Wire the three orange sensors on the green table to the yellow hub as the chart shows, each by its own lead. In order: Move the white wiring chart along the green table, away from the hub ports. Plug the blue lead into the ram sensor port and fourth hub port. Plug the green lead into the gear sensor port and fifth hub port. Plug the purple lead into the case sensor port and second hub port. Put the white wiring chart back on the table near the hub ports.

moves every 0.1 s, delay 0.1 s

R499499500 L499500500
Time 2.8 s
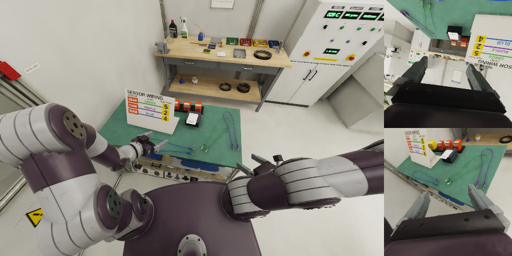C553 R564654314454551573588514546094e595556272 L456642339547550572415505552094e435546280 E494553

B500501498
B500504491
B500508482
B501511473
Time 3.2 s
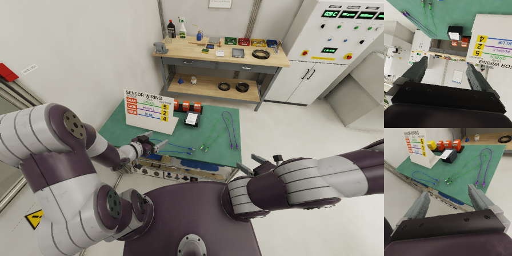C553 R564654314454551573588514546094e595556272 L455642338547550572415505552094e435546280 E494553

B501515465
B501518457
B501521450
B501524443
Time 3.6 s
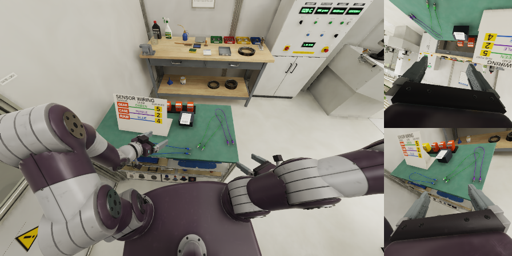C553 R564654314454551573588514546094e595556274 L455642339547550572415505552094e435546279 E494553

B502527437
B503529432
B503531428
B502533423
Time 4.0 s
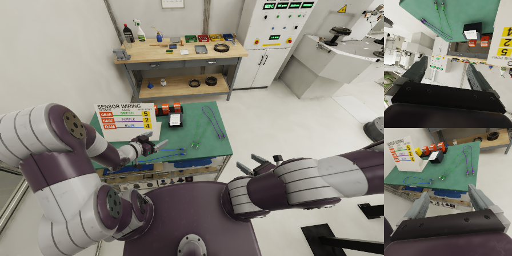C553 R564654314454551573588514546094e596556275 L455642339547550572415505552094e436546279 E494553

B503533420
B503533420
B503535419
B503534420
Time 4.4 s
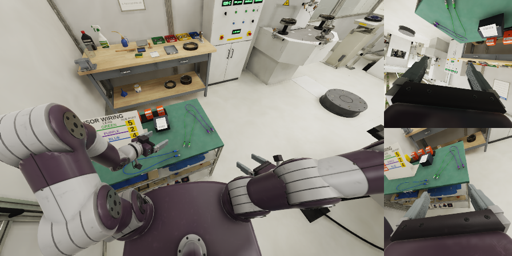C553 R564654314454551573588514546094e596556275 L455642339547550572415505552094e436546279 E494553

B503533420
B503533423
B503531427
B502529431
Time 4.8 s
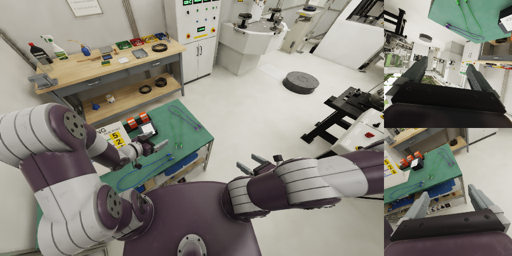C553 R564654314454551573588514546094e596556275 L455642339547550572415505552094e436546279 E494553

B502527436
B502525442
R500500500 B501522449
B501518457
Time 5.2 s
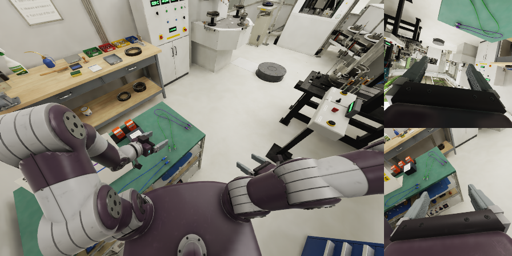C553 R564654314454551573588514546094e596556274 L456642339547550572415505552094e436546279 E494553

B501515464
B501512472
B500508482
B500504490
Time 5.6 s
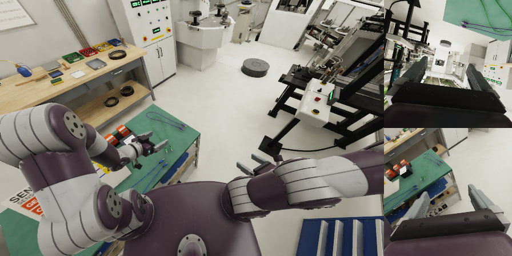C553 R564654314454551573588514546094e596556272 L456642339547550572415505552094e436546280 E494553

hold
hold
hold
hold
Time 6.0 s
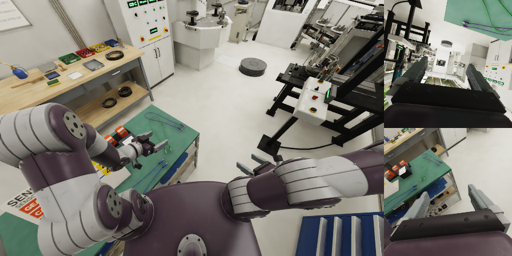C553 R564654314454551573588514546094e595556272 L455642339547550572415505552094e435546280 E494553

hold
E502500
E518499
E547499
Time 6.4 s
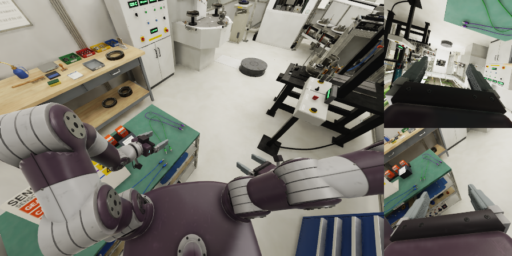C553 R565654314454551573588514545094e596556271 L456642339548550572415505553094e435546280 E494553

E581498
E610497
E625496
E625496
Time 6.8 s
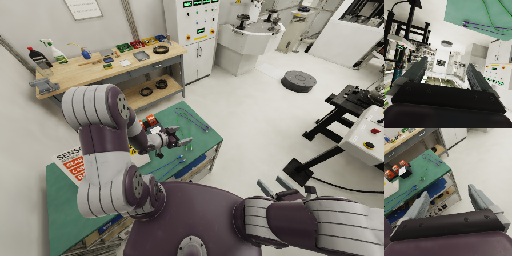C553 R589654285483551584598514512094e603556234 L496642346570550551439505579094e456546299 E514553

E609497
E578498
hold
hold
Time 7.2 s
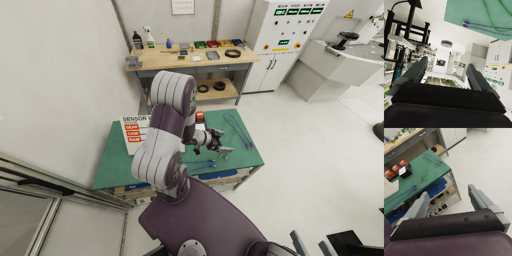C552 R603655240521551584594514468094e594557188 L546642335585550516479505598094e489546310 E540552

hold
hold
hold
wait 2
L498488503502497498460
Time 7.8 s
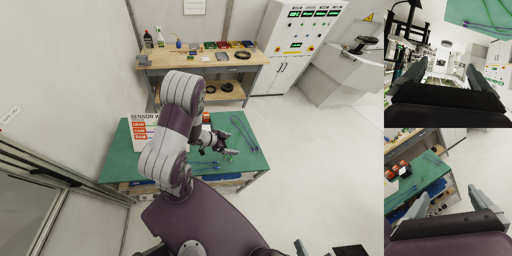C552 R603655236524551583593514465094e592557184 L550642333586550512483505598094e492546310 E542552

L495477506504494496460
L492480508501490495473
L490488511496486494500
L489495513493484495500
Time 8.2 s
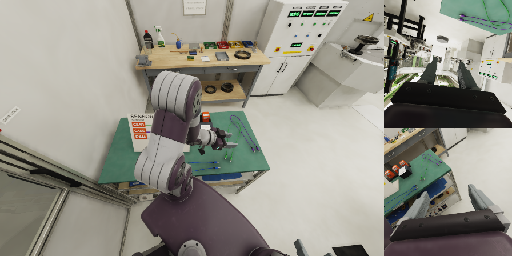C552 R603655236524551583593514465094e592557185 L548635336586546522474504596049e489543304 E542552

L488498514493483495500
L488499514493484495500
L487499514493484495500
L486500514493484495500
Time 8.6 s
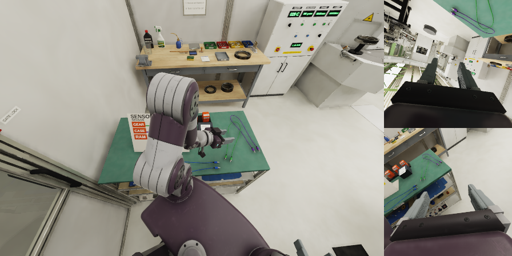C552 R603655236524551583593514465094e592557184 L543634341582542538452516586049e488543302 E542552

L486500514493483495500
L485499515493483495500
L485499515494483494500
L484499515495483494500
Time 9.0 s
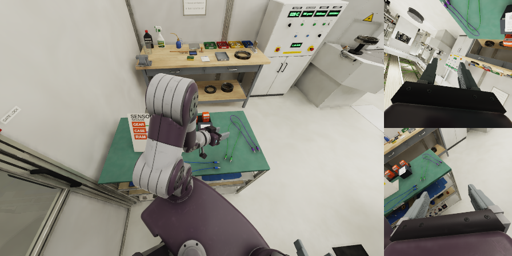C552 R603655236524551583593514465094e592557185 L537634347574541553434529569049e488543301 E542552

L484500516495483494500
L483500516496483494500
L483499516496483495500
L482499517497483495500
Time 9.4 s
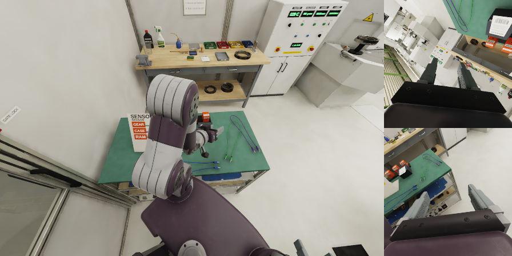C552 R603655236524551583593514465094e592557185 L530634354562539567422541548049e488544301 E542552

L481499517497482494500
L481500517498482494500
L481500517499482494500
L480499517499482494500
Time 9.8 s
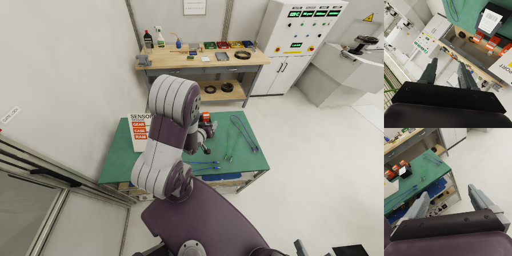C552 R603655236524551583593514465094e592557185 L522634361546538580417549524049e489544302 E542552

L480499517500482494500
L480499517501482494500
L480499516502482494500
L480499516502482495500
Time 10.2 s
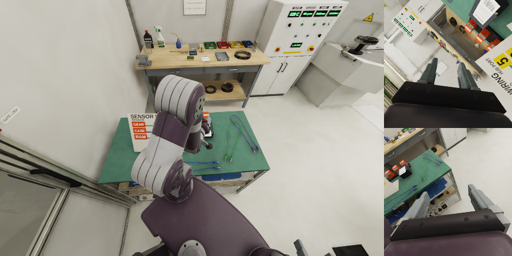C552 R603655236524551583593514465094e592557185 L513634368527535590418557502049e492546304 E542552

L480499516503482495500
L480499516504483495500
L480499516504483495500
L481498515505482495500e513507516
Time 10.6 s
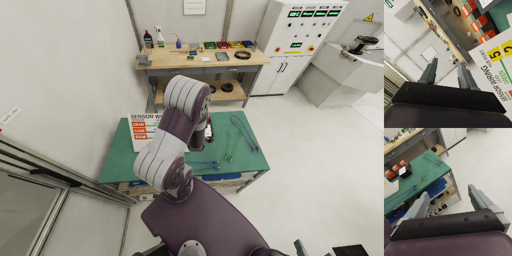C552 R603655236524551583593514465094e592557185 L505633375505530595425564484049e495548308 E542552

L482498513506482495500e515508518
L482498513507483495500e513510516
L482499513507484495500e511511515
L483498512508484495500
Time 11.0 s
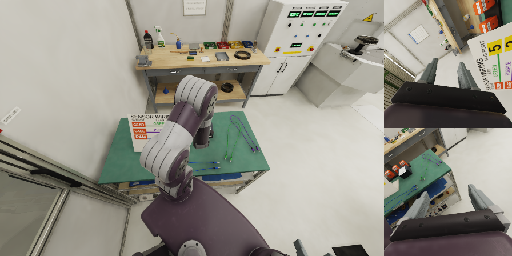C552 R603655236524551583593514465094e592557184 L496633381482522596436572471049e500552315 E542552

L483498512508483495500
L484498511508484495500
L485498510509484495500
L485498509510484495500
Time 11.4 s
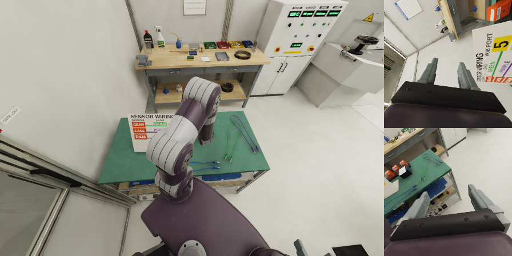C552 R603655236524551583593514465094e592557184 L489632386460514591450580466049e504557320 E542552

L485498509510485494500
L486498509510486494500
L487499508510486494500
L487499507510486494500
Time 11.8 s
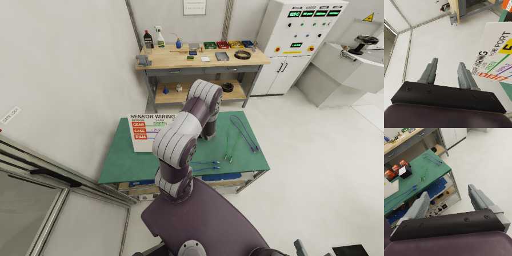C552 R603655236524551583593514465094e592557184 L482631390441505581465588468049e507562326 E542552

L487499506510486494500
L488499506511486494500
L488499505511486494500
L488499505511487494500
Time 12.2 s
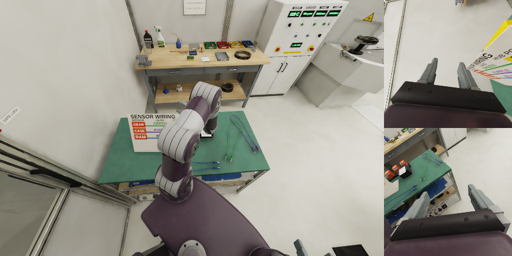C552 R603655236524551583593514465094e592557184 L477631393425500566479595477049e508568332 E542552

L489499505511487493500
L489499504511487493500
L489500504511487493500
L490500504511488494500
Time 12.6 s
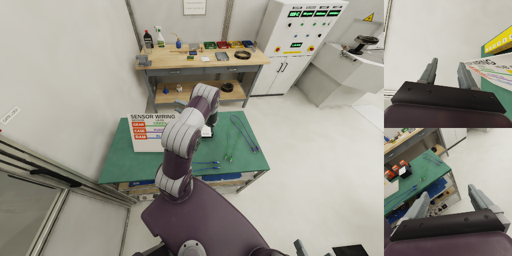C552 R603655236524551583593514465094e592557184 L472631395413498549493599491049e508572337 E542552

L490500504511488494500
L491500504511488493500
L491500504512488493500
L491500504512488493500
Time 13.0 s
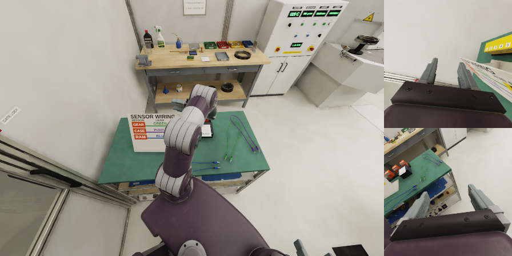C552 R603655236524551583593514465094e592557184 L468631397405500531503600508049e507576341 E542552

L491501503511488492500
L491501503511488492500
L491501504512488493500
L491501503512488493500
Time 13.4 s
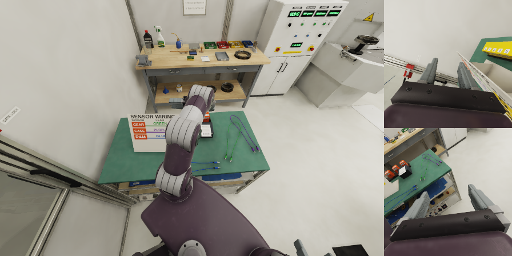C552 R603655236524551583593514465094e592557184 L465632399401508513511596527049e505579346 E542552

L492501503512488492500
L492501504511488492500
L492501504511489493500
L492501504512489493500
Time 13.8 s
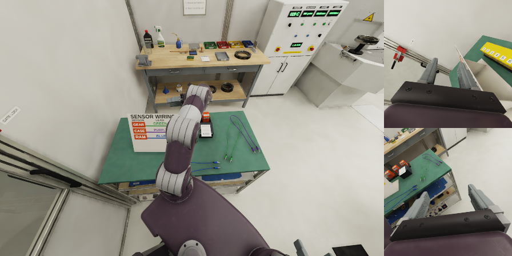C552 R603655236524551583593514465094e592557184 L461632401402518496514588546049e502581350 E542552

L493502504512488492500
L493502504512488492500
L493501504512489492500
L493501504512489492500
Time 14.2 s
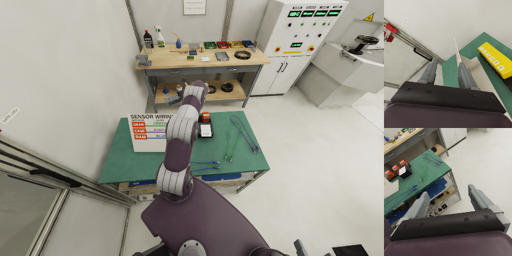C552 R603655236524551583593514465094e592557184 L458634403406531483514576563049e499584353 E542552

L493502505511489492500
L493503505511489492500
L493504505512488491500
L493507505511488491500
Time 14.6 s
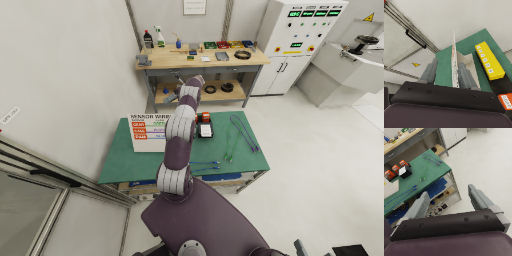C552 R603655236524551583593514465094e592557184 L456635405415546474510562578049e494586356 E542552

L493511505510489492500
L494519504508491493500
L496526503504493494500
L498526501500496497500
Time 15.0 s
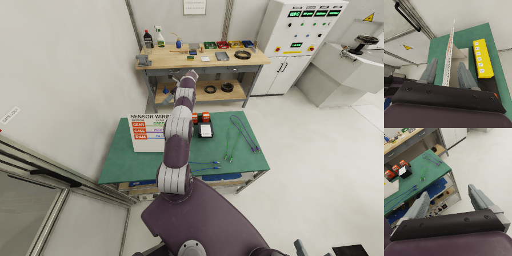C552 R603655236524551583593514465094e592557184 L453640408426560468502549587049e489591359 E542552

L499522499
L500512498499500500500
L500504498
hold
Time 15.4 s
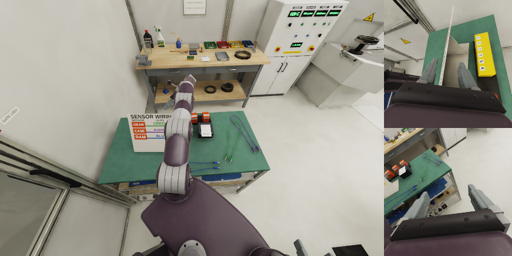C552 R603655235524551583593514465094e592557184 L453650408429561465500550587049e488598361 E542552

hold
hold
hold
L499498499
hold
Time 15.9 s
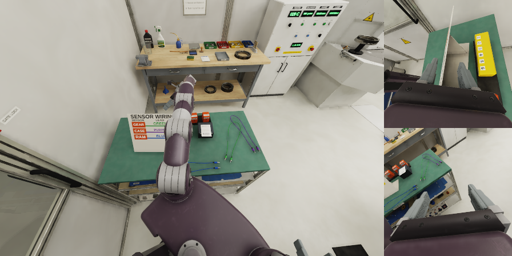C552 R603655236524551583593514465094e592557184 L453650408429562465500550587049e488599362 E542552

hold
hold
L491506494500500500480
L483514489
L480516487
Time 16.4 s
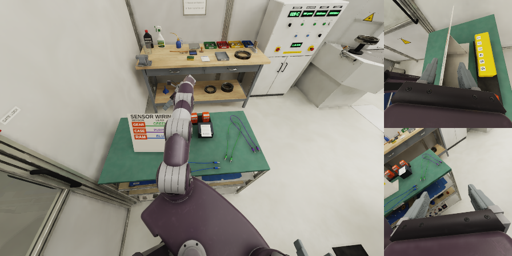C552 R603655236524551583593514465094e592557184 L451651407429561465500550587049e487598361 E542552

L481514488
L484512490
L488511492
L490508494
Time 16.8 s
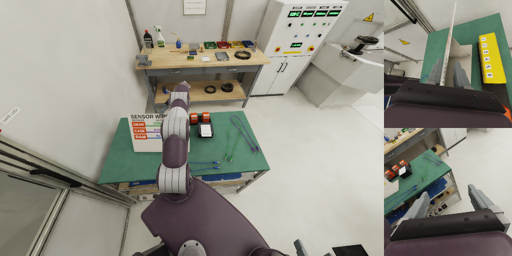C552 R603655236524551583593514465094e593557184 L443658402429561465500550587029e483595359 E542552

L492506495500501500500
L495503496
hold
L500499499
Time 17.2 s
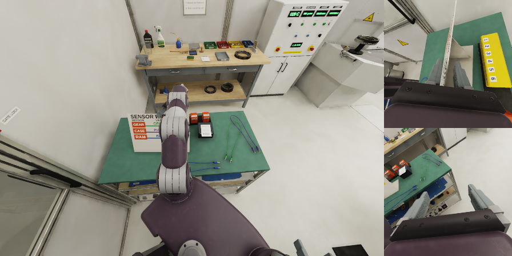C552 R603655236524551583593514465094e592557184 L440661400429561466501550587029e482595358 E542552

L500499500501500500470
hold
L500499499
hold
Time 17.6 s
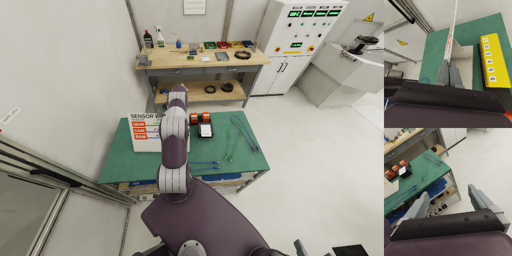C552 R603655236524551583593514465094e592557184 L440661400429562466501549587006e481595358 E542552

hold
hold
L500497499
L500495499
L500494500
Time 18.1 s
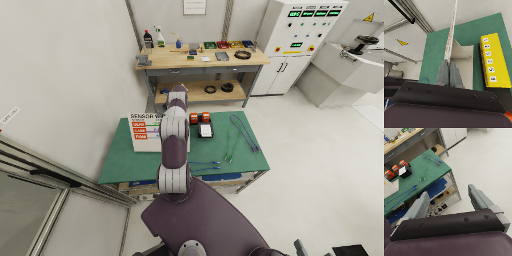C552 R603655236524551583593514465094e592557184 L440661400429562466501549587007e482594358 E542552

L500494499
L500495499
hold
hold
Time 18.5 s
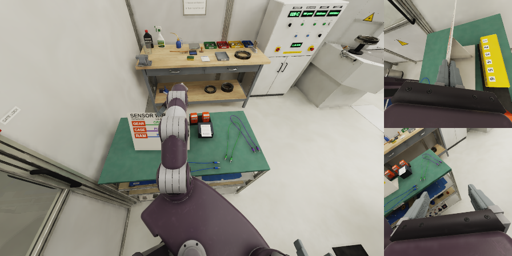C552 R603655236524551583593514465094e592557184 L440659400429562466501549587007e482593358 E542552

hold
L500493494499500500500
L500488490499501500500
L500487485
L501487482500501500500
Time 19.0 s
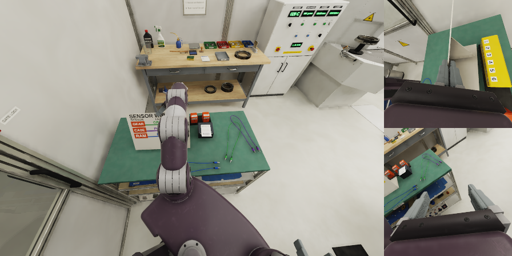C552 R603655235524551583593514465094e593557184 L440656397429562467502549587007e482590356 E542552

L501488482499501500500
L501491485499501500500
L500495491
hold
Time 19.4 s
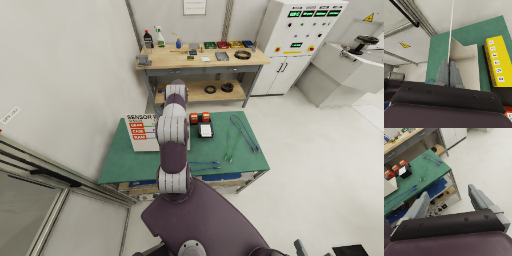C552 R603655236524551583593514465094e592557184 L440653391428562468504549587007e482581351 E542552

hold
hold
L500498498500501501500
L499497496500502501500
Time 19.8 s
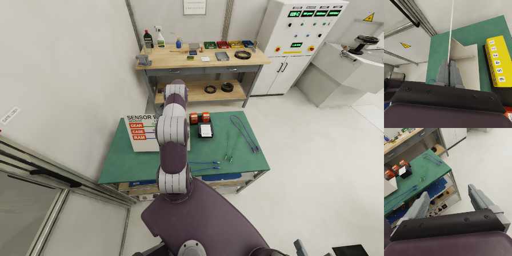C552 R603655235524551583593514465094e592557184 L440653391428562468504549587007e482581351 E542552

L497497492499503500500
L495497489499504499500
L494497487500505500500
L492497484500506500500
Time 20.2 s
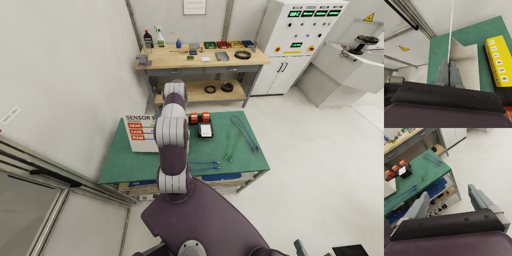C552 R603655236524551583593514465094e592557184 L438652388426562473509549587007e482577348 E542552

L489496481499508500500
L487496480499509500500
L486496478499510500500
L484496477499511500500
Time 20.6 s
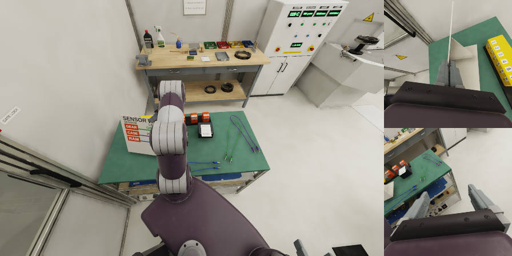C552 R603655236524551583593514465094e592557184 L433651380423561483521549585007e480570340 E542552

L481497476499512500500
L479497476499513500500
L477497477499513500500
L474497478499514500500
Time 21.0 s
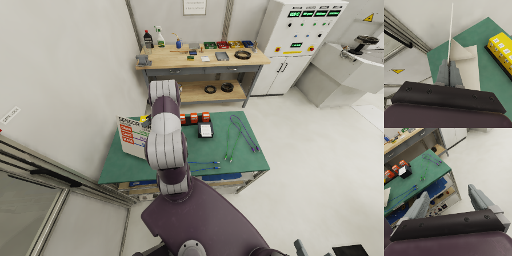C552 R603655236524551583593514465094e593557184 L424650370421561499537549579007e477562328 E542552

L473497481499515500500
Re499500500 L471497483500515501500e487490477
L470497486500515501500e485491481
Re499500500 L470498490499516501500e483493485
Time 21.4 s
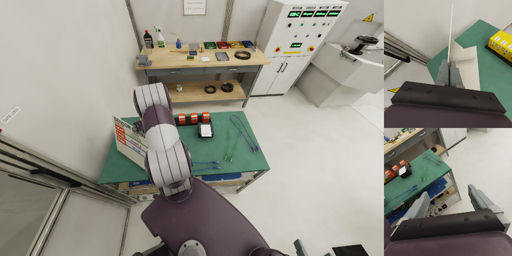C552 R603655236524551583593514465094e592557184 L412650362423561518555549568007e472558317 E542552

L469499494499516501500e482497487
L469499497499515500500e480500488
L468498500500515501500e479501491
L469498503500515501500e477502496
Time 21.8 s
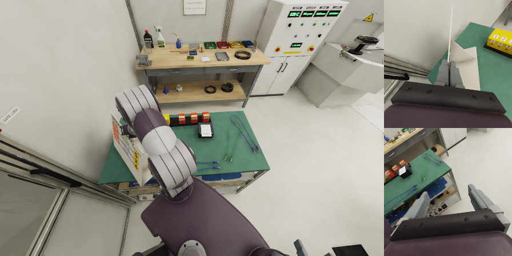C552 R603655236524551583593514465094e592557185 L399650360430562535570549552007e464556310 E542552

L470499506500514501500e477504498
L471498509500514501500e477507498
L473499510500513501500e478509499
L474498511500512501500e478508501
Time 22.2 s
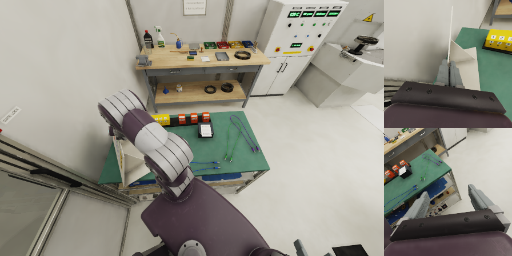C552 R603655236524551583593514465094e593557185 L386651363440562550580549535007e454558309 E542552

Re499500500 L477499512500511501500e476506503
L479498512500510501500
L481498512500509501500
L484498511500507501500
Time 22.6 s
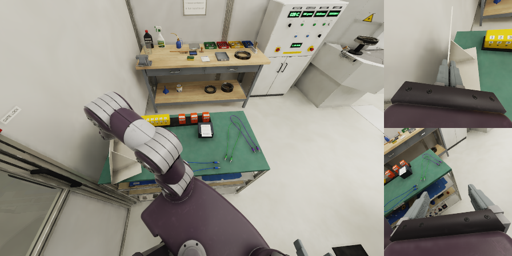C552 R603655236524551583593514465094e592557185 L377652368449563559585549521007e444561310 E542552

L488499509501505501500
L491499507501504501500
L494499504500503501500
L497498503500502501500
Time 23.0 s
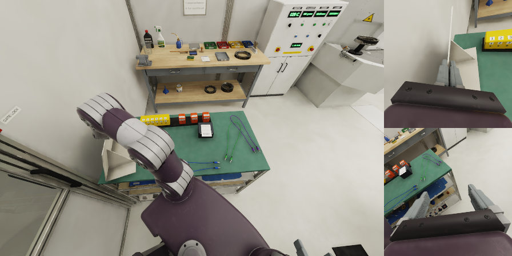C552 R604655236524551583593514465094e592557185 L372653371454562563586549515007e438563311 E542552

hold
hold
L501498500500500501500
hold
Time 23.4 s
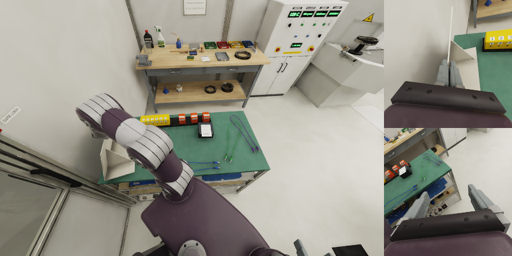C552 R604655236524551583593514465094e592557185 L371653372455562564586549514007e437564312 E542552

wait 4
L502498500
hold
hold
hold
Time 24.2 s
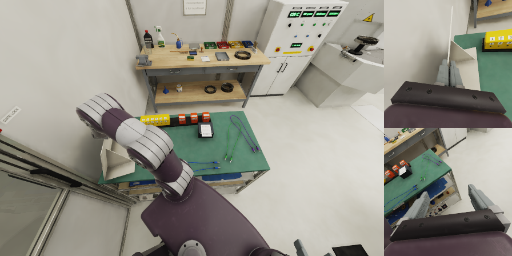C552 R604655236524551583593514465094e592557185 L372653372454562564586549513007e437564312 E542552

L502501500
L505505499500499501500
L508507498500498500500
L511507498500498500500
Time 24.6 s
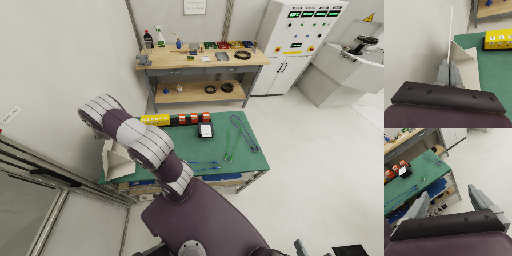C552 R604655236524551583593513465094e592557185 L373655372454561564586550515007e437564312 E542552

L513508498500498500500
L514509497499497500500
L513509497499497500500
L511508498499498500500
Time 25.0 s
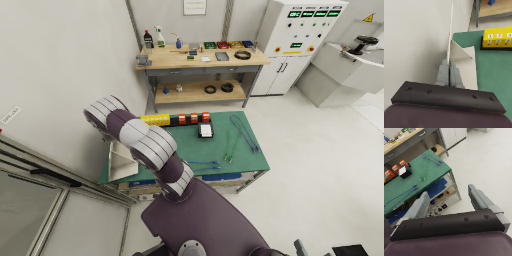C552 R604655236524551583593514465094e592557185 L378658370451561562585550518007e439566312 E542552

L509506499499498500500
L506505499
hold
L501501500500500499500
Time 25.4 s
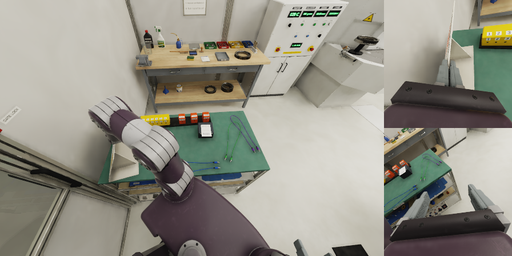C552 R603655236524551583593514465094e592557185 L381661370449561561584550520007e441567313 E542552

hold
hold
L501499501500500500527
hold
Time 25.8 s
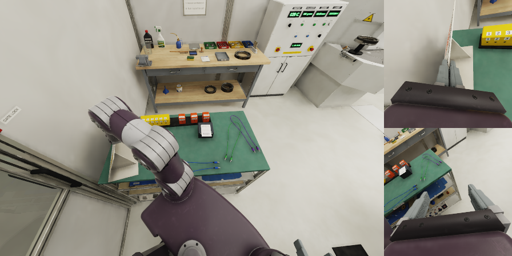C552 R603655236524551583593514465094e592557185 L381661370450561561585550520008e441567313 E542552

hold
L500500500
L501499499
L505494497
L509488493
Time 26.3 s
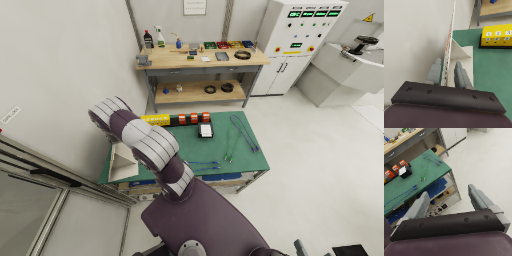C552 R604655236524551583593514465094e592557185 L381661370450561561585550520034e441567313 E542552

L516480487
L521472483
L526465482
Re499500500 L529463484500501500500e530466480
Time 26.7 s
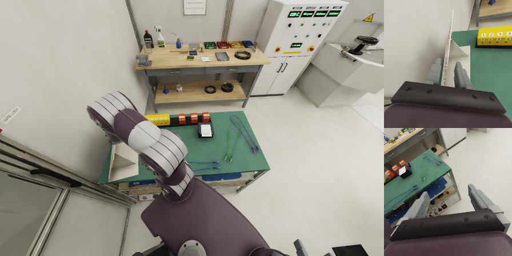C552 R604655236524551583593513465094e592557185 L388651364450561561584550520034e448559308 E542552

L536471495499505501500
L541483507497510502500
L540495514494513503500
L535502516491515504500
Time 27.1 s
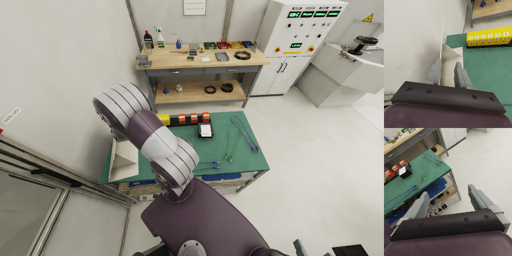C552 R603655236524551583593514465094e592558185 L404640363454562564584553510034e461548301 E542552

L529506516490516504500
L527508516491516505500
L525510515491516505500
L525510515491515505500
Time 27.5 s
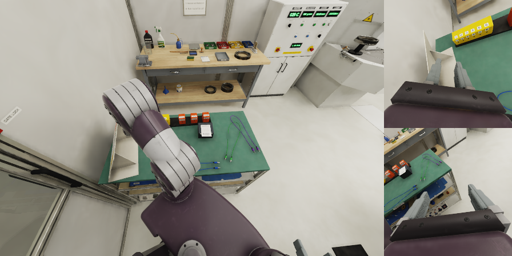C552 R603655236524551583593514465094e592557185 L417643369463567564579559484034e465547302 E542552

L524509515491515505500
L524509515491516505500
L524510515492516506500
L524510514492516506500
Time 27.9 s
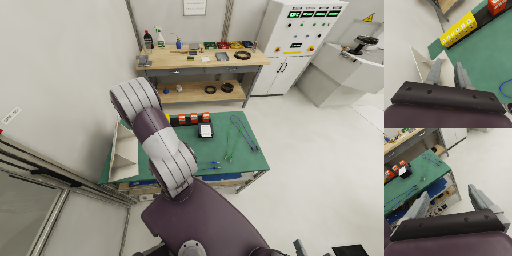C552 R603655236524551583593514465094e592557185 L427647375472574562567561458034e467548306 E542552

L524509514493516505500
L523508514493516506500
L523509514493516506500
L523509514493516506500
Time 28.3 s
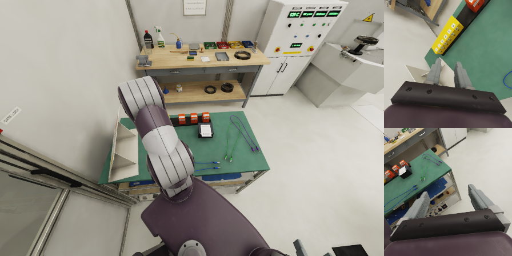C552 R603655236524551583593514465094e592557185 L437651381479578559549560437034e468550310 E542552

L524509513493516506500
L523509513494516506500
L523509514495516506500
L523509514495516506466
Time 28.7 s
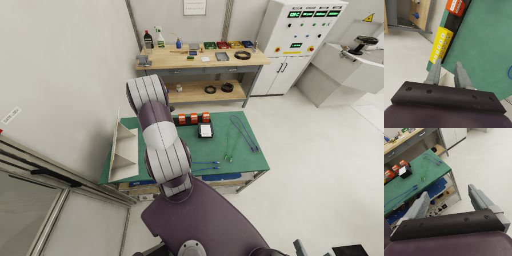C552 R603655236524551583593514465094e592557185 L447656387485582555525557422034e470552315 E542552

L523509513494516506500
L523509513494516506500
L523509514495516506500
L524509514496516507500
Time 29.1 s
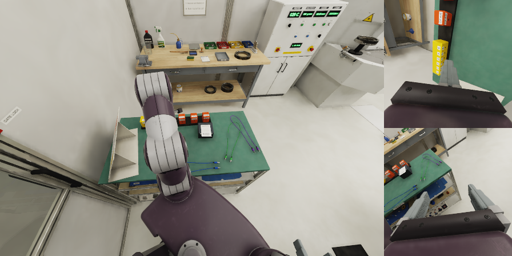C552 R603655236524551583593514465094e592557185 L457660393490586550500550414000e472554323 E542552

L523509514496516507500
L523508513496517507500
L524509513496517507500
L524509515496516506500
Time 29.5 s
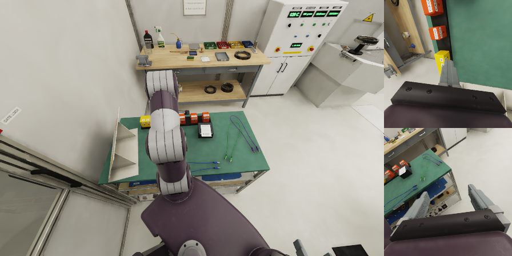C552 R603655236524551583593514465094e592557185 L467664399493588546472543414000e476556330 E542552

L523509515496516506500
L524509515497516507500
L524508515498517507500
L525508515498517507500
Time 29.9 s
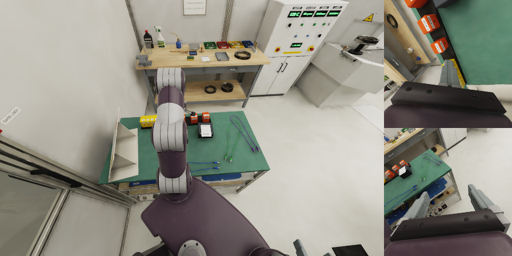C552 R603655236524551583593514465094e592557184 L478668405494590543448534422000e481559339 E542552

L525509515498516507500
L525509516498516507500
L525508516498517507500
L525509516498517507500
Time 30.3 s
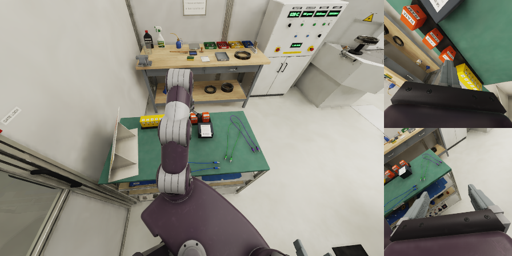C552 R603655236524551583593514465094e592557185 L489673412495591541426524437000e487563346 E542552

L526509517499516507500
L526509517499516507500
L527509517500517507500
L527509518500517506500
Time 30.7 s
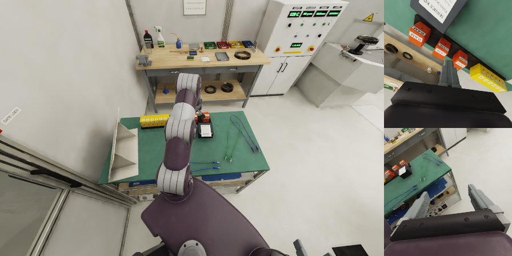C552 R603655236524551583593514465094e592557185 L501677420495592539411513457000e494570352 E542552

L527512518500517507500
L527515518501516507500
L524522517501514506500
L519528513501511504500
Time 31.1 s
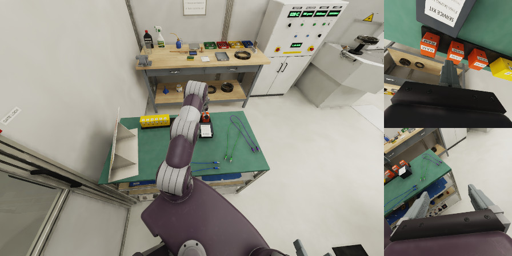C552 R603655236524551583593514465094e591557185 L513684428495591540402503481000e501580356 E542552

L510528507501506502500
L503524502500502501500
L499513499
L498504499
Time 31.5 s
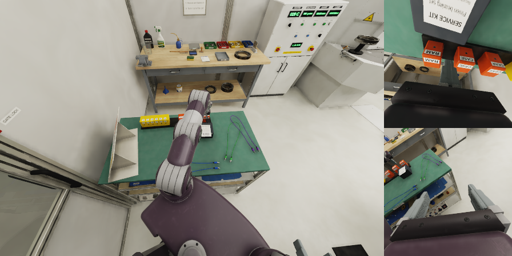C552 R603655235524551583593514465094e591557184 L517696430495592540401499489000e505593359 E542552

hold
hold
hold
hold
L498499499
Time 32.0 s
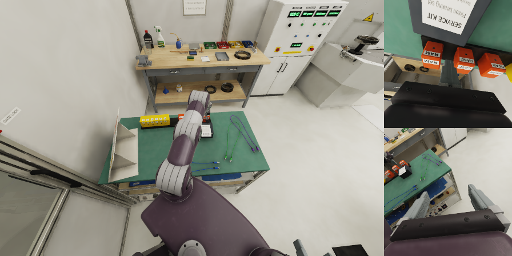C552 R603655236524551583593514465094e591557185 L517696430495591540401500489000e505594359 E542552

hold
L498498499
hold
L499499499
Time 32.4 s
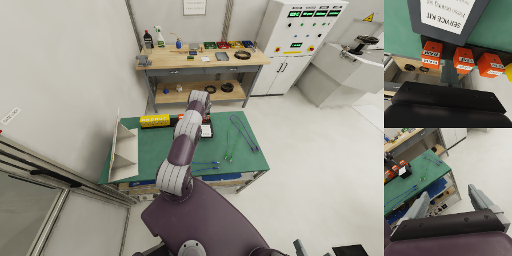C552 R603655236524551583593514465094e591557185 L516696430495591540401500489000e505594359 E542552

hold
L499505499
L499516500
L499524501500501499500
L499527501
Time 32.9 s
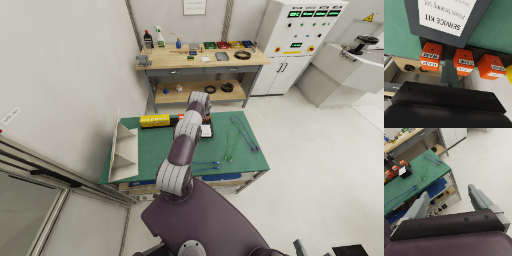C552 R603655236524551583593514465094e591557185 L516699431495591540401500489000e505597360 E542552

L499524500
L499520500
L499513497
L500505492
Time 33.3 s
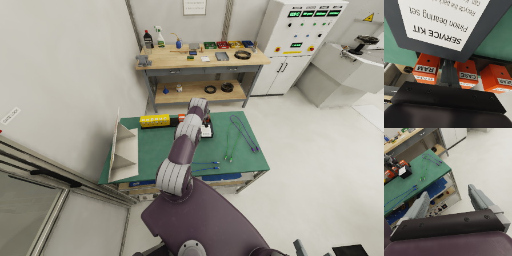C552 R603655235524551583593514465094e591557184 L516710431496592540401500489000e504607361 E542552

L501500487
L501499484
L501501480
L502501480
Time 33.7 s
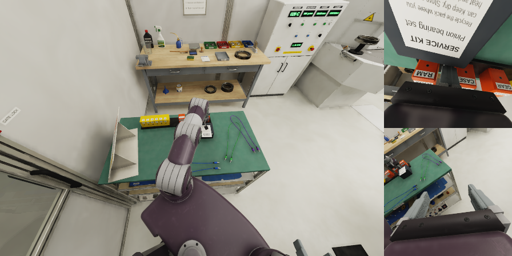C552 R603655235524551583593513465094e592557184 L516711427496591541401501490000e505605360 E542552

L503501480
L503501481
L502501483
L501501485
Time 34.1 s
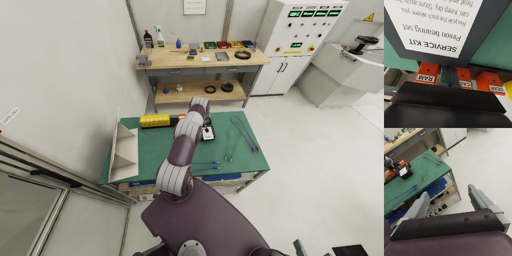C552 R603655235524551583593514465094e592557184 L517711421496591541401501489000e506602358 E542552

L501501488
hold
hold
L501501491
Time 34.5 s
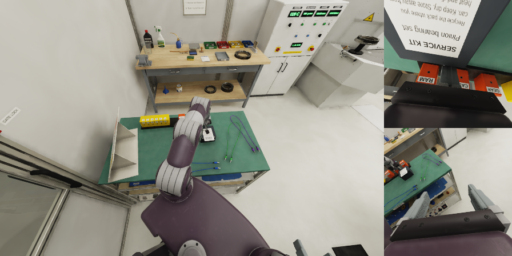C552 R603655235524551583593514465094e592557184 L517711418496591541401501489000e507601357 E542552

L501501488
hold
hold
hold
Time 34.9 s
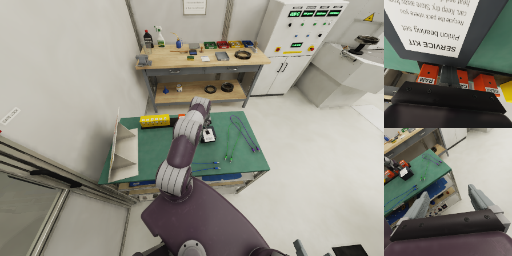C552 R603655235524551583593513465094e592557184 L518711417496591541401501489000e507600356 E542552

hold
R500500498500500500460 L500499500
R500500498500500500460 L499493506
R500500499500500500460 L499476508
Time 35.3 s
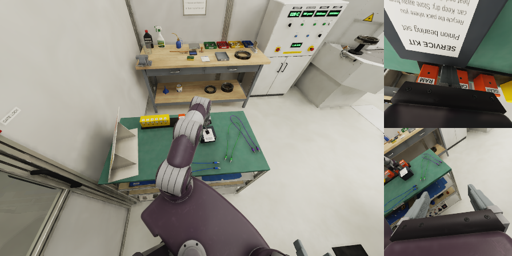C552 R603655235524551583593513465076e592557184 L517711418496591540401501489000e507600357 E542552

R500499500500500500471 L498462506
R499499499 L498472503
Re501500500 L499489500e498496494
Re501500499 Le498506492
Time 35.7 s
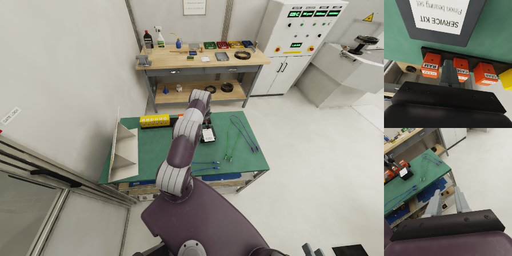C552 R603655236524551582593514465032e592557185 L517700421496591540401500490000e506591357 E542552

hold
Re501500499 Le498506493
Re502500499 Le497510490
Re502500499 L499498499500501500532e497508490
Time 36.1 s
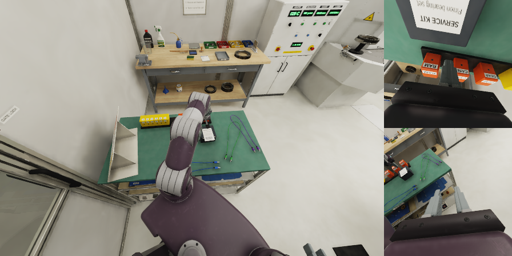C552 R603654236524551582593514465032e592556184 L517698420496591540401500489000e505592354 E542552

R495501503500496502500 L500489493500502500500e498494490
R491503508500491504500 L501478485499503500500
R489504510500488505500 L504477477497508501500
R487504511498485506500 L506484472496514501500
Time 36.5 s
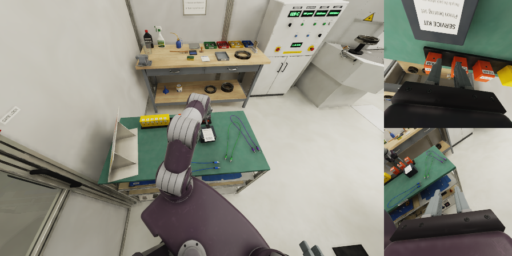C552 R601656238514552584595517473032e595557185 L518693416498592540400500494032e504590349 E542552

R486504512497484506500 L507493470495517500500
R486505513497484506500 L507499471495517500500
R487505512496483505500 L506502472495517499500
R487504510495483504500 L506502472496518499500
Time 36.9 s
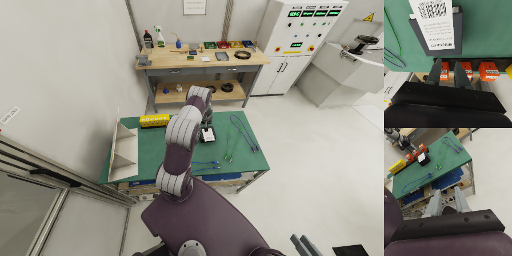C552 R595658244489556582597526495032e601557194 L521690404506594533402500519032e504580346 E542552

R487504509495483503500 L506503472497518499500
R488505508495483502500 L506503472497518499500
R488504507494484502500 L507502472498518499500
R488504507494484502500 L508502470499519498500
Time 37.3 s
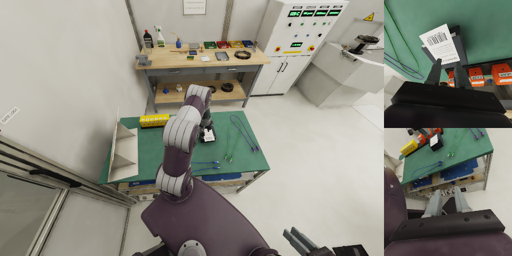C552 R590660248466561571593531518032e606557205 L524692392516595526410503544032e502577343 E542552

R489504507494483501500 L507503471499518498500
R490504507493483500500 L507503471499518498500
R490504508493484499500 L507503471500518497500
R490504507494484499500 L507502471500518497500
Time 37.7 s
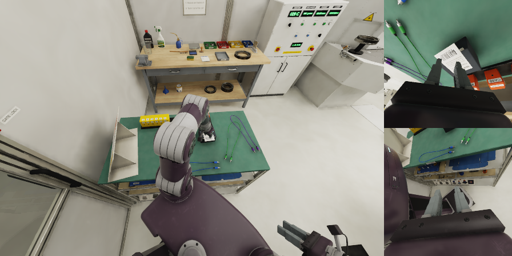C552 R586663252449567554586535538032e607556219 L528693380525595520426505567032e500580333 E542552

R490504506494484499500 L506502471501518498500e495504483
R491504506493484499500 L506502471502518497500e496503485
R492504506493484498500 L507503472502518497500e496503485
R491504506494484497500 L507503471502518497500e497502486
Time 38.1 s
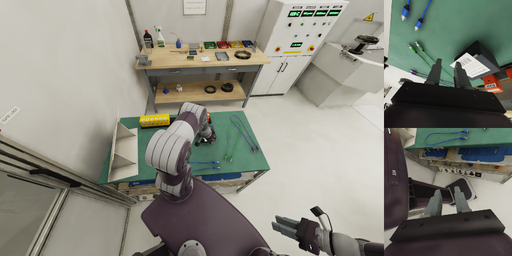C552 R582664255439573532575539554032e606555232 L531694367534593515447506585032e497581324 E542552

R491504506494484496500 L506502471503517498500e498501487
R492504507494484496500 L506502471503517498500e500499491
R493505507494484495500e496499517 L507503471503518497500e502499496
R493505507494484495500e493500514 L507505473504518497500e503499499
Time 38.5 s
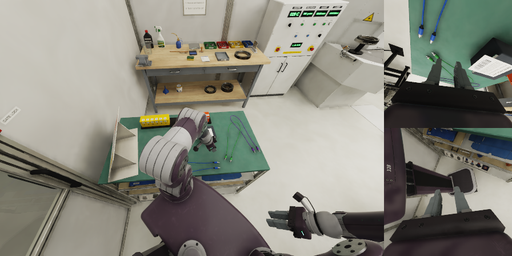C552 R579668259438578509562541567032e602555245 L534696355540591509471503596032e497583319 E542552

R493504508494484494500 L505511473504517498500e505504501
R493504509494485493500 L505516474503516498500e507509505
R492505509494485492500e476501522 L504522481501512499500e509515511
R493505509495485492500 L501526491499506500500
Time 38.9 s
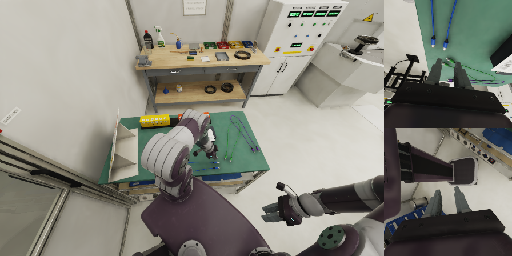C552 R576670262446583488548543576032e595555257 L537702344544590503495499600032e499584319 E542552

R494504510496485492500 L499519496e507515512
R494505510496485491500 Le503504507
R493506510497485490500 L499500499
R493506512498486490500
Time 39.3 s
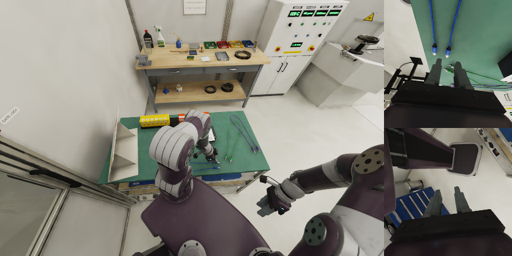C552 R573672267463588470535543583032e585555266 L537708342544590501498500600032e502590323 E542552

R493505513498487490500
R494506514499486489500
R494506516501486488500
R493506517502487488500
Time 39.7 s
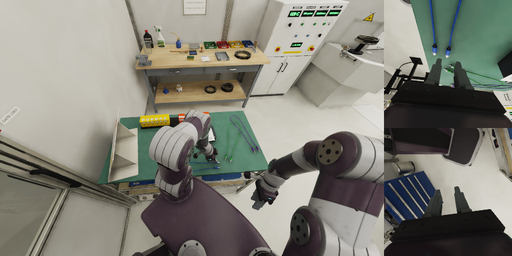C552 R571675274485591462524540588032e573556274 L537708342544590501498500600032e502590323 E542552

R492507518503488488500
R491507519504488487500
R491507521505489487500
R490507522507490488500
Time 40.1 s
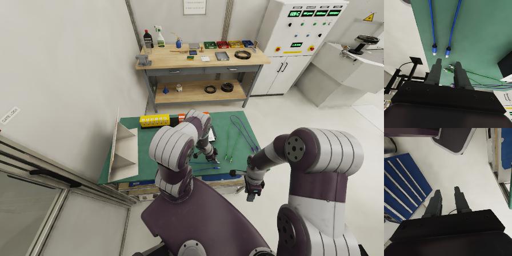C552 R567678282510593466514533594032e560558280 L537708342544590501498500600032e502590323 E542552

R489508524509490488500
R488508526511491489500
R487509528512492490500
R486510530514492490500
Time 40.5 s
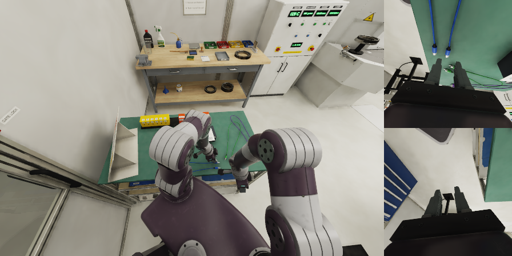C552 R562682294531593481505518598032e547562283 L537708342544590501498500600032e502590323 E542552

R485516529514494492500
R485523527513495494500
R490527518508497496500
R496528507502498497500
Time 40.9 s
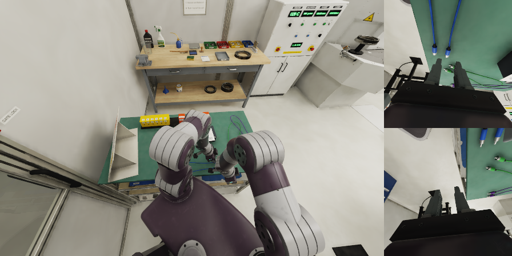C552 R556690307542591501497500600032e537570286 L537708342544590501498500600032e502590323 E542552

R500519500
R501507498500500500500
hold
hold
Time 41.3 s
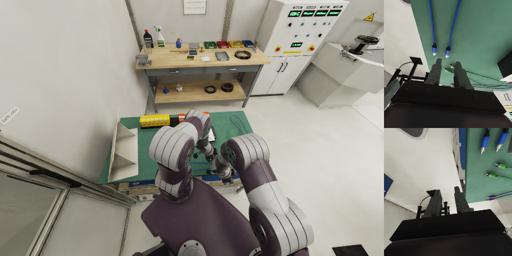C552 R555697307544590502496500600032e533579290 L537708342544590501498500600032e502590323 E542552

hold
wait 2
R501498498 L501499499
hold
L501499498
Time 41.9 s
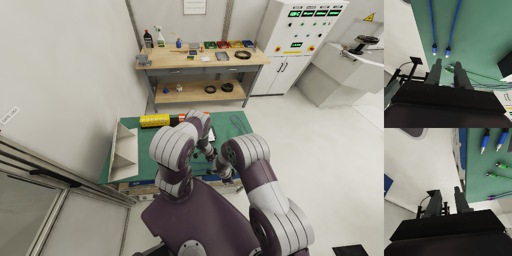C552 R555697307544590502496500600032e534578289 L538708342544590501498500600032e502590323 E542552

hold
hold
L502510498
L505521498e508519507
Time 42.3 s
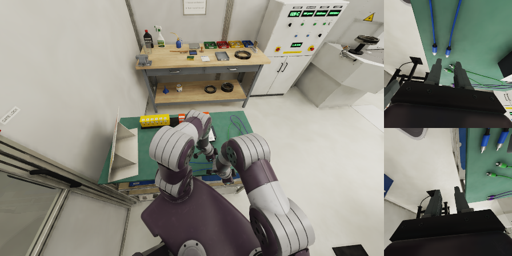C552 R555697307544590502496500600032e534578290 L538708342544590501498500600032e502590323 E542552

Re500500500 L505522498e509519509
Re500500502 L504518499e507516507
L503514499e505513505
Re500501501 L501512498e504512504
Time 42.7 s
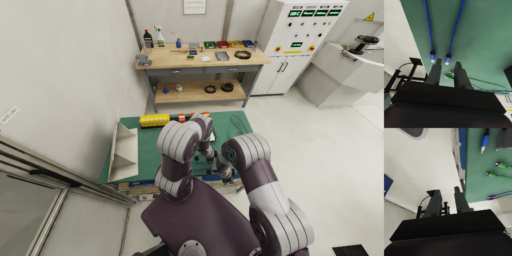C552 R555697307544590502496500600032e534578290 L540717342544590501498500600032e505597326 E542552

L501509498e503509503
L501507499e503507503
R500500499 L500504499500500501500
L501500499500500500500
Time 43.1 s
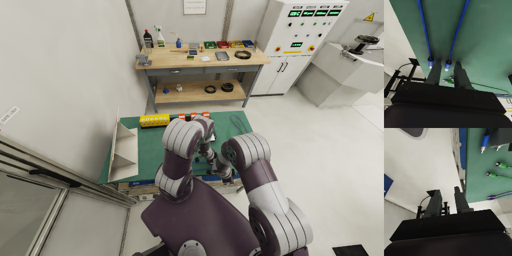C552 R555696307544590502496500600032e534577290 L540721341544590500498500600032e507601328 E542552

L500500498500500500500
hold
R500499498 L500499499
hold
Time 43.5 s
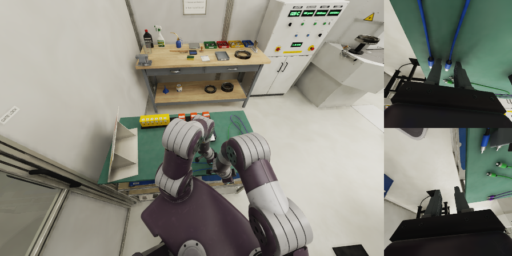C552 R555697307544590502496500600032e534578290 L540721341544590500498500600032e507601328 E542552

hold
hold
L500499499500500500468
hold
hold
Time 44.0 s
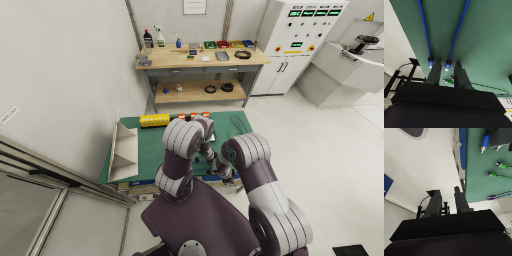C552 R555696307544590502496500600032e534578290 L540721341544590500498500600020e507601328 E542552

hold
L500498499
L500491499
L500483500
L501478505
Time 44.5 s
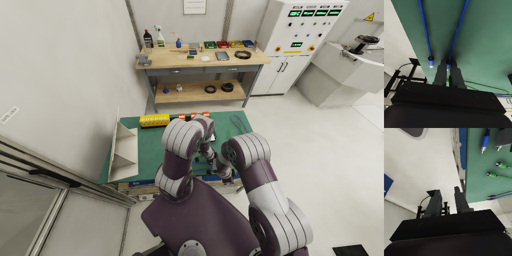C552 R555696307544590502496500600032e534578289 L540719341544590501498500600012e507600327 E542552

R499499500 L503476513
R493500510 L504478525500500500500e497484509
R485502522e495503502 L505481535e498489514
R478503530500501500500 L506484541
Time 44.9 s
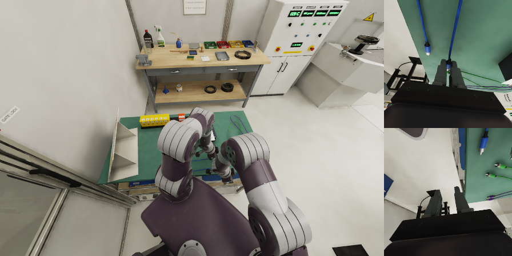C552 R554697309544590502496500600032e533579290 L541710348544590501498500600012e506592330 E542552

R474505536 L506488541500499501500
R474507536 L506490536
R476511533 L504492529
R483516523501500500500 L502494516
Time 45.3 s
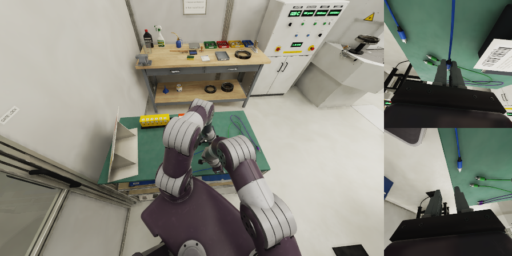C552 R544699324544590500497501600032e528586292 L544705365544590500497501600012e507589338 E542552

R491520512 L501497504
R496514505
R499505500
hold
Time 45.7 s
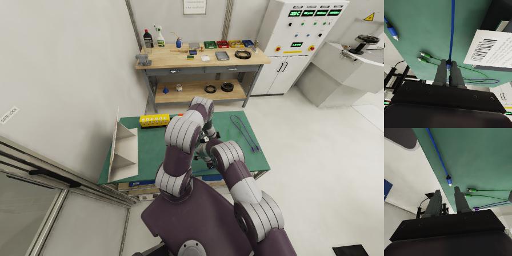C552 R538706331544590500498501600032e525597294 L544704369544590501497500600012e507589341 E542552

hold
hold
hold
hold
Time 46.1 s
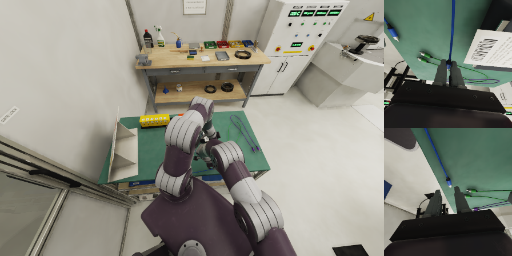C552 R538706331544590501497500600032e525597295 L544704370544590501497500600012e507589341 E542552

hold
hold
hold
hold
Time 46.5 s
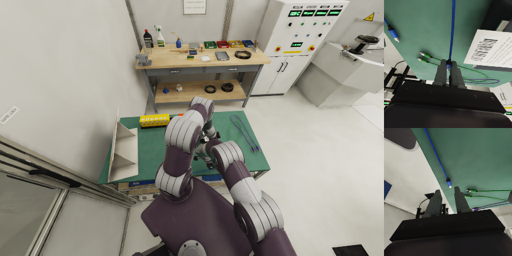C552 R538706331544590501497500600032e525597295 L544704370544590501497500600012e507589341 E542552

hold
hold
hold
hold
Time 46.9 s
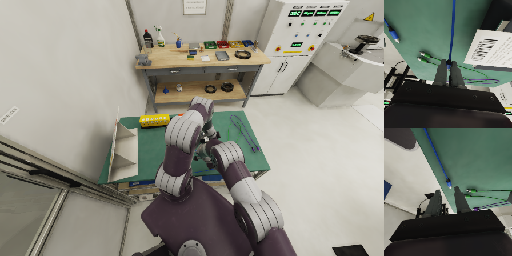C552 R538706331544590501497500600032e525597295 L544704370544590501497500600012e507589341 E542552

hold
hold
hold
hold
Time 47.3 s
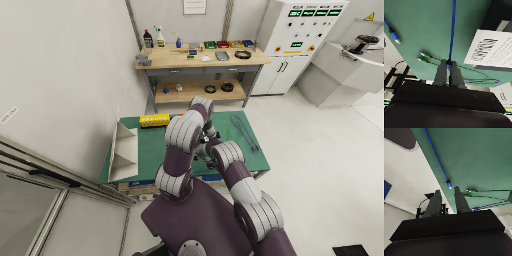C552 R538706331544590501497500600032e525597295 L544704370544590501497500600012e507589341 E542552

hold
hold
hold
hold
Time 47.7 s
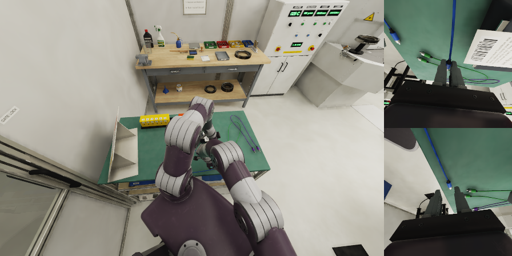C552 R538706331544590501497500600032e525597295 L544704370544590501497500600012e507589341 E542552

hold
hold
R510508500500498500500
R518517501500496501500
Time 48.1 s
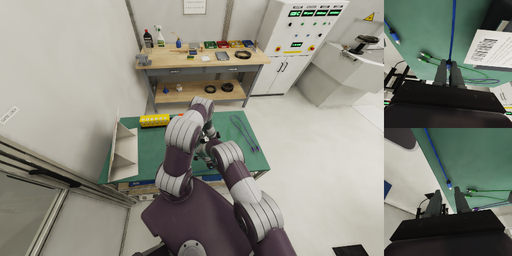C552 R538706331544590501497500600032e525597295 L544704370544590501497500600012e507589341 E542552

R518520501500497501500
R513519501501497500500
R508517500501498500500
R504515498
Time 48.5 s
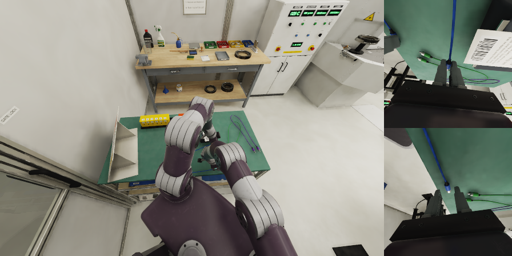C552 R545715332544590503493500600032e529603297 L544704370543590501497500600012e506589341 E542552

R502511499
R501508499
R500504499
hold
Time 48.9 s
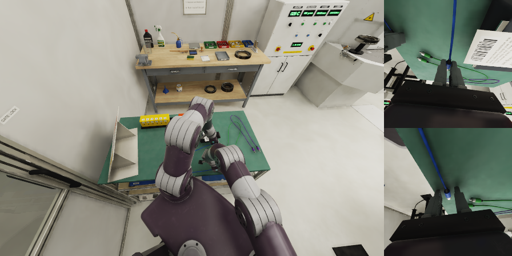C552 R546720333544590503492500600032e530608298 L544704370544590501497500600012e507589341 E542552

hold
hold
hold
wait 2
R503500499
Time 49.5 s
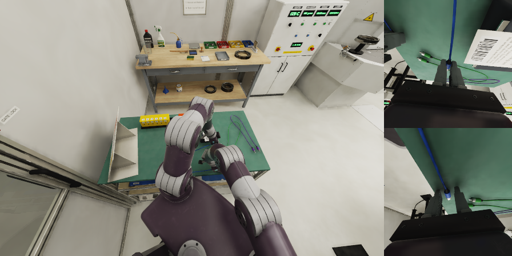C552 R546720333544590504492499600032e530608298 L544704370544590501497500600012e507589341 E542552

R504498499
R504498499
hold
hold
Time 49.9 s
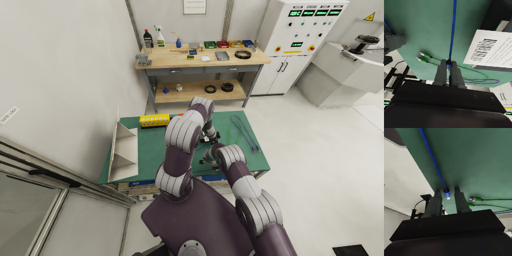C552 R548720332543590503492500600032e531607297 L544704370544590501497500600012e507589341 E542552

hold
R500499499500500500468
hold
hold
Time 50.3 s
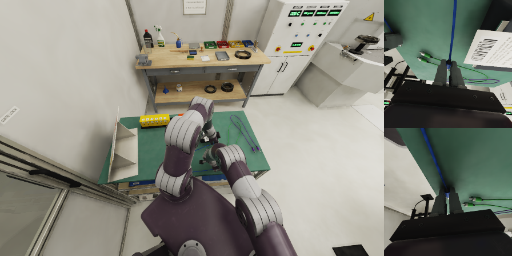C552 R548720333543590503492500600012e531607298 L544704370544590501497500600012e507589341 E542552

hold
R500497498 L500497499
R500484499 L500491499501500499500
R502469499500499500500 L501484499502500499500
R510460500500497500500 L501478499501498499500
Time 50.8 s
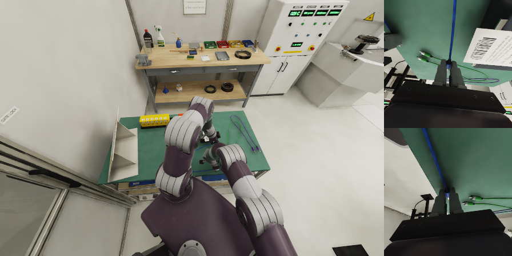C552 R548717332543590504492500600012e531605297 L544702370544590501497500600012e506588340 E542552

R520457501501495499500 L502476499500497500500
R531458502501494499500 L504473502499496500500
R538463503501493499500 L506472503498495500500
R542468504501492499500 L507472504497493500500
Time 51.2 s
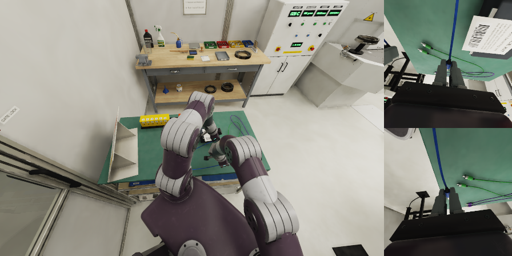C552 R556699334543590508485498599012e537587295 L545692371545589504493499600012e506579337 E542552

R543470504501492498500 L507471505497492500500
R544471504501492498500 L507471504496492500500
R544471504501492498500 L507471505497491500500
R545472504502491498500 L507471505498491501500
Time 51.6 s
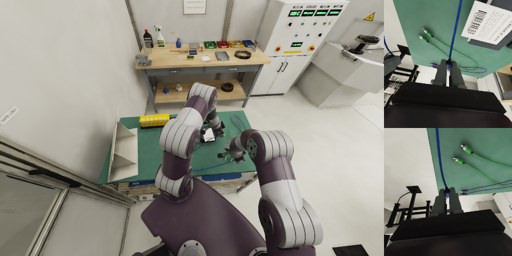C552 R574686336543589515472497596012e550575291 L548680373544590505481504598012e506569335 E542552

R545472504502491498500 L507472505498491501500
R544472505502492498500 L507472506498491502500
R544472505501492497500 L507472506498490502500
R544472505501492497500 L507472505499490501500
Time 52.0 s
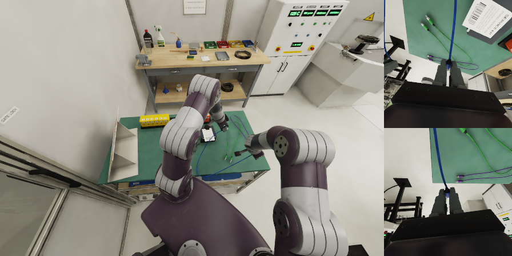C552 R594674339542588523460495591012e562567286 L551668376541591508467506594012e507561332 E542552

R545472504502492497500 L507472505500490501500
R544473504502492497500 L507473505501490501500
R544471505502492497500 L507475505501490501500
R544472505502492497500 L506475506501490501500
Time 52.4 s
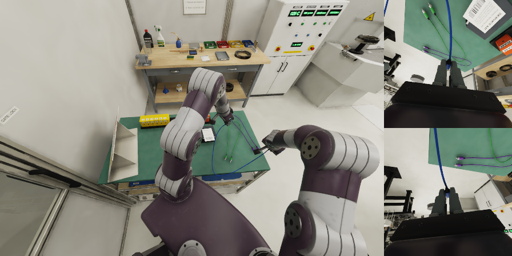C552 R614662341542585530448496585012e573562279 L554656379537592514453505588012e507554327 E542552

R544472505502492496500 L505476506501490501500
R544472505502492496500 L505476505501489500500
R544471505502492496500 L505477505502489500500
R544471504502492496500 L505478505503490500500
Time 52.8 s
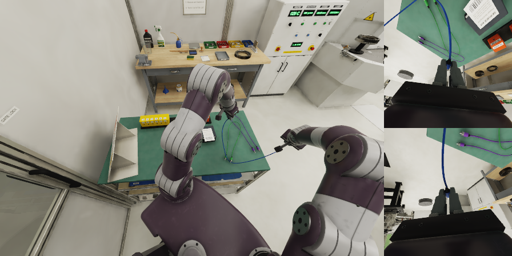C552 R633650343542583538438496578012e582560274 L556645383533592521439503579012e507549323 E542552

R544472504502492496500 L505479504503491500500
R543473504502492496500 L504481503502492499500
R541474504502492496500 L504483504502493499500
R534477504502493496500 L503487503502494499500
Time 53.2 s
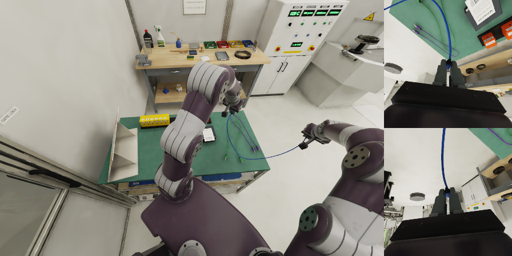C552 R653638346541579545429498570012e590562271 L559637385530591530429501570012e507547320 E542552

R527481503501495496500 L502489502502495499500
R514490501501497498500 L500493501501497500500
R504496499501499499500 L499497500500499500500
R499498499 L499499499
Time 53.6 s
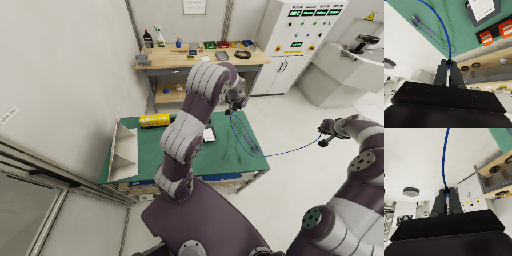C552 R664631347541577549423500564012e596566270 L560632386528590534424500565012e506546318 E542552

hold
hold
hold
R499499499
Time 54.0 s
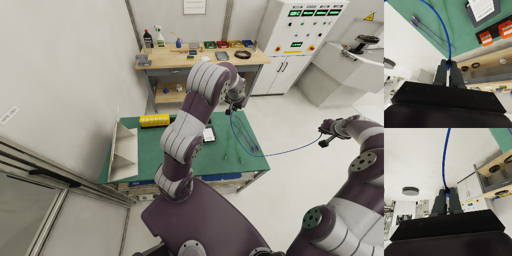C552 R664631347541576549423500564012e596566270 L560632386528590534424500565012e507546318 E542552

R498499499 L499499498
hold
L498499499
hold
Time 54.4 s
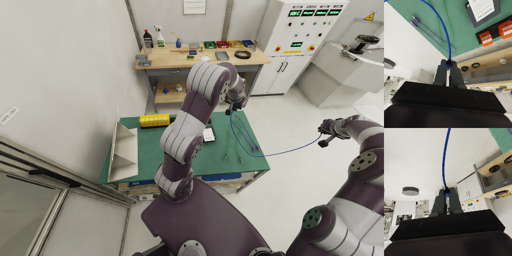C552 R664631347541576549423500564012e596566270 L560632386528590534424500565012e506545318 E542552

hold
hold
B499500506
B497500518
B495501534
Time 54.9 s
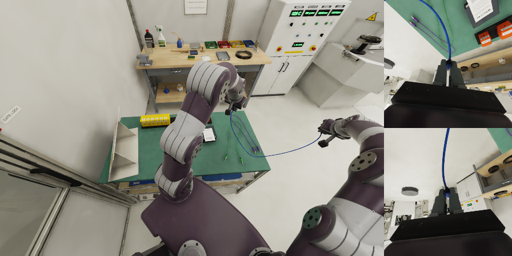C552 R664631347541577549423500564012e595566269 L559632386528590534424500565012e507546318 E542552

B493501549
B492501559
B491501565
B491501567
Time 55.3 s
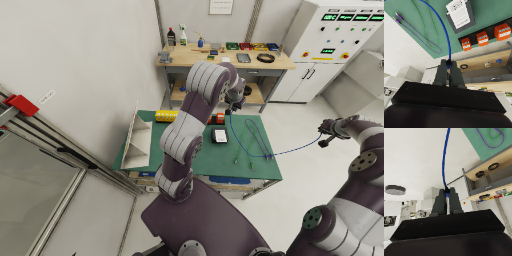C552 R664631347541577549423500564012e597565267 L559632386528590534424500565012e509545318 E542552

B491501565
B492501558
B493501547
B495501532
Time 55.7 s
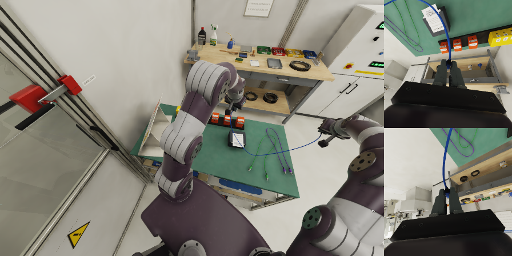C552 R664631347541577549423500564012e597566268 L560632386529590534424500565012e508545318 E542552

B498500516
B501501510
B504503518
B507505533
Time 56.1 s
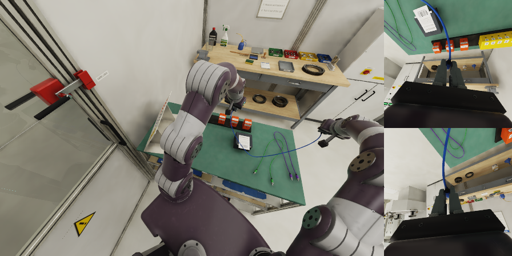C552 R664631348541576549423500564012e596566270 L560632387528590534424500565012e507546319 E542552

B510507547
B512509558
B514510565
B514510568
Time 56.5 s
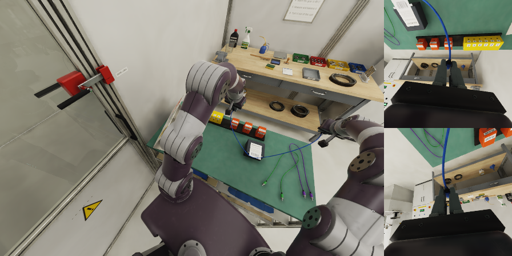C552 R664631347541577549423500564012e596566267 L559632387528590534424500565012e508546317 E542552

B514510566
B513510561
B510508551
B507506538
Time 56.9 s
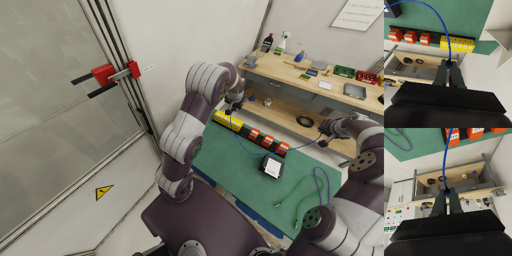C552 R664631347541577549423500564012e596566267 L559632386528590534424500565012e507545317 E542552

B505503523
hold
hold
hold
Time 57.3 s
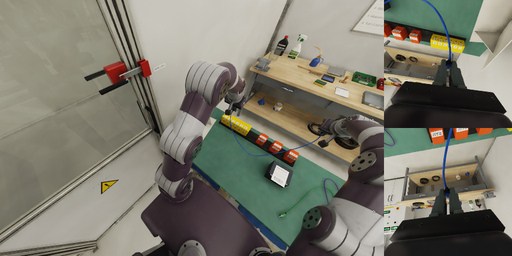C552 R664631347541577549423500564012e596565269 L559632386529590534424500565012e506545317 E542552

L500499499
hold
hold
hold
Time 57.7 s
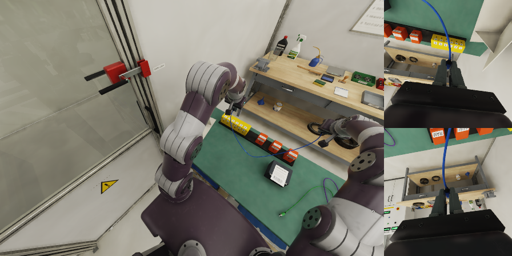C552 R664631347541577549423500564012e596566270 L560632386528590534424500565012e506546318 E542552

hold
hold
hold
R499502499e501505501 L499502499e501504501
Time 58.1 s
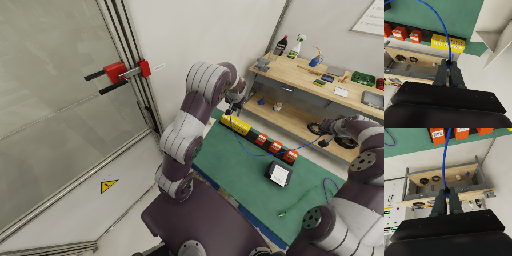C552 R664631347541576549423500564012e595566270 L560632386528590534424500565012e506546318 E542552

R499509499e501512501 L499509499e501511501
R499516499e501519501 L499516499e501518501
R499522499e501523501 L500522499e502522502
R499526499e502525502 L500526499e502524503
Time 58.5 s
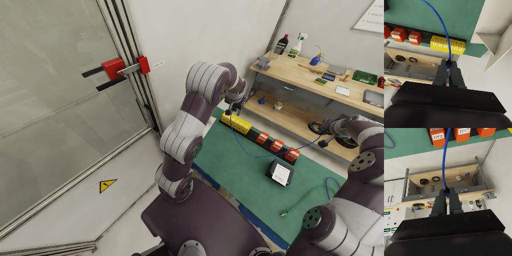C552 R664631347541577549423500564012e596565270 L560633386528590534424500565012e507544318 E542552

R500524499e502524502 L499525499e502524503
R499520499e501522501 L499520499e501521501
R499517499e500521501 L499517499e500520501
R499517499e501521501 L499518499e501521501
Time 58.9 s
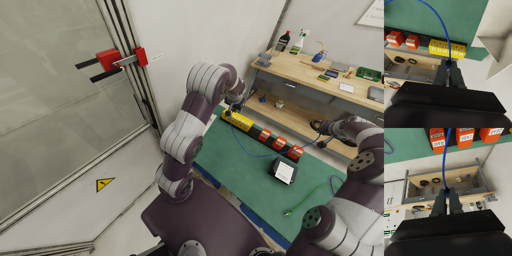C552 R664633347541577549423500564012e596565270 L560634386528590534424500565012e507545318 E542552

R499517499e501521501 L499517499e501520501
R499518499e501521500 L499517499e501520501
R499516499e500521500 L500515499e500520500
R500509498e500516500 L500509499e500516499
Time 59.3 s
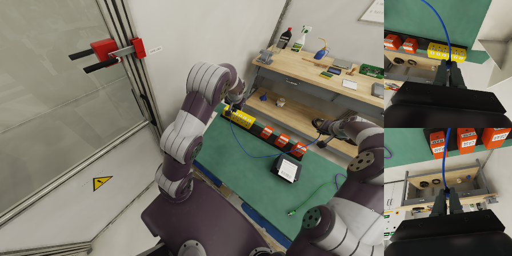C552 R664633347541577549423500564012e596565270 L559634386528590534424500565012e507545318 E542552

hold
R499498499
hold
hold
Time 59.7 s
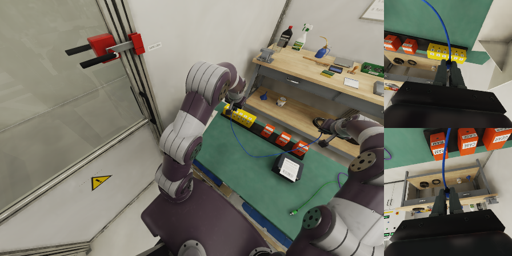C552 R664631347541577549423500564012e596566270 L560632386528590534424500565012e506546318 E542552

hold
E493500
E471498
E438497
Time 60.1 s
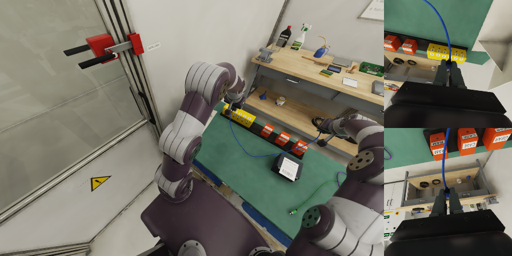C552 R662631350540577550422500563012e595566271 L557632387528590534423500563012e505546318 E541552

L499499499 E406495
E386494
E384494
E401495
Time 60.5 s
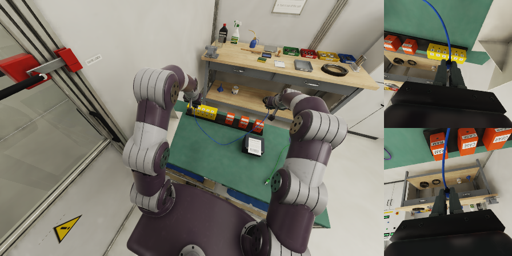C551 R603631404518577562404500528012e572566306 L492633398512590542404500529012e471546314 E518551

E433497
hold
hold
hold
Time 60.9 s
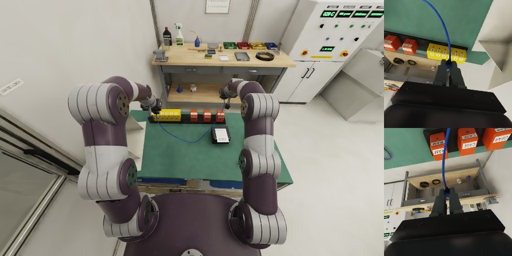C550 R550632427500577564400500500012e548566324 L445633390500590544400500500012e448546303 E502550

hold
hold
hold
R504500495497500500500 L500511505
R507504491494500500500 L501524511
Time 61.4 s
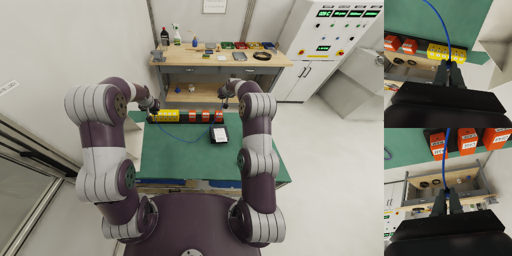C550 R548632428499577564400500499012e547566324 L443633390500590544400500499012e448546303 E501550

R506516490494500500500 L502533515
R504527490494501500500 L502536518
R502533490494501500500 L502539519501501500500
R501536489494500500500 L502541518
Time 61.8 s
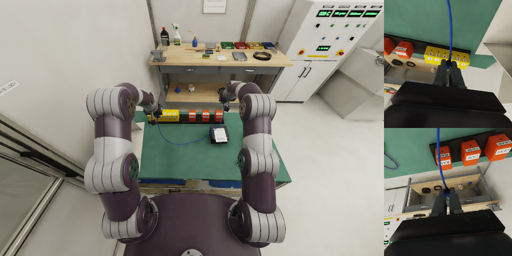C550 R550640424499582557400500500012e548568325 L444649397500590543400500500012e447554313 E501550

R501536489495500500500 L502541518
R501535489495501500500 L501540519
R500533490495501500500 L501540518
R500529491496500500500 L502538517
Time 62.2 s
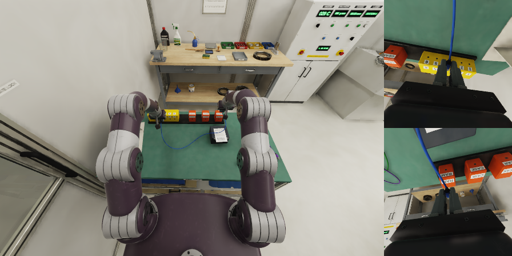C550 R551656420500587550400500500012e548574329 L445667405500590543400500500012e447568324 E501550

R500526492497500500500 L501533515
R500521493497500500500 L501528512
R500517494497500500500 L501523509
R500513495498500500500 L500517506
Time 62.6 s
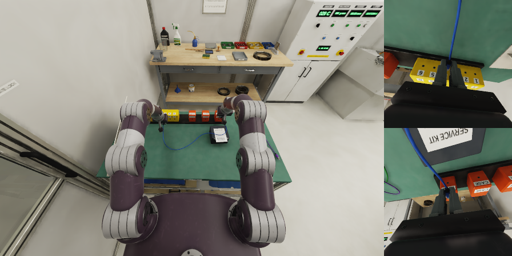C550 R551668417500589545400500500012e548579331 L445681411500590543400500500012e447582332 E501550

R500508496 L500509503
hold
hold
hold
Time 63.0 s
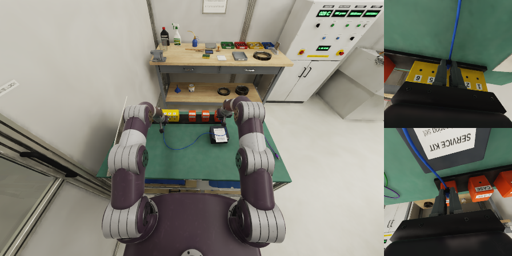C550 R551671416500590544400500500012e548581332 L445685413500590544400500500012e447587334 E501550

hold
hold
hold
hold
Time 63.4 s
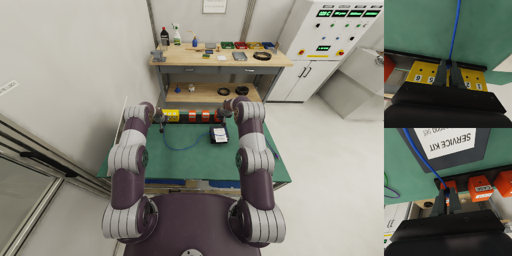C550 R551671416500590544400500500012e548581332 L445685413500590544400500500012e447587334 E501550

hold
hold
hold
hold
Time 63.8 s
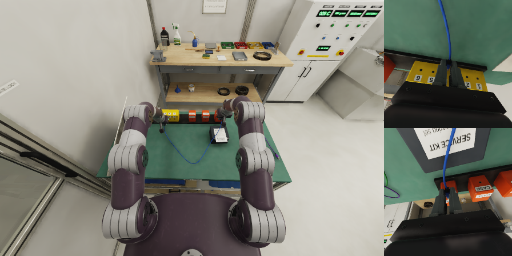C550 R551671416500590544400500500012e548581332 L445685413500590544400500500012e447587334 E501550

hold
L500500506
L500501512
L501501512500501500500
L501499510
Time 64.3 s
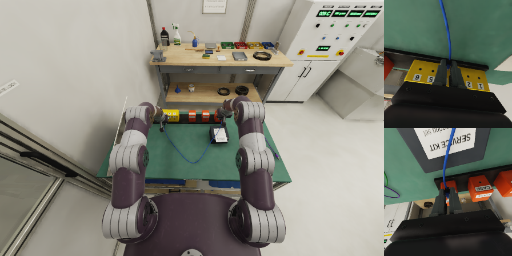C550 R551671416500590544400500500012e548581332 L445686416500590544400500500012e447590336 E501550

L500499508
L500498506
L500498505
L500498506
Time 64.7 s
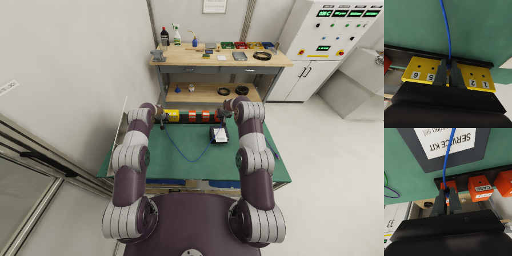C550 R551671416500590544400500500012e548581332 L445686420500590543400500501012e447593337 E501550

hold
hold
hold
L500496507500500500500
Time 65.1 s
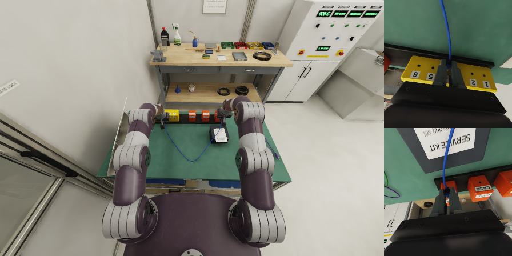C550 R551671416500590544400500500012e548581333 L445686421500590543400500501012e447595338 E501550

L500495510499500500500
L500495511
L500496510
hold
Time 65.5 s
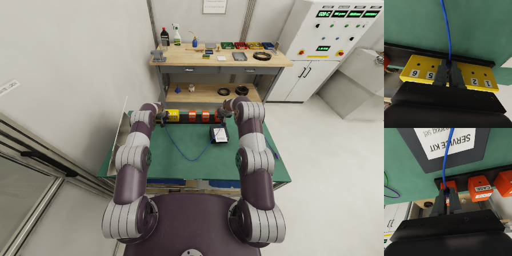C550 R551671416500590544400500500012e548581333 L445686422501592539400500501013e447598339 E501550

hold
L500497504
L500498501
L500498499
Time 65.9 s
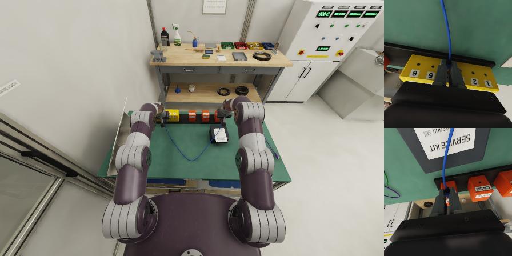C550 R551671417500590544400500500012e548582333 L445686423500592540400500501012e447598339 E501550

L500498498
hold
L500498498
hold
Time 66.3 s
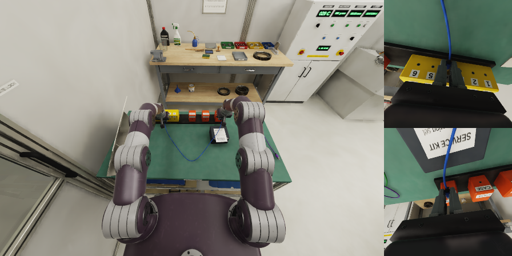C550 R551671416500590544400500500012e548581332 L445686421500591542400500501012e447596338 E501550

hold
L500498499
L500498499500500500512
hold
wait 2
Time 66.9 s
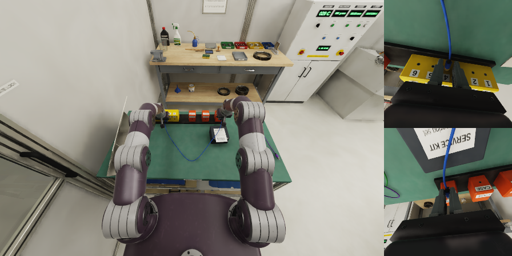C550 R551671416500590544400500500012e548581332 L445685422500591542400500501024e447596338 E501550

L500499499
L500493496
L500486493
L500478488
L500474483
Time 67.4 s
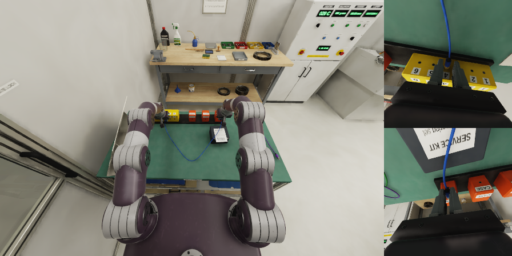C550 R551671416500590544400500500012e548581332 L445683420500591542400500501024e447592337 E501550

L500474481
R500500499 L500478482
R501509501 L500487489
R501518502501500499500
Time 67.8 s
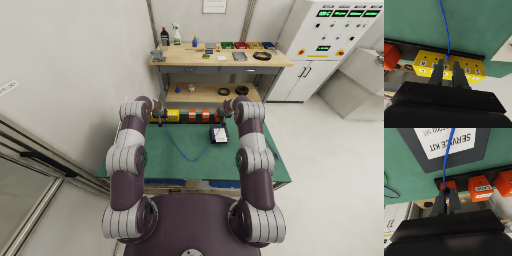C550 R551671416500590544400500500012e548581332 L445672414500591542400500501024e447579332 E501550

R501521502
R500520500501500500500
R500516499
R500513498
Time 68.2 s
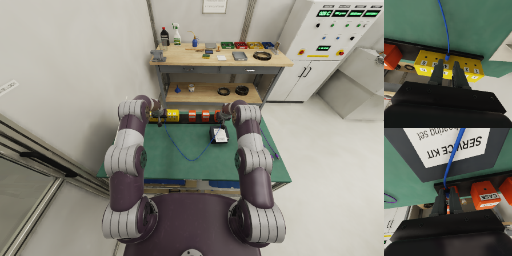C550 R551680417500590544400500500012e548588334 L445672413500591542400500501024e447579331 E501550

R500507499
hold
R500499499
hold
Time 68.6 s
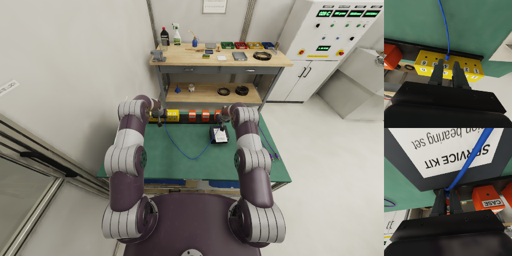C550 R551683417500590545400500500012e548590335 L445672413500591542400500501024e447579331 E501550

hold
R501499503
R501499506500501500500
R501499507
R500499506
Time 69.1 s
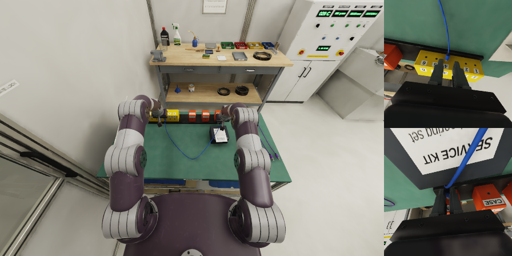C550 R551683419500590544400500501012e548592336 L445672413500591542400500501024e447579331 E501550

R500498506501500500500
R501498506
R501497506
hold
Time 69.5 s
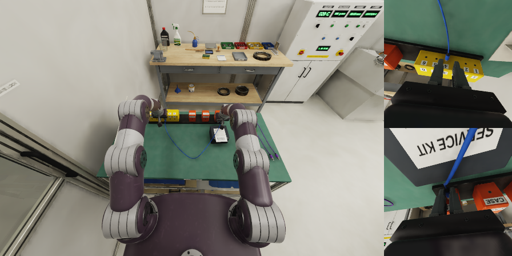C550 R551683421500590543400500501012e548595337 L445672413500591542400500501024e447579332 E501550

hold
hold
R501497507
R501496510
R501496511
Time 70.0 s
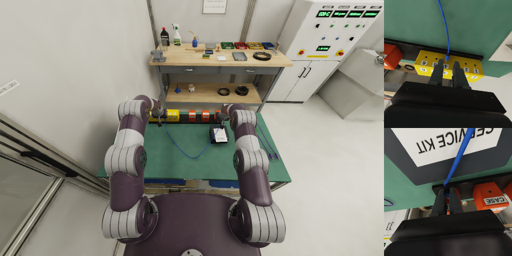C550 R551683421500590543400500501012e548595338 L445672413500591542400500501024e448579332 E501550

R501496510
hold
R501496508
R501498505
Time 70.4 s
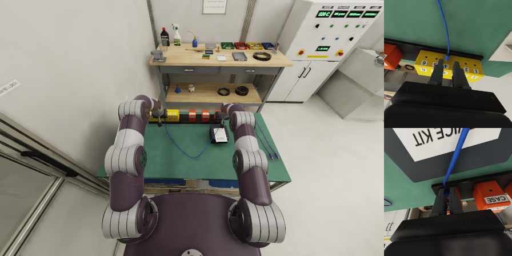C550 R551683423500591542400500501012e548598338 L445671414500591542400500501024e447579333 E501550

R501499501
R501499499
R501499498
hold
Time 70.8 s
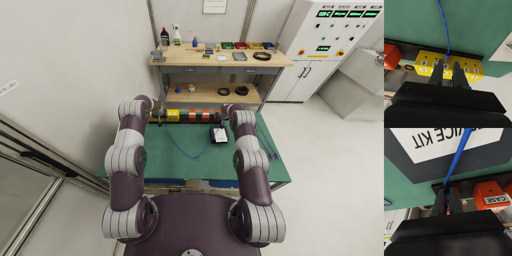C550 R551683422501590544400500501012e548596337 L445672413500591542400500501024e448579332 E501550

hold
hold
R500499499500500500512
hold
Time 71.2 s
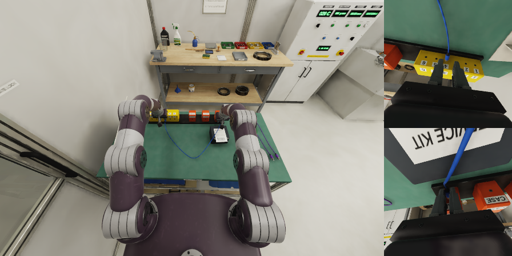C550 R551683422500590545400500501012e548595337 L445672413500591542400500501024e447578331 E501550

hold
hold
R500498498
R500492496
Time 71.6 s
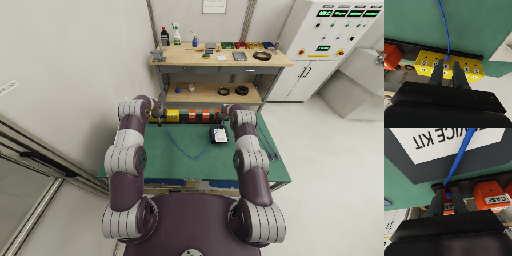C550 R551683422500590544400500501024e548595337 L445672413500591542400500501024e447578331 E501550

R500486493501500500495 L500498496
R500478489 L499494485500500502500
R498472486499500500500 L498490472499500503500
R492467487496500500500 L498487462499500504500
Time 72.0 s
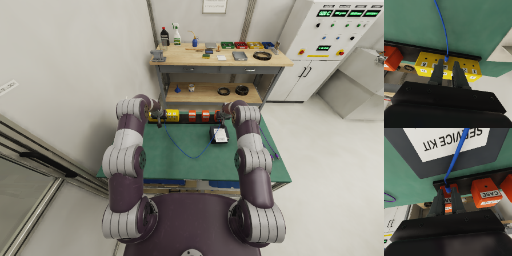C550 R551677418500589545400500501019e548588334 L445670408499591542400498501024e448576329 E501550

R485466490494499500500 L498486456499500504500
R481471495492499500500 L497485454500501503500
R481478499492499500500 L497485454500502502500
R488487500495499500500 L498485453500501501500
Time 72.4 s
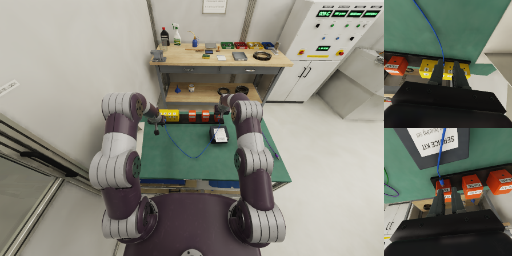C550 R544664416500593537400500500019e545580332 L444664390495591542400493502024e448563319 E501550

L498485452501501500500
L499485452502501499500
Re500502500 L499485453502501498500e497473473
Re500503501 L498486455503500497500e497473478
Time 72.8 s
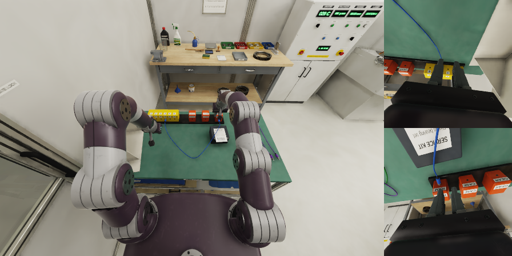C550 R542662416500594534400500499019e544580332 L443657370496589545400494504024e448551304 E501550

L500488458503499496500
L500490464502499497500
L500491471502500497500
L500495483
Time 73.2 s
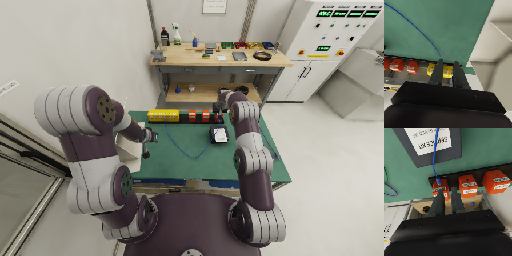C550 R543662416500594534400500499019e544581332 L442652354500587549400498503024e447541293 E501550

hold
L500500499500499500500
hold
L501499499500500500500
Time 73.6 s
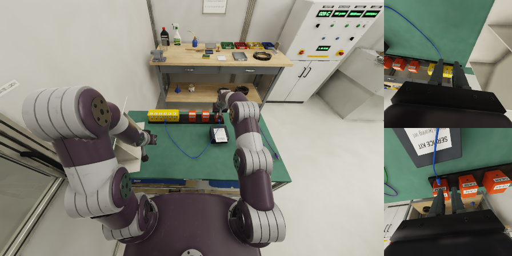C550 R543662416500594534400500499019e544581332 L442651351501586550400500502024e446540289 E501550

L501499498
hold
hold
B500494500
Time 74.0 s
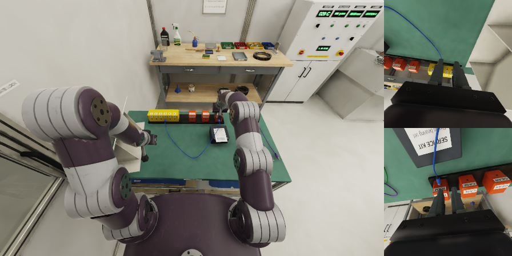C550 R543662416500594534400500499019e544581332 L442651351501587550400500502024e447539289 E501550

B500484500
B500473499
B499462498
B499453498
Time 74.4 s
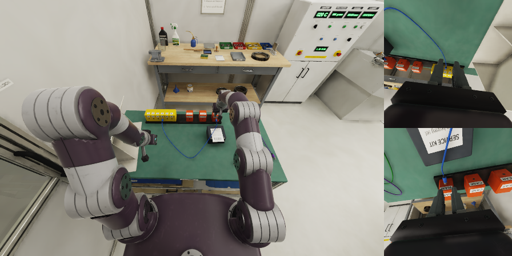C550 R544662416500594534400500499019e543581332 L444651351501587550400500502024e446539289 E501550

B499446499
B499440498
B499436498
B499435498
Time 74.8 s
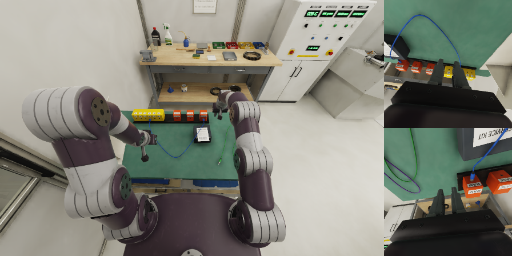C550 R543662416500594534400500499019e541581332 L443651351501587550400500503024e444539289 E501550

B499436498
B499437498
B499442498
B499449498
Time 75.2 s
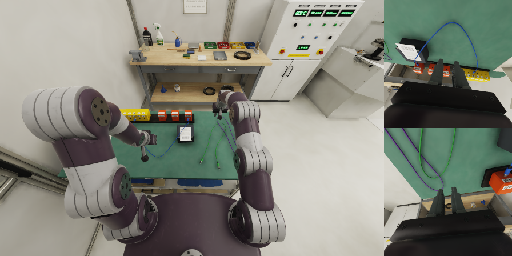C550 R542662416500594534400500499019e540581332 L442651351501587550400500502024e443539289 E501550

B499457498
B499466499
L497500499 B500477499
B500488500
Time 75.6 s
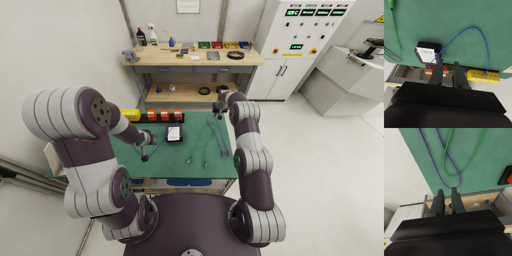C550 R542662416499594534400500499019e541581332 L442651351501587550400499502024e444539290 E501550

hold
hold
hold
hold
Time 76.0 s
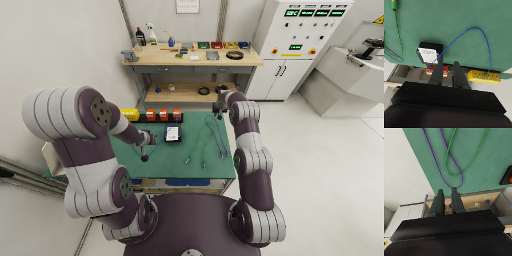C550 R543662416500594534400500499019e544581332 L442651351501587550400500502024e447540289 E501550

hold
hold
hold
R499501499
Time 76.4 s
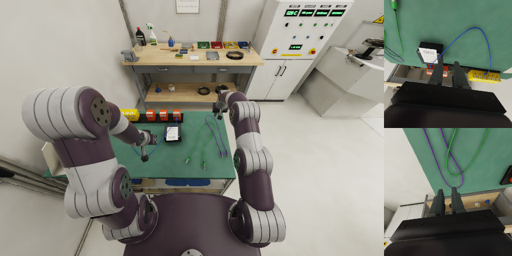C550 R542662416500594534400500499019e543581332 L442651351501587550400500502024e446539289 E501550

R498510499
R496521499
R496528499
R497530499
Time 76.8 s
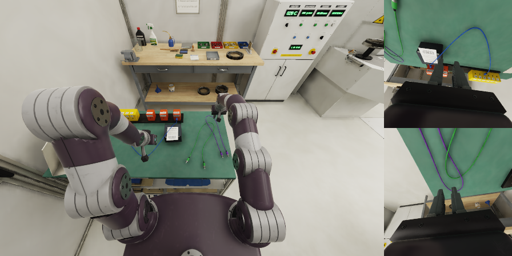C550 R541668416500594534400500499019e543584333 L442651351501587550400500502024e447539290 E501550

R499527499
R500522499
R500513498
hold
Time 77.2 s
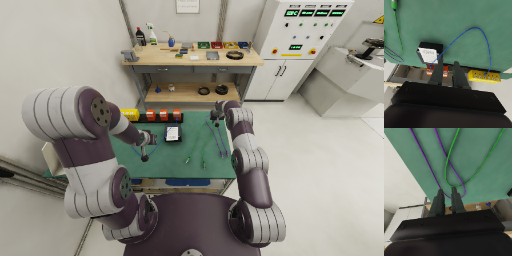C550 R541680416500594534400500499019e543591336 L442651351501587550400500502024e447539289 E501550

hold
hold
R502510505500498500500
R503522509500497500500
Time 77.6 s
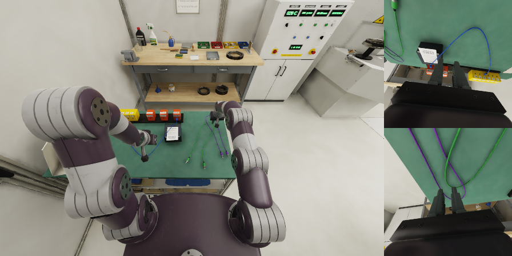C550 R541680417500594534400500499019e543592336 L442651351501587550400500502024e447539290 E501550

R502525509
R502521506501499500500
R501517503
R500513501
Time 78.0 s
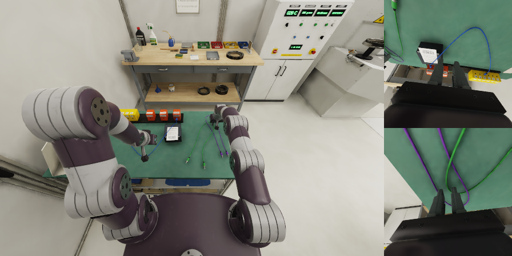C550 R542691420499594534400500496019e543604338 L442651351501587550400500502024e446539289 E501550

R500510500
R501508500
R501504499
hold
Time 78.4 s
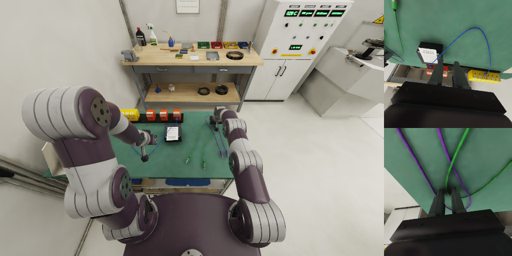C550 R542695421499594535400500496019e544609339 L442651351501587550400500502024e447539290 E501550

hold
R501501499
R501500499500500500480
hold
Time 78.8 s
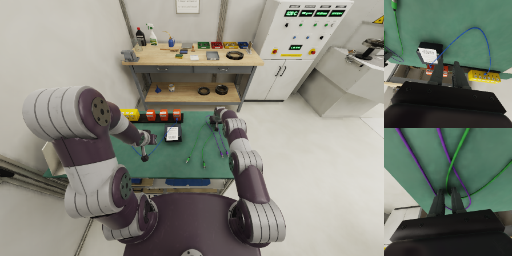C550 R542695421499594534400500496019e544609339 L442651351501587550400500502024e447540290 E501550

hold
R500499499
R500497499
R500485499
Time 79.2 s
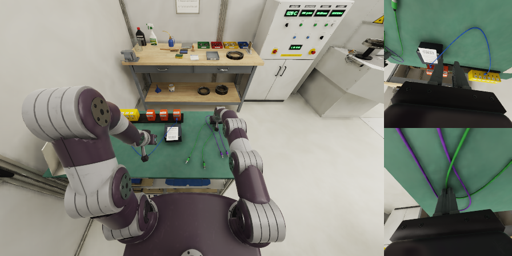C550 R542695421499594534400500496002e544609339 L442651351501587550400500502024e447539290 E501550

R500470499
R499459498501500500500
R499453496503500500500
R498451495504500500500
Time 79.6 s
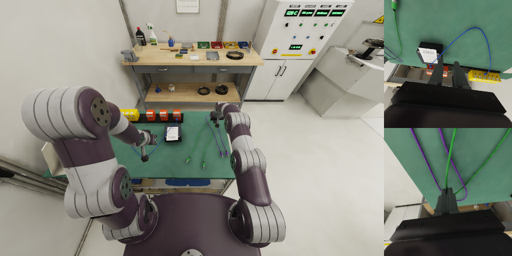C550 R541681420499593536400500496002e543599338 L442651351501587550400500502024e447539289 E501550

R497450495505500500500
R497449495505500500500
R496450494505500501500
R496449494506500501500
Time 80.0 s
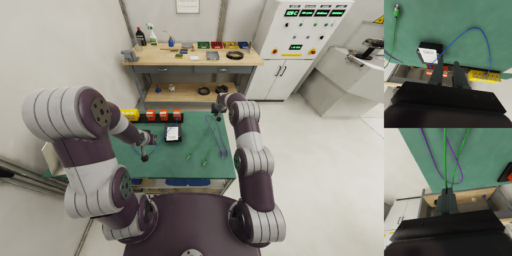C550 R540660418499590544400500496002e543580332 L442651351501587550400500502024e447539289 E501550

R496450494507500500500
R496449494507500500500
R496448494507500501500
R496449494506499501500
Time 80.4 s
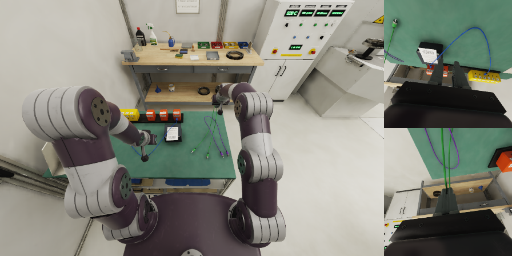C550 R539638416498585553400500496002e542565322 L442651351501587550400500502024e447539290 E501550

R496449494506500500500
R496449494507500500500
R496449494507500500500
R496450494507500501500
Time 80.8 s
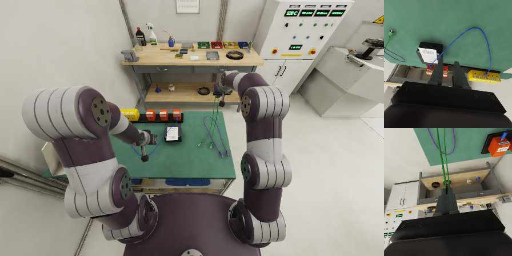C550 R537616414497579562400500495002e542554312 L442651351501587550400500502024e447540290 E501550

R496449494507500501500
R496449494507500500500
R496450494507500500500
R497451494507500501500
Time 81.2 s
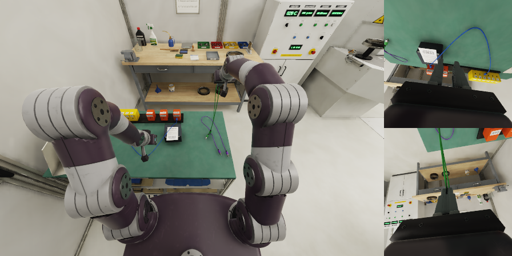C550 R535594411497572570400500496002e542546303 L442651351501587550400500502024e447540290 E501550

R497454495506500500500
R498460495505500500500
R498468496504500500500
R499482497503500500500
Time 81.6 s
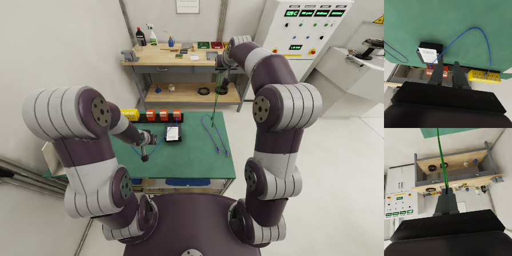C550 R534575409497566575400500496002e542543298 L442651351501587550400500502024e447540290 E501550

hold
R500499499
hold
hold
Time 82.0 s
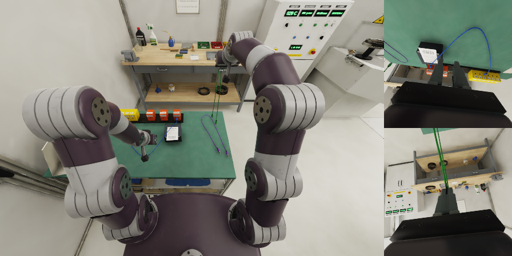C550 R534573409497564577400500496002e542542296 L442651351501587550400500502024e447540290 E501550

hold
hold
hold
hold
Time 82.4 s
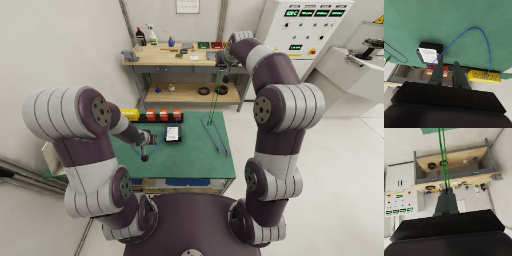C550 R533573409497564577400500496002e542542296 L442651351501587550400500502024e447540290 E501550

hold
hold
hold
hold
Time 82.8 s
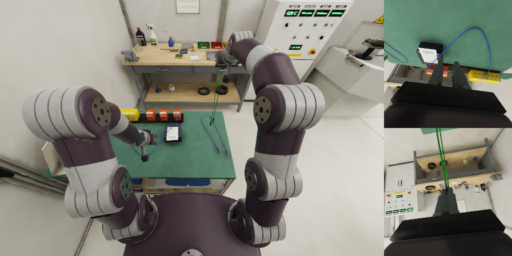C550 R533573409497564577400500496002e542542296 L442651351501587550400500502024e447540290 E501550

hold
hold
hold
hold
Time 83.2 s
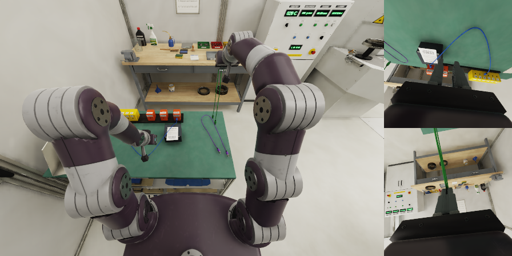C550 R533573409497564577400500496002e542542296 L442651351501587550400500502024e447540290 E501550

hold
hold
hold
hold
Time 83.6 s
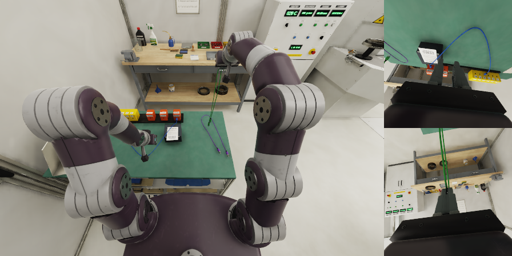C550 R533573409497564577400500496002e542542296 L442651351501587550400500502024e447540290 E501550

hold
hold
hold
hold
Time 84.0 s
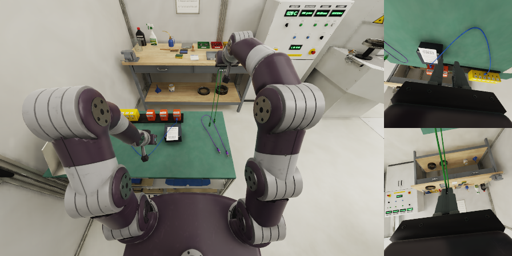C550 R533573409497564577400500496002e542542296 L442651351501587550400500502024e447540290 E501550

hold
hold
hold
hold
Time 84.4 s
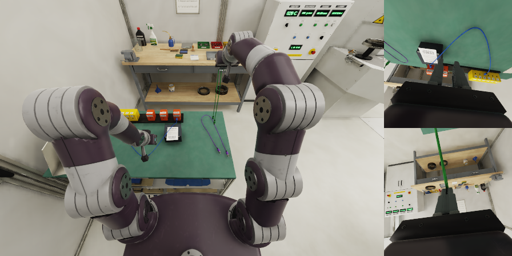C550 R533573409497564577400500496002e542542296 L442651351501587550400500502024e447540290 E501550

hold
hold
hold
hold
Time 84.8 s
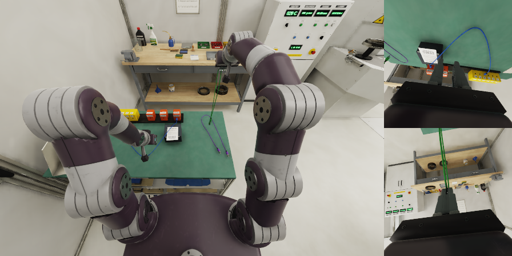C550 R533573409497564577400500496002e542542296 L442651351501587550400500502024e447540290 E501550

hold
hold
hold
hold
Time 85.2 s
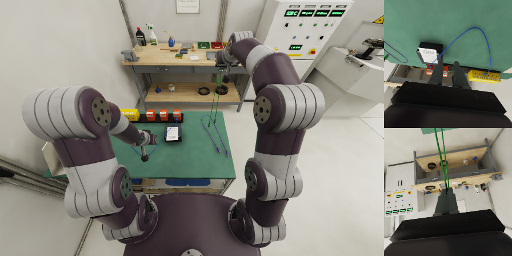C550 R533573409497564577400500496002e542542296 L442651351501587550400500502024e447540290 E501550

R494503485499499500500 L492496505502499499500
R488507470498499500500 L482493511503498497500
R484509459497499499500 L476491514504497496500
R481512455495499499500 L473490517504497496500
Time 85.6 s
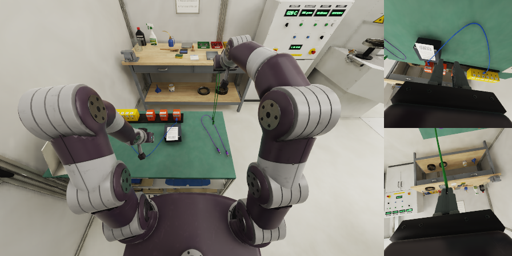C550 R530575401496565576400500495002e541539290 L437650355503585552400503500024e444539291 E501550

R481513453495499499500 L471490518503499497500
R481514453495498499500 L471489518502500498500
R481514453495498500500 L471489517500500499500
R481516453495499500500 L471489517499501501500
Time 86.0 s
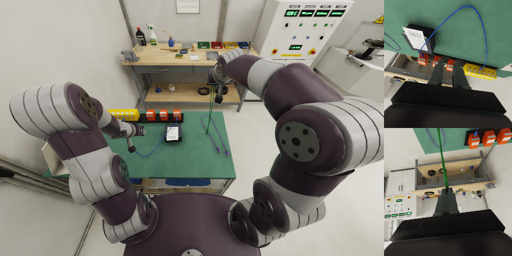C550 R522581381496569572400502493002e541535275 L425646363506583555400508499024e438541293 E501550

R481519455495499499500 L472490516498502503500
R480525457494498499500 L473491516497502504500
R481532466494498500500 L477492513497501505500
R482539474494498500500 L481494510497501506500
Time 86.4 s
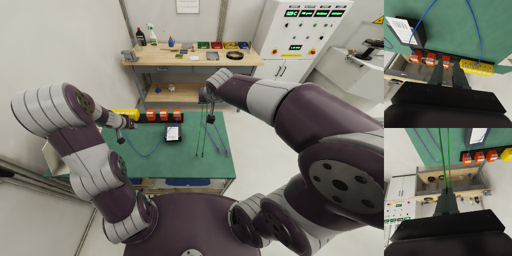C550 R513591363495574567400502491002e544533264 L413642371504585552400504502024e433543297 E501550

R480543482495498499500 L490496505
R476544488495498499500
R470540489495498500500e481503522
R465535488496498500500e478504521 L501499499
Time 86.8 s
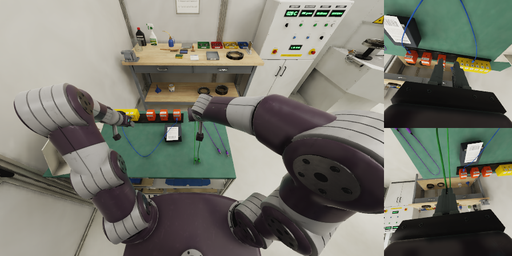C550 R503610356495579561401503488002e540534267 L409641373501587550400500503024e432544298 E501550

R462533487496498500500e475507520
R460530487496498500500e472509519
R459528487496498500500e471511518
R458527487496498500500e470513516
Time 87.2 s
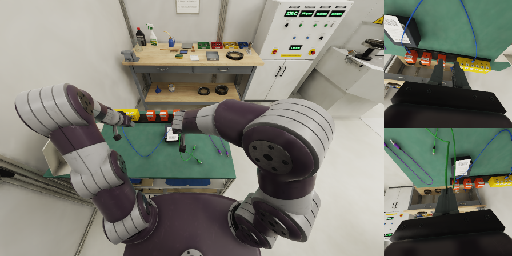C550 R485625351495582556401503486002e530538276 L409642373501587550400500502024e432544298 E501550

R458527487496498500500e468515515
R458527487497498500500e467516513
R459527487497498501500e467518511
R458527487496498501500e467521510
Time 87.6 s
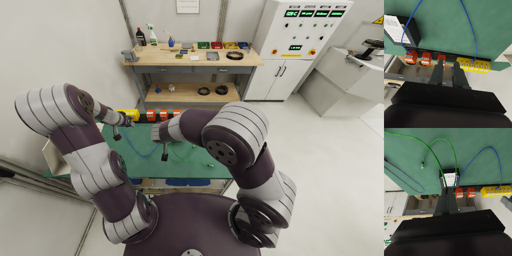C550 R467637346494586552401504484002e516544282 L409642373501587550400500502024e432544298 E501550

R459528487496498500500e467523509
R461531488496498500500e467526508
R463534488496498501500e468528508
R465535489496498501500e469530507
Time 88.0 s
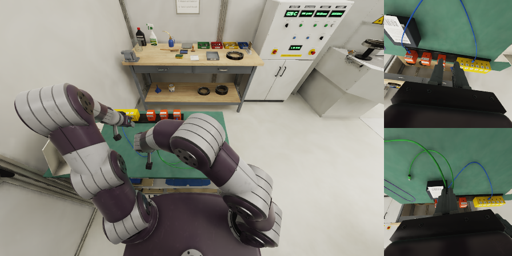C550 R449650341494589546402503481002e501554286 L409642373501587550400500503024e432544298 E501550

R467537490497498501500e470533506
R469540490497497501500e472536506
R472543490496497501500e474538506
R475543491496498501500e476539505
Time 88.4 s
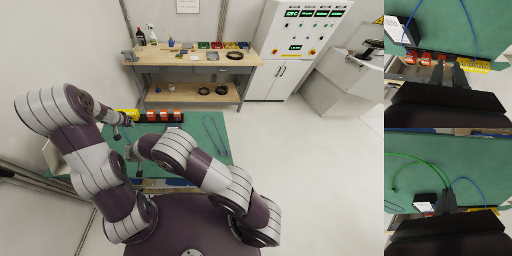C550 R435667336493591541402502478002e488568288 L409642373501587550400500503024e432544298 E501550

R478542492497498501500e479539505
R481539493497498501500e483537504
R485533494497499501500e487533503
R489527495498499501500e490528502
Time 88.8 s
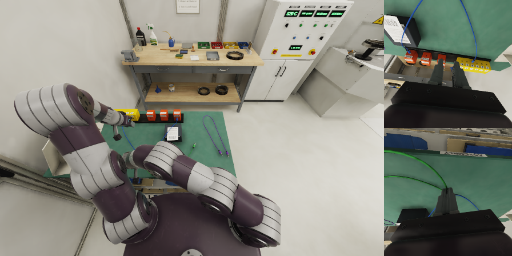C550 R426685333492593535403501476002e479585290 L409642373501587550400500503024e433544298 E501550

R491521496499499500500e493523502
R493515497499499500500e494519500
R497508499e497511500
R500502499e499504500
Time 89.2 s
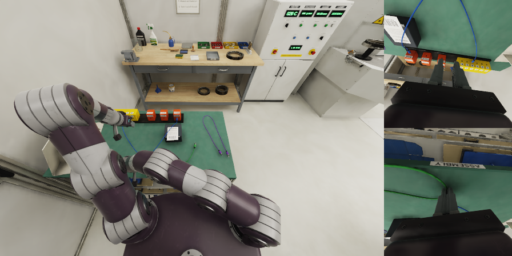C550 R422694332492594533403501475002e475595291 L409642373501587550400500503024e433544298 E501550

Re500501501
hold
L501499499
hold
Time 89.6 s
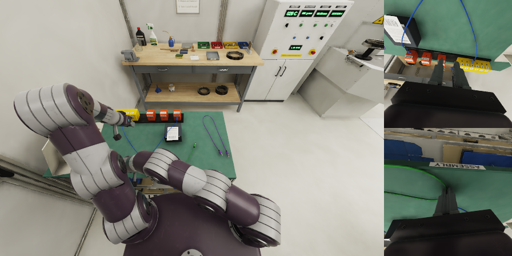C550 R421694332492594533403500475002e475595291 L409641373501587550400500503024e433544298 E501550

R501499500
R502499500
hold
hold
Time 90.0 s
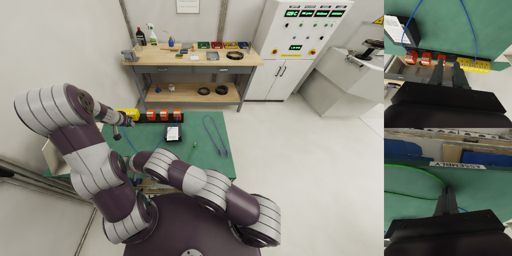C550 R422694332492594533403500475002e475595291 L409641373501587550400500503024e433544298 E501550

hold
hold
hold
hold
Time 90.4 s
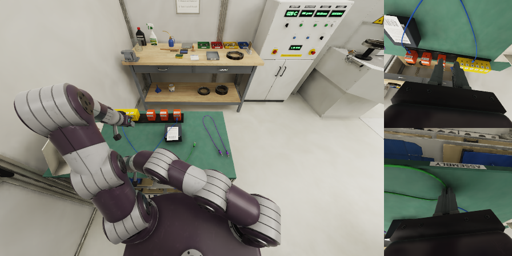C550 R422694332492594533403500475002e475595291 L409641373501587550400500503024e433544298 E501550

hold
hold
hold
hold
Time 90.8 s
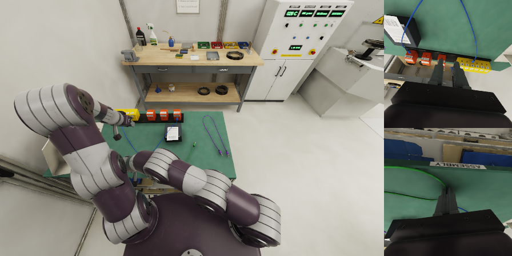C550 R422694332492594533403500475002e475595291 L409641373501587550400500503024e433544298 E501550

hold
hold
hold
R501499499500500500530 L501499499500500500507
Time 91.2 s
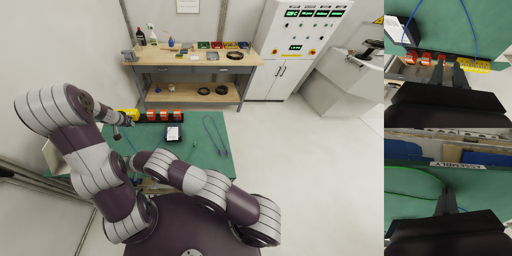C550 R422694332492594533403500475002e475595291 L409641373501587550400500503024e433544298 E501550

hold
hold
hold
R501498499
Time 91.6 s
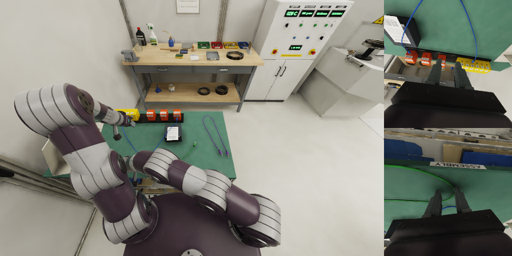C550 R422694332492594533403500475032e475595291 L409642373501587550400500503031e432544298 E501550

R501496499
R501492499
R501485499
R502477498
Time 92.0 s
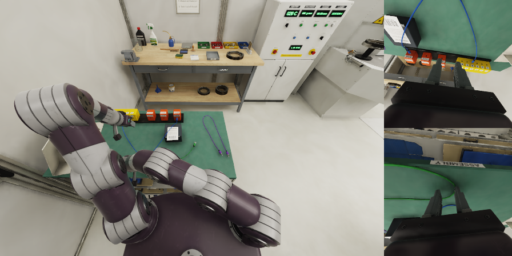C550 R422691332492594533403500475032e475594291 L409642373501587550400500503031e433544298 E501550

R506472496500501500500
R513471497500502500500
R527475505500505500500
R539480514501508500500
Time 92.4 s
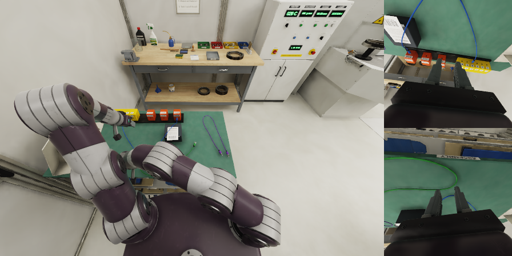C550 R426680332492594534403500477032e479584290 L409642373501587550400500503031e433544298 E501550

R545486520501509499500
R546491523501509499500 L505499497500501500500
R546494524501510499500 L517502489499504499500
R547494524501510499500 L530504481499508499500
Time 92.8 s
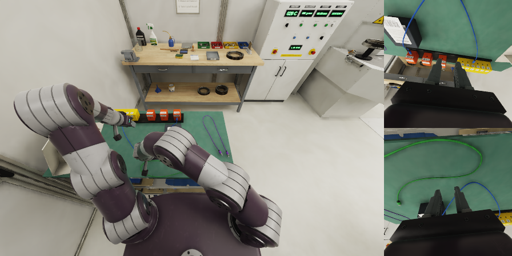C550 R445675341497593536401500490032e487573293 L411642372502587550400500504031e433544298 E501550

R546494524502509499500 L539506476498511498500
R546495524502509499500 L544507473498513498500
R546495525502510499500 L546508472498514498500
R546495525502510499500 L547508471499515498500
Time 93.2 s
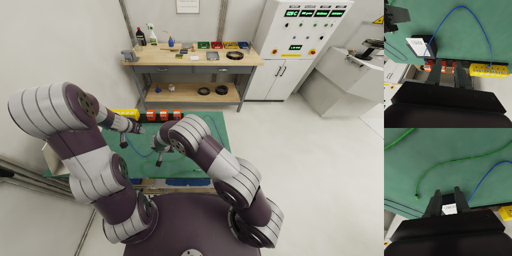C550 R464673352502593537400501504032e496568300 L427645362512588546402503521031e437541294 E501550

R546496524503509499500e519493514 L547508471499516498500
R546495524503509500500e519492516 L547508470499516499500
R545497524503509500500 L546508471500517499500
R545500525503509499500 L547509471500518499500
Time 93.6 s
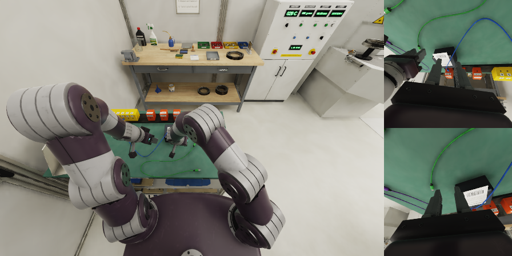C550 R484671363507591540402500518032e505564306 L447649349524588541410505542031e443538290 E501550

R543506523503509499500 L546508471500518500500
R536513519502507500500 L543507472501519500500
R521520511502504500500 L541507474502519500500
R509522504 L539507475502519500500
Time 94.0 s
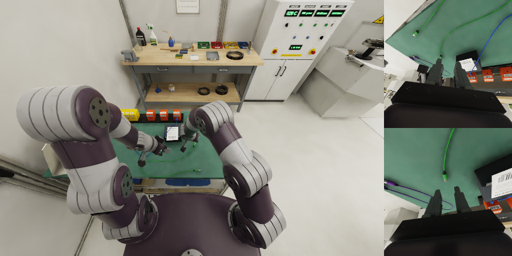C550 R500676372512590541404500528032e513566313 L466652337533588534424503565031e448538288 E501550

R502513500501501500500 L536506476503519500500
R500503499 L535506477503518501500
L534506478503518501500
L533506479503519500500
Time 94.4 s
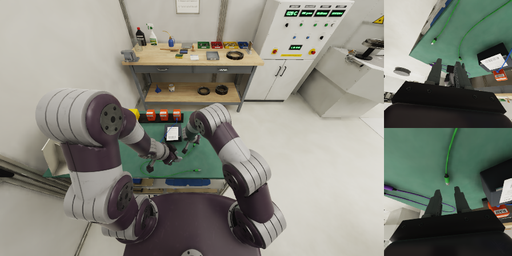C550 R501681373513590542405500530032e513571315 L481655327540587528445499583031e454539287 E501550

L532507479503519500500
L531510479502518501500
L529515480501517502500
L525521483499516502500
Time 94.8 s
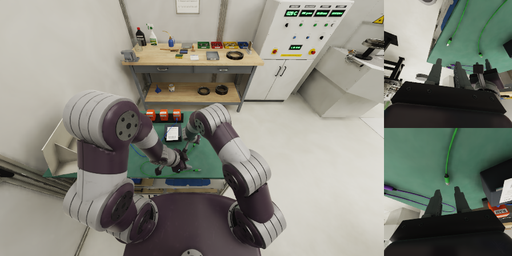C550 R501681373513590542404500530032e513571315 L494659319545587520469495595031e460541289 E501550

L515526489496510502500
L506525494494504503500
L502514497
hold
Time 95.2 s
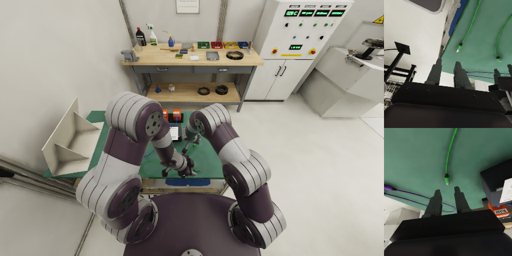C550 R501681373513590542404500530032e512571315 L499670315543590509481500598031e468549297 E501550

hold
hold
hold
hold
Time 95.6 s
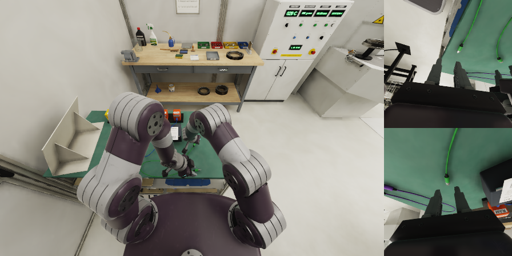C550 R501681373513590542404500530032e512571315 L500670315543590509481500598031e469549298 E501550

R500500500 L501500500
hold
hold
R500510500500499500500
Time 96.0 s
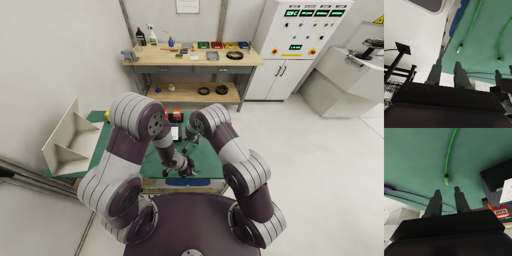C550 R501681373513590542404500530032e512571315 L500670315543590509481500598031e469550298 E501550

R500520502500498500500
R500521502
R500517501500499500500
R501514500
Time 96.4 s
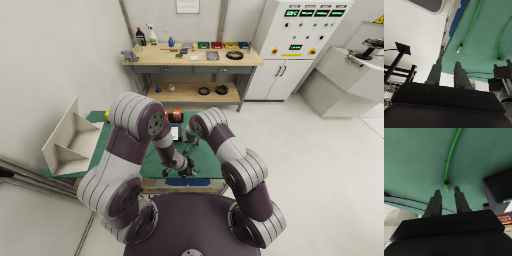C550 R501689374512590542404500528032e511577318 L500670315543590509481500598031e469550298 E501550

R501511500 L500499499
R500509500
R500507500
R500504500
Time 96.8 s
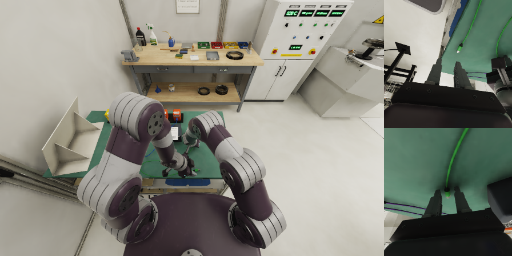C550 R501694374512590542404500528032e511582319 L500670315543590509481500598031e469550298 E501550

hold
hold
hold
R501501499
R501502499
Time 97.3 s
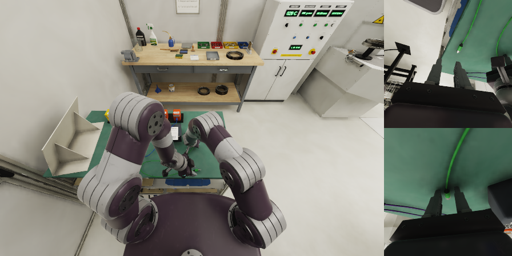C550 R501695375512590542404500527032e511583320 L500670315543590509481500598031e469550299 E501550

hold
hold
R501500501
R501499502
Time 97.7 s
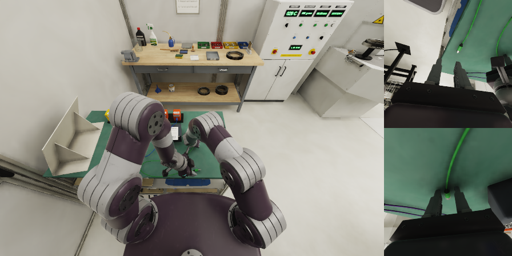C550 R501695375512590542404500527032e511583320 L500670315543590509481500598031e469550299 E501550

R501499502
R501500500
R501500499500500500468
hold
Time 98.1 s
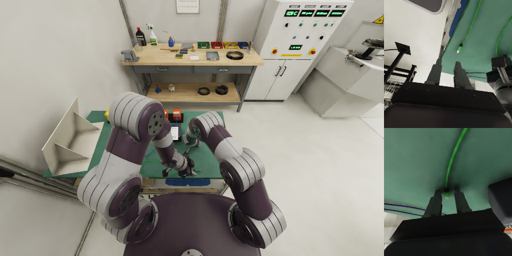C550 R501695375512590542404500527030e511583320 L500670315543590509481500598031e469550299 E501550

hold
hold
R501495499
R501485500
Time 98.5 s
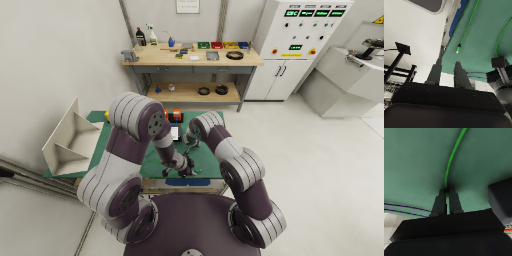C550 R501694375512590542404500527012e511583320 L500670315543590509481500598031e469550298 E501550

R504476502 L501501505500501500500
R511473506500501500500 L503504514500502500500
R521475512500502500500 L504509521500503500500
R532478518500503500500 L504514524500503500500
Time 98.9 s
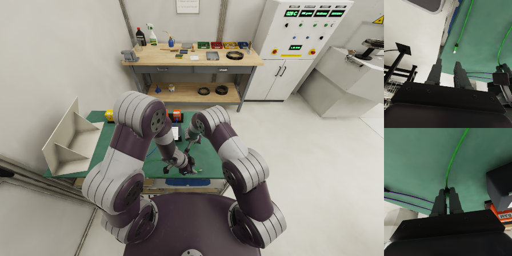C550 R505684378512590542404500528012e514576319 L501672319543590507483500599031e470551302 E501550

R535483519500504499500 L503518519500502500500
R532487517501503499500 L501520509
R522491511501502500500 L500515502501500500500
R509495504 L500506499
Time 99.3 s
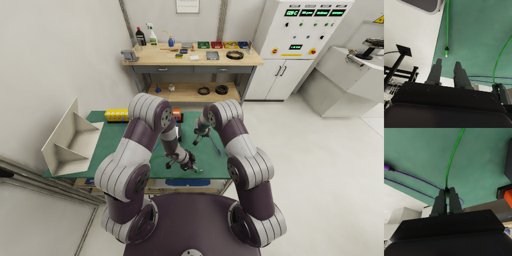C550 R518678385514590542405500532012e523571321 L501680326544590506486501599031e471558310 E501550

hold
hold
R500499499
hold
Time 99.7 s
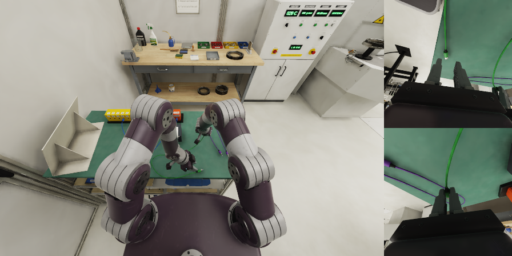C550 R520678386514590542406500533012e524571322 L501681326544590506486500599031e472560311 E501550

hold
R500499498
L500499498
hold
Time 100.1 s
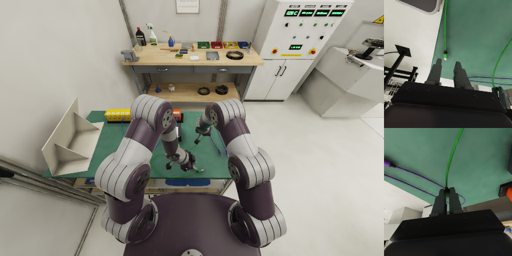C550 R520677386514590542406500533012e524571321 L501681326544590506486500599031e471560311 E501550

hold
L500500499
hold
hold
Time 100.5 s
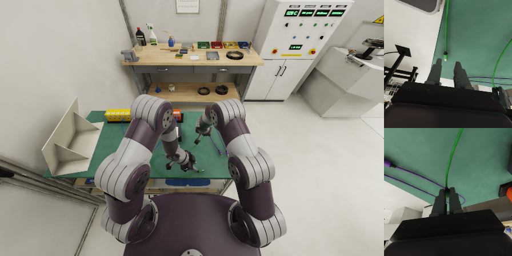C550 R520677386514590542406500533012e524570321 L501681326543590506486500599031e471560311 E501550

hold
L510509499500495500500
L519519498500491500500
L520522498500491500500
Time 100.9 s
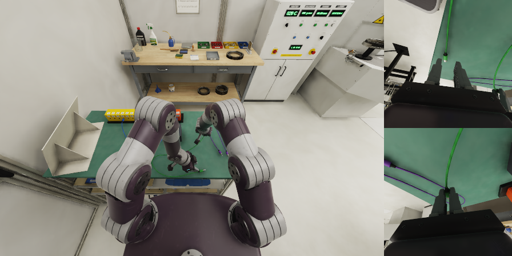C550 R520677386514590542406500533012e525570321 L504684325543590508481500598031e474562312 E501550

L515520499500492500500
L509519499
L505516499501498499500
L502512499
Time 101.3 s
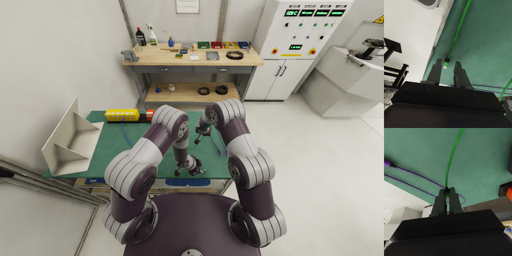C550 R520677386514590542406500533012e524570321 L510693325542590512473500596031e481571313 E501550

L501509500
L501505499
hold
hold
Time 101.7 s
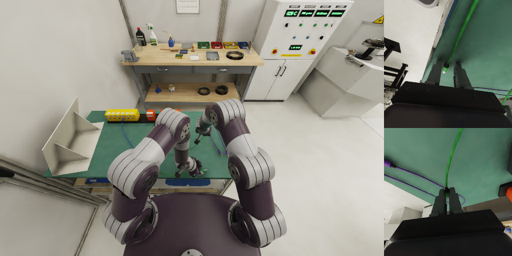C550 R520677386514590542406500533012e524571322 L510696325543590512472500596031e483575314 E501550

hold
hold
hold
hold
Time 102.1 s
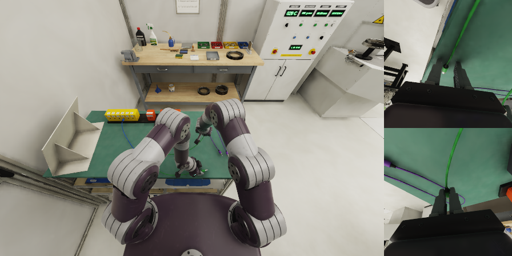C550 R520677386514590542406500533012e524571322 L510696325543590512472500596031e483574314 E501550

hold
L507500500
L513499500
L512500500
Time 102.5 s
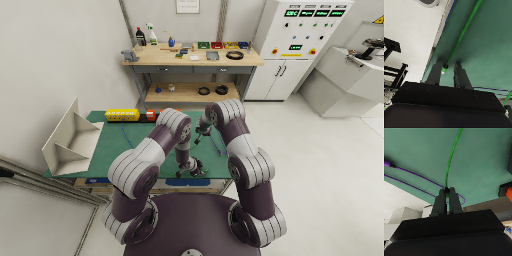C550 R520677386514590542406500533012e525571321 L512696325542590512472500596031e484574314 E501550

L507502499
hold
L502501500
hold
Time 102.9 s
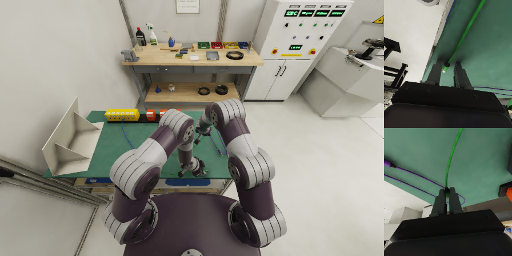C550 R520677386514590542406500533012e524571322 L514696325542590512472500596031e486575313 E501550

hold
hold
hold
hold
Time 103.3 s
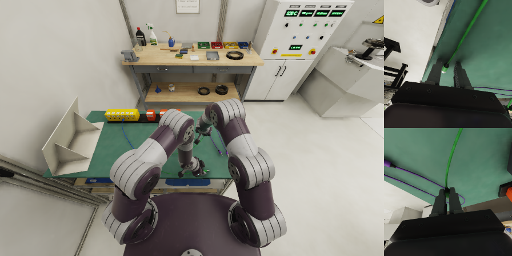C550 R520677386514590542406500533012e525571322 L514696325542590512472500596031e486574313 E501550

hold
hold
hold
hold
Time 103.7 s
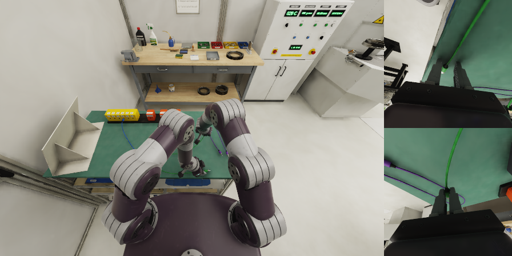C550 R520677386514590542406500533012e525571322 L514696325542590512472500596031e486574313 E501550

hold
hold
hold
hold
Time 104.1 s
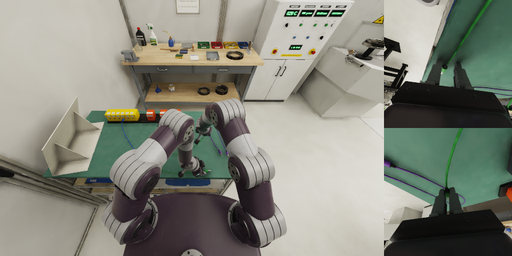C550 R520677386514590542406500533012e525571322 L514696325542590512472500596031e486574313 E501550

L508500500
L514499500
L511499499
L504500499500499500500
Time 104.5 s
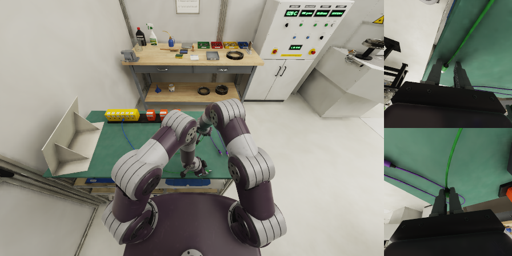C550 R520677386514590542406500533012e524571321 L518696325542590512472500596031e488575312 E501550

hold
hold
L499500500500500500468
hold
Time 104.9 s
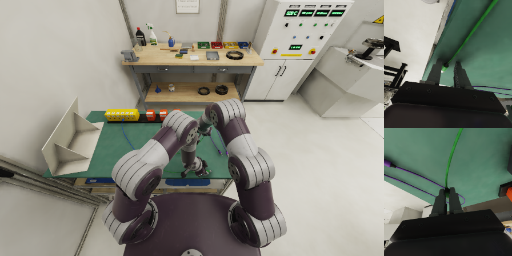C550 R520677386514590542406500533012e524570321 L518696325542590512472500596031e488575311 E501550

L500500501
hold
R500492500 L500493500501500500500
R500478500502500500500 L500479500503500499500
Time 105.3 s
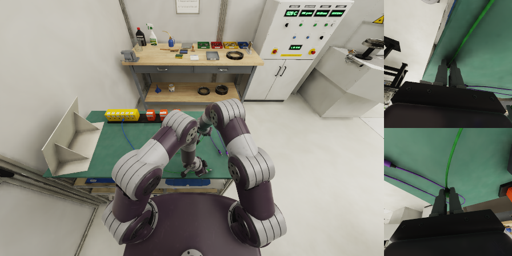C550 R520677386514590542406500533012e524571322 L518695326542590512472500596008e488575312 E501550

R502465500503498499500 L499468502504498499500
R504457500503497497500 L495457507505495500500
R505454501501496495500 L491455512504491502500
R505453502499495495500 L486456518504488503500
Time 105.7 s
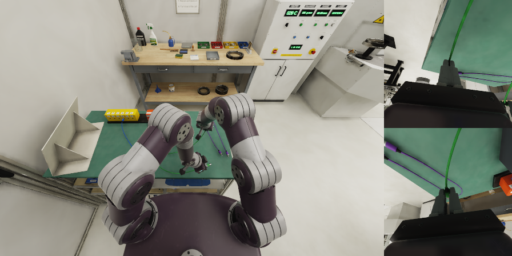C550 R521662386515588546404501530012e526562316 L516680328542589520467494594002e483563305 E501550

R506453503498494496500 L483459523503485503500
R506453503498494497500 L482462524502483503500
R506452503497493498500 L482465524502483503500
R506452502497492500500 L481466524502482503500
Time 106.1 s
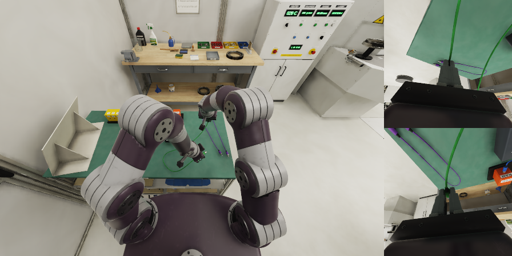C550 R523641388515588545402507521012e530552308 L509663338532589532447489584002e474550295 E501550

R505453502498491502500 L481467524501482502500
R505455503498491504500 L482467523501482501500
R504460503499491504500 L482468523501482501500
R503466502500491504500 L482468523500482500500
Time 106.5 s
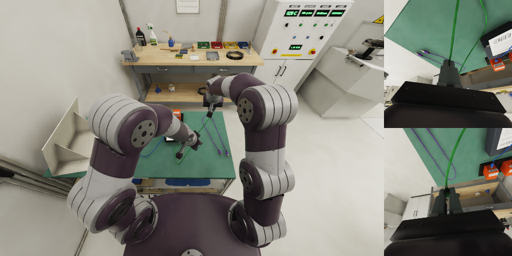C550 R526621389506590544400503507012e535545301 L502650348521589540427487567002e468544288 E501550

R501475501500493503500 L482468522500482499500
R500489500 L482469521500482499500
R500497500 L482469521500482498500
L483470521500482498500
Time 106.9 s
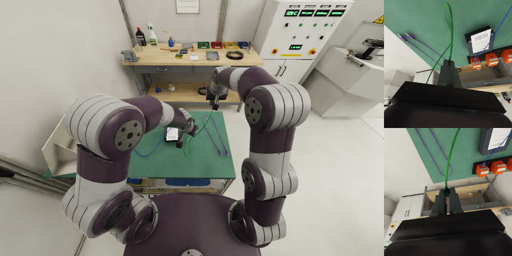C550 R526613389500590544400500499012e538543298 L494637358511589543412489545002e463541285 E501550

L483470520500483498500
L483470520500483497500
L484471519500483496500
L485472518500484496500
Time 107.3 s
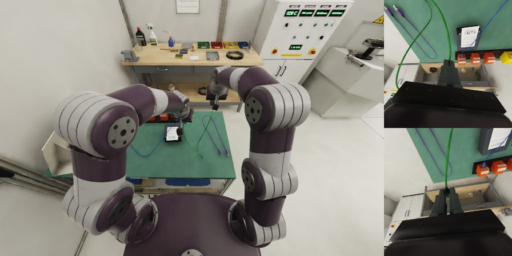C550 R526613389500590544400500499012e538543298 L487624367504590544402494521002e461539284 E501550

L487475516500485496500
L489479513499488497500
L492485509500492498500
hold
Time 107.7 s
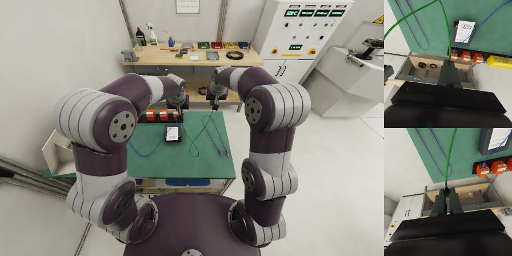C550 R526613389500590544400500499012e538543298 L482614373500590543400499501002e460539286 E501550

L499498500500499500500
hold
hold
hold
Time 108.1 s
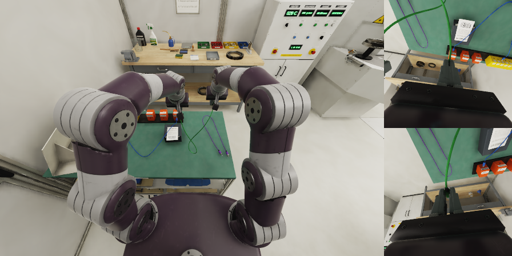C550 R526613389500590544400500499012e538543298 L482613374499590544400499499002e460539287 E501550

hold
hold
hold
hold
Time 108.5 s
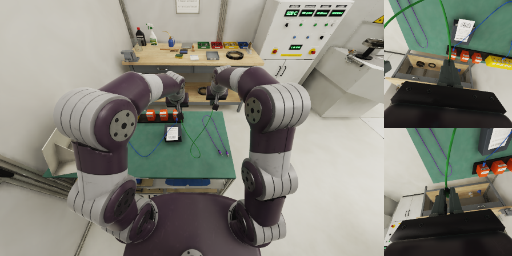C550 R526613389500590544400500499012e538543298 L482613374499590544400499499002e460539287 E501550

hold
hold
hold
hold
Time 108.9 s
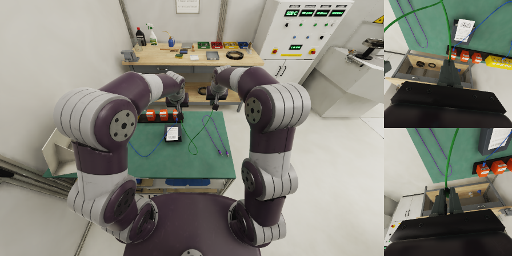C550 R526613389500590544400500499012e538543298 L482613374499590544400499499002e460539287 E501550

hold
hold
hold
hold
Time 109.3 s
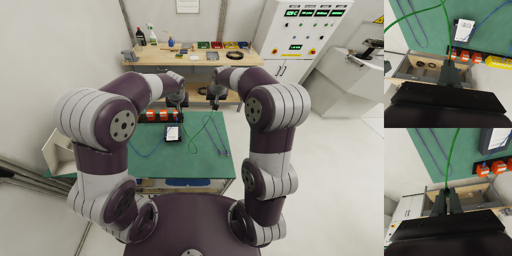C550 R526613389500590544400500499012e538543298 L482613374499590544400499499002e460539287 E501550

hold
hold
hold
hold
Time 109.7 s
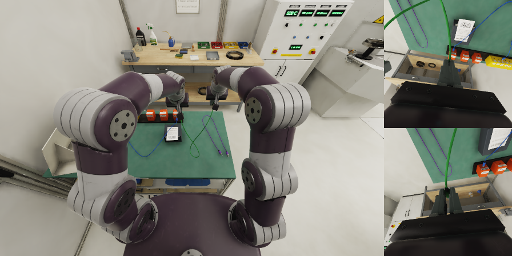C550 R526613389500590544400500499012e538543298 L482613374499590544400499499002e460539287 E501550

hold
hold
hold
hold
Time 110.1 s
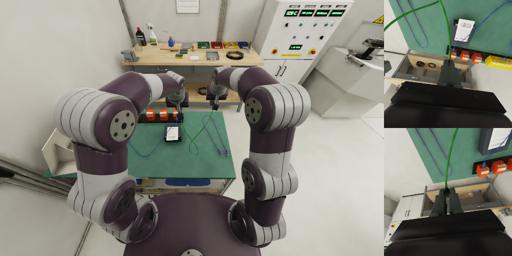C550 R526613389500590544400500499012e538543298 L482613374499590544400499499002e460539287 E501550

hold
hold
hold
hold
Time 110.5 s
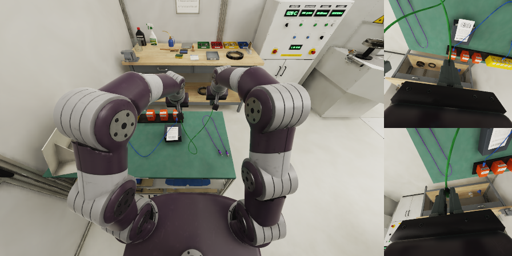C550 R526613389500590544400500499012e538543298 L482613374499590544400499499002e460539287 E501550

hold
hold
hold
hold
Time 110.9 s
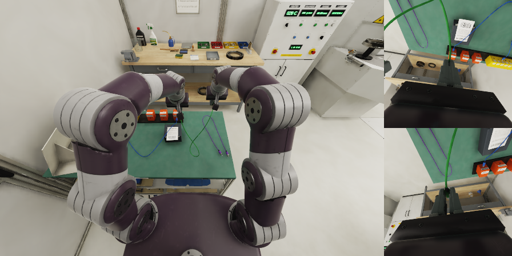C550 R526613389500590544400500499012e538543298 L482613374499590544400499499002e460539287 E501550

hold
hold
hold
L503513498501499503500
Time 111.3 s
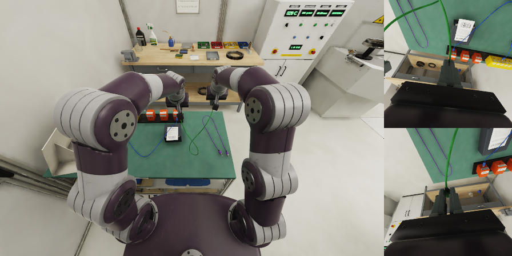C550 R526613389500590544400500499012e538543298 L482613374499590544400499499002e460539287 E501550

L505528498502497507500
L508539498504497509500
L510543498505498509500
L512546497505500508500
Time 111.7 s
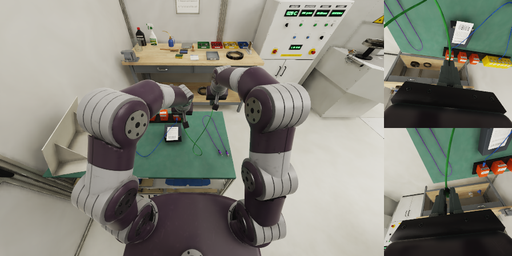C550 R526613389500590544400500499012e538543298 L484627374488588547401489495002e464542290 E501550

L512547497505501505500
L513548497504502502500
L513548497503503499500
L513548497502503497500
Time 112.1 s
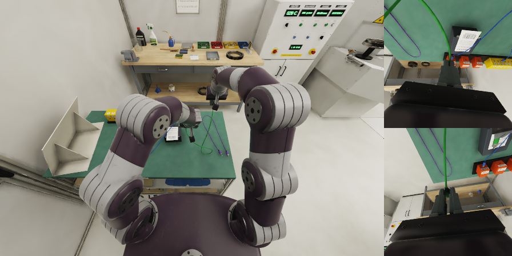C550 R526613389500590544400500499012e538543298 L489647373483584552402482496002e472551298 E501550

L514548497501503495500
L514549496499502492500
L514548495497501491500
L513546495496501492500
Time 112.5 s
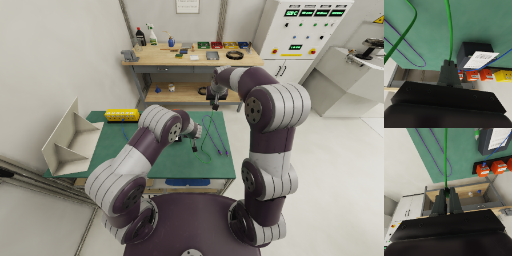C550 R526613389500590544400500499012e538543298 L495669373491585552400491498002e477563304 E501550

L511543496496501493500
L507536497496500494500
L505529497496500496500
L503523498497500498500
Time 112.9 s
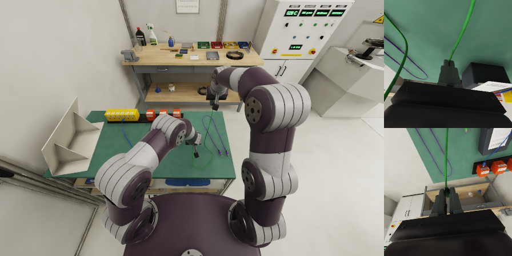C550 R526613389500590544400500499012e538543298 L499687371499588547400499499002e480577310 E501550

L501518498
L500513498499500500500
L499510498499500500528
L499505499
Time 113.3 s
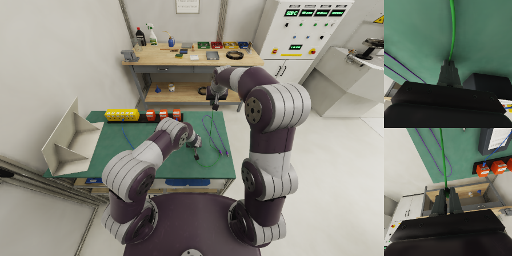C550 R526613389500590544400500499012e538543298 L500695371499590544400500499002e481583312 E501550

L500502499
hold
hold
hold
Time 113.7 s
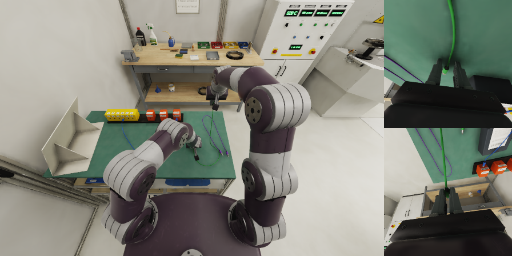C550 R526613389500590544400500499012e538543298 L500696371499590544400500499030e481585313 E501550

hold
hold
hold
hold
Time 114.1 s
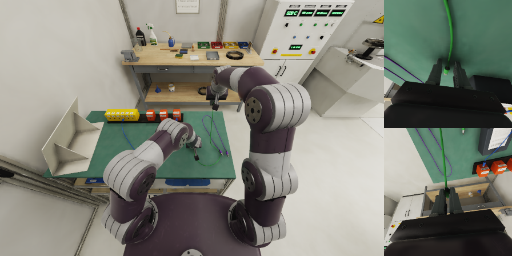C550 R526613389500590544400500499012e538543298 L500696371499590544400500499030e481585313 E501550

hold
L499498507500502501500
L498498514500504501500
L498499514
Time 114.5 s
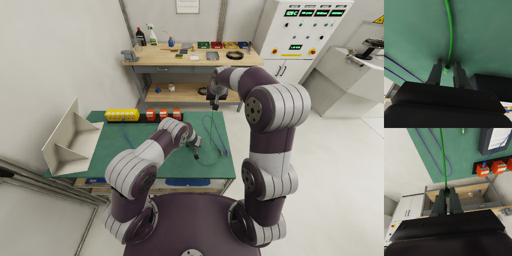C550 R526613389500590544400500499012e538543298 L499695373500590544400499501030e481585314 E501550

L499500511
L499500506
L500501502
hold
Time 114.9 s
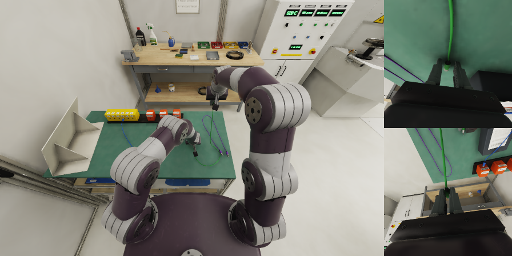C550 R526613389500590544400500499012e538543298 L499696377500590544400499502030e481585318 E501550

L500500499
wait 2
L500501499
L500502499
hold
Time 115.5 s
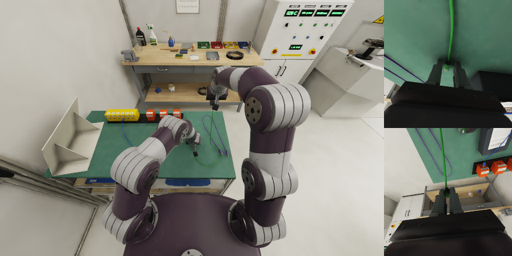C550 R526613389500590544400500499012e538543298 L499696378500590544400499502029e481586318 E501550

hold
L500500500
L500499501
hold
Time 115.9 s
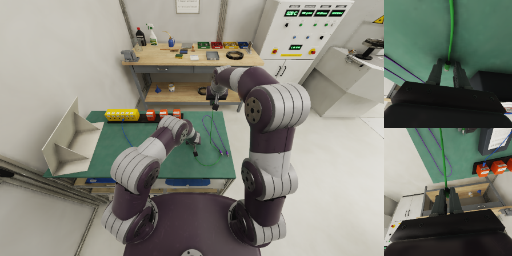C550 R526613389500590544400500499012e538543298 L499696378500590544400499502030e481586318 E501550

L499500500
hold
L499500499500500500470
hold
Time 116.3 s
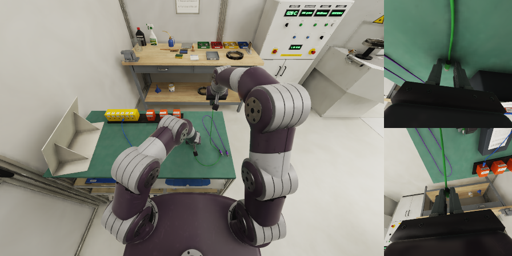C550 R526613389500590544400500499012e538543298 L499696378500590544400499502030e481586318 E501550

hold
hold
L500491499501500500500
L500476499502500500500
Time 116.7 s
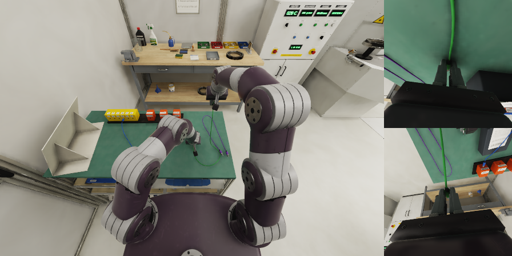C550 R526613389500590544400500499012e538543298 L499696378500590544400499502012e481586318 E501550

L498461499503500500500
L495452498504500502500
L491448498503499504500
Re500501502 L489447497502499505500e495457489
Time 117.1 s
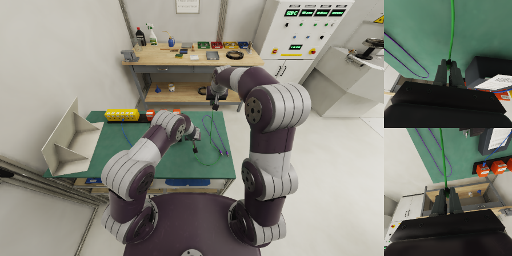C550 R526613389500590544400500499012e538543298 L498681378500588548400499503012e479574313 E501550

L487447497501499505500
L485448497500498505500
L484447496499497504500
L485447495498497503500
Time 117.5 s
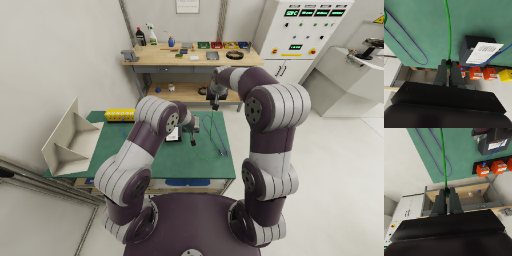C550 R526613389500590544400500499012e538543298 L493658377494586550400492501012e475557306 E501550

L485448494497498501500
L486448495497499499500
L486449495497499498500
L487450495497499496500
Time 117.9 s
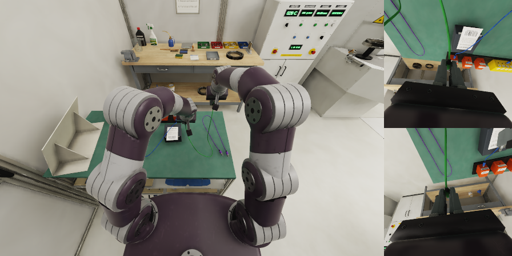C550 R526613389500590544400500499012e538543298 L487636376491588547400491499012e468545297 E501550

L489454496498500495500
L491461497499501495500
L494473498499501496500
L497487498
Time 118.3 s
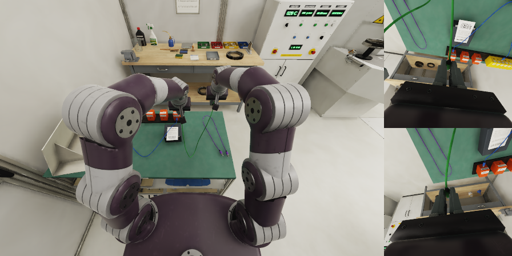C550 R526613389500590544400500499012e538543298 L483616374497590545400498499012e461539288 E501550

L499497499500500499500
hold
hold
L500499498
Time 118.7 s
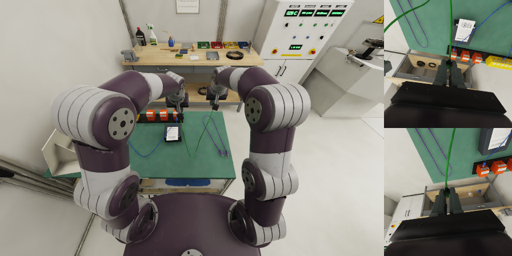C550 R526613389500590544400500499012e538543298 L482613374500590544400500499012e460538287 E501550

B500502500
B500509500
B500518500
B500527500
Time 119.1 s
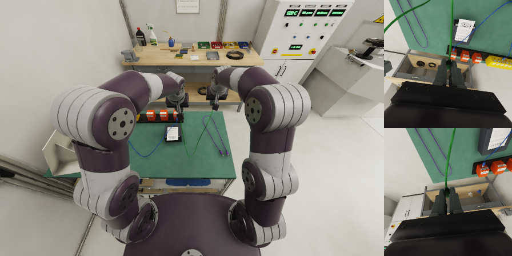C550 R526613389499590544400500499012e537543298 L481613374499590544400500499012e458538287 E501550

B500536500
B500544500
B500550500
B500556500
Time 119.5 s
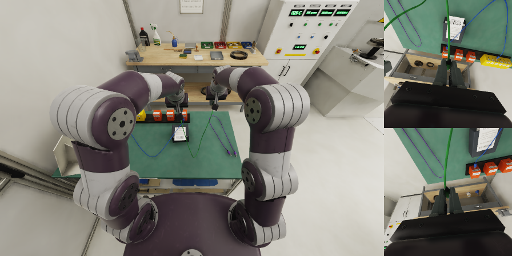C550 R526613389500590544400500499012e537543298 L481613374500590544400500499012e459538286 E501550

B501561500
B501565500
B500567500
B500569500
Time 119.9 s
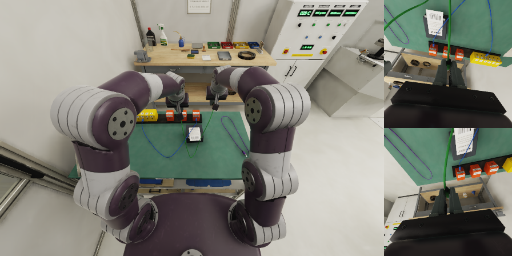C550 R526613389500590544400500499012e537543298 L482613374500590544400500499012e459538287 E501550

B500569500
B500568500
B500565500
B500562500
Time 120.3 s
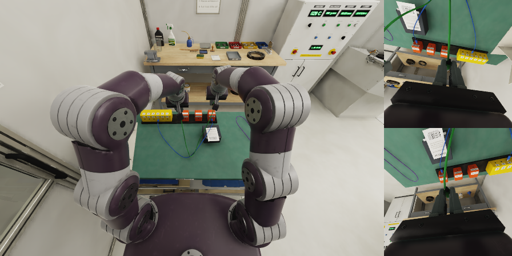C550 R526613389500590544400500499012e538543298 L482613374500590544400500499012e460538286 E501550

B501557500
B501552500
B500544500
B500537500
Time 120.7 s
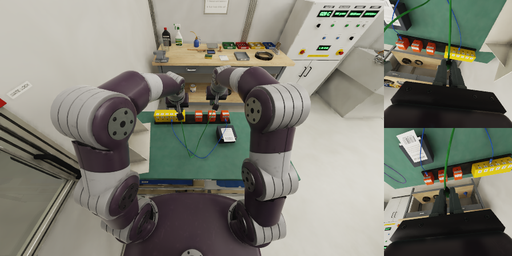C550 R527613389500590544400500499012e539543298 L482614374500590544400500499012e461538286 E501550

B500529500
B500521500
B500511500
hold
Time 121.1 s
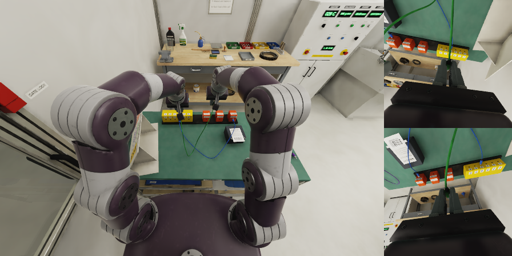C550 R527613389500590544400500499012e539543298 L482613374500590544400500499012e461538287 E501550

hold
hold
hold
hold
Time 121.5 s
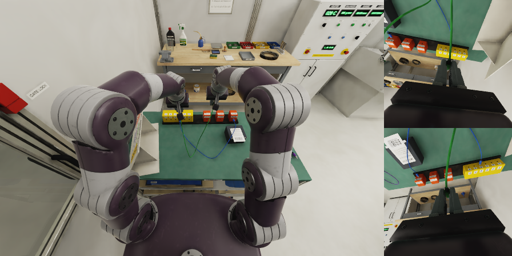C550 R526613389500590544400500499012e537543298 L482613374500590544400500499012e459538286 E501550

hold
hold
hold
hold
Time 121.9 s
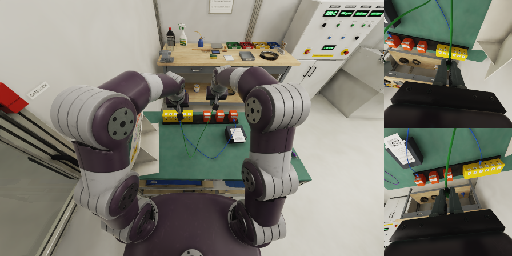C550 R526613389500590544400500499012e538543298 L482613374500590544400500499012e460538286 E501550

hold
hold
hold
hold
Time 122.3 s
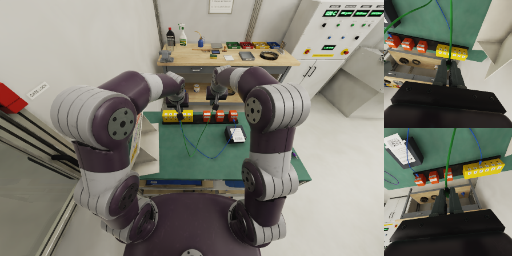C550 R526613389500590544400500499012e538543298 L482613374500590544400500499012e460538286 E501550

hold
hold
R500511503 L500511506
R500524507 L500524513
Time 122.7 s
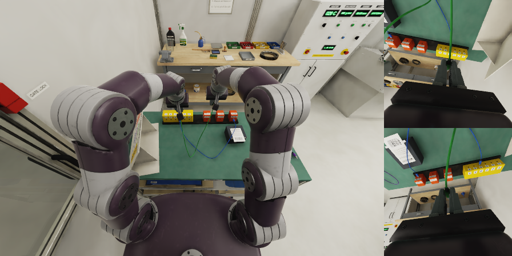C550 R526614390500590544400500499012e538543298 L482614374500590544400500499012e460538287 E501550

R501534511 L501533519
R501537512 L501537522
R501539511 L501540522
R501539511 L501539521
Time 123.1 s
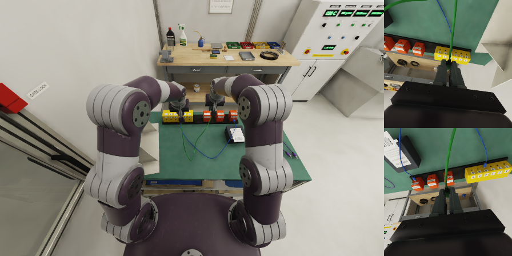C550 R527629395500590543400500499012e537549306 L482630383499590543400500499012e463543297 E501550

R501541512 L501540521
R500541512 L501540522
R500541512 L501541523
R501541512 L501541523
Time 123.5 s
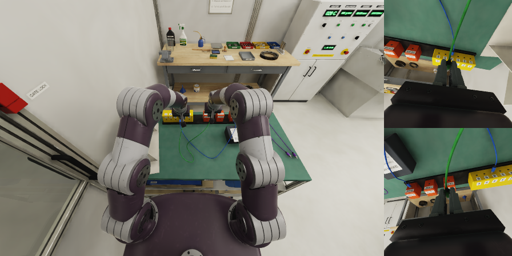C550 R527648400500590543400500499012e536558316 L482648393499590543400500499012e466554311 E501550

R501541513 L501541522
R500540513 L501540522
R500540513 L500540522
R501538512501499500500 L500539520
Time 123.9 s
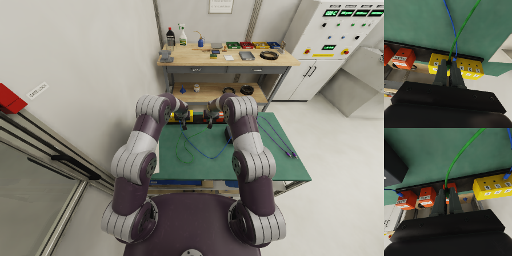C550 R527666407500590543400500499012e535571325 L483667403500590543400500499012e468568323 E501550

R500532511 L500535517
R500527509 L500529513
R500521507 L500523510501499500500
R500516506 L500518507
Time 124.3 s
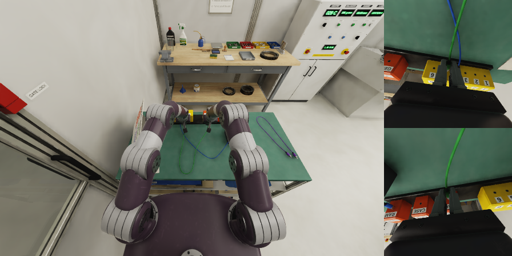C550 R527681411500590543400500499012e535584332 L483682410500590543400500499012e469583331 E501550

R500508503 L500509504
L500502501
hold
hold
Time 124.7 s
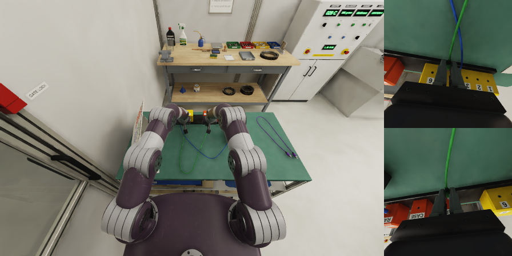C550 R528684413500590544400500499012e535588333 L483686411499590544400500498012e470589333 E501550

R499499499
hold
L500499502
L501499508501501500500
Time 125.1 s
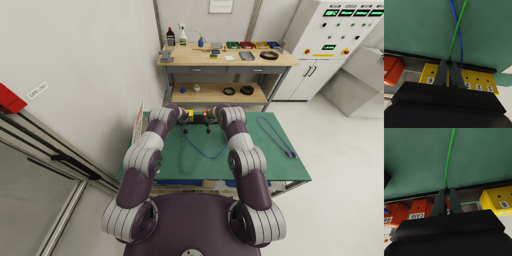C550 R527684413500590544400500499012e535589334 L483686412499590544400500498012e470589333 E501550

L501499512
L501499511
L500499509
L499499507
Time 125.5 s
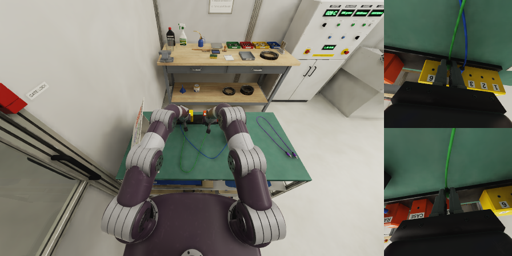C550 R527684413500590544400500499012e535588333 L483686417500590544400500499012e469593335 E501550

L500497506
L500497506
L500497506
hold
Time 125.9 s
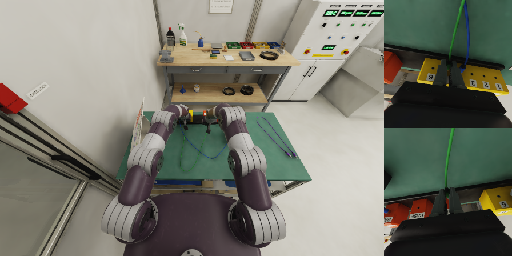C550 R527684413500590544400500499012e535588334 L483686419499590543400500499012e469596337 E501550

hold
L500496507
L500495510
L500495511
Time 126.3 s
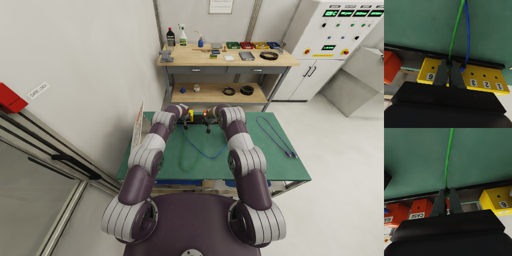C550 R527684413500590544400500499012e535589334 L483686420499591542400500499012e469597337 E501550

L500496509
L500495508
L500496508
L500497505
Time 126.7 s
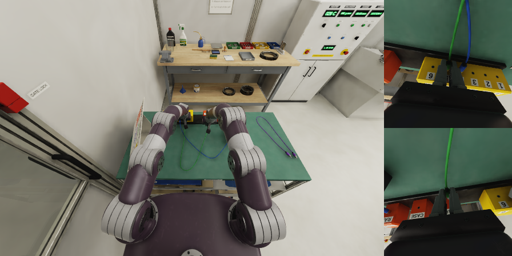C550 R527684414500590544400500499012e535589335 L483686421499591542400500499012e469599338 E501550

L500498501
L500498500
L500498498
hold
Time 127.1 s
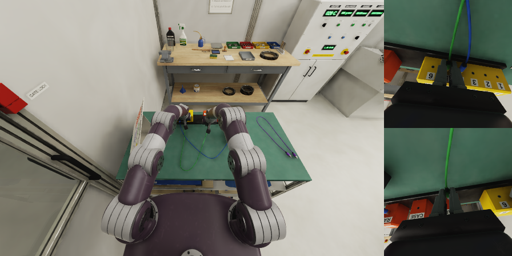C550 R527684413500590544400500499012e535589334 L483686420500590544400500499012e469597337 E501550

hold
hold
hold
R500498505 L500498499
R501497512501500500500 L500498499500500500513
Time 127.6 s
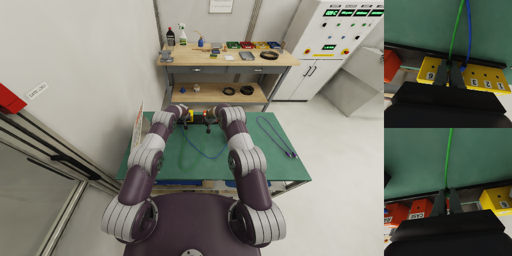C550 R527684413500590544400500499012e535588333 L483686420500590544400500499012e469597336 E501550

R501498513
R500498511 L500497499
R499498508 L500493496
R499498506 L500487492
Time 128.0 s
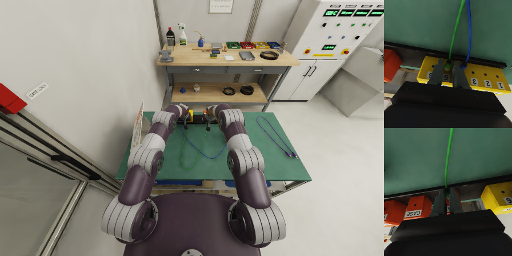C550 R528684418500590544400500499012e535593335 L483685420500590544400500499025e469597336 E501550

R500498505 L500479487
R500496505 L500474483
R500496504 L500475480
L500480482
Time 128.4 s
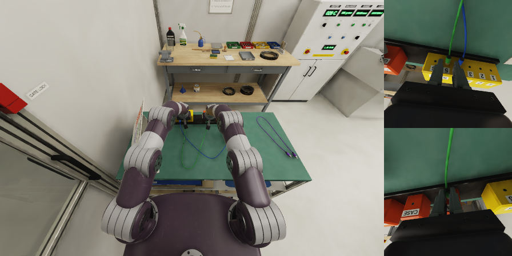C550 R527684421499590543400500498012e535596336 L483677416500589545400500499025e469586333 E501550

L499488489
hold
hold
hold
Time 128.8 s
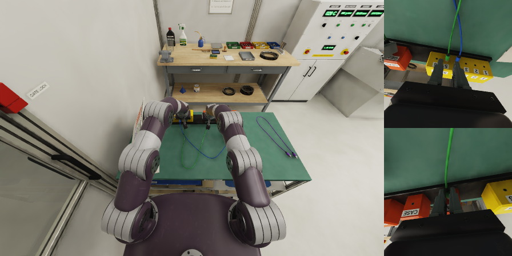C550 R527684421499590543400500498012e535597337 L483672411500590545400500499025e469579330 E501550

R500495506
R500494509 L500499498
R500494510
R500494511
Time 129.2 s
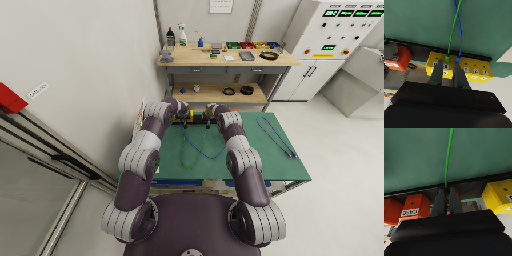C550 R527684422500591542400500498012e535598337 L483672411500590544400500499025e469579330 E501550

hold
R500495506
R500496503
R500497500
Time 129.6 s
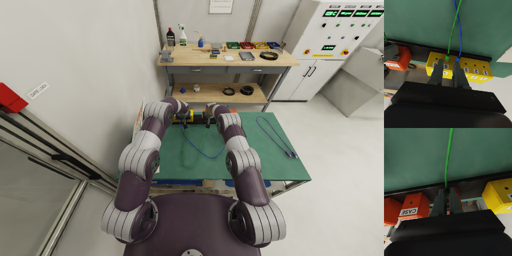C550 R527684423500591542400500498012e535599338 L483672411500590544400500499025e469579331 E501550

R500497498
R500497497
R500497497
hold
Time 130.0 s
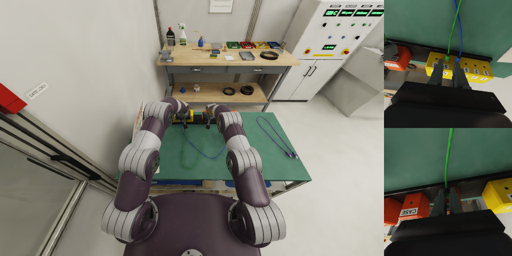C550 R527684422500590544400500499012e535597336 L483672411500590544400500499025e469579329 E501550

hold
R500497498 L500498498501500500507
R500497499500500500512
hold
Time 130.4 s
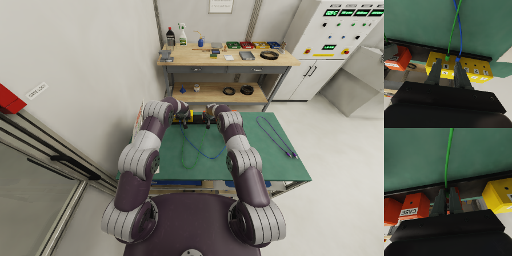C550 R527684422499590544400500499012e535597336 L483672410500589545400500499032e469579329 E501550

hold
hold
R500499498
R500493496
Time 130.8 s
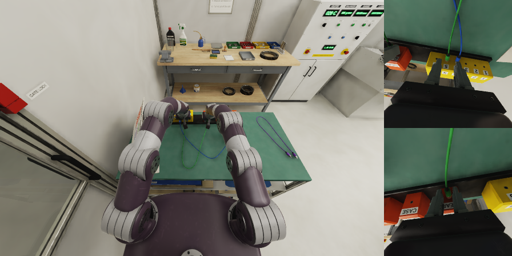C550 R527683422499590544400500499024e535597336 L483672411500589545400500499032e469579330 E501550

R500486492501500500507 L500499498500499500500
R499479488500499500500 L498497492499495499500
R498473486499498500500 L496496485497490498500
R495471485498493500500 L495496479496486498500
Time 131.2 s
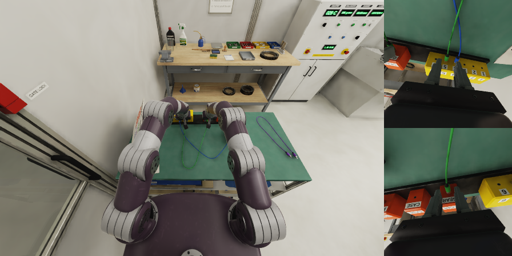C550 R527677419499589545400500497031e535590334 L483671409498590544400501494032e469578329 E501550

R491471486498487499500 L495495476496484499500
R489475488498485499500 L494495475497483499500
R488479490498484500500 L494496475497482499500
R488483492498483500500 L494496475497482499500
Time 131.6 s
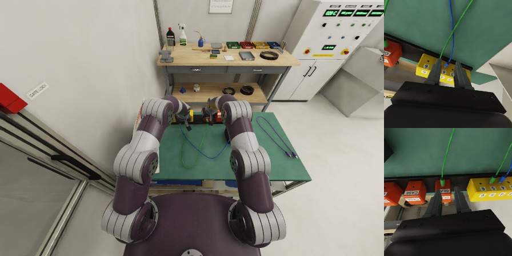C550 R523665414492590542402501479031e535579330 L480670399490592538405502469032e470573325 E501550

R488484493498483500500 L494495474497483499500
R488484493499483501500 L493495474497482500500
R488483493500484501500 L493495474497482500500
R488484492500484501500 L494495474498482501500
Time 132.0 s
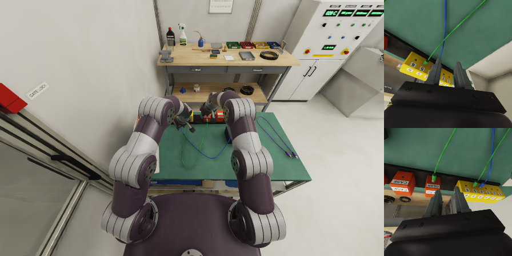C550 R518658411482591537411500455031e536574328 L478668388482593530417501445032e471568321 E501550

R488485492500484501500 L494495474498482501500
R489485494501484501500 L494495475499482501500
R489486494501485501500 L494495475500482501500
R491487494501487501500 L494495474500482502500
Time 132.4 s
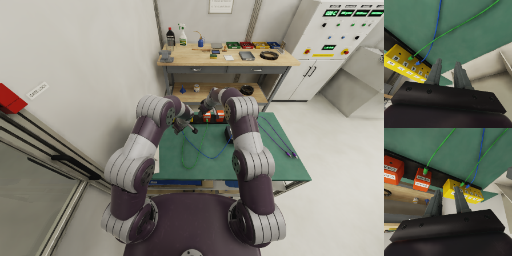C550 R513652408473591533424501435031e537572327 L475666378473593523434500425032e472564317 E501550

R493490495501490501500 L494494474500482502500
R496494497500495501500 L494495474500482503500
L494495475500482503500
L494495475501483503500
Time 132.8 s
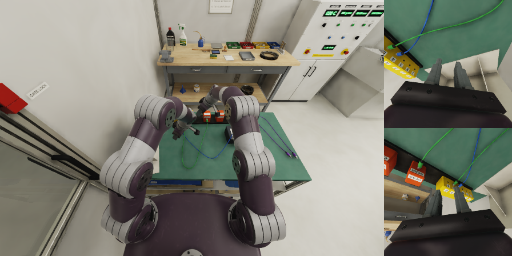C550 R511649407468590530432500426031e537570326 L472664367464592516457499410032e473561313 E501550

L494495476501484503500
L495496480501486503500
L496496484501489502500
L498498490501494501500
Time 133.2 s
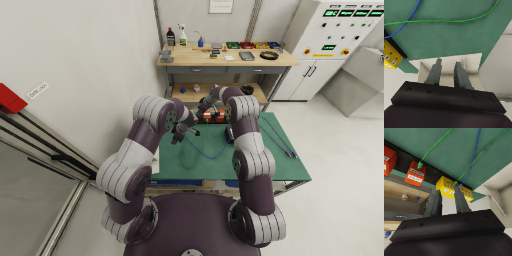C550 R511649407468590529432500426031e537571326 L470662358458590509479500402032e474559309 E501550

L499499496500498501500
hold
hold
hold
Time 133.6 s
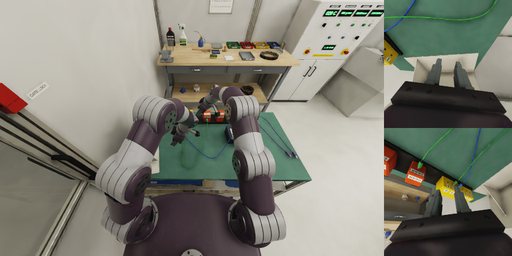C550 R511649407468590529432500426031e537571326 L470661356456590508482500402032e474558309 E501550

hold
hold
R499499498
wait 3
B500499500
B500494500
B499488500
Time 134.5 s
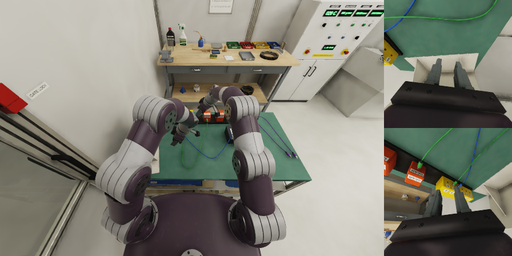C550 R510649407468590530432500426031e537570326 L470661356456590508482500402032e474558309 E501550

B499481501
B499475501
B498469500
L501499499 B497463500
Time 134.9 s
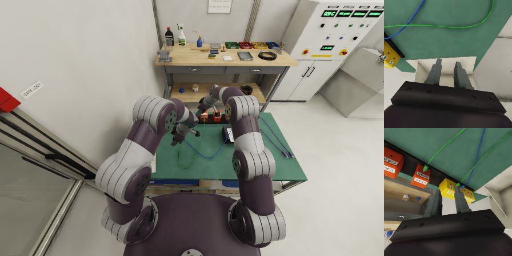C550 R511649407468590530432500426031e538570326 L470661356457590508482500402032e475558309 E501550

B497457501
B498453501
B497448501
B497444501
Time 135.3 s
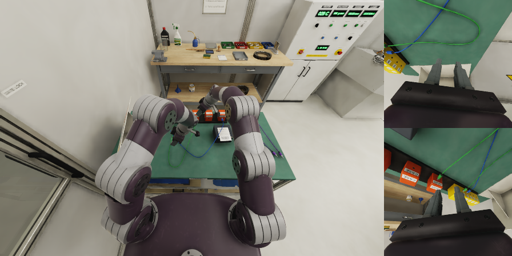C550 R511649407468590530432500426031e537570326 L470661356457590508482500402032e475558309 E501550

B497440501
B496437501
B496433502
B496431502
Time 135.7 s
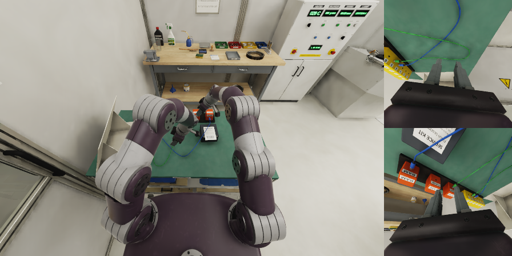C550 R511649407468590529432500426031e537570326 L470662356457590508482500402032e475558308 E501550

B496430501
B496428501
B496428501
B496428501
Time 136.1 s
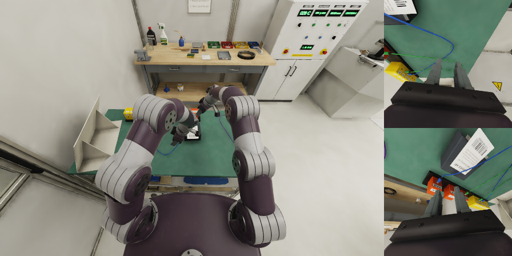C550 R510649407468590530432500426031e537570326 L470661356456590508482500402032e474558309 E501550

B496428501
B496430502
B496431502
B496434501
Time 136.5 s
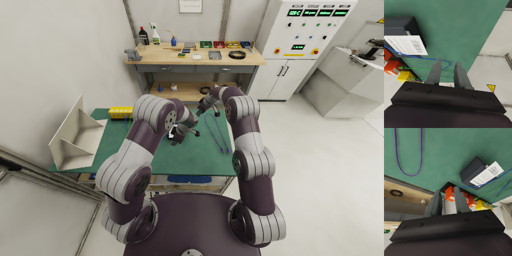C550 R510649407468590530432500426031e537570326 L469661356456590508482500402032e474558309 E501550

B496437501
B497440501
B497443501
B497448501
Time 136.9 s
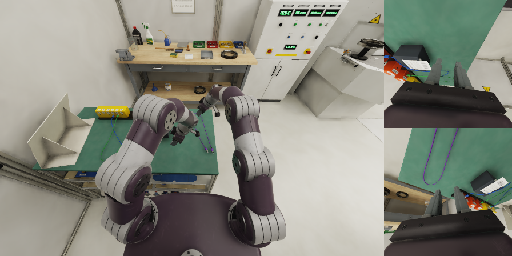C550 R510649407468590530432500426031e536570326 L469661356456590508482500402032e474558309 E501550

B497453501
B497457501
B498463501
B499470500
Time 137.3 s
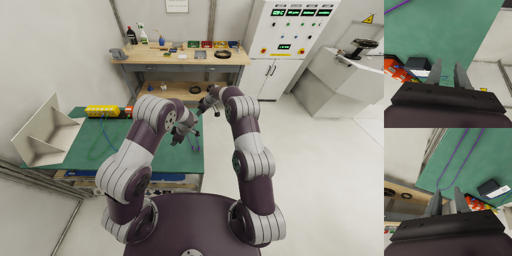C550 R510649407468590529432500426031e536570326 L469661356456590508482500402032e474558309 E501550

B499475500
B499481501
B499488501
B499494500
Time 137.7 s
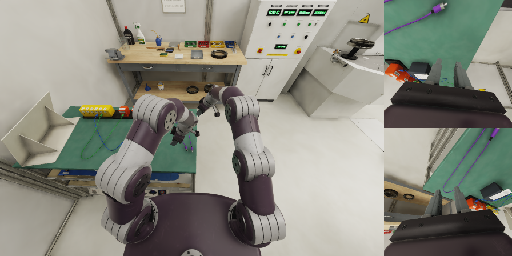C550 R510649407468590529432500426031e536571326 L469661356456590508482500402032e473558309 E501550

B500497501
B501495506
B502491512
B503485517
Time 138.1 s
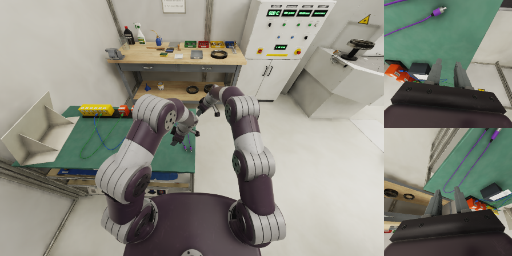C550 R511649407468590530432500426031e537570326 L470661356457590508482500402032e475558309 E501550

B504480522
B505476527
B506471533
B508467538
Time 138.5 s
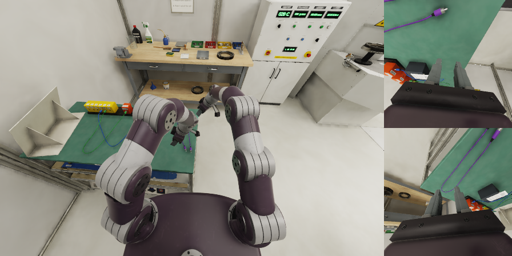C550 R510649407468590530432500426031e537571326 L470661356457590508482500402032e474558309 E501550

B509463543
B509459547
B510455552
B512451556
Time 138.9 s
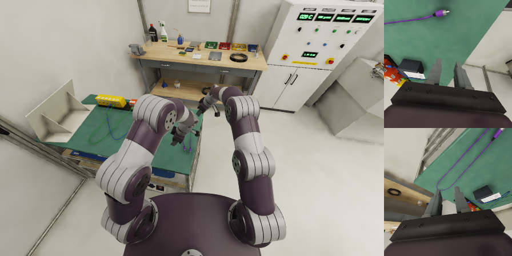C550 R511649407468590529432500426031e537571326 L470662356457590508482500402032e474558309 E501550

B513448559
B514444564
B515441567
B515439570
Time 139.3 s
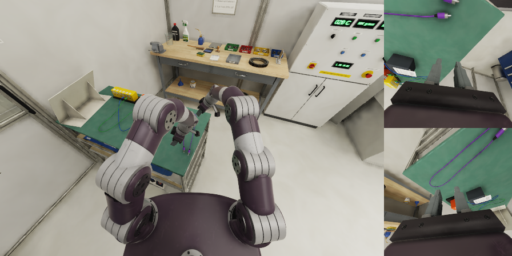C550 R511649407468590530432500426031e537571327 L470661357457590508482500402032e474558309 E501550

B516437573
B517434576
B517433577
B518431579
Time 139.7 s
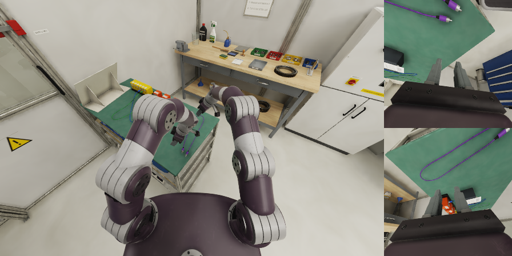C550 R510649407468590530432500426031e537571327 L470661357457590508482500402032e474558309 E501550

B519430581
B519429582
B519429582
B519429582
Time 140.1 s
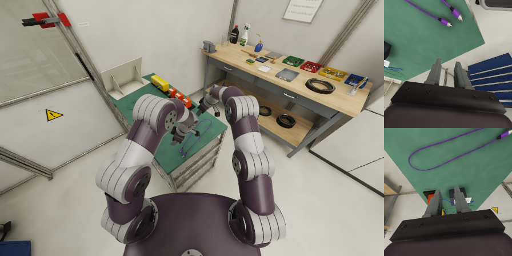C550 R510649407468590529432500426031e536571327 L469661357456590508482500402032e474559309 E501550

B519429582
B519429582
B518429582
B518431580
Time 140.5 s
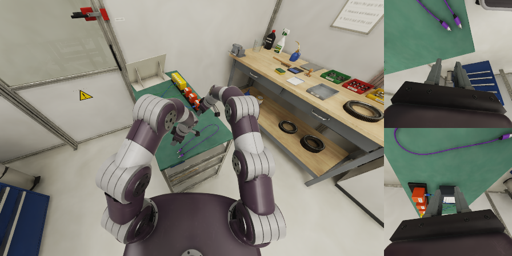C550 R510649407468590530432500426031e537571327 L469661357457590508482500402032e474558309 E501550

B518432578
B518433577
B517435575
B516437573
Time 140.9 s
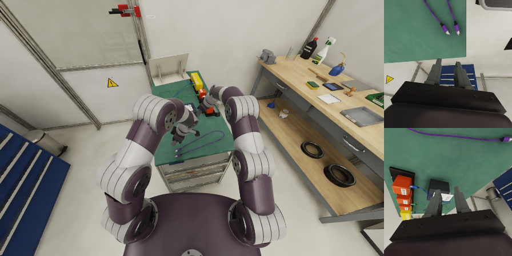C550 R510649407468590529432500426031e536571327 L469661357456590508482500402032e474558309 E501550

B515439570
B514442566
B514446562
B513449559
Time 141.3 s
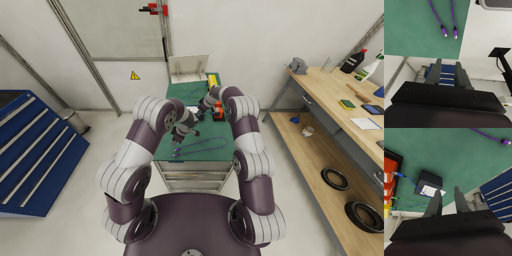C550 R510649407468590530432500426031e536571326 L469661356456590508482500402032e474558309 E501550

B511452555
B510456551
B510460546
B508464541
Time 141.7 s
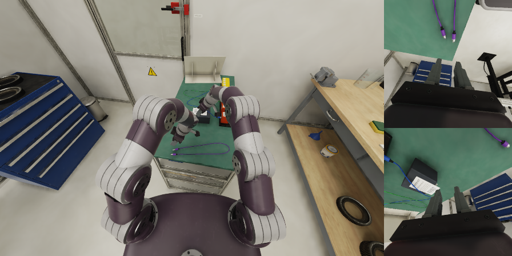C550 R510649407468590529432500426031e536571326 L469661356456590508482500402032e474558309 E501550

B507468537
B506472532
B505476526
B504481521
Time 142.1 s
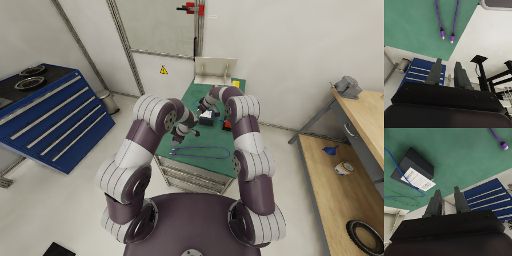C550 R510649407468590529432500426031e536570326 L469661356456590508482500402032e474558309 E501550

B503486516
B502491511
hold
hold
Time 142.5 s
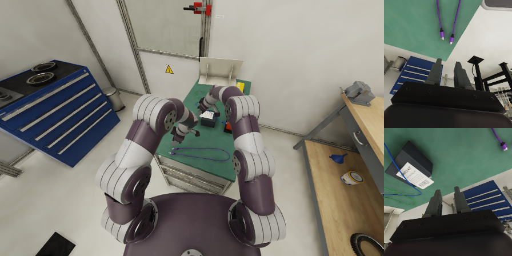C550 R510649407468590529432500426031e536570326 L469661356456590508482500402032e473558309 E501550

R486505498 L497508498
R473512498500499500500 L496517498500501500500
R466518499 L495523498
R463521499500499500500 L495526498
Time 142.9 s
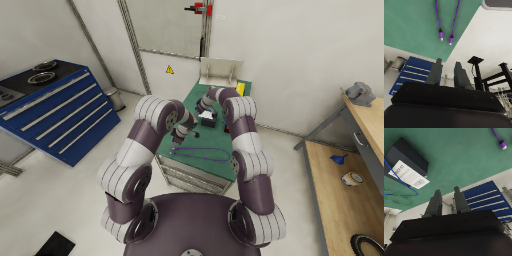C550 R505652407468590529433500426031e534572327 L469665356456590508481500402032e475560311 E501550

R466526498500498500500 L495525498501501500500
R473529498 L495523497
R484529498 L496520497500501500500
R493526499 L497517497
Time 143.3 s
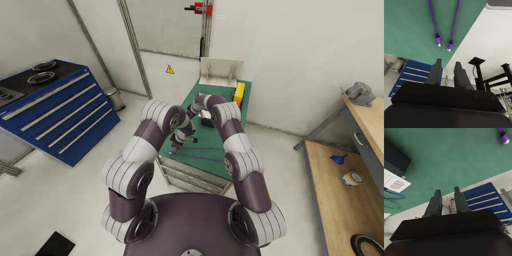C550 R491663406468590528434500425031e526581329 L467677355456590509481500402032e476567314 E501550

R499515499 L499509498
L500502499
R501499498
hold
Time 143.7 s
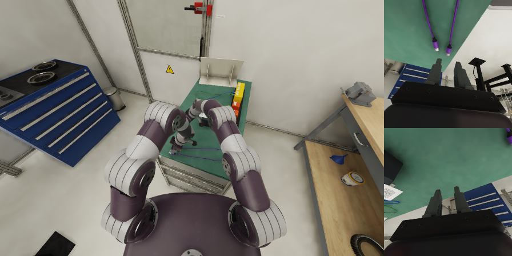C550 R489671406467590528434500425031e524586331 L466681355456590509480500402032e476570316 E501550

L500501499500501500497
L499511499500501499500
L497521500
L497523500501501500500
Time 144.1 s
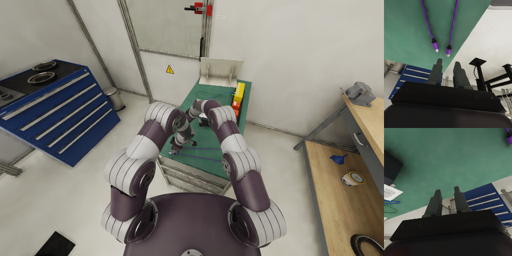C550 R489671406467590528434500425031e524586331 L466684355457590509479500402029e476571317 E501550

L498520500501501500500
L499516499
L499513499
L499510499
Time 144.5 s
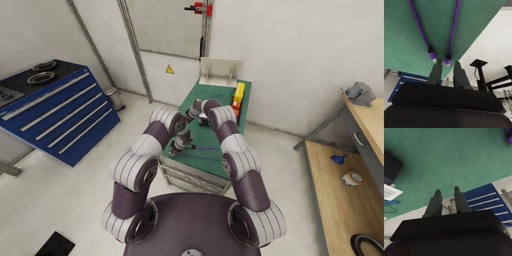C550 R489671406467590528434500425031e524586331 L464693355457590510478500402029e477579320 E501550

L499508499
L499504499
hold
hold
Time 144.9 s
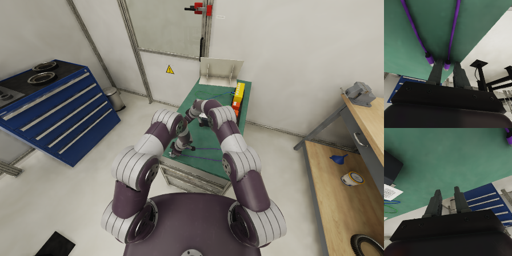C550 R489671406467590528434500425031e524586331 L464696355457590510478500402029e477581322 E501550

L499501499
L499500499500500500471
hold
L500499500
hold
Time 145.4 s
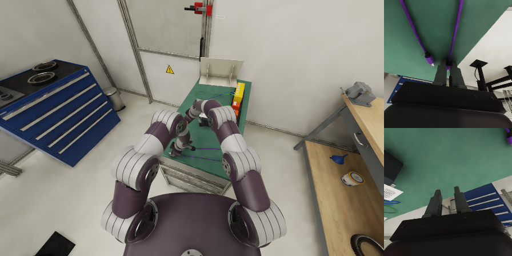C550 R489671406467590528434500425031e524586331 L464696355457590509478500402012e477581322 E501550

R499499498 L500498500
R497499493500497500500 L500490500502500499500
R495500488500494499500 L500481499502500498500
R494500484500491499500 L499478496500501495500
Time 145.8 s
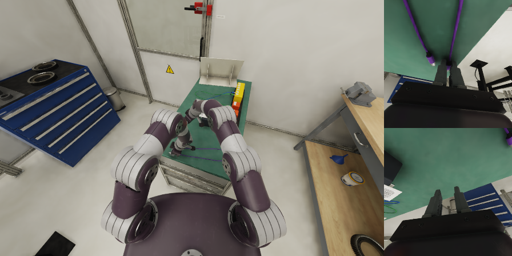C550 R488671405467590528436500423031e524585330 L464694355458590511478501402012e477579320 E501550

R493500482500490499500 L498480494498502492500
R492500480499490499500 L497484492496503488500
R492501479499489499500 L496488491495504485500
R492501479499488499500 L495492490496506484500
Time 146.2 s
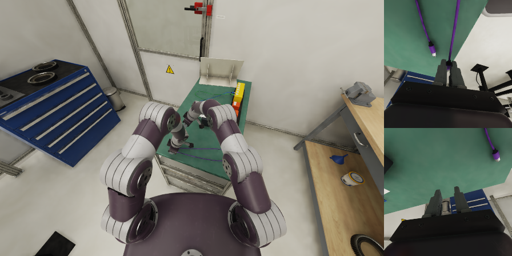C550 R485671398465591522447500415031e523582329 L464686353469595510475502403012e471569317 E501550

R491501478499488499500 L495494490499507484500
R491500478499488500500 L494495489502509485500
R492501478499488500500 L491495489506511488500
R492501479500488500500 L489494490509512494500
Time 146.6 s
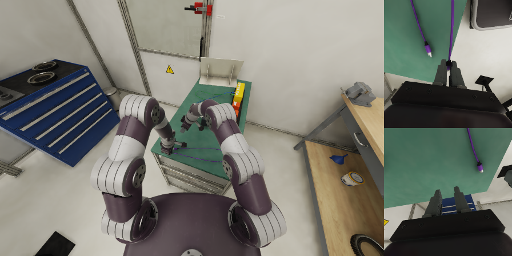C550 R481672389463592515463500407031e522579327 L462683349494599510466507406012e460562316 E501550

R492500479500489500500 L489494490510513499500
R492500479499489501500 L491494490508513504500
R493500480499489501500 L492495490507512507500
R493501480500490501500e499499499 L493497490506512509500e499514456
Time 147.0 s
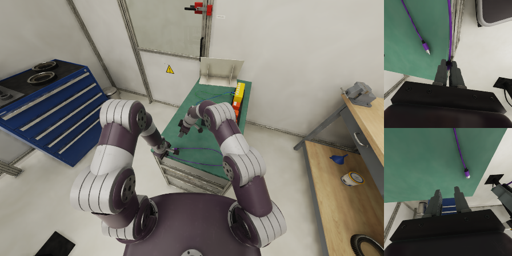C550 R478673380460591508480500402031e520577324 L457681345501597524449521417012e455560304 E501550

R493502479500489501500e496496498 L492497491505512511500e500513464
R492503480500489501500e495497498 L491497492503511512500e502506477
R492503480500489502500 L491497493502512513500e503500491
R493506480500489502500 L493497494502512513500e504497498
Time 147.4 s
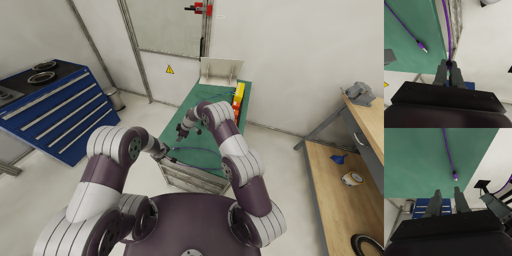C550 R474673372459591501497500400031e518575324 L453679343491594532432518429012e454565289 E501550

R494509483500491502500 L494497494502511513500e505498499
R496513488500494501500 L495497495501510512500e505499500
R498515493500497500500 L496497496500508510500e504499502
R500511497 L497498497499505506500e503499503
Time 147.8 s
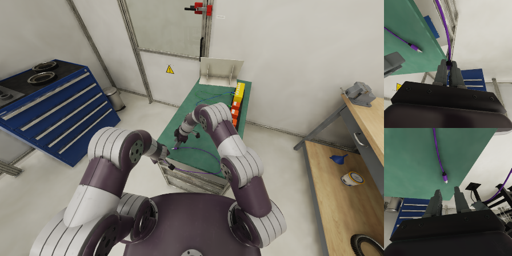C550 R471678365457590496510500401031e516577323 L450679340480591537418505442012e456564288 E501550

hold
L500499499500500501500
hold
hold
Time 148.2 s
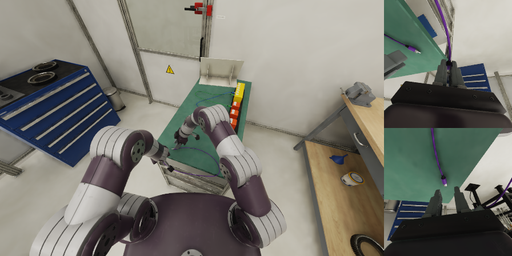C550 R471682364457590495511500401031e516579324 L449679340476590537416500446012e457564288 E501550

hold
L501499499
R501499500 L502500499
hold
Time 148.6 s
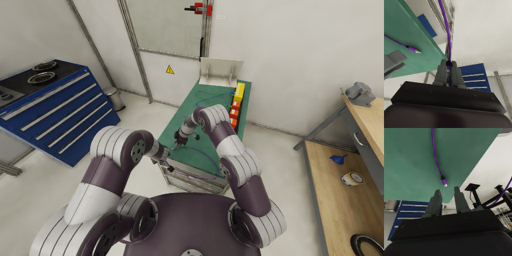C550 R471681364457590495511500401031e516579324 L449679340476590537416500446012e457564288 E501550

hold
hold
hold
hold
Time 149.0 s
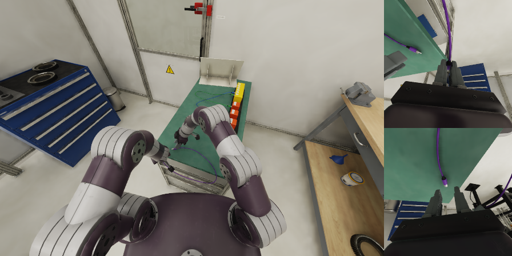C550 R471681365457590495511500401031e516579324 L449679340476590537416500446012e457564288 E501550

hold
hold
hold
hold
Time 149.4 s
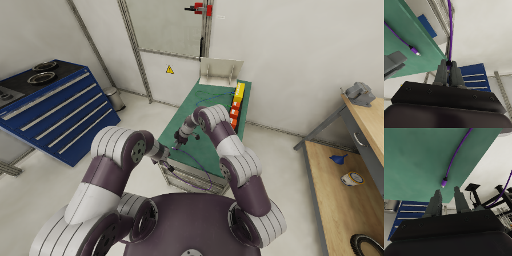C550 R471681365457590495511500401031e516579324 L449679340476590537416500446012e457564288 E501550

hold
hold
hold
hold
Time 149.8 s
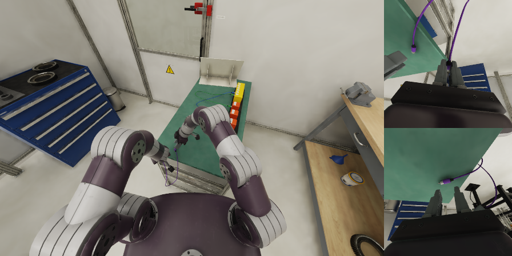C550 R471681365457590495511500401031e516579324 L449679340476590537416500446012e457564288 E501550

hold
hold
hold
hold
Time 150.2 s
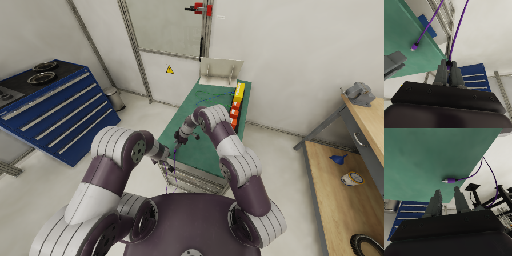C550 R471681365457590495511500401031e516579324 L449679340476590537416500446012e457564288 E501550

hold
hold
hold
hold
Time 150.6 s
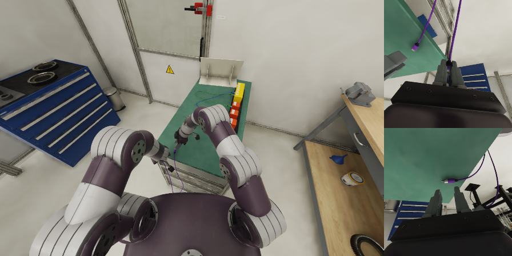C550 R471681365457590495511500401031e516579324 L449679340476590537416500446012e457564288 E501550

hold
hold
hold
hold
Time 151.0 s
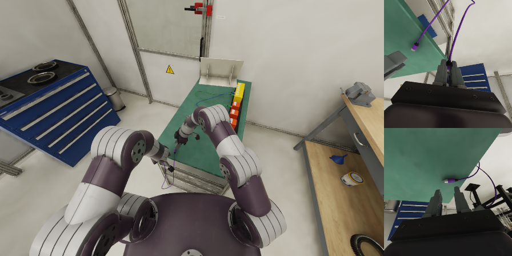C550 R471681365457590495511500401031e516579324 L449679340476590537416500446012e457564288 E501550

hold
hold
hold
hold
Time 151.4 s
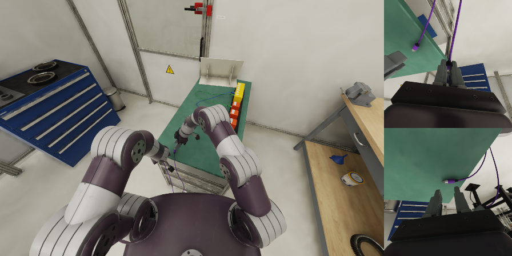C550 R471681365457590495511500401031e516579324 L449679340476590537416500446012e457564288 E501550

hold
hold
hold
hold
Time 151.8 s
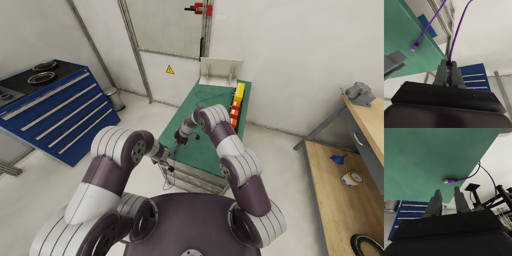C550 R471681365457590495511500401031e516579324 L449679340476590537416500446012e457564288 E501550

hold
hold
hold
hold
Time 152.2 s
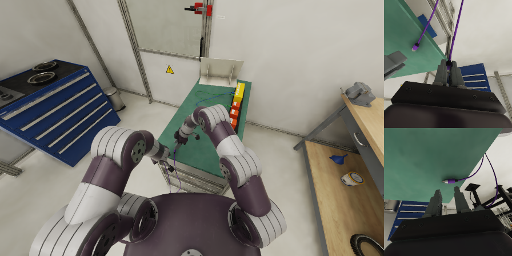C550 R471681365457590495511500401031e516579324 L449679340476590537416500446012e457564288 E501550

hold
hold
hold
hold
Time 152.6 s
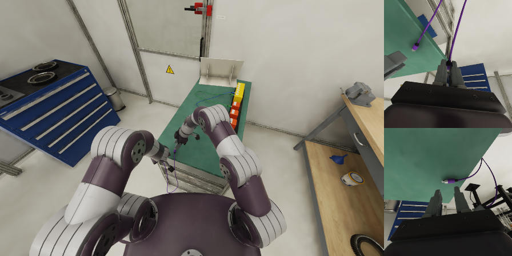C550 R471681365457590495511500401031e516579324 L449679340476590537416500446012e457564288 E501550

hold
Re500500499 Le500498504
Re500501499 Le502495510
Re500501499 L500499499e503493515
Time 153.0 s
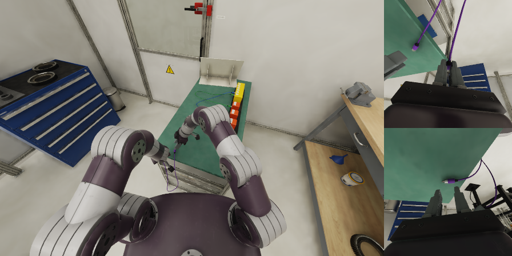C550 R471681365457590495511500401031e516579324 L449679340476590537416500446012e457564289 E501550

Re500501499 Le503493517
hold
R501500499499503498500 L499499497498499499500
R501500498498507495500 L496498494494498498500
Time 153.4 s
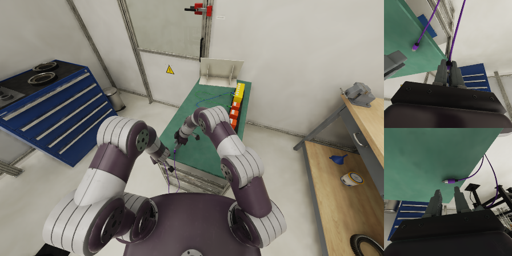C550 R471682365457590495511500401031e516580324 L449680340476590537416500446012e458562294 E501550

R500500498497510492500 L493498493492498496500
R500501498497513491500 L492498492491497494500
R501501497498515490500 L492497491492496492500
R501500497499515490500 L492497491494496491500
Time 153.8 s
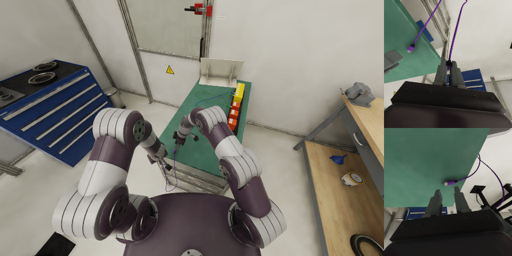C550 R471683364466594497496495400031e513579322 L447679337481595526418499443012e455558299 E501550

R501500497500515490500 L492497492496496491500
R501500497501516491500 L492497493497496492500
R501500497502516492500 L491497492500497493500
R500500498502516493500 L488496492504498496500
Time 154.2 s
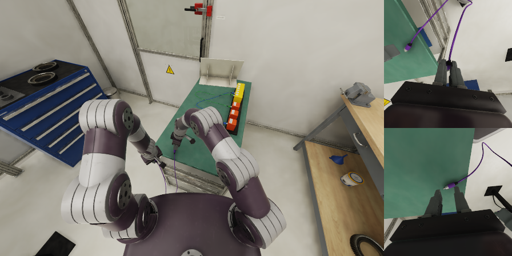C550 R472683363480598503472497404031e509578320 L443678334493598518422506438012e449554302 E501550

R500500498503514495500 L488495492506499499500
R501499498503509497500 L490495493506499502500
R502499498502506498500 L492496495505500504500
R501500499501506498500 L492497496504501504500
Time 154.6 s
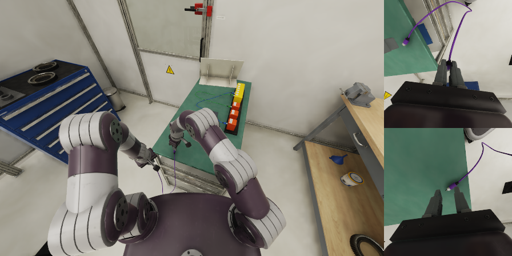C550 R472684363489599510453503412031e506577317 L438676332495597526423513437012e446556290 E501550

R500500500501506498500 L491497496503500504500
R500499499502507498500 L491495496503500505500
R501499498504511498500 L488495494505503509500e500494499
R501499497505515497500 L486495492506505512500
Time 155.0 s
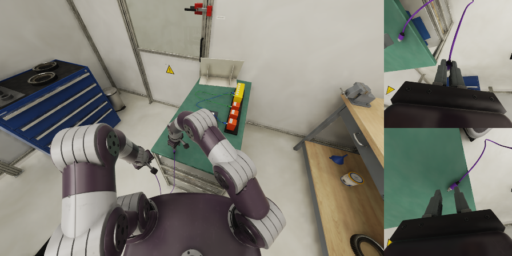C550 R471683363493599513445507417031e504577316 L434674330490595530422511438012e446556283 E501550

R500498498506516498500 L487495495506507512500
R500501498507517499500 L492496496503506510500
R500500498507517500500 L495498496
R499499498507517501500 L499499498500501503500
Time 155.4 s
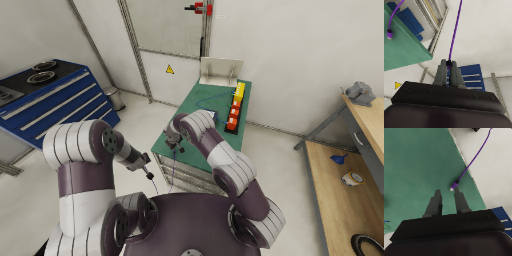C550 R471682363500598522427515433031e501576313 L428671328478590537416502445012e446553284 E501550

R499499498507517502500 L501499499500500501500
R499500498507517503500
R499499497507516505500
R499499497507516506500
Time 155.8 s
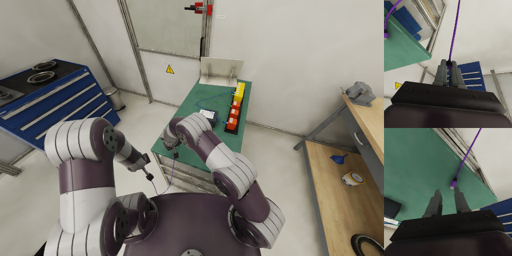C550 R470682362504595531412519456031e499576310 L428671328476590537416500446012e446553285 E501550

R499499497507516507500
R499499497506516508500
R498499497505515508500
R498500497504514508500
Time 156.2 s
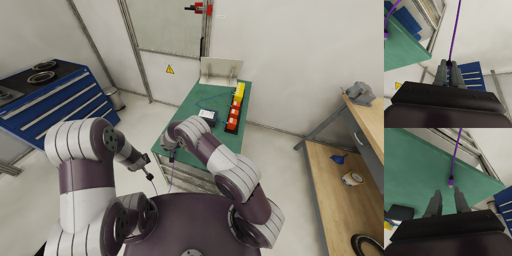C550 R470682361503592540403512480031e498576307 L428671328476590537416500446012e446553285 E501550

R499500498503512508500e499499498
R499499498502509507500
R500499498501505504500
R501499499
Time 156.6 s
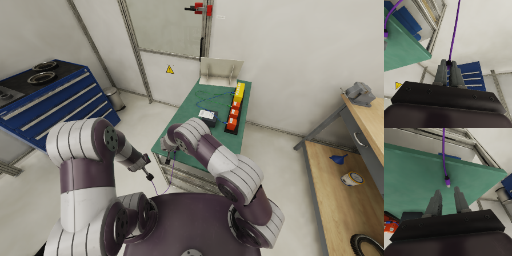C550 R468683361500590544400501498031e498577305 L428672328476590537416500446012e446554285 E501550

hold
hold
hold
hold
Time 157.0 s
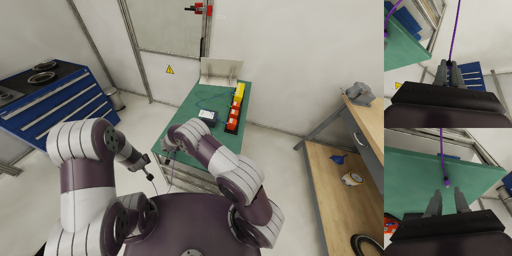C550 R468683361500590544400500499031e498577305 L428672328476590537416500446012e446554285 E501550

hold
L502499499
hold
hold
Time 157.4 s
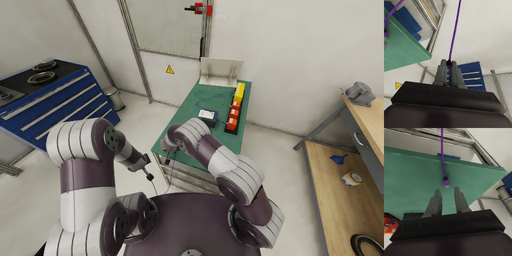C550 R468683360500590544400500499031e498577305 L428672328476590537416500446012e446554285 E501550

hold
hold
hold
hold
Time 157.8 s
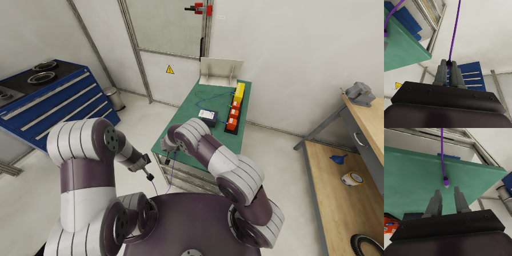C550 R468683360500590544400501499031e498577305 L428672328476590537416500446012e446554285 E501550

R502510501500502500500
R503521503500504500500
R503522503
R502517501501501501500
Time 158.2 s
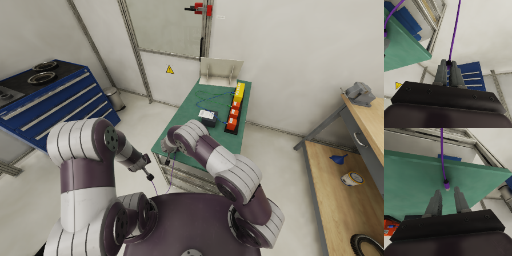C550 R469688361502590544400501502031e497581307 L428672328476590537416500446012e446554285 E501550

R501512500
R501508500
R501505499500500500500
hold
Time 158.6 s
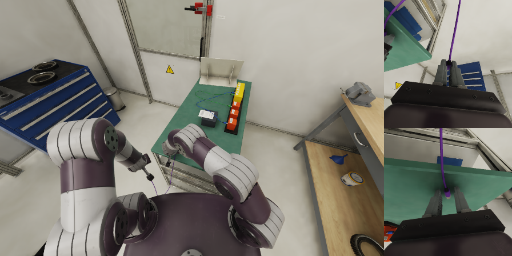C550 R469694362502590544400500503031e496586308 L428672328476590537416500446012e446554285 E501550

hold
hold
hold
hold
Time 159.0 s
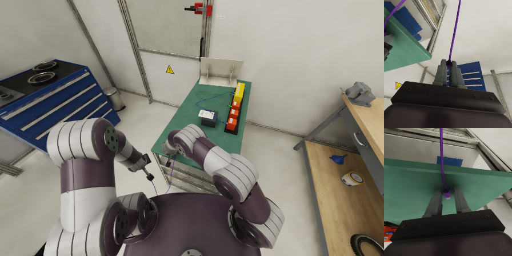C550 R469694362501590545400500503031e496586308 L428672328476590537416500446012e446554285 E501550

hold
hold
hold
R501501499
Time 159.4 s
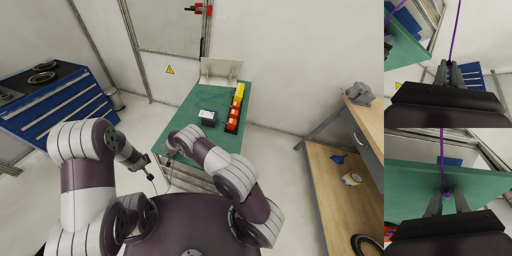C550 R469694362501590545400500503031e496586308 L428672328476590537416500446012e446554285 E501550

R501499499500500500469
hold
hold
hold
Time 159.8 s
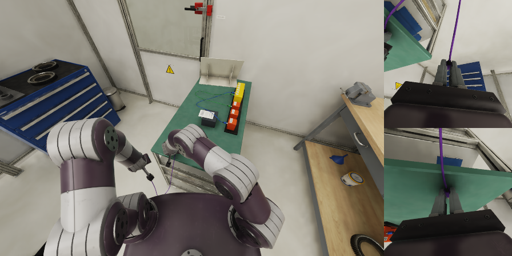C550 R469694362501590545400500503013e497586308 L428672328476590537416500446012e446554285 E501550

R501498499
R501493499
R500485500
R501475500
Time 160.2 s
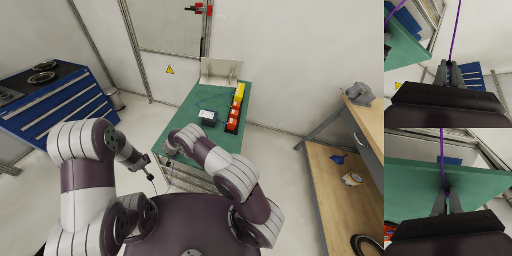C550 R469692362501590545400500503012e497585307 L428672328476590537416500446012e446554285 E501550

R501470499
R501479499
R501493499
hold
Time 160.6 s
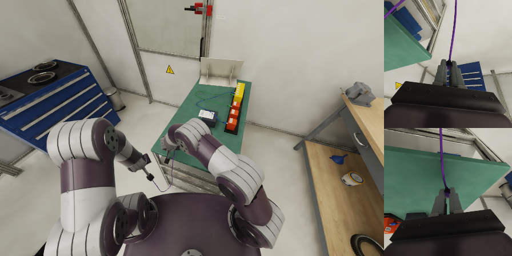C550 R469683362501590545400500503012e498577306 L428672328476590537416500446012e446554285 E501550

R501499499
hold
hold
hold
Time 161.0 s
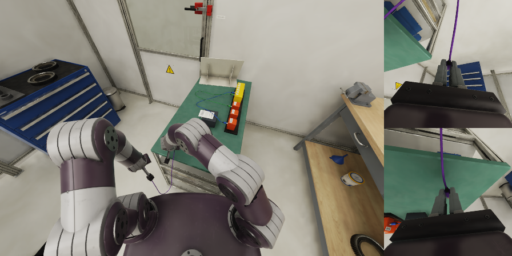C550 R469683362501590544400500503012e499577306 L428672328476590537416500446012e446554285 E501550

hold
hold
hold
hold
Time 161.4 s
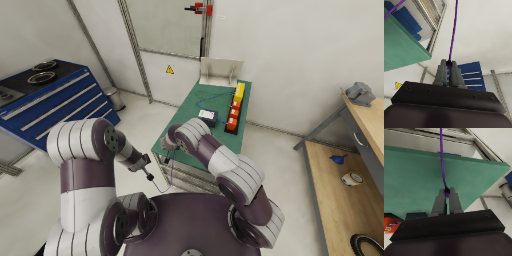C550 R469683362502590544400500503012e499577306 L428672328476590537416500446012e446554285 E501550

hold
hold
hold
hold
R501484499501499500500 L500488500503501502500
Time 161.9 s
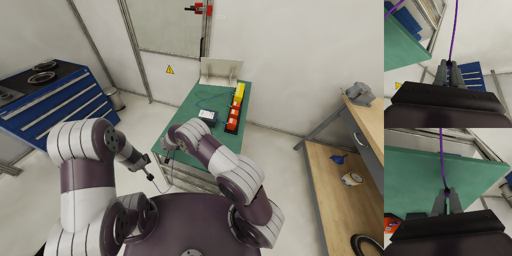C550 R469683362502590544400500503012e499577306 L428672328476590537416500446012e446554285 E501550

R500467500502497500500 L500476500505502504500
R500455499502496501500 L501468500507502505500
R501450500503496501500 L501464502509503506500
R502449502503496501500 L502463507509504507500
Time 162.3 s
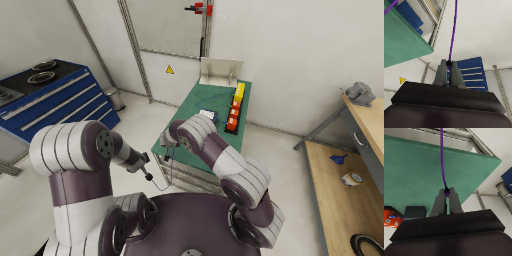C550 R469671362499588547400499499012e502569302 L428663328473586544415500448012e448549278 E501550

R503448503504496502500 L503463512508505507500
R508448506504497502500e512484490 L505464516507506507500e504484486
R514450509503499501500 L506465520505507508500
R521453513503499501500 L508468524503507508500
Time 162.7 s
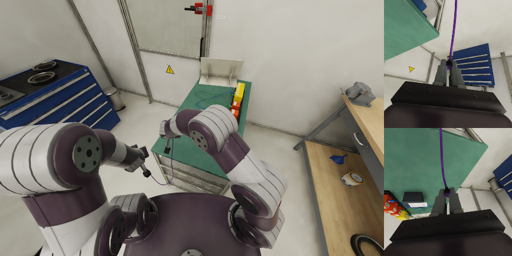C550 R470649364494586551400497494012e511556295 L429648333469577556411497454012e450541271 E501550

R528459517503500500500 L510471526501506507500
R534466521502502499500e520482499 L511474528499506505500e501495500
R538472524501504499500 L511476530498505504500
R541477525500504499500 L511477530498505503500
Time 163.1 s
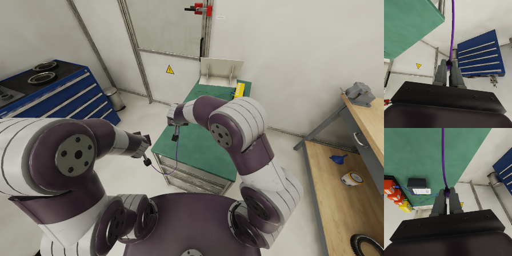C550 R481632371494584555400497494012e520547292 L432636344467573560408488463012e451537269 E501550

R543480526500504498500 L511478530497505502500
R543481525500504498500 L512477530497505501500
R543482525501504499500 L512477529498505500500
R542481525 L512477528498505499500
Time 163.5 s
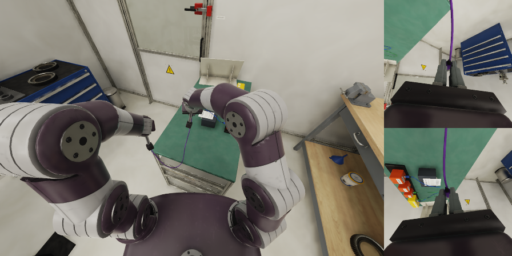C550 R500623382498584554400498499012e528545294 L437626358469575559406484470012e452534274 E501550

R543481525502502499500 L512477528498506497500
R543481525502503499500 L513478529499507496500
R542482525502502500500 L512478529500507496500
R542481526503501500500 L512477530501508495500
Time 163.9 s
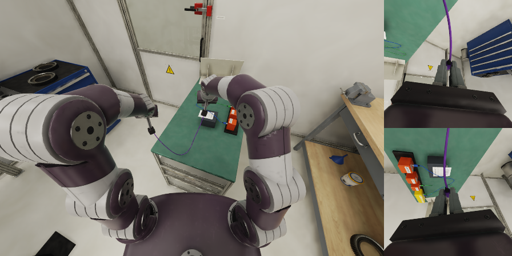C550 R518616393500583556400499503012e535545298 L442617371477578558403487479012e452535278 E501550

R542482526504500499500 L513477529501509494500
R541482525505500499500 L512479526502509495500
R539482524505499499500 L511481524503509495500
R533484520505499499500 L509484520503508496500
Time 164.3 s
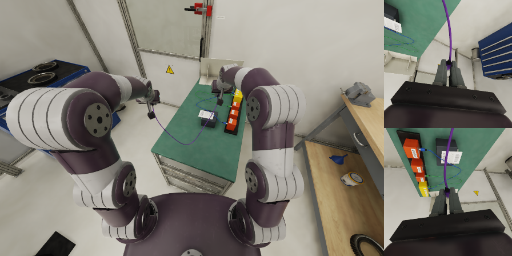C550 R536608405501580559400499503012e541547303 L447608384490579561401495491012e451536284 E501550

R526488515505499499500 L508486516503507497500
R515492508 L504491508503504498500
hold
hold
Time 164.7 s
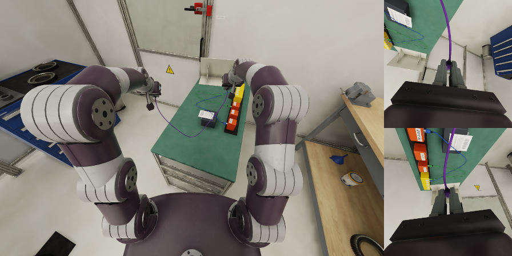C550 R547603412500577564400500501012e546549306 L451603391500576565400500500012e450537287 E501550

hold
R500499499 L500500499
hold
L500500499
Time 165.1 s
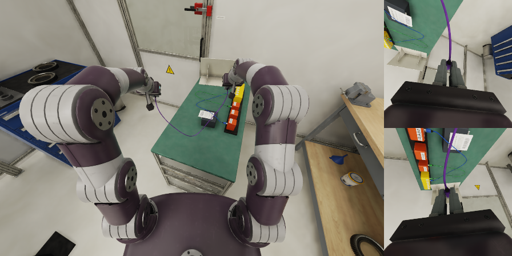C550 R548603412501577564400500501012e546549306 L451603391500576565400500500012e451537287 E501550

L499500499
hold
hold
hold
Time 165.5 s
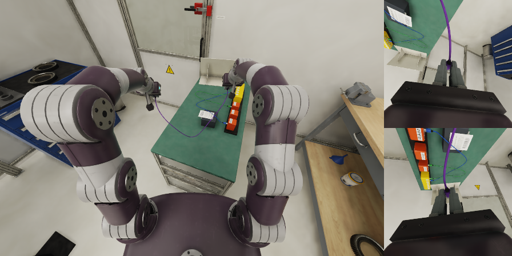C550 R548603412501577564400500501012e546549306 L450603392500576565400500500012e451537287 E501550

hold
hold
B499504495
B498509489
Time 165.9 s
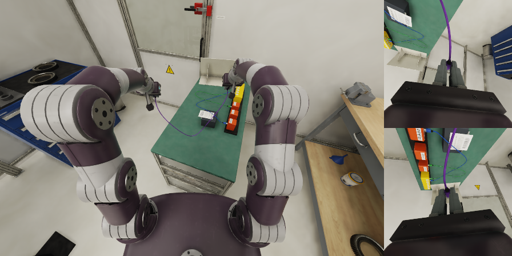C550 R548603412501577564400500501012e546549306 L450603392500576565400500500012e450537287 E501550

L498499498 B497515483
B496520478
B496525472
B495529467
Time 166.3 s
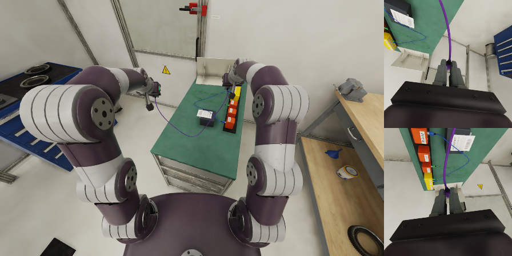C550 R547603412500577564400500501012e545549306 L450603391500576565400500500012e450537287 E501550

B494533462
B494538457
B493543451
B492546447
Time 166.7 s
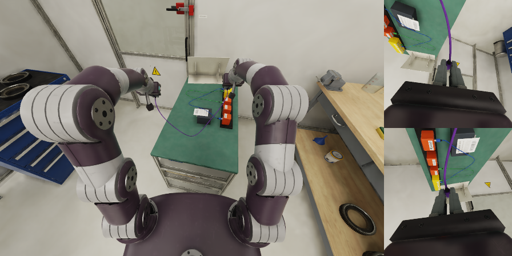C550 R547603412500577564400500501012e545549306 L450603391500576565400500500012e450537287 E501550

B492551442
B492554438
B492557434
B491561431
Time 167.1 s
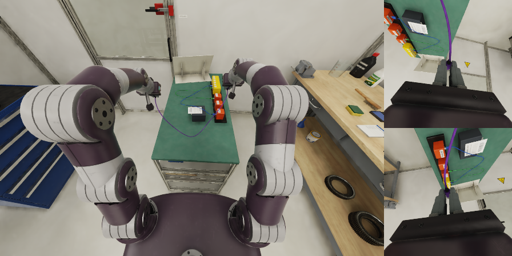C550 R547603412500577564400500501012e545549307 L450603392500576565400500500012e450537288 E501550

B491563428
B491565426
B491567424
B490570420
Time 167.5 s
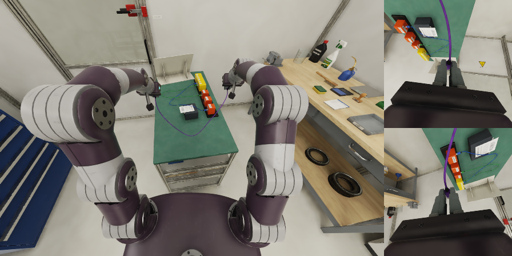C550 R548603412500577564400500501012e546549307 L450603392500576565400500500012e450537288 E501550

B490571420
B490573418
B491573417
B491573416
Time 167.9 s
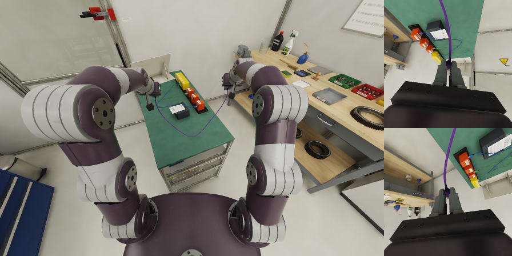C550 R548603412500577564400500501012e546549307 L450603392500576565400500500012e450537288 E501550

B491573416
B490572418
B490572418
B491572419
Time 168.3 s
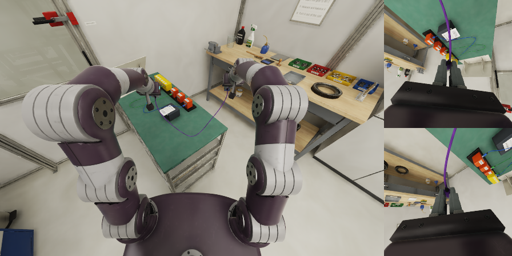C550 R548603412500577564400500501012e546549307 L450603392500576565400500500012e450537288 E501550

B491570421
B491568422
B491566424
B491564428
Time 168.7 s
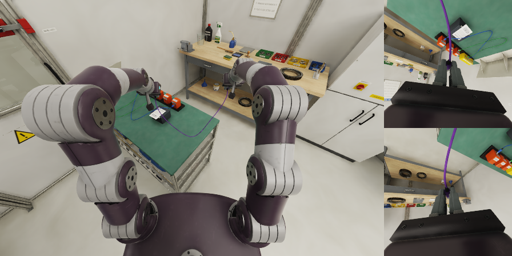C550 R548603412501577564400500501012e546549307 L450603392500576565400500500012e451537288 E501550

B491561431
B491558433
B492555437
B492552441
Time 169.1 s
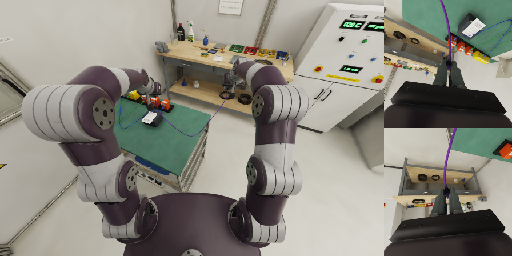C550 R548603412501577564400500501012e546549307 L450603392500576565400500500012e451537288 E501550

B492548446
B493543451
B494539455
B494535460
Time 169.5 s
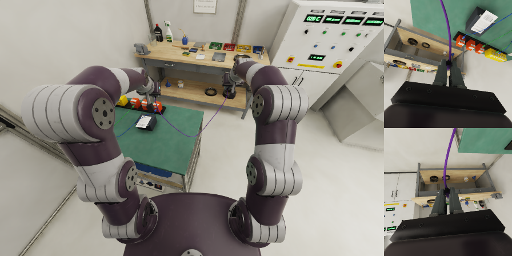C550 R548603412501577564400500501012e546549307 L450603392500576565400500500012e451537288 E501550

B495531465
B496526470
B496521476
B496516482
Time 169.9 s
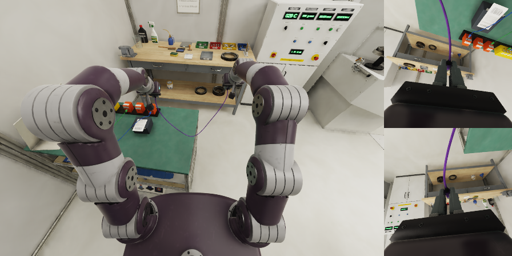C550 R548603412501577564400500501012e547549306 L450603392500576565400500500012e451537288 E501550

B498511487
B499506493
B500503498
B500505500
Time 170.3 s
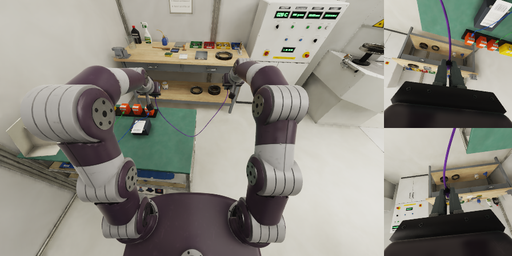C550 R548603412501577564400500501012e546549306 L450603392500576565400500500012e451537288 E501550

B500511500
B500518501
B501525501
B501531500
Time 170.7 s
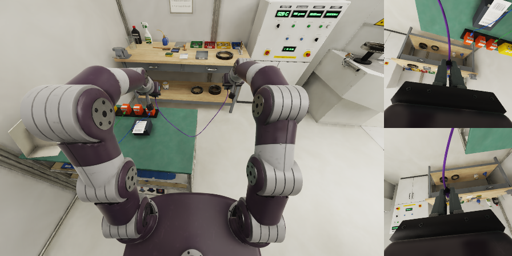C550 R547603412500577564400499501012e544549306 L450603391500576565400499500012e449537287 E501550

B501537500
B501542501
B501547501
B501552501
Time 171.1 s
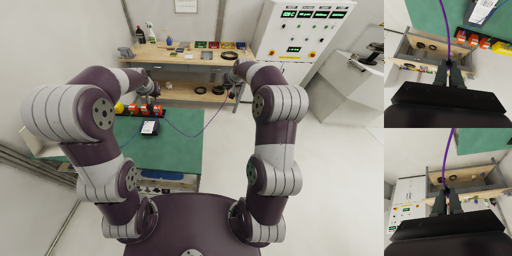C550 R547603412500577564400500501012e545549306 L450603391500576565400500500012e450537287 E501550

B502557501
B502561501
B502564501
B502567501
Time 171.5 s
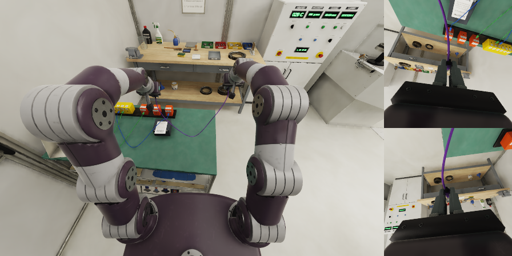C550 R547603412500577564400500501012e545549306 L450603392500576565400500500012e450537287 E501550

B502569501
B502571501
B502571501
B501572501
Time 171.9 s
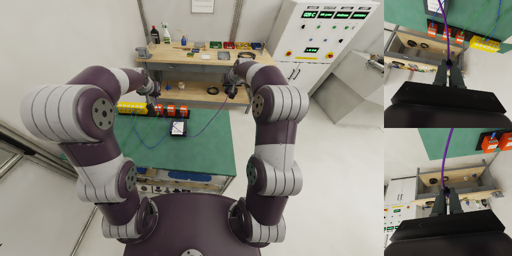C550 R548603412501577564400500501012e546549306 L450603391500576565400500500012e450537287 E501550

B501573501
B502571501
B502570501
B502568501
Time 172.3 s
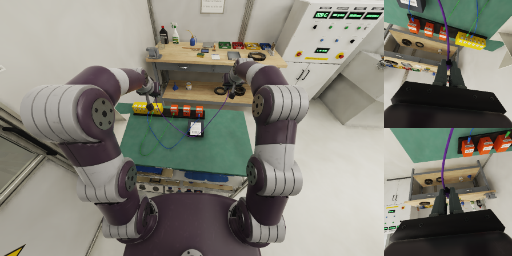C550 R548603412501577564400500501012e546549306 L450603392500576565400500500012e451537287 E501550

B502566501
B502562501
B501559501
B501555501
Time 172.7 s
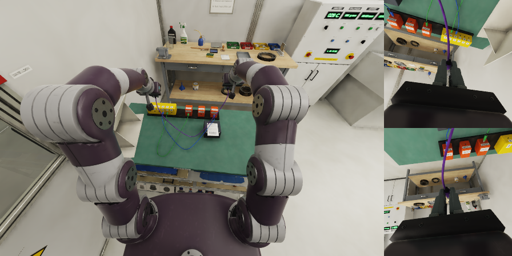C550 R548603412501577564400500501012e546549306 L450603391500576565400500500012e451537287 E501550

B501550501
B501545500
B501539500
B501533501
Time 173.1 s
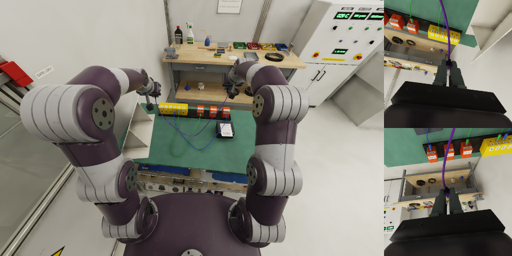C550 R548603412501577564400500501012e547549306 L450603391500576565400500500012e451537287 E501550

B501528501
B501522500
B501515500
B500508500
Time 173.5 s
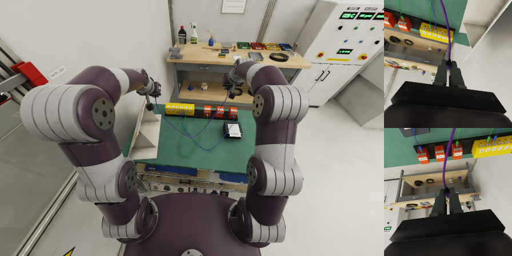C550 R548603412501577564400500501012e547549306 L451603391500576565400500500012e451537287 E501550

hold
hold
hold
hold
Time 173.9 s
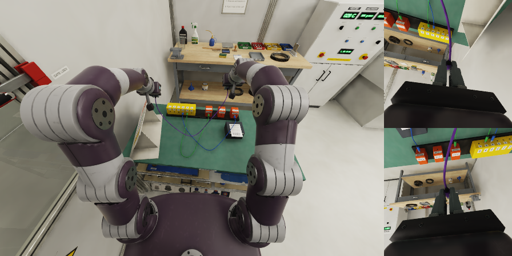C550 R548603412501577564400500501012e546549306 L450603391500576565400500500012e451537287 E501550

hold
hold
hold
hold
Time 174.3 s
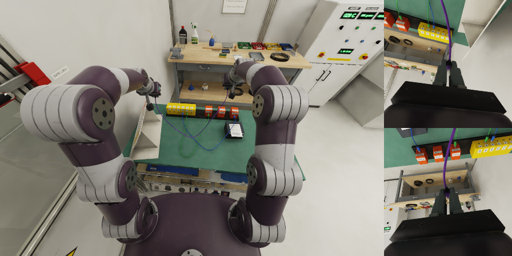C550 R548603412501577564400500501012e546549306 L450603391500576565400500500012e451537287 E501550

hold
hold
B500499500
B499493501
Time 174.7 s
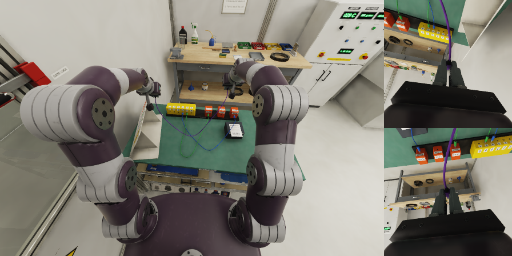C550 R548603412501577564400500501012e546549306 L450603391500576565400500500012e450537287 E501550

B496482504
B494470507
B492459508
B490450510
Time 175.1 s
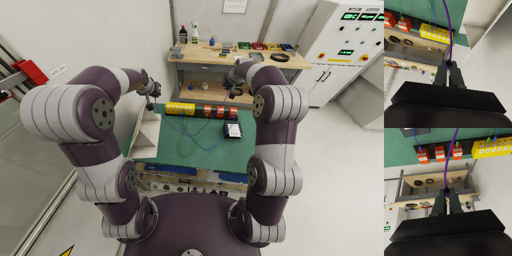C550 R549603412501577564400501501012e548549305 L451603391501576565400500501012e453537286 E501550

B488443511
B488440512
B488438513
B488439513
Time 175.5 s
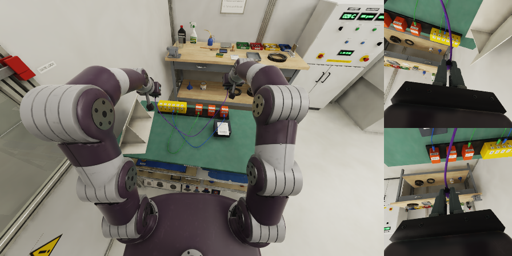C550 R548603412501577564400500501012e546549306 L450603391500576565400500500012e451537287 E501550

B489442512
B490449510
B491457508
B493467506
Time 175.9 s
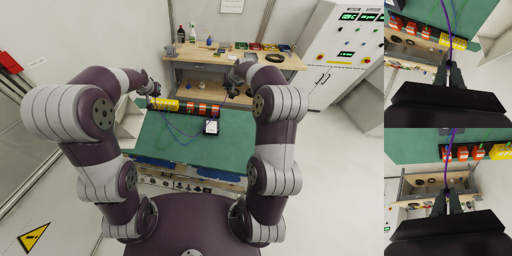C550 R547603412500577564400500501012e545549307 L450603392500576565400500500012e449537288 E501550

B496479505
B498491502
hold
hold
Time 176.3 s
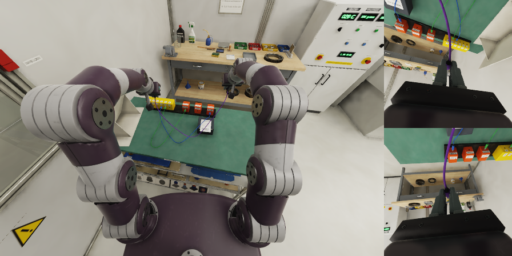C550 R547603412500577564400500501012e544549307 L449603392500576565400500500012e449537288 E501550

hold
hold
hold
hold
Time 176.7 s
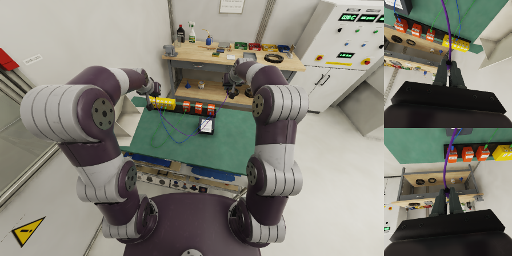C550 R548603412501577564400500501012e546549306 L450603391500576565400500500012e451537287 E501550

hold
hold
hold
hold
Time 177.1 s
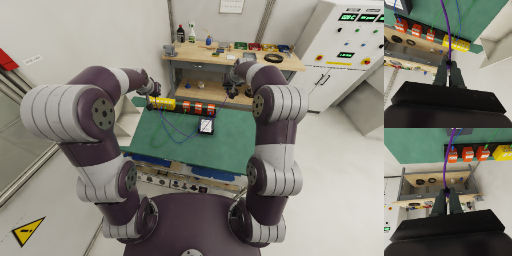C550 R548603412501577564400500501012e546549306 L450603391500576565400500500012e451537287 E501550

hold
hold
hold
hold
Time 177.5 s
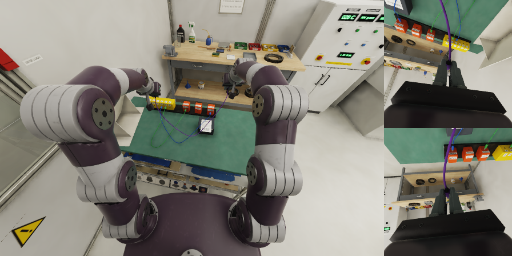C550 R548603412501577564400500501012e546549306 L450603391500576565400500500012e450537287 E501550

hold
B502505498
B506514495
B510524492
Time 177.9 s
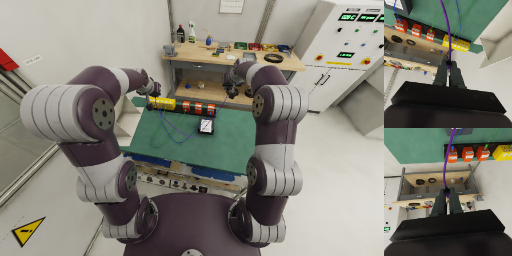C550 R547603412500577564400500501012e545549307 L450603392500576565400500500012e450537288 E501550

B514534489
B517543486
B521550483
B523555481
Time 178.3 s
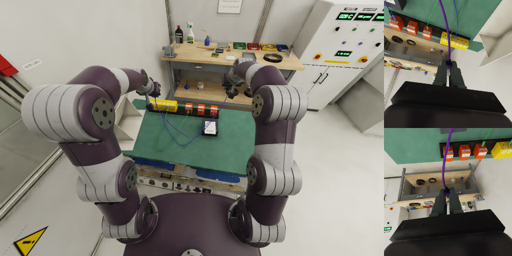C550 R547603412500577564400500501012e545549307 L450603392500576565400500500012e449537288 E501550

R500499499 B524558480
B525559480
B525559480
B524557481
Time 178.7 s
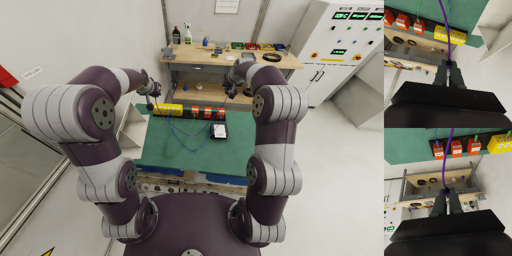C550 R548603412501577564400500501012e546549306 L450603392500576565400500500012e450537288 E501550

B522553482
B520547484
B516538487
B512529490
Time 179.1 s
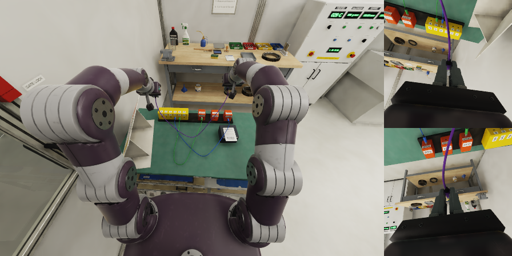C550 R548603412501577564400500501012e547549306 L451603391500576565400500500012e452537287 E501550

B508520493
B503509497
hold
hold
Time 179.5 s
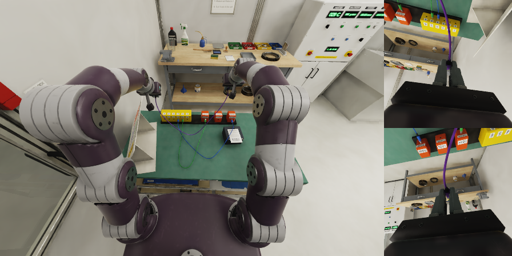C550 R548603411501577564400500501012e547549305 L451603391500576565400500501012e452537286 E501550

hold
hold
hold
hold
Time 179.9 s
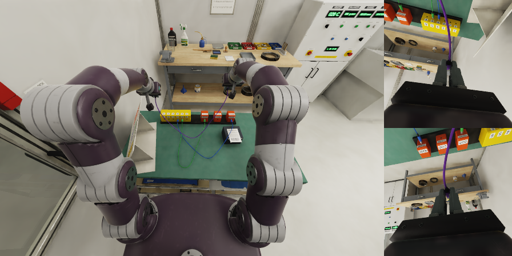C550 R547603412500577564400500501012e546549306 L450603392500576565400500500012e450537287 E501550

hold
hold
hold
hold
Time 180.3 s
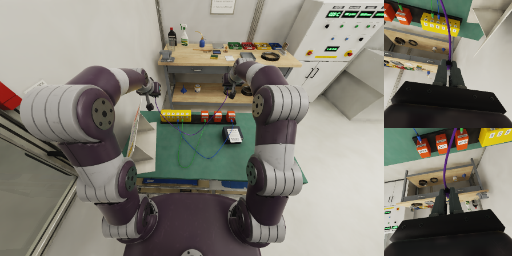C550 R547603412501577564400500501012e546549306 L450603391500576565400500500012e450537287 E501550

hold
hold
hold
hold
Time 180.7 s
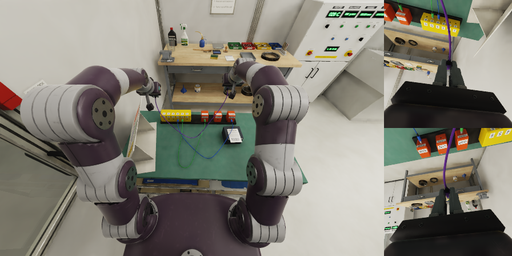C550 R547603412501577564400500501012e546549306 L450603391500576565400500500012e451537287 E501550

hold
hold
hold
hold
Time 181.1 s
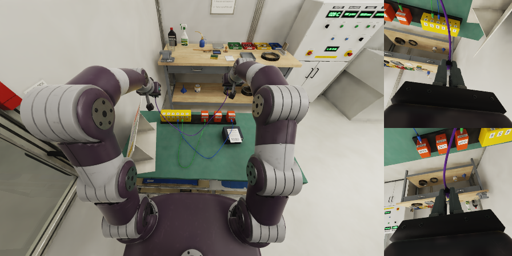C550 R547603412501577564400500501012e546549306 L450603391500576565400500500012e450537287 E501550

R500511491499500500500 L500512497499500500500
R501524484498500500500 L501527496498500500500
R501533479497500500500 L501536496497500500500
R501538476497500500500 L501542495497500500500
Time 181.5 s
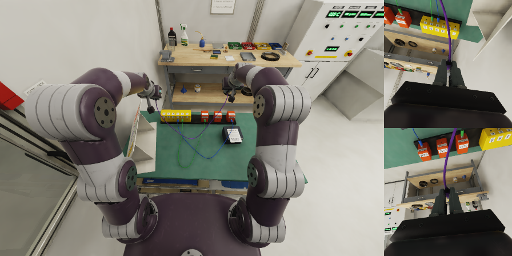C550 R548608409501578563400500501012e546548305 L450609391500577564400500500012e451538289 E501550

R501541475497500500500 L501545495497500500500
R501542476496500500500 L501546496496500500500
R501544480495500500500 L501545499496500500500
R501545485495500500500 L501545502497500500500
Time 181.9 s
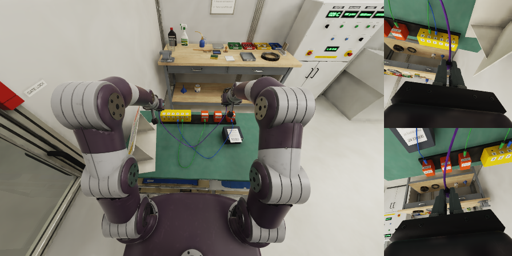C550 R548626399501580560400500501012e546548303 L451629390500581559400500500012e451542298 E501550

R501546493496500500500 L501545506497500500500
R501547501496500500500 L500544509496500500500
R500544513496500500500 L500542515496500500500
R500540521497500500500 L501539521497500500500
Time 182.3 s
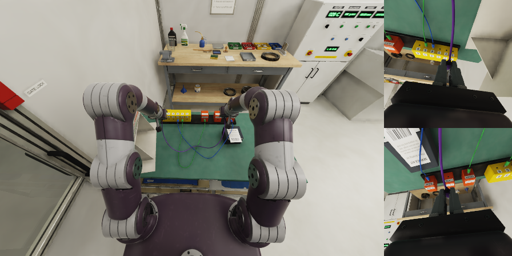C550 R549647396501584554400500501012e547555311 L451649392500584554400500501012e451551311 E501550

R500537526497500500500 L501536525497500500500
R500537527497500500500 L500534527497500500500
R500536524498500500500 L500534526497500500500
R500535519499500500500 L500533524497500500500
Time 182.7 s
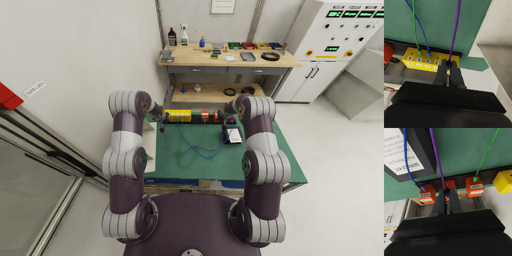C550 R549665407501588548400500501012e547571324 L451666402500587549400500501012e451565325 E501550

R500532513499500500500 L500530519498500500500
R500527508499500500500 L500526514499500500500
R500521504499500500500 L500521510499500500500
R500516502499500500500 L500517506499500500500
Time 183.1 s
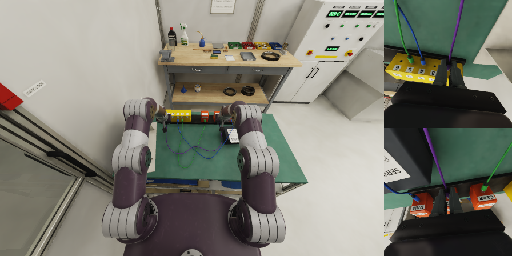C550 R549680413501589545400500501012e547586332 L451681411500589545400500501012e451581334 E501550

R500508500 L500509503
hold
hold
hold
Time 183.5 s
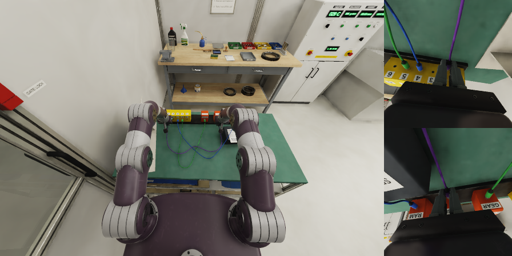C550 R549685414501590544400500501012e547590333 L452686413500590544400500501012e451586336 E501550

hold
hold
L500498499
R500499499
hold
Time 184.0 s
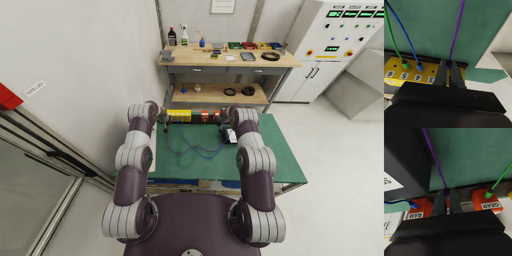C550 R549685414501590544400500501012e547590333 L452686413500590544400500501012e451586336 E501550

hold
L500500506
L500502512
L500502513501501500500
L500500511
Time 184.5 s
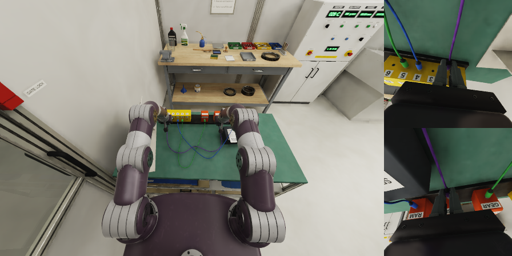C550 R549685414501590544400500501012e547590334 L452686416500590543400500501012e451589337 E501550

L500499507
L500498506
L500497505
L499497506
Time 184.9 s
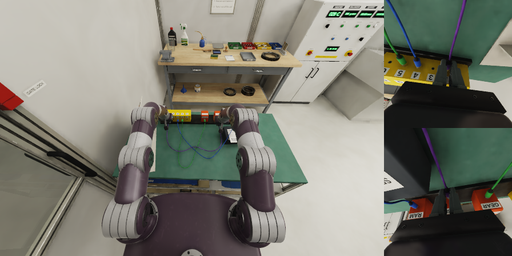C550 R549685414501590544400500501012e547590334 L452687420501590544400500502012e451593338 E501550

hold
L499497504
hold
hold
L499497507503499500500
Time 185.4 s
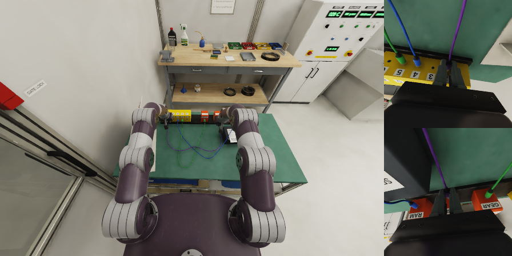C550 R549685415500590544400500501012e547590334 L452687421501590543400500502012e451594339 E501550

L499496510504499500500
L499496511504500500500
L499496510
hold
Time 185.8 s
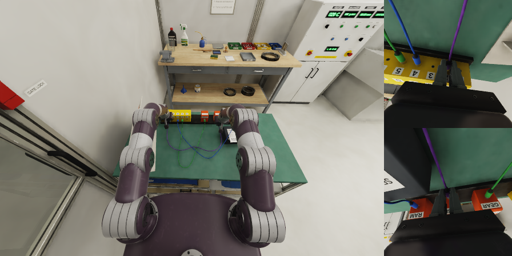C550 R549685415500590544400500501012e547590334 L452687423501590544400500502012e451596340 E501550

L499496507
L499497505
L499498501
L499499500
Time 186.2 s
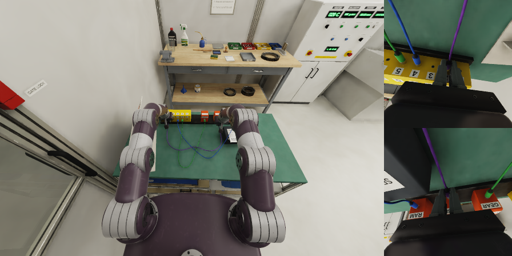C550 R549685415500590544400500501012e547591335 L452687423501590544400500502012e451596340 E501550

L499499498
hold
hold
R500498504501500500500
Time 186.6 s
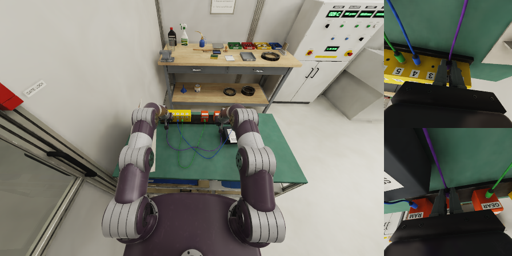C550 R549685414500590544400500501012e547590334 L452687422501589546400500502012e451594339 E501550

R500497509 L499499500500500500513
R500497509
R500498508 L500498499
R500499507 L500493495
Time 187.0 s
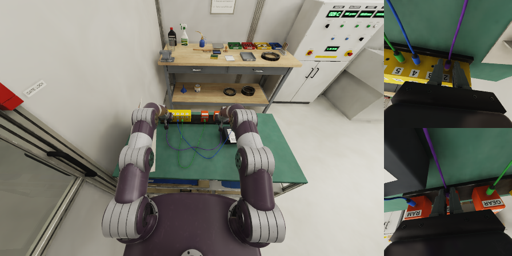C550 R549684417500589545400500501012e547593335 L452687422501589546400500502025e451594339 E501550

R500499506 L500486492
R500498504 L500478487
R499498503501500500500 L500474482
L500476481500500500500
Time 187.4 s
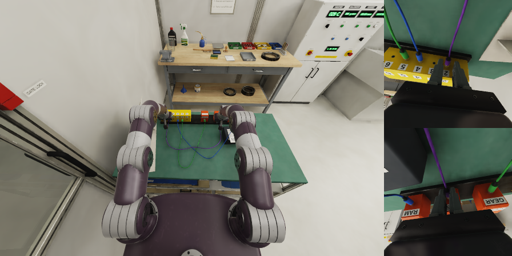C550 R549684420501590544400500501012e547596336 L452681419501589547400500502025e451587337 E501550

L500480482
L500488488
hold
hold
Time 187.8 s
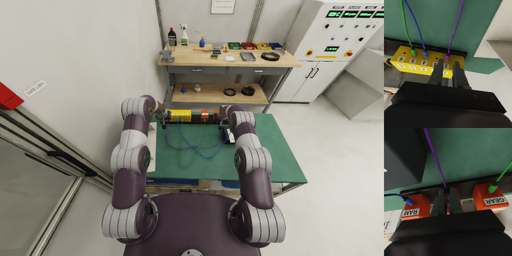C550 R549684421501589545400500501012e547596336 L452673413501588547400500502025e451576332 E501550

hold
R499497505
R500496509
R499495510
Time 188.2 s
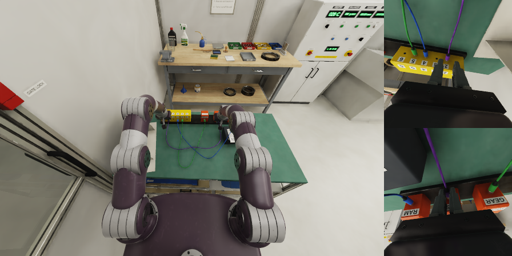C550 R549684421501590544400500502012e547596336 L452673413501589547400500502025e451576332 E501550

R499496510
hold
R499496505
R499497502
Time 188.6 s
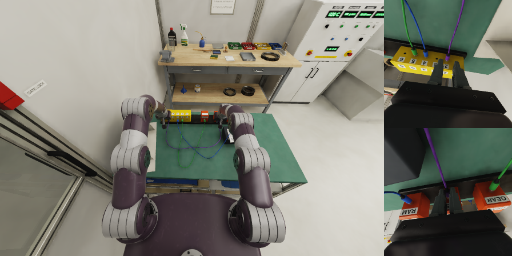C550 R549684423501590543400500501012e547599337 L452673413501589546400500502025e451576333 E501550

R499498499
R499499497
R499499496
hold
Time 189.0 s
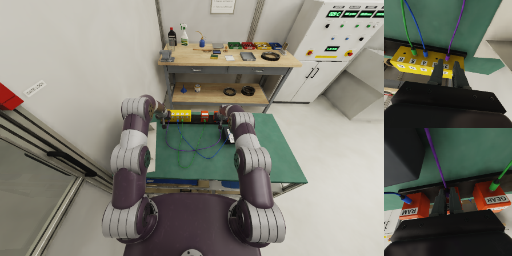C550 R549684422501589545400500501012e547597336 L452673413501589546400500502025e451576332 E501550

hold
hold
hold
hold
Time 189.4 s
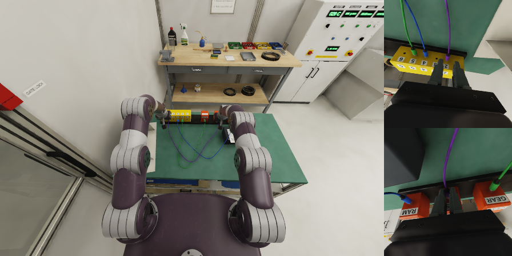C550 R549684422501589546400500501012e547596335 L452673412501589546400500502025e451576331 E501550

R499498497 L499486491500499500515
R499498498500500500512 L499474483501497499500
L500473481501492495500
L500480483501488492500
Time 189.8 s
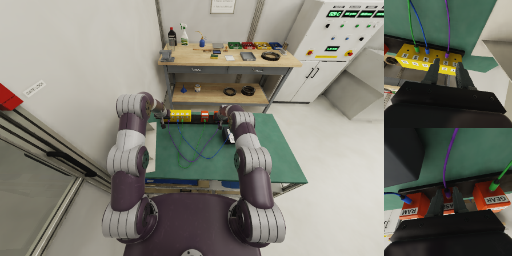C550 R549684422501589546400500502024e547597336 L452666408501588547400502498040e451570328 E501550

R500494497 L500488487501486491500
R500487494500500500515 L500493490501485491500
R500478492 L500496491502484491500
R500471489 L500497490502484491500
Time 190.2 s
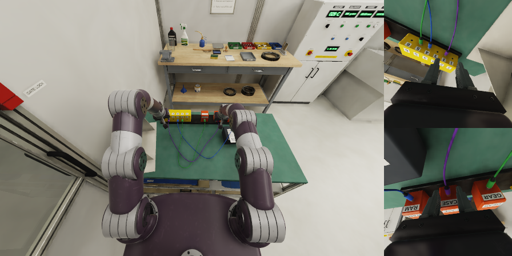C550 R549680420501589546400500501039e547593335 L451661403502587550404515476040e450563323 E501550

R501465484 L500497491502485491500
R502463478 L500498491502485491500
R502466471 L500498491502485491500
R503470467 L500498492502485491500
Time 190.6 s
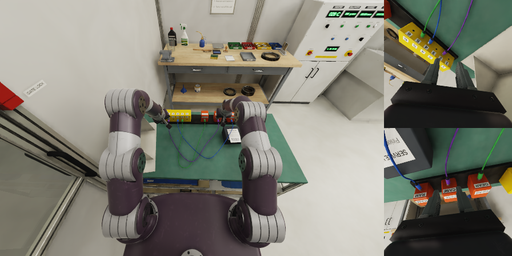C550 R549666413501589546400500502039e547579329 L452661400501585553415529455040e451561321 E501550

R503477468 L499498492502485491500
R503482472 L499499491502485491500
R503486476 L500499492502485491500
R502490481 L500498492502484491500
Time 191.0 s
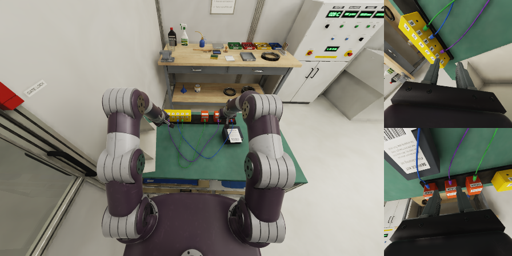C550 R550656400501589547400500501039e547564319 L451660397500583555433541438040e451559319 E501550

R502495489 L499498491502484492500
R501498495 L499498492502485492500
R500499499499500500500 L499499492502485492500
R500499499 L499499491503485492500
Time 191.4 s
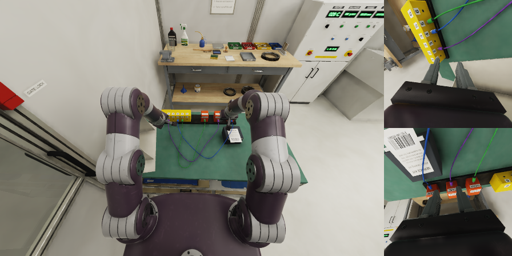C550 R551655397501589546400500501039e548560316 L451660394497582558455550426040e452557318 E501550

L499499491503485491500
L499498490503485491500
L499498490503485492500
L499498491503485492500
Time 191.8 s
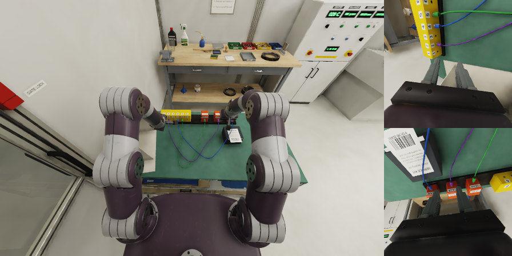C550 R551655397501589545400500501039e548560316 L451659390494580560481558421040e453556316 E501550

L499499491503484492500
L499499491503484492500
L499499490504485492500
L499498491504485492500
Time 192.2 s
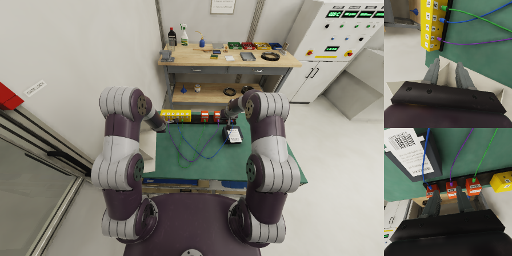C550 R551655397501589545400500501039e548560316 L450659386489578562507563422040e454554314 E501550

L499498491504485492500
L499499490504485492500
L499498490505485492500
L499498490505485492500
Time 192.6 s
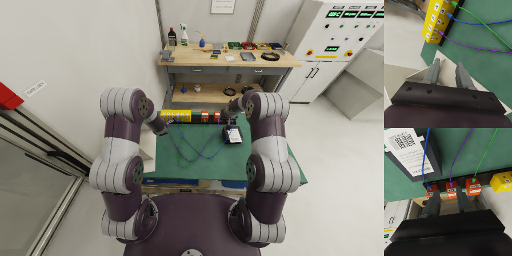C550 R551655397501589545400500501039e548560316 L450659383484575564533565431040e456554312 E501550

L498499490505484492500
L498498491505484493500
L499498490505485493500
L499498489506485493500
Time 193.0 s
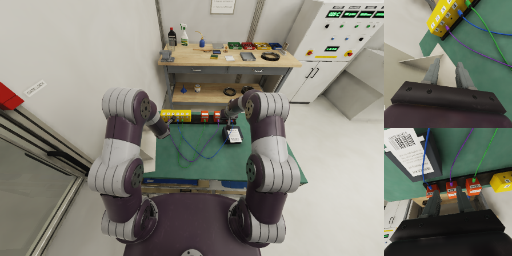C550 R551655397501589545400500501039e548560316 L450658379477573565555564447040e458553311 E501550

L499498489506485493500
L499499490506485493500
L498498490507485493500
L498498489508486493500
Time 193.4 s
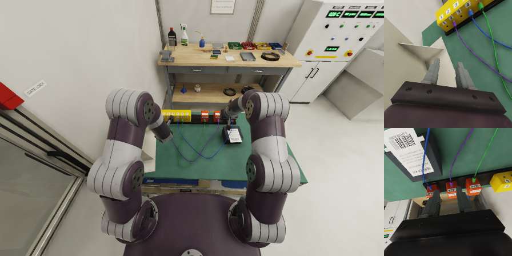C550 R551655397501589545400500501039e548560316 L449657375470570565572562468040e461553309 E501550

L498498489508486493500
L499498489508486493500
L499498489508486494500
L499498490508487494500
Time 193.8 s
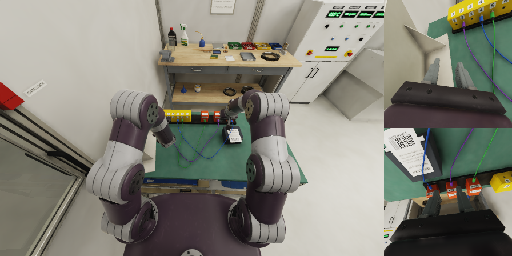C550 R551655397501589545400500501039e548560316 L448657370463565566583556492040e463554308 E501550

L498498491507489495500
L499498492505491496500
L499499495503494498500
L499499498501498500500
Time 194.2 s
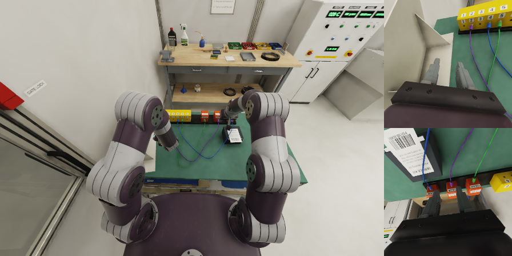C550 R551655397501589545400500501039e548560316 L448656367457562566586549510040e466554307 E501550

hold
hold
L500500499
hold
R499498499
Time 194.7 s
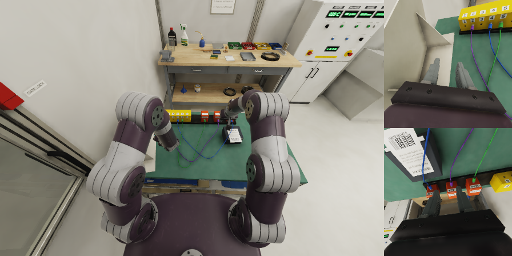C550 R551655397501589545400500501039e548560316 L448656367456561566586550511040e466555307 E501550

hold
R499499499
hold
hold
L500498499
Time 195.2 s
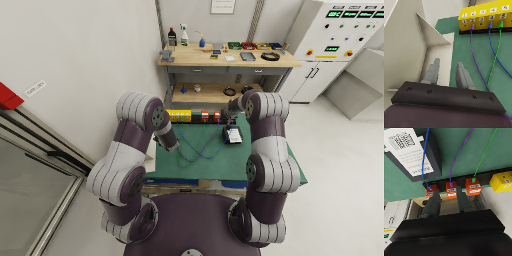C550 R551655397501589545400500501039e548560316 L448656367456561566586550511040e467555307 E501550

R500496499e500497500 L500495499e500497500
R500490499e500491500 L500490499e500492501
R500483499e500485501 L500485499e500486502
R500478499e500481500 L499479499e500481500
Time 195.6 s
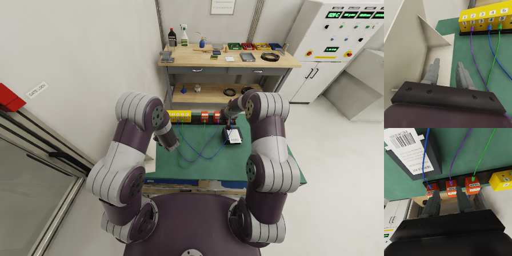C550 R551654397501589545400500501039e548561316 L448656367456561566586550511040e466555307 E501550

R499474498e500478499 L499474499e498477497
R499475499e500478499 L500475499e499477498
R500476499e500479500 L500476499e500478500
R500478499e500480501 L500478499e500479501
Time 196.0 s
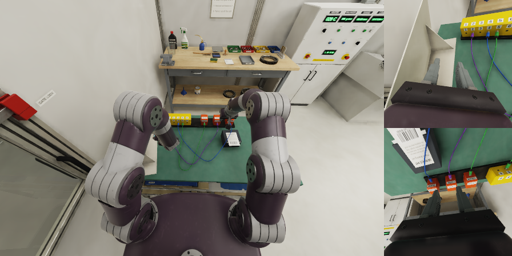C550 R551653397501589545400500501039e548561315 L448655367456561566586550511040e466555306 E501550

R500479499e500480501 L500479499e500480501
R500479499e500480501 L499479499e500480501
R500478499e500480501 L499478499e500479501
R499479499e500480501 L500479498e500480501
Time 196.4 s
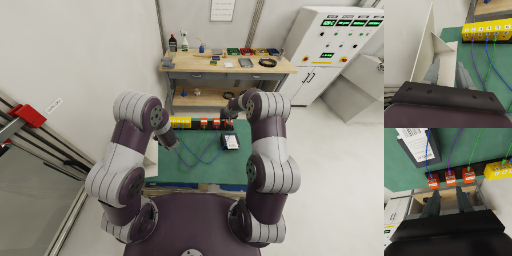C550 R551653397501589545400500501039e547561315 L448655367456561566586550511040e466555306 E501550

R499478499e500480501 L500479499e500480501
R500478499e500480500 L500478499e500480501
R500479499e500480501 L500479499e500480501
R500479499e500480501 L500479499e500481501
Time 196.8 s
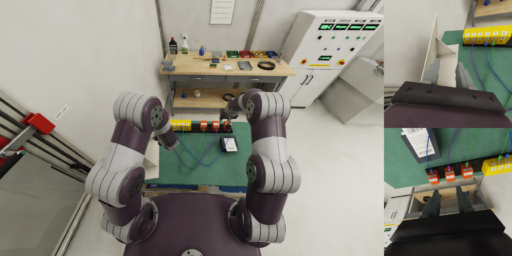C550 R551653397501589545400500501039e547561315 L448654367456561566586550511040e466554306 E501550

R500480499e500481501 L499480499e500481502
R500483498e500483502 L499484499e501483504
R499488499e500487503 L500489499e501489505
hold
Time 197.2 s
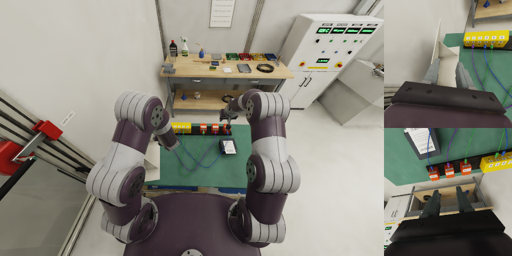C550 R551654397501589545400500501039e548561315 L448656367456561566586550511040e466555307 E501550

R500499499
hold
hold
hold
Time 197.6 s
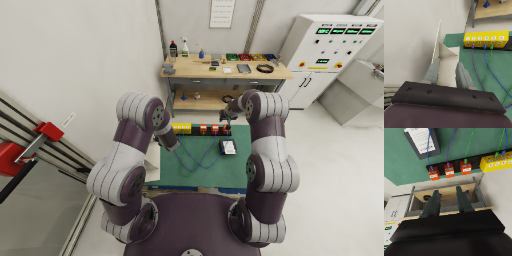C550 R551655397501589545400500501039e548560316 L448656367456561566586550511040e467555307 E501550

hold
L497499499 B500500499
L495499499 B499499497
L494499498500499500500 B499499495
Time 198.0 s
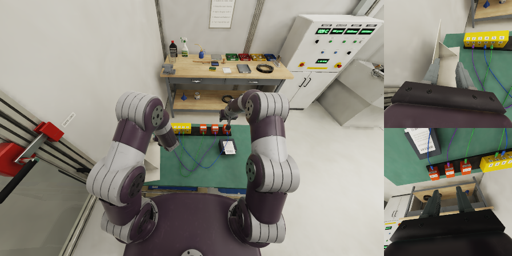C550 R551655397501589545400500501039e547560316 L447656367456561566586550511040e466555307 E501550

R500498498 L492498497500498500500 B498498493
L490498497500498500500 B497497491
L488499497500498500500 B497497489
L486499497501497500500 B497497487
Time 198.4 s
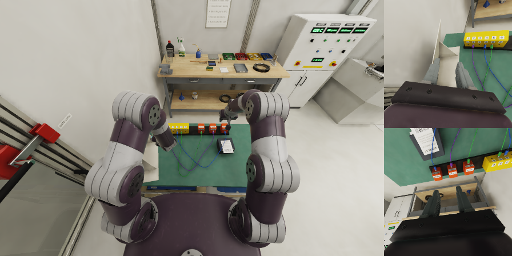C550 R551654396501589545400500501039e547560316 L444656366455562564586550513040e464554307 E501550

L484499498500497500500 B496496485
L482499497500497500500 B496496484
L481499496500496500500 B496496483
L479499495500496500500 B495495481
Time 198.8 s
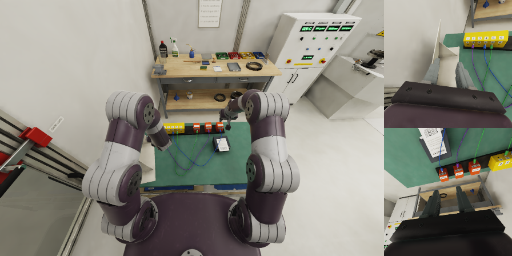C550 R551654397501589545400500501039e547560316 L436656365452562562585549517040e460554308 E501550

L478499495500496501500 B495495480
L478498494500495501500 B495495479
L477499494501495500500 B494494478
L476499493501496500500 B494494477
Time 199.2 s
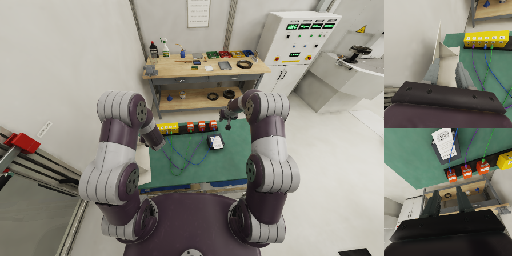C550 R551654397501589545400500501039e547560316 L427656364448562559584550522040e455554308 E501550

L475499492500495500500 B494494476
L475499492500495500500 B494494476
L475499492500495501500 B494494477
L475499491500495501500 B494494476
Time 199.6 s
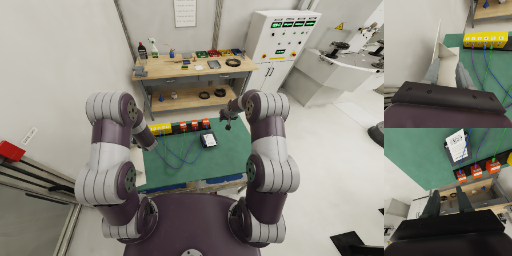C550 R551654397501589545400500501039e547560317 L416656361444562556582549528040e449554308 E501550

L476499491500495500500 B494494476
L477498491500495500500 B494494477
L477498490500495500500 B494494478
L478499490500496500500 B494495478
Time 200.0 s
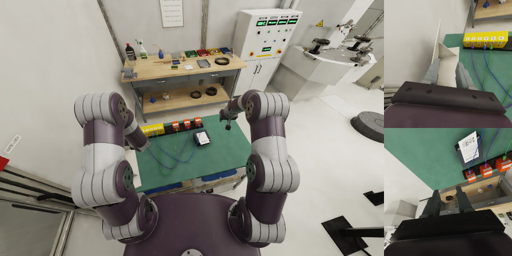C550 R551654397501589545400500501039e547560316 L405656358440562551580549534040e443554307 E501550

L479500490500496501500 B494495478
L480499490500496501500 B495495480
L482499490500496500500 B496495482
L483499491500496500500 B496495483
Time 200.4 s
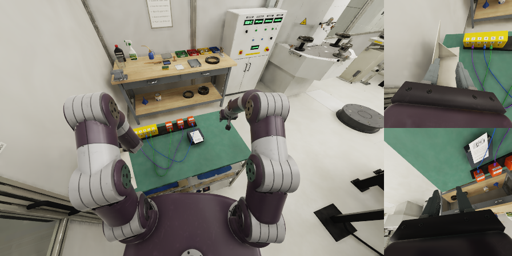C550 R551654397501589545400500501039e547560317 L396656354437561548578550539040e438554306 E501550

L485499492500497500500 B496496484
L487499492500497500500 B496497485
L488499492500497500500 B496497487
L489499493500498501500 B497497489
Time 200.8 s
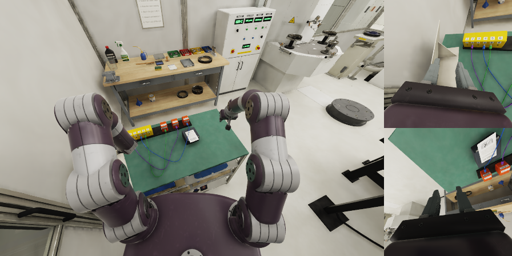C550 R551654397501589545400500501039e547560316 L389656351435562544576549542040e434554304 E501550

L492499494500498501500 B498497491
L494499496 B498498493
L496499498500499500500 B499499495
L497499498
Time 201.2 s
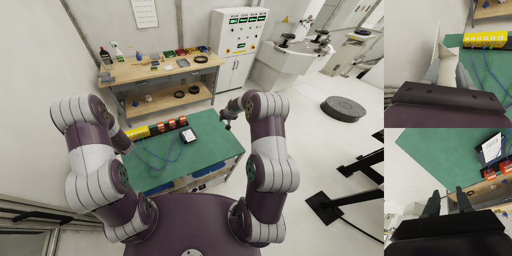C550 R551655397501589545400500501039e547560316 L386656349434561543575550544040e433554304 E501550

L497499495500499500500
L496499494 B500500499
L495499493500499500500 B500499497
L495499493500498500500 B501499494
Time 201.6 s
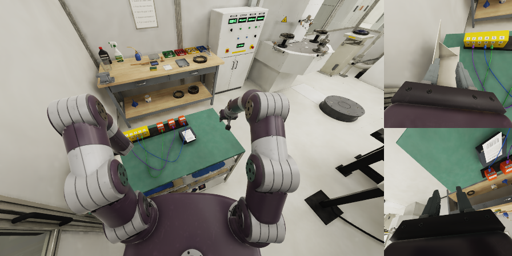C550 R551654397501589545400500501039e548560316 L385656347433562542574550545040e432554303 E501550

L495499492 B501499492
L493499490500498500500 B501499491
L491499488500497500500 B502498489
L490499486500497500500 B502498487
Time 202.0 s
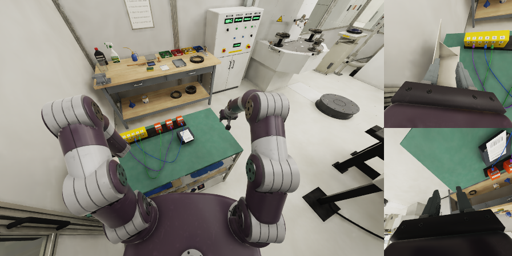C550 R551654397501589545400500501039e547560316 L381656344432562540573550547040e430554302 E501550

L489499484500497500500 B502498485
L487499482500497501500 B502498483
L486499481500497501500 B503497482
L485499480500496500500e490499494 B503497481
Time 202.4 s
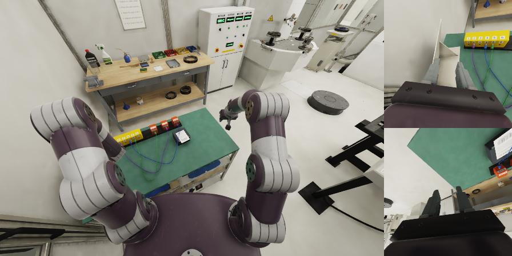C550 R551654397501589545400500501039e547560316 L376656337430561537571550550040e427554299 E501550

L485499479500495500500e490498493 B503497480
L485499477500495500500e490499492 B503497479
L485499475500495500500e490499490 B503496478
L485499474500495500500e490499490 B503496477
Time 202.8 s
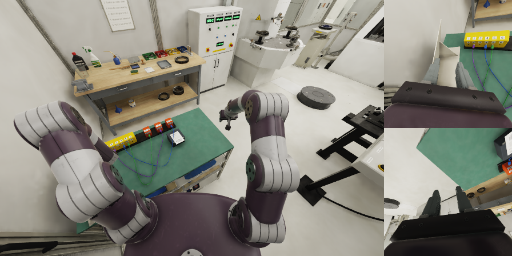C550 R551655397501589545400500501039e547561316 L369657328428562533567549555040e422554295 E501550

L485499474500495501500e490500489 B504497477
L485499474500495501500e490500489 B504497477
L484499473500495500500e490499488 B504496476
L485499473500495500500e490499487 B503496476
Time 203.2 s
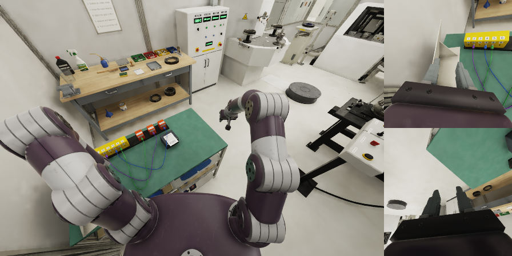C550 R551655397501589545400500501039e547560316 L362657317426562528563549560040e418554290 E501550

L487499473500495500500e491500487 B503497477
L488499472500495501500e492500487 B503497477
L488499473499495501500e493500488 B504496477
L489499475499495500500e493499488 B503496478
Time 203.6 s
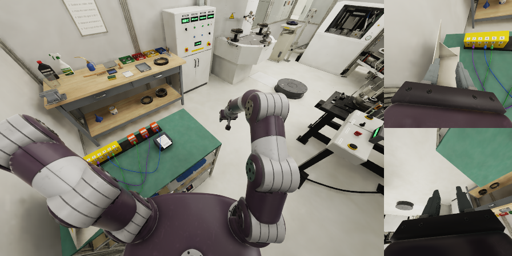C550 R551655397501589545400500501039e547560317 L356657306424561522559549564040e413553284 E501550

L490498476500496500500e493499488 B503497480
L490498476500496500500e494500488 B503497481
L491499477500496500500e495502490 B503497481
L493499479500496501500e495502491 B502498483
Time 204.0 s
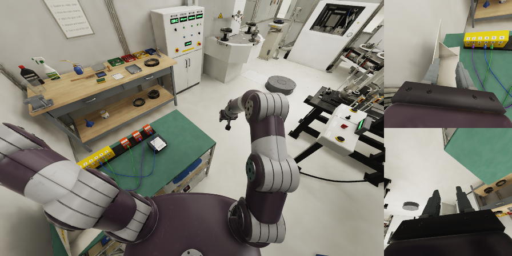C550 R551655397501589545400500501039e547560316 L351657296423562518555549567040e411553278 E501550

L494499480500496501500e496502492 B502498485
L494499483500497500500e497501492 B502498486
L495499485500498500500e497500493 B502498488
L497499487500498500500e497501495 B502498490
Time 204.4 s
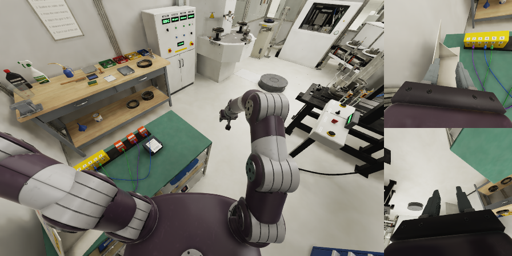C550 R551654397501589545400500501039e548560316 L348656288422561514552549570040e409553274 E501550

L498499489500498500500e498501496 B501499492
L498499492e499501497 B501499494
L499499494500499500500e499501498 B501499496
L500499496e500500500
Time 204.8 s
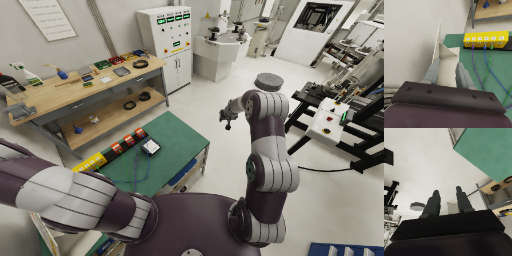C550 R551655397501589545400500501039e548560316 L346656285422561513550549571040e408553272 E501550

Le500501500
hold
hold
E503500
E519502
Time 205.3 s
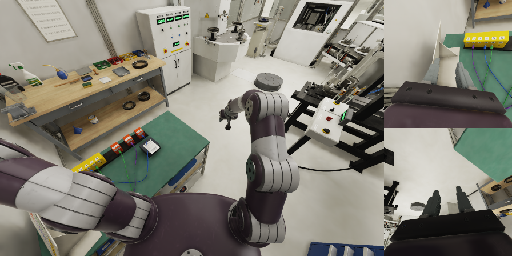C550 R551654397501589545400500501039e548560316 L346656284422561512550550571040e408553272 E501550

E549506
E583510
E612513
E628515
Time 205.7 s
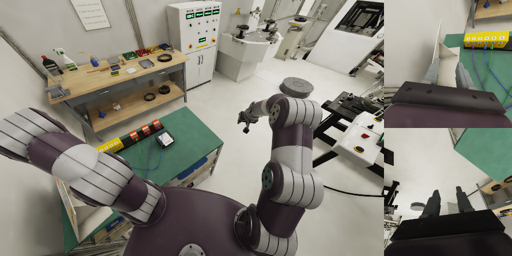C552 R588654381511589544403500524039e566560303 L362656318427561530565550558040e420553292 E515552

E628515
E613514
E584510
E549506
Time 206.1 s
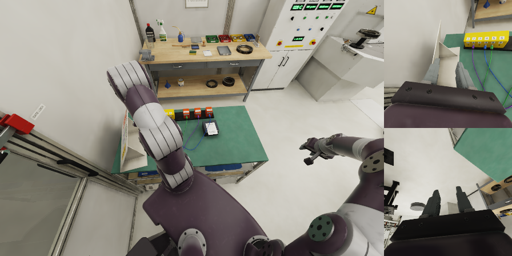C555 R651653315532589532429500570039e593559258 L425655375452561563585550517040e462552324 E545555

hold
hold
hold
hold
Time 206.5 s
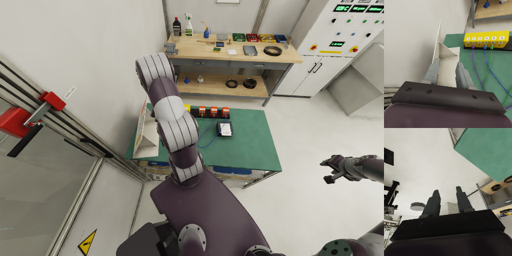C556 R660653296536589528438500578039e596558247 L443654383460561568587550506040e473552327 E552556

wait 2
L488503497
L476507496
L468511497
L464513499
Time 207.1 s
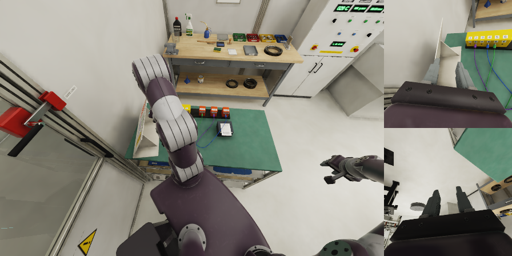C556 R660653296535589528438500578039e595558247 L438656382460561568587549506040e469553328 E552556

L464517505500499500500
L467520511
L475520515
L482518517
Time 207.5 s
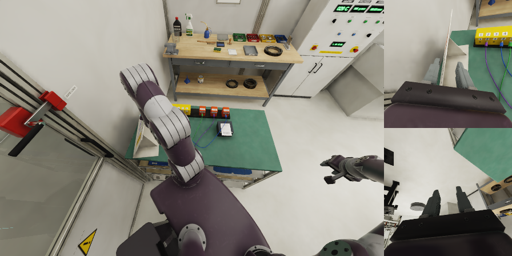C556 R660652296536589528438500578039e596558247 L423664385460562568587549507040e458562331 E552556

L488515517
L491512514
L493509511
L495507508
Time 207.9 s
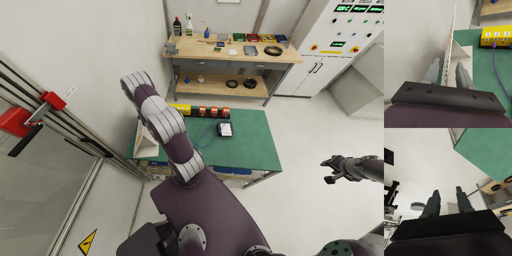C556 R660653296536589528438500578039e596558247 L416672393460562568587549507040e453570336 E552556

L498504504
L500500501
hold
hold
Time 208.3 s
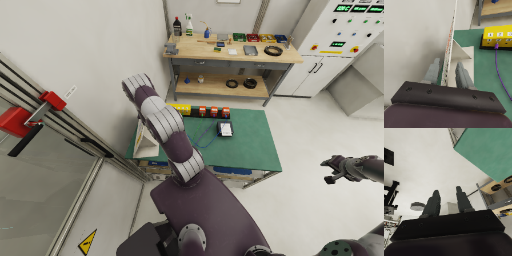C556 R660653296536589528438500578039e596558247 L415674395460562568587549507040e452573338 E552556

hold
hold
hold
L500499498
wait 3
L500500498
L500501498500500500460
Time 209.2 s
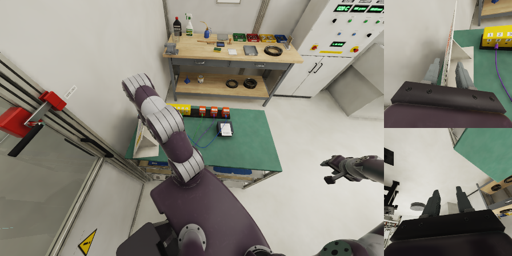C556 R660653296536589528438500578039e596558247 L415674395460562568587549507040e452573338 E552556

hold
L500499499
hold
L499498499
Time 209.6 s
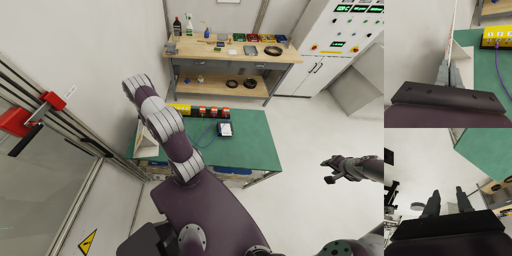C556 R660653296536589528438500578039e596558247 L415675395459562568587549507007e452573338 E552556

L497497498
L494495498
L490493498
L487491497
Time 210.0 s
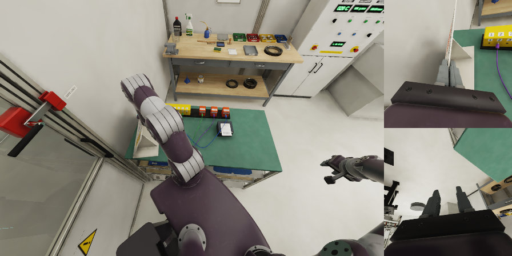C556 R660653296536589528438500578039e596558247 L413674395460562568587549507007e452573337 E552556

L486489497
L487487497501500501500
L490483497
L494479498
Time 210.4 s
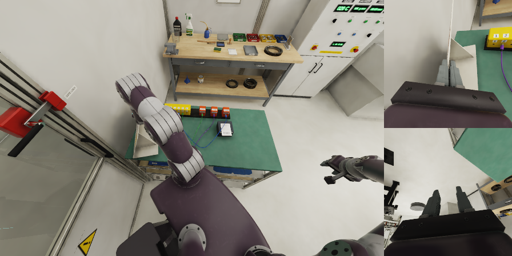C556 R660652296536589528438500578039e596558247 L408670394460562568587549507007e450570334 E552556

L498478498
L500479498
L500486499
hold
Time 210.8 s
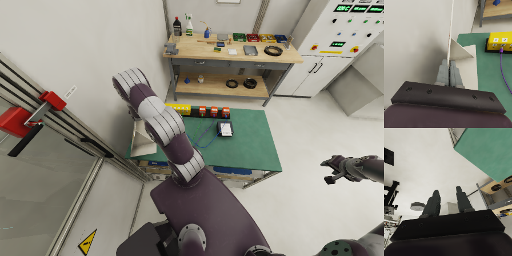C556 R660653296536589528438500578039e596558247 L407661394460562568587549507007e452564331 E552556

hold
L499498499500500501500
hold
hold
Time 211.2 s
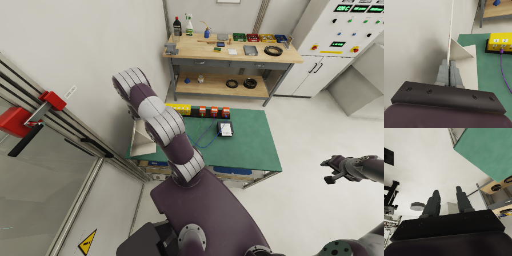C556 R660652296536589528438500578039e596558247 L407661394459561568587550507007e452564331 E552556

hold
hold
L501498497500499501500
L503498495500498501500
L506498493501497500500
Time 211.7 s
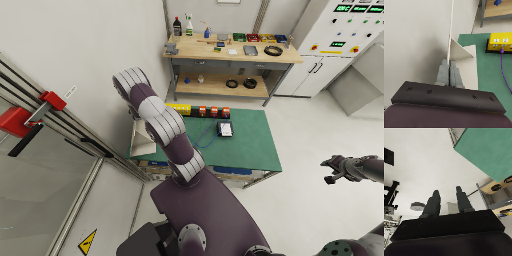C556 R660652296536589528438500578039e596558247 L407661394458561567586550508007e452564331 E552556

L508497490501496500500
L511497487500494500500
L513497485500492500500
L516497484501491500500
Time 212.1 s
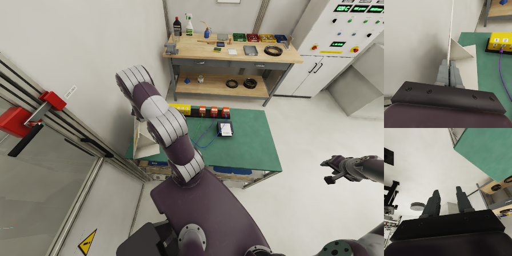C556 R660652296536589528438500578039e596558247 L411661390453561564586550515007e455562330 E552556

L518497482500490500500
L520497482500488500500
L523497482500487500500
L525497483501486501500
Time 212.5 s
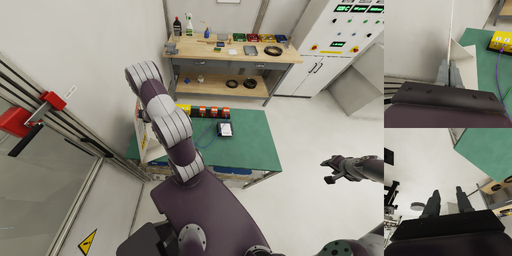C556 R660652296536589528438500578039e596558247 L419660382443562555582549529007e463559331 E552556

L527498484501485501500
L529499487500484500500
L530498490500484500500
L531498494500484500500
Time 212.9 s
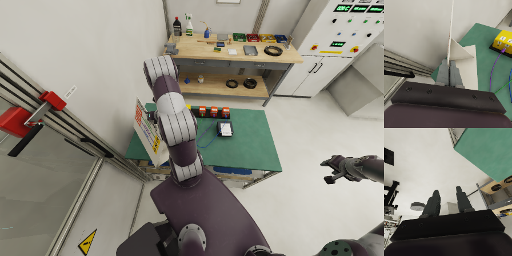C556 R660653296536589528438500578039e596558247 L431659377432561540573550547007e475557335 E552556

L532499497501483500500
L532500502501483500500
L532500506500483500500
L532500510500483500500
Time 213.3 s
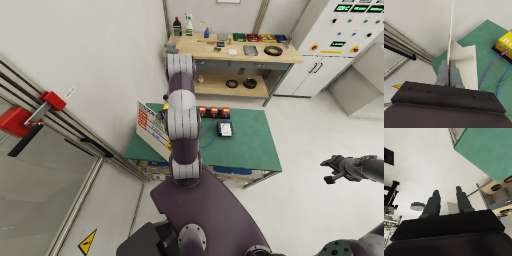C556 R660653296536589528438500578039e595558247 L445659376424561521558550564007e488558341 E552556

L532501513501484500500
L530501516501485500500
L528501519501485500500
L526501520501486500500
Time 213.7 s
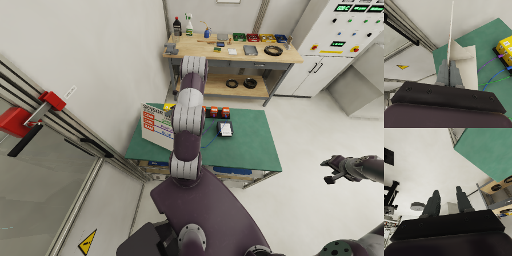C556 R660653296536589528438500578039e595558247 L458660383421561501540550577007e499563347 E552556

L523501520500487500500
L520501520500488500500
L518502518501490500500
L515502516501491500500
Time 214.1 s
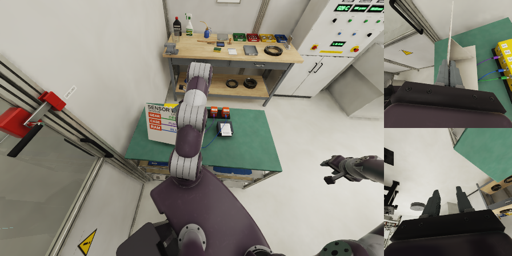C556 R659653296536589528438500578039e595558246 L468661392422561485523550583007e504572354 E552556

L512501514501492501500
L509501512501494501500
L507502510500495500500
L505503506500497500500
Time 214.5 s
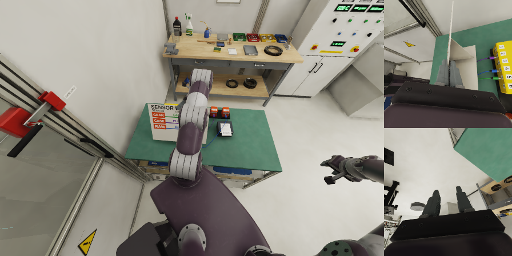C556 R659653296536589528438500578039e595558246 L473662398425561476513550586007e506581359 E552556

L503505502
L501508500500500501500
L500509499
L500505498
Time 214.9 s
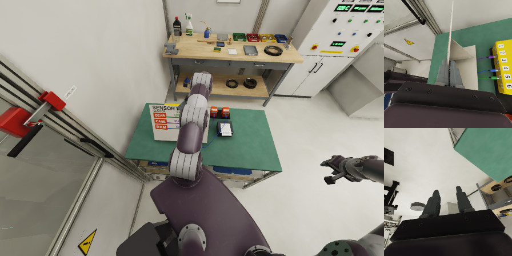C556 R659653295536589528438500578039e595558246 L474666400425561475511549586007e507587361 E552556

hold
hold
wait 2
L500501499499501499500
L501504500499502499500
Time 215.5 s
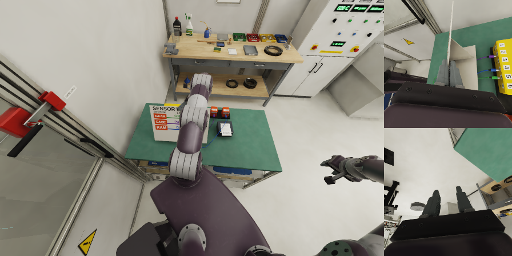C556 R659653296536589528438500578039e595558246 L474667400425561475511550586007e507588361 E552556

L502505500500503500500
L502505499
L501504499
L501503501
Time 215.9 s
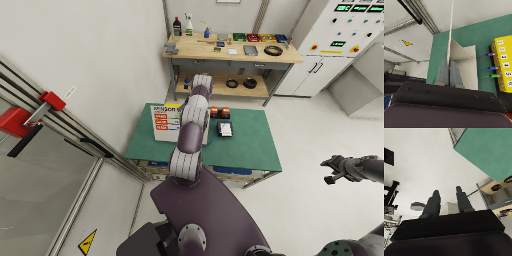C556 R659653296536589528438500578039e595558246 L475670400424561477514550586007e508589362 E552556

L500504503
L500505505
L500506506
L501506506500501500500
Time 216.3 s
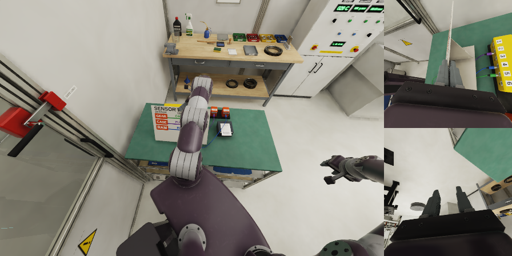C556 R659653296536589528438500578039e595558247 L475671403424561477514550585007e508593363 E552556

L500506504
L499506502
L499506501
L498505499
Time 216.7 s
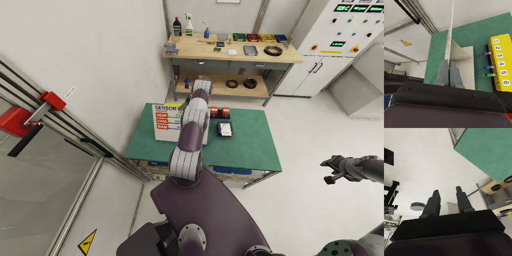C556 R659653296536589528438500578039e595558247 L476672406424561477514550585007e508597364 E552556

hold
hold
L499502498
L500500498501500500529
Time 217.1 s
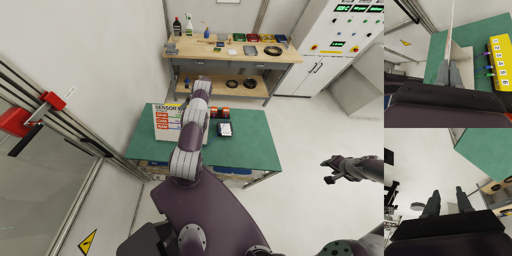C556 R659653296536589528438500578039e595558247 L476672406424561477514550585007e508597364 E552556

hold
hold
L499498498
L500497498
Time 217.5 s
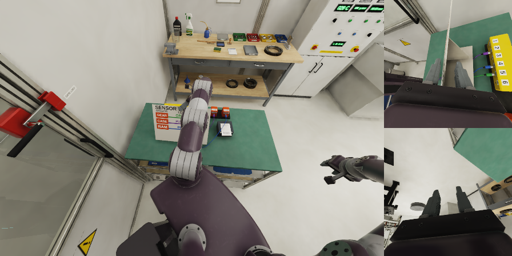C556 R659652296536589528438500578039e595558246 L476673405424561477514550586036e508597363 E552556

L504494500
L508490502
L513484505
L517478507
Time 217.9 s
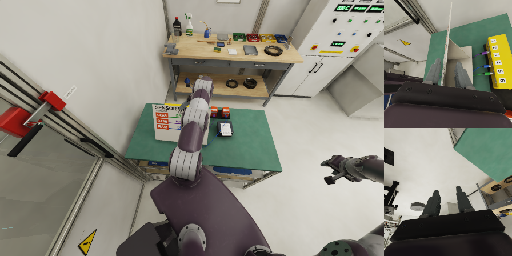C556 R659652296536589528438500578039e595558247 L478670407424561477514550586036e509596363 E552556

L521473509
L521471510
L518472510
L515475509
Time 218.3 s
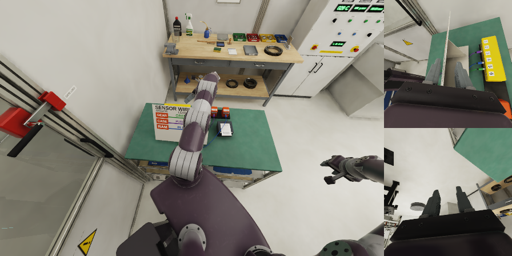C556 R659653296536589528438500578039e595558247 L487658412424561478515549586036e513597363 E552556

L510480507
L506485504
L502492501500500500500
hold
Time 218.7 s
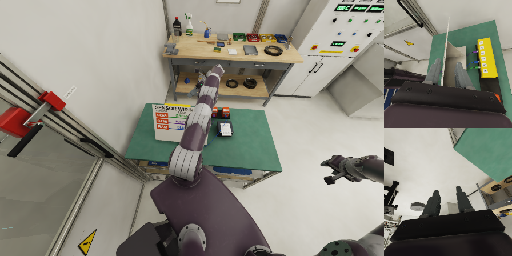C556 R659653296536589528438500578039e595558246 L492651415424561477515549586036e515605363 E552556

hold
hold
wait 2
L503497494499504498500
L506496490498508496500
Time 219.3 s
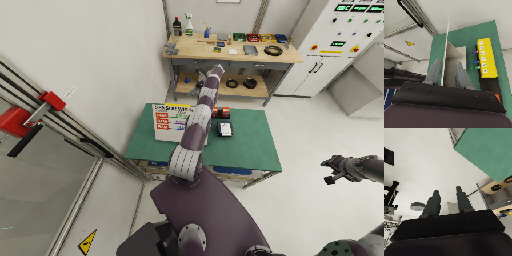C556 R659653296536589528438500578039e595558246 L492651416424561477515550586036e515606363 E552556

L508494486498511494500
L510494485497513493500
L511493484497514493500
L511494485497514493500
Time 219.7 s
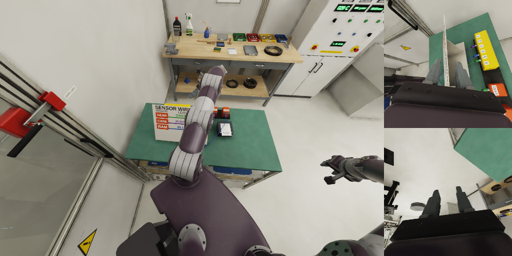C556 R659653295536589528438500578039e595558247 L495650411426566487532551580036e516585358 E552556

L511494486497514494500
L511494486498515495500
L510494486498514496500
L509494486498512497500
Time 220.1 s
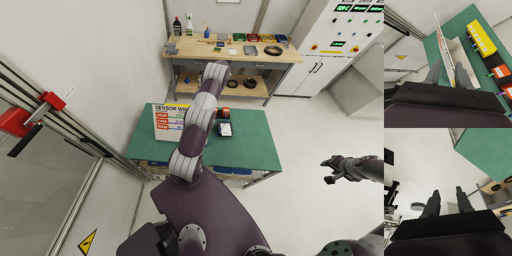C556 R659653296536589528438500578039e595558247 L500648405431572501553550568036e517570350 E552556

L508495489498510497500
L506496492499508498500
L503497495499505499500
hold
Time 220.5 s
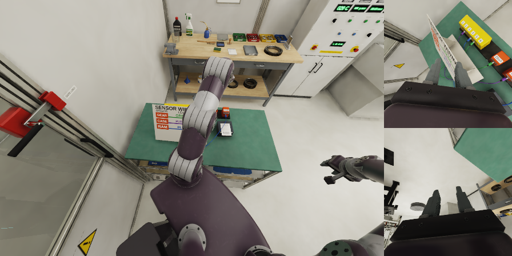C556 R659653296536589528438500578039e595558247 L503646401434575510565550557036e518562344 E552556

L500499499
hold
hold
hold
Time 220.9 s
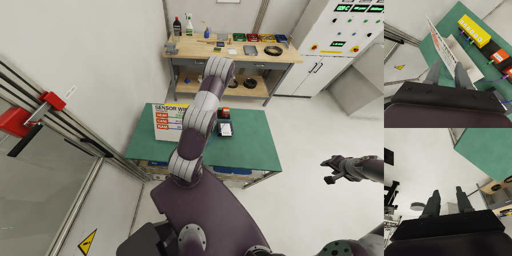C556 R659653296536589528438500578039e595558247 L504646401435575510566550556036e518562343 E552556

hold
hold
hold
hold
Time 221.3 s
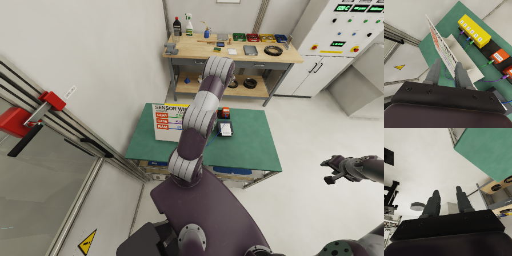C556 R659653296536589528438500578039e595558247 L504646401435575510566550556036e518562343 E552556

hold
hold
hold
hold
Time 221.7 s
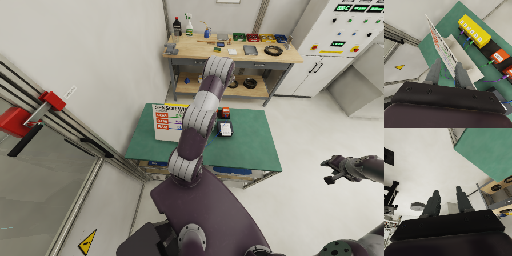C556 R659653296536589528438500578039e595558247 L504646401435575510566550556036e518562343 E552556

done
